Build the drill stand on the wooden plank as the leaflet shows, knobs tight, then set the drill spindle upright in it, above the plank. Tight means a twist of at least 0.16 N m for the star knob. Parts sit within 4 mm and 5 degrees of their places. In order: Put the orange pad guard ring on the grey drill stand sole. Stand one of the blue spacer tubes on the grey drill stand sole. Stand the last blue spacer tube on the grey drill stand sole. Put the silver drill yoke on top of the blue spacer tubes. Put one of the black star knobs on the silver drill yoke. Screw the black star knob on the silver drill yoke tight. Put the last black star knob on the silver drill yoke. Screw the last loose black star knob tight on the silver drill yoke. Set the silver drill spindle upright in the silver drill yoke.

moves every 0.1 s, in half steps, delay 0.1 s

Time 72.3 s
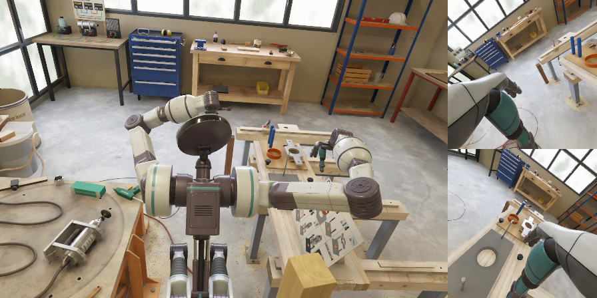C532 R648712581499600500493500600119t521487652i530630654m506630655e638658443 L499697629500600500507500400119t521514652i530370654m506370654e395690603

hold
R500498500 L500496500
R500490500e507500497 L501490498e499490497
R499480497e511496495 L501480498e502482494
R499472497e513488494 L501470498e501474491
R499466497e512476496 L499462497e501468491
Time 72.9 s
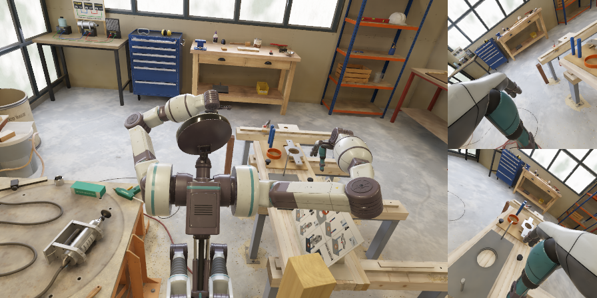C532 R648710581499600500493500600119t521487652i530630654m506630655e639658443 L499695629500600500507500400119t521514652i530370654m506370654e395688603

R500458500e514470497 L499456497e502464489
R500448500e514466497 L499450497e507462490
R500448500e514466497 L501448498502500501500e507462490
R501450498e512464496 L500452500e507462490
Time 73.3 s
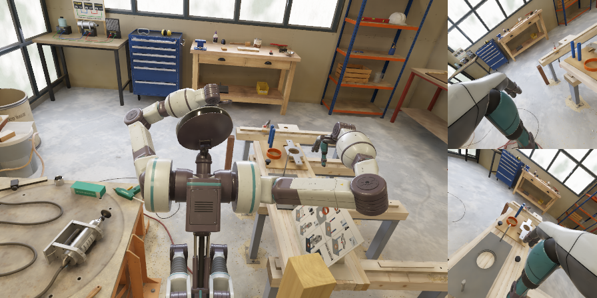C532 R648700580499600500493500600119t521487652i530630654m506630655e642651442 L499684628500600500507500400119t521514652i530370654m506370654e396678600

R500456500502500501500e512462496 L500456500e502464489
R500454500e511458498 L499454502e502462489
R500456500e511456498 L500454500e502462489
R500454500e510456499 L500454500e500462488
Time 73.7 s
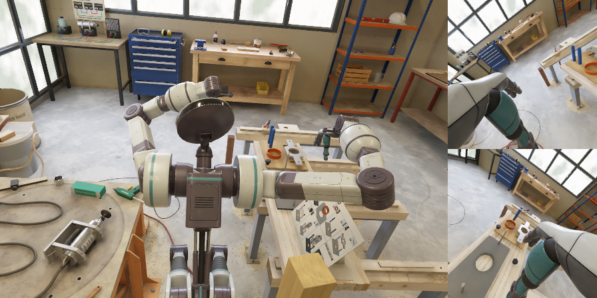C532 R648690580499600501493499600119t521487652i530630654m506630655e645642442 L499675628500600501507501400119t521514652i530370654m506370654e397670598

R499456502e510458499 L500456500e500462488
R499454502e510460499 L500454500e502462489
R500458500e510460499 L500458500e501462491
R502456501e508460498 L499456502e501462491
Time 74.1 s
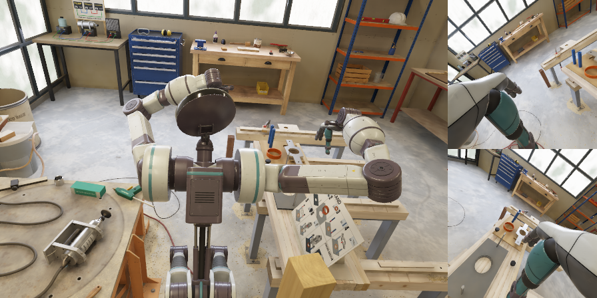C532 R648682580499600501493499600119t521487652i530630654m506630655e646636442 L499666628500600501507501400119t521514652i530370654m506370654e398664597

R500458500e507462500 L499458502e501462491
R499458502e507464500 L500460500e501464491
R499458502e507464500 L502458501e503464492
R500458500e507462500 L502456501e503462492
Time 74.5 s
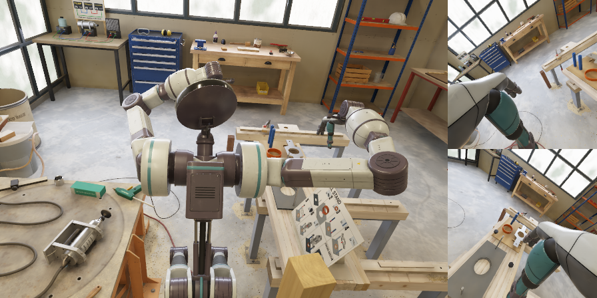C532 R648673580499600501493499600119t521487652i530630654m506630655e648628442 L499658628500600501507501400119t521514652i530370654m506370654e398656595

R500456500e506460499 L500456500e503462492
R500454500e506462502 L500456500e500462493
R502456501e506464502 L500458500e502462494
R502458501e506466502 L500458500e502462494
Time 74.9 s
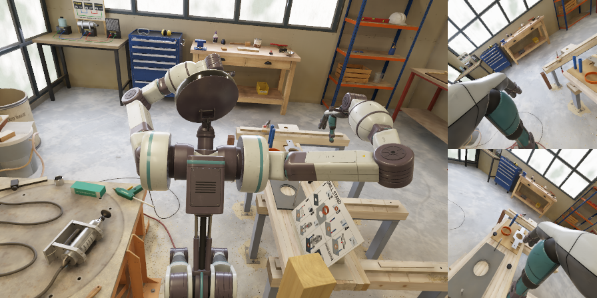C532 R648664580499600501493499600119t521487652i530630654m506630655e649620442 L499648628500600501507501400119t521514652i530370654m506370654e399648594

R500458500e506466502 L500458500e502464494
R500458500e504464501 L500458500e502462494
R500458500e504464501 L500458500e502464494
R500458500e506466502 L500458500e502464494
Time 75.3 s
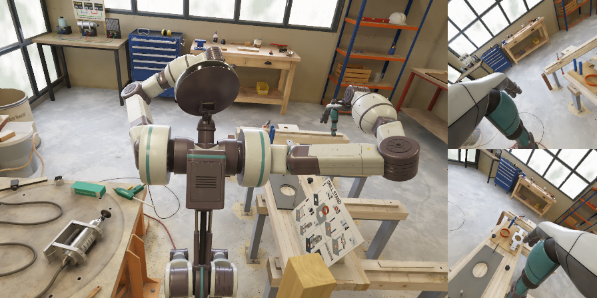C532 R648655581499600501493499600119t521487652i530630654m506630655e650613442 L499640629500600501507501400119t521514652i530370654m506370654e400640592

R499456502e506464502 L502456501e502462494
R499458502e506462502 L502456501e502460494
R500458500e506462502 L500458500e502462494
R500460500e506462502 L499460502e500464493
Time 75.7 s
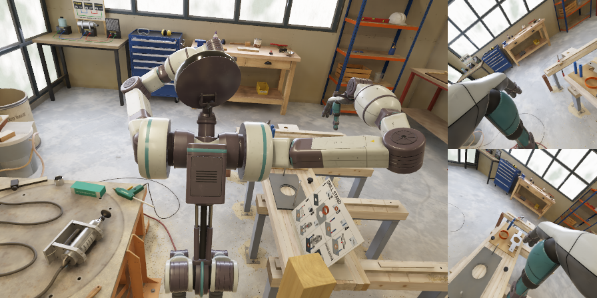C532 R648647581499600501493499600119t521487652i530630654m506630655e652606442 L499631629500600501507501400119t521514652i530370654m506370654e400632591

R500466500e506462502 L499466502e498466492
R500474500498500499500e504468501 L499476502e497474493
R500484500e503478502 L500486500498500499500e498484496
R499494502 L502496501
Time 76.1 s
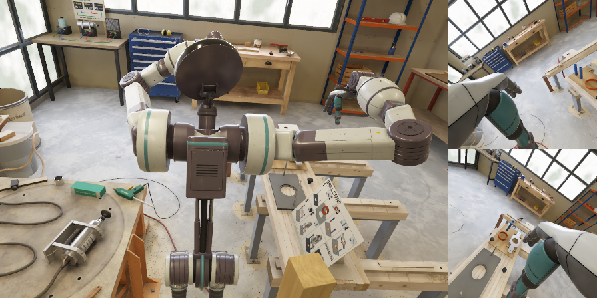C532 R648639581499600500493500600119t521487652i530630654m506630655e653598442 L499624629500600501507501400119t521514652i530370654m506370654e400625590

L501498503
hold
hold
hold
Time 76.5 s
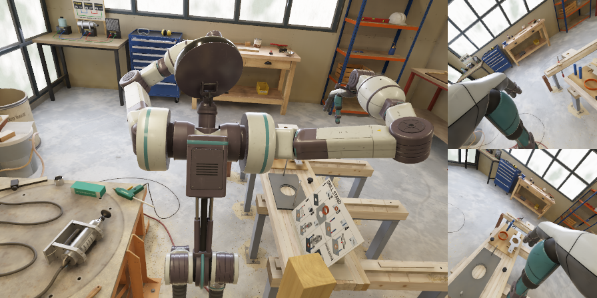C532 R648639581499600500493500600119t521487652i530630654m506630655e653597443 L499624629500600500507500400119t521514652i530370654m506370654e400625590

hold
B506500493
B518500480
B533500462
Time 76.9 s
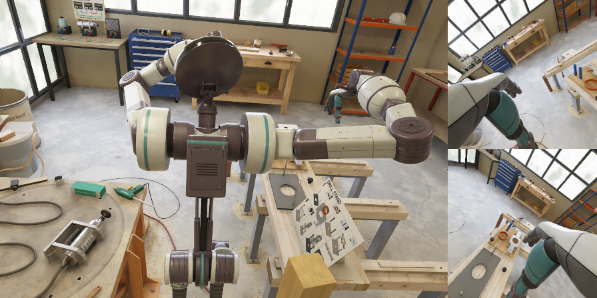C532 R649639580499600500493500600119t521487652i530630654m506630655e653597443 L500623629501600500506500400119t521514652i530370654m506370654e401625591

B547500447
B557500437
B562499431
B562499430
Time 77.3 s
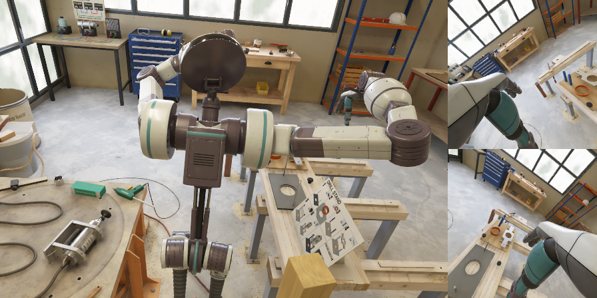C532 R665639575499600500509500600119t521487652i530630654m506630655e646597437 L525624647501600500490500400119t521514652i530370654m506370654e426625630

B559499433
B551499442
B539499455
B525500471
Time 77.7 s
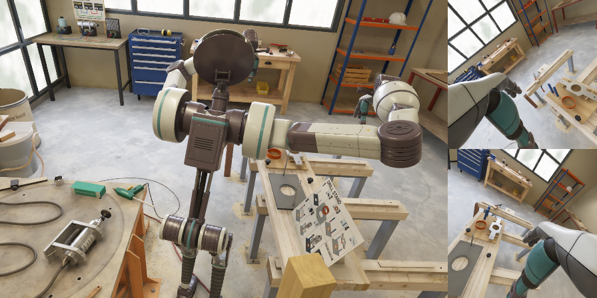C532 R681639567499600500525500597119t521487652i530630654m506630655e640597434 L555624661500600500474500403119t521514652i530370654m506370654e449625656

B511501486
B508504488
B517509477
B533514458
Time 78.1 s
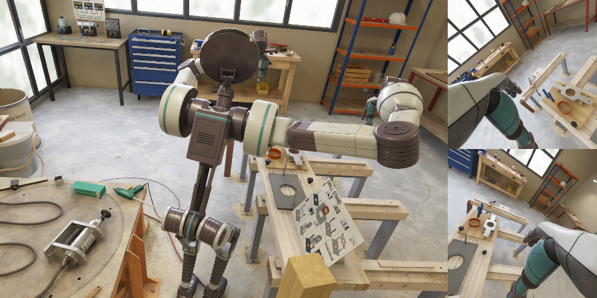C532 R686639561499600501532500595119t521487652i530630654m506630655e635597433 L567623664500600500468500405119t521514652i530370654m506370654e462625669

B546518443
B554521433
B558523428
B557523428
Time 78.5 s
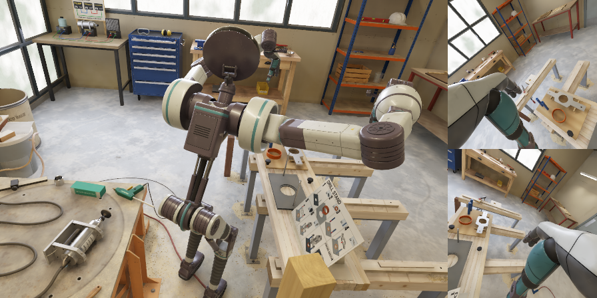C532 R691639552499600500547500588119t521487652i530630654m506630655e618597432 L591624672500600500452500412119t521514652i530370654m506370654e490625695

B553521433
B545518443
B534513456
B521508473
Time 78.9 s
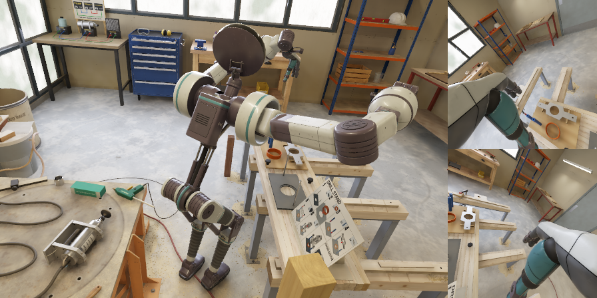C532 R694639539500600501561500579119t521487652i530630654m506630655e605597433 L615624675500600500438500421119t521514652i530370654m506370654e515625711

B508504489
B503505493
B505509487
B511516476
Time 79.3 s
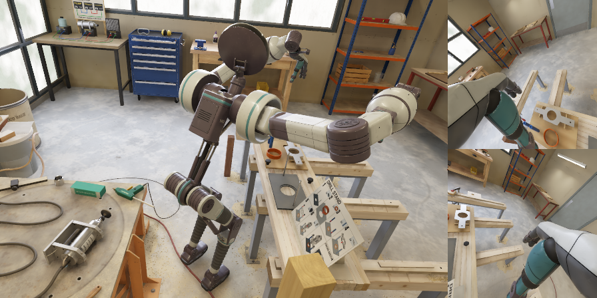C532 R695639535499600501565500576119t521487652i530630654m506630655e600597434 L623624675500600500434500424119t521514652i530370654m506370654e525625717

B516523468
B520528460
B524532455
B525534450
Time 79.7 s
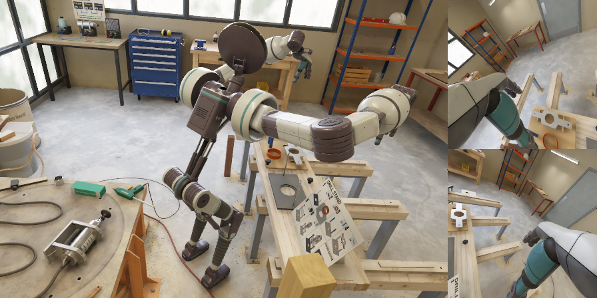C532 R689639529499600501571500570119t521487652i530630654m506630655e587597436 L630624674500600500428500430119t521514652i530370654m506370654e536625724

B526536448
B526536447
B526535449
B524533452
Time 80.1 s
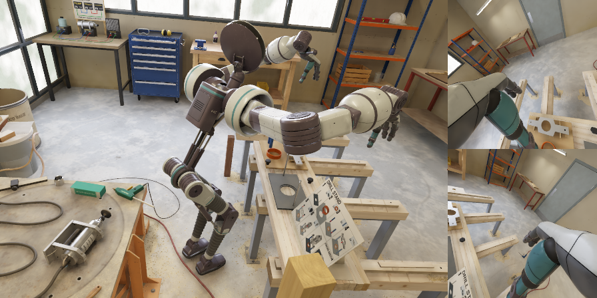C532 R677639518500600501582500557119t521487652i530630654m506630655e559597445 L643623671500600500418500443119t521514652i530370654m506370654e561625737

B522529457
B518525463
B514520471
B510514479
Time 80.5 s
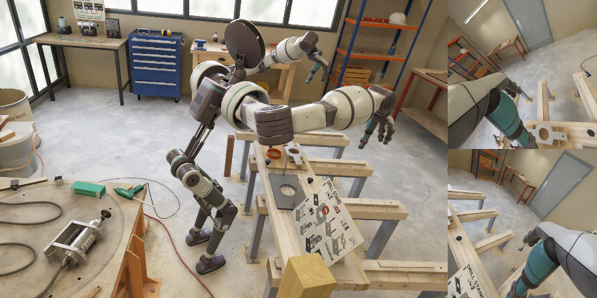C532 R669639512500600501588500547119t521487652i530630654m506630655e543597452 L652624669500600500412500453119t521514652i530370654m506370654e577625743

B505508488
B501504495
B499505495
B499510489
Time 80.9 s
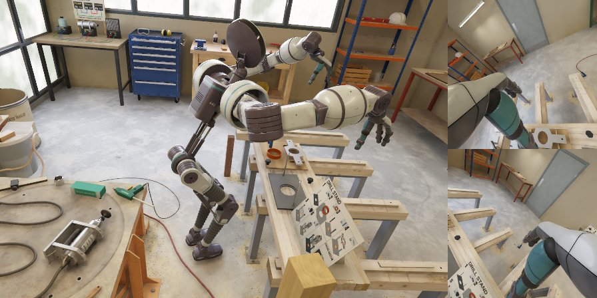C532 R666639511500600501590500545119t521487652i530630654m506630655e540597454 L655624667500600500410500456119t521514652i530370654m506370654e581625744

B499516482
B499522476
B498527471
B498531467
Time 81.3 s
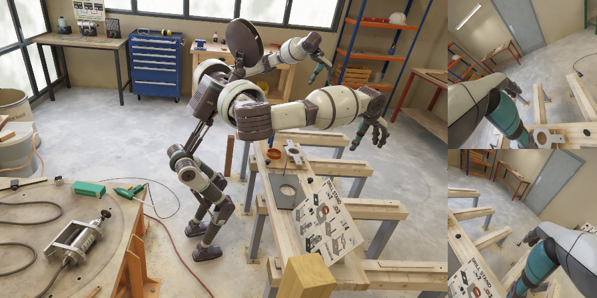C532 R657639507500600501592500540119t521487652i530630654m506630655e525597459 L654624664500600500408500461119t521514652i530370654m506370654e585625745

B498534463
B498536460
B497538458
B497539458
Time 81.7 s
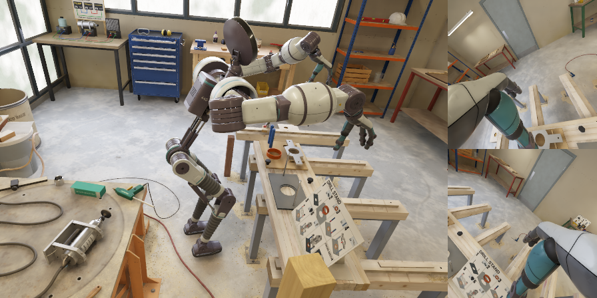C532 R641639504500600501595500531119t521487652i530630654m506630655e508597467 L652624660500600500405500470119t521514652i530370654m506370654e591625747

B498539458
B498538459
B498535461
B498532464
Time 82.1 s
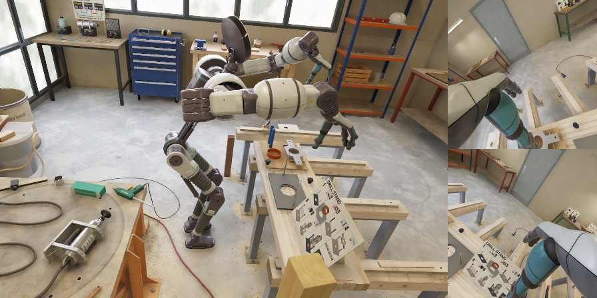C532 R620638502500600501598500519119t521487652i530630654m506630655e483597481 L650623656500600500402500481119t521514652i530370654m506370654e599625749

B498529468
B498525473
B498520478
B499515484
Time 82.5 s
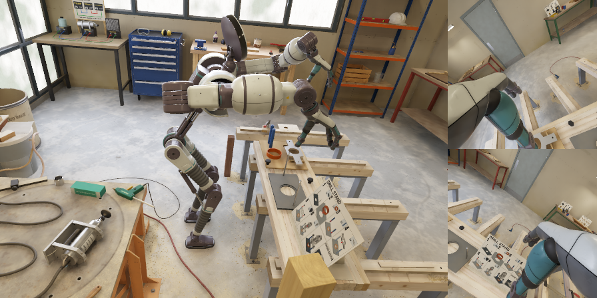C532 R602639502500600501600500509119t521487652i530630654m506630655e463597496 L648623652500600500400500491119t521514652i530370654m506370654e607625750

B499510490
B499504495
B496504494
B490508488
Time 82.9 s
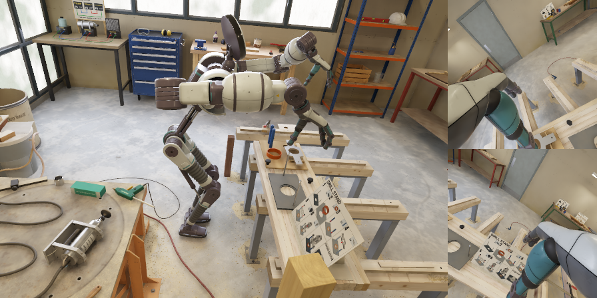C532 R597638502500600501600500507119t521487652i530630654m506630655e459597499 L647624651500600499400500494119t521514652i530370654m506370654e609625750

B483516480
B476523472
B471529465
B466533459
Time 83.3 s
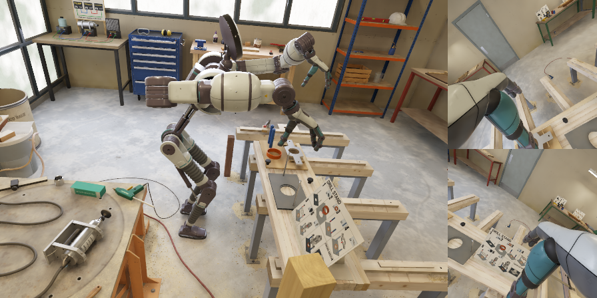C532 R584639501500600501600500502119t521487652i530630654m506630655e445597505 L641624647500600500400500499119t521514652i530370654m506370654e607625748

B463536455
B461538452
B461539451
B461539451
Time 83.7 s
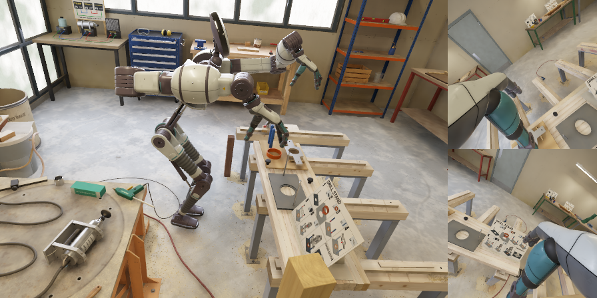C532 R548639503500600501599500489119t521487652i530630654m506630655e411597524 L623624641500600500401500512119t521514652i530370654m506370654e602625746

B463537453
B465534457
B469530462
B474525468
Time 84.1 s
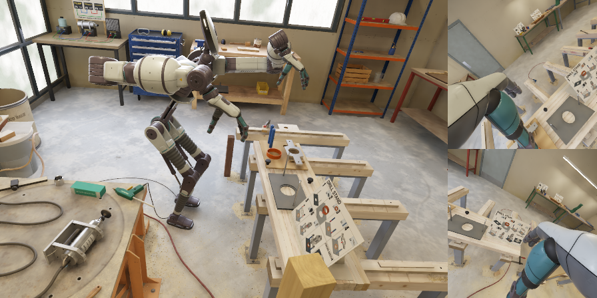C532 R510638511501600501597500476119t521486652i530630654m506630655e378597550 L603623638500600499403500525119t521514652i530370654m506370654e597625743

B480519475
B486513483
B493507491
hold
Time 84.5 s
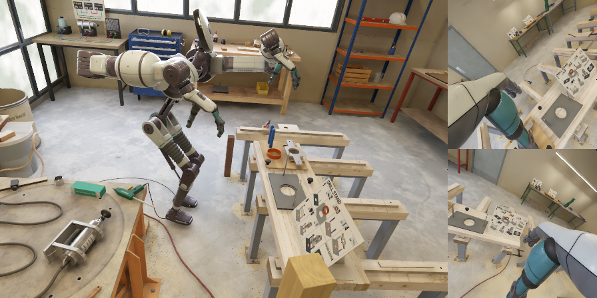C532 R490638517501600501595499468119t521486652i530630654m506630655e361597566 L592623637500600499405501532119t521514652i530370654m506370654e594625742

hold
hold
hold
hold
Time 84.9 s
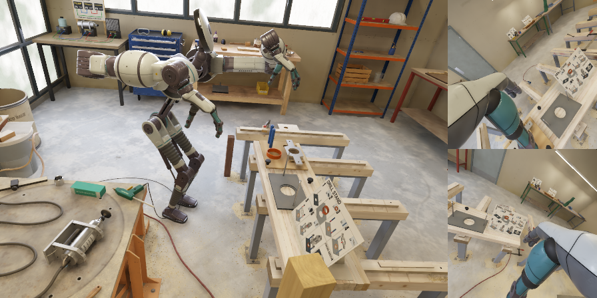C532 R490639517500600501595500468119t521487652i530630654m506630655e360597567 L592624636500600500405500533119t521514652i530370654m506370654e594625742

hold
hold
hold
hold
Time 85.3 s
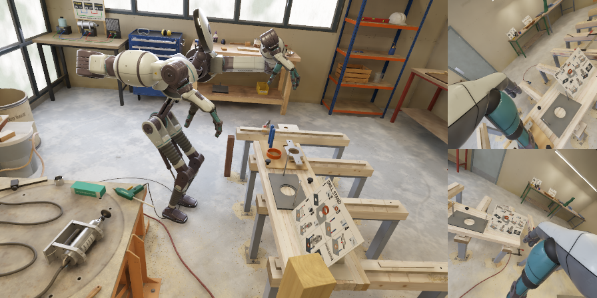C532 R489639517500600501595500468119t521487652i530630654m506630655e360597567 L592623636500600499405500533119t521514652i530370654m506370654e594625742

hold
R503500499
R511500498497498501500
R519500496
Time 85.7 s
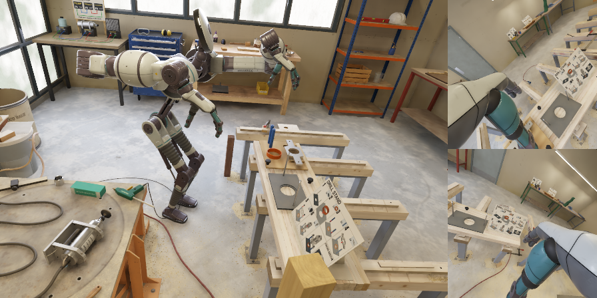C532 R489639517500600501595500468119t521487652i530630654m506630655e360597567 L592623636500600499405500533119t521514652i530370654m506370654e594625742

R526502493496496499500
R532502492494496501500
R539502492493494500500
R544502491493494500500
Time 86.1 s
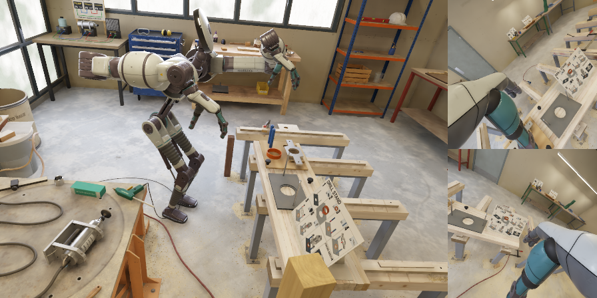C532 R496639516500600497596499471119t521487652i530630654m506630655e365598562 L592624636500600500405500533119t521514652i530370654m506370654e594625742

R553504489491494499500
R560506489489492498500
R566508491489492498500
R569508490491492496500
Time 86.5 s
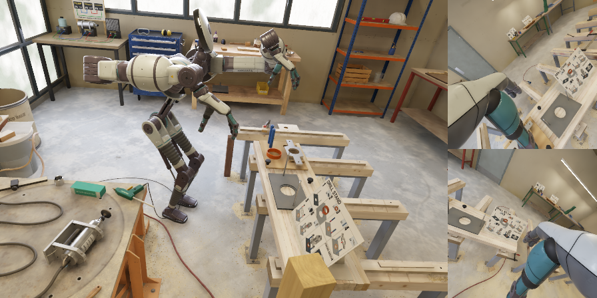C532 R506640514501600491597497476119t521487652i530630654m506630655e371599556 L592624636500600500405500533119t521514652i530370654m506370654e594625742

R573510491491492496500
R578510491489490495500
R581514493490490493500
R584516496491492492500
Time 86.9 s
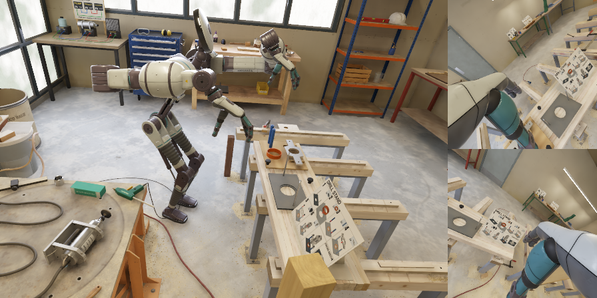C532 R522642512504599485598493482119t521487652i530630654m506630655e383605547 L592624636500600500405500533119t521514652i530370654m506370654e594625742

R585518494489492491500
R587520495491494489500
R586522497491494489500e562560464
R584524496493496488500e561560469
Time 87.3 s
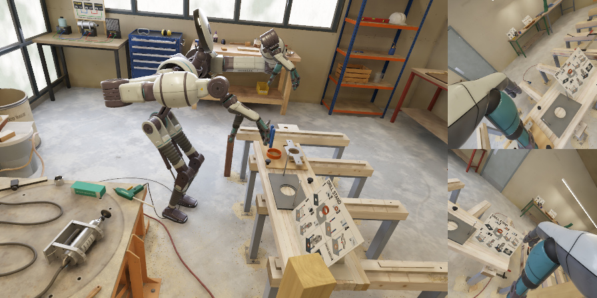C532 R540645511511597480598486488119t521486652i530630654m506630655e396616538 L592624636500600500405500533119t521514652i530370654m506370654e594625742

R582528496494496487500
R578532494495498485500
R574534494495498485500
R568538492497500486500e554582488
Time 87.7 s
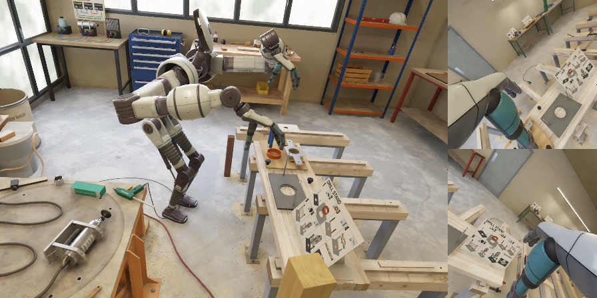C532 R558652509521595477597476491119t521486652i530630654m506630655e412634531 L592624636500600500405500533119t521514652i530370654m506370654e594625742

R562542490500502486500e553590492
R557546487500506486500e549596499
R550546483500508486500e543590504
R542552480502508487500e537592510
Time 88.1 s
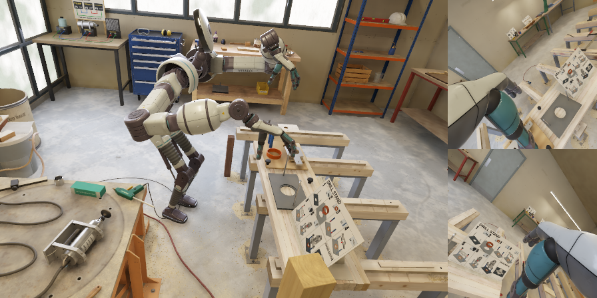C532 R570659507529593477594468488119t521486652i530630654m506630655e420649530 L592623636500600499405500533119t521514652i530370654m506370654e594625742

R534558477503510488500e533592515
R527560477503512488500e530592520
R519564474504512491500e525592524
R513568473503512492500e520590528
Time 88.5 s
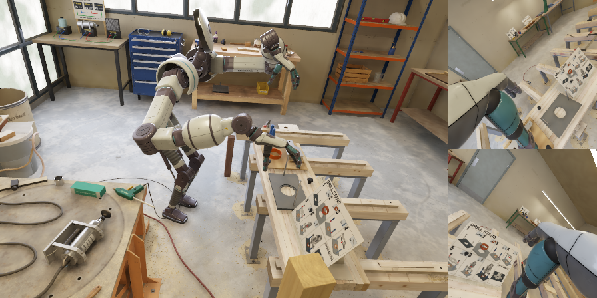C532 R576671502535591478590461481119t521486652i530630654m506630655e427667533 L592624636500600499405500533119t521514652i530370654m506370654e594625742

R507568471503514492500e515584532
R502570472504516493500e513582535
R494570472504516493500e509578537
R489572473505514496500e506572538
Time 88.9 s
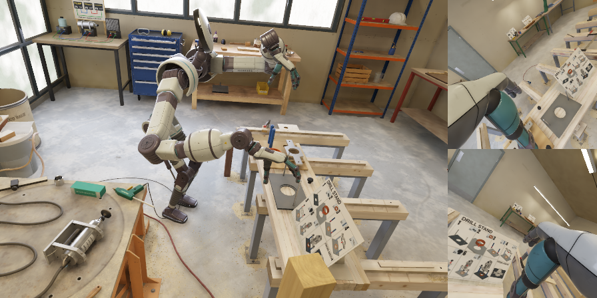C532 R578685496538590478585457470119t521486652i530630654m506630655e431685539 L592624636500600499405500533119t521514652i530370654m506370654e594625742

R485572476504514498500e502566537
R482568476504514498500e503560535
R482566481504514498500e500556536
R480560482503512499500e500548533
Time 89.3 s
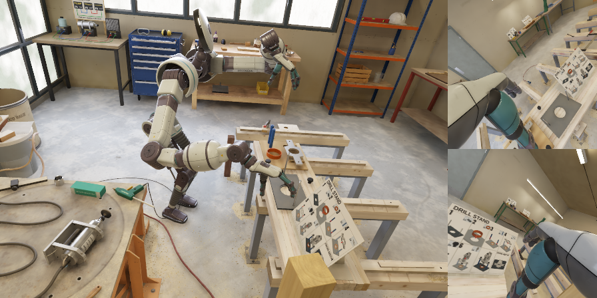C532 R575699491538590477581456461119t521486652i530630654m506630655e431699547 L592624636500600499405500533119t521514652i530370654m506370654e594625742

R479556484504512501500e499542531
R481550485504510501500e498536528
R483542486502510501500e499530523
R485536490502508501500e498526521
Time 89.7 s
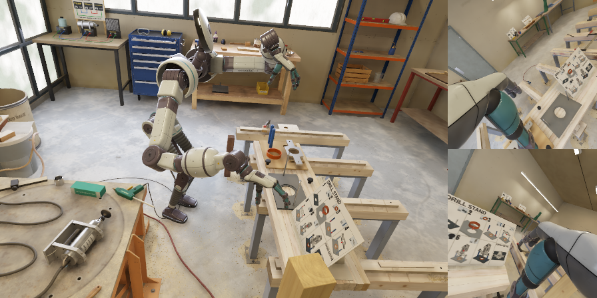C532 R571710487537590477577457453119t521486652i530630654m506630655e431708553 L592623636500600499405500533119t521514652i530370654m506370654e594625742

R487526494e499520516
R492518497500504500500e498512511
R494512498e498506506
Re501502503
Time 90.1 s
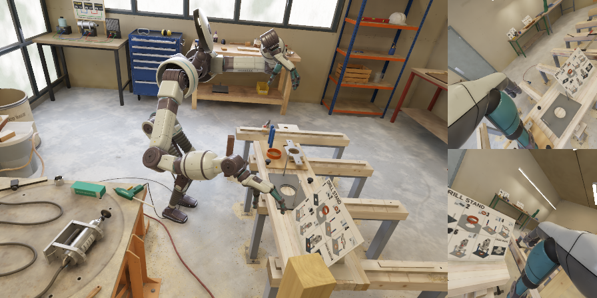C532 R568715486536590476575457450119t521486652i530630654m506630655e430712557 L592624636500600499405500533119t521514652i530370654m506370654e594625742

hold
hold
L504504505500498500500
R503500499502500501500 L524528525499492497500e500482550
R503498499 L546554550499484494500e497460596
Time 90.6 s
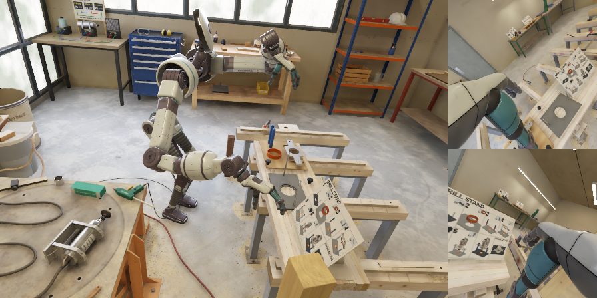C532 R568715486535591476575457450119t521486652i530630654m506630655e430712557 L592624636500600499405500532119t521514652i530370654m506370654e594625742

L560570568499478494500e491450616
L559570570499476494500e486450605
L559572567499476494500e483456594
L559572563499478494500e486486579
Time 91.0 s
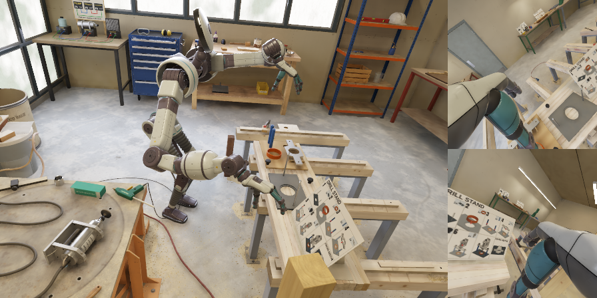C532 R568715486535591477576458450119t521486652i530630654m506630655e431712557 L604638649505600500402505517119t521514652i530370654m506370654e591614767

L559572563499478494500e490518566
L557576566499476494500e494538556
L551576567498476492500e493540551
L544578565500474493500e494540542
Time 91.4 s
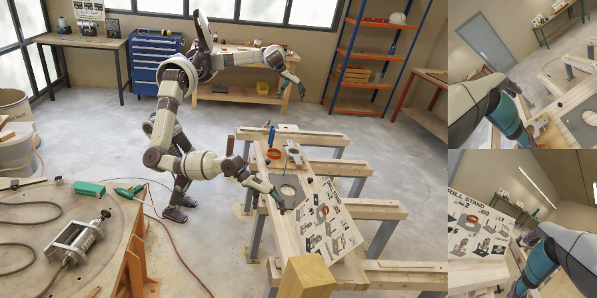C532 R568715486535591477576458450119t521486652i530630654m506630655e430712557 L615651661508600500400508503119t521514652i530370654m506370654e590617776

L532576560501470496500e495536533
L525574557499466497500
L515570550499464502500e497524515
L508568546498462506500e498500511
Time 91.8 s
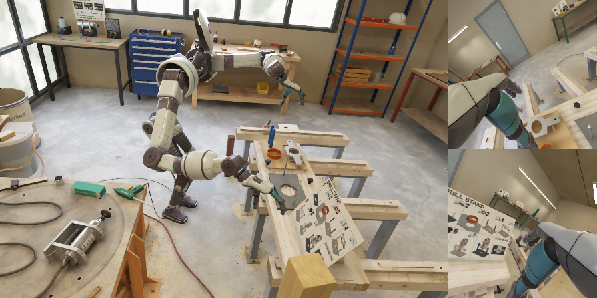C532 R568715486535591477576458450119t521486652i530630654m506630655e431712557 L622669675511599501403511479119t521514652i530370654m506370654e588627785

L499564542498462506500e498480503
L491564539498462506500e498472499
L487562537498462506500e498466492
L487570534499462509500e500470488
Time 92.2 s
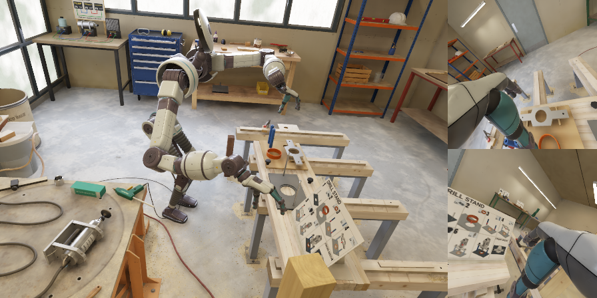C532 R568715486535591477576458450119t521486652i530630654m506630655e431712557 L622681683507600501410507456119t521514652i530370654m506370654e588624786

L489574531497462508500e502472479
L489584528498462506500e504480479
L492584523499472504500e505490482
L490600522501482506500e507522486
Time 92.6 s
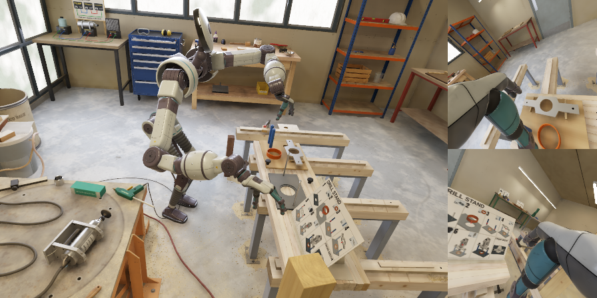C532 R568715486535591477576458450119t521486652i530630654m506630654e431712557 L619699690502600500427501432119t521514652i530370654m506370654e589618782

L495602516e507542493
L496608514500496500500e507554493
L496616509e508560488
L498612503e507558483
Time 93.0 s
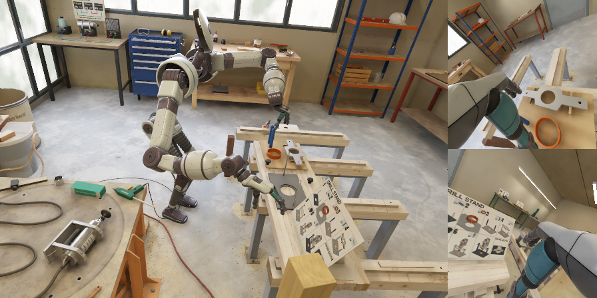C532 R568715486535591477576458450119t521486652i530630654m506630654e431712557 L618718693500600500431500427119t521514652i530370654m506370654e590625780

L500614500e504572486
L500614500
L499614502
L500604500e500558481
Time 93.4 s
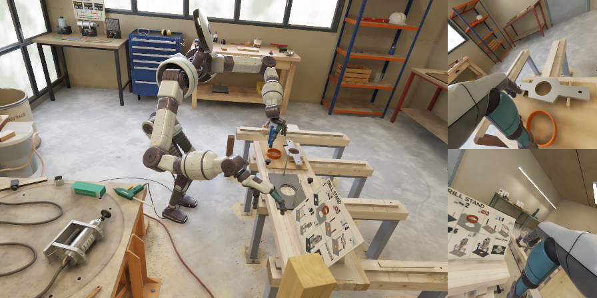C532 R568715486535591477576458450119t521486652i530630654m506630654e431712557 L618741693499600501431500427119t521514652i530370654m506370654e591640777

L499568502
L500524500
L500500500
hold
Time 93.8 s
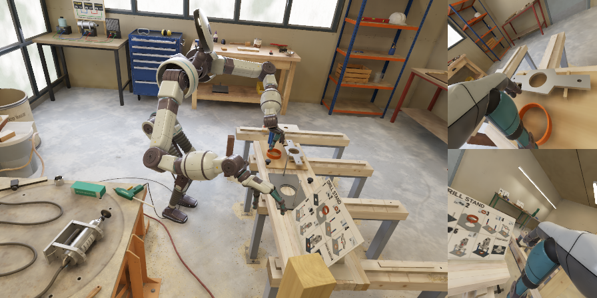C532 R568715486535591477576458450119t521486652i530630654m506630654e431712557 L618756693500600500431500427119t521514652i530370654m506370654e591648774

L500504500
L500518500
L497536501
L494548501
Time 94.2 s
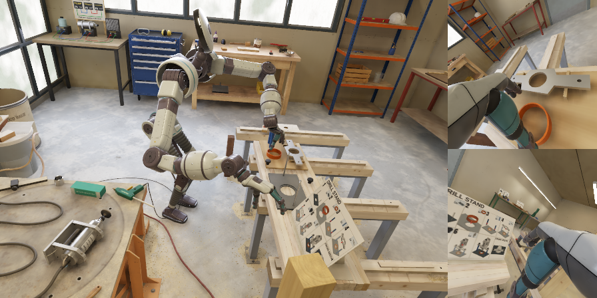C532 R568715486535591477576458450119t521486652i530630654m506630654e431712557 L618757693500600500431500427119t521514652i530370654m506370654e591649774

L496550499e499524487
L496548499e499522483
L494544498
L496530499
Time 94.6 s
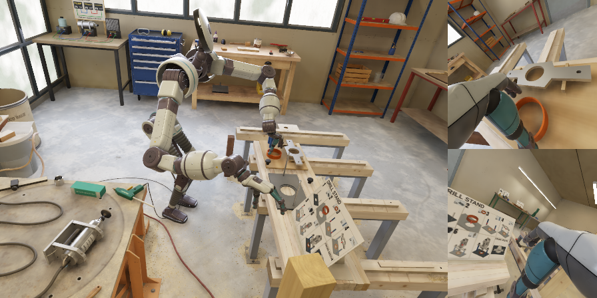C532 R568715486535591477576458450119t521486652i530630654m506630654e431712557 L617767693500600500431500427119t521514652i530370654m506370654e591654771

hold
hold
Lt500499500i500501500m500502500
Lt500495501i500505501m500505500
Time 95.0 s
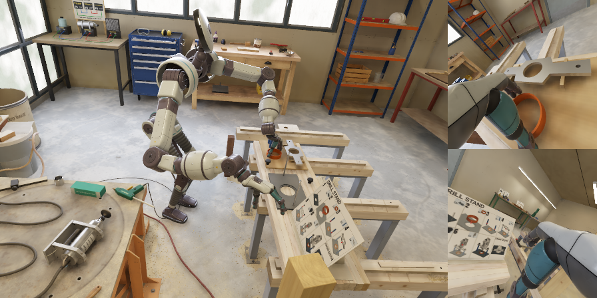C532 R568715486535591477576458450119t521486652i530630654m506630654e431712557 L616771693500600500431500427119t521513652i530371654m506370654e590656770

Lt500492501i500507501m500509500
Lt500492501i500507501m500510500
Lt500493500i500505500m500505500
Li500504500m500504500
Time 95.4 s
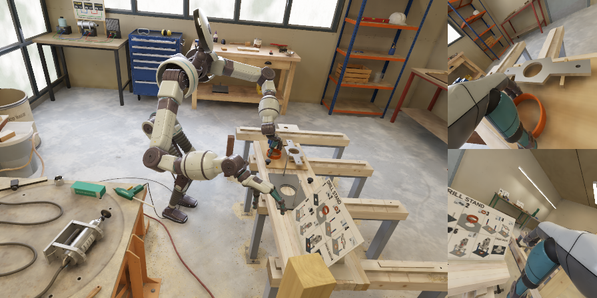C532 R568715486535591477576458450119t521486652i530630654m506630654e431712557 L616771693500600500431500427106t522505653i530378655m506379654e590656770

Lt500495501i500502500m500501500
Lt500486503i500507502m500505501
Lt500478502i500512502m500507500
Lt500479502
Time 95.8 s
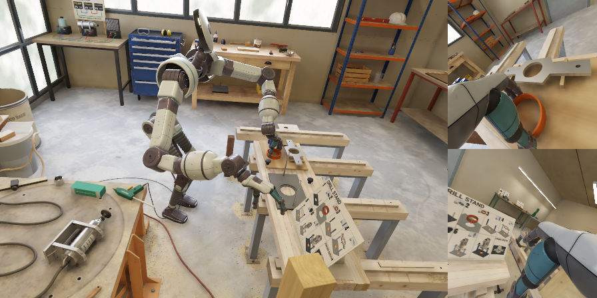C532 R568715486535591477576458450119t521486652i530630654m506630654e431712557 L616771693500600500431500427103t522503654i530379655m506380655e590656770

Lt500477502i499514502m500509500
Li499515502
Lt501477502
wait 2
L500458500
L500414500e504452519
L502386497e505432525
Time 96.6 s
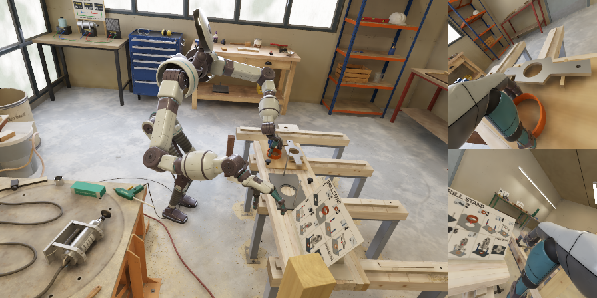C532 R568715486535591477576458450119t521486652i530630654m506630654e431712557 L616768693500600500431500427102t522502654i530380655m506380655e590655771

L501388496e503438521
L502390489e503440514
L503392478e503442502
L503398459502502501500e507446483
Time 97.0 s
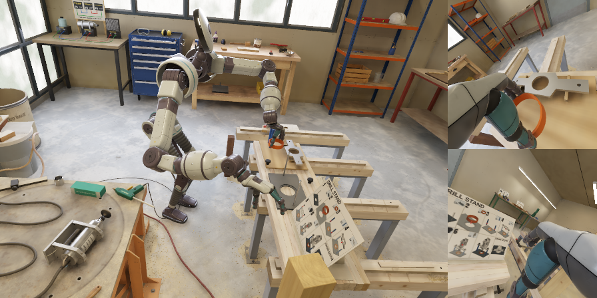C532 R568715486535591477576458450119t521486652i530630654m506630654e431712557 L616745693501600500431500427102t522502654i530380655m506380655e591643776

L506406444502504501500e508454462
L508422426502508501500e510462444
L508434415500512500500e510468434
L509452403500514500500e510478427
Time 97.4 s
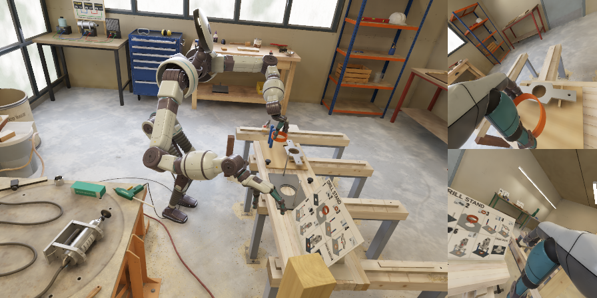C532 R568715486535591477576458450119t521486652i530630654m506630654e431712557 L617726682500600500429500429102t522502654i530380655m506380655e593633770

L509464398500512500500e508486419
L510474394500512500500e506492408
L511480392500512500500e502494406
L509482391500512500500e498496408
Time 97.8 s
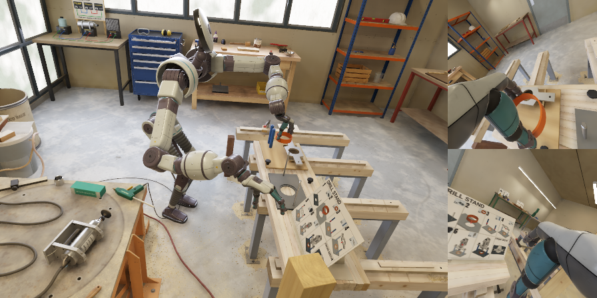C532 R568715486535591477576458450119t521486652i530630654m506630654e431712557 L619718662500600500423500436102t522502654i530380655m506380655e594629753

L509482391498512499500e495496410
L509482391498512499500e491496412
L510484394498510499500e487500410
L511484392498510499500e483500412
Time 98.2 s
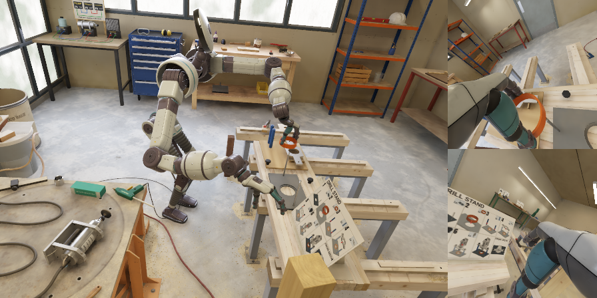C532 R568715486535591477576458450119t521486652i530630654m506630654e431712557 L622714636499600501418500443102t522502654i530380655m506380655e593629729

L511488392497512498500e481506409
L509500391498514496500e477512408
L510514394499514497500e472518412
L511536404498512499500e470528415
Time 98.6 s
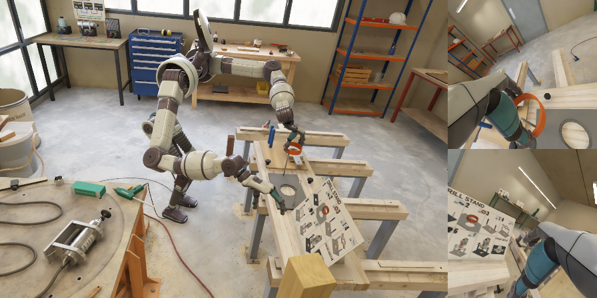C532 R568715486535591477576458450119t521486652i530630654m506630654e431712557 L624713614500600501413500451102t522502654i530380655m506380655e588631709

L509560417498510499500e469542424
L506586440e472574441
L504600457e474606464
L502610479e477628487
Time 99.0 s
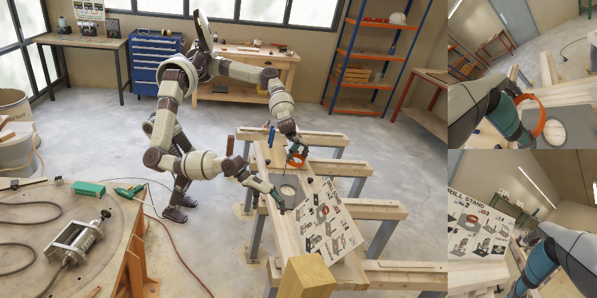C532 R568715486535591477576458450119t521486652i530630654m506630654e431712557 L625723600499600501410500455102t522502654i530380655m506380655e583639697

L502612494e475634498
L502614501e469630503
L501614503e465612499
L501614503498500496500e467584492
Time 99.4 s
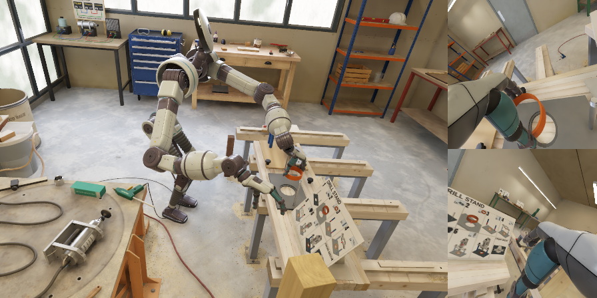C532 R568715486535591477576458450119t521486652i530630654m506630654e431712557 L626745597499600501411499455102t522502654i530380655m506380655e578665694

L501606503e466568490
L501570503e477546495
hold
hold
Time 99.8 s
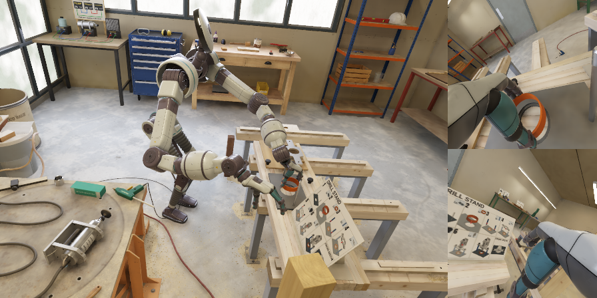C532 R568715486535591477576458450119t521486652i530630654m506630654e431712557 L625765597499600501411500455102t522502654i530380655m506380655e571679692

hold
hold
R500502500 L500502500
L500504500
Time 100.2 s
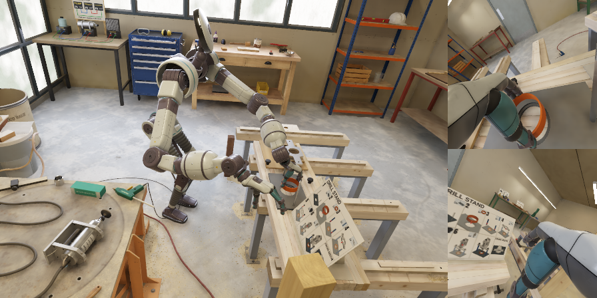C532 R568715486535591477576458450119t521486652i530630654m506630654e431712557 L626765597500600500411500455102t522502654i530380655m506380655e571679692

hold
L500502500
hold
hold
L497512501497500501500
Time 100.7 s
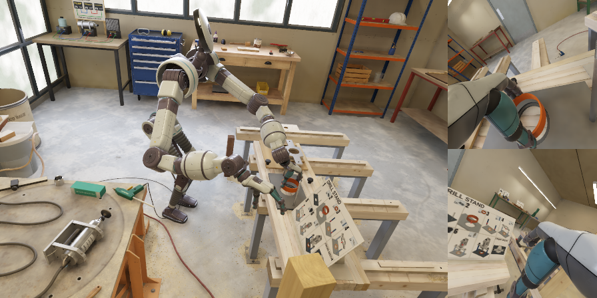C532 R568715486535591477576458450119t521486652i530630654m506630654e431712557 L626766597500600500411500455102t522502654i530380655m506380655e571680692

L495522504
L497524505497500501500
L499518502
L500516500
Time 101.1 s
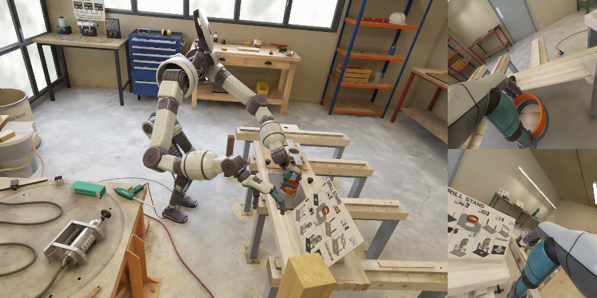C532 R568715486535591477576458450119t521486652i530630654m506630654e431712557 L625769597500600499411499455102t522502654i530380655m506380655e570682693

L498514499
L500508500
hold
hold
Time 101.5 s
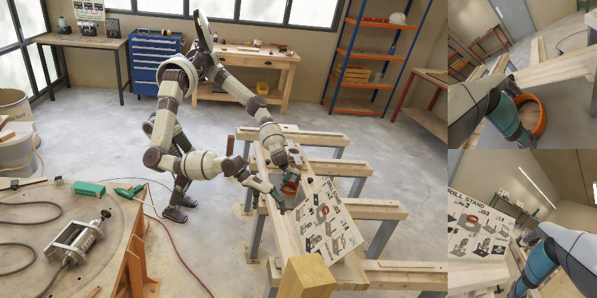C532 R568715486535591477576458450119t521486652i530630654m506630654e431712557 L625772597500600498411499455102t522502654i530380655m505380654e569683692

Lt500483501i499511501m501507500
Lt500494501i500504501m500502500
Lt500501500i500499500m500499500
hold
Li500499500m500499500
Lt500500501i500499500m500499500
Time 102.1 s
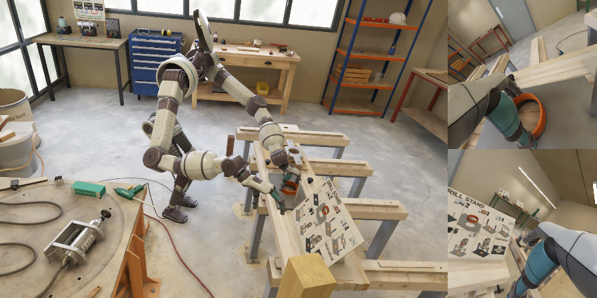C532 R568715486535591477576458450119t521486652i530630654m506630654e431712557 L625772597500600498411499455106t522505654i530378655m505379654e569683692

Lt500502500i500498500m500497500
Lt500506499i500495499m500492500
Lt500507498i500495499m500493500
hold
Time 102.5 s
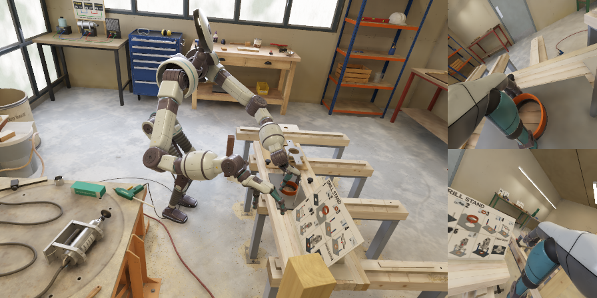C532 R568715486535591477576458450119t521486652i530630654m506630654e431712557 L625772597500600498411499455114t521509653i530375654m505374655e569683692

Lt500502499i500498500
hold
hold
hold
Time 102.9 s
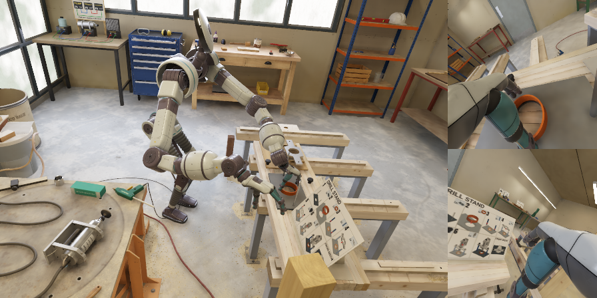C532 R568715486535591477576458450119t521486652i530630654m506630654e431712557 L625772597500600498411499455119t521512652i530371654m505371654e569683692

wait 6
L500498500
hold
hold
hold
L499456502
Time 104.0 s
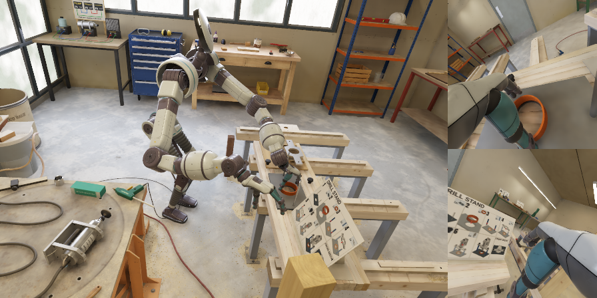C532 R568715486535591477576458450119t521486652i530630654m506630654e431712557 L625772597500600498411499455119t521512652i530372654m505371654e569683693

L498414506e535458530
L501388520e549446546
L497400537t500498501i500503501m500503500e548452558
L494414556502506501500e549460578
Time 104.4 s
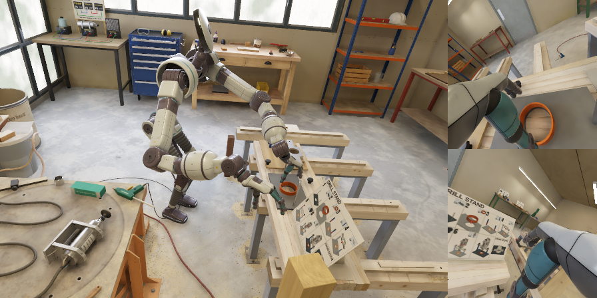C532 R568715486535591477576458450119t521486652i530630654m506630654e431712557 L625755600501600498411500455119t521512652i530372654m505371654e575676698

L494428570502510501500t500495501i500501500m500502500e548466594
L494446589501512503500i500503500m500503500e545474606
L493462601502512504500t500495500i500502500m500505500e539480615
L492476607502512504500t500496500i500500499m500505500e532484619
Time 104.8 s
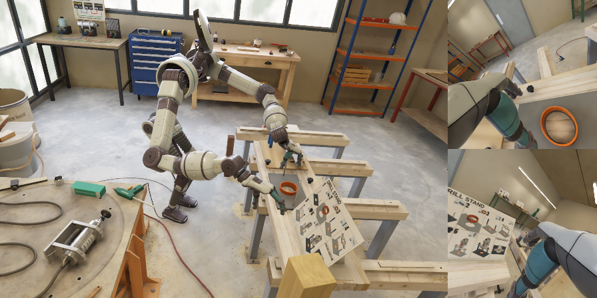C532 R568715486535591477576458450119t521486652i530630654m506630654e431712557 L623741618501600498407500462108t522506653i530380656m505376654e587669723

L490484610502510504500t500495500i500498498m500505500e524488619
L491486612501510503500t500496500i500500498m500505500e517486619
L491486612502510501500i500494498m500501500e511484618
L491486612502512501500t500490501i500498499m500503500e505482616
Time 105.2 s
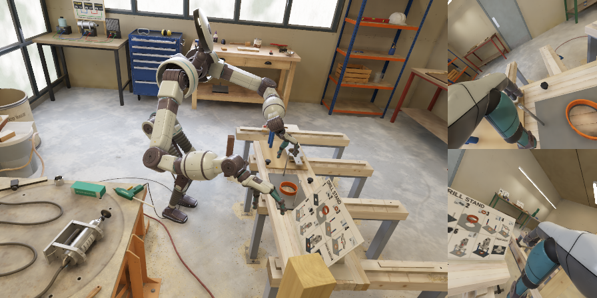C532 R568715486535591477576458450119t521486652i530630654m506630654e430712557 L621738637501600498405500469099t522501653i529382657m506381654e590667741

R500500500500500500500 L490488610502512504500t500498500i500494499m500503500e500482617
L490488610502510504500t500496500i500501499m500505500e494480618
L491488609501510503500t500498499i500504499m500505500e487480618
L492486610502510501500i500509499m500505500e481478617
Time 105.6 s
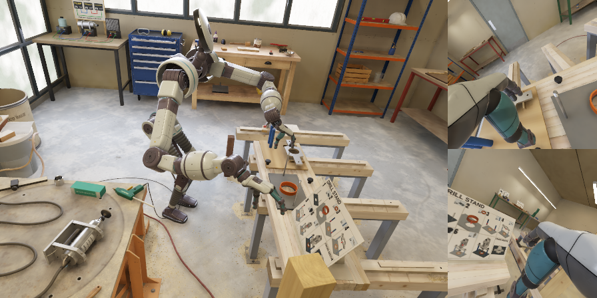C532 R568715486535591477576458450119t521486652i530630654m506630654e430712557 L619735660500600499403500476094t522497654i530379655m506385654e590663766

L492486610502512501500t500496500i500510500m500505500e473476617
L490486610502512501500t500495500i500510500m500505500e468474618
L491488609501510503500t500495500i500510500m500505500e462474616
L491488609501510503500t500496500i500504500m500505500e455474616
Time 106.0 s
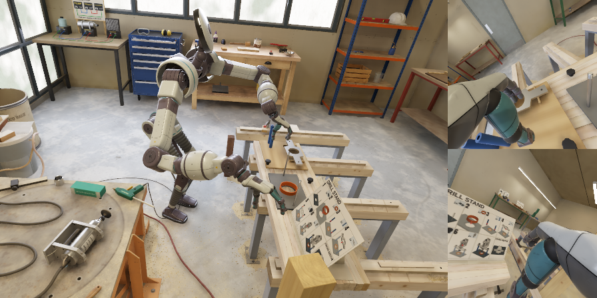C532 R568715486535591477576458450119t521486652i530630654m506630654e430712557 L617732682501600499401501484080t522492653i529391655m506391654e584658790

L492486610502510501500t500496500i500505500m500505500e448474612
L491486609500510500500t500496500i500505500m500505500e441472612
L491486609500510500500t500496500m500505500e434470607
L491486609501510503500t500496500i500505500m500505500e427472603
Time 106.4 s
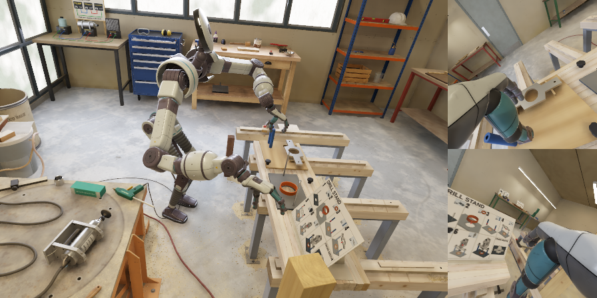C532 R568715486535591477576458450119t521486652i530630654m506630654e430712557 L615729705501600500400501492069t522487653i529398655m506397654e574653813

L491488602501510503500t500496500i500505500m500505500e426472595
L495494566t500496500m500505500
L498496525500502500500t500496500m500503500
Lt500494500i500504500
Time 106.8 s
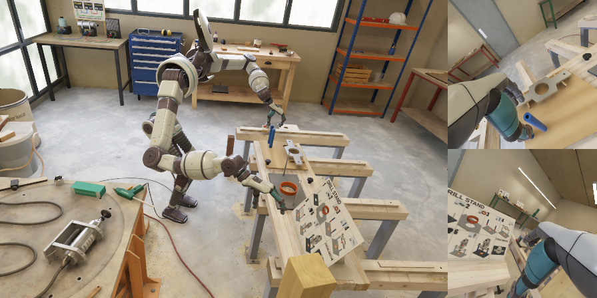C532 R568715486535591477576458450119t521486652i530630654m506630654e431712557 L614727722500600500400500497059t522482653i529403655m506403654e560648831

Lt499500500i500501500
L501500498500500500500t500498500i500502500m500501500
Lt500501500i501499500m500501500
L501510503i501500500m500500501
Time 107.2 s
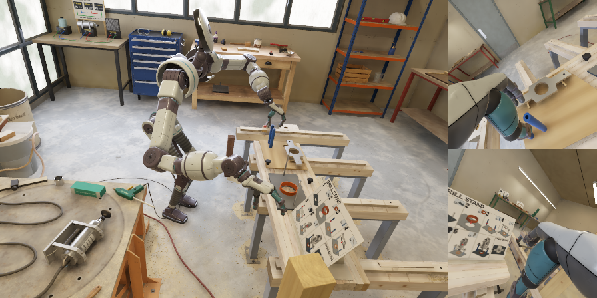C532 R568715486535591477576458450119t521486652i530630654m506630654e431712557 L614727721500600500400500498055t521480653i529405655m506404654e559648832

L503530502t500496500i500503500m500501500
L503546502t500499500i500502500
L503550502t500496500i500504500m500505499
L502550504t500496500i500505500m500505500
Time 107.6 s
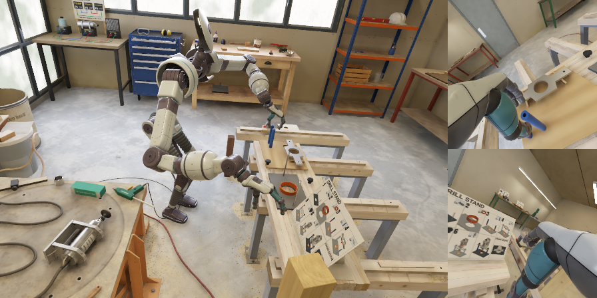C532 R568715486535591477576458450119t521486652i530630654m506630654e431712557 L614734722500600500400500498051t522478653i530407655m506405655e560650831

L504550505m500505500e504512493
L502540504t500496500m500504500
Li500502500m500501500
Lt500492499i500506499m500502499
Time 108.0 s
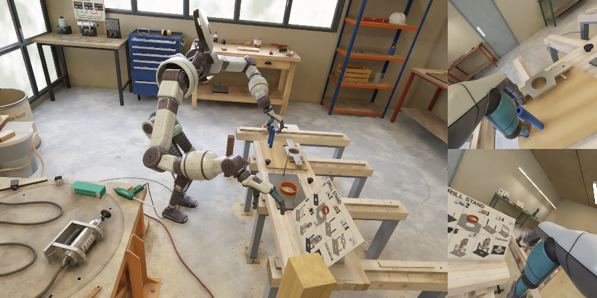C532 R568715486535591477576458450119t521486652i530630654m506630654e431712557 L615743723500600500400500498042t522474653i530412655m506411654e560653830

Lt500499500i500500499m500501500
Lt500497500i500502500m500504500
Lt499496501i500504501m500507501
L500502500t500492500i500509500m500510500
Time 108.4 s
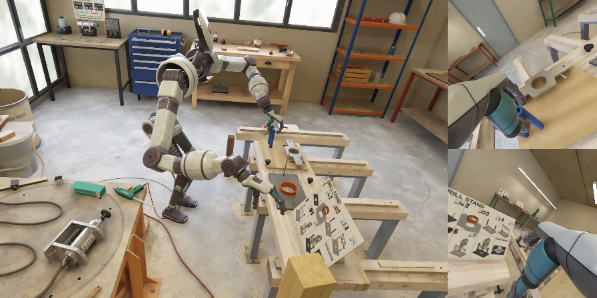C532 R568715486535591477576458450119t521486652i530630654m506630654e431712557 L615743723500600500400500498036t522470653i530414654m506413654e560653830

Lt500489500i500511500m500511500
Lt500488500i500511500m500511500
Lt500497499i500502499m500501499
Lt501493497i500503498m500500498
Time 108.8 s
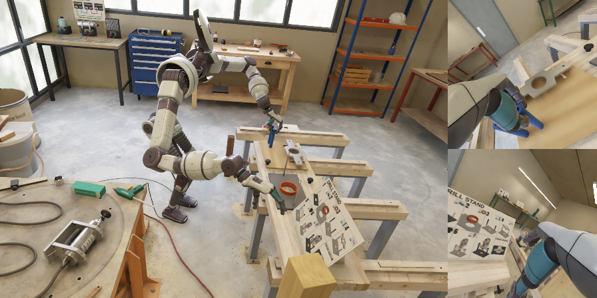C532 R568715486535591477576458450119t521486652i530630654m506630654e431712557 L615743722500600500400500498016t521461654i530425655m506425655e560653830

Lt501487495i500506497m500501498
hold
Lt501487496i499510497m500505498
hold
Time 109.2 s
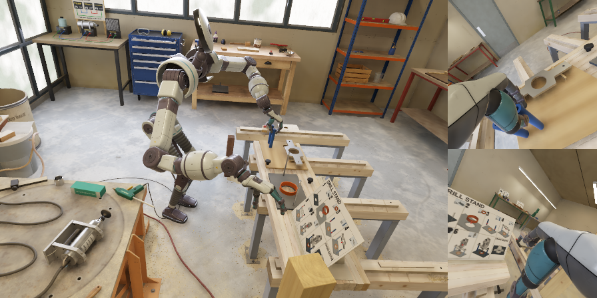C532 R568715486535591477576458450119t521486652i530630654m506630654e431712557 L615743723500600500400500498015t521459652i530424654m506423654e560653830

Lm501506498
Lt502487496i500510497
Lt502486496
hold
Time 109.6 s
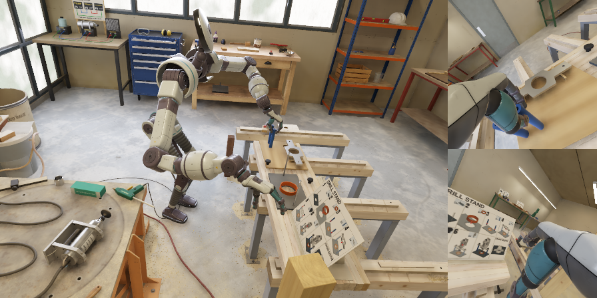C532 R568715486535591477576458450119t521486652i530630654m506630654e431712557 L615743723500600500400500498014t521459652i530425654m506424654e560653830

L500474500
L500430500
L501396496
L499384490e500458507
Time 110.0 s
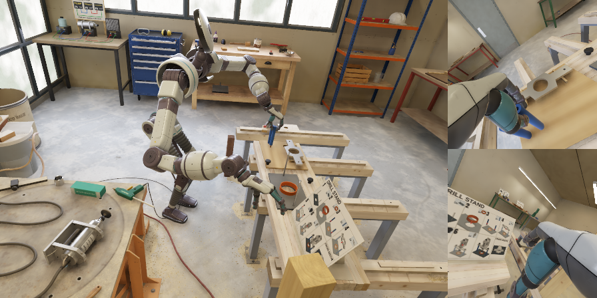C532 R568715486535591477576458450119t521486652i530630654m506630654e431712557 L615734723500600500400500497014t521459652i530425654m506424654e559651831

L502388479e511460495
L507392464e524464478
L509404443501500503500e539472463
L511416426498500506500e552474443
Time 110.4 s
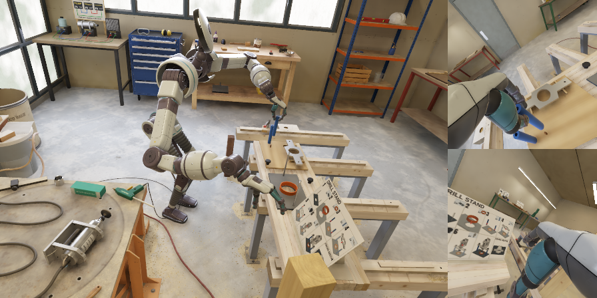C532 R568715486535591477576458450119t521486652i530630654m506630654e431712557 L616711717500600500400500497014t521459652i530425654m506424654e561643831

L513432411497500508500e560480427
L518448399497500508500t503486496m500505498e566482411
L518464392497500508500
L517476391498500506500
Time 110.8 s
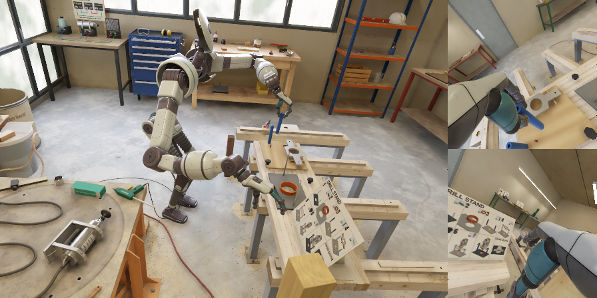C532 R568715486535591477576458450119t521486652i530630654m506630654e431712557 L618699699495600498400495497014t521459652i530425654m506424654e573639817

L516480388497502505500
L516482388497500505500e549494396
L516482388497500505500e544490397
L516482388497500505500e538492396
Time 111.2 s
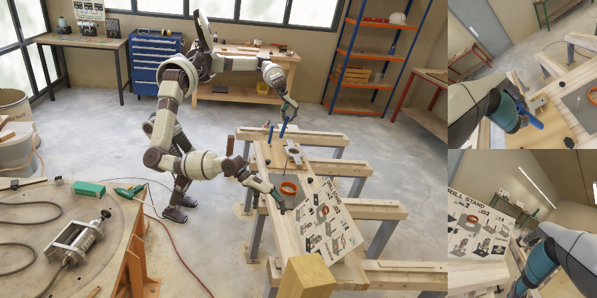C532 R568715486535591477576458450119t521486652i530630654m506630654e431712557 L622695676490599496401490498014t522459652i530425654m506424654e584639796

L516484388497500505500e531496398
L518482390497500505500e526496395
L518484390497500505500e521496399
L518484390494500506500e517496398
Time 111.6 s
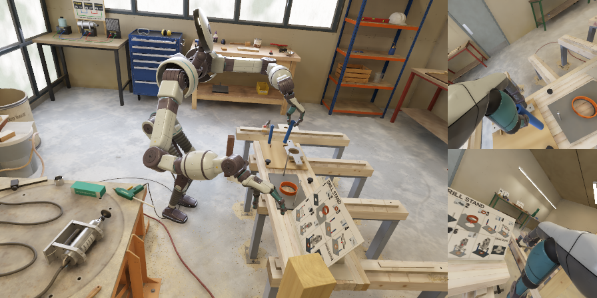C532 R568715486535591477576458450119t521486652i530630654m506630654e431712557 L625691653485599494401485498014t522459652i530425654m506424654e592637774

L516484388495500504500e512496395
L518480390495500504500e507494395
L516482388495500504500e502494396
L518484390495500504500e497496392
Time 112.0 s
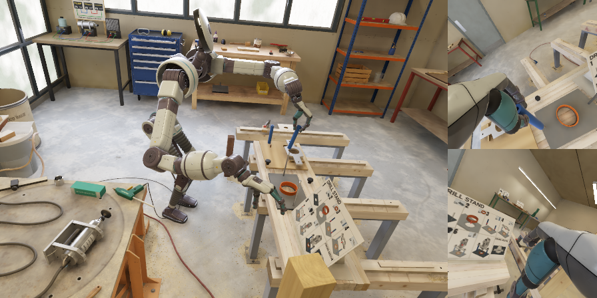C532 R568715486535591477576458450119t521486652i530630654m506630654e431712557 L629688627480598491402480499014t522459652i530425654m506424654e595636747

L517482387495500504500e491494391
L518484390497500505500e486494387
L518484390497500505500e478492388
L518484390495500504500e473492384
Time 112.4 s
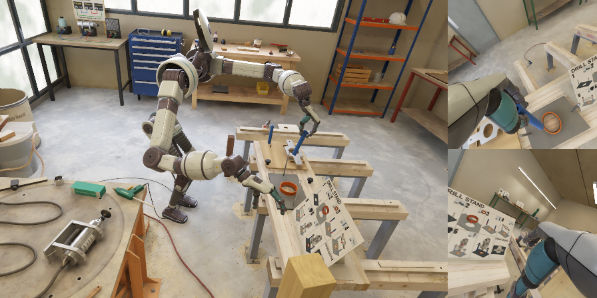C532 R568715486535591477576458450119t521486652i530630654m506630654e431712557 L632685607476597490403476499014t522459652i530425654m506424654e593635729

L517480387493498503500e464488383
L516484388495498504500e454490377
L518488392495500504500e446488371
L518502399495500504500e436496372
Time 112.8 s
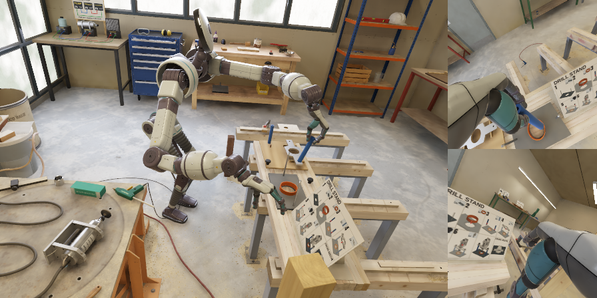C532 R568715486535591477576458450119t521486652i530630654m506630654e431712557 L635681584471595487404471500014t522459652i530425654m506424654e586632703

L516524410e429504382
L511558436496498499500e443522412
L508578462t504486496i499510497
L507556486
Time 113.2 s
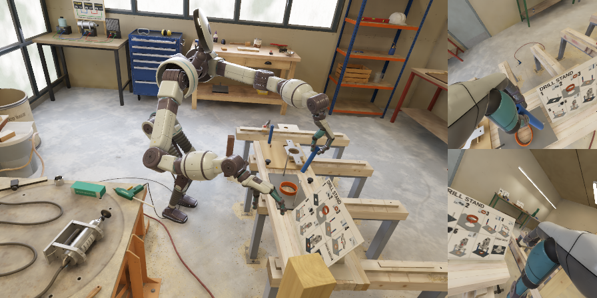C532 R568715486535591477576458450119t521486652i530630654m506630654e431712557 L637689567468594485405467500014t522459652i530425654m506424654e572633678

hold
L503498502499500497500
hold
hold
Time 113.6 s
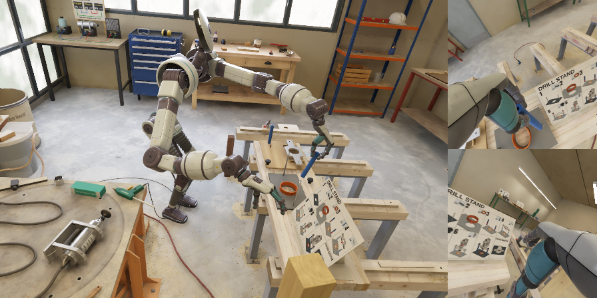C532 R568715486535591477576458450119t521486652i530630654m506630654e431712557 L638694567469594485405469500014t523460653i530425654m506425654e570637675

hold
hold
L502500501
L502500501
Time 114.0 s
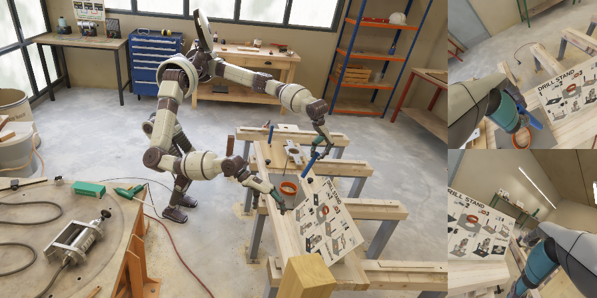C532 R568715486535591477576458450119t521486652i530630654m506630654e431712557 L638694566469594485405469500014t523460653i530425654m506425654e570637675

Lt501485496m500503499
hold
hold
L496514499497498498500
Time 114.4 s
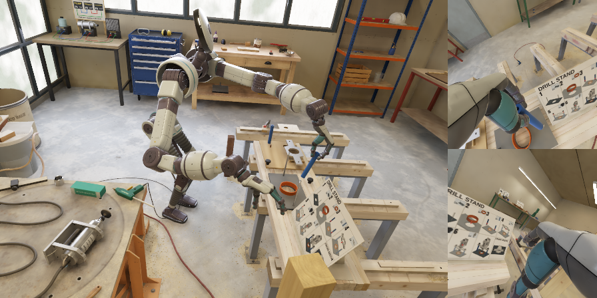C532 R568715486535591477576458450119t521486652i530630654m506630654e431712557 L638694566469594485405469500014t522459653i530425654m506424654e570637675

L493526500494498498500
L493530500
L496520499
L493510496
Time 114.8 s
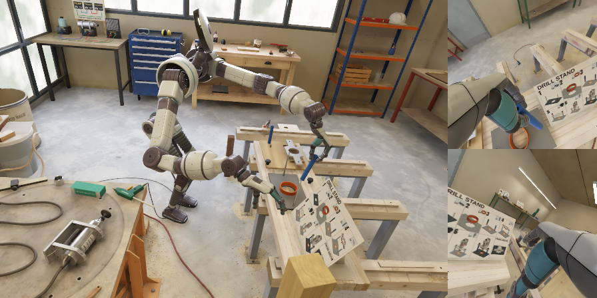C532 R568715486535591477576458450119t521486652i530630654m506630654e431712557 L637698566470594482405470500014t522459653i530425654m506424654e573640679

L495506497
L495504497
L492502497501500498500
L478498490507500486500
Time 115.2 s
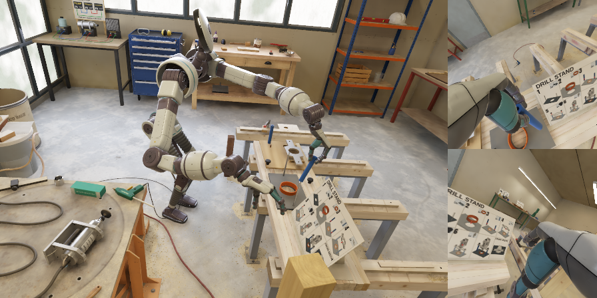C532 R568715486535591477576458450119t521486652i530630654m506630654e431712557 L636700565471594482405470500014t522459653i530425654m506424654e572641679

L462494482513500473500
L449492476516500465500
L451494477516500465500e488480482
L462504482513500473500e485484476
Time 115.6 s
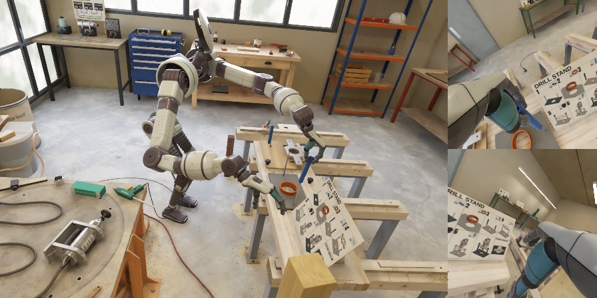C532 R568715486535591477576458450119t521486652i530630654m506630654e431712557 L629699562489599490401489498014t522459653i530425654m506424654e572640678

L474510488510500481500
L489510495507500490500
hold
hold
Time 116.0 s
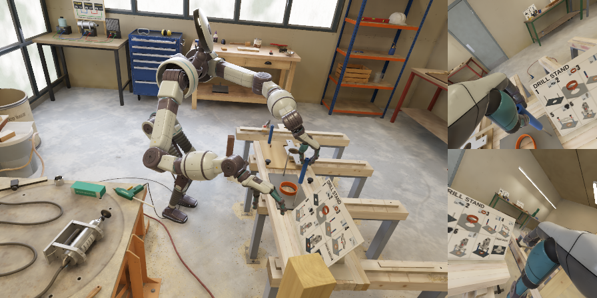C532 R568715486535591477576458450119t521486652i530630654m506630654e431712557 L625700560501600497400501498014t522459653i530425654m506424654e570638675

L500498500
L500506500
L500538500
L500576500e492560497
L500604500500500500500
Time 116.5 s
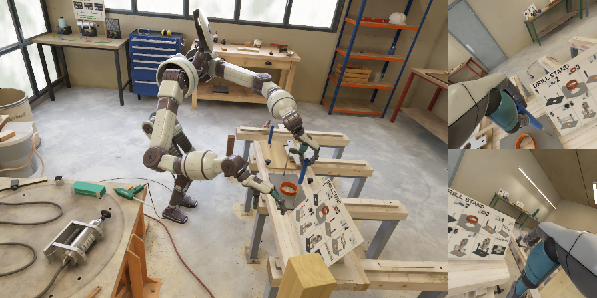C532 R568715486535591477576458450119t521486652i530630654m506630654e431712557 L625702560501600497400501498014t522459653i530425654m506424654e569639674

L500620500
L501614498t498490497m501510497
L500608500t498492497m501508498
L499598504499500497500t496492497
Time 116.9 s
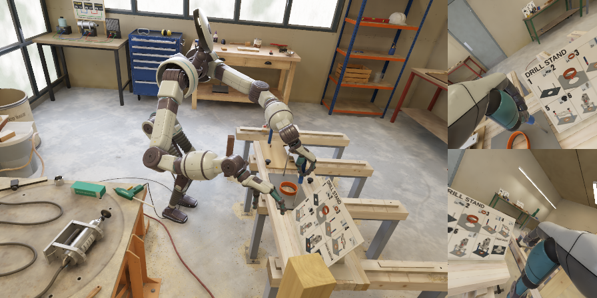C532 R568715486535591477576458450119t521486652i530630654m506630654e431712557 L625722559501600497400501498002t527451651i529434651m506424654e566652672

L499614509i500502499
L508510496500500500500
L512510493498498499500
Li500505499
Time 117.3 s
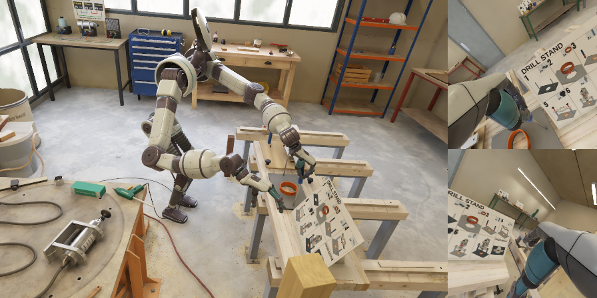C532 R567716486535591477576458450119t521486652i530630654m506630655e430712557 L625723559496600503400496500001t529449650i530432652m506424655e560654666

Lm500505498
Lt496494498
Li500506498m500502499
Lm500502500
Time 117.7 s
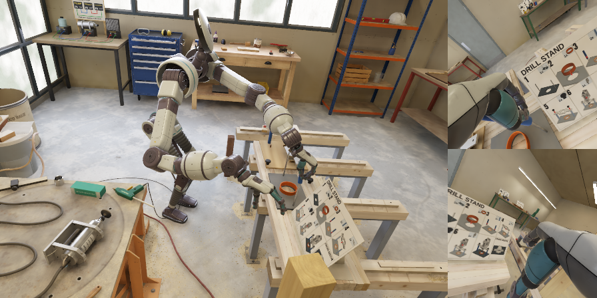C532 R568715486535591477576458450119t521486652i530630654m506630654e431712557 L626724559499600501400499499000t528447650i530431653m506430652e560654666

Lt495494498
Lm500502500
L500504500i499507498m500502499
L502504497t496494498i499506498
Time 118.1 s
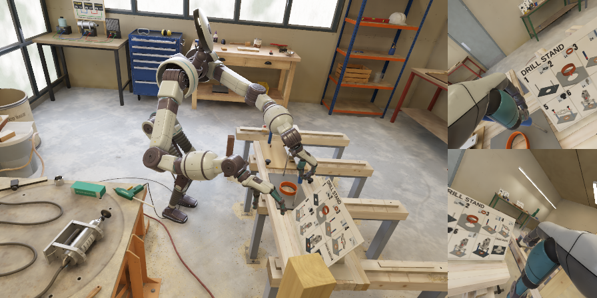C532 R568715486535591477576458450119t521486652i530630654m506630654e431712557 L626724558499600501400499499000t528447650i530432653m506430653e561654667

L502502497t495500500i500502499m500499500
L502500497t495508502i500495501m500495501
L502500497t495515503i501489502m500490502
Lt495512503i500493502m500494502
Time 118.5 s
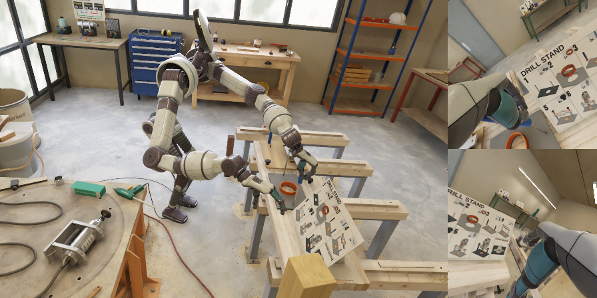C532 R568715486535591477576458450119t521486652i530630654m506630654e431712557 L627724558500600500400500499000t525450651i530430653m506428653e560654666

L500500500t495516503i500493501m500494501
Lt496516501i500494500m500494500
Lt497518500i500491500m500491500
Lt499517499i500489500m500489500
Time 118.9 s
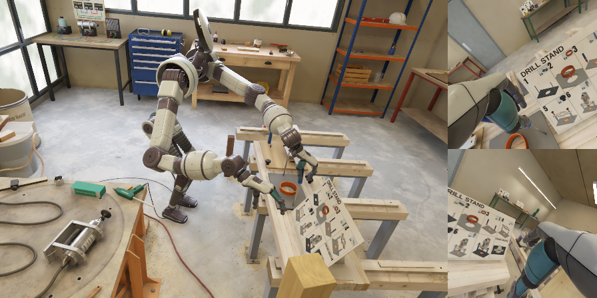C532 R568715486535591477576458450119t521486652i530630654m506630654e431712557 L627724557500600500400500499024t521466654i530421655m506421654e560654666

Lt501509499i500488500m500489500
Lt502505500i500488500m500489500
Lt501502500i500491500m500491500
R500500500
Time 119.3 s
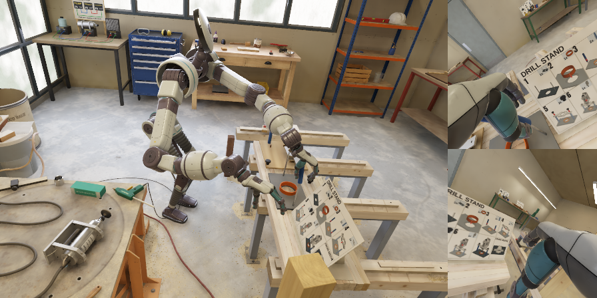C532 R568715486535591477576458450119t521486652i530630654m506630654e431712557 L627724557500600500400500499053t521481653i530407655m506407654e560654666

hold
hold
hold
L498498499
L497488501e507486504
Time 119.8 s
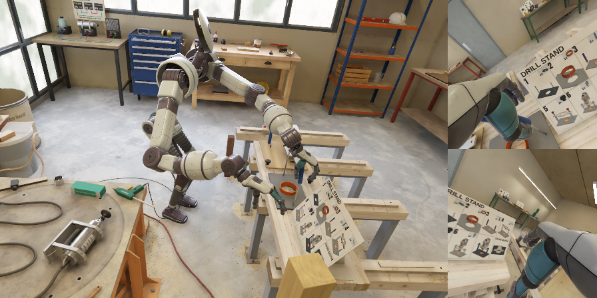C532 R568715486535591477576458450119t521486652i530630654m506630654e431712557 L627724557500600500400500499059t521482653i530402655m506402654e560654666

L497476501
L499466502
L496472502
L499482502
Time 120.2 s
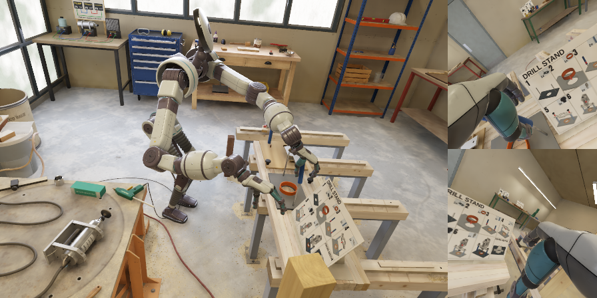C532 R568715486535591477576458450119t521486652i530630654m506630654e431712557 L627719558500600499400500499059t521482653i530402655m506402654e562650668

hold
hold
hold
hold
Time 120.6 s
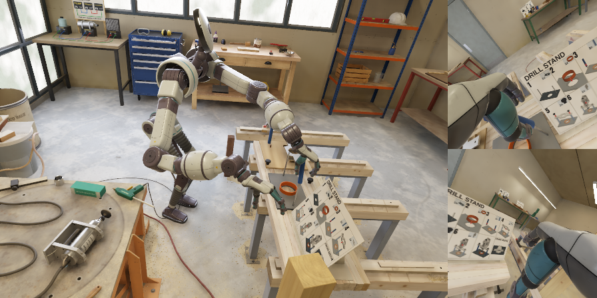C532 R568715486535591477576458450119t521486652i530630654m506630654e431712557 L626717558500600499400500499059t521482653i530402655m506402654e563650668

hold
L498500499
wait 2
L500500500
hold
L500498500i500501500m500501500
L493484507497500498500
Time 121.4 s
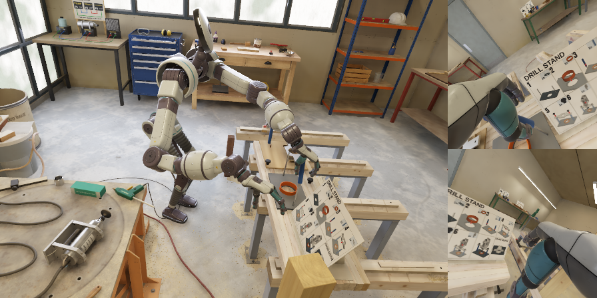C532 R568715486535591477576458450119t521486652i530630654m506630654e431712557 L626717558500600499400500499059t521482653i530402655m506402654e562650668

L485464516493500493500t500499500
L482452524491500492500m500501500
L481450526491500492500i500501500
L479448525491498492500t501497500i500502500e540474552
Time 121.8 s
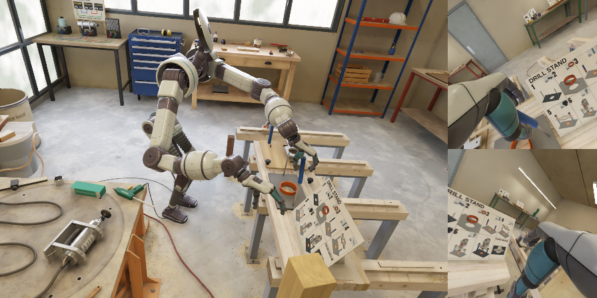C532 R568715486535591477576458450119t521486652i530630654m506630654e431712557 L624710561506600494400505499058t521481653i530403655m506403654e570648676

L478450522491498492500t500499500i500501500e534474546
L486466514493500496500m500501500e522482531
hold
hold
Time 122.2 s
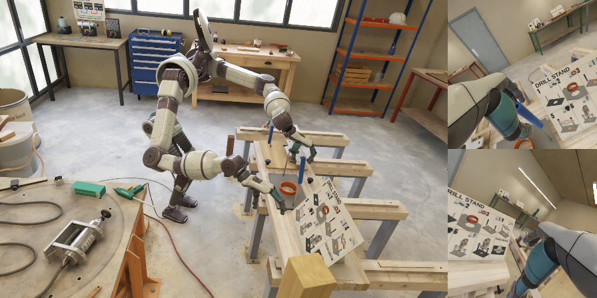C532 R568715486535591477576458450119t521486652i530630654m506630654e431712557 L620701564511599489401511498056t521480653i530404655m506404654e577644685

hold
L500500500
hold
L502498501t500498500i500503500m500503500
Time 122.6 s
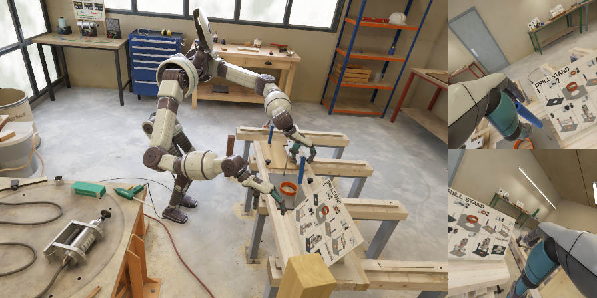C532 R568715486535591477576458450119t521486652i530630654m506630654e431711557 L620701564510599489401510498055t521480653i530404655m506404654e577643686

L506496499t500499500i500501500m500501500
L507494497t500494500i500504500m500502500
Lt500498500i500502500m500502500
Lt500496500i500505500m500505500
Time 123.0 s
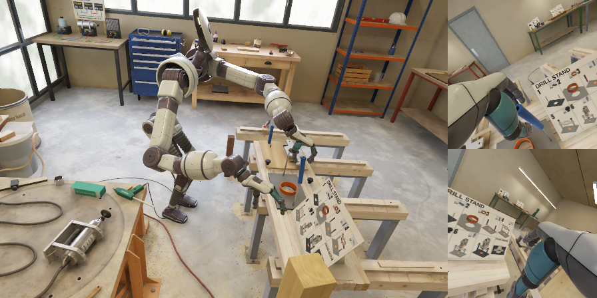C532 R568715486535591477576458450119t521486652i530630654m506630654e431711557 L621700564510599489401510498050t521477653i530407655m506406654e577643685

L500500500t500494500i500507500m500508500
Lt500491500i500510500m500510500
Lt500489500i500511500m500511500
Lt500490500i500512500m500511500
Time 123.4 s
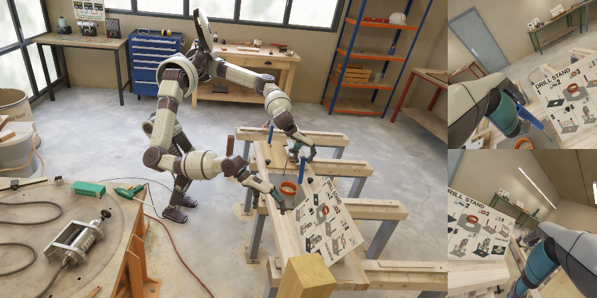C532 R568715486535591477576458450119t521486652i530630654m506630654e431711557 L621700564510599489401510498031t521468653i530417655m506417655e576643685

Lt500490500i500512500m500512500
Lt500490500i500506500m500505500
Lt500501500i500501500
Lt500495498i500506498m500501499
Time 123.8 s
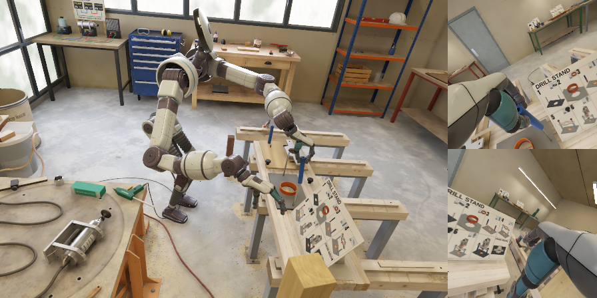C532 R568715486535591477576458450119t521486652i530630654m506630654e431711557 L622700564510599489401510498017t522462654i530425656m506425655e576643685

Lt501489495i500511496m500505497
Lt501482494i500513495m500506497
hold
Li499512496
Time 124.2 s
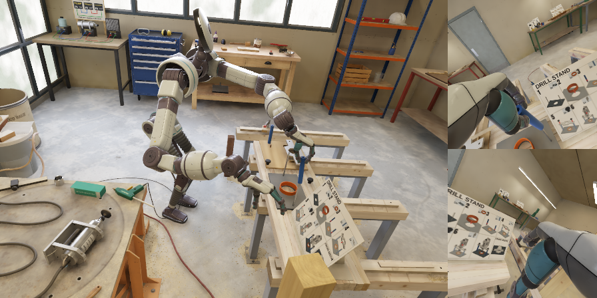C532 R568715486535591477576458450119t521486652i530630654m506630654e431711557 L622701564510599489401510498015t522461653i530426655m506426654e576643685

Lm500506498
hold
hold
L503498495503500502500
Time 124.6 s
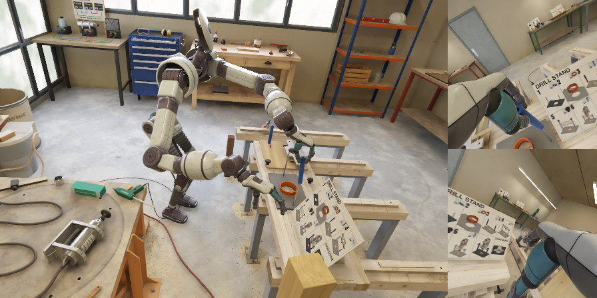C532 R568715486535591477576458450119t521486652i530630654m506630654e431711557 L622701564510599489401510498014t521461653i530426655m505426654e576643685

L507496490507500504500
L509494487510500507500
L509494487510500507500
L509496487508500506500
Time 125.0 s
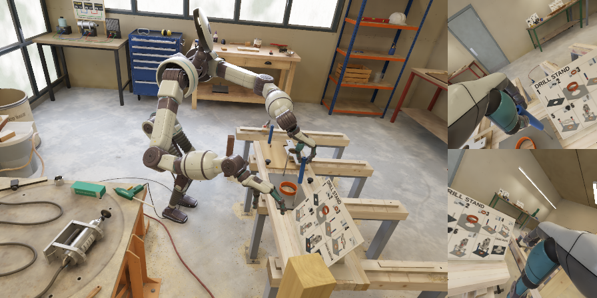C532 R568715486535591477576458450119t521486652i530630654m506630654e431711557 L623700562506600495400506498014t521461653i530427655m505426654e572642679

L509496489507500504500
L506498492505500503500
L503500495
L501504498
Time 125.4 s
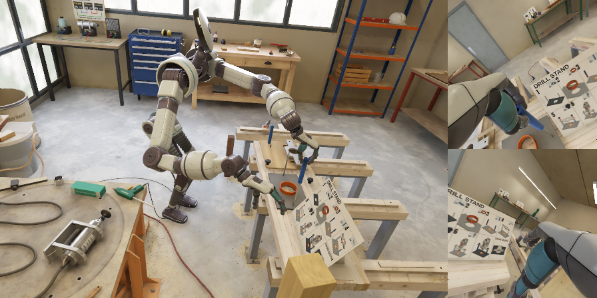C532 R568715486535591477576458450119t521486652i530630654m506630654e431711557 L624700560503600499400503499014t520461653i530427655m505426654e569641674

hold
L501502506
L499502504
L497502501t503484496
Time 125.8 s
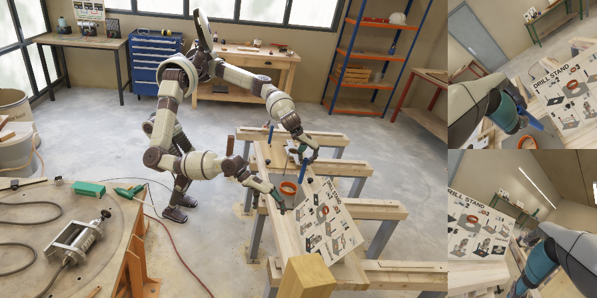C532 R568715486535591477576458450119t521486652i530630654m506630654e431711557 L624700561504600499400504499014t520461653i530427655m505426654e569642675

L495502497
L497502498
L503504499
L504508501
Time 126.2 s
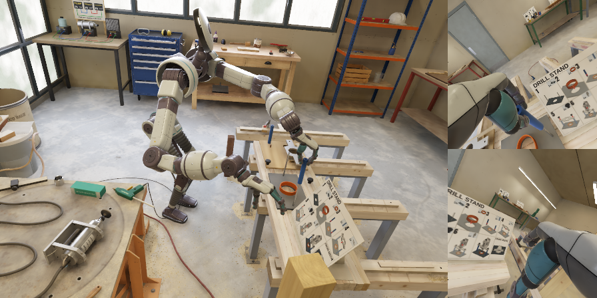C532 R568715486535591477576458450119t521486652i530630654m506630654e431711557 L624701560504600498400504499014t521461653i530427655m505426654e569642675

L502510501
hold
hold
hold
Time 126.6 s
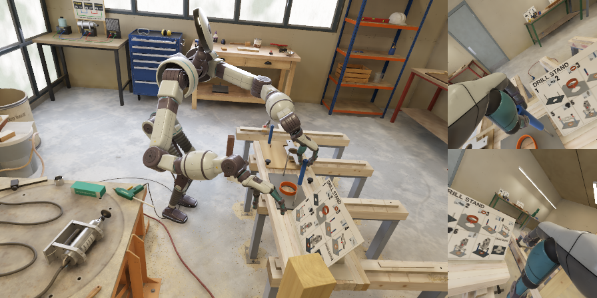C532 R568715486535591477576458450119t521486652i530630654m506630654e431711557 L624702560504600499400504499014t521461653i530427655m505426654e569643675

hold
L500516500
L501534498
L501556498e493524493
L501566498e491528492
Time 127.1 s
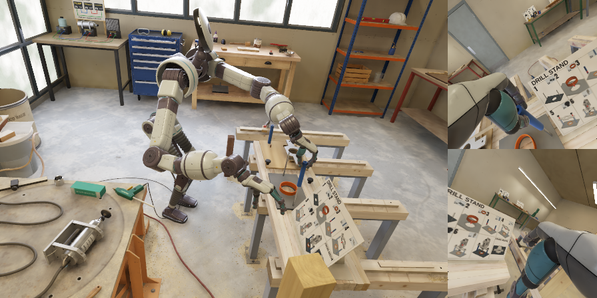C532 R568715486535591477576458450119t521486652i530630654m506630654e431711557 L624707560503600498400503499014t521461653i530427655m505426654e569645674

L501576498
L501576498
L501576498t504483495
L500574500
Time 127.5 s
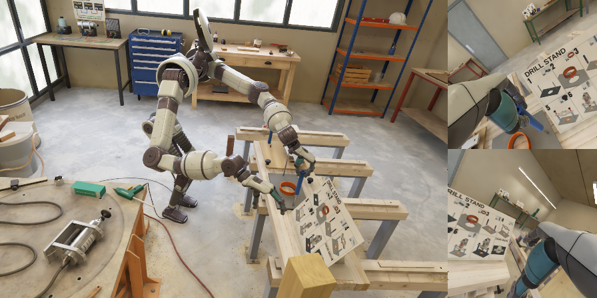C532 R568715486535591477576458450119t521486652i530630654m506630654e431712557 L625722560503600499400503499014t521461653i530427655m505426654e566652672

L501574498
L501568498e480530487
L499550497
L499530497
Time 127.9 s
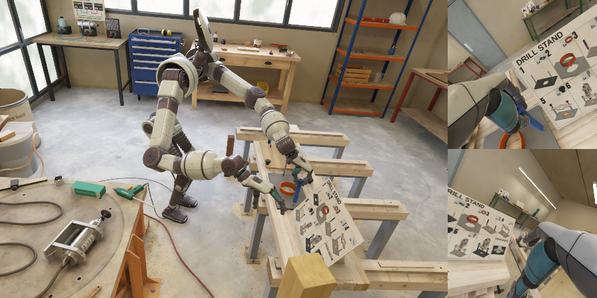C532 R568715486535591477576458450119t521486652i530630654m506630654e431712557 L625737560503600499400503499014t521461653i530427655m505426654e561660669

L501518498
L501518498
L501518498498500499500
L499518497
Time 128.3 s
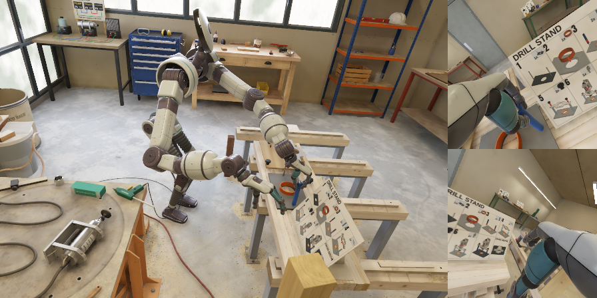C532 R568715486535591477576458450119t521486652i530630654m506630654e431712557 L625742560503600498400503499014t521461653i530427654m505426654e559663668

hold
L499504497
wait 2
L500500500
hold
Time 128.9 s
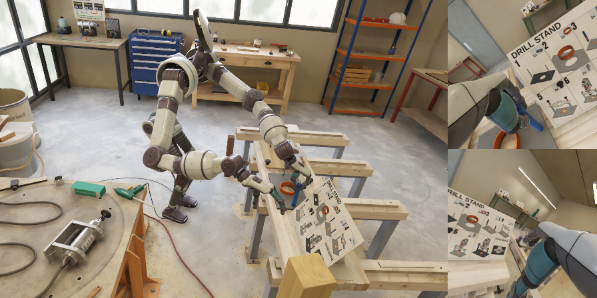C532 R568715486535591477576458450119t521486652i530630654m506630654e431712557 L625743560504600498400504499014t521461653i530427654m505426654e559664668

hold
hold
L500500500
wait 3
Lt502488497i500508497m501504498
Lt501497499i500502499m500501499
Lt500501500i500499500m500499500
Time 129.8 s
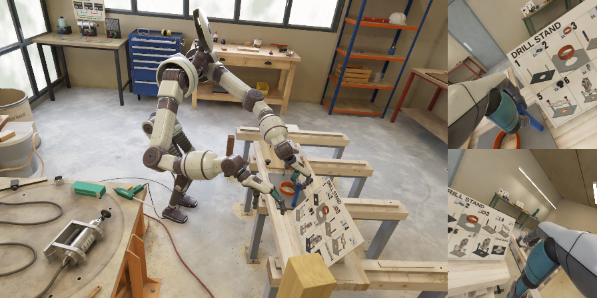C532 R568715486535591477576458450119t521486652i530630654m506630654e431712557 L625743560504600498400504499014t521461653i530427655m506426654e559664669

hold
Lt500501500i500499500m500499500
Lm500499500
Lt500503500i500497500m500497500
Lt500507500i500491500m500492500
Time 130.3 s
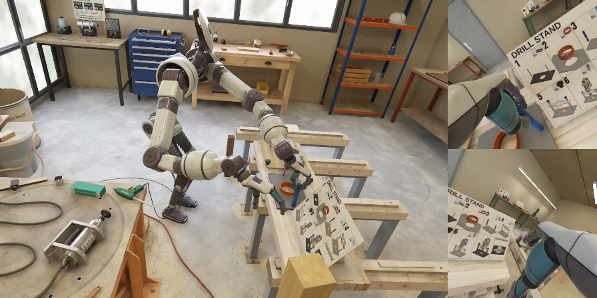C532 R568715486535591477576458450119t521486652i530630654m506630654e431712557 L625743560504600498400504499019t521463653i530425655m505424654e559664668

Lt500510500i500488500m500489500
Lt500509500i500489500m500490500
Lt500505500
Lt500501500
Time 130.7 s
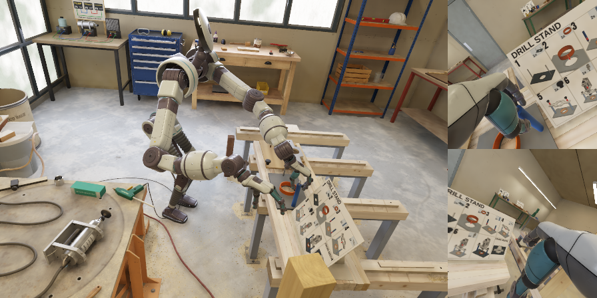C532 R568715486535591477576458450119t521486652i530630654m506630654e431712557 L625743560504600498400504499038t521472653i530414655m505413654e559664668

hold
hold
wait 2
L500456500
L499410504
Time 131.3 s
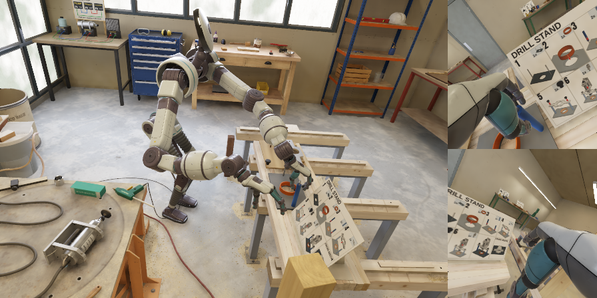C532 R568715486535591477576458450119t521486652i530630654m506630654e431712557 L625743560504600498400504499042t521473653i530411655m505411654e559664669

L499386523e560440547
L496400546t500501500i500499500m500499500e569442567
L496420572
L495444590m500499500
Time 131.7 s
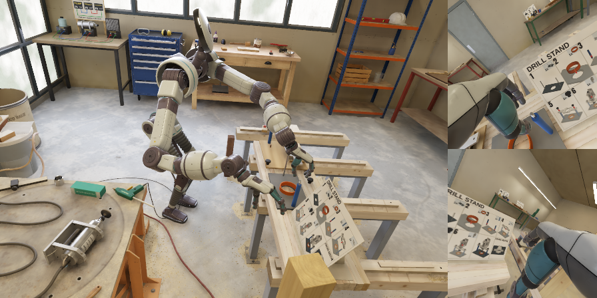C532 R568715486535591477576458450119t521486652i530630654m506630654e431712557 L624721568505600497400505499043t521474653i530410655m505411654e574652683

L494472607502500504500
L496490612i500499500m500499500e558494612
L493506615e549500614
L495508614t500501500e542498611
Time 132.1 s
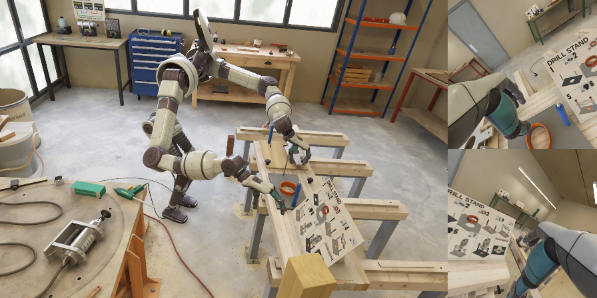C532 R568715486535591477576458450119t521486652i530630654m506630654e430712557 L623717587505600497400505499044t521474653i530410655m505410654e584651701

L493512615e536502610
L495510614502500504500t500502500i500499500m500499500e528500610
L493512615e522502608
L493510615m500499500e517500609
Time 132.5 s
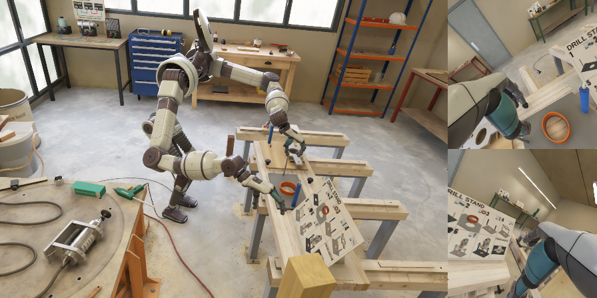C532 R568715486535591477576458450119t521486652i530630654m506630654e430712557 L621719610504600498400504499046t521475653i530409655m505409654e591651724

L492512614e512502609
L493512613502500504500i500499500m501499500e506500607
L495512614e501500608
L493510615t501501500m500499500e497498610
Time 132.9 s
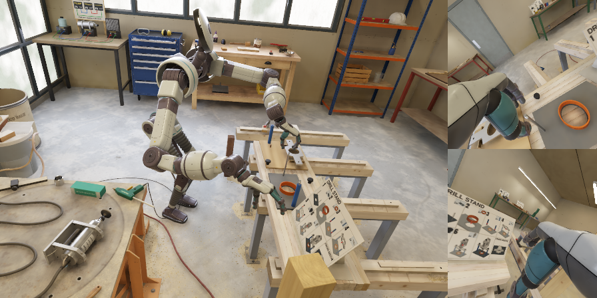C532 R568715486535591477576458450119t521486652i530630654m506630654e430712557 L620721633504600498400504499047t521476653i530408655m506408655e593651747

L493512615e492498610
L493510613t500502500i500499500m500499500e486496608
L493508613501498503500t500501500e481494609
L493510613t500501500m500499500e475494611
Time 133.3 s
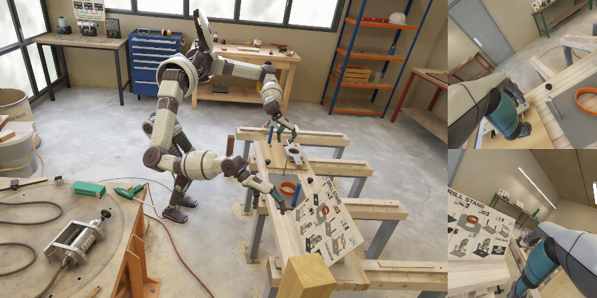C532 R568715486535591477576458450119t521486652i530630654m506630654e430712557 L618723656503600498400503499049t521477653i530407655m506407655e591651769

L495512614e470494607
L496508612t500501500i500499500m500499500e465492608
L493510613e458492607
L494510611501500503500t500501500m500499500e453492603
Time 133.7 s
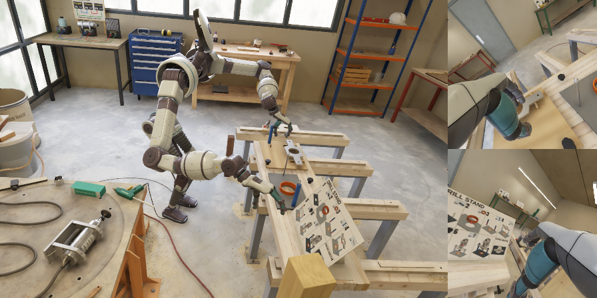C532 R568715486535591477576458450119t521486652i530630654m506630654e430712557 L617725680503600498400503498051t521478653i530406655m506406655e585650792

L494510611t500501500e448490605
L493510613t500501500i500499500m500499500e442488603
L493508613e436488597
L494508611t500501500m500499500e431488594
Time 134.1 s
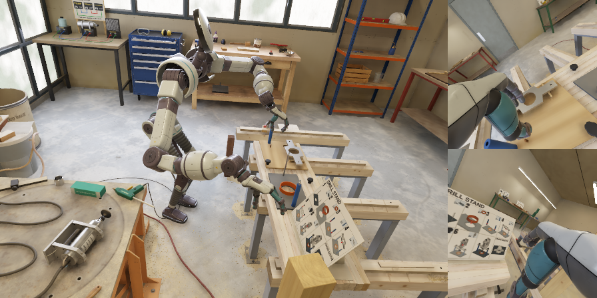C532 R568715486535591477576458450119t521486652i530630654m506630654e430712557 L615727703502600499400502498053t521479653i530406655m506405655e574648814

L494512611e426486595
L496510612t500501500i500499500m500499500
L493510613t500501500
L494508604
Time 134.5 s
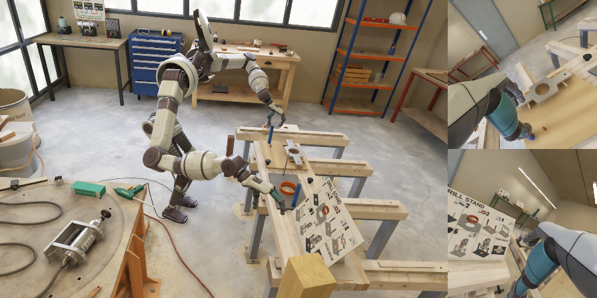C532 R568715486535591477576458450119t521486652i530630654m506630654e430712557 L614729729502600499400502498054t521479653i530405655m506404655e554644837

L496506567
L500502526
L500502500501500503500
hold
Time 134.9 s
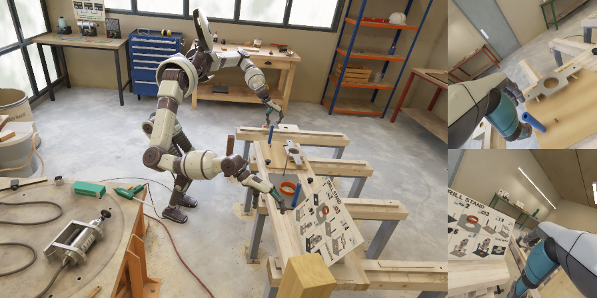C532 R568715486535591477576458450119t521486652i530630654m506630654e430712557 L613729738502600499400502498055t521480653i530404655m506404655e547643843

hold
hold
hold
L501498503
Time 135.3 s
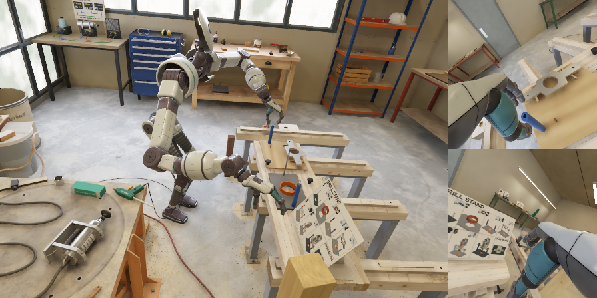C532 R568715486535591477576458450119t521486652i530630654m506630654e431712557 L613730737501600499400501498055t521480653i530404655m506404655e547643843

hold
hold
hold
L502514504t500499500i500501500m500501500
L506530506t501495500i499504500m500502500
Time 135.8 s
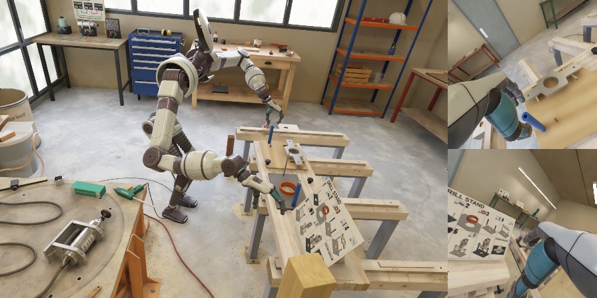C532 R568715486535591477576458450119t521486652i530630654m506630654e431712557 L613729738501600499400501498055t521480653i530404655m506404655e547643843

L507542507t500499500i500502500
L506544506t500496500i500504500m500505500e507508493
L502548504t500496500i500505500m500505500e509510489
L502546501m500505500e511508491
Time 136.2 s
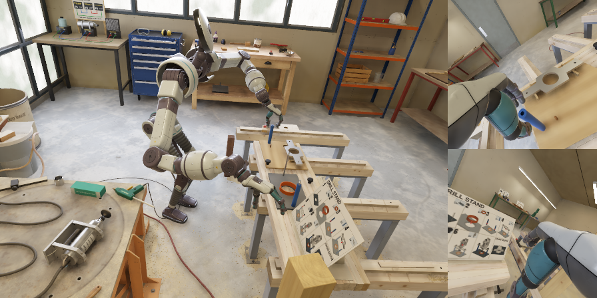C532 R568715486535591477576458450119t521486652i530630654m506630654e431712557 L614738739501600499400501498048t521477653i530408655m506408655e548645842

L500532500t500497500m500503500e507510493
Lt500497499i500503499m500502499
Lt500501500i500501500m500501500
L499500502t500498500i500501500m500502500
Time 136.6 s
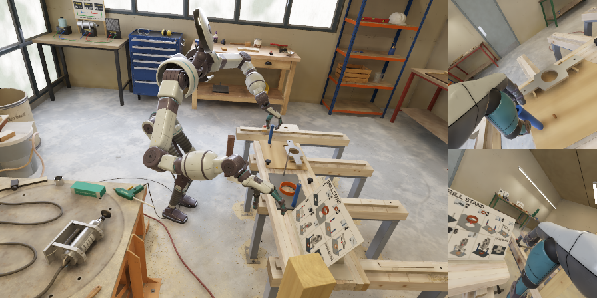C532 R568715486535591477576458450119t521486652i530630654m506630654e431712557 L615743739501600499400501498039t522472653i530413654m506412654e549647841

Lt500495500i500504500m500505500
Lt500491500i500508500m500508500
Lt500489500i500510500m500511500
Lt500490500i500511500m500511500
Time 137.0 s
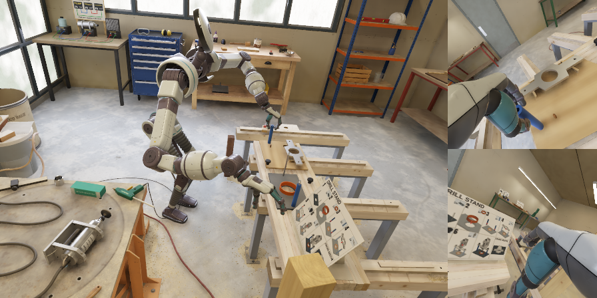C532 R568715486535591477576458450119t521486652i530630654m506630654e431712557 L615743739501600499400501498028t522467653i530418655m506418654e549647841

Lt500491500i500505500m500505500
Lt500502500i500501500m500505500
Lt500496499i500504499m500501499
Lt501490497i500509497m500504498
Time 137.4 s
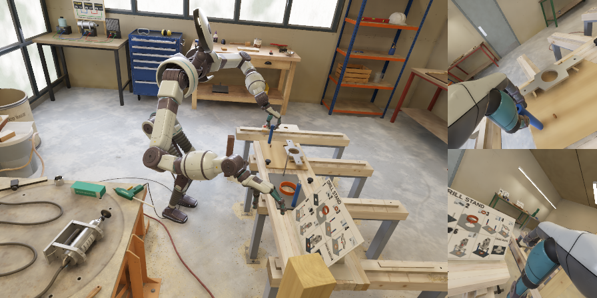C532 R568715486535591477576458450119t521486652i530630654m506630654e431712557 L614743739501600499400501498018t521463653i530423655m506425655e549647841

Lt501485496i500510497
Lt501489497i500506498
Lt502488497i499508498m500505499
Lt502488497
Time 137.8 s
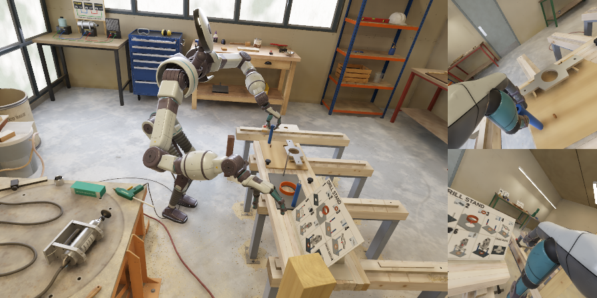C532 R568715486535591477576458450119t521486652i530630654m506630654e431712557 L615743739501600499400501498015t521461653i530426654m506425654e549647841

hold
Lt502487496
Lt502486496m501504498
Li500509497
L500492500t502486496m501505498
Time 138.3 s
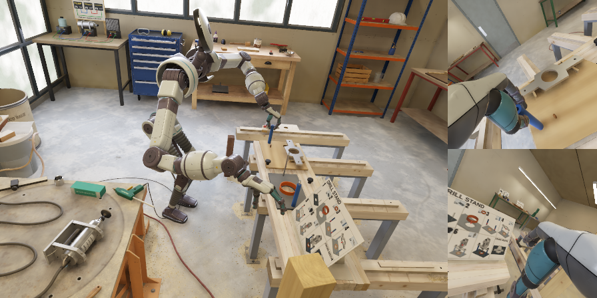C532 R568715486535591477576458450119t521486652i530630654m506630654e431712557 L615743739501600499400501498015t521461653i530426655m506426655e549647841

L501456496
L502418487t502485496
L509406461499500502500t502484495i499510496
L515424431497500508500t503483495i499511496m500506497e547482461
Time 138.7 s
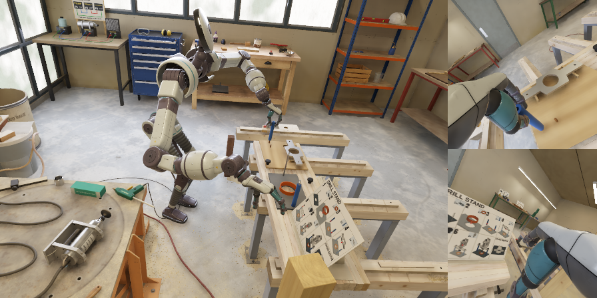C532 R568715486535591477576458450119t521486652i530630654m506630654e431712557 L615732737501600498400501498015t521461653i530426655m506426655e548645842

L522442409496500509500e568484440
L527452401496500509500
L526456399496500509500
L523454400496500509500
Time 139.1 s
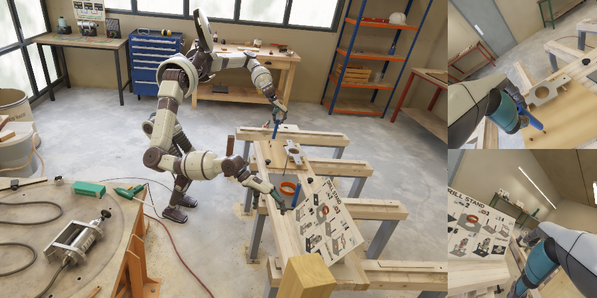C532 R568716486535591477576458450119t521486652i530630654m506630654e431712557 L619721719495600496400495498014t521461653i530426654m506426654e559642832

L522454402496500509500e564488420
L523456400496500509500e561484418
L524454398496500507500e556482419
L523454400496500507500
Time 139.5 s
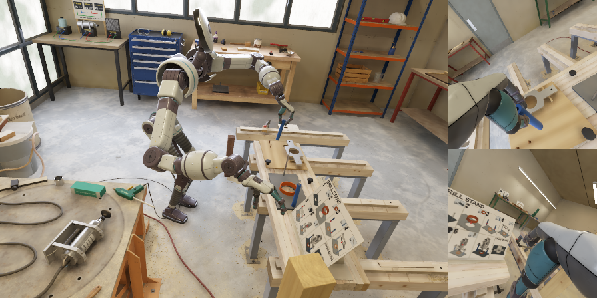C532 R568715486535591477576458450119t521486652i530630654m506630654e431712557 L624712698488599493401488498014t521461653i530426654m506426654e573640816

L523454400494500508500
L523456400494500508500
L523456400494500508500e539484411
L523456400494500508500e536480409
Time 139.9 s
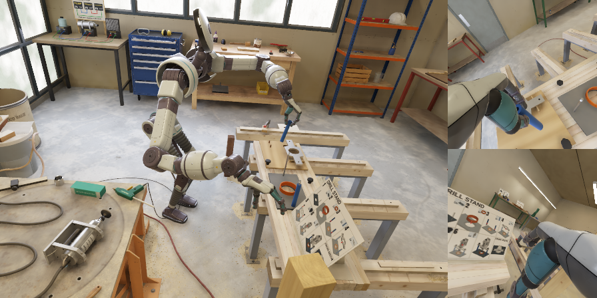C532 R568715486535591477576458450119t521486652i530630654m506630654e431712557 L628702677482598489402482499014t521461653i530426654m506426654e583638799

L523454400496500507500e533480407
L522456402496500507500e528486406
L523454400494500508500e524486406
L523460403494500508500e519486409
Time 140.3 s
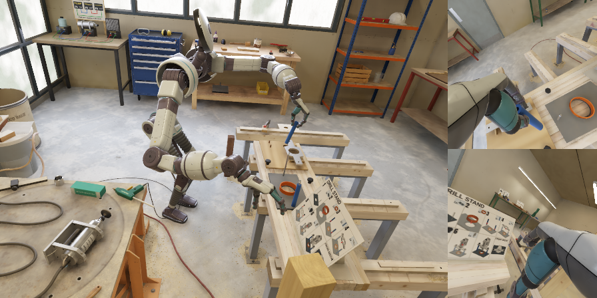C532 R568715486535591477576458450119t521486652i530630654m506630654e431712557 L633693657476596487403475500014t521461653i530426654m506426654e590634780

L521492413496500507500
L516518429497500505500
L509524458
hold
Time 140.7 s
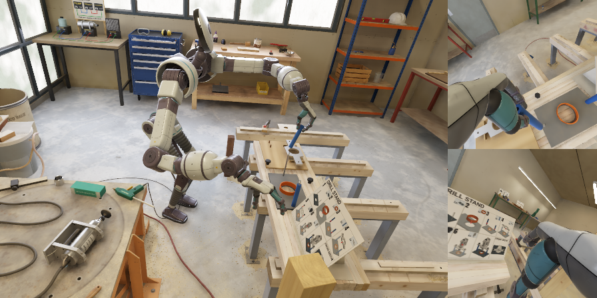C532 R568715486535591477576458450119t521486652i530630654m506630654e431712557 L636692640470594485405470500014t521461653i530426654m506426654e594634762

hold
hold
hold
hold
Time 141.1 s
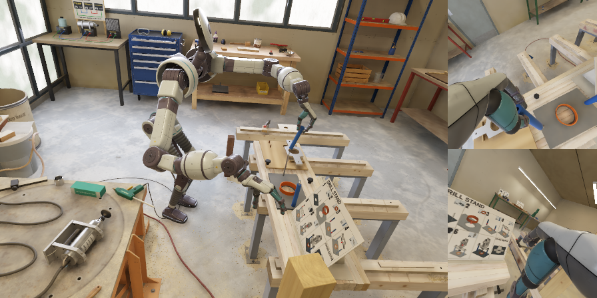C532 R568715486535591477576458450119t521486652i530630654m506630654e431712557 L636693639471594484404470500014t521461653i530426654m506426654e594635760

L501502498
L501502498
hold
hold
hold
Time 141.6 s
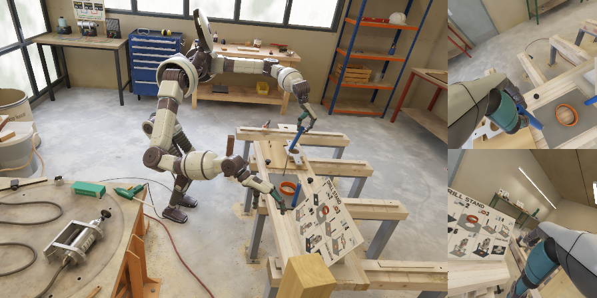C532 R568715486535591477576458450119t521486652i530630654m506630654e431712557 L637693639471594484404470500014t521461653i530426654m506426654e594635760

L497514498497500501500
L495526497496500499500
L497530498
L497518498
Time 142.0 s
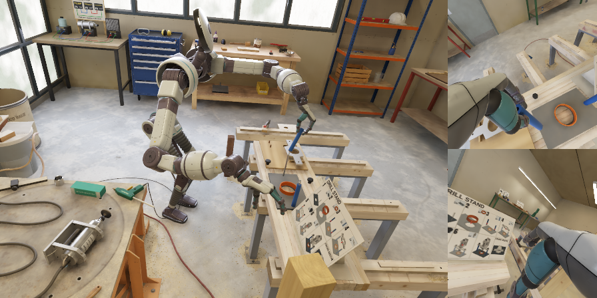C532 R568715486535591477576458450119t521486652i530630654m506630654e431712557 L636697638471594482404471501014t521461653i530426654m506426654e594637761

L496512499
L494506498
L494504498
L492502494501498498500e501492496
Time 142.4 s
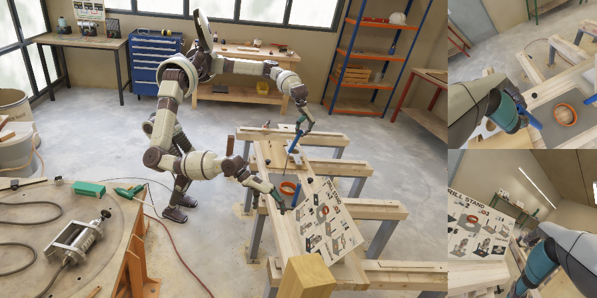C532 R568715486535591477576458450119t521486652i530630654m506630654e431712557 L635699638471594482404471501014t521461653i530426654m506426654e594639761

L479498488506498487500
L462492482513500473500
L451494477518502466500
L452496475518500466500
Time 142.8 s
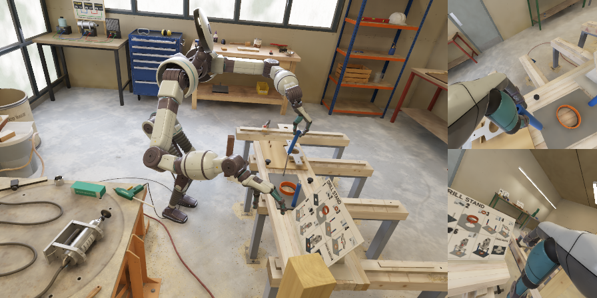C532 R568715486535591477576458450119t521486652i530630654m506630654e431712557 L630699636483598488402483499014t521461653i530426654m506426654e594636759

L462502482514500471500
L474504488512500479500
L486508496507500490500e500490481
L494506498502500497500
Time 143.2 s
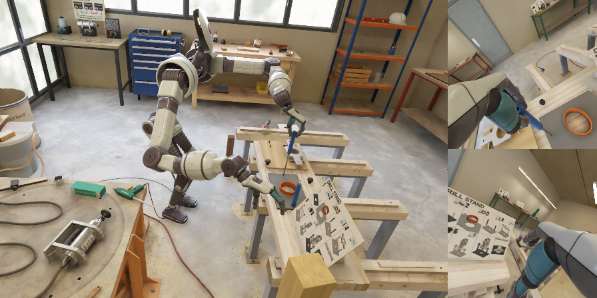C532 R568715486535591477576458450119t521486652i530630654m506630654e431712557 L624699633501600497400501498014t521461653i530426654m506426654e595633751

L501504503
L503502499
L504502498
L501502496
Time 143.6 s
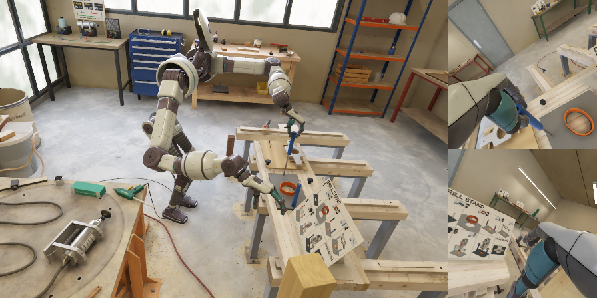C532 R568715486535591477576458450119t521486652i530630654m506630654e431712557 L624700633502600497400502498014t521461653i530426654m506426654e595632750

L497502498
L496504499
L499506502
L501510503
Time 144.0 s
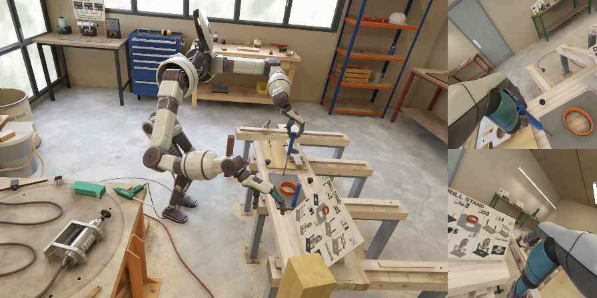C532 R568715486535591477576458450119t521486652i530630654m506630654e431712557 L624701632502600497400501498014t521461653i530426654m506426654e595632749

hold
L500508500
hold
hold
L500498500
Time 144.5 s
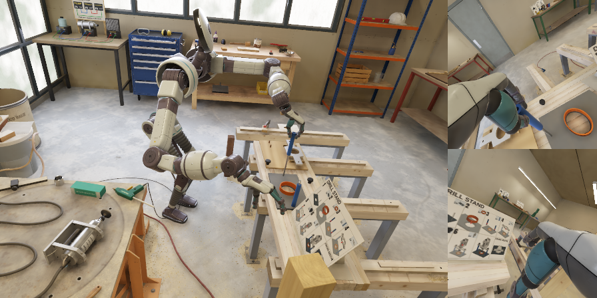C532 R568715486535591477576458450119t521486652i530630654m506630654e431712557 L624701632502600497400502498014t521461653i530426654m506426654e595633749

L499488502
L500474500
L503466502499500502500
L518472509495500511500e499486516
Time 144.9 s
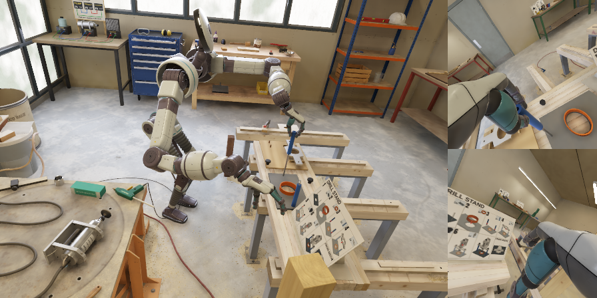C532 R568715486535591477576458450119t521486652i530630654m506630654e431712557 L624698632501600497400501498014t521461653i530426654m506426654e595632750

L536484519490500522500
L547488524487500530500
L548492525486500532500
L548490522487500530500
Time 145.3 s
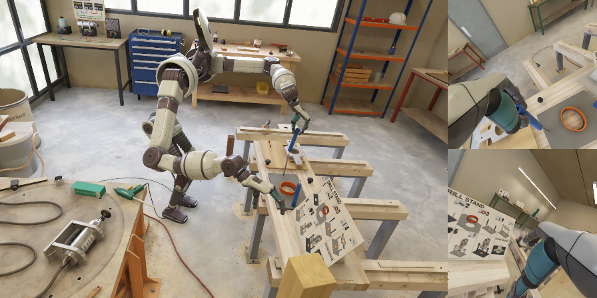C532 R568715486535591477576458450119t521486652i530630654m506630654e431712557 L630695636486599491401485499014t521461653i530426654m506426654e594632755

L543492519487500527500
L528494511491500518500
hold
L500500500
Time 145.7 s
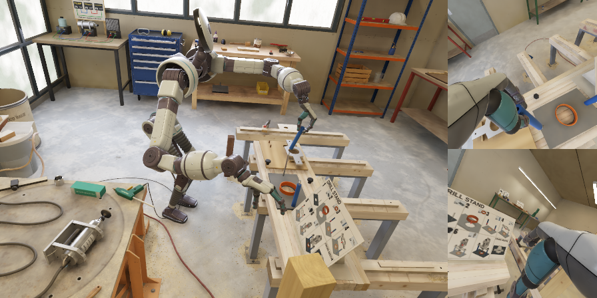C532 R568715486535591477576458450119t521486652i530630654m506630654e431712557 L637693639470594484405470501014t521461653i530426654m506426654e594635760

hold
hold
hold
L497514501498500499500
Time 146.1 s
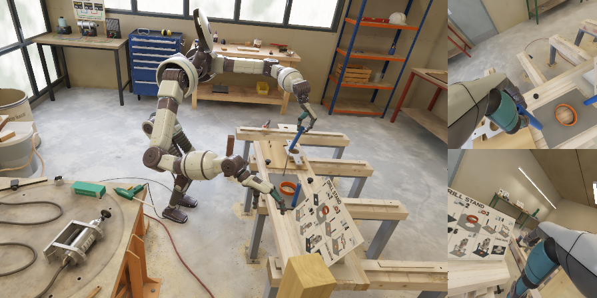C532 R568715486535591477576458450119t521486652i530630654m506630654e431712557 L637693639470594484405470500014t521461653i530426654m506426654e594635760

L496528499496498499500e499512509
L496532499e499512509
L497520498
L495510497
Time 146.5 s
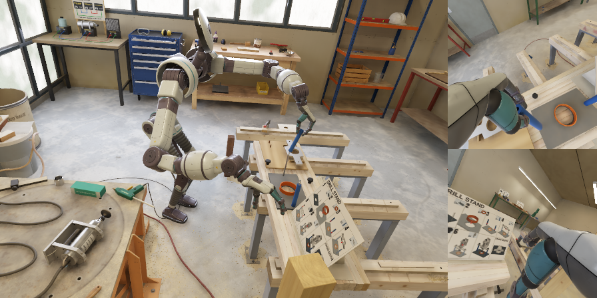C532 R568715486535591477576458450119t521486652i530630654m506630654e431712557 L636698639471594482405470500014t521461653i530426654m506426654e594637761

L495504497
L494502498
L491504496501500498500
L478500490506500487500
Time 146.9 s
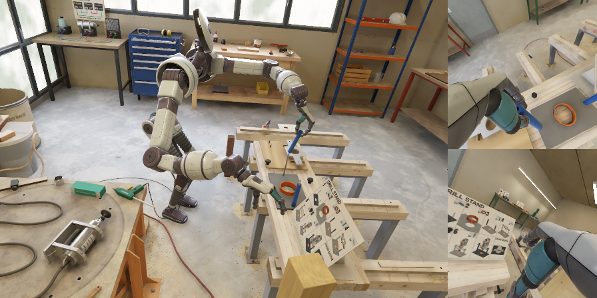C532 R568715486535591477576458450119t521486652i530630654m506630654e431712557 L634699638471594482404471500014t521461653i530426654m506426654e594638761

L462494482513500473500
L451492477516502465500
L452494475518502466500
L462502482514500471500e501476458
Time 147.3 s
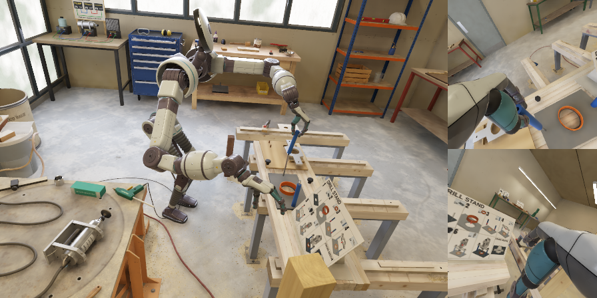C532 R568715486535591477576458450119t521486652i530630654m506630654e431712557 L628699635489599490401488499014t521461653i530426654m506426654e594635757

L473506487512500479500
L486508496
L496506499502500497500
L503504502
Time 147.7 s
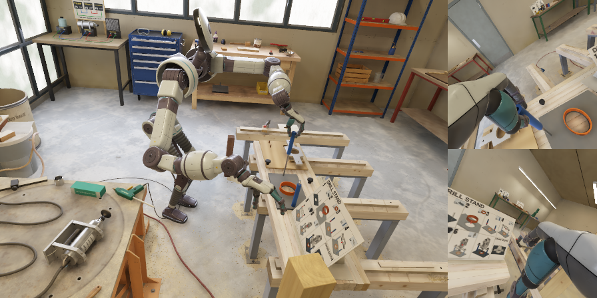C532 R568715486535591477576458450119t521486652i530630654m506630654e431712557 L624700633501600496400501498014t521461653i530426654m506426654e594632751

hold
L501502498
L501502496
L498502496t503482495i499510497m500505499
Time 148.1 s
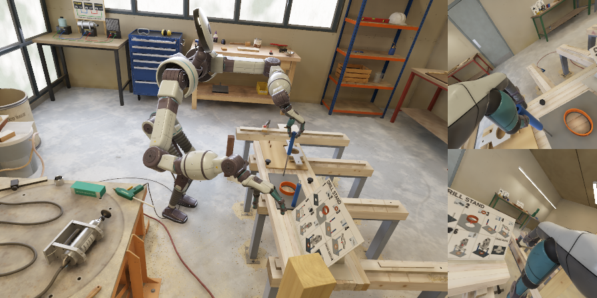C532 R568715486535591477576458450119t521486652i530630654m506630654e431712557 L624700633501600496400501498014t521461653i530426654m506426654e594632751

L497504501
L499506502
L501510503
L500510500
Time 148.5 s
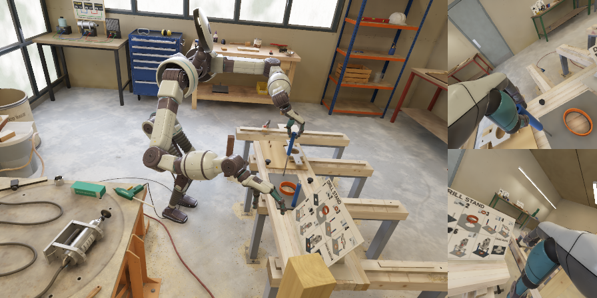C532 R568715486535591477576458450119t521486652i530630654m506630654e431712557 L624701633501600496400501498014t522460653i529425655m505426655e594633750

hold
hold
hold
L502500501
L502488501
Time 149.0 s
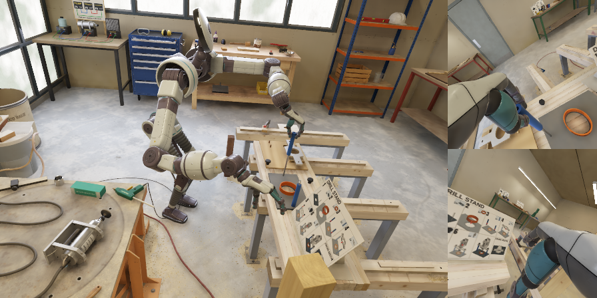C532 R568715486535591477576458450119t521486652i530630654m506630654e431712557 L624701633502600496400501498014t522460653i529425655m505426655e594633750

L500476500
L502466501499500502500e499478504
L516472508497500512500
L537482517492500523500
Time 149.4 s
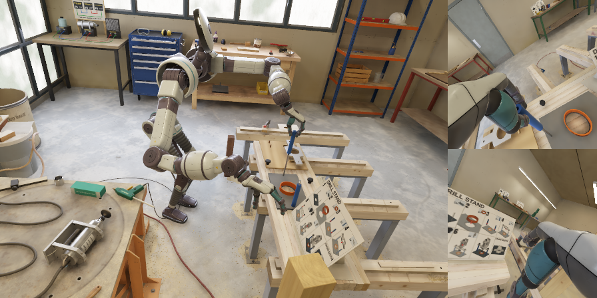C532 R568715486535591477576458450119t521486652i530630654m506630654e431712557 L624697633501600496400501498014t522460653i529425655m505426655e594631751

L547490524487500530500
L549492523487500530500
L548490522487500530500
L541492518487500527500
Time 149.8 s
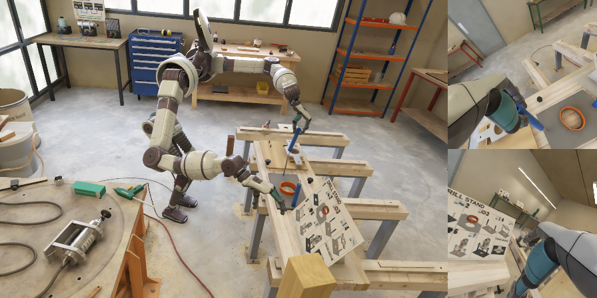C532 R568715486535591477576458450119t521486652i530630654m506630654e431712557 L632694637480597488402480499014t522460653i529425655m505426655e594634758

L527494513492500516500
hold
L500498500
Lt502484495i500512496m501506497
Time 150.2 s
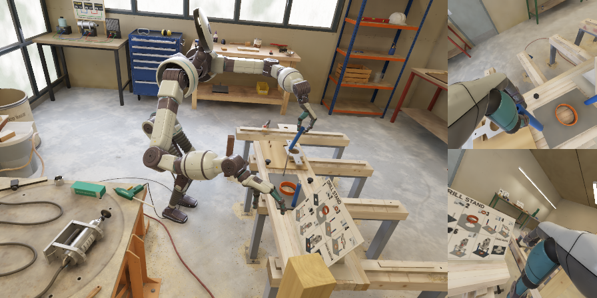C532 R568715486535591477576458450119t521486652i530630654m506630654e431712557 L637693639470594484405470501014t522460653i529425655m505426655e594635760

hold
hold
L498516499498500499500e499500504
L494528498498498496500
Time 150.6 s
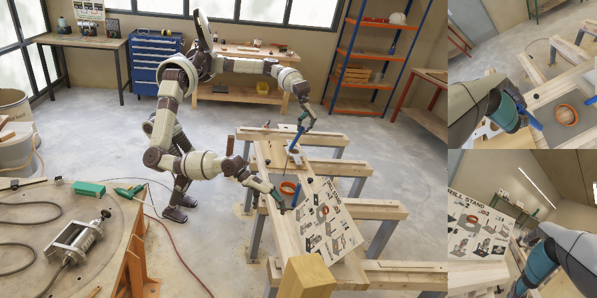C532 R568715486535591477576458450119t521486652i530630654m506630654e431712557 L637693639471594484405470500014t522460653i530425655m506426655e594635760

L494530498498498496500
L494520498
L497512498
L495506497
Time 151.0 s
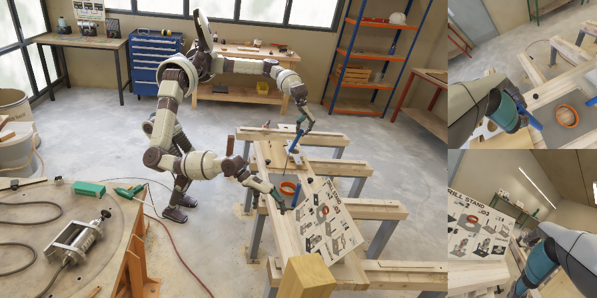C532 R568715486535591477576458450119t521486652i530630654m506630654e431712557 L636698639473595483404472500014t522460653i530425655m506426655e594637761

L495502497
L491502496501500498500
L476498489507500486500
L462494482513500473500
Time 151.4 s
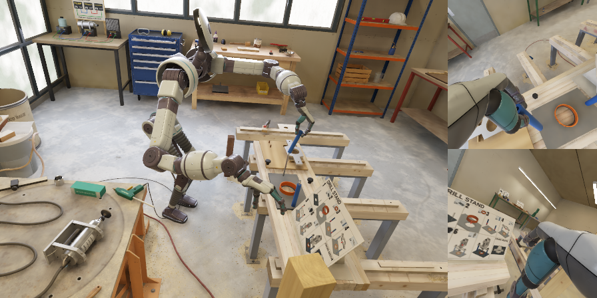C532 R568715486535591477576458450119t521486652i530630654m506630654e431712557 L635699638473595483404473500014t522460653i530425655m506426655e594637761

L452492475518500466500
L451496477518500466500
L462502482514502471500e501476458
L474506488512500479500
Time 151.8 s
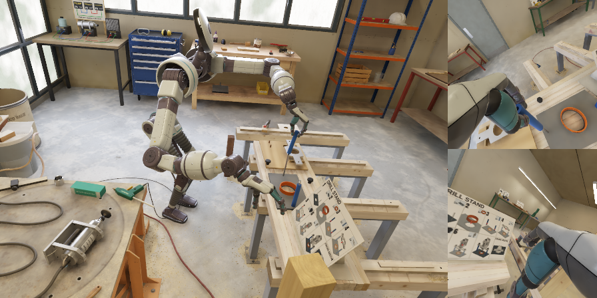C532 R568715486535591477576458450119t521486652i530630654m506630654e431712557 L627699634494600493400493498014t522460653i530425655m506426655e594633754

L486508496507500490500
L496504499502500497500
L503502502
L503502499
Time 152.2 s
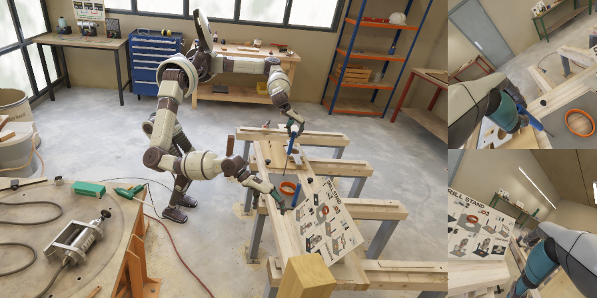C532 R568715486535591477576458450119t521486652i530630654m506630654e431712557 L624700633503600498400503498014t522460653i530425655m506426655e595631749

L501502498
L498502496
hold
L497504501
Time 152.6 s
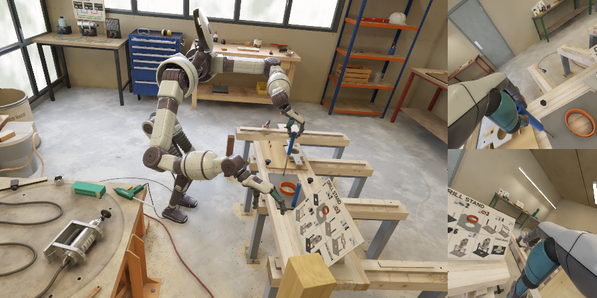C532 R568715486535591477576458450119t521486652i530630654m506630654e431712557 L624700633503600498400503498014t522460653i530425655m506426655e595632749

L499508502
L501510503
L502506501
hold
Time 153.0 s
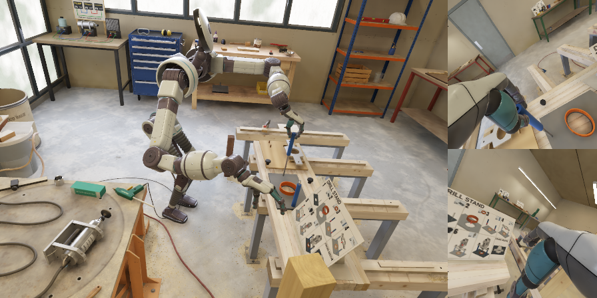C532 R568715486535591477576458450119t521486652i530630654m506630654e431712557 L624702633503600498400503498014t522460653i530425655m506426655e595633749

hold
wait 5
L500514500
L500532500
L500556500e500524493
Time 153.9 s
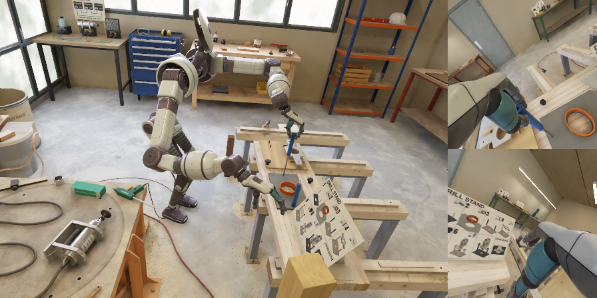C532 R568715486535591477576458450119t521486652i530630654m506630654e431712557 L624703633503600498400503498014t522460653i530425655m506426655e595633749

L500568500e499530490
L498576499e498538492
L498576499e498542489
L500576500e497540491
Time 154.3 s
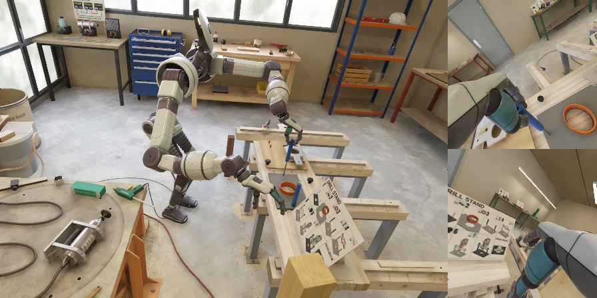C532 R568715486535591477576458450119t521486652i530630654m506630654e431712557 L624716633503600498400503498014t522460653i530425655m506426655e594639748

L499576502e497540491
L500572500e496540492
L500570500e496540492
L501548498e496528495
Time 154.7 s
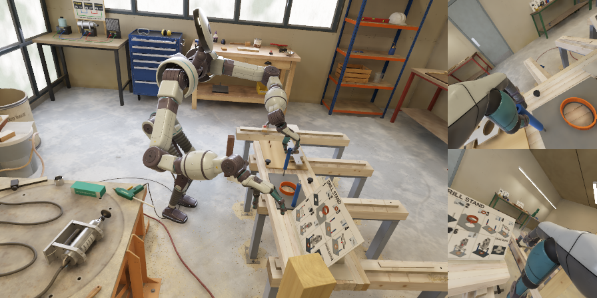C532 R568715486535591477576458450119t521486652i530630654m506630654e431712557 L624733633503600498400503498014t521460653i530426655m506426655e593650745

L498530499e498516496
L500518500
L500520500
L500520500
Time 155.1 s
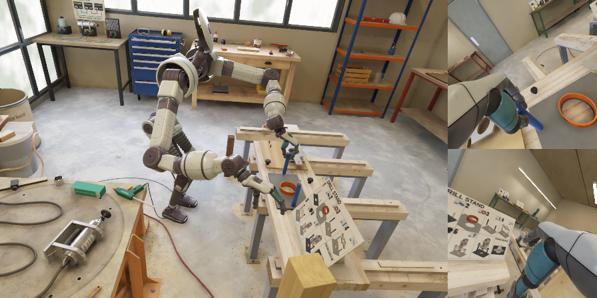C532 R568715486535591477576458450119t521486652i530630654m506630654e431712557 L623739632503600498400503498014t521460653i530426655m506426655e593652745

L500518500
hold
hold
L500498500
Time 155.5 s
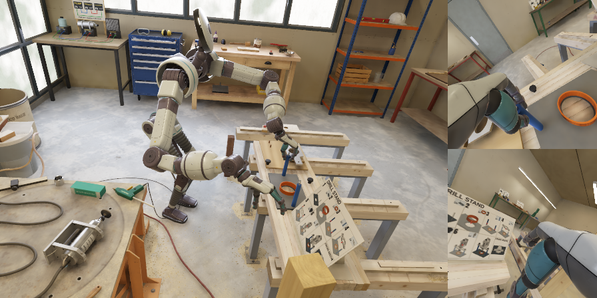C532 R568715486535591477576458450119t521486652i530630654m506630654e431712557 L624743632503600498400503498014t521460653i530426655m506426655e593654744

hold
Lt502488496i500508497m501505498
Lt501496499i500503499m500502499
Lt500501500i500499500m500499500
hold
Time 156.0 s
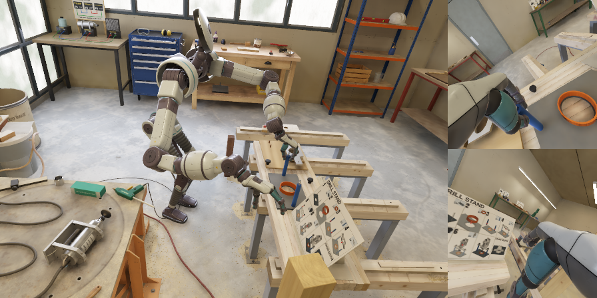C532 R568715486535591477576458450119t521486652i530630654m506630654e431712557 L624743632503600498400503498015t521461653i530426655m506426655e593654744

Li500499500m500499500
Lt500501500i500499500m500499500
Lt500503500i500497500m500497500
Lt500507500i500492500m500491500
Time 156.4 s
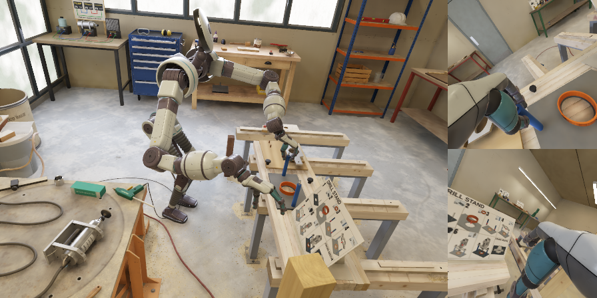C532 R568715486535591477576458450119t521486652i530630654m506630654e431712557 L624743632503600498400503498018t521463653i530424655m506424655e593654744

Lt500510500i500490500m500489500
Lt500509500i500490500m500490500
hold
Lt500502500
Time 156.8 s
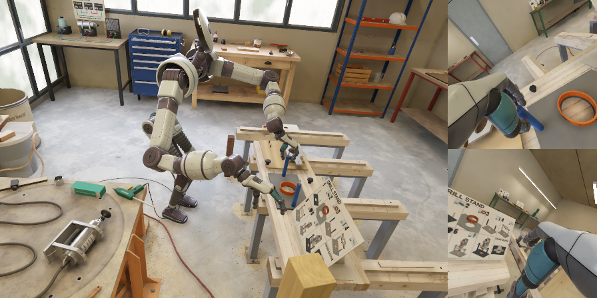C532 R568715486535591477576458450119t521486652i530630654m506630654e431712557 L624743632503600498400503498037t521472653i530414655m506413655e593654744

hold
hold
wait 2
R521500540501496503500t500502500i500499500m500499500 L501458506e504472508
R543502581500492507500t500507502i500496501m500498500 L505418515t501501500i500499499m500499499e508450524
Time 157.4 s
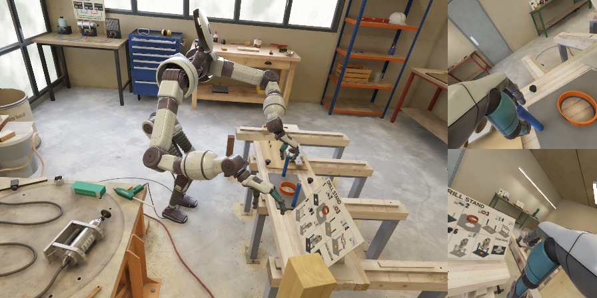C532 R569715488535591478576459450119t521487652i530629654m506630654e431712557 L623741633503600498400503498042t521474653i530411655m506411655e593653745

R555502606500490507500t500502501i500498501m500497500 L515412543498500499500i500498499m500498499e507448555
R552500606500490507500t500501501i500498501m500497500 L520450575499500502500i500499500m500499500e502468580
R552500606500490507500 L528488595496500502500t500503500i500496500m500497500e496486600
R553502605499490509500t500501500i500498500 L530514599i500498500e491500602
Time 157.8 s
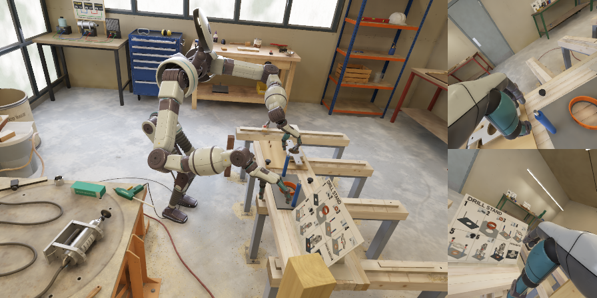C532 R580716510531593479582463456116t521490653i530627655m506627654e438716560 L627728645504600496400504498045t522475653i530409654m505409654e593645760

R554504603500492507500t500503501i500499500m500499500 L530530604496500502500t500504500i500496500m500496500e486508598
R554502603500490507500t500508502i500497501m500497500 L531532602t500502500i500499500m500498500e482508593
R553502602502490508500t500501500i500499500 L530532604497498501500t500504500i500496500m500496500e478506596
R553500602502490508500t500505501i500496501 L529530601496498502500t500501500i500499500m500499500e474506591
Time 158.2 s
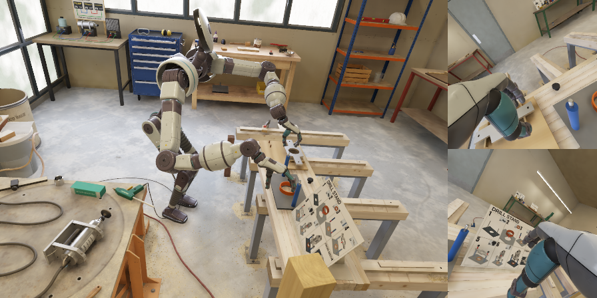C532 R590717531527594481586467461109t522496654i530624655m506625654e448719564 L633735666503600494400503498052t521478653i530406654m505406654e590647780

R553502605500490507500t500497499i500502499m500499500 L528532602496500502500t500504500i500495500m500496500e470506593
R553502605500490507500t500500499i500503498m500497500 L529532601496500502500t500501500i500499500m500499500e468504589
R552504603500490507500i500505498 L530534604497500501500t500505500i500495500m500496500e466504585
R553500602500490507500t500502499i500504498m500496500 L531530602496500499500t500502500i500499500m500499500e463502581
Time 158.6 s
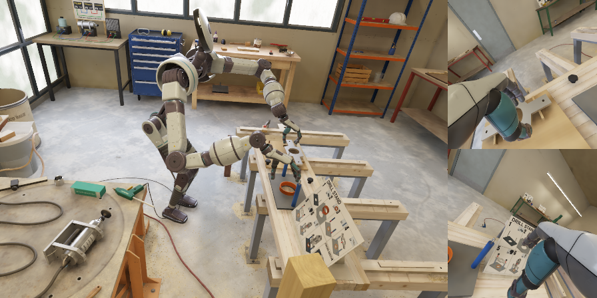C532 R600717553524596483590472467105t522495653i529619657m506622654e461722569 L639741687502600492400502498058t521481653i530403654m505403654e583648797

R553502605500490507500 L529530601t500505500i500496500m500496500e462504576
R553504605502490508500t500502500m500497500 L529532601496498502500t500501500i499499500m500499500e461504570
R553502605502490508500t500505501i500507498 L531530602496498502500t500504500i499496500m500496500e460502567
R552502603500490507500t500513501i500502499m500496500 L531532602t500501500i500499500m500499500e461500563
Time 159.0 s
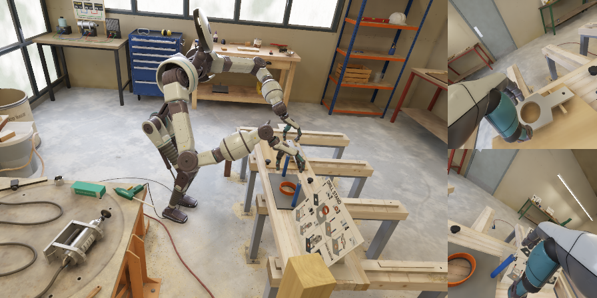C532 R610718572520597484593476473102t522497653i529618657m506619654e471723574 L644747705501599490400501497064t521484653i530400654m505400654e577648808

R552504603500490507500t500501500i501508498m500499500 L529532601496500499500t500504500i500496500m500496500e461500558
R553500605500490507500t499499500i501504498m500498500 L529528601t500501500i500499500m500499500e462498554
R553502605500490507500i500502498 L528530602496500499500t500504500i500496500m500496500e463500550
R553502605500490507500t500500499i500494499m500498500 L528530595t500505500i500495500m500495500
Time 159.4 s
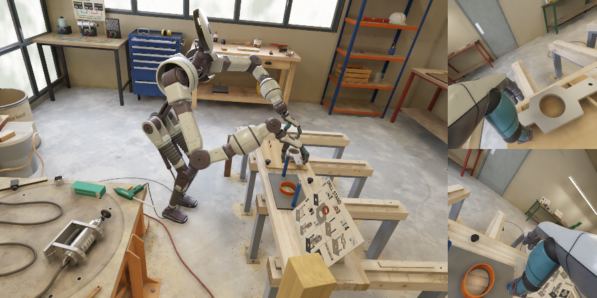C532 R620719593516598485596482480099t521501654i530622656m506617654e486724582 L650753726501599488400501497070t521487653i530397654m505397654e569648820

R552502603500490507500t500502500i500499500m500499500 L519520563497498501500
R552504603500490507500t500513501i500496501m500495500
R552502603500490507500t500501500i500499500m500498500 Lt501501500
R553502602500492507500t500501500i500496499m500497500
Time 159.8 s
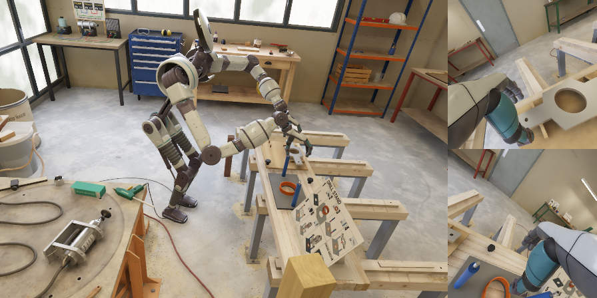C532 R630719615511598486598487486089t521506654i530618656m506614654e500722593 L653757737501599486400500497079t521492653i530392654m505392654e564649826

R552502603500490507500i500500499e567468537
R552502606500490507500t500500499i500498499m500498500e566452517
R553502602500490507500t500501500i500495500m500498500e566442505
R551508601501490506500t500502500m500497500e564452526 L500500500
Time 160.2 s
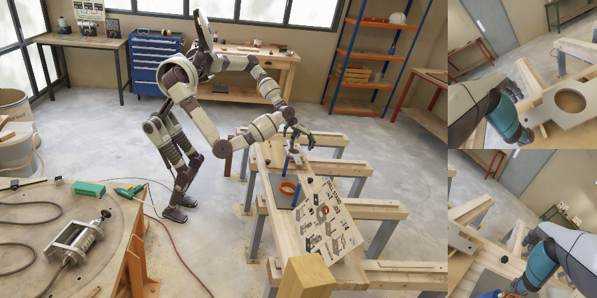C532 R642720639506599486600494494087t521505653i530614654m506611654e518713602 L653757737501599486400500497079t521492653i530392654m505392654e564648826

R550520598503490507500t500502500i500498500m500499500e556468549
R549532600502488508500t500510500i500495500m500497500e550482566
R544554589500490507500t500500499i500499500m500499500e538492566
R536574576499492504500t500502500i500497500m500498500e521502559
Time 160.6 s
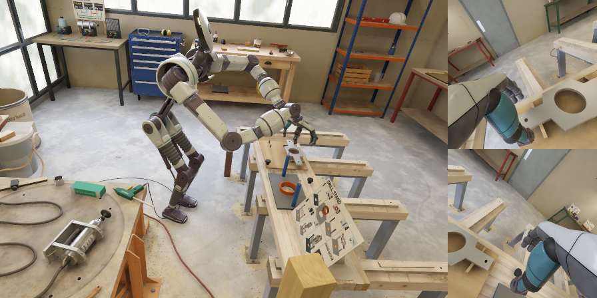C532 R650725657501599486600499500078t521510653i530609655m506609654e527708611 L653757737501599486400500497079t521492653i530392654m505392654e564648826

R527592556t500497500e504514548
R518604538e492524538
R508616520
R503608507
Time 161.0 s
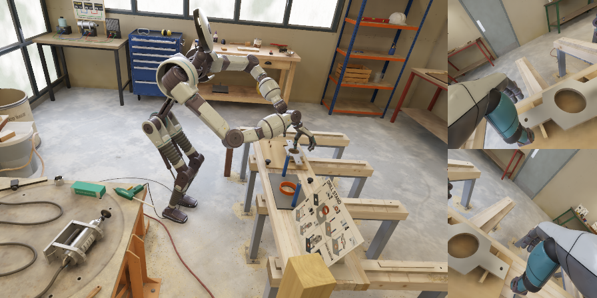C532 R656744668499599486600501503079t521509653i530608655m506608654e530709622 L653757737501599486400500497079t521492653i530392654m505392654e564649826

R500574500
hold
R498504499
hold
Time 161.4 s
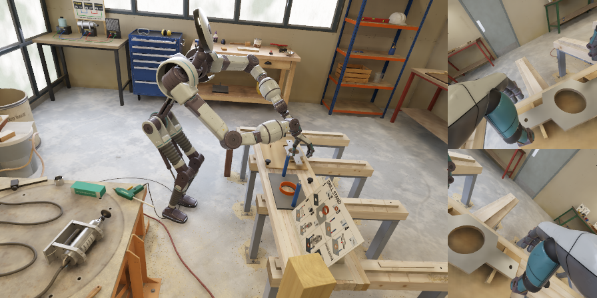C532 R656756668500599486600501503079t521509653i530608655m506608654e527713625 L653757737501599486400500497079t521492653i530392654m505392654e564649826

hold
hold
R499520504t500501500i500499500 L502520501t500498500i500502500
R498538511500498500500t500506500i500496500m500498500 L502538501500502500500t500493500i500505500m501502500
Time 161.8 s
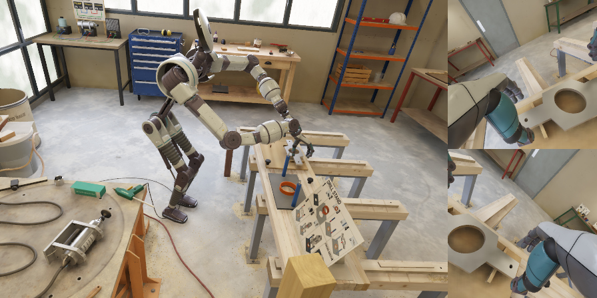C532 R656757668500599486600500503079t521509653i530608655m506608654e527714625 L654758737501599486400500497079t521492653i530392654m505392654e565649826

R497552512t500501500i500498500m500499500 L502550501t500496500i500504500m500503500
R500548507t500504500i500496500m500495500 L503548502t500496500i500503500m500502500
R499548502t500501500i500499500m500499500 L502546504t500489500i500508500m500505500e507518486
R498544499t500507500i500495500m500498500 L502544504t500499500i500502500m500503500e507516486
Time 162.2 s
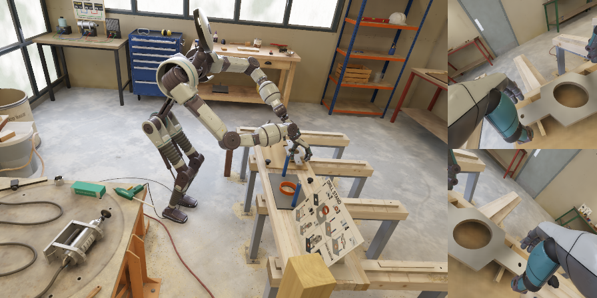C532 R655767670500599486600500503072t521512653i530604655m506605654e525716628 L654768737500599486400500498068t522485653i530398654m506395654e566654823

R498528499t500501500i500499500m500499500 L502528501t500497500i500503500m500502500
Rt500503500i500497500m500498500 Lt500505500i500498500m500501500
Rt500499500i501500500m500497500 Lt500503500
Rt500501500i500498500m500498500 Lt500499500i500502500m500502500
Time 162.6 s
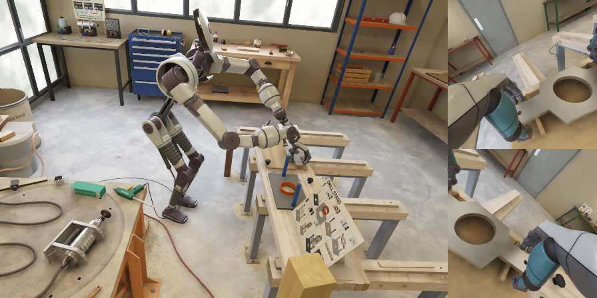C532 R655771670500599486600500503067t522515653i530602655m506604655e525717629 L654771737500599486400500498065t522484653i530400654m506397654e567655822

Rt500504500i500495500m500496500 Lt500494500i500506500m500505500
Rt500507500i500492500m500493500 Lt500491500i500509500m500508500
Rt500510500i500490500m500490500 Lt500489500i500511500m500510500
Rt500511500i500489500m500489500 Lt500490500i500511500m500511500
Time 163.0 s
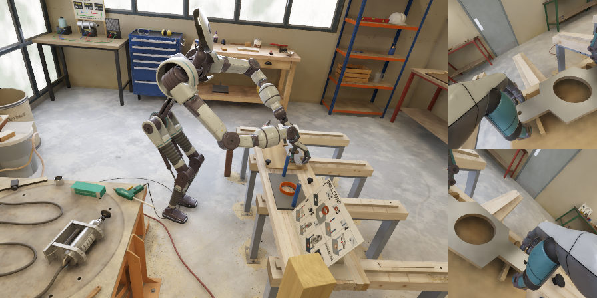C532 R655771670500599486600500503057t522520653i530596655m506598655e525717628 L654771737501599486400500498053t522479653i530406654m506404654e567655822

Rt500510500i500494500m500489500 Lt500491500i500504500m500510500
Rt500499500i500499500m500501500 Lt500504500i500499500m500505500
Rt500507499i500495499m500500499 Lt500493499i500505499m500501499
Rt501516496i500489497m500497498 Lt501484497i500512498m500504498
Rt502521495i500486497m500494498 Lt502475494i500516496m500506497
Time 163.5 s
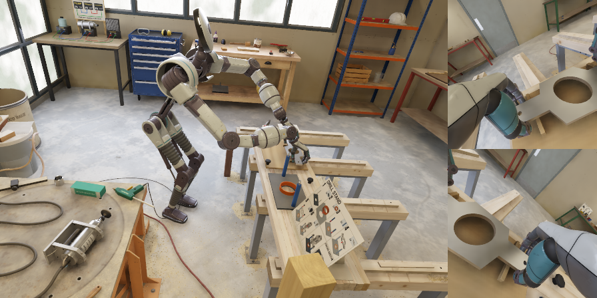C532 R655771670500599486600500503046t522525654i530591655m506592655e525717628 L654771737501599486400500498046t521477654i530410655m506411655e567655822

Rt502519495
Rt502522495i499483496m500491498 Lt502475494i500516496m500508498
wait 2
R500484500 L500484500
R500468500 L500468500
R503446499 L500446500500502500500
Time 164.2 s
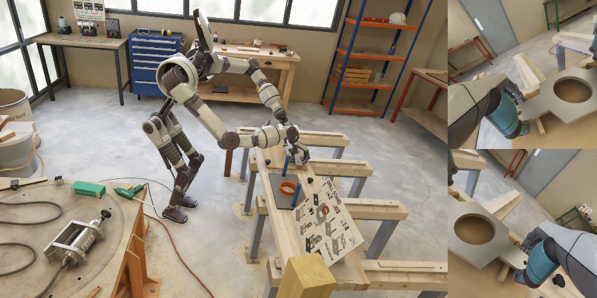C532 R655770670500599486600500503042t522527653i529589654m506590654e525717628 L654770737501599486400500498042t522474653i530412654m505411654e566654823

R500428500e511484483 L498430499e492464519
R498410499e516480479 L498410499e490456522
R498398496e518476480 L498398496e486454524
R497392491e518474480 L495394489e486458522
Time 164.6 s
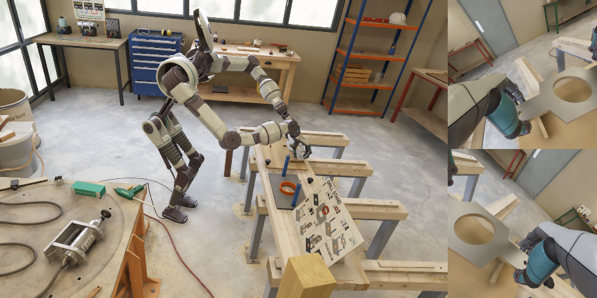C532 R655757670501599486600500504042t522527653i529589654m506590654e526714625 L654758737501599486400501498042t522474653i530412654m505411654e565648826

R495392482e517472475 L493394481e490460515
R489400466e509476465 L487402465e498466506
R485408450501502498500e501482455 L484408449500500500500e506472494
R479424431502502494500e484494441 L476424431501500496500e515482484
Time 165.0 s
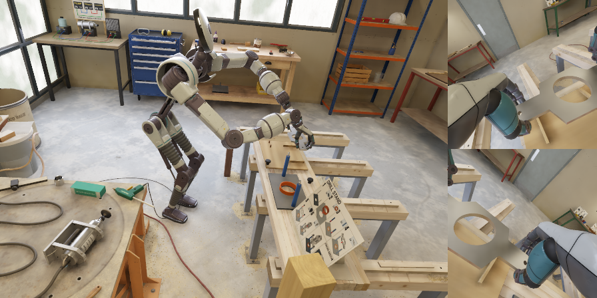C532 R654736666501599486600500504042t522527653i529589654m506590654e529709620 L653737734501599486400501498042t522474653i530412654m505411654e562641829

R473438417501500491500 L473436417501500491500e522490474
R468454407499500490500 L468456407500502488500e531494463
R467468401499500490500 L467468401499502490500e538498453
R463488399501502491500 L465486400501500491500e544508440
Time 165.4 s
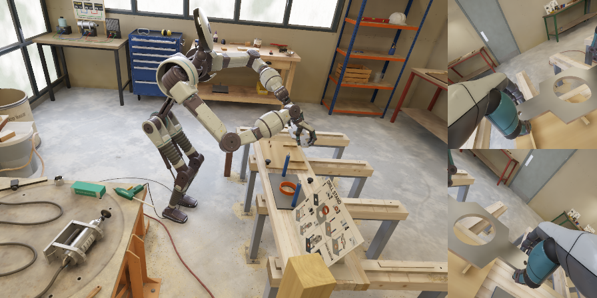C532 R649722648508599486600493504042t521527653i529589654m506590654e522710603 L647723715508599486400508498042t522474653i530412654m505411654e569638822

R466486399501502491500 L468486400501500491500e545508436
R465490398501500491500 L463492399501502491500e544508433
R462496398501500491500 L463494399501502491500e545510424
R466490396499500490500 L465488398499500490500e544510419
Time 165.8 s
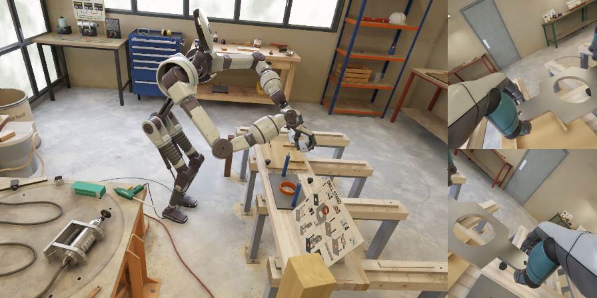C532 R642721627514598487599486503042t521527653i529589654m506590654e509712589 L641721695514598486401514498042t522474653i530412654m505411654e578640808

R465492398499500490500 L463490399499500490500e542510415
R465492398501500491500 L465492400501500491500e539512411
R465492398501502491500 L467490401501500491500e536512409
R465490398501502491500 L465490400501502491500e532514408
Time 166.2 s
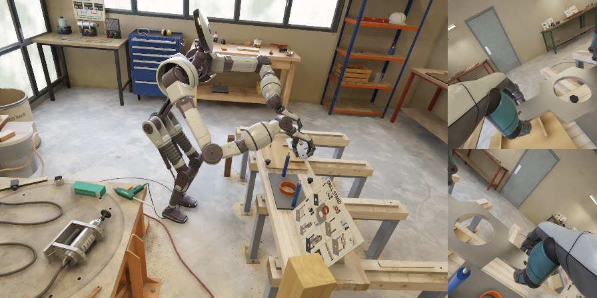C532 R636720609520597487598480504042t522527653i529589654m506590654e499713579 L635719676520597486402520498042t522474653i530412654m505411654e585642795

R465492398499500490500 L465492400499502490500e529510402
R465490398499500490500 L463492399499500490500e526510399
R465494398501500491500 L463492399499500490500e522510394
R465492398502502489500 L465490400501500491500e516512396
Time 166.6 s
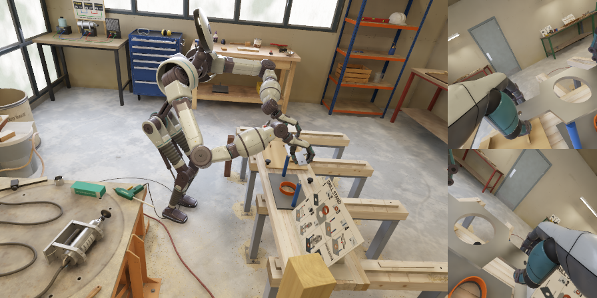C532 R630718588526596487596474504042t522527653i529589654m506590654e486711568 L628718656526595486404526498042t522474653i530412654m505411654e591644775

R465496400499502490500 L466494403501500491500e512512395
R471506416498500492500 L472506419501500491500e506514408
R477522437500500493500 L477522440500500493500e500520431
R487532465 L488532468e498524460
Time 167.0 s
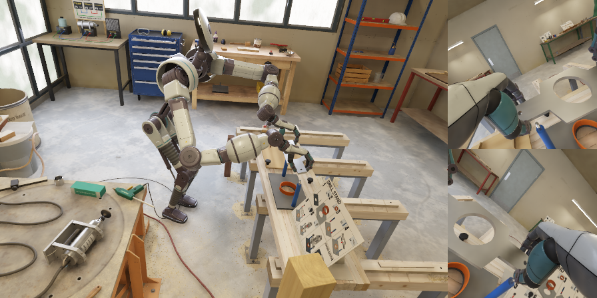C532 R623718568533594487595468503042t522527653i529589654m506590654e473709560 L622717636532594487405532498042t522474653i530412654m505411654e594647754

R494532487 L495532489e498520482
R498520499 L499520502
hold
Rt500523495i500484497m500493498
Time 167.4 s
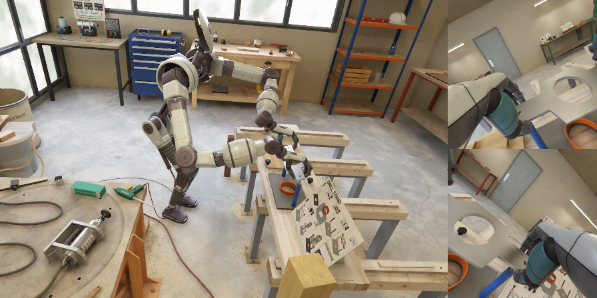C532 R622724564534593487594466503042t522527653i529589654m506589654e469710559 L621724631534593487406534498042t522474653i530412654m505411654e593651748

hold
R500500500 L501500503
R502506501 L504506505
R505514503 L507514504499500502500
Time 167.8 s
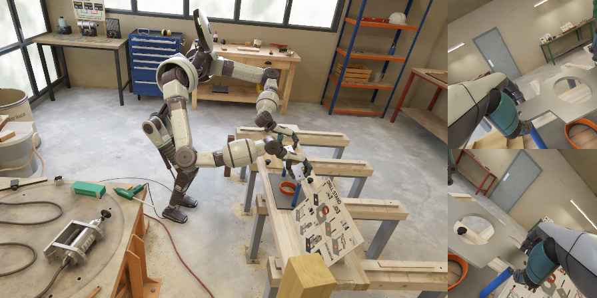C532 R622724564534593487594466503042t522526653i530589655m506589654e469710559 L620724631534593487406534498042t522474653i530412654m505411654e593651748

R506518502499502502500 L508520506
R506518502 L508520506499500502500
R506516502 L507518504499500502500
R503514499 L503514502
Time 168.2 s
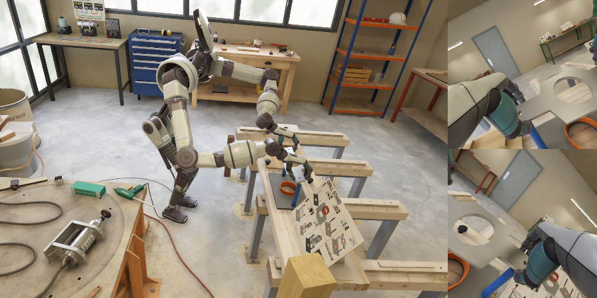C532 R623728564533593487594467502042t522526653i530589655m506590654e470711561 L622728632533593486406533498042t522474653i530412654m505411654e593653749

R503508499 L503508502e500500500
R503504499 L503504502e500496500
R506502499 L505500503
R506500499499500502500 L508500503501500503500
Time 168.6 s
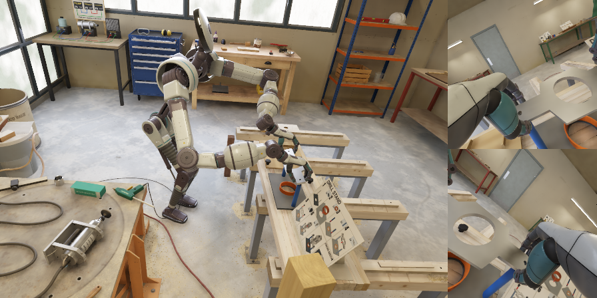C532 R624730564533593487594467502042t521526653i530589655m506590654e471712562 L623730632532594486405533498042t522474653i530412654m505411654e593654749

R507500500500500514500 L511502502500500514500t500476494i499516497m501508498
R510502499500500529500 L512502503500500529500
R513502499499500538500 L514502504499498538500e502488518
R512500500498500539500 L512502503498500539500e502490516
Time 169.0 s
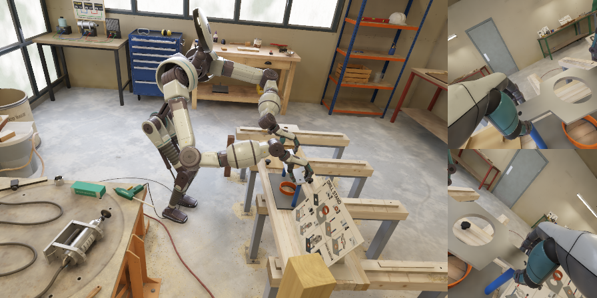C532 R625731564524596487597476502042t521526653i530588655m506589654e476709562 L624731632523596486403523498042t522475653i530413655m506412654e593654751

R507500500498500532500 L509502504500500533500e501492513
R503500499499500523500 L505500503499500523500e501496510
L501500503498500513500
R498496499499500504500
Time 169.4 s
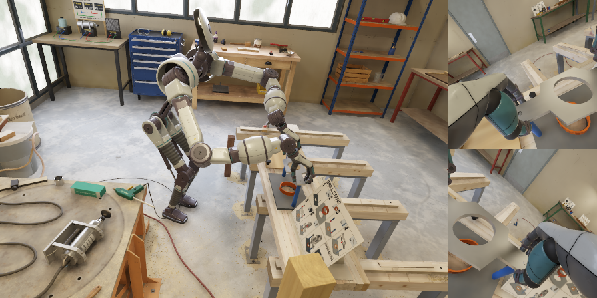C532 R626732564502599486600499502042t521526653i530589655m506589654e488703562 L624732632501599486400501498042t522475653i530413655m506412654e593653753

R498496499 L499496502
Lt501474494i499515496m500507498
hold
R499500497 L500500500
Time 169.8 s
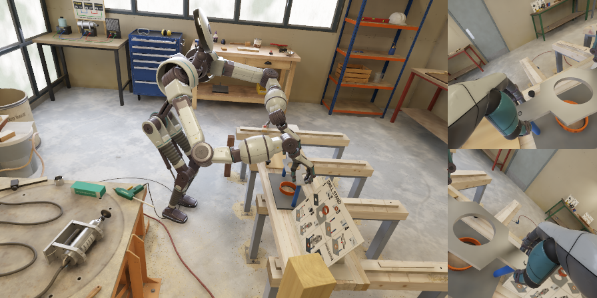C532 R625733564499599486600501502042t521526653i530589655m506589654e490703562 L624732632499599485400498498042t521475653i530413655m506412654e593653753

R499504497 L498504499
R501504498 L499506502
R500504500 L502504504
R499506502 L501502506
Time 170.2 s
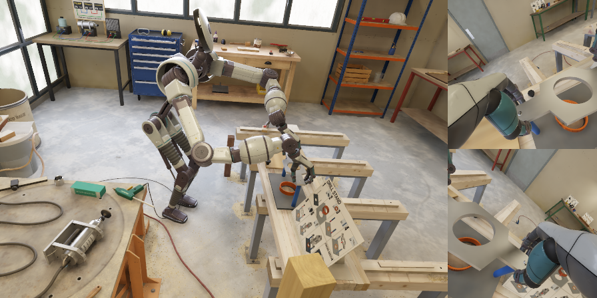C532 R625733564500599486600501502042t521526653i530589655m506589654e489703563 L624733632499599485400499498042t521475653i529413655m506412654e593654753

R499504502
R496498499 L496500502
R495498497 L494500501
R497500498 L497502501
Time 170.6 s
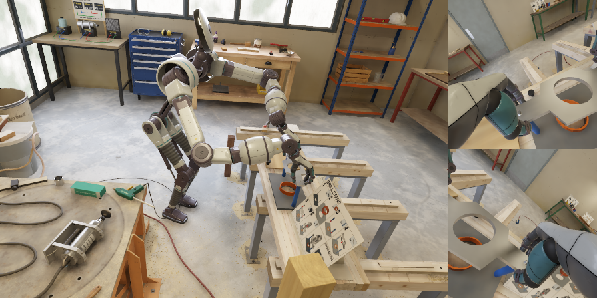C532 R625734565500599486600501502042t521527653i530589655m506590654e489703563 L624734632499599485400498498042t521475653i529413655m506412654e593654753

R499502497 L500502500
R499502497t502523494 L502502501
hold
hold
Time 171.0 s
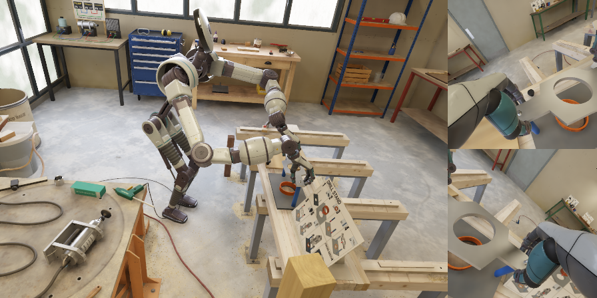C532 R625735564500599486600501502042t521527653i530589655m506590654e489703563 L624735632499599485400498498042t521475653i529413655m506412654e593655753

hold
R498502499 L498502503
R498508499 L499508502
hold
hold
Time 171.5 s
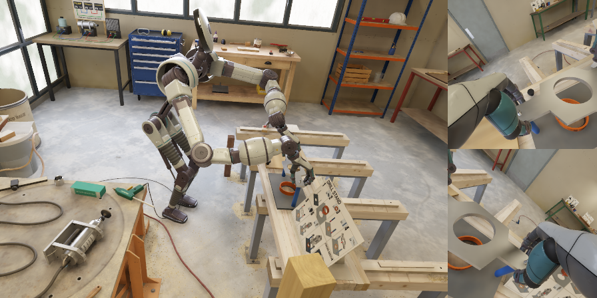C532 R625736564500599486600500502042t522527653i530589655m506590654e489704563 L624736632499599485400498498042t521475653i529413655m506412654e593655753

hold
R500498500 L499498502
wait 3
R498500499t501514497i500490498m500496499 L500500500t501485497i500509498m500504499
Rt500502500i500498500m500499500 Lt500497500i500502500m500501500
Rt500499500i500501500m500501500 Lt500501500i500499500m500499500
hold
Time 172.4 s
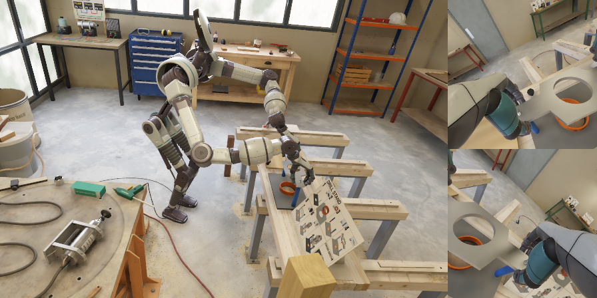C532 R625736564500599486600500502045t522525653i530590655m506590654e489704563 L624736632499599485400498498045t521477654i530412655m506411655e592656753

Rt500499500i500501500m500501500 L499500502t500500499i500499500m500499500
Ri500501500m500501500 Lt500500499i500499500m500499500
Rt500496500i500504500m500504500 Lt500503500i500496500m500496500
Rt500493500i500509500m500509500 Lt500507500i500490499m500491499
Rt500491500i500510500m500510500 Lt500510501i500489500m500489500
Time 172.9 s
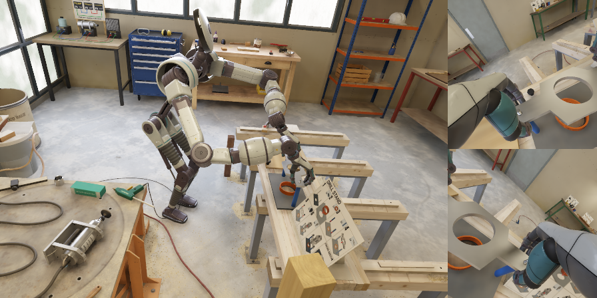C532 R625736564500599486600500502048t522523653i530592655m506592654e489704563 L624736632499599485400498498048t521478653i530409655m506409655e592656753

Ri500507500m500506500 Lt500506500m500492500
Li500497500
Rt500499500
Ri500500499
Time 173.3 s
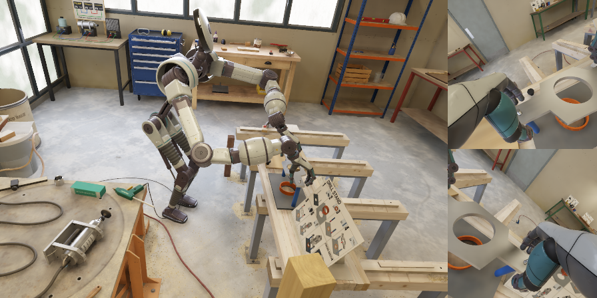C532 R625736564500599486600501502066t521515653i530601654m506601654e489704563 L624736632499599485400498498066t521485653i530399654m506399655e592656753

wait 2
R500468500 L500466500
R501436498 L500432500e506464506
R499412497 L501410498e507450507
R498420499 L499420502e506456506
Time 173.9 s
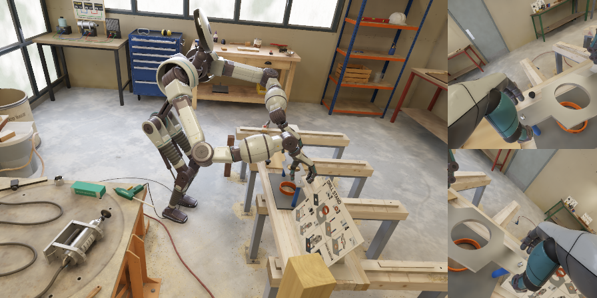C532 R625725564500599485600500502066t521515653i530601654m506601654e490700561 L624725632499599485400499498066t521485653i530399654m506398655e593650754

R500450500 L500450500
R502480501
L500504500502500501500
hold
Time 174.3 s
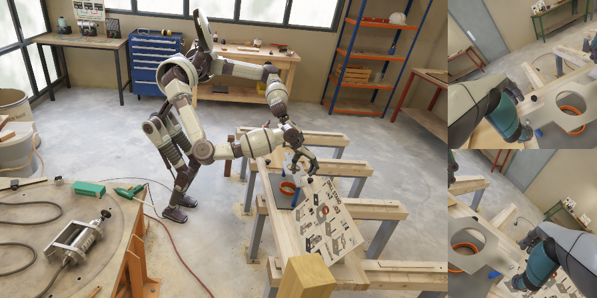C532 R625719564500599485600500502066t521515653i530601654m506601654e492698560 L624719632499599485400498498066t521485653i530399654m506398655e594647755

hold
Lt500503501i499496501m500506498
Lt500511502i497486502m500522487
Lt500521501i494481501m501539466
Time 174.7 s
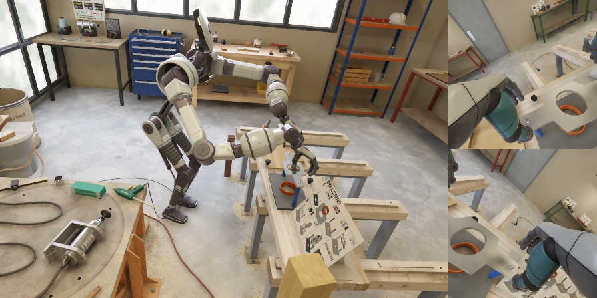C532 R625719564500599486600501502066t521515653i530601654m506601654e492698560 L624719632499599485400498498068t521487654i529397655m506402653e594647755

Lt500524498i493477497m502539450
Lt500517497m501524458
Li497490497m500508474
Li498497499m501502489
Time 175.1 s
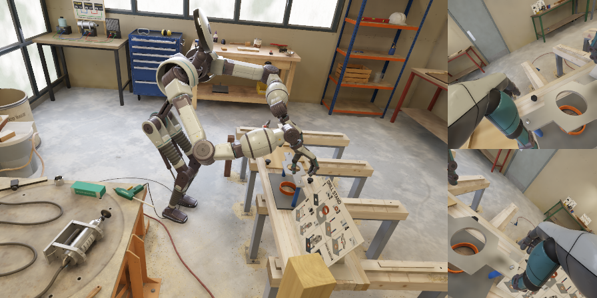C532 R625719564500599486600501502066t521515653i530601654m506601654e492698560 L624719632499599485400498498083t521512652i522372653m508444602e594647755

Lm501501493
R496500495t500499500i500501501m500501500 L503500499500502500500t500499500i499502500
R474500466502506494500 L519502496501516498500t500497501i500503501
R449498435500514488500t500498500m500502500 L538504494502530497500t500489503i500511503m500500496
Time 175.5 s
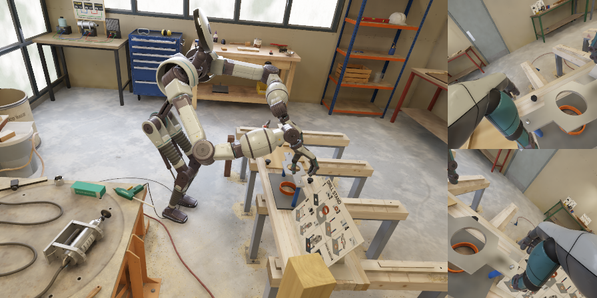C532 R625719563500599486600500502067t521515653i530602655m506602654e492698560 L624719632499599485400498499083t521513652i521372653m509446593e594647755

R432498414500518486500i500501500 L546504492502538497500t500497501i500503501m499500500
R430498413500518486500t500498500m500502500 L547502490501540496500t500498500i500503500m500500501e500492514
R432500414500518486500t500498500i500502500m500502500 L548504489501540496500t500501500i500501500m500500502e501488510
R432498417500518486500 L550504490501540496500t500493502i500509502m500500498e500492512
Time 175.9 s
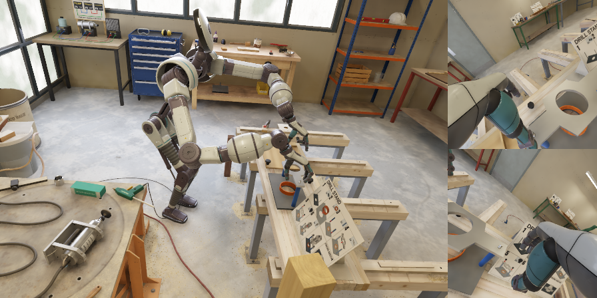C532 R612718547508599485599490490070t521513653i530603655m506603654e475700554 L634720630498599488403501526075t521507654i521378655m508446593e594646757

R432498417500518486500t500498500i499502500m500502500 L549504491499540494500t500499500i500502500m500500501e500496507
R434498415502518487500t500498500 L548504493499540494500t500498499i500502499m500500501e500496507
R432500417502518487500t500497500i500502500m500502500 L546506492501540496500t500501499i500499499e501496498
R432500417500518486500t500498500 L544508491501540496500t500499499i500502500e501498491
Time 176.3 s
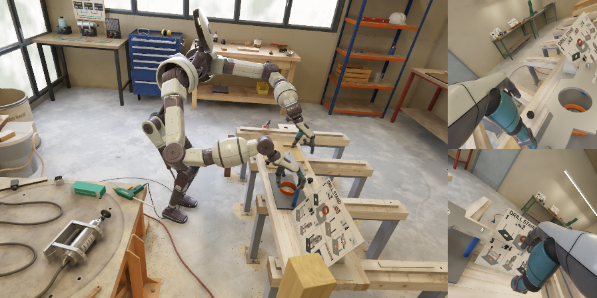C532 R599718529516597485595480477074t521511653i530605655m506605654e457699548 L643721629498600490414503552070t521504654i521382655m509446593e594644758

R432500417500518486500t500497500i500503500m500503500 L543510490501540496500t500498499i500503500
R434498415500518486500t500498500m500502500 L542510491501538496500t500496500i500504500
R432502417500518486500t500497500i500503500m500503500 L539516492501538496500t500496500i500503500
R432502417500518486500 L536516493501540496500t500496500i500504500
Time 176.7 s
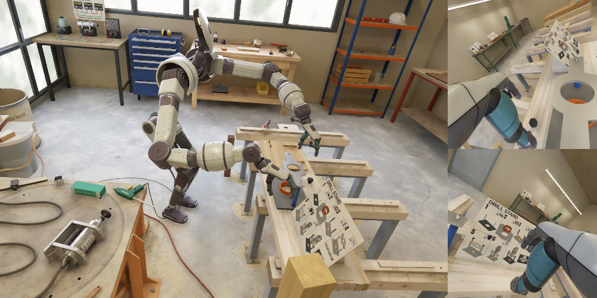C532 R584717510526595482588469464080t521508653i530608655m506608654e436697546 L653724627499600493435505576065t521501653i521386655m509446593e594645755

R432500417500518486500t500498500i500502500m500502500 L535518494501540496500t500496500i500504500
R432500417499518487500t500498500m500502500 L533516493502538494500t500495500i500504500
R432500417499518487500t500498500i500502500m500502500 L529522493502538494500i500504500
R436500422499518487500t500498500 L530524494501538496500t500496500i500504500
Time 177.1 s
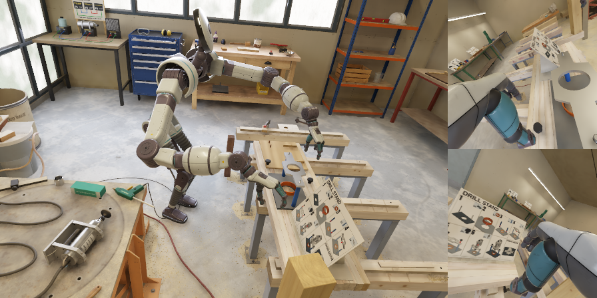C532 R572717495532593479581462454084t521506653i530610655m506610654e426696546 L659727626500600494455505589058t522496653i522390655m509446593e593650751

R459500449498512492500 L536540493502532497500t500496500i500504500e490546446
L542558491502522497500e486546434
R501502498 L540582490t500496500e481554430
L535600494t500498500i500502500m500500499e475562429
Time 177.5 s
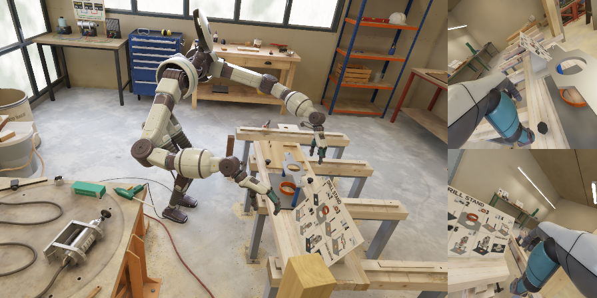C532 R566717486535591477575458449086t521505653i530611655m506611654e419696547 L666736624501600495474505596052t521492653i522394655m509446593e592659740

R502502501500500500500 L521612497499500497500t500491500i500510500m500500497e474564435
R500498500 L511604498499500497500t500499500i500499500m500500499
L504570501i500497500m500500501
Lt500503500
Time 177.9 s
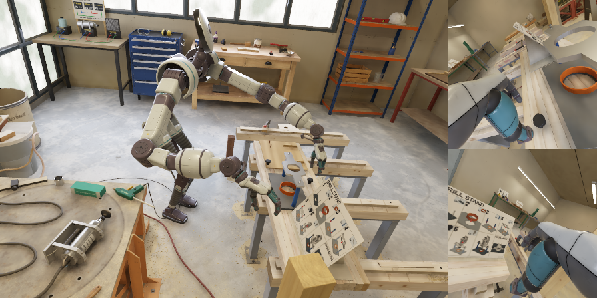C532 R566717486535591477575458449086t521505653i530611655m506611654e419696548 L670758624500600495475505597045t521487654i522398655m509446592e586672725

L502500501m500500501
hold
L497504501t500499500i500501500
L491520499
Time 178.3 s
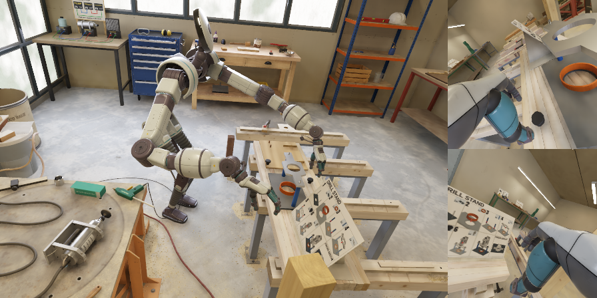C532 R566717486535591477575458449086t521505653i530611655m506611654e419696547 L670759624501600495474505596049t522489654i522394655m509446593e585674724

L482540498t500495500i500504500m500500498
L482552498t500498500i500502500m500501500
L487550498t500496500i500504500m500500501
L496548499t500500499i500501500m500500501
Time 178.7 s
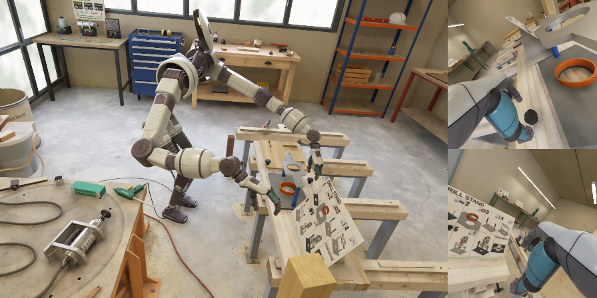C532 R566717486535591477575458449086t521505653i530611655m506611654e419696547 L667768623501600495474505596044t522486654i522397655m509446593e583679723

L500548500t500495500i500505500m500500499
L501530498t500499500i500502500m500500499
L500512500t500497500i500503500
Lt499500500i500500499m500500501
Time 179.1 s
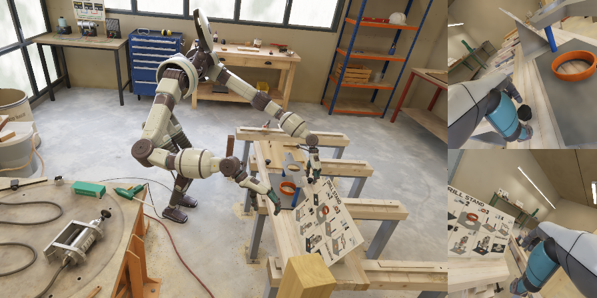C532 R566717486535591477575458449086t521505653i530611655m506611654e419696547 L667775623501600495474505596040t522484653i522401655m509446592e580682717

Lt500499500i500502500
Lt500496500i500505500
Lt500493500i500508500
Lt500490500i501510500
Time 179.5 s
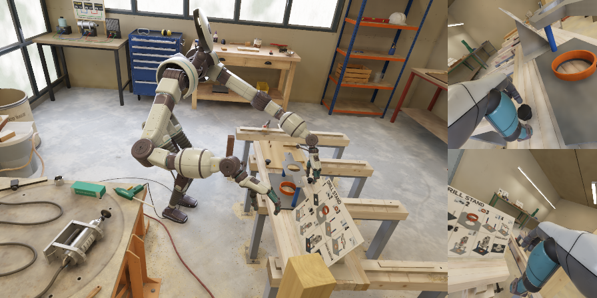C532 R566717486535591477575458449086t521505653i530611655m506611654e419696547 L667775623501600495474505596036t521481653i522404655m509446593e580682717

Lt500489500i501511500
Lt500490500i501511500
Lt500491500i500505500
Lt500501500i500501500
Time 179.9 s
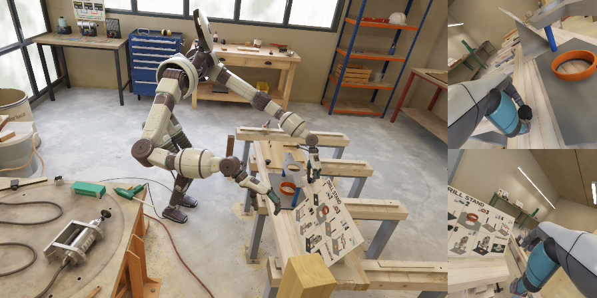C532 R566717486535591477575458449086t521505653i530611655m506611654e419696547 L667775623501600495474505596019t521470654i522415655m509446593e580682717

Lt501496499i501506499m500500498
Lt501492497i502512497m500501496
Lt501487497i502514497
Li502513497m500500496
Lt501485497i502514497m500500496
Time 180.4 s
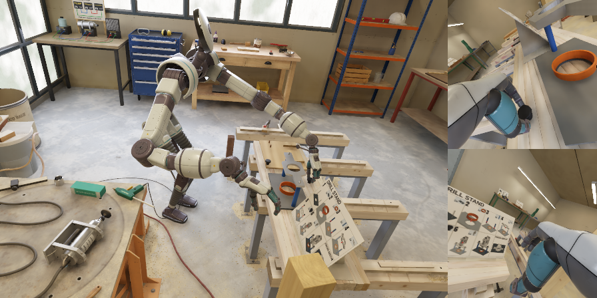C532 R566717486535591477575458449086t521505653i530611655m506611654e419696547 L667775623501600495474505596018t521471653i523417655m509447590e580682717

Lm500500496
Lm500500496
Lm500500496
hold
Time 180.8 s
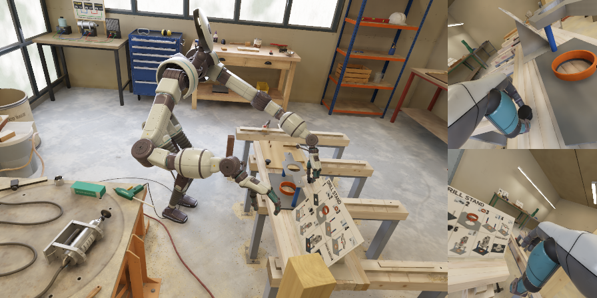C532 R566717486535591477575458449086t521505653i530611655m506611654e419696547 L667775623501600495474505596018t521470653i523417655m509446585e580682717

L500492500m500500496
L500456500e523472537
L500414500
L499388502m500498498
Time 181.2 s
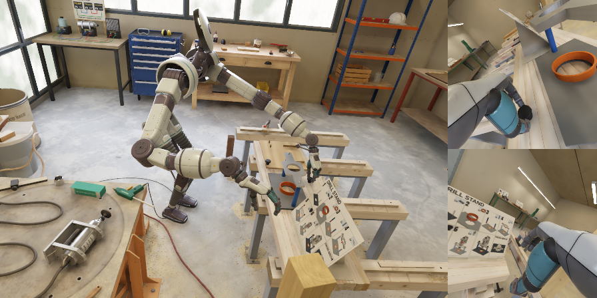C532 R566717486535591477575458449086t521505653i530611655m506611654e419696547 L667772623502600495474505596018t521470653i523417655m509446581e582681720

L494386498
L491388489e527436542
L484390480e523432530
L477400470499496502500e520436520
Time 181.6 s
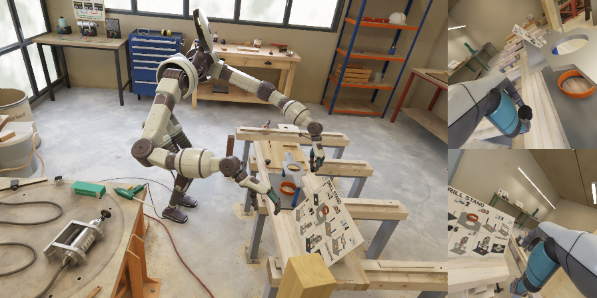C532 R566717486535591477575458449086t521505653i530611655m506611654e419696548 L666749623502600495474505596019t521470653i523417655m509444579e589668733

L471414464498490499500e517442518
L469436460498480496500e513442516
L469452463494470494500e512440518
L468464462493466493500e508458513
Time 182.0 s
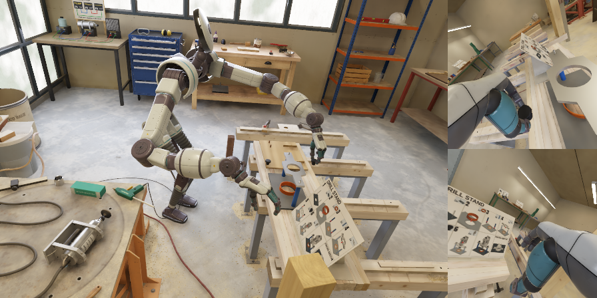C532 R566717486535591477575458449086t521505653i530611655m506611654e419696547 L660730615505600494464507593019t521470653i523417655m509444579e593652738

L463470459493464493500e504474505
L460474452493464493500e501484491
L459474446494462491500
L454482443494462491500
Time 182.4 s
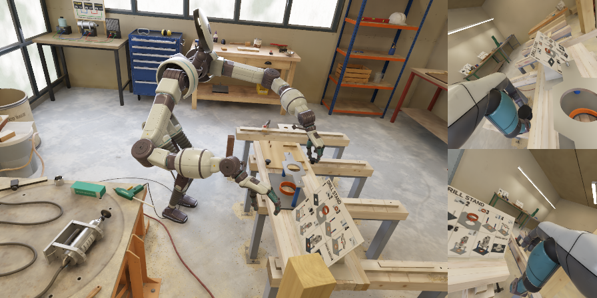C532 R566717486535591477575458449086t521505653i530611655m506611654e419696547 L654724607511599491445513583019t521470653i523417655m509444579e593648738

L451484439494462491500
L451486439494462491500
L451486436493462488500e485516428
L451486436493462488500e481512420
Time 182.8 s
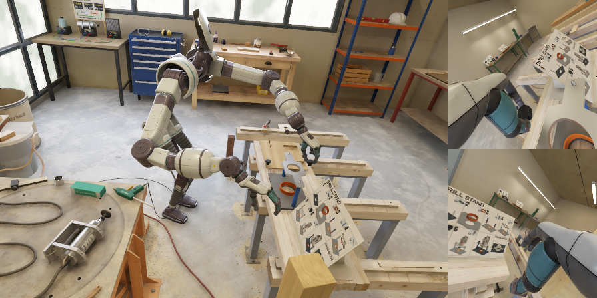C532 R566717486535591477575458449086t521505653i530611655m506611654e419696547 L645720595519598491426520565019t521470653i523417655m509444579e592650729

L449488435495462489500e476510410
L448490437496462492500e470514404
L448490437497462491500e463514399
L451488436495460489500e455520394
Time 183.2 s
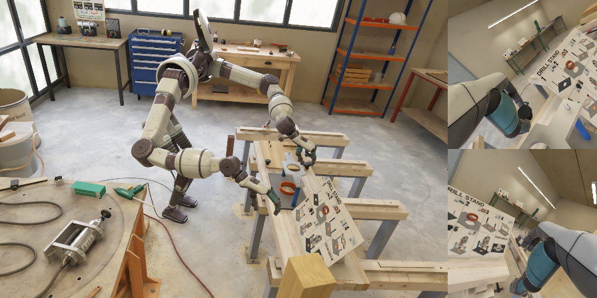C532 R566717486535591477575458449086t521505653i530611655m506611654e419696548 L634717580528596492413529539019t521470653i523417655m509444579e586653708

L449488435495460489500t503485497e444536392
L451490436495462489500e436544391
L453496440497462491500e425550393
L459518449497468493500e424546404
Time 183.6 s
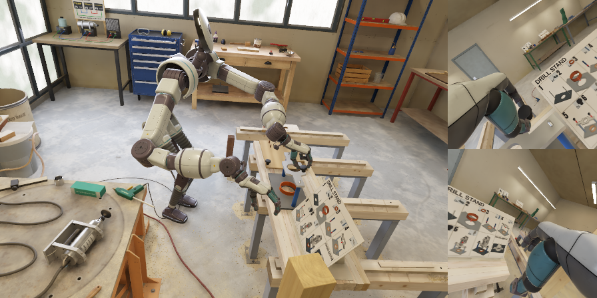C532 R566717486535591477575458449086t521505653i530611655m506611654e419696547 L626714569535594496408535516019t522470653i523417655m509444579e578659692

L468544462499476494500e432538422
L483540479499486494500
L493522493
hold
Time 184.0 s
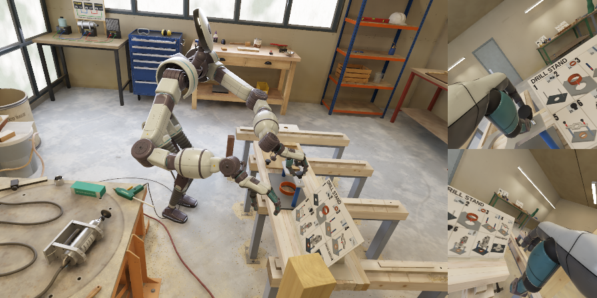C532 R566717486535591477575458449086t521505653i530611655m506611654e419696548 L620720561539592500408539499019t523470653i523417655m509444579e565666676

hold
hold
Lt501486497
hold
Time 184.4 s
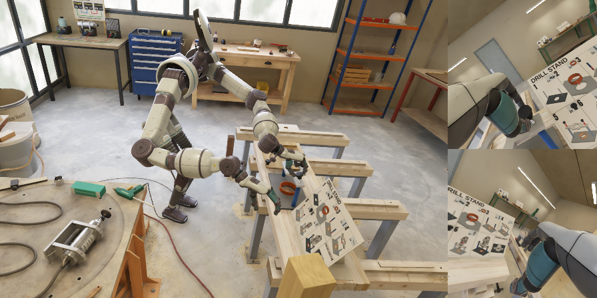C532 R566717486535591477575458449086t521505653i530611655m506611654e419696548 L620720561540592500408540499019t523470653i523417655m509444579e565667676

L500502500
hold
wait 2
L503512502
L508522506503498499500
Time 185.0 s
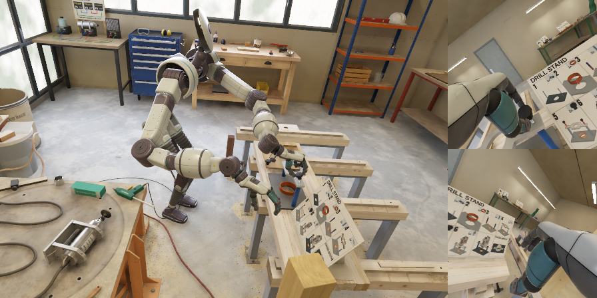C532 R566717486535591477575458449086t521505653i530611655m506611654e419696548 L620720561539592500408539499019t523470653i523417655m509444579e565667676

L510524507
L506516502
L504508498
L501504496t500486497
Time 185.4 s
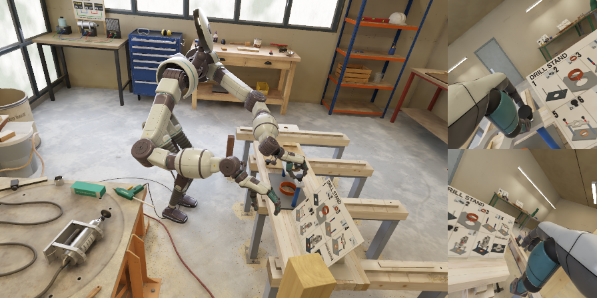C532 R566717486535591477575458449086t521505653i530611655m506611654e419696547 L621725562539592502408539498019t523470653i523417655m509444579e563669675

L503500499
L502502504
L503502507
L500502507
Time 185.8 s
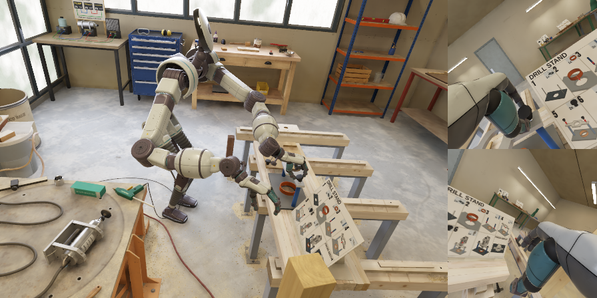C532 R566717486535591477575458449086t521505653i530611655m506611654e419696548 L621725562540592502408540498019t522470653i523417655m509444579e563669675

L502502504
L503502499
L505502496
L505500496499500502500
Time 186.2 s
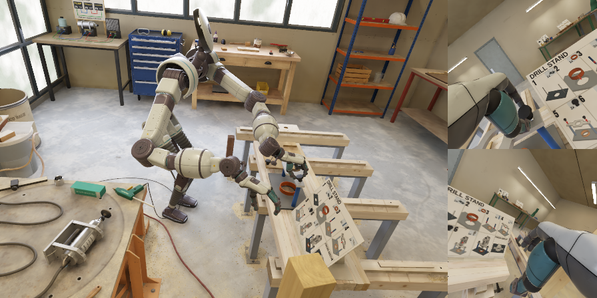C532 R566717486535591477575458449086t521505653i530611655m506611654e419696548 L622725562540592502408540498019t522470653i523417655m509444579e564669675

L508498498498500513500
L514498500500500526500
L516498501501500532500e506482499
L514498500498500532500e505480496
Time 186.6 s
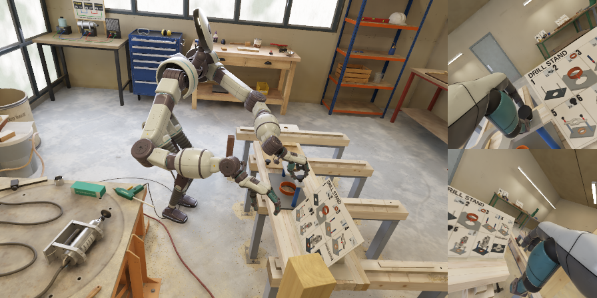C532 R566717486535591477575458449086t521505653i530611655m506611654e419696548 L623725562531595501405531498019t522470653i523417655m509444579e564668675

L514498500498500532500e503474492
L513500502499500531500e500470488
L507504500500500519500e501478491
L501506498
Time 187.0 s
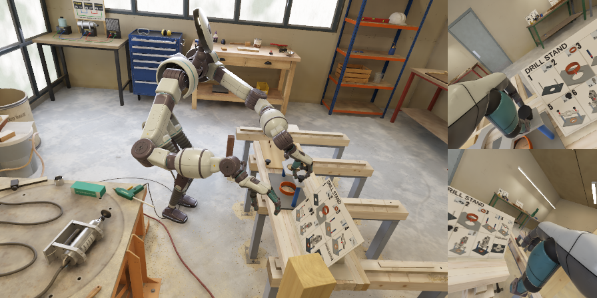C532 R566717486535591477575458449086t521505653i530611655m506611654e419696548 L625726562509600501400509498019t522470653i523417655m509444579e564663674

hold
hold
hold
hold
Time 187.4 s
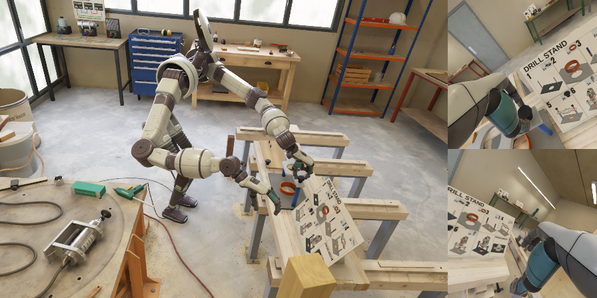C532 R566717486535591477575458449086t521505653i530611655m506611654e419696547 L625727562506600501400506498019t521470653i523417655m509444579e564662673

hold
hold
L500498500
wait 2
Lt501493499i501507499
Lt501500500i500501500
Lt500501500i500499500
hold
Lt500501500i500499500
hold
Lt500503500i500497500
hold
Lm500500501
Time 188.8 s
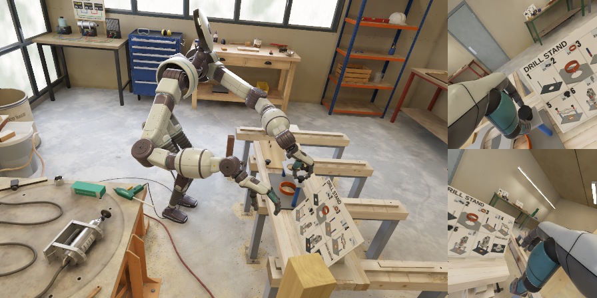C532 R566717486535591477575458449086t521505653i530611655m506611654e419696547 L625726562506600501400506498024t521474653i523414655m509444579e564662673

Lt500499500i499498500m500501507
L498500499499500504500m500500507
L498502496499500509500m500500507
L498502506500500512500m500500507
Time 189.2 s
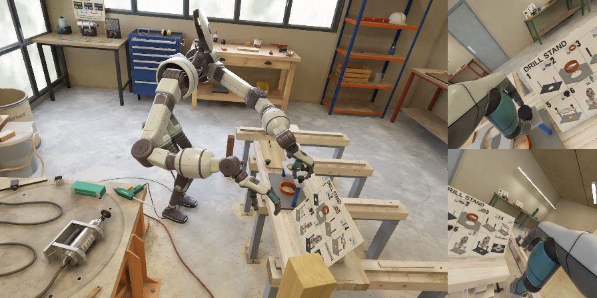C532 R566717486535591477575458449086t521505653i530611655m506611654e419696547 L625726562504600500400504498025t521474653i522411655m509445585e564662673

L499502531m500501506
L490500541
L470502528m500500502
L463500487m500500502
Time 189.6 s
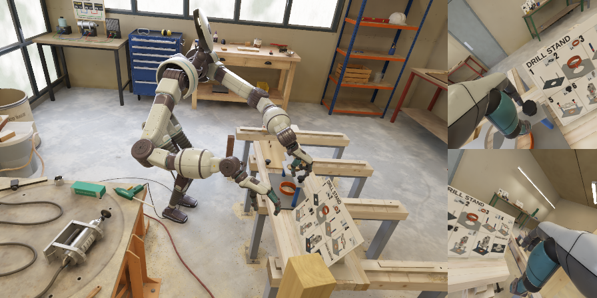C532 R566717486535591477575458449086t521505653i530611655m506611654e419696547 L622727567500600500400500498024t521473653i522411655m509446591e569665680

L476500441
L497498414i500501499
L523500429i501509499
L537500469i502514498e455458441
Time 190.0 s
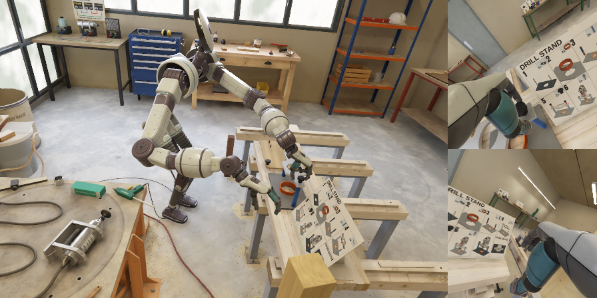C532 R566717486535591476575458449086t521505653i530611655m506611654e420696547 L621727557499600501400499498028t521473653i521403655m509446593e561663669

L535496501i501506499e492468483
L520492506i500501500e503484502
Le504496505
Li500498501
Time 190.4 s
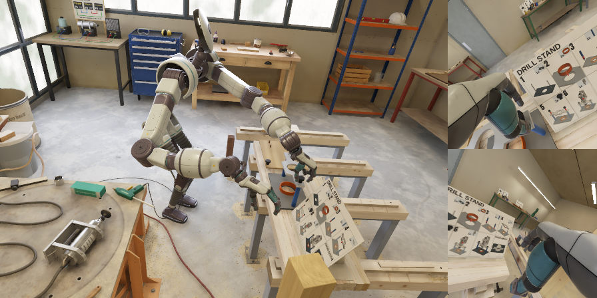C532 R566716486535591476575458449086t521505653i530611655m506611654e419696547 L626726556500600500400500498024t521473653i522412654m509446593e555657661

hold
hold
hold
L501500503498502499500
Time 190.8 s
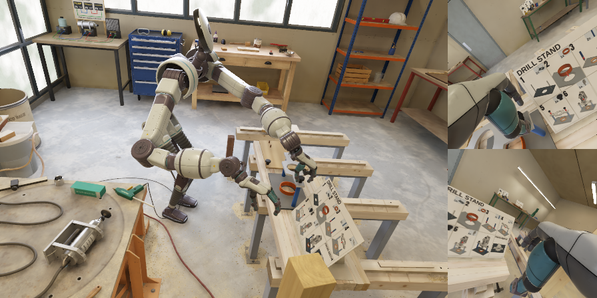C532 R566717486535591477575458449086t521505653i530611655m506611654e419696547 L626727555500600500400500498024t521473653i522410655m509446593e555656662

L498502506500512500500
L498502511500522500500
L498502513500528500500
L497500515500530500500
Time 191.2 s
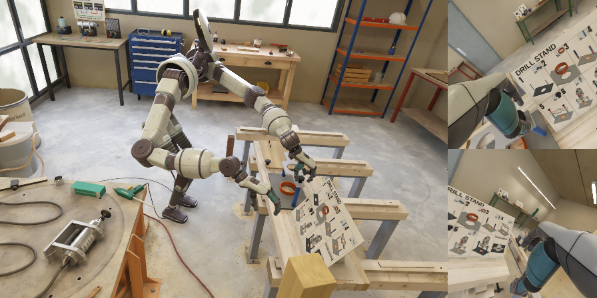C532 R566717486535591477575458449086t521505653i530611655m506611654e419696547 L626727557501600500400501508024t521473653i522410655m509446593e560657667

L496500514499532502500
L496500514499532502500
L497502515499532502500
L499502516499528502500
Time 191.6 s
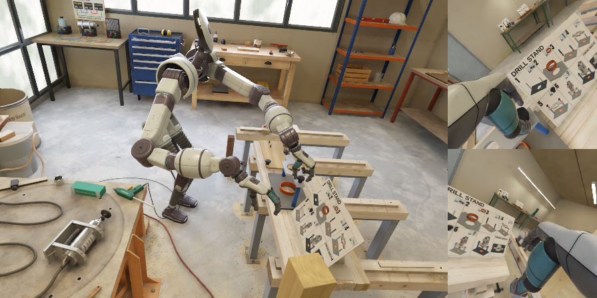C532 R566717486535591477575458449086t521505653i530611655m506611654e419696547 L625727559501600500405501530025t521473653i522410655m509446593e569659679

L509502530499518502500
L513502542e532500553
L494502542
L469500522
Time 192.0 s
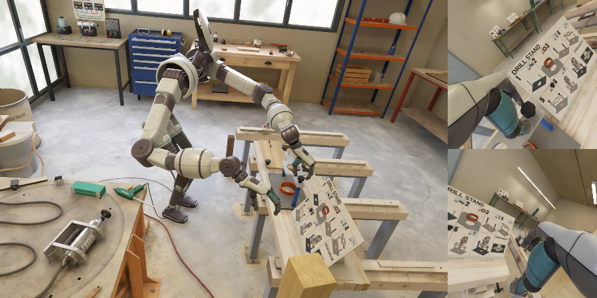C532 R566717486535591477575458449086t521505653i530611655m506611654e419696547 L626727566501600500409501540025t521473653i522410655m509446593e576661689

L452500471
L459500425
L496500411i501508499e439488400
L543500435i502515498e441482411
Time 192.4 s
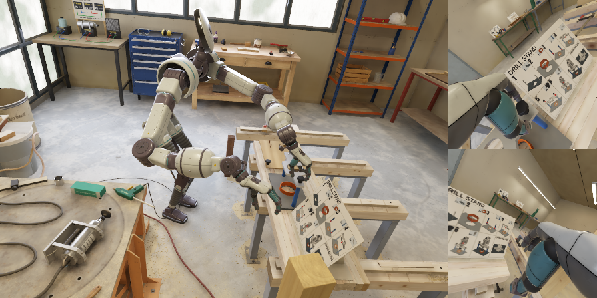C532 R566717487535591476575458449086t521505653i530611655m506611654e420696547 L620727559500600499408501540029t521473653i521402656m509446593e574661687

L572496507i501506499e493488486
L558498569i500501500
L508502589i500498501
L462504573t491494499
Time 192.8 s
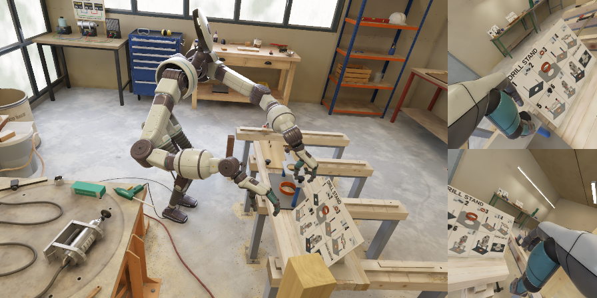C532 R565717486535591477575458449086t521505653i530611655m506611654e419696547 L628726564501600500408501540029t524478654i522412655m509446593e575660687

L431506495t495494499e506506513
L441502430t499498500e462494434
L488500409e441486401
L537500429t501500500i502513499
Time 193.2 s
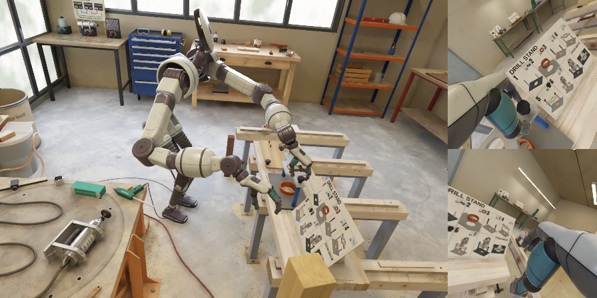C532 R566716487535591476575458450086t521505653i530611655m506611654e420696548 L620727560501600499408501540029t520473653i521401656m509446593e575661688

L573496502
L563498568i500501500
L513502590e568512600
L465506575t491494499e557510595
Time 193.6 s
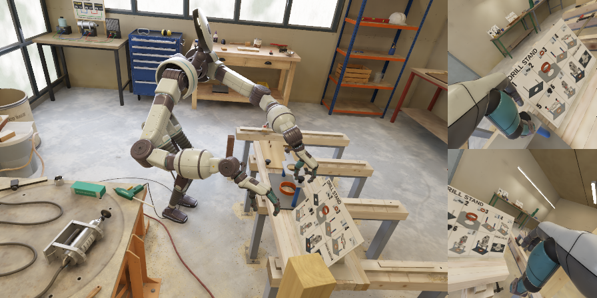C532 R565717485535591477575458449086t521505653i530611655m506611654e419696547 L628727561500600500409500540032t529481654i522412655m509446593e571660681

L431506503t495493499e512504522
L438504435t499498500e465500441
L486498409e440492403
L533500424i502512499e435488402
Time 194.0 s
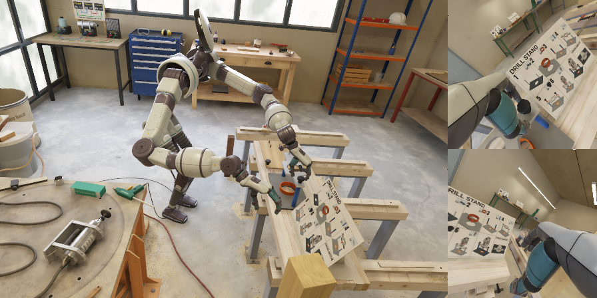C532 R567716487535591476575458450086t521505653i530611655m506611654e420696548 L621727561501600499408501539029t520472653i521400656m509446593e575661689

L568498495t501501500i501507499e481490471
L565498562i500501499e538500551
L520500590
L469504580t491494499i499499500
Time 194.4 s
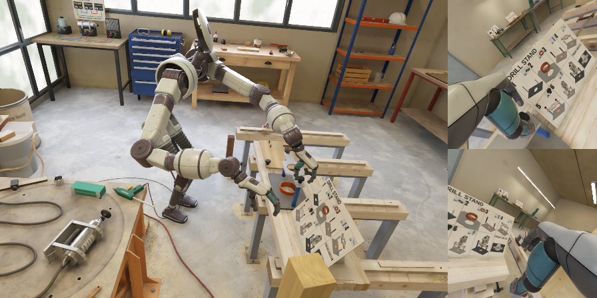C532 R565717485535591477575458449086t521505653i530611655m506611654e419696547 L628727560500600500409500541032t529482654i523412654m509446593e570659680

L435506512t494492499
L433504439t499498500e468500447
L480500410i500501500e442486402
L528502418i501512499e436476398
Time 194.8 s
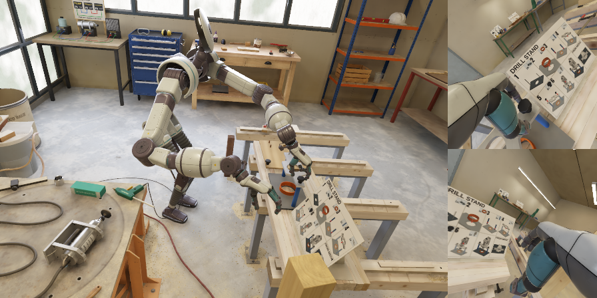C532 R567716487535591476575458450086t521505653i530611655m506611654e420696548 L621727561501600499408501539030t520472653i520399655m509446593e576661689

L566500486i501509499e477484459
L568494557i500502500e535492545
L525498589
L475502582i500499500
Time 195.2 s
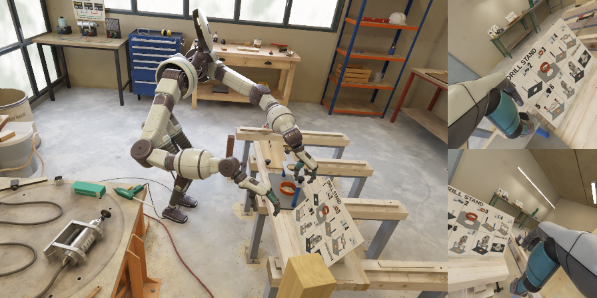C532 R565717485535591477575458449086t521505653i530611655m506611654e419696547 L628727559500600500409500541032t529481654i522412654m509446593e570658679

L437504519t494491499
L431502445t499498500e473500454
L475500411e443490408
L523500417t501501500i501511500e433496398
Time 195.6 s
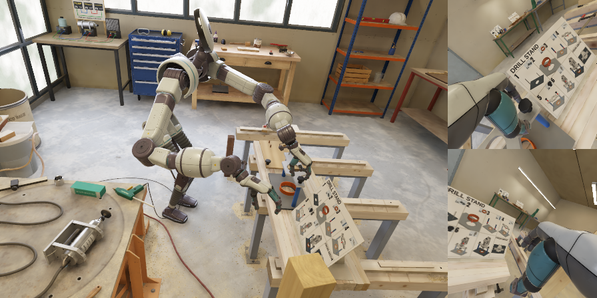C532 R567716487535591476575458450086t521505653i530611655m506611654e420696548 L621727562501600499408502539029t520472653i520399655m509446593e576660690

L565498478i502511500
L570498551i500502500
L531500587
L477504586t492496499
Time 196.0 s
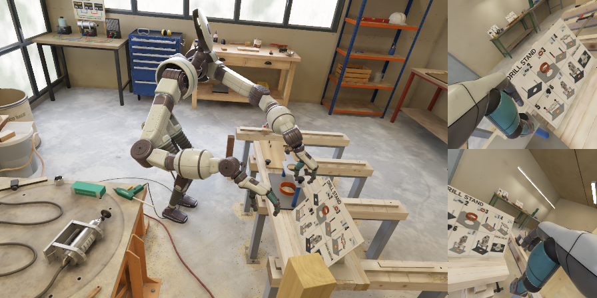C532 R565717485535591477575458449086t521505653i530611655m506611654e419696547 L628727562501600500408501540031t527480654i522412655m509446593e573660685

L439506527t492491499i500499500
L429504451t499497500e478498461
L471500414t501499500
L519500412i501510499
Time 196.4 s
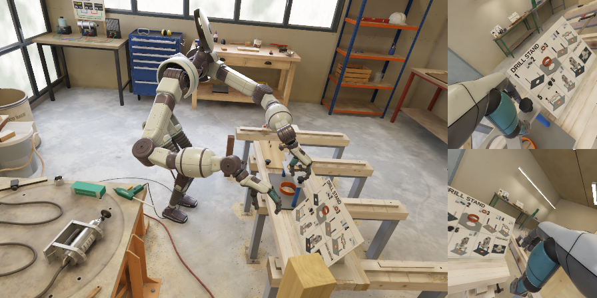C532 R567716487535591476575458450086t521505653i530611655m506611654e420696548 L621727563501600499408502539029t520472653i520399655m509446593e576662690

L561500473i502511499
L571498549i500502500
L532500586t500501500e564506595
L477504586t492496499e566510603
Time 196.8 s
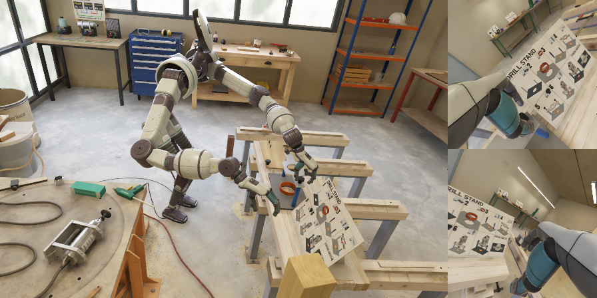C532 R565717485535591477575458449086t521505653i530611655m506611654e419696547 L628727559500600500409500541031t531481654i522412655m509446593e569660679

L441504528t492491499e527508549
L431504452t498497500e477504463
L471500414t500499500e445492409
L519500412t501501500e431486394
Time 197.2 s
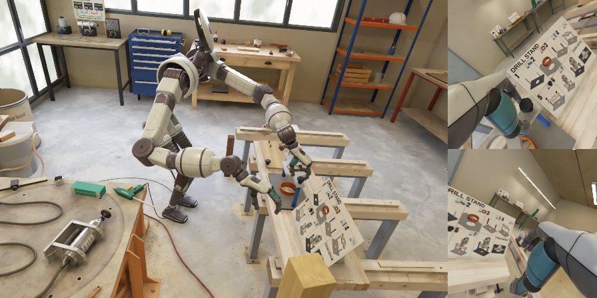C532 R567716487535591476575458450086t521505653i530611655m506611654e420696548 L621727563501600499408502539029t520472653i521400655m509446593e576662690

L561500473i502511499e466490446
L571498549i500502500e526498534
L531502587
L480504585t493495499
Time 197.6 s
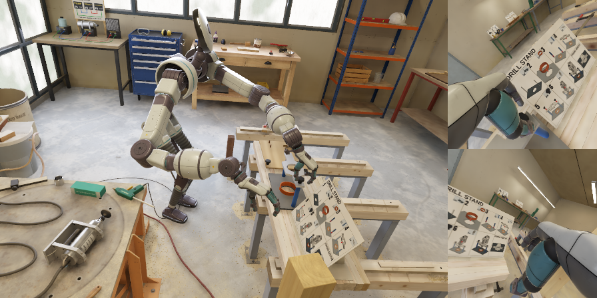C532 R565717485535591477575458449086t521505653i530611655m506611654e419696547 L628727559500600500409500541032t530481654i522412655m509446593e569660679

L441506528t492490499i500499500
L429504451t498497500e478500464
L468500414t500499500
L518500414t501501500i501509499
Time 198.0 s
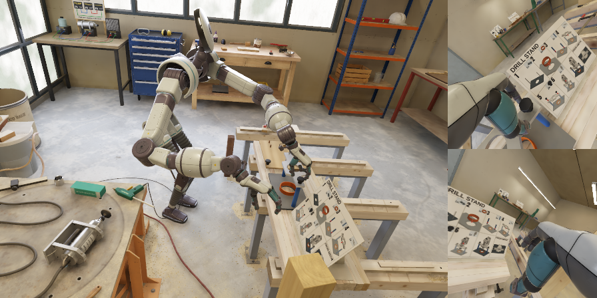C532 R567716487535591476575458450086t521505653i530611655m506611654e420696548 L621728563501600499408502539029t520472653i520399655m509446593e576662690

L560500470t501501500i501512499
L571498545i500503499
L545498580e558504583
L509502573i500499500e553506583
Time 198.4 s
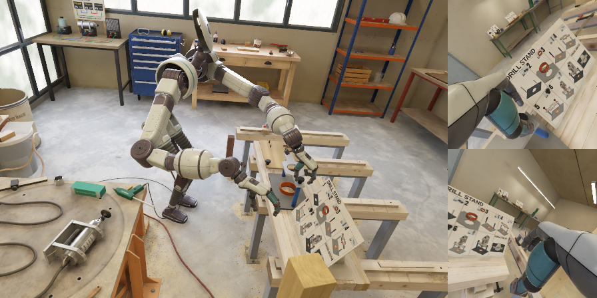C532 R565717485535591477575458449086t521505653i530611655m506611654e419696547 L629728561500600500409500540032t528482654i522412654m509446593e572661684

L486504539t492489499e531504551
L478506507t498496500
Lt500499500
hold
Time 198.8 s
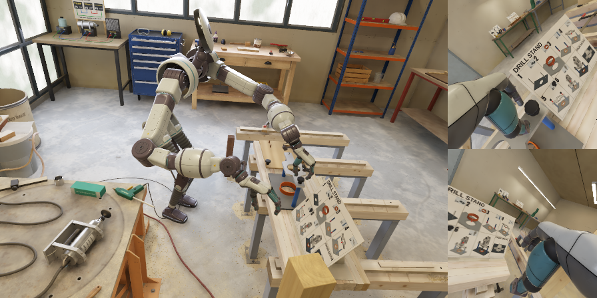C532 R566717486535591477575458449086t521505653i530611655m506611654e419696548 L627728566501600499408501540023t520472653i522411654m509446593e577661691

hold
hold
hold
L502502501
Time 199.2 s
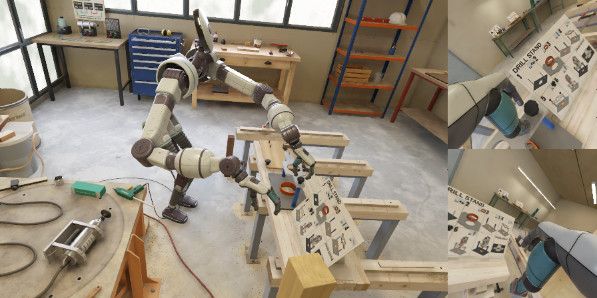C532 R566717486535591477575458449086t521505653i530611655m506611654e419696547 L627728566501600499408501540024t521473653i522411654m509446593e576661691

hold
hold
hold
L481500511
L462500511
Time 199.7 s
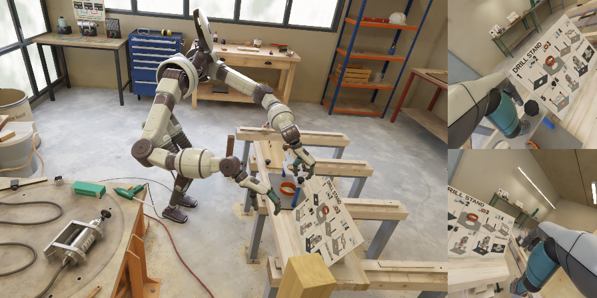C532 R566717486535591477575458449086t521505653i530611655m506611654e419696547 L627728567501600499408501540024t521473653i522411654m509446593e577662692

L451500473
L460500426
L497500410e439486400
L541500431i502513499e442480409
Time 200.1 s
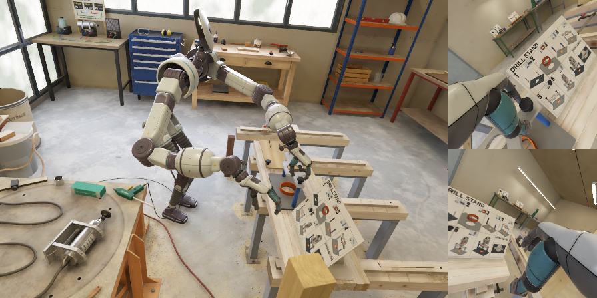C532 R566716487535591476575458450086t521505653i530611655m506611654e420696547 L622728563501600499408501539029t521473653i521400655m509446593e574662688

L570494506e494488487
L558496569i500501500e547502567
L510500590
L462504576t490495499
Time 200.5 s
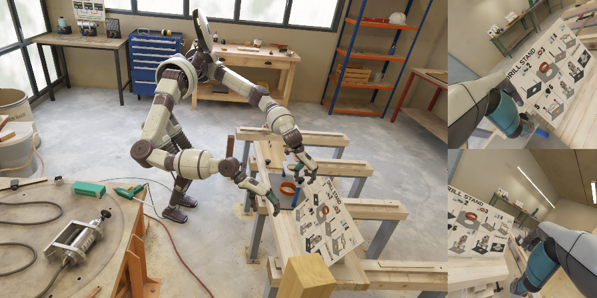C532 R565717485535591477575458449086t521505653i530611655m506611654e419696547 L628728558500600500409500541028t532478654i523412654m509446593e571660681

L432506498t494494499
L441502430t499499500e462496437
L490498410e442482402
L536498423
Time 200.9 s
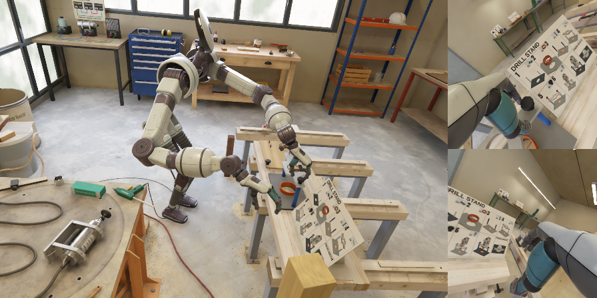C532 R567716487535591476575458450086t521505653i530611655m506611654e420696548 L622728564501600499408501538028t521473653i521403655m509446593e575662689

L568500499i501507500
L561498567i500501500
L516500592e569510606
L467504579t490496499e559510596
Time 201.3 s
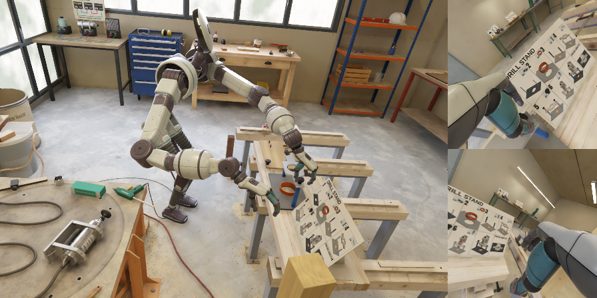C532 R565717485535591477575458449086t521505653i530611655m506611654e419696547 L627728557500600500409500541028t533477654i522412655m509446593e570661680

L433504506t493493499e513506523
L438504435t498498500e465500444
L487498410
L531498417
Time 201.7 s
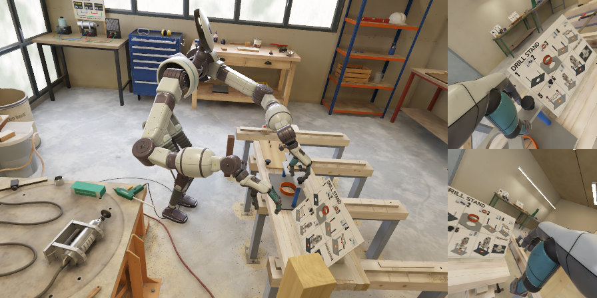C532 R567716487535591476575458450086t521505653i530611655m506611654e420696548 L622728565501600499408502538027t521472653i521404655m509446593e575662689

L566498491t501500500i501508499
L565496562i500502500
L529498569498496499500e551504572
L487502534501488498500t490496499
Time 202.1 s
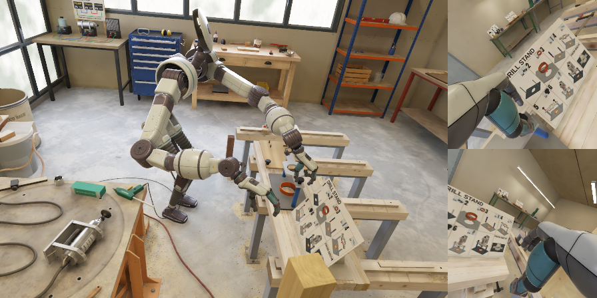C532 R565717485535591477575458449086t521505653i530611655m506611654e419696547 L628728559500600500408500540031t534481654i522411655m509446593e572661684

L468502494500486500500t489490498
L473504482500484500500t496496499
L493502493501488498500t498499500
Lt501501500
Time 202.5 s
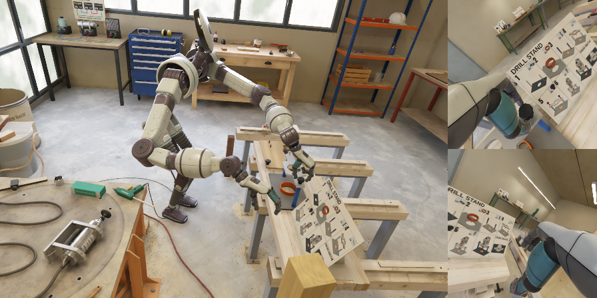C532 R566717486535591477575458449086t521505653i530611655m506611654e420696548 L625729561500600499405501531023t520472653i522411655m509446593e572662683

hold
Lt501500500i500501500
Lt501496500i501504500
Lt501492500i501508500
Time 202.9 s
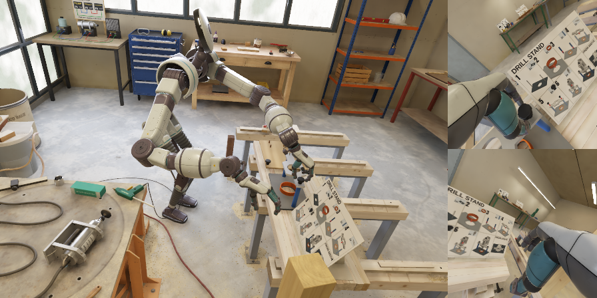C532 R566717486535591477575458449086t521505653i530611655m506611654e419696547 L625729561501600499404501529024t521473653i522412655m509446593e571662682

Lt501490500
Lt500498500i500504499
Lt501488497i502514496m500500497
Lt502478493i504525492m500501496
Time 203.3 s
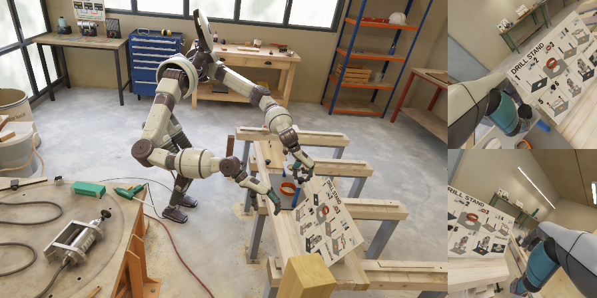C532 R566717486535591477575458449086t521505653i530611655m506611654e419696547 L625728561501600500404501529018t521469653i522414655m509446593e571661682

Lt503474492i505528491
Lt503472492i505529491m500500496
Lm500500496
Lm500500496
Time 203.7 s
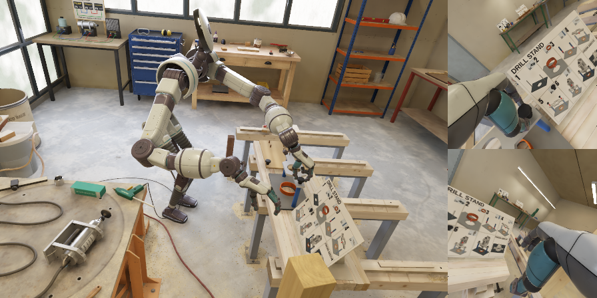C532 R566717486535591477575458449086t521505653i530611655m506611654e419696547 L625729561501600500404501529016t522467653i523416655m509446588e571662682

Lm500500496
hold
Lm500500496
hold
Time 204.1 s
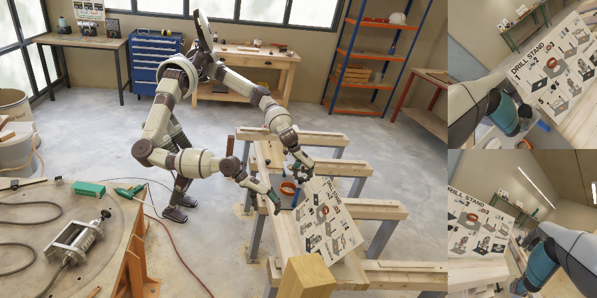C532 R566717486535591477575458449086t521505653i530611655m506611654e419696547 L625729561501600500404501529016t522467653i523416655m509446584e571662682

Lm500499497
L498500499500508500500
L498500499500520500500
L498500499500528500500m500499498
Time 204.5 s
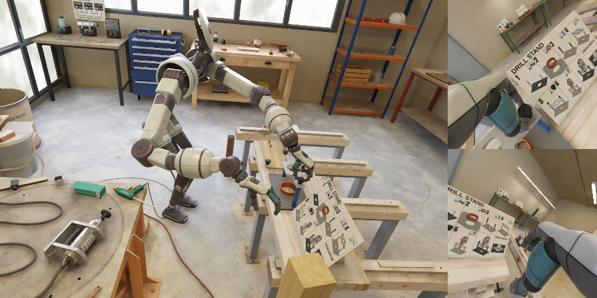C532 R566717486535591477575458449086t521505653i530611655m506611654e419696547 L625729561501600500405501532016t522467653i523415655m509445580e572662684

L498500499499530502500
L499500497499530502500
L498500496500532500500t498473491i505530490e513498520
L497500498500526500500
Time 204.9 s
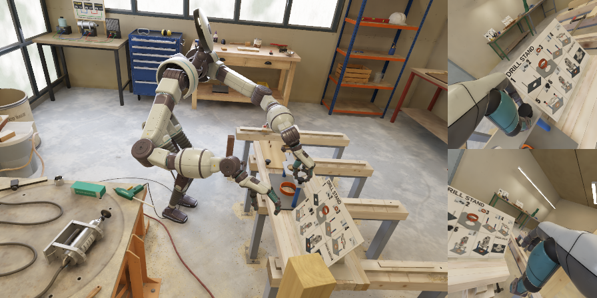C532 R566717486535591477575458449086t521505653i530611655m506611654e419696547 L625729561501600500414501550017t525467653i523415655m509444578e575662688

L500500500500498500500
hold
hold
hold
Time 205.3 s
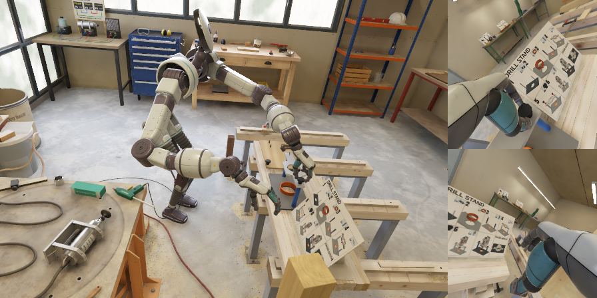C532 R566717486535591477575458449086t521505653i530611655m506611654e419696548 L625729561501600500414501552017t523467653i523415655m509444578e575662688

hold
Lt499476493i505527492
Lt499489497i502513497
Lt500501500i499500500
Li500499500
Li500499500
Lt500501500
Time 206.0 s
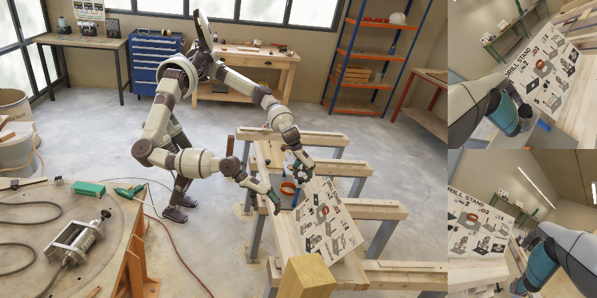C532 R566717486535591477575458449086t521505653i530611655m506611654e419696547 L625729561501600500414501552020t524469653i522413655m509444578e575662688

Li500499500
Lt499506500i499495500m500501502
Lt499510500i499491499m500501507
Lt498510500i499491499m500501511
Li500495500m500500510
Li500499500m500500507
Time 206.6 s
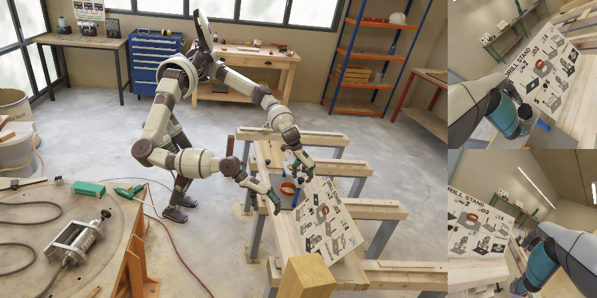C532 R566717486535591477575458449086t521505653i530611655m506611654e419696547 L625729561501600500415501552032t522478653i521405654m509446585e575662688

Lm500500504
hold
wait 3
L498500499m500500501
hold
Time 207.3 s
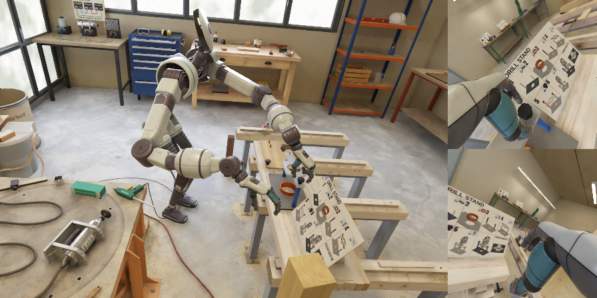C532 R566717486535591477575458449086t521505653i530611655m506611654e419696547 L625729561501600500415501552035t522481653i521404654m509446592e575662688

hold
hold
L497460512
L492426531500496500500t500501500i500499500
L488432566500490500500
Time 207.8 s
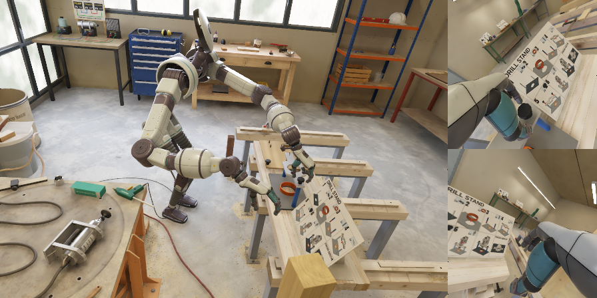C532 R566717486535591477575458449086t521505653i530611655m506611654e419696548 L625727562501600500415501552035t522481653i521404654m509446593e576661689

L479474597500486500500t500502500i500498500e549494597
L478498613500484500500e547504607
L476502613502484501500i500498500e537506604
L476506613502482501500t500502500e529510598
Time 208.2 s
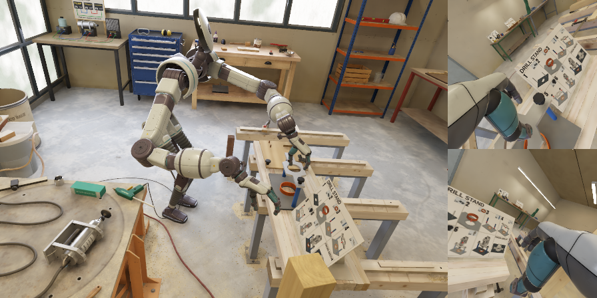C532 R566717486535591477575458449086t521505653i530611655m506611654e419696547 L621717579503600499410503544037t521482653i521402654m509446593e585659707

L474504612502482501500i500498500e524508597
L476506613502484501500t500502500e519508594
L476504613502484501500e515508594
L476504613502482501500t500502500i500498500e510508590
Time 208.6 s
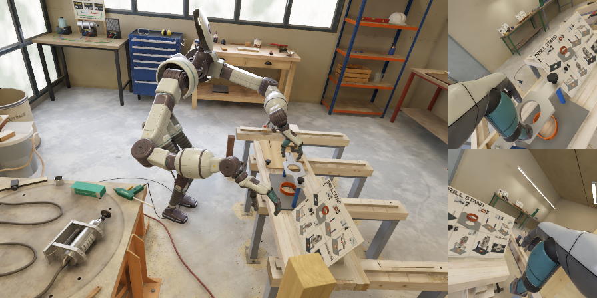C532 R566717486535591477575458449086t521505653i530611655m506611654e419696547 L615718604504600498405504532040t522484653i521400654m509446593e590661733

L475506615503482502500e507508588
L475504615504484501500t500502500i500498500e504506589
L476504613503484499500e499504588
L474506612502482501500t500502500i500498500e495504588
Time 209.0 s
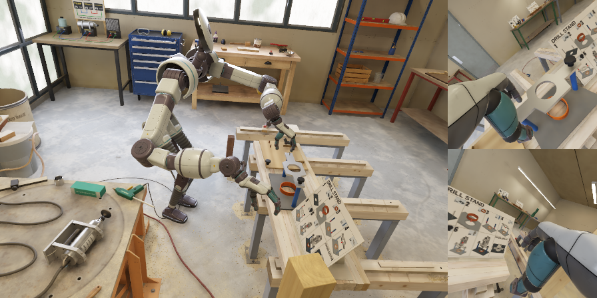C532 R566717486535591477575458449086t521505653i530611655m506611654e419696547 L611719624504600499403504522043t522485653i521399654m509446593e591663748

L474510612502482501500e492506588
L475524611502480501500t500503500i500497500e487514585
L477536607503480499500t500501500i500499500e483520580
L481556595503482499500t500502500i500498500e479526572
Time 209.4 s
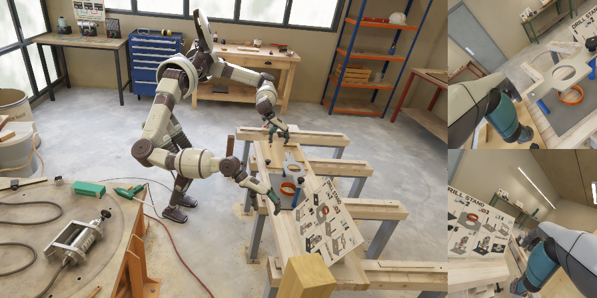C532 R566717486535591477575458449086t521505653i530611655m506611654e419696547 L605721647505600499401505509046t522487653i521397654m509446593e589665766

L481576583502488501500e475534563
L486592561502492501500e477538549
L490604541e477544531
L495612523e478546515
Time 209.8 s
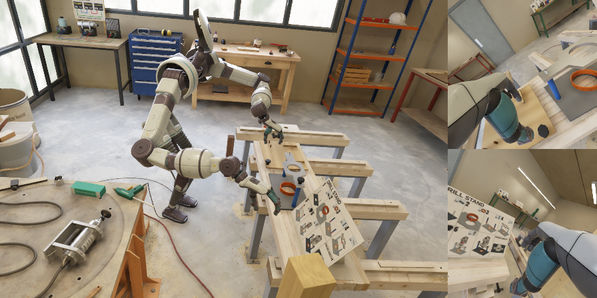C532 R566717486535591477575458449086t521505653i530611655m506611654e419696547 L601738665505600500400505500048t522489653i521395654m509446593e583673780

L497608512e481544504
L499568504
L499526502
hold
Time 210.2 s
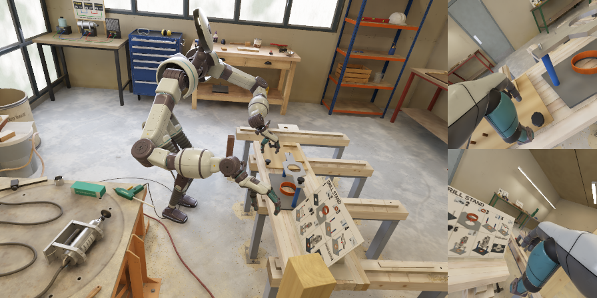C532 R566717486535591477575458449086t521505653i530611655m506611654e419696548 L601755667505600500400505500048t522489653i521395654m509446593e581679781

hold
L499518490t500498500i500502500
L500538481t500496500i501505500m500500499
L499552483t500498500i500502500m499500500
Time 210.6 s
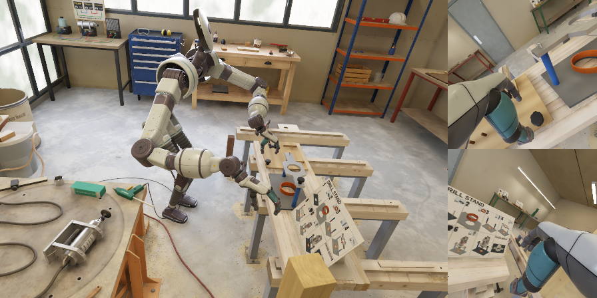C532 R566717486535591477575458449086t521505653i530611655m506611654e419696548 L601757666505600500400505500047t522488653i521396654m509446593e580682779

L499548490t500496500i500504500e495520485
L499548497t500497500i500504500m500500499e495516489
L501542498t500492500i500508500m500500497e494516494
L500528500t500499500i500501500m501500500
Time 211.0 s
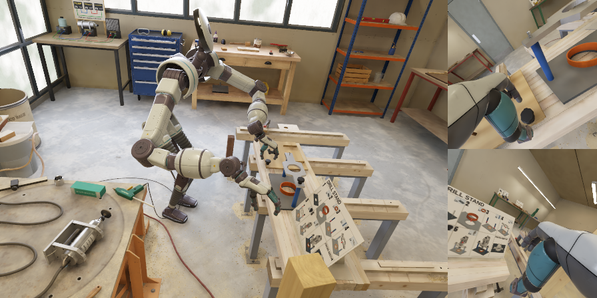C532 R566717486535591477575458449086t521505653i530611655m506611654e419696547 L601766664505600500400505500041t522485653i522400654m508446593e579685776

Lm500500501
L500500500t500502500
Lt500499500i500502500
Lt500495500i500506500
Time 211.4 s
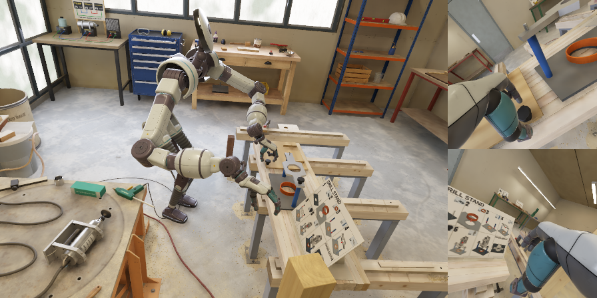C532 R566717486535591477575458449086t521505653i530611655m506611654e419696547 L601770664505600500400505499039t522483653i522401654m508446593e579687776

Lt500491500i501509500
Lt500489500i501511500
Lt500489500i501511501
Lt500490500i501509501
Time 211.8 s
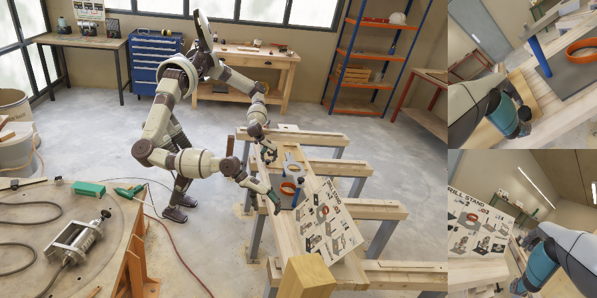C532 R566717486535591477575458449086t521505653i530611655m506611654e419696547 L601770664505600500400505500025t522474653i522412654m508446593e579687776

Lt500496500i500504500
Lt500499499i500504499
Lt501494498i501509497m500500497
Lt501488497i502513496m500501496
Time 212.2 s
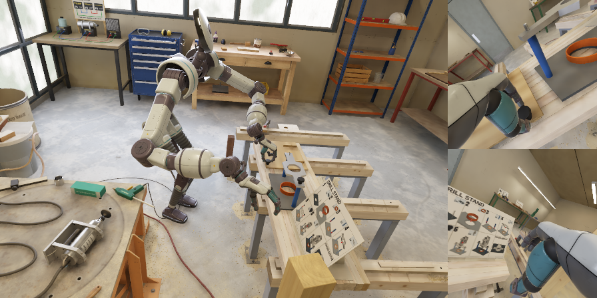C532 R566717486535591477575458449086t521505653i530611655m506611654e419696547 L601770664505600500400505499020t521471653i523416655m508446593e579687776

Lt502486497i502513497
Lt502485497i502513497m500500496
Lm500500496
Lm500500496
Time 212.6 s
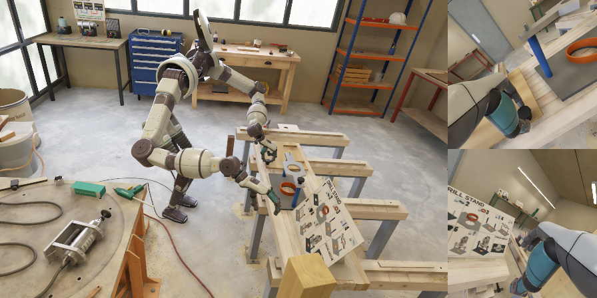C532 R566717486535591477575458449086t521505653i530611655m506611654e419696547 L601770664505600500400505499018t521471653i523417654m509446588e579687776

Lm500500496
hold
Lm500500496
L500494500
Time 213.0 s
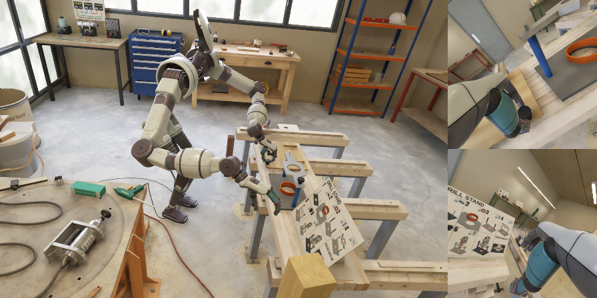C532 R566717486535591477575458449086t521505653i530611655m506611654e419696547 L601770664505600500400505499018t521470653i523417654m509446583e579687776

L500460500m500499497
L501420498e515464510
L501396498e521452509
L501396498m500499499e520452506
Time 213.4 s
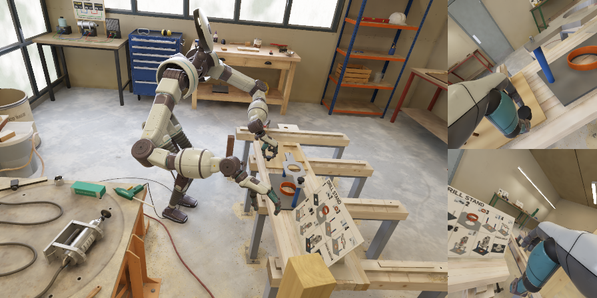C532 R566717486535591477575458449086t521505653i530611655m506611654e419696547 L601759664505600500400505500019t521470653i523417654m509445580e580684777

L504398493e519454500
L511398483e519454489
L517404471e521456475
L523412458501500498500e523462462
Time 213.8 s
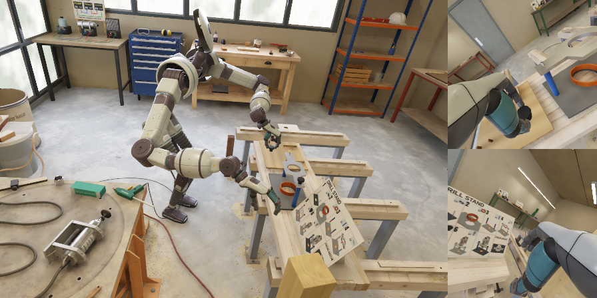C532 R566717486535591477575458449086t521505653i530611655m506611654e419696547 L602738662505600500400505499019t521470653i523417654m509444579e584674778

L529426445502500487500e522470445
L534440434500500474500e520476429
L538456424500500467500e516484417
L542470418501500465500e513490411
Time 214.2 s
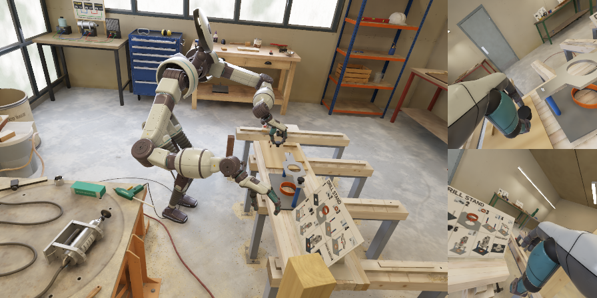C532 R566717486535591477575458449086t521505653i530611655m506611654e419696547 L609724650517599500401517500019t521470653i523417654m509444579e588667767

L546482413500500467500e508494407
L543492416498500470500e504498414
L528496447499500480500
L510500481
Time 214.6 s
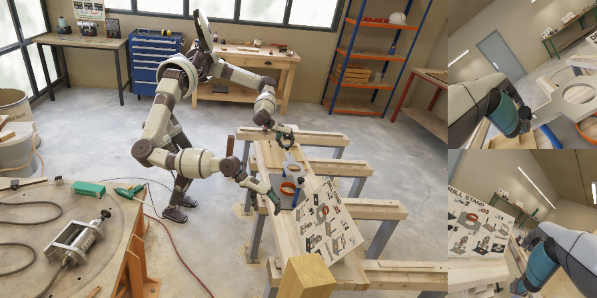C532 R566717486535591477575458449086t521505653i530611655m506611654e419696547 L619720633537593501407537499019t521470653i523417654m509444579e590666749

hold
hold
hold
hold
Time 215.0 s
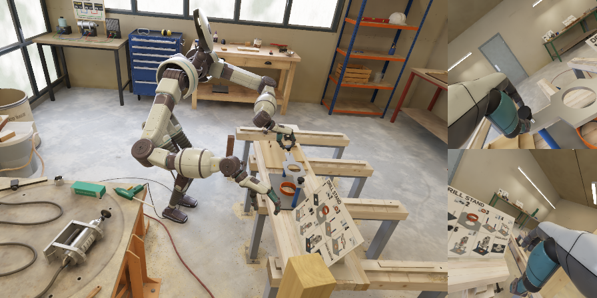C532 R566717486535591477575458449086t521505653i530611655m506611654e419697547 L619720633539592500408539499019t521470653i523417654m509444579e590666746

L501502498
L501502498
hold
hold
hold
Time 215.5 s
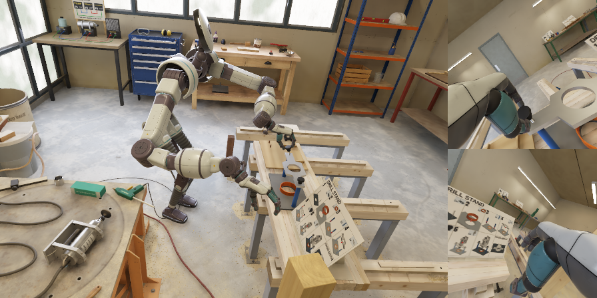C532 R566717486535591477575458449086t521505653i530611655m506611654e419697547 L619720632539592500408539499019t521470653i523417654m509444579e590666746

L504508501
L509516501
L509520501
L506516499
L502510497
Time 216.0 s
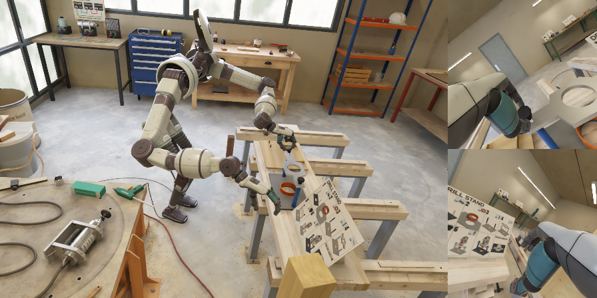C532 R566717486535591477575458449086t521505653i530611655m506611654e419697547 L621723632539592501408539499019t521470653i523417654m509444579e590667746

L503506495
L501502498
L502502504
L502502508
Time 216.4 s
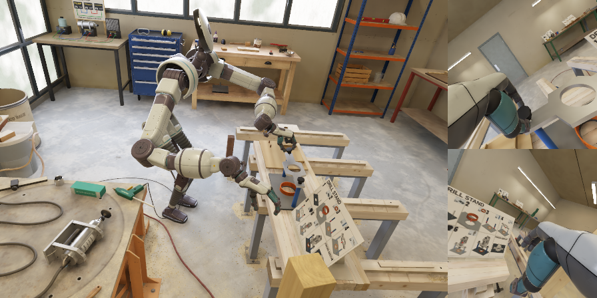C532 R566717486535591477575458449086t521505653i530611655m506611654e419697547 L621724632539592501408539499019t521470653i523417654m509444579e590668746

L502502508
L501500503
L504500498
L505502496
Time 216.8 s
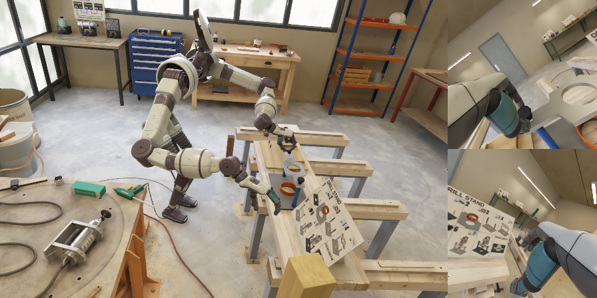C532 R566717486535591477575458449086t521505653i530611655m506611654e419697547 L622725633539592500408539499019t522470653i523417654m509444579e590668747

L507502497e502492497
L511500498500500512500
L516498498501500524500
L519498500501500532500
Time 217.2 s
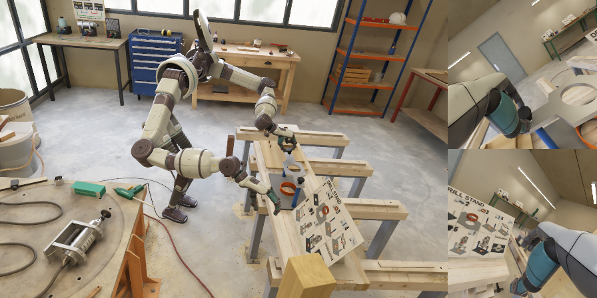C532 R566717486535591477575458449086t521505653i530611655m506611654e419696547 L622725632536593500407536500019t521471653i523418654m509444579e590668746

L519500500500500533500
L516500501498500532500e502492508
L514500500499500531500e502490504
L510502499500500519500
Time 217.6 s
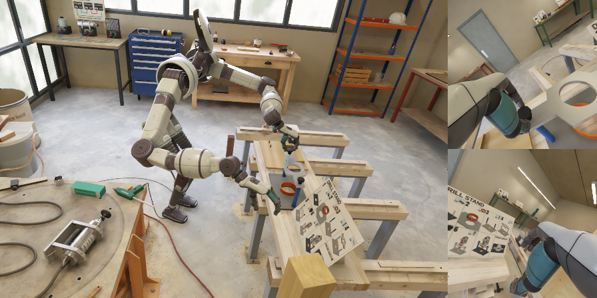C532 R566717486535591477575458449086t521505653i530611655m506611654e419696547 L624725632514599501401514500019t521471653i523418654m509444579e590667748

L503504499
L500504500
Lt503485497i501512497
hold
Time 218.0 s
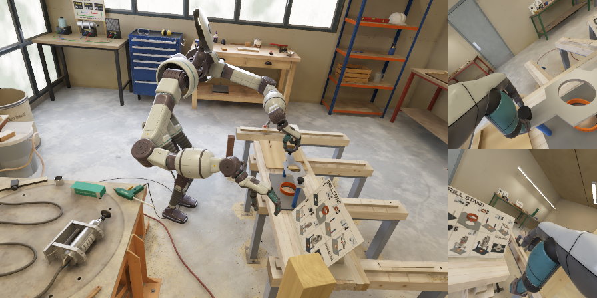C532 R566717486535591477575458449086t521505653i530611655m506611654e419696547 L625726632505600501400505500019t521471653i523418654m509444579e590666748

hold
Lt502489498i501509498
Lt501496499i500503499
Lt500501500i500499500
hold
L500500500t500501500i500499500
hold
Lt501502500i500498500
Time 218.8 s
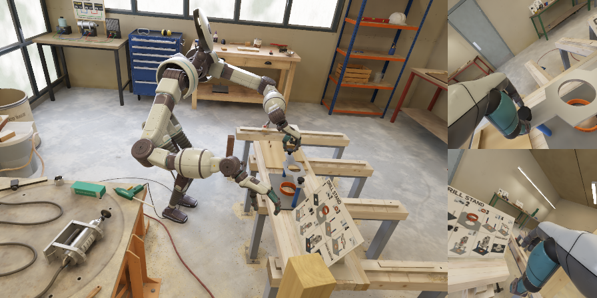C532 R566717486535591477575458449086t521505653i530611655m506611654e419696547 L625726632506600500400506500024t521474653i523415655m509444579e590666749

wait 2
Li500498500m500501505
L500500500499500502500t500499500i500497500m500502508
L500502500500500507500m500502509
L499504504500500512500m500500508
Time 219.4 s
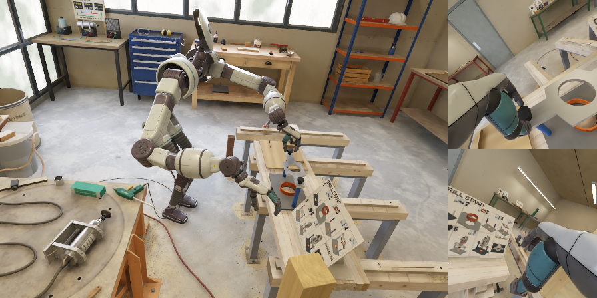C532 R566717486535591477575458449086t521505653i530611655m506611654e419696547 L625726632504600500400504500025t522474653i523412655m509446586e590667749

L499504523m500499506
L497502541
L480500535m500500502
L463498509m500500501e500500507
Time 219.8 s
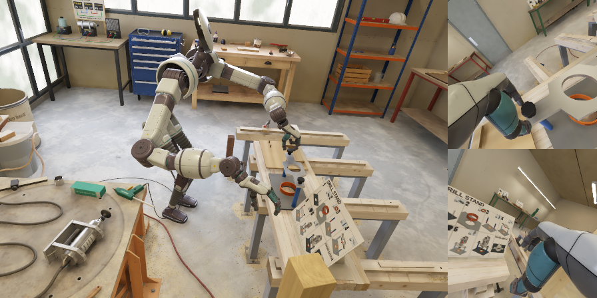C532 R566717486535591477575458449086t521505653i530611655m506611654e419696547 L624727638500600500400500499025t522474653i523411655m509446592e590667753

L466500454e502498453
L493498412e501498415
L537500419e500496423
L567502467i502514499e501492469
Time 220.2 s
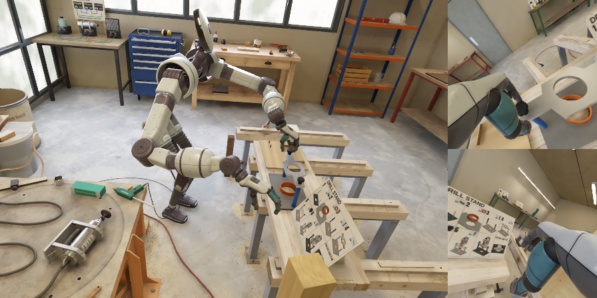C532 R566717486535591477575458449086t521505653i530611655m506611654e419697548 L622727627500600500400500499027t522474653i522408655m509446592e590667743

L562498543e504490541
L521498588i500501500e502496585
L467502579t495497500e499504578
L434504535t490489499e496510536
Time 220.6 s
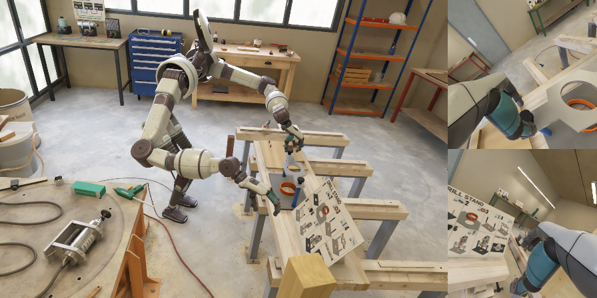C532 R565716486535591477575458449086t521505653i530611655m506611654e419696547 L627726638500600500400500499029t524478654i523412655m509446592e590666754

L441506459t496493499e498512463
L482502411t499498500e498504415
L534502419e500496423
L565502466t501501500i502512499e502490468
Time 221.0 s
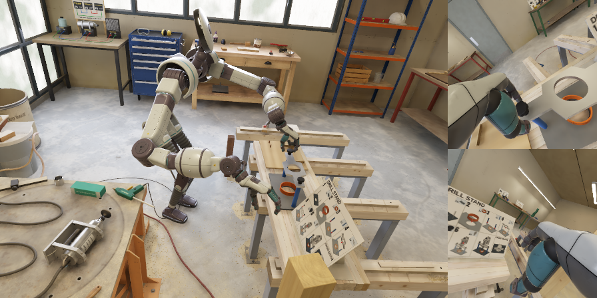C532 R566717486535591477575458449086t521505653i530611655m506611654e419696548 L622727627500600500400500499025t520472653i522408655m509446592e590667743

L561500545e504492541
L521498588i500501500e502496585
L467500579i499499500e499504578
L434502535t490490499e496510536
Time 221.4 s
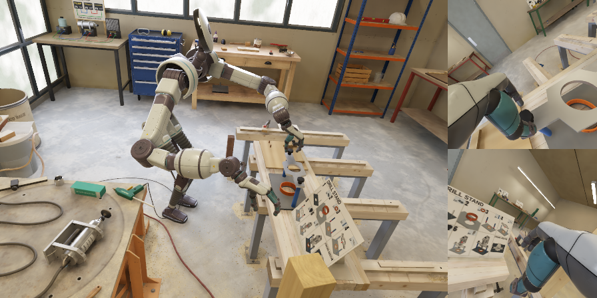C532 R565717485535591477575458449086t521505653i530611655m506611654e419696547 L628727636500600500400500499032t527482654i523412654m509446592e590666749

L441504459t496494499e498510463
L482502411t499498500e498504415
L534502419e500496423
L565502466t501501500i502513499e502490468
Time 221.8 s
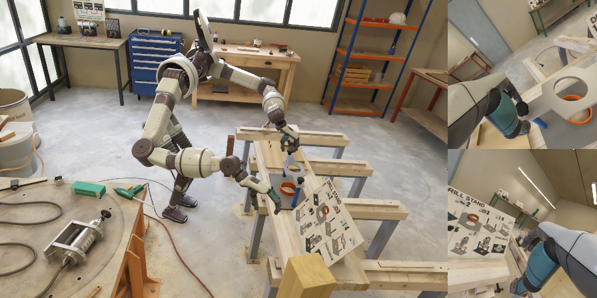C532 R566717486535591476575458449086t521505653i530611655m506611654e420696548 L621727629500600500400500499027t520472653i521403655m509446592e590667748

L561498545i501505500e504492541
L521498588i500501500e502498585
L467502579e499504578
L434504535t490490499e497508534
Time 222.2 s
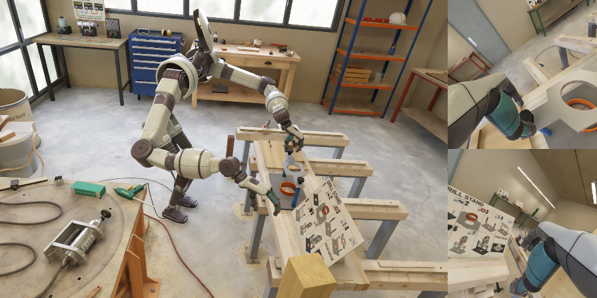C532 R565717486535591477575458449086t521505653i530611655m506611654e419696547 L628727636500600500400500499032t527482654i522412655m509446593e590666749

L441504459e498510463
L482502411t500498500e498504415
L534502419e500496423
L565502466t501500500i502513499e502492468
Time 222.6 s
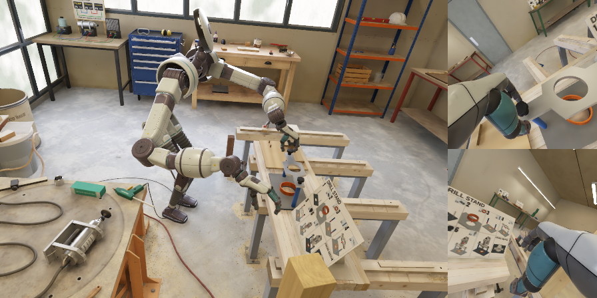C532 R566717486535591477575458449086t521505653i530611655m506611654e419696548 L622727627500600500400500499026t521473653i522408655m509446592e590667743

L562498543e504494538
L521498588i500501500e502496585
L466500581t495498500e499502578
L434504535t490490499e496510536
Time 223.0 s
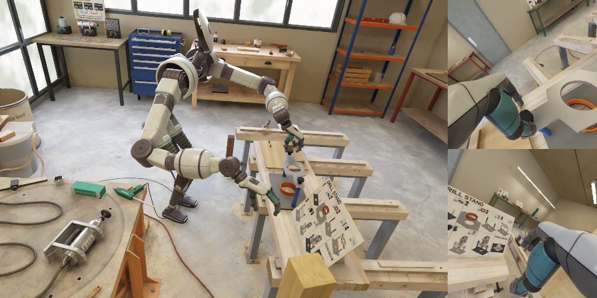C532 R565717485535591477575458449086t521505653i530611655m506611654e419696547 L628727636500600500400500499032t527481654i522412654m509446593e590666749

L441506459t496494499i500499500e498512463
L480502410t500499500e498504415
L532502418i501505500e500496423
L565502466i502514499e502490468
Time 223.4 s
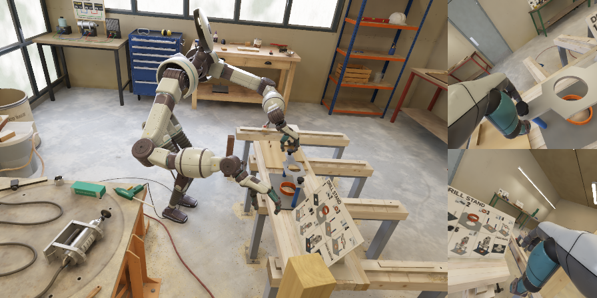C532 R566717486535591476575458449086t521505653i530611655m506611654e420696548 L621727629500600499400500499028t521472653i521403655m509446593e590668748

L561500545i500505500e504492541
L523498589i500501500e502496585
L467500579e499504578
L435504534t491490499i500499500e497510534
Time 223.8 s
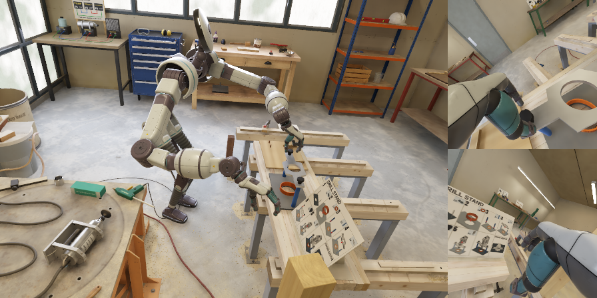C532 R565717486535591477575458449086t521505653i530611655m506611654e419696547 L628727636500600500400500499032t527481654i522412655m509446593e590666749

L439506458t496494499e498512460
L480502410t499498500e498504415
L532502418e500496423
L565502466t501501500i502514499e502490468
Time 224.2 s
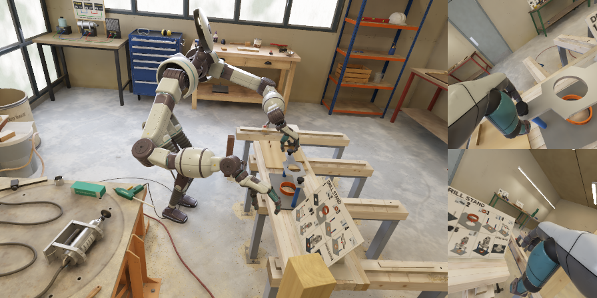C532 R566717486535591476575458449086t521505653i530611655m506611654e420696548 L621727629500600499400500499027t520472653i521403655m509446593e590668748

L561498545e504490541
L523498589i500501500e502496585
L467502579e499506578
L434504535t491490499e497510534
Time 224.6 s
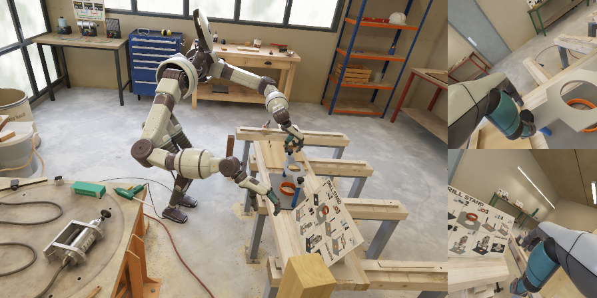C532 R565717486535591477575458449086t521505653i530611655m506611654e419696547 L628727636500600500400500499032t526481654i522412655m509446593e590666749

L439504458t497494499e498510463
L480500410t500498500e498504415
L532502418e500496423
L565502466t501501500i502514499e502490468
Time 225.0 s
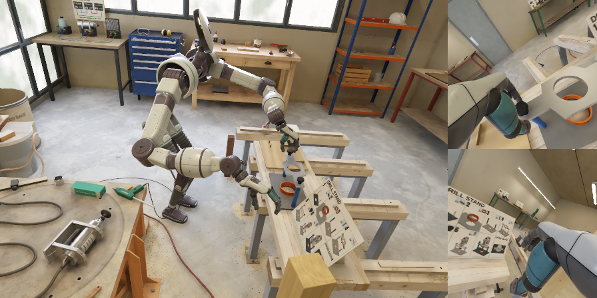C532 R566717486535591477575458449086t521505653i530611655m506611654e419696548 L622728627500600500400500499025t521472653i522407655m509446593e590668743

L562498543e504490541
L523498589i500501500e502496585
L467502579e498506580
L434504535t490490499e496510536
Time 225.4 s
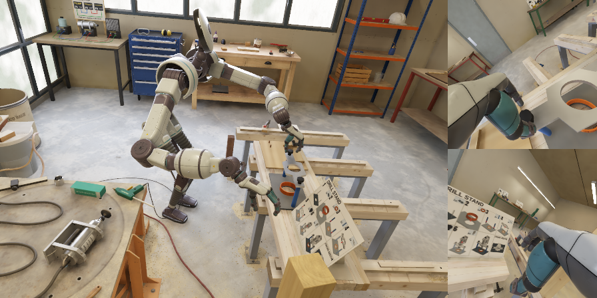C532 R565717486535591477575458449086t521505653i530611655m506611654e419696547 L628727636500600500400500499032t527481654i522412655m509446593e590666749

L439504458i500499500e498512460
L480502410t499498500e500504413
L532502418t501500500e500496423
L565502466i502514499e502490468
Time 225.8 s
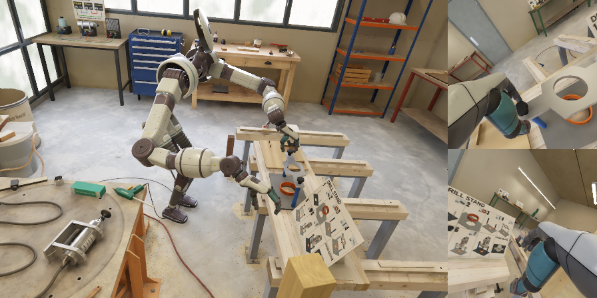C532 R566717486535591477575458449086t521505653i530611655m506611654e419696548 L622728627500600500400500499025t521472653i522407655m509446593e590668743

L562498543e504490541
L525498589i500501500e502496585
L487500578e498502575
L472504542t490490499e497506541
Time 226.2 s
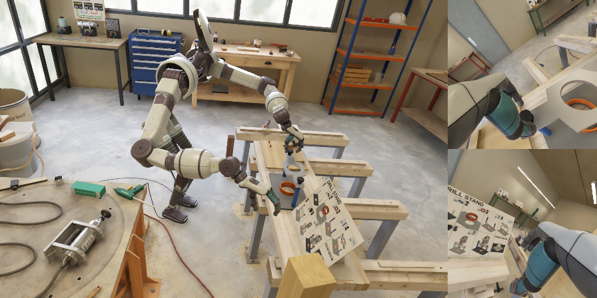C532 R565716486535591477575458449086t521505653i530611655m506611654e419696547 L628727638500600500400500499029t524478654i522412655m509446593e590667754

L472506506t495493499e499504509
Lt499498500
Lt501500500
hold
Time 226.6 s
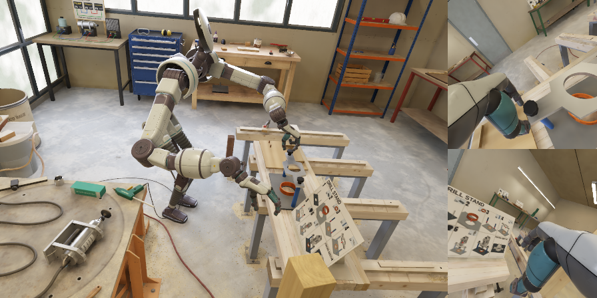C532 R566717486535591477575458449086t521505653i530611655m506611654e419696548 L625728638500600500400500500023t520472653i522411655m509446593e590667755

Lt501501500
hold
L500500500
hold
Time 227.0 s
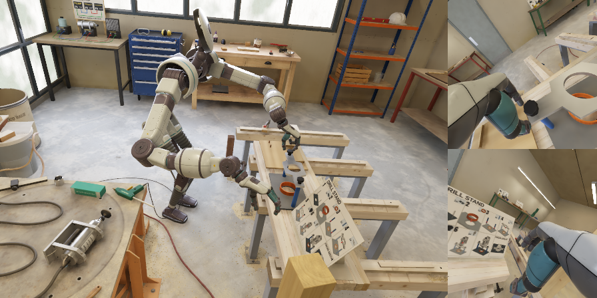C532 R566717486535591477575458449086t521505653i530611655m506611654e419696548 L625728639500600500400500500024t521473653i522411655m509446593e590667755

hold
hold
L480500501
L461500494
L466500454
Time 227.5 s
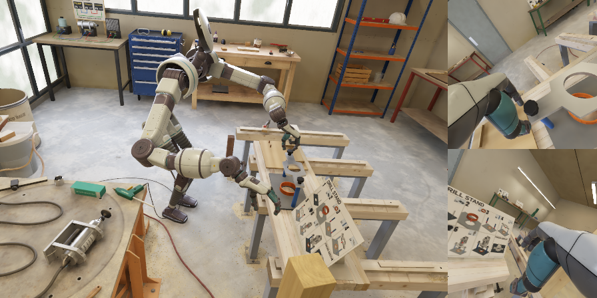C532 R566717486535591477575458449086t521505653i530611655m506611654e419696547 L622728639500600500400500500024t521473653i522411655m509446593e589668755

L493498416e500500416
L536500420i501508499e502492425
L566500465i502515499e504488469
L561500542e504492541
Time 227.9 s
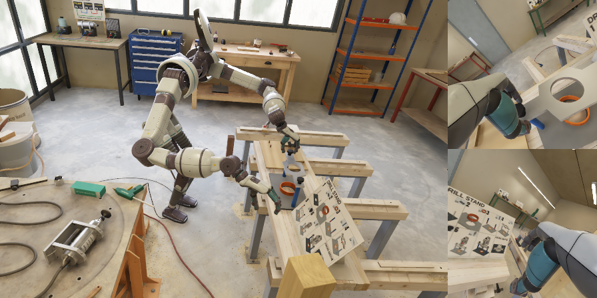C532 R566717486535591476575458449086t521505653i530611655m506611654e419696548 L622728627500600500400500499026t521473653i522407655m509446593e590668744

L521498588i500501500e502496585
L466500581i500499500e499504578
L433504537t490491499e496510536
L441504459t496494499i500499500e498510463
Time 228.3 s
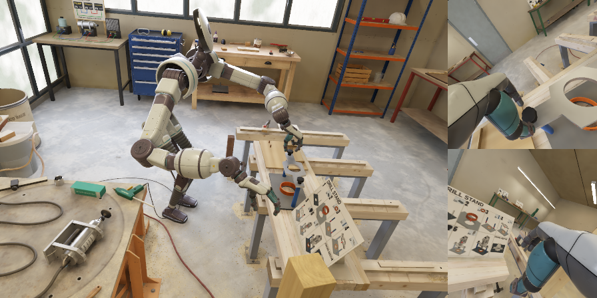C532 R565716486535591477575458449086t521505653i530611655m506611654e419696547 L627727638500600500400500499028t524477654i522412654m509446593e590667754

L480502410t499498500e498504415
L532502418e500496423
L566502462t501501500i502513499e502490468
L562498543e505490539
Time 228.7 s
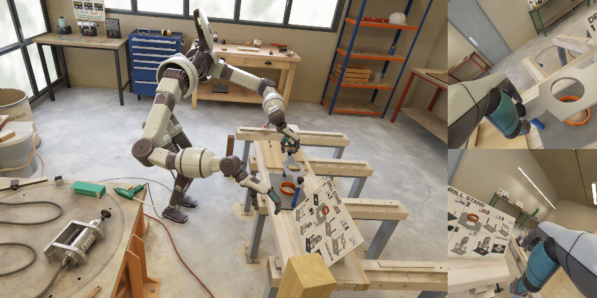C532 R566717486535591476575458449086t521505653i530611655m506611654e419696548 L622728627500600500400500499026t521472653i522407655m509446593e590668744

L520498590i500501500e502496585
L466500581t495499500e499504578
L431502539t489495500e496510538
L442504461t494495499e497512465
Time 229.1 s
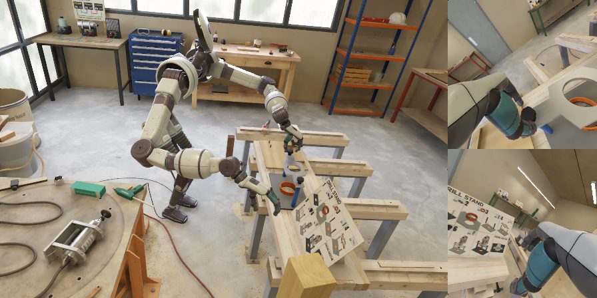C532 R565716486535591477575458449086t521505653i530611655m506611654e419696547 L627728637500600500400500499028t526477654i522411654m509446593e590667754

L482502411t498498500e498504415
L533502417t498499500e500496423
L564502461i502513499e502490468
L561498542e505490539
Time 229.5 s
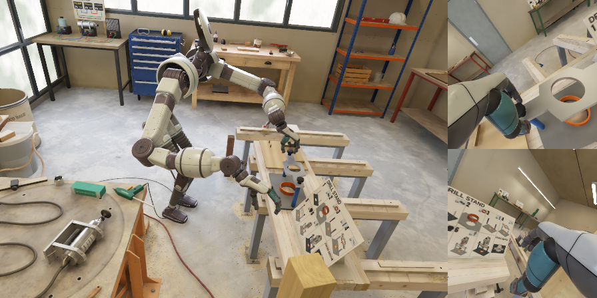C532 R566717486535591477575458449086t521505653i530611655m506611654e419696548 L622728627500600500400500499026t521473653i522407655m509446593e590668744

L525496586497500501500i500501500e502496580
L486500558498494499500e500506548
L471504505500488500500t484496499e497510491
L475506476502484501500t489491498
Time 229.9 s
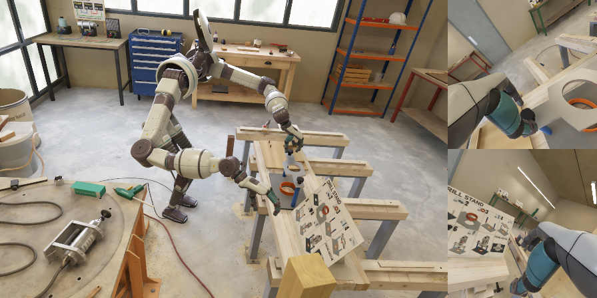C532 R565716486535591477575458449086t521505653i530611655m506611654e419696547 L628727636500600499400500497031t528480654i522411655m509446593e590667751

L489502481503484499500t498497499
Lt501500500
L499498502500496500500
hold
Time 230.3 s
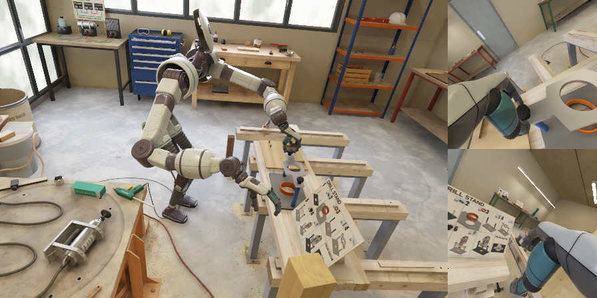C532 R566717486535591477575458449086t521505653i530611655m506611654e419696547 L625728632500600500401500488023t520472653i522411655m509446593e589669746

L500500500500500500500t501500500i500501500
Lt500496500i500505500
Lt500493500i501508500
Lt500490500i500499500
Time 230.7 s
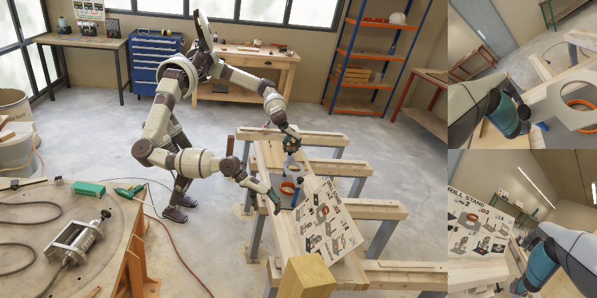C532 R566717486535591477575458449086t521505653i530611655m506611654e419696547 L625728633500600500401500487023t522472653i522412655m509446593e589669746

Lt500497500i501506499m500500499
Lt501487497i502517496m500500496
Lt502478493i504528492
L500500500t502476492i504529491m500500496
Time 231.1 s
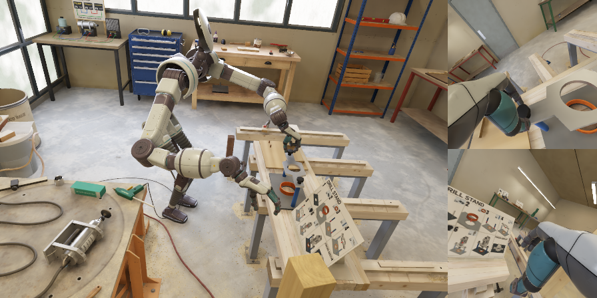C532 R566717486535591477575458449086t521505653i530611655m506611654e419696547 L625728633500600500401500487018t522467653i523413655m509446591e589669745

Lt502473491i505531490m500500496
Lm500500496
Lm500500496
Lm500500496
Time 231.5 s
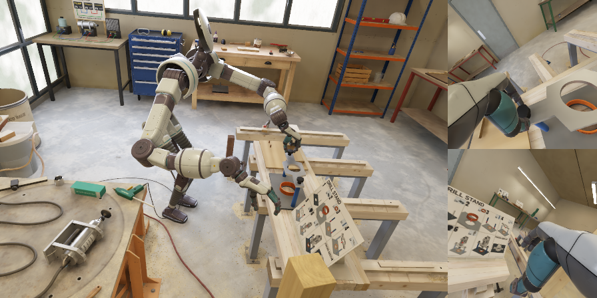C532 R566717486535591477575458449086t521505653i530611655m506611654e419696547 L625728633500600500401500487016t522467653i522415655m509445585e589669746

hold
Lt503473492m500500496
hold
L500500500500502500500
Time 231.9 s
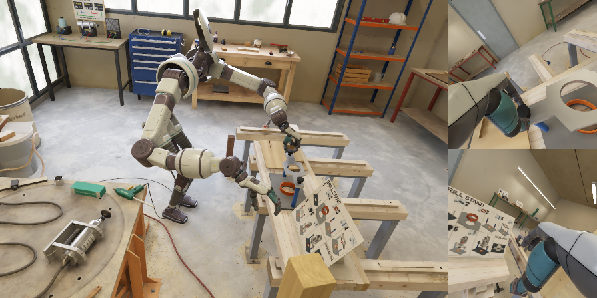C532 R566717486535591477575458449086t521505653i530611655m506611654e419696547 L625728633500600500401500487016t522467653i522414655m509445581e589669746

L500500500500512500500m500499498
L498500499500522500500
L498500499499528502500
L498500499499530502500e503488531
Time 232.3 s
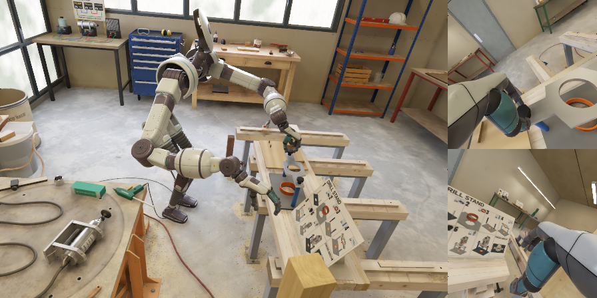C532 R566717486535591477575458449086t521505653i530611655m506611654e419696547 L625728633500600500400500495017t523467653i522415655m509445579e590669748

L498500499499530502500
L499500497500530500500t497473491
L499500497498524499500
L498500496497518501500
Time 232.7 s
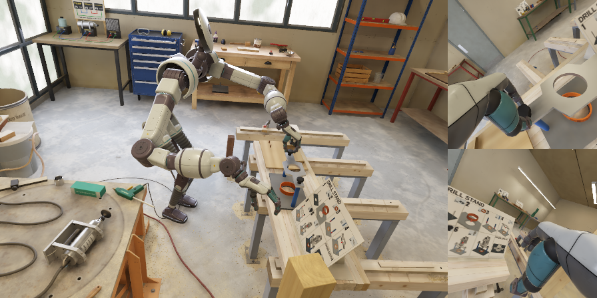C532 R566717486535591477575458449086t521505653i530611655m506611654e419696547 L625728633500600501401500515017t526467653i522415655m509444578e590666753

L500500500500498500500
hold
hold
hold
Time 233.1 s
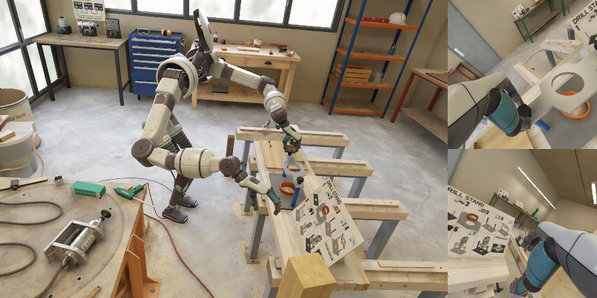C532 R566717486535591477575458449086t521505653i530611655m506611654e419696547 L625728633500600501401500517017t525467653i522415655m509444578e590667754

Lt496473491
Lt497480494i504523494
Lt499493499i501508499
Lt500501500i500499500
hold
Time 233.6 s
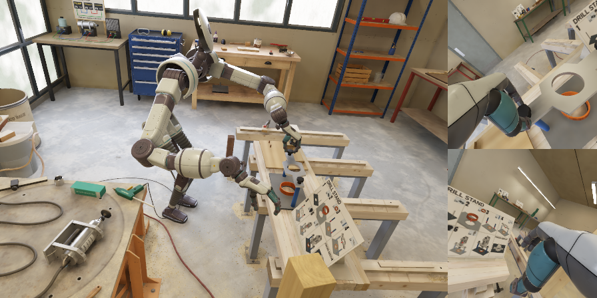C532 R566717486535591477575458449086t521505653i530611655m506611654e419696547 L625728633500600501401500517019t525468653i522413655m509444578e590667754

hold
Lt500501500i500500499
Lt500502500i500498500
Lt498508500i499493500m500501504
Lt497512500i499490500m500500507
Lt497509500i499493500m500500507
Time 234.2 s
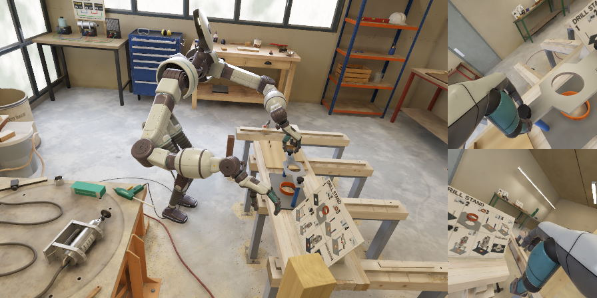C532 R566717486535591477575458449086t521505653i530611655m506611654e419696547 L625728633500600501401500517026t525473653i522408655m509445580e590667754

Li500498500m500500508
Lm500500507
Lt499500500m500501506
Lt499500500
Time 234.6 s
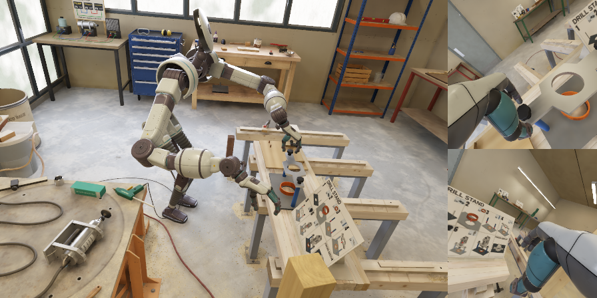C532 R566717486535591477575458449086t521505653i530611655m506611654e419696547 L625728633500600501402500517035t522480653i521404655m509445590e590667754

Lm500500502
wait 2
L498456499
L498410499e512454500
L496382499e514438500
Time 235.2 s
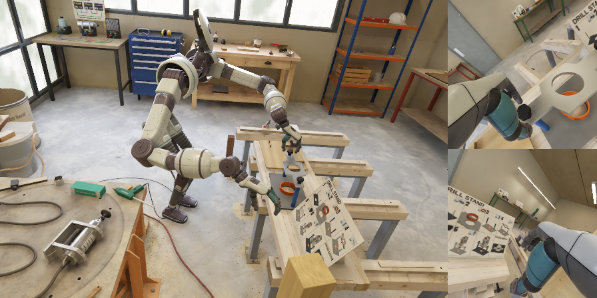C532 R566717486535591477575458449086t521505653i530611655m506611654e419696547 L625726633500600501401500517035t522480653i521404655m509445593e590666754

L492386502501502498500e512442503
L487388501497510493500e510448514
L484388502496518488500e508446524
L476390503495524485500e505450532
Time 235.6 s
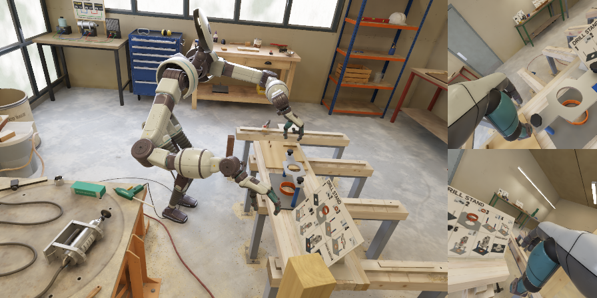C532 R566717486535591477575458449086t521505653i530611655m506611654e419696547 L623702633503600500402503520035t522480653i521404655m509445593e593654756

L472390503494524484500e502452533
L472392503493524486500e501454534
L472392503493524486500e500454529
L472394503493524486500e499454531
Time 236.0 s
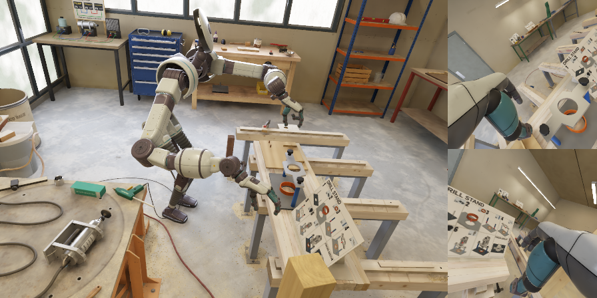C532 R566717486535591477575458449086t521505653i530611655m506611654e419696547 L618679634514599494408515536035t522480653i521404655m509445593e593644762

L473400504493522486500e497458529
L483436503497514491500
L493476503
hold
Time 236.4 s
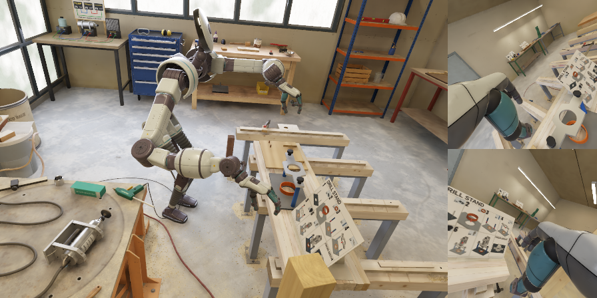C532 R566716486535591477575458449086t521505653i530611655m506611654e419696547 L614660634523597487416526548035t522480653i521404655m509445593e593636768

hold
L501502498
hold
L498500499
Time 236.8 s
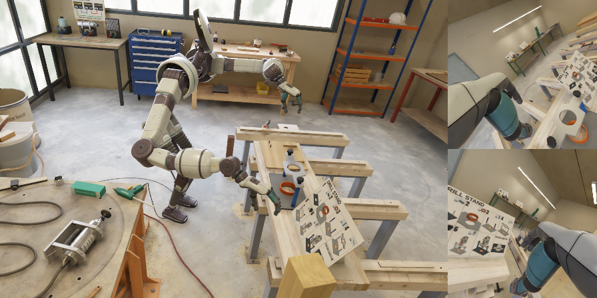C532 R566717486535591477575458449086t521505653i530611655m506611654e419696547 L614660634522597488416526548035t522480653i521404655m509445593e593636768

hold
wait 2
Lt500501500i500498500m500500501
Lt500508502i501490502m499499514
Lt500520502i504480502m498482542
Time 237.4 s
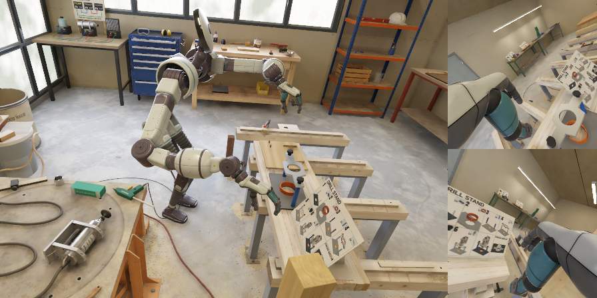C532 R566717486535591477575458449086t521505653i530611655m506611654e419696547 L613660634522597488416526548035t522480653i521404655m509445593e593636767

Lt500527500i506472499m497455556
Lt500525497i504481498m498429545
Li505486497m499449522
Lm500470503
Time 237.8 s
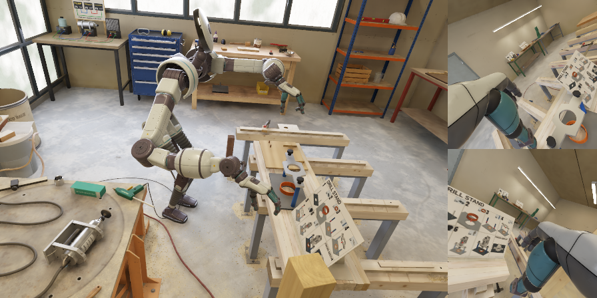C532 R566717486535591477575458449086t521505653i530611655m506611654e419696547 L613660634522597488416526548095t522506654i527376655m506405651e593636767

Lm500486499
hold
Re494484491 Lm500494500
Re485458478
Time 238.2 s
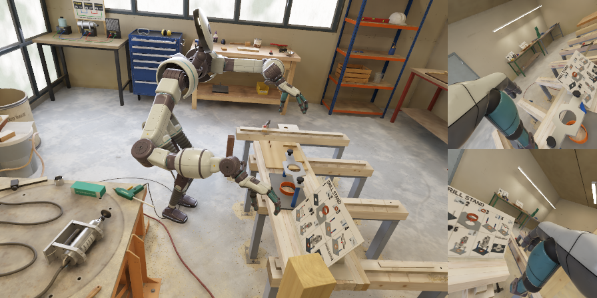C532 R566717486535591477575458449086t521505653i530611655m506611654e419696547 L613660634522597488416526548119t521513652i530370654m506371654e593636767

Re480436468
Re482428466
R498500499e485426468
Re487428472
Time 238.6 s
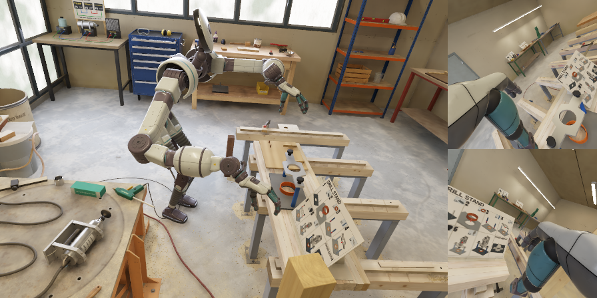C532 R566717486535591476575458449086t521505653i530611655m506611654e416686542 L613660634522597488416526548119t521513652i530370654m506370654e593636767

R500498500e493430474
Re497434476
Re500436478
Re498448484
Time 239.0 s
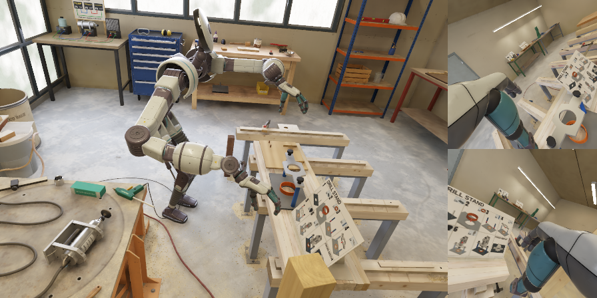C532 R566717486535591477575458449086t521505653i530611655m506611654e415669536 L613660634522597488416526548119t521513652i530370654m506370654e593636767

hold
R498500499
hold
hold
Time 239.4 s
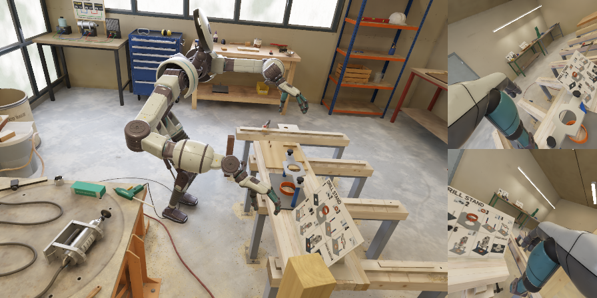C532 R566717486535591477575458449086t521505653i530611655m506611654e415665535 L613660634522597488416526548119t521513652i530370654m506370654e593636767

hold
B501500497
B505498489
B511496477
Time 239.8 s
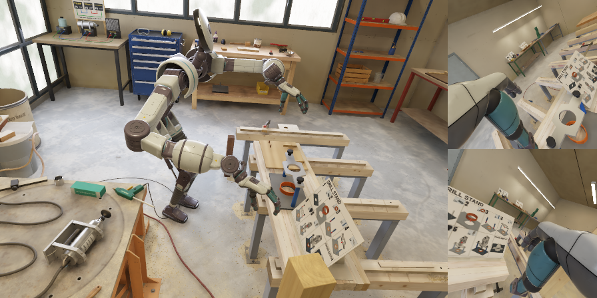C532 R565716485535591477575458449086t521505653i530611655m506611654e415665535 L613660633522597487416526548119t521513652i530370654m506370654e593636767

L501502496500500500500 B517493464
B522490453
B526488443
B529486434
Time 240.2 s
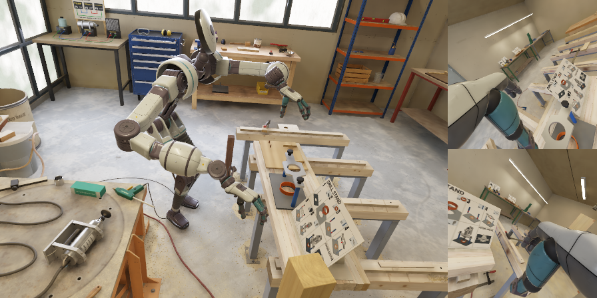C532 R542717464531591472568458439086t521505653i530611655m506611654e399665533 L609660604520597484423526559119t521513652i530370654m506370654e607636739

B532485426
B535483421
B536483419
B537482418
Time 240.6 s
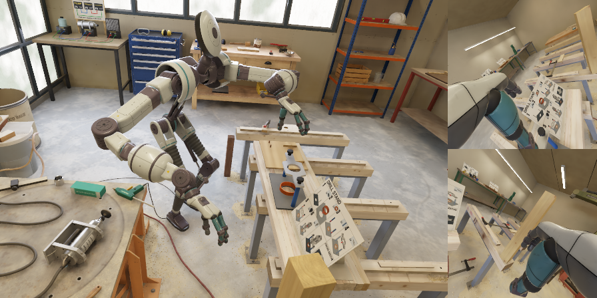C532 R504716440526591467555458428086t521505653i530611655m506611654e380665534 L597660564517597481436526572119t521513652i530370654m506370654e619636704

L498500499 B536483419
B535483422
B532485427
B529486434
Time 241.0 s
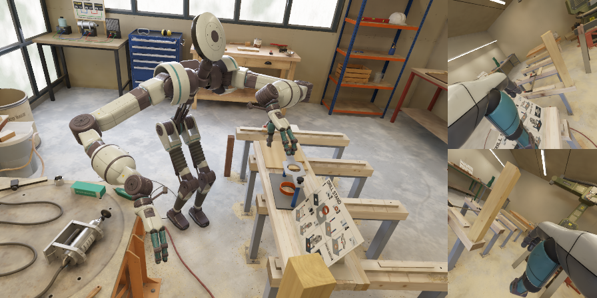C532 R453717420518591462537458417086t521505653i530611655m506611654e354665540 L572660520512597478454525585119t521513652i530370654m506370654e625636651

B525488443
L501498503 B521491454
B516494465
B510496477
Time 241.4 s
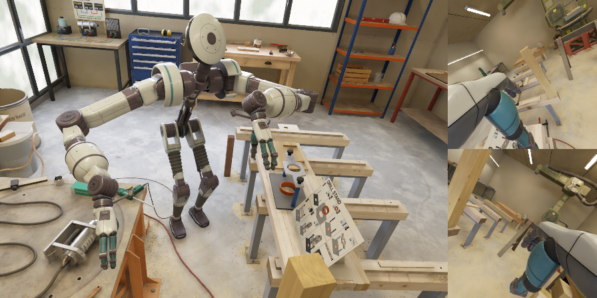C532 R417717413512591460524458412086t521505653i530611655m506611654e336665548 L549660494509597476468525591119t521513652i530370654m506370654e622636612

B505498489
B503500492
B507502485
B513503472
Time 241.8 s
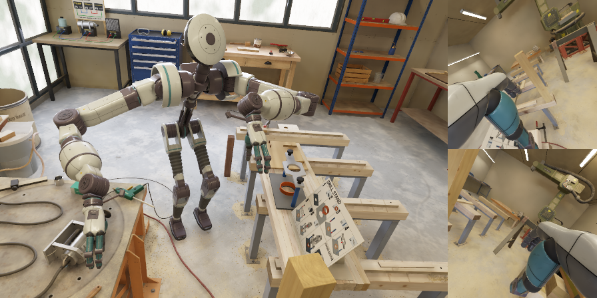C532 R408717414510591459520458412086t521505653i530611655m506611654e331665551 L544660489508597476471526592119t521513652i530370654m506370654e620636601

B520504460
R502508494500500500500 B525505448
B529506439
B533507431
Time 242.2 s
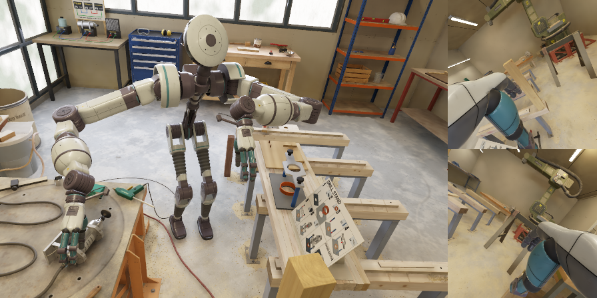C532 R380717416504591458507458410086t521505653i530611655m506611654e323666565 L525660471504597475485526595119t521513652i530370654m506370654e616636571

R497498501 B536507425
B537507420
B538507418
B539507418
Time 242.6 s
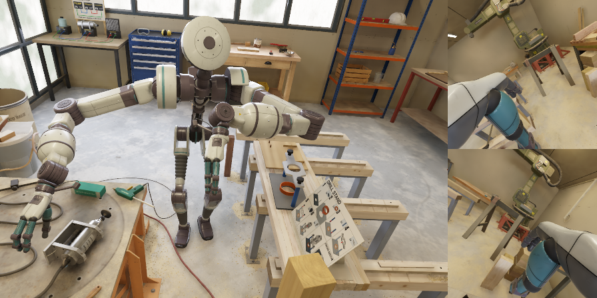C532 R343717427495591458490458410086t521505653i530611655m506611654e317665580 L496660453499597474504526597119t521513652i530370654m506370654e607636538

B538507420
B536507423
B533506429
B530506437
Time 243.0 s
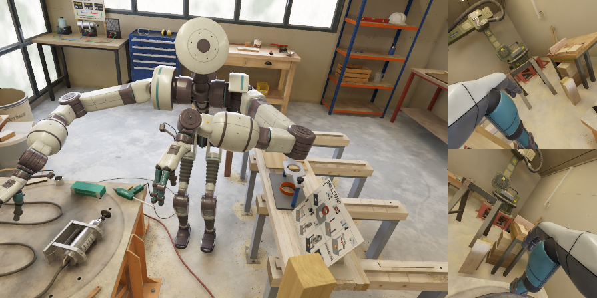C532 R303717447486591460470458415086t521505653i530611655m506611654e312665603 L458660438494597475525525593119t521513652i530370654m506370654e585636496

B525505447
B520504457
B514503468
B509502481
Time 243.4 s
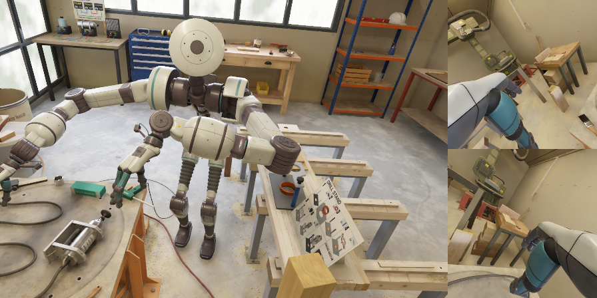C532 R280717465481591463458458420086t521505653i530611655m506611654e312665620 L432660434490597477538525589119t521513652i530370654m506370654e564636470

B504502491
B503503491
B505507482
B510512469
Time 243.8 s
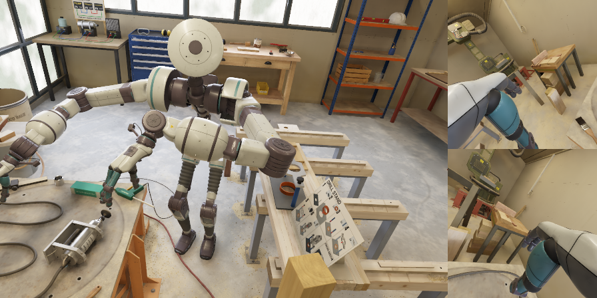C532 R275717471479591463455458421086t521505653i530611655m506611654e313665624 L426660434489597477542526587119t521513652i530370654m506370654e559636464

B514516456
B518520445
B521523437
B524525430
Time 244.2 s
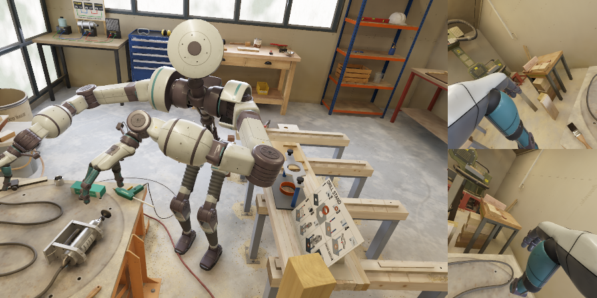C532 R262717496474591467443458429086t521505653i530611655m506611654e323665642 L405660436486597479555526580119t521513652i530370654m506370654e540636445

B526527424
B527528419
B528529417
B528529418
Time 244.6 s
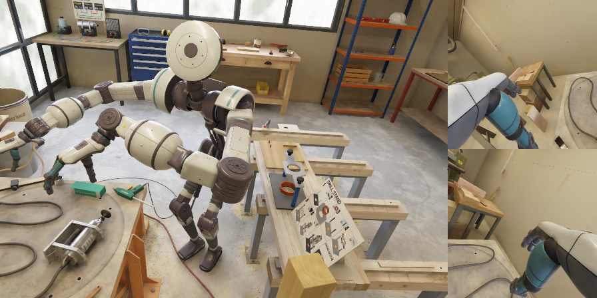C532 R250717529468591473430458442086t521505653i530611655m506611654e336665658 L379660442482597482569526568119t521513652i530370654m506370654e517636428

R500500500 B527528420
B525527424
B523525430
B521522438
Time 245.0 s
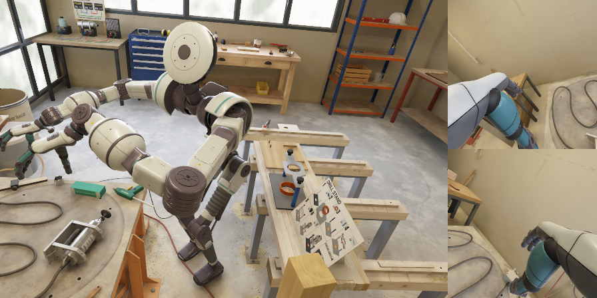C532 R245717574462591481418458461086t521505653i530611655m506611654e364665680 L349660458478597487584526548119t521513652i530370654m506370654e474636408

B518519447
B514515457
B510511468
B506507481
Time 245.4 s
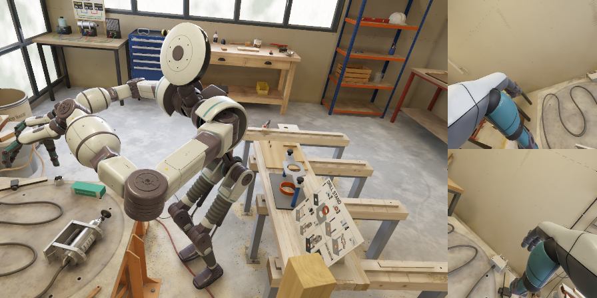C532 R247717597460591487414458472086t521505653i530611655m506611654e378665687 L334660469477597490589525537119t521513652i530370654m506370654e452636404

B502503491
B500504493
B500508486
B501514475
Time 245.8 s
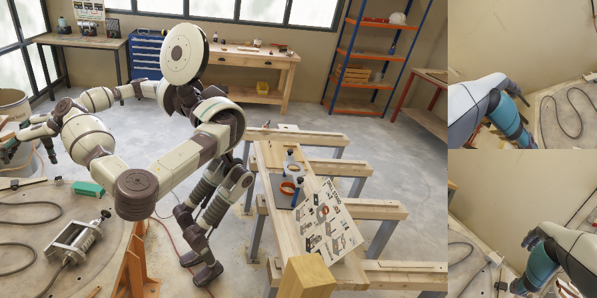C532 R248717602460591488413458474086t521505653i530611655m506611654e381665688 L333660472476597490590526535119t521513652i530370654m506370654e450636403

B502519465
B502524457
B503528449
B503532442
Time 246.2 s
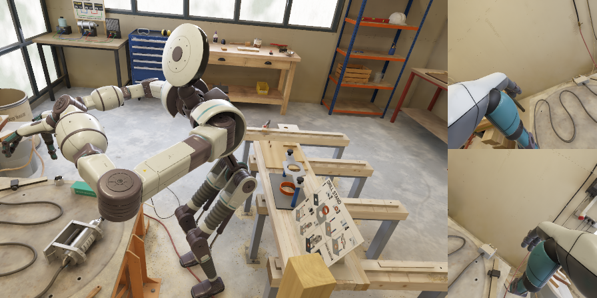C532 R257717620459591492411458483086t521505653i530611655m506611654e396665692 L328660482475597493593526525119t521513652i530370654m506370654e439636402

B504535436
B504537433
B504538430
B504538429
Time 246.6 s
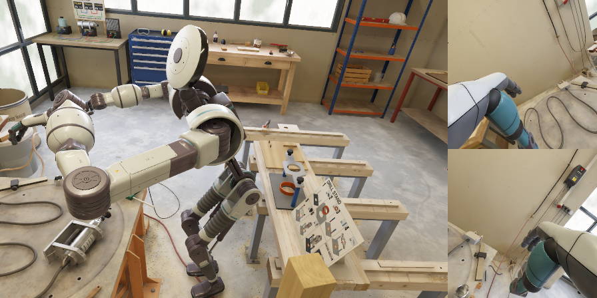C532 R278717650458591499409458500086t521505653i530611655m506611654e426665695 L322660501474597498596526508119t521513652i530370654m506370654e417636402

B505538429
B505538431
B504536433
B503534437
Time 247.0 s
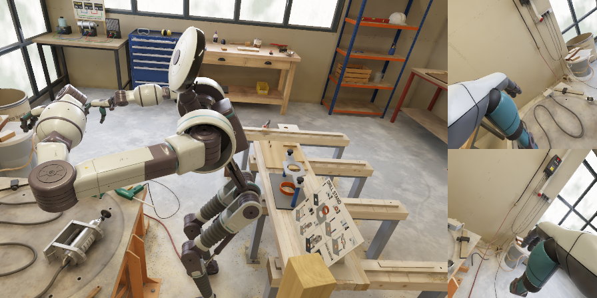C532 R310717680459591509412458520086t521505653i530611655m506611654e468665690 L319660525475597503596526486119t521513652i530370654m506370654e387636408

B503531443
B503527451
B502523458
B501518467
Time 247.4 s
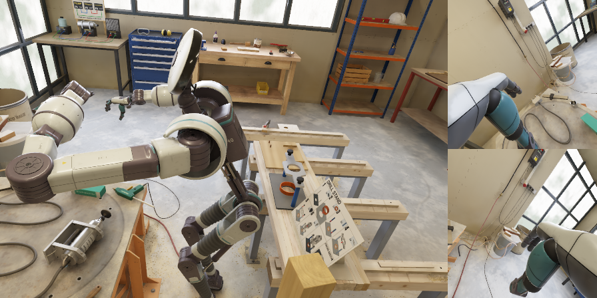C532 R332716694460591514415458531086t521505653i530611655m506611654e488665684 L321660539475597507593526474119t521513652i530370654m506370654e374636414

B501513476
B501507486
hold
hold
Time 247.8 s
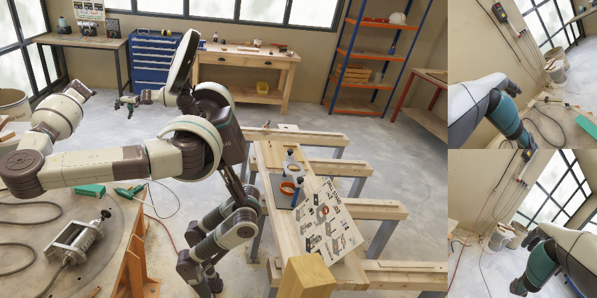C532 R343716700461591517417458537086t521505653i530611655m506611654e500665679 L322660546476597508591526468119t521513652i530370654m506370654e366636418

hold
hold
hold
hold
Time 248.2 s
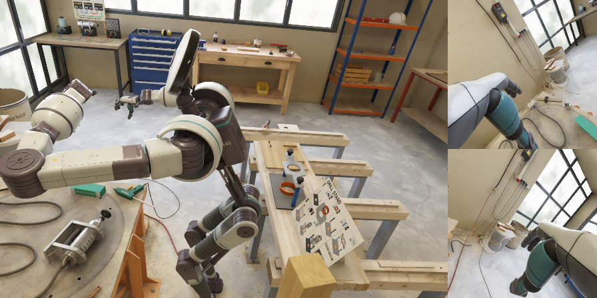C532 R342717700461591517417458537086t521505653i530611655m506611654e500665679 L322660546476597508591526468119t521513652i530370654m506370654e366636418

hold
hold
R500512457 L494538472511500495500t500498501i500502501m500503500
R501526412501498503500 L490576443518502490500t500492502m500502500
R502534384 L485600421525502488500t500483504i500508503m500505501e553578394
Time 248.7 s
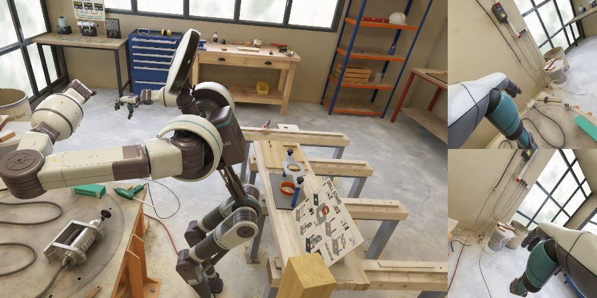C532 R343717698461591517417458537086t521505653i530611655m506611654e500666679 L322662546477597510591526468119t521513652i530371654m506370654e366638416

R499528385503496502500 L483594420527502489500t500499500i500501500m500503500e562566392
R501530390502496501500 L487594425527502489500t500500499i500502500m500505500e567562398
R501536393499496502500 L487596429525502488500t500503499i500502499m500504500e571562408
R501532393501498503500 L487596429525500488500i500504500m500505500e572554416
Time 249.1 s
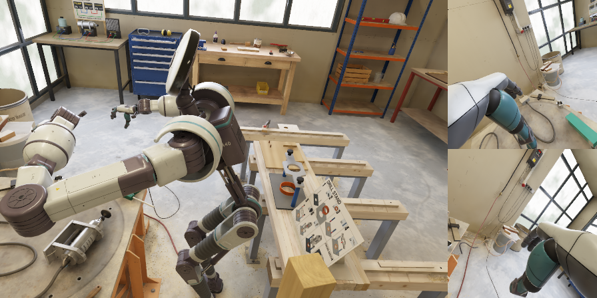C532 R343724675459590517417456534086t521505653i530611655m506611654e501679674 L319682530485595527593523471110t521506654i530376655m506375654e378653395

R502532388501498503500 L485598428525500488500t500497500i500505500m500505500e571548425
R500532387502496501500 L485598425527502489500t500495499i500504500m500505500e571538429
R500532387502496501500 L486596426527502489500t500492499i500505500m500505500e568532437
R501532390501496503500 L486594426525500488500t500492500m500505500e563524444
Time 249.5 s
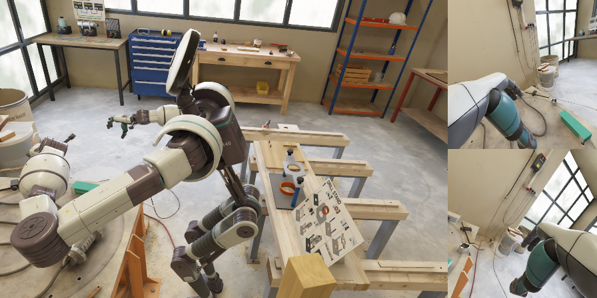C532 R344731650457589516417454532086t521505653i530611655m506611654e500698665 L316704515494589545594520474099t521501654i530383655m506382654e396664376

R501532390 L487596429525500488500t500497500i500504500m500506500e556520455
R501534390499498502500 L485598428525502488500t500496500i500504500m500505500e549514463
R501530393502496501500 L486594431525502488500t500497500i500505500m500506500e536506471
R501526415 L488576442520500492500t500497500i500507500m500505500e522498481
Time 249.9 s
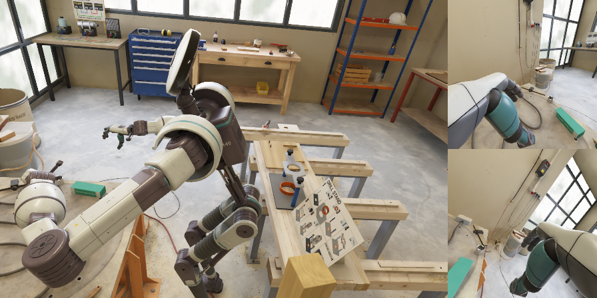C532 R344737630456588516417453531086t521505653i530611655m506611654e497709657 L315721503501581558596517476088t521496654i530387655m506387654e404666370

R500520438 L491554458515500495500t500496500i500504500m500505500
R500514452499498502500 L494542470512500496500i500504500m500505500
R502516453 L494542472511500495500t500497500i500504500
R501514455e494524477 L494540470509500494500t500497500m500505500e490480501
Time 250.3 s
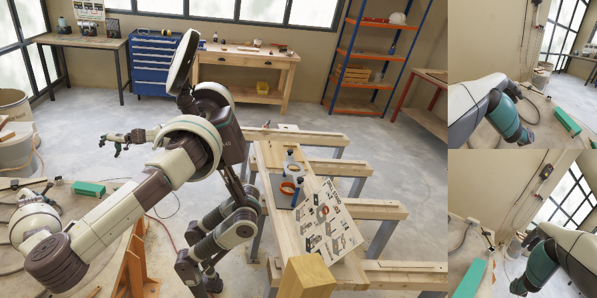C532 R345741615455588516417452529086t521505653i530611655m506611654e495718649 L313733493505574568596515477078t521491653i530393655m506394654e407665367

R500512460e493520481 L492532473508500496500t500496500i500504500m500504500e501504498
R500510467502498501500 L494530477508500496500i500504500e516534498
R501510469 L498530482507500497500t500496500e527554499
R501508469 L496526481507500497500t500493500i500504500m500503500e529556500
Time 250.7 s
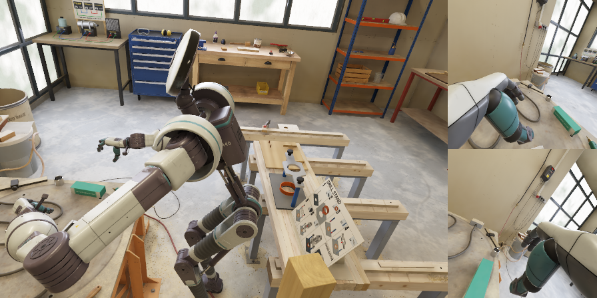C532 R345744607454588515417452529086t521505653i530611655m506611654e494723644 L312741488508569572597513477069t521488653i530398655m506398655e408666367

R501508469 L498526482507500497500t500500499i501500500m500501500e528552502
R501510469 L496528481507500497500t500500499m500499500e524548504
R499512461499498502500 L494534477509500497500t500499500i500502500m500502500e526554508
R500518442 L493552464513502494500t500496501m500502500e534574513
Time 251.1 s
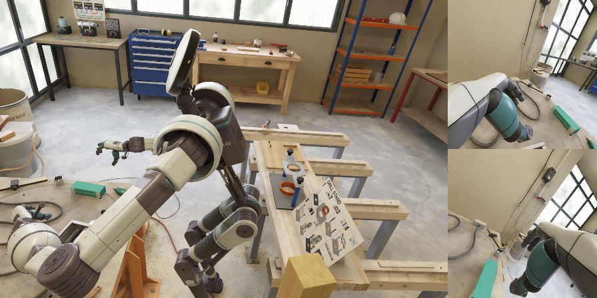C532 R345745601454587516417451528086t521505653i530611655m506611654e493726640 L311746484509566575597512478065t521485653i530399655m506400655e413676367

R501522426501498503500 L492566454517502492500t501488499i499509499m500505499
R501524412 L489578447520500492500t500498500i500502500m500502500
R501528400502498501500e486544434 L485588442523500491500i500501500
R501532393502496501500e484542430 L487602443525502488500t500495500i500504500m500503500e529614572
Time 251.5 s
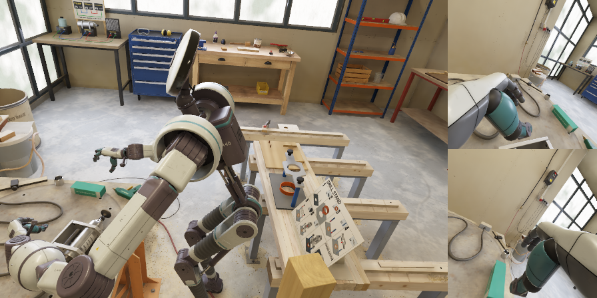C532 R345749587452587515418450527086t521505653i530611655m506611654e492734630 L309758476513557581597510478052t522477653i530406654m506403654e420693372

R501532390501496503500e487542425 L488608449525502488500t499499500i500502500m500502500e520614593
R501532390501496503500e488540420 L494616458518500490500t500496500i500504500m500505500
R502530391e488536420 L495614468t500495500i500505500m500503500e490570592
R503530390501498503500e488534420 L494614480t501483497i500512498m500506499e477556593
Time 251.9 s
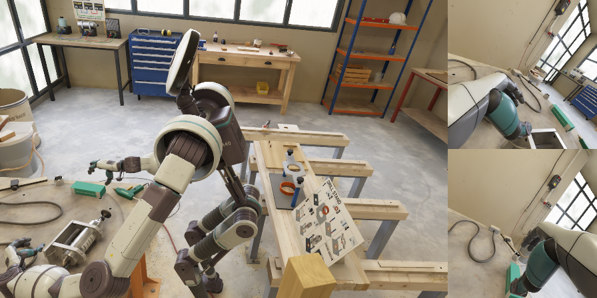C532 R346757562451586514418449524086t521505653i530611655m506611654e488744611 L308782464518541590597506478048t522476653i530408655m506407654e423718393

R503532390501496503500e490530421 L495616489t499500500i501500500m500501500e461542599
R501532390501496503500e490526421 L495586497i500496500e459520576
R501532390501496503500e490522421 L496540502t499509502
R503530390501496503500e490520421 L497506501
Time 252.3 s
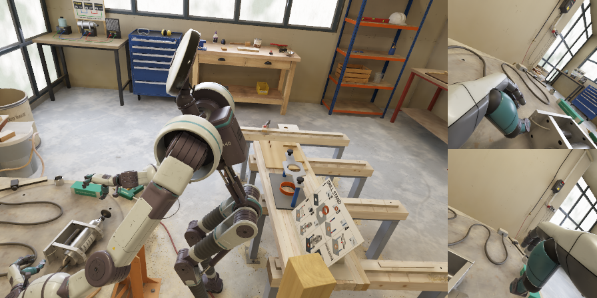C532 R346763542449585514418448523086t521505653i530611655m506611654e487749598 L308801462517540590598506479040t521471653i530411654m506409654e417724407

R505530391501496503500e488516423 L500500500
R503530390e488514423
R501532390501496503500e486510424
R501534390e486508424
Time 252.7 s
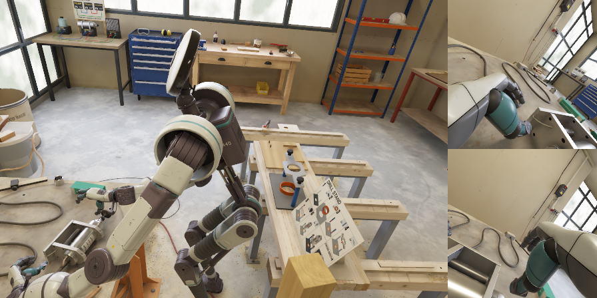C532 R347769520448584514419446521086t521505653i530611655m506611654e484752582 L308802462517541590598505479046t521475654i530409654m506409654e417723408

R502532391501496503500e485504425
R502540396e486502431
R503554404501496503500e486500438
R501574426e489500452
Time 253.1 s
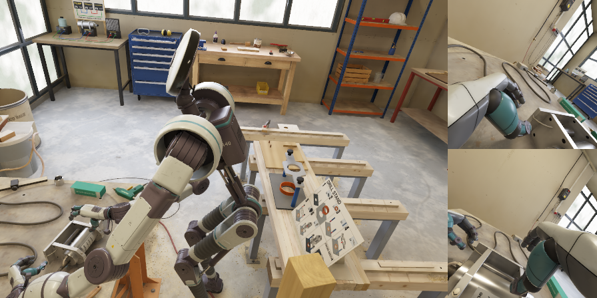C532 R347776497446583513419444519086t521505653i530611655m506611654e481753566 L307802462518541590598505478046t521475654i530409654m506409654e417723408

R502594453e490498467
R501580477498498499500
R503540492
hold
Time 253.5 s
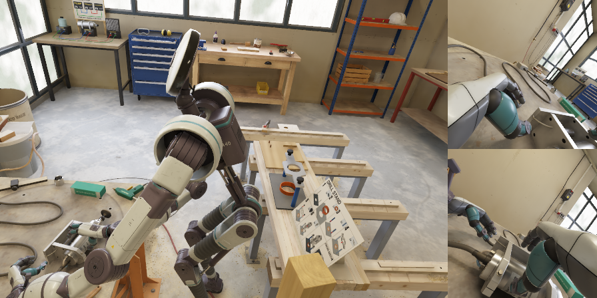C532 R348793486445583513419444518086t521505653i530611655m506611654e479753558 L307802462518541590598505478046t521475654i530409654m506409654e417723408

hold
R499504502i500502500 L502502501t500498500
R494522498t500502500i500498500m500498500 L510514514i500503500m500503500
R488540497t500504500i500499500 L517528528t501493499i500502500m500501500
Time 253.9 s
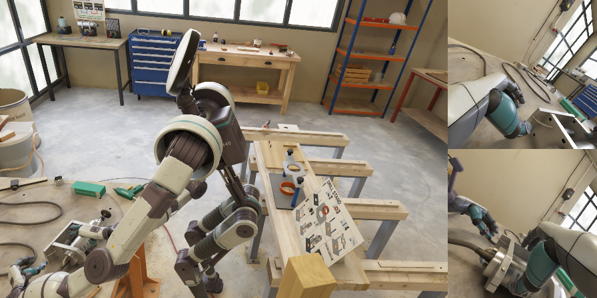C532 R348794486445583512419444518087t521505653i530612655m506611654e479753558 L307802462518541590598505478046t521475654i530409654m506409654e417723408

R481548500t501516500i500491500m500495500 L520534539t500498500i500501500
R476546503t500502500i500500499m500498500 L514530540
R477540506t500502500i500499500m500498500 L512524544t500494499i500505500m500503500
R478534505t500493500i500502500m500501500 L510518540t500501500i500502500m500502500
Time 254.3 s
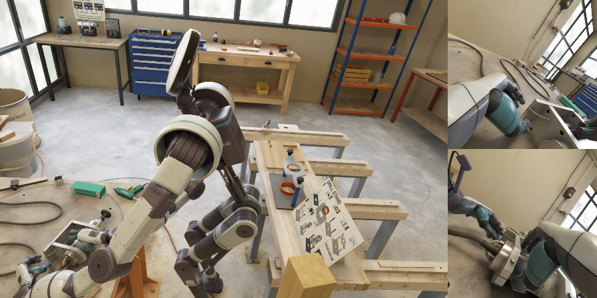C532 R344803486445583512419444518073t522514653i530606655m506608654e476752556 L311808469518541590598505478040t521471653i530410654m506410654e418727412

R481528504t500495500e470496506 L507514533
R486522503e468496512 L503510524
R492514504t500499500 L503506514
hold
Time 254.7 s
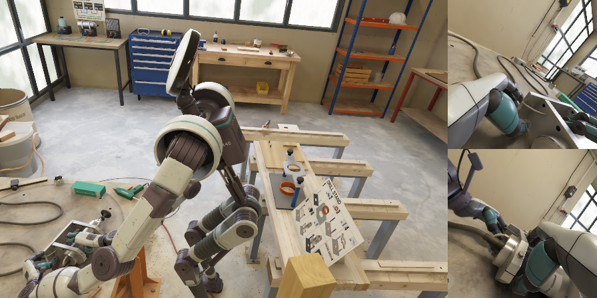C532 R340808487445583512419444518080t521508653i530608655m506608654e470751556 L312811476518541590598505478038t521471653i530413654m506412654e419729415

L500502500
Rt500500499m500498500 Lt500498500i500501500m500501500
Rt500503500i500496500m500495500 Lt500495500i500504500m500505500
Rt500504500
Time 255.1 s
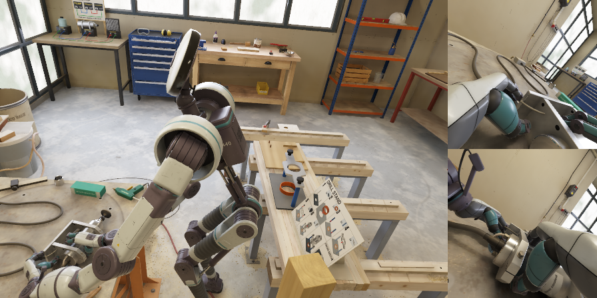C532 R340809487446583512419445518078t521510653i530608655m506608654e469751557 L312811476518541590598505478038t521471653i530413654m506412654e419729416

Rt500505500m500499500 Lt500495500i500504500m500505500
R500502500t500505500i500498500m500498500 Lt500496500i500504500m500505500
Rt501519498i500489499m500493499 Lt500496500i500504500m500505500
Rt502532495i500480498m500488498 Lt500496500i500504500m500505500
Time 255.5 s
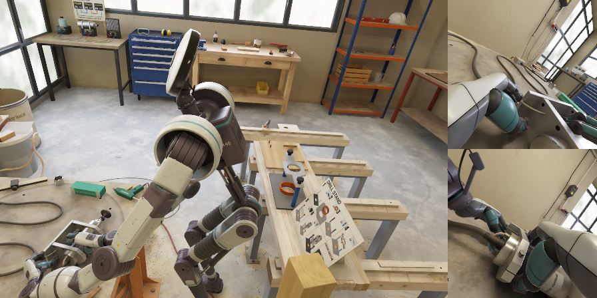C532 R340809487446583512419445518073t521513653i530606655m506606654e469751557 L312811476518541590598505478027t521466653i530417654m506418654e419729416

Rt503536494i500477498m500486498 Lt500496500i500504500m500505500
Rt503537493i499475497m500485498 Lt500496500i500504500m500505500
Rt503537493m500485498 Lt500496500i500504500m500505500
Lt500496500i500505500m500505500
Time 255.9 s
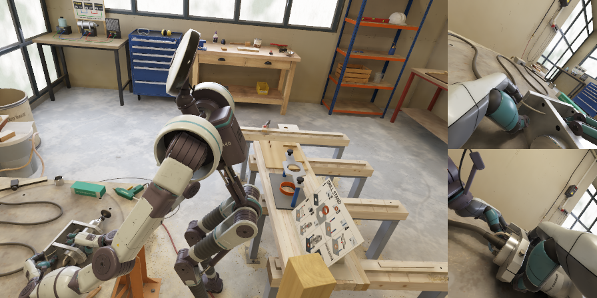C532 R340809487446583512419444518069t521515653i530604655m506604654e469751557 L312811476518541590598505478017t522461653i530422654m506424654e419729416

R500500500 Lt500495500i500505500m500505500
Lt500495500i500505500m500499500
Lt500495500i500499500m500499499
Lt500494498i500505498m500504498
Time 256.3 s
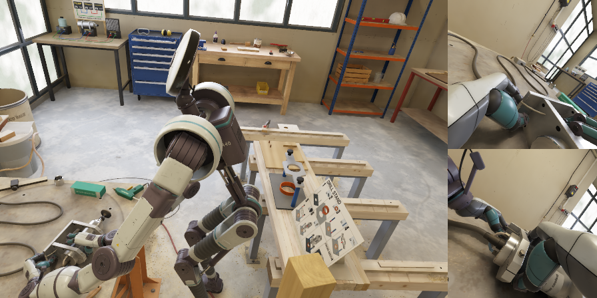C532 R340809487446583512419445518069t521515653i529604655m505604654e469751557 L312811476517541590598505479009t522456654i530426655m506427655e419729416

Lt502481493i500514495m500510497
Lt503470487i500523491m501514495
Lt504467485i499524490m501514494
Lt504467485m501514494
hold
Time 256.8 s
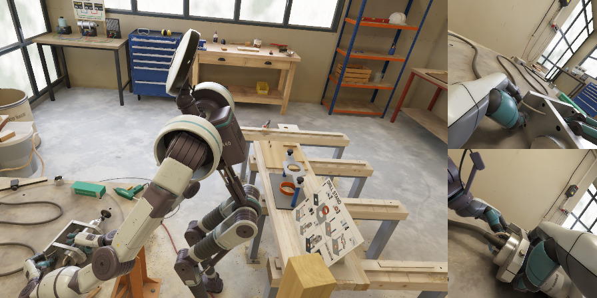C532 R340809487446583512419445518069t521515653i529604655m505604654e469751557 L312812476517541590598505479005t522454653i530428654m506428655e419729416

Li501523490
hold
hold
hold
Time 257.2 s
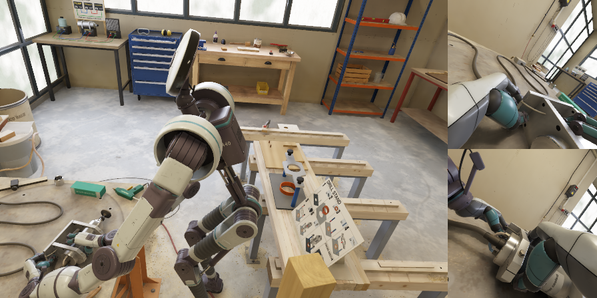C532 R340809487446583512419445518069t521515653i529604655m505604654e469751557 L312812476517541590598505479005t523454653i532428654m506429655e419729416

hold
R501492503496500502500 L502492501497500501500
R502486504492500504500 L502484504494500501500
R503478507489500505500 L503476507491500503500
R503468509487500506500 L503466509488500504500e519484450
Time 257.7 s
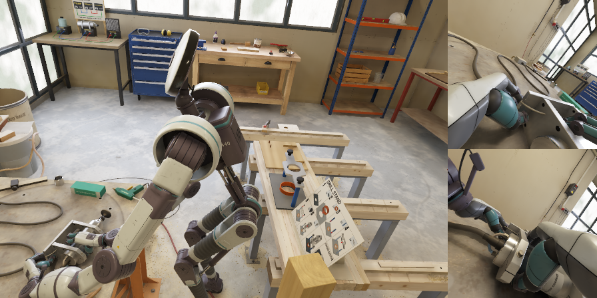C532 R340809487445583509419445519069t521514653i530603655m506604654e470752558 L312811476517544588598505479005t522454653i532428654m506428655e421729413

R504460512481502507500 L504456512485500505500
R504456512478502507500 L506450513482502505500
R508436517476502508500 L506438516477502506500
R510420521473500508500t502540492i500478497 L507422522474500507500
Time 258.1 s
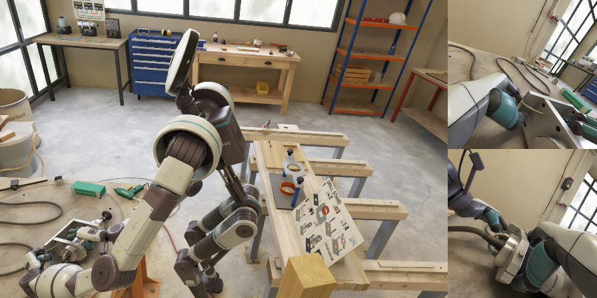C532 R340804489444583499420446526069t521513653i530602655m505602654e473752562 L312804478516555582597505478005t522454653i532428654m506429655e425725402

R508408527472502510500e527502546 L507404529473500508500e476410405
R509408530469500511500 L508398527473500508500e455390413
R509418530473500508500 L510412525477500506500e449398435
R507432526478500507500 L509432523480500506500e451412458
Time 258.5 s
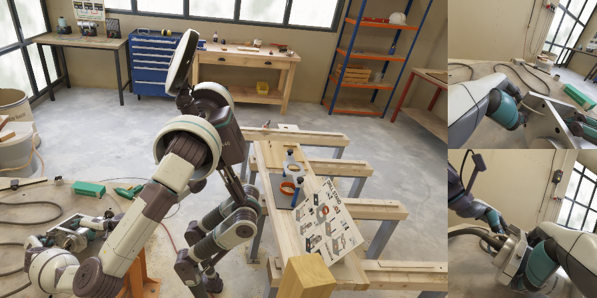C532 R342792493440578483423448537069t522511653i530600655m505600654e478753570 L314789484513571569597505477005t522455653i532429654m506429655e421709385

R505442525481500507500 L507444522483500503500e451420473
R505444525482500505500 L506446520485502505500e454426482
R507442526482498505500 L509446523485502505500e466442487
R508440532481498507500 L512440529482502505500e486472493
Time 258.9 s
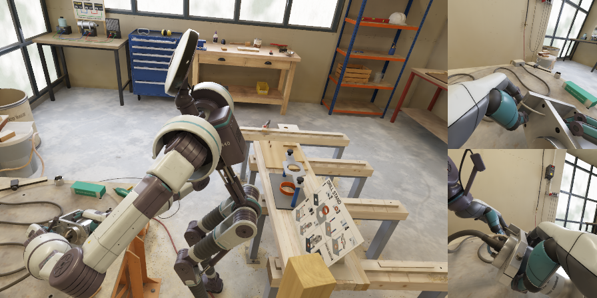C532 R343784498438573473424452544069t521511653i530600655m505600654e483753577 L315778489511580559597505476005t522455653i532429654m506429655e410689377

R509438537478500507500 L513436535480500506500e498498499
R509434542476500508500 L513432542478500505500
R510432550473498508500 L514426555474500507500
R513428561467498510500 L517420569468502508500
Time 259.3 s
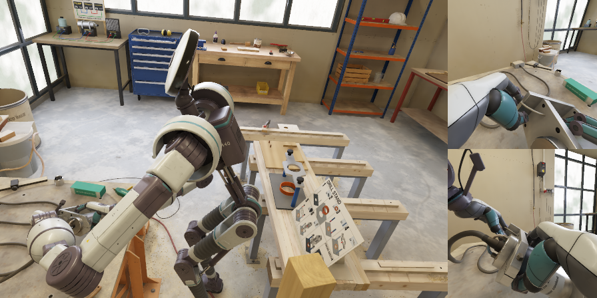C532 R344775504435566462426457552069t520511653i529600655m505600654e488752584 L316767496508589545597504476005t522455653i532429654m506429655e409690378

R516426570465500510500e539488557 L521416581466502509500
R519430577462500511500e542486559 L525418586463502509500
R519436580463500512500e545486556 L524426590463502509500t505466485m500514493
R519444580463498512500e547486548 L525434593464502507500
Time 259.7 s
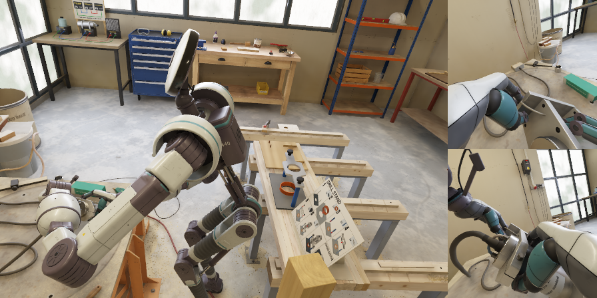C532 R347765515432552449428466561069t519511653i529600655m505600654e495751592 L319754509502597525597504475005t522455653i532429654m506429655e402691386

R518450581465498510500e551486539 L524442597464502507500
R519456584465500510500e556486527 L527448601464500507500
R522462586463500512500e562488512 L529454605461500508500
R522468586463500512500e565492495 L531460606461502508500
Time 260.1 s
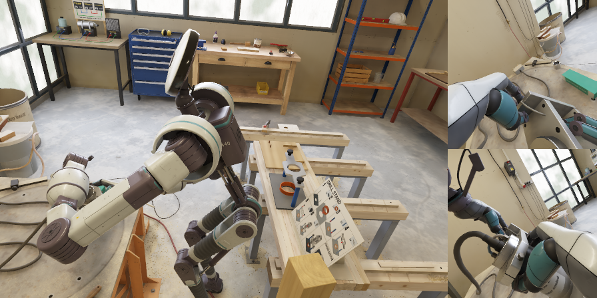C532 R349757530429534438430479568069t519511653i529600655m505601654e506748599 L323744527497600501597503475005t522455653i532429654m505429655e388692406

R520474585465500510500e564498472 L529470605462502506500
R518480581467500510500e563504444 L528478602464502507500
R516486573470500509500e554508425 L525484593467502507500
R516492563475502510500e542508425 L523490582472502506500
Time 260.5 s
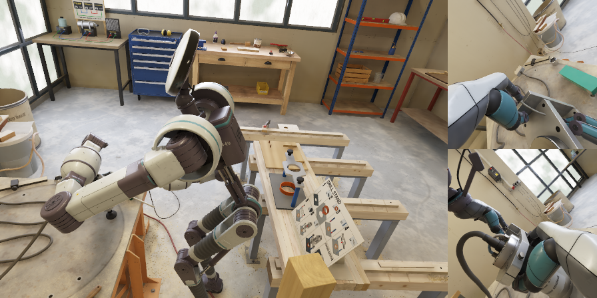C532 R353754546429514431430493571069t519512653i529601655m505601654e518747595 L327739547492597476597502474005t523455653i532429654m505429655e375690434

R512494551479502510500 L519494565478500505500
R511494538484502506500t506540493i501478497 L515496550482500502500
R506482523491502503500 L512486529487500501500
R502468508498502503500 L507474512e492484519
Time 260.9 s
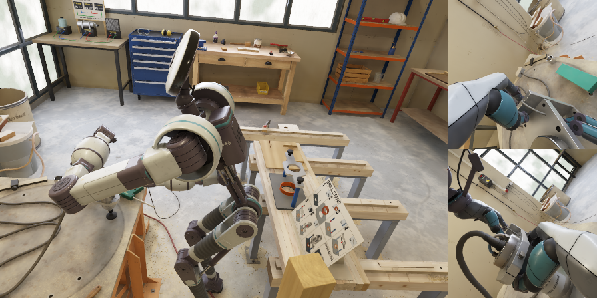C532 R355754556428501430430501572068t519513653i529601655m505602654e525748586 L330738559489592462596500474005t523455653i532429654m505429655e371688455

R499454502 L502458501e490478501
R498442499t509540493i501479497 L499444497e489474498
R501420498 L501428498e487470498
R507404497e489480579 L504414501e484466502
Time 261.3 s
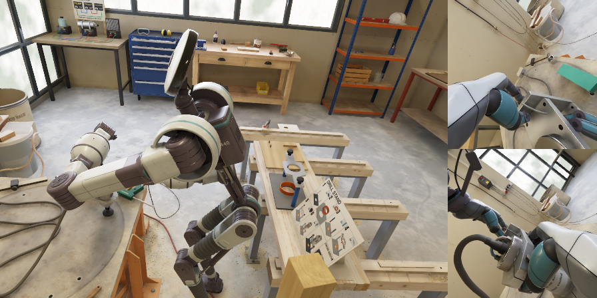C532 R354749557428500431431501572067t508515652i528601655m504604655e525747589 L330733559489591461596500474005t525456654i532429654m505431654e370685458

R506396499502502501500e478476598 L503404502e483460503
R501394498e469472604 L499402502e484458506
R492396497503506499500e460478586 L492406504500506500500e483454503
R486394496503514499500e454490556 L485404509500512500500e483450501
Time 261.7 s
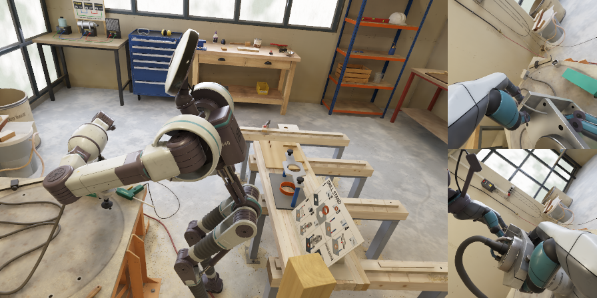C532 R354733557428499431431501572067t507515651i528601655m505604655e522745601 L329718560489591461596500473005t525456654i532429654m505431654e367679458

R481394492504520501500e447502522 L482402512500518500500e481446500
R478396490504524501500e441512499 L481402514500522500500e482446498
R475394491503526499500e433518482 L478402515500524500500e483446496
R472396491504526498500e424520474 L477404516500524500500e486446496
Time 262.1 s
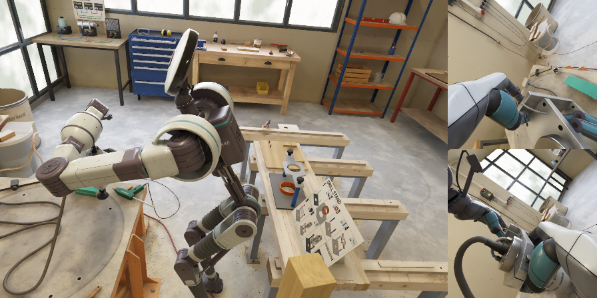C532 R348717556419498442442501581067t507515651i528601654m505604655e513745603 L324701563484591463592500460005t525456654i532429654m505431654e364669457

R471396490504524498500e418520465 L477404516500524500500e486448496
R471396490503524499500e413518454 L478404515500524500500e488448497
R471398490503524499500e407516446 L480404513502524501500e491450496
R471396490504526498500e395510455 L482404512502524501500e491452496
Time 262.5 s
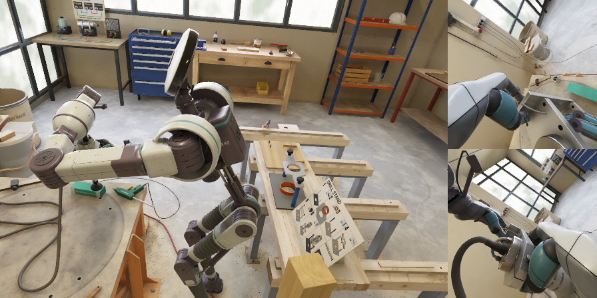C532 R340700556410498456456501590067t507515651i528601654m505604655e499750594 L318685566478591466583500445005t525456654i532429654m505431654e361659457

R472396489504526498500e387502468 L482406512502522501500e491452499
R472396491502524497500t516537494e374490491 L484406513500522500500e492452502
R471398493502524497500e363480508 L484406513500522500500e493454503
R471398493502524497500e356468518 L485404512502524501500e493454503
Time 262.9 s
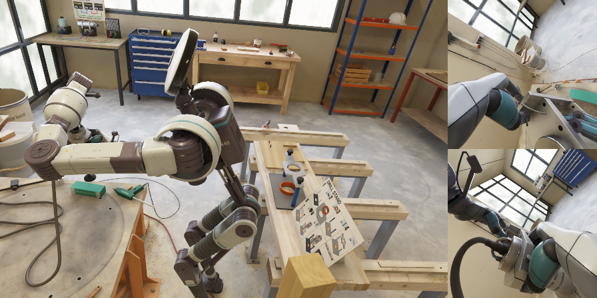C532 R333684555404498472472501596066t506516651i527601654m505604655e480751585 L312669569473591470573500432005t525456654i532429654m505431654e360650456

R471396490502524497500e351458519 L486406510501524503500e496454502
R471396490502524497500e349446518 L486404510501522503500e497454505
R471396490503524495500e350436514 L489404509500522500500e496456509
R471396493503524495500e355428510 L489404509502522501500e498456511
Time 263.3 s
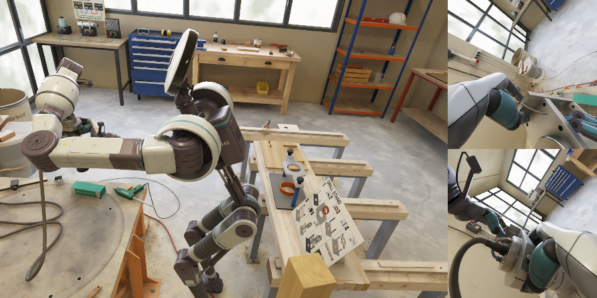C532 R324666554400498490490501600066t506516651i527601654m505604655e446740590 L306651572467591476559500419005t525456654i532429654m505431654e359639458

R471396493503524495500e367430487 L489404509502524501500e500454512
R471398493501524496500e385440460 L491408511501522503500e500456512
R483420493501518496500e420460457 L497430505499516502500e501468510
Re460478476 L507460500e499484504
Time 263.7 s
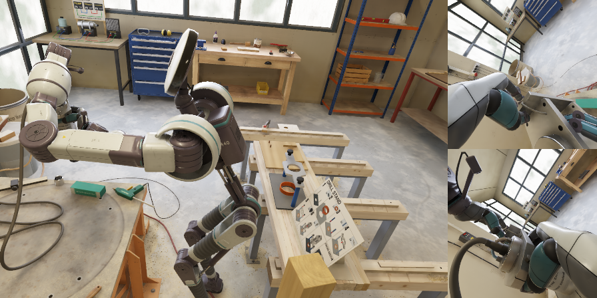C532 R317652554400498505505501600066t506516651i527601654m505604655e428731587 L302637574464591481547500412005t525456654i532429654m505431654e359633459

R509476497 Le501494498
hold
R510476499
hold
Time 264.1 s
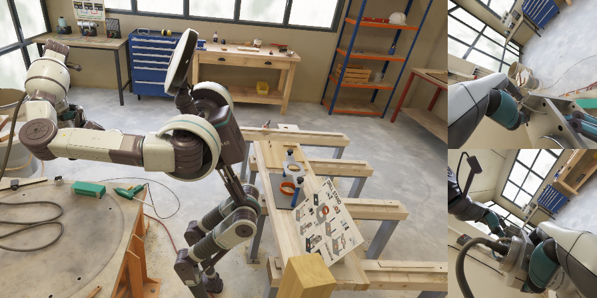C532 R317651554400498506506501600066t506516651i527601654m505604655e425729584 L302635574464591482545500411005t525456654i532429654m505431654e359631460

hold
hold
hold
hold
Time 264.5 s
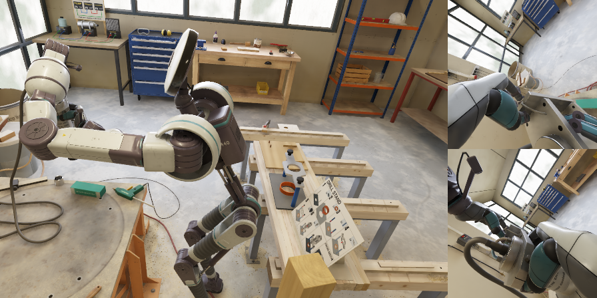C532 R317651554400498506506501600066t506516651i527601654m505604655e425729584 L302635574464591482545500411005t525456654i532429654m505431654e359631460

hold
hold
hold
hold
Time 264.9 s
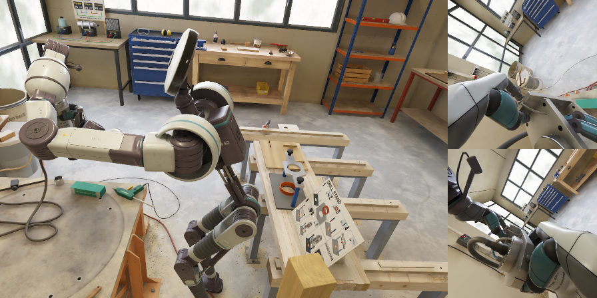C532 R317651554400498506506501600066t506516651i527601654m505604655e425729584 L302636574464591482545500411005t525456654i532429654m505431654e359631460

hold
hold
hold
hold
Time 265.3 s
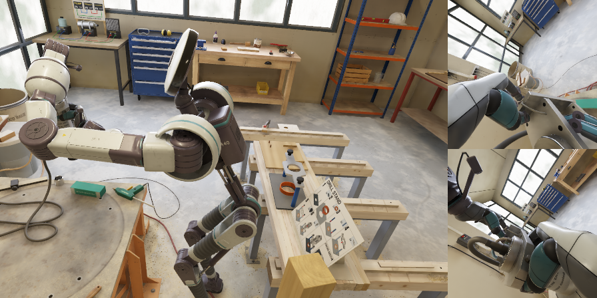C532 R317651554400498506506501600066t506516651i527601654m505604655e425729584 L302636574464591482545500411005t525456654i532429654m505431654e359631460

hold
hold
hold
hold
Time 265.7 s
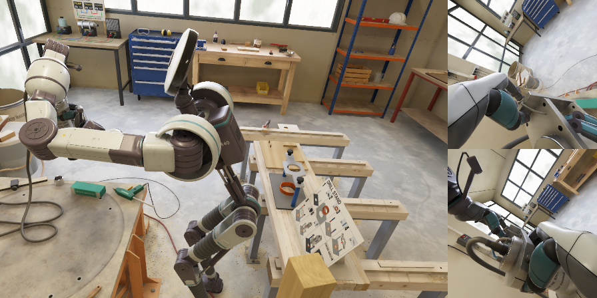C532 R317651554400498506506501600066t506516651i527601654m505604655e425729584 L302636574464591482545500411005t525456654i532429654m505431654e359631460

hold
hold
hold
hold
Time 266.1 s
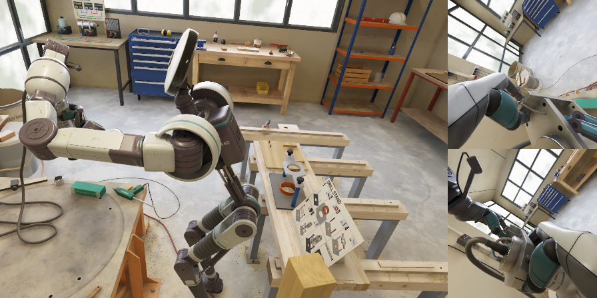C532 R317651554400498506506501600066t505516651i527601654m505604655e425729584 L302636574464591482545500411005t525456654i532429654m505431654e359631460

hold
hold
hold
hold
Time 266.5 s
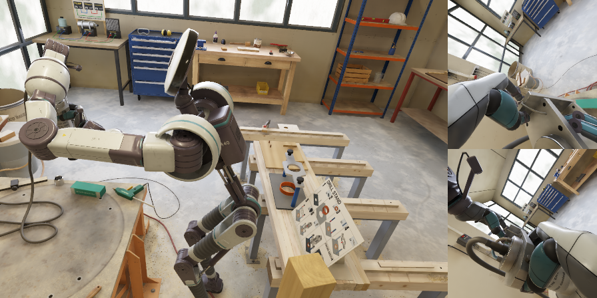C532 R317651554400498506506501600066t506516651i527601654m505604655e425729584 L302636574464591482545500411005t525456654i532429654m505431654e359631460

hold
hold
hold
hold
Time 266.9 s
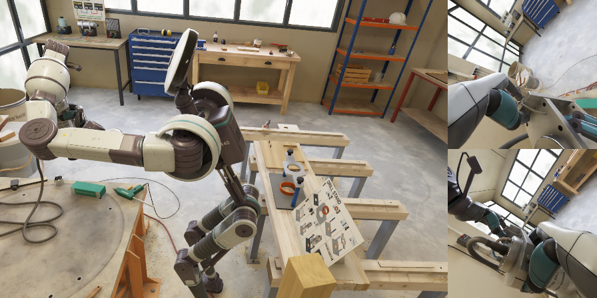C532 R317651554400498506506501600066t506516651i527601654m505604655e425729584 L302636574464591482545500411005t525456654i532429654m505431654e359631460

hold
hold
hold
hold
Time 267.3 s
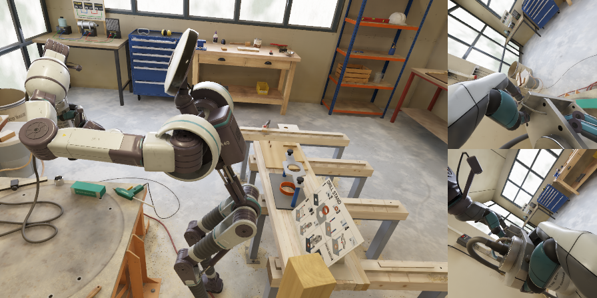C532 R317651554400498506506501600066t506516651i527601654m505604655e425729584 L302636574464591482545500411005t525456654i532429654m505431654e359631460

hold
hold
hold
hold
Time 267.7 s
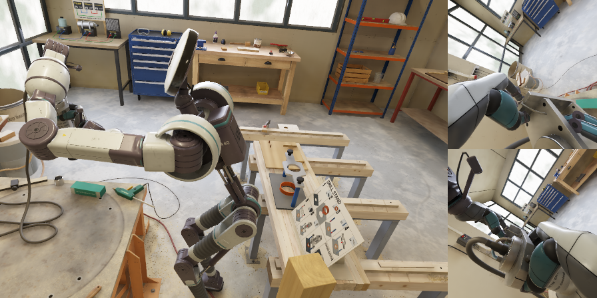C532 R317651554400498506506501600066t506516651i527601654m505604655e425729584 L302636574464591482545500411005t525456654i532429654m505431654e359631460

hold
hold
B500501495
B500502485
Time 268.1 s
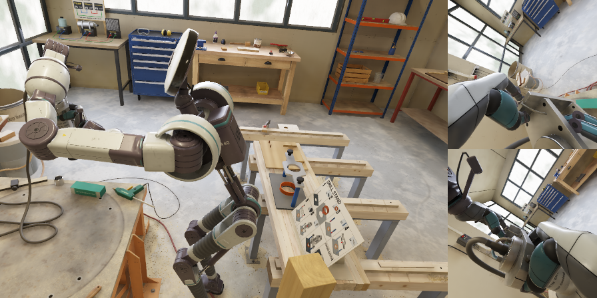C532 R317651554400498506506501600066t506516651i527601654m505603655e425729584 L302636574464591482545500411005t525456654i532429654m505431654e359631460

L513484499 B499504471
B499507458
B499509446
B500510437
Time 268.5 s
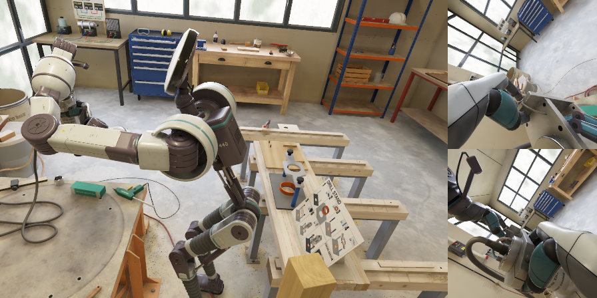C532 R321651569401498515515502599066t506516651i527601654m505603655e430729588 L308636590463592485537500407005t525456654i532429654m505431654e356631469

B500511429
B499512424
B499513420
B499513419
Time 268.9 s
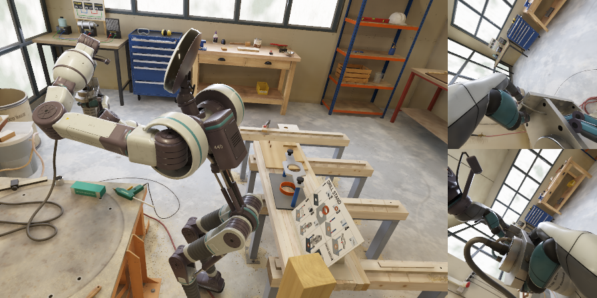C532 R337651601406498535535502594066t506516651i527601654m505603655e447729597 L329636624460592493517500402005t525456654i532429654m505431654e350631494

B499513421
B499512425
B500512431
B500510438
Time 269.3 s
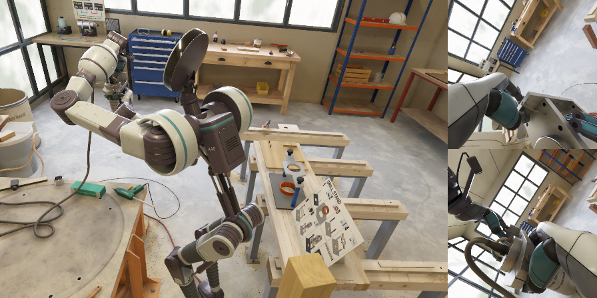C532 R361651631416498555555501584066t505516651i527601654m505603655e468729602 L359636655460591502495500400005t525456654i532429654m505431654e350631524

B500508448
B499506460
B499505473
B500502487
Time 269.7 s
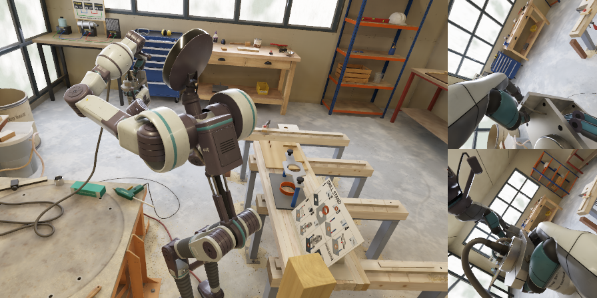C532 R379651646425498566566501575066t505516651i527601654m505604655e482729604 L380636671460591507481500402005t525456654i532429654m505431654e354631545

B500501493
B499501488
B497503474
B495504460
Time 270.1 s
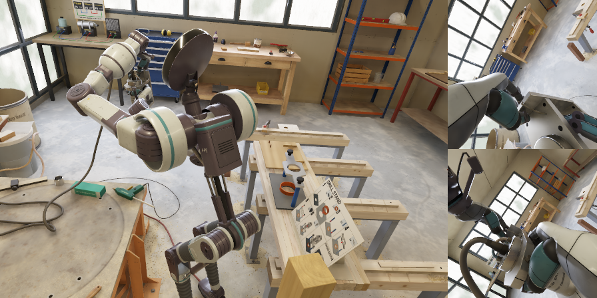C532 R383651649427498568568501573066t506516651i527601654m505603655e486729603 L385636674461592509478500402005t525456654i532429654m505431654e356631549

B494505449
B493506439
B493508431
B492509425
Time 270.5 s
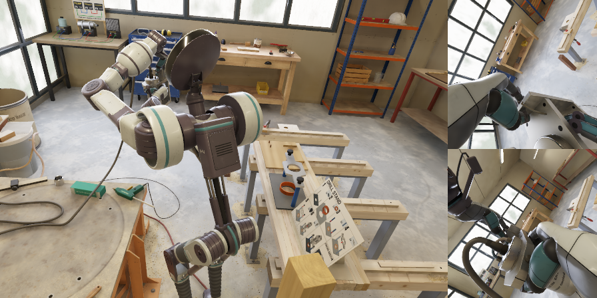C532 R414651664441498580580502559066t505516651i527601654m505603655e506729600 L420636688463591516461500408005t525456654i532429654m505431654e368631571

B491509421
B491509419
B491509418
B492509420
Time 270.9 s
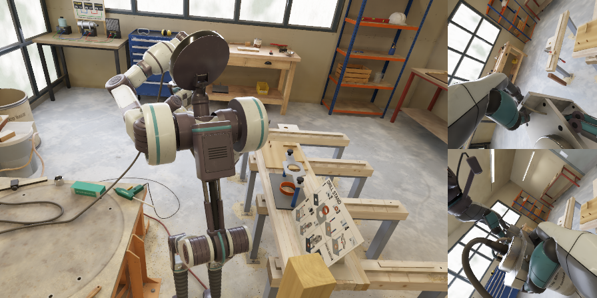C532 R448651673458498591591501542066t505516651i527601654m505603655e524729593 L459636695467591523443500418005t525456654i532429654m505431654e383631588

B492509424
B492508431
B493507438
B494506448
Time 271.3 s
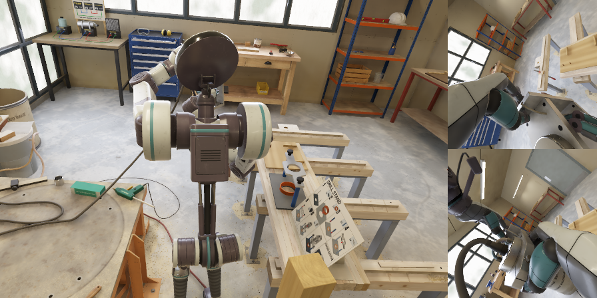C532 R487651675478498597597501522066t505516651i527601654m505604655e545729581 L502636694472591529427500431005t525456654i532429654m505431654e406631606

B496504458
B497503470
B498502483
B499501492
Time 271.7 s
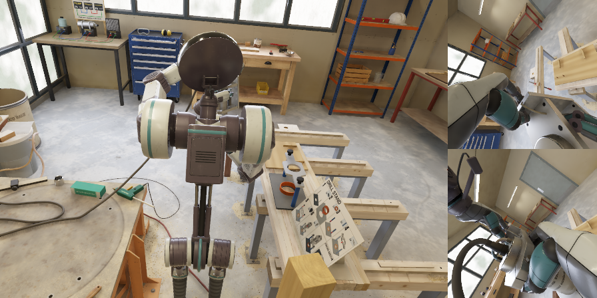C532 R508650672489498599599501511066t504516651i527601654m505604655e555729571 L525635690475591532420500440005t525456654i532429654m505431654e421631615

B499500490
B497500479
B494500465
B492500452
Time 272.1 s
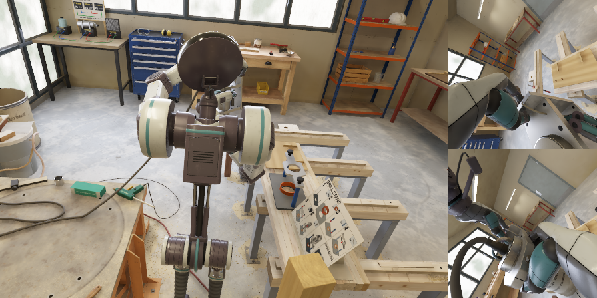C532 R516651671494498600600501506066t506516651i527601654m505603655e560729566 L535636688478592533417500444005t525456654i532429654m505431654e429631618

B491500441
B490501432
B489501426
B488502422
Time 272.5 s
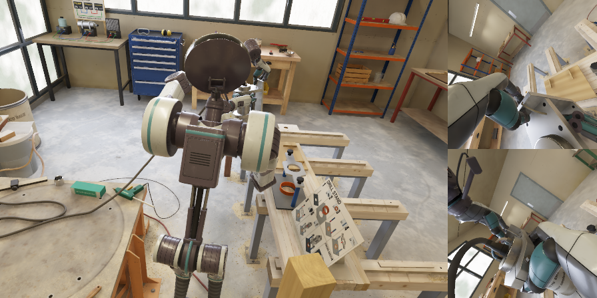C532 R548651661510498599599501490066t505516651i527601654m505603655e571729554 L569636674483591537409500458005t525456654i532429654m505431654e448631622

B488502419
B488502418
B488501420
B488501424
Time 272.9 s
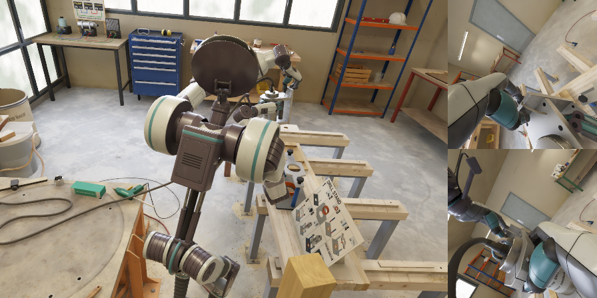C532 R587651639533497594594501467066t505516651i527601654m505603655e586729529 L611636647492591540402500480005t525456654i532429654m505431654e481631624

B489501430
B490501437
B492501447
B494501458
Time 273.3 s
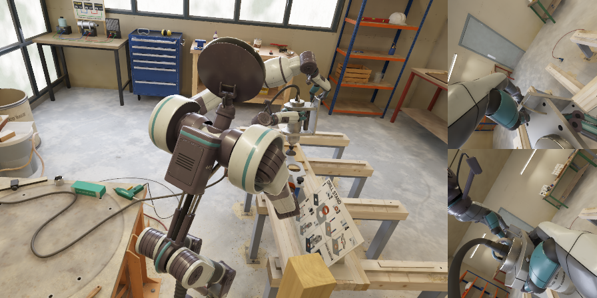C532 R616651612550497586586501450066t504516651i527601654m505604655e594729505 L641635617500591541400500500005t525456654i532429654m505431654e510631619

B496500470
B498500483
hold
hold
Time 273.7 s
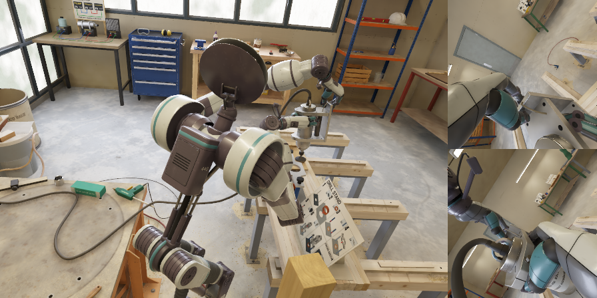C532 R626651601557498582582501443066t504516651i527601654m505604655e596729493 L651635603503591541400500507005t525456654i532429654m505431654e523631615

hold
hold
hold
hold
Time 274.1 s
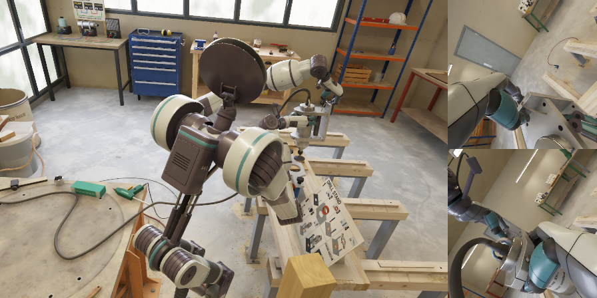C532 R625651603557498582582501443066t505516651i527601654m505604655e595729494 L650636605503591540400500507005t525456654i532429654m505431654e523631615

R493488493501500498500 L492486490
R492488494
hold
hold
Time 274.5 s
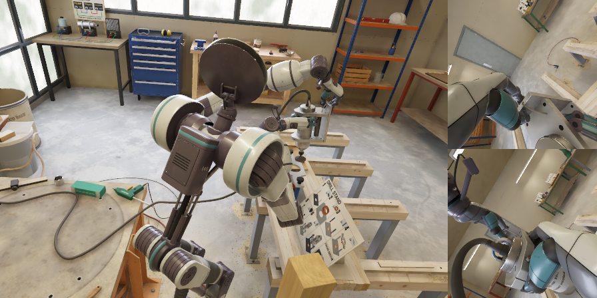C532 R626652602556494582583501444066t505516651i527601654m505604655e595730492 L650636604503591540400500507005t525456654i532429654m505431654e523631615

hold
hold
hold
hold
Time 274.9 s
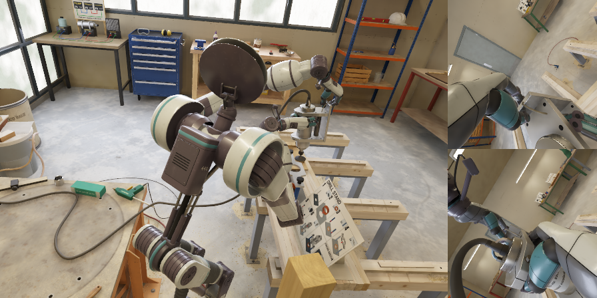C532 R626651602556494582583501444066t505516651i527601654m505604655e595730492 L650636604503591540400500507005t525456654i532429654m505431654e523631615

hold
hold
hold
hold
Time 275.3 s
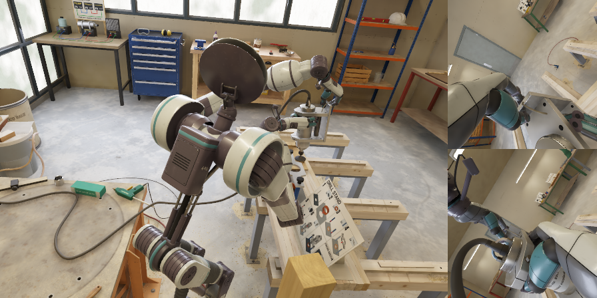C532 R626652602556495582583501444066t505516651i527601654m505604655e595730492 L650636604503591540400500507005t525456654i532429654m505431654e523631615

hold
hold
hold
hold
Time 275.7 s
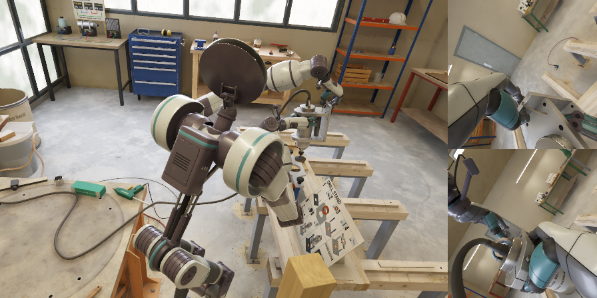C532 R626652602556495582583501444066t505516651i527601654m505604655e595730492 L650636604503591540400500507005t525456654i532429654m505431654e523631615

hold
hold
hold
hold
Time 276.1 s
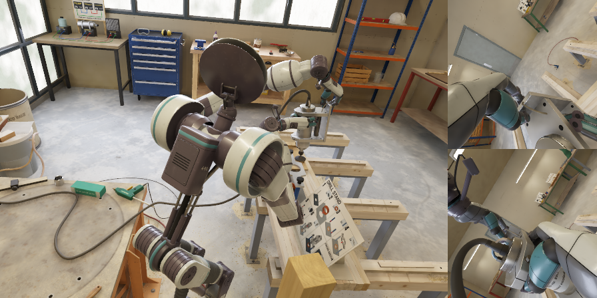C532 R626651602556495582583501444066t505516651i527601654m505604655e595730492 L650636604503591540400500507005t525456654i532429654m505431654e523631615

hold
hold
hold
hold
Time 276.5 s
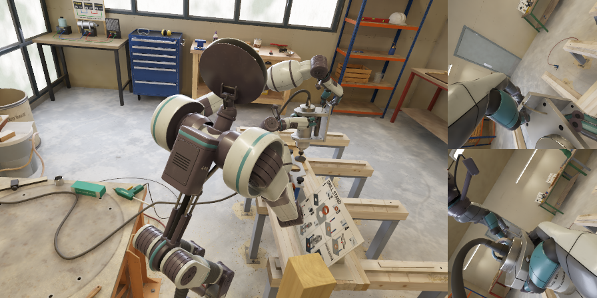C532 R626652602556495582583501444066t505516651i527601654m505604655e595730492 L650636604503591540400500507005t525456654i532429654m505431654e523631615

R494496487503500509500 L498506482508498506500
R495516482512498515500 L503530473517498511500
R497530479516496520500e472524481 L508548467521496516500
R500524481515498517500e478518483 L508542469521496516500
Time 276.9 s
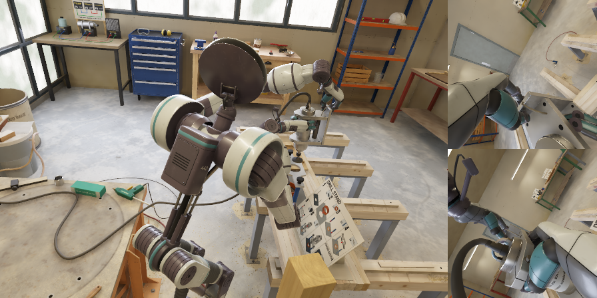C532 R626656601555492583583510445066t504517651i527602654m505604655e593732490 L651642602498589546400494506005t525456654i532429654m505431654e525632614

R497504486508500513500e488510497 L504518476515498510500
R494488491
hold
hold
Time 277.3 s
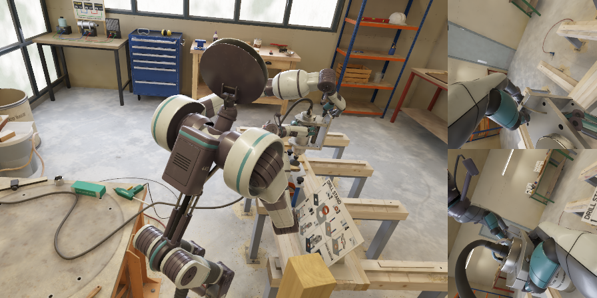C532 R627661599555489583583518447065t503518650i528602654m505605655e590736485 L653648600492585553401488504005t525456654i532429654m505431654e529632611

hold
hold
hold
hold
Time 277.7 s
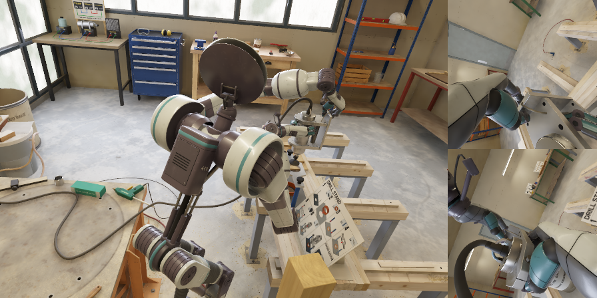C532 R626661600555490583583518447065t503518650i528602654m505605655e590736486 L652648601492585553401488504005t525456654i532429654m505431654e529632611

L492484490
hold
hold
hold
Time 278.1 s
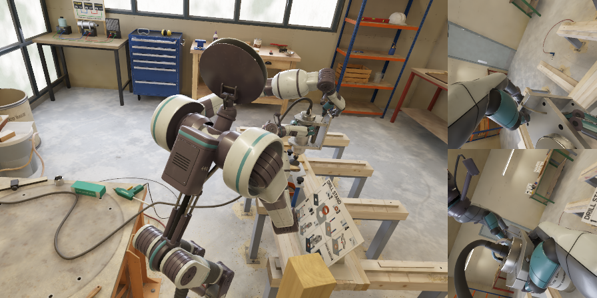C532 R626661600555490583583518447065t503518650i528602654m505605655e590736486 L652648600492585553401488504005t525456654i532429654m505431654e529632611

hold
hold
hold
hold
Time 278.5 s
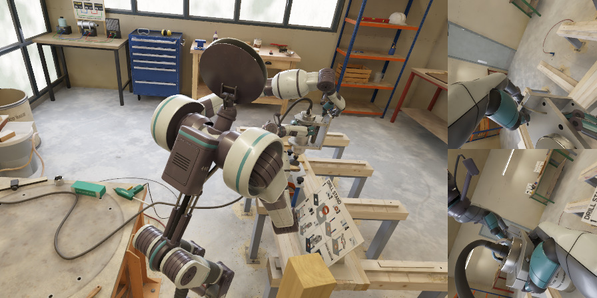C532 R626661600555490583583518447065t503518650i528602654m505605655e590736486 L652648600492585553401488504005t525456654i532429654m505431654e529632611

hold
hold
hold
hold
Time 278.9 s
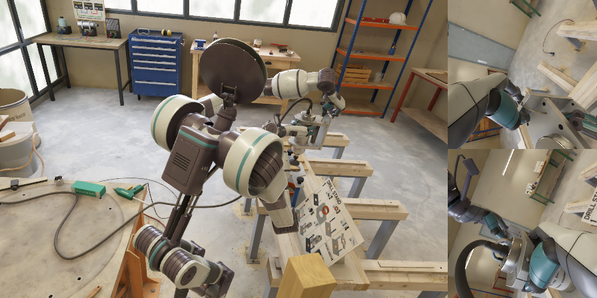C532 R626661600555490583583518447065t503518650i528602654m505605655e590736486 L652648600492585553401488504005t525456654i532429654m505431654e529632611

R496490488 L495494482
R497502483 L498506477
R499514483 L498520477
R499518487e498508482 L498524482
R496524492e496508481 L494530487
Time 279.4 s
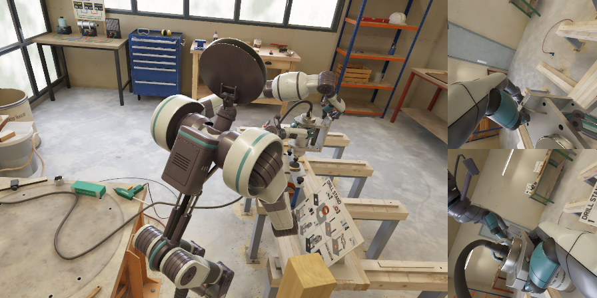C532 R627665598555490583583518447065t503518650i528602654m505605655e589737482 L653652599492585553401488504005t525456654i532429654m505431654e530634611

R493530496e494510484 L492534490
R493532500e490512486 L491538492
R493532500e489510488 L491538492
R494532498e489508488 L492538490
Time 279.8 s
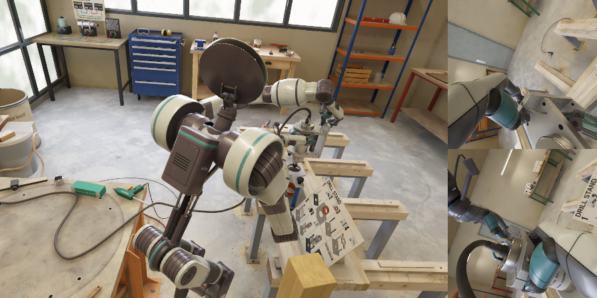C532 R627675597555490583583518447065t503518650i528602654m505605655e588740476 L653662598492585553401488504005t525456654i532429654m505431654e529640611

R494532498e492508487 L492540490
R496532499e492508487 L492538490
R496528499e492506490 L492534490
R496518499497498505500e494504494 L492524490
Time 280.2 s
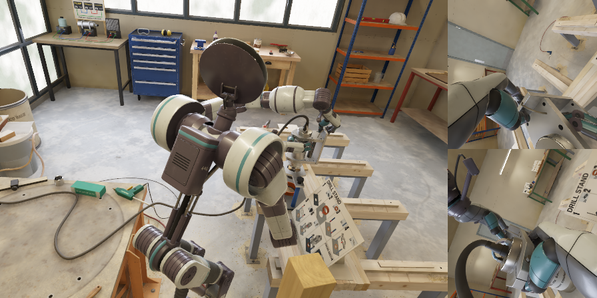C532 R627686598555489583583518447065t503518650i528602654m505605655e586742471 L653673599492585553401488504005t525456654i532429654m505431654e527646612

R496506499e497502498 L492514490
R496498499e498502503 L493506488
R497498498e498500503 L493504488
R496500499e499500502 L493506488
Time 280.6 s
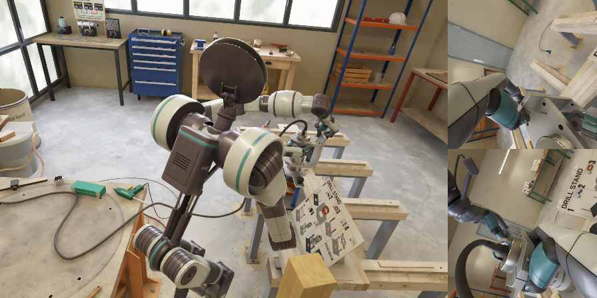C532 R627693598555489583583518447065t503518650i528602654m505605654e584743468 L653680599492585553401488504005t525456654i532429654m505431654e526650612

R497500501e501500503 L492504490
Re501500506 L492498490
L493490488
R497476498
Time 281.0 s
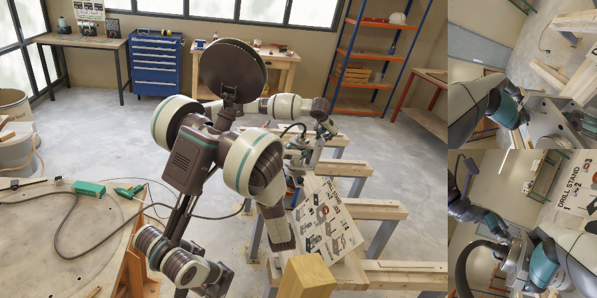C532 R627697599555490583583518447065t503518650i528602654m505605654e584744467 L653684599492585553401488504005t525456654i532429654m505431654e526652612

hold
hold
hold
hold
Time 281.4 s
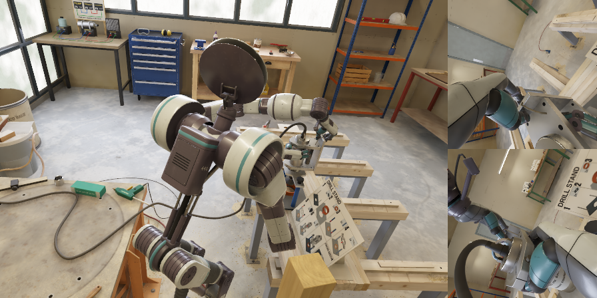C532 R627697598555489583583518447065t503518650i528602654m505605654e584744467 L653683599492584553401488504005t525456654i532429654m505431654e526652612

R496486499495498504500 L492492490
R494492501 L491498492500498500500
R496498502495498504500 L491504492
R496498502495498504500 L493504493498500499500
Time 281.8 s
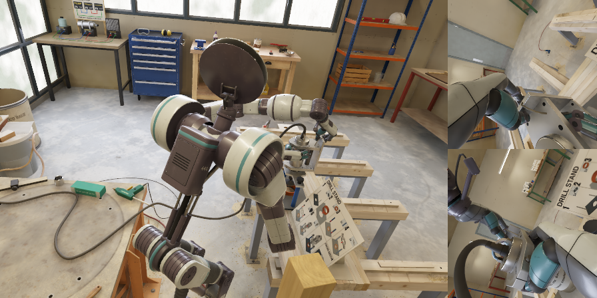C532 R627699599555490583583517447065t504518650i528602654m505605654e584744467 L653685599492585552401488504005t525456654i532429654m505431654e525653612

R496498502e504498505 L493504493498500499500
R496498502495498504500e506498506 L492504494
R496496502493498503500e504498505 L493502493500500500500
R496498502 L492506490498500499500
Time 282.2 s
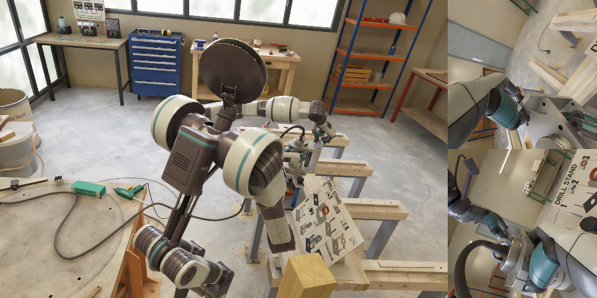C532 R626702600555490583583516447065t504518650i528602654m505605654e584744466 L652689601493585551401489504005t525456654i532429654m505431654e524655612

R497498501
L495506489
hold
hold
R508506503502500501500t509518499i500489499m500492499 L502506494t501481493i498511496m501506497
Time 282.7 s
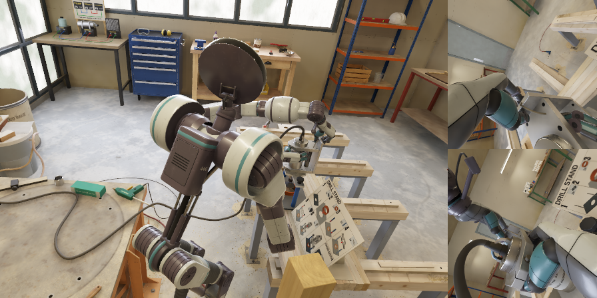C532 R626702600555492583583515447065t505518651i529602654m506605654e583744466 L652689601494586551401490504005t524456654i532429654m505431654e523656613

R512510503506500499500t499500500i500499500m500499500 L509498494500502500500t501500500i500501500m500501500e507492497
R502512489t499500500i500501500m500501500 L510482485t500501500i500499500m500499500
R490514472502498501500t499500500i500502500m500502501e499506468 L509464475
R476518453t501501500m500502500e495510453 L506450466t500498499i500498500m500498500
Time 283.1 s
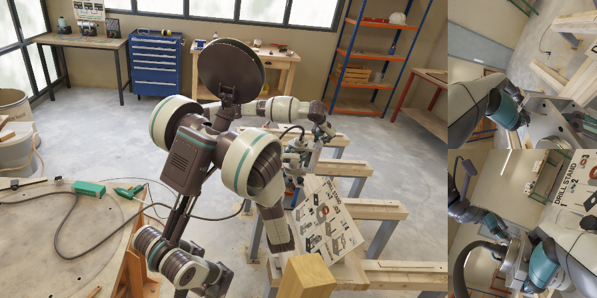C532 R627702599555488583583515447068t505515651i529602654m506604654e583744466 L653688600494586551401491505009t524460654i531429654m505431654e524655612

R463518440t501502500i500501500m500501500e487512443 L504442462i500498500m500498500
R453518426t502501500i500504500m500504500e479514434 L504426454t500498498i501495500m500494500
R447514420t509494501i500508500m500508500e478514428 L506418451t499503498i500491500m500491500
R444506418t512489502i501509500m500509500e478512428 L507416449t498509500i499488501m501488501
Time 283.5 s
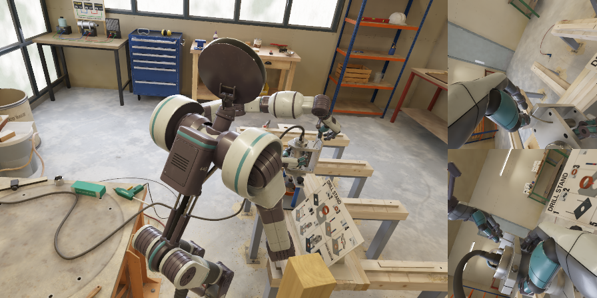C532 R620704589554487583584516447073t505514651i529605654m506608655e582746455 L654676593495586551401491505011t524459654i532427654m505428654e528649611

R446492419t512492502m500505500e477508432 L506422454t498511500i498487501m501488500
R446484419t508496501i501501500m500501500e477506437 L503446471
R450484424m500498500e478504442 Lt499504500i499497500m500496500
R467494452t503500500i500498500e485502464 Lt499501500
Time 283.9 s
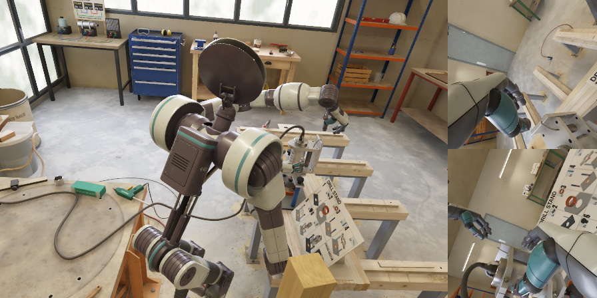C532 R609702572554488583584516448091t518504653i530614655m506616655e577748441 L656661584494586551401491505036t522470653i530413655m506414654e534640607

Rm500497500e494500487 L501500503
Rm500497500 L502500501i500501500
R500506500
hold
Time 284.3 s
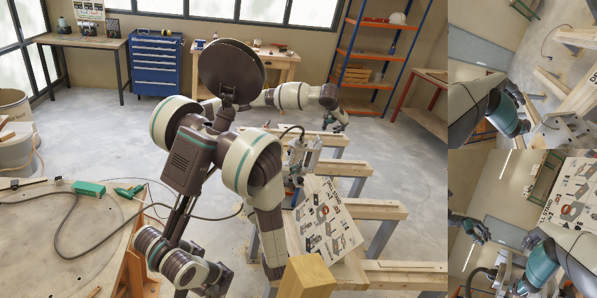C532 R605701566554488583584516447088t521504653i530612655m506613655e576748436 L655661584494586551401490505038t522471653i530413655m506413655e534640607

hold
L497498501
R499502502 L499498502
L499498502
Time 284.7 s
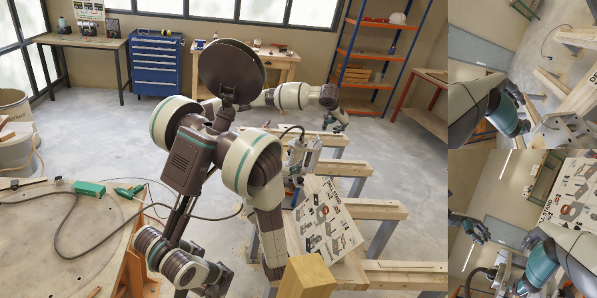C532 R605701565554488583584516447088t521504653i530612655m506612655e576748436 L655661584494586551401490505037t522471653i530413655m506413655e534640607

hold
R498500499
hold
hold
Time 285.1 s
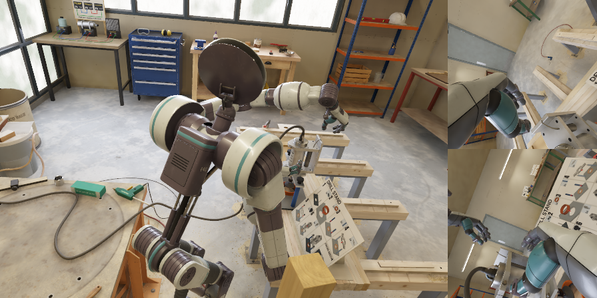C532 R605701565555488583584516447088t521504653i530612655m506612655e575749436 L655661584494586551401490505037t522471653i530413655m506413655e534640607

hold
hold
hold
hold
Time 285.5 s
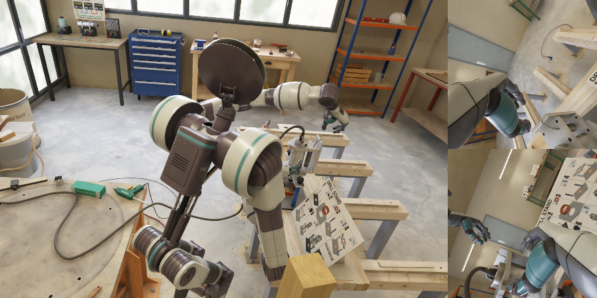C532 R605701565555488583584516447088t521504653i530612655m506612655e575749436 L655661584494586551401490505037t522471653i530413655m506413655e534640607

hold
hold
hold
hold
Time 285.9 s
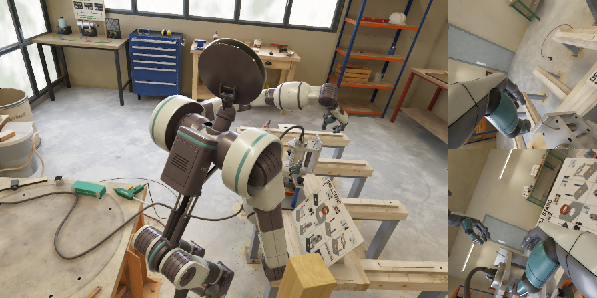C532 R605701565555488583584516447088t521504653i530612655m506612655e575749436 L655661584494586551401490505037t522471653i530413655m506413655e534640607

done
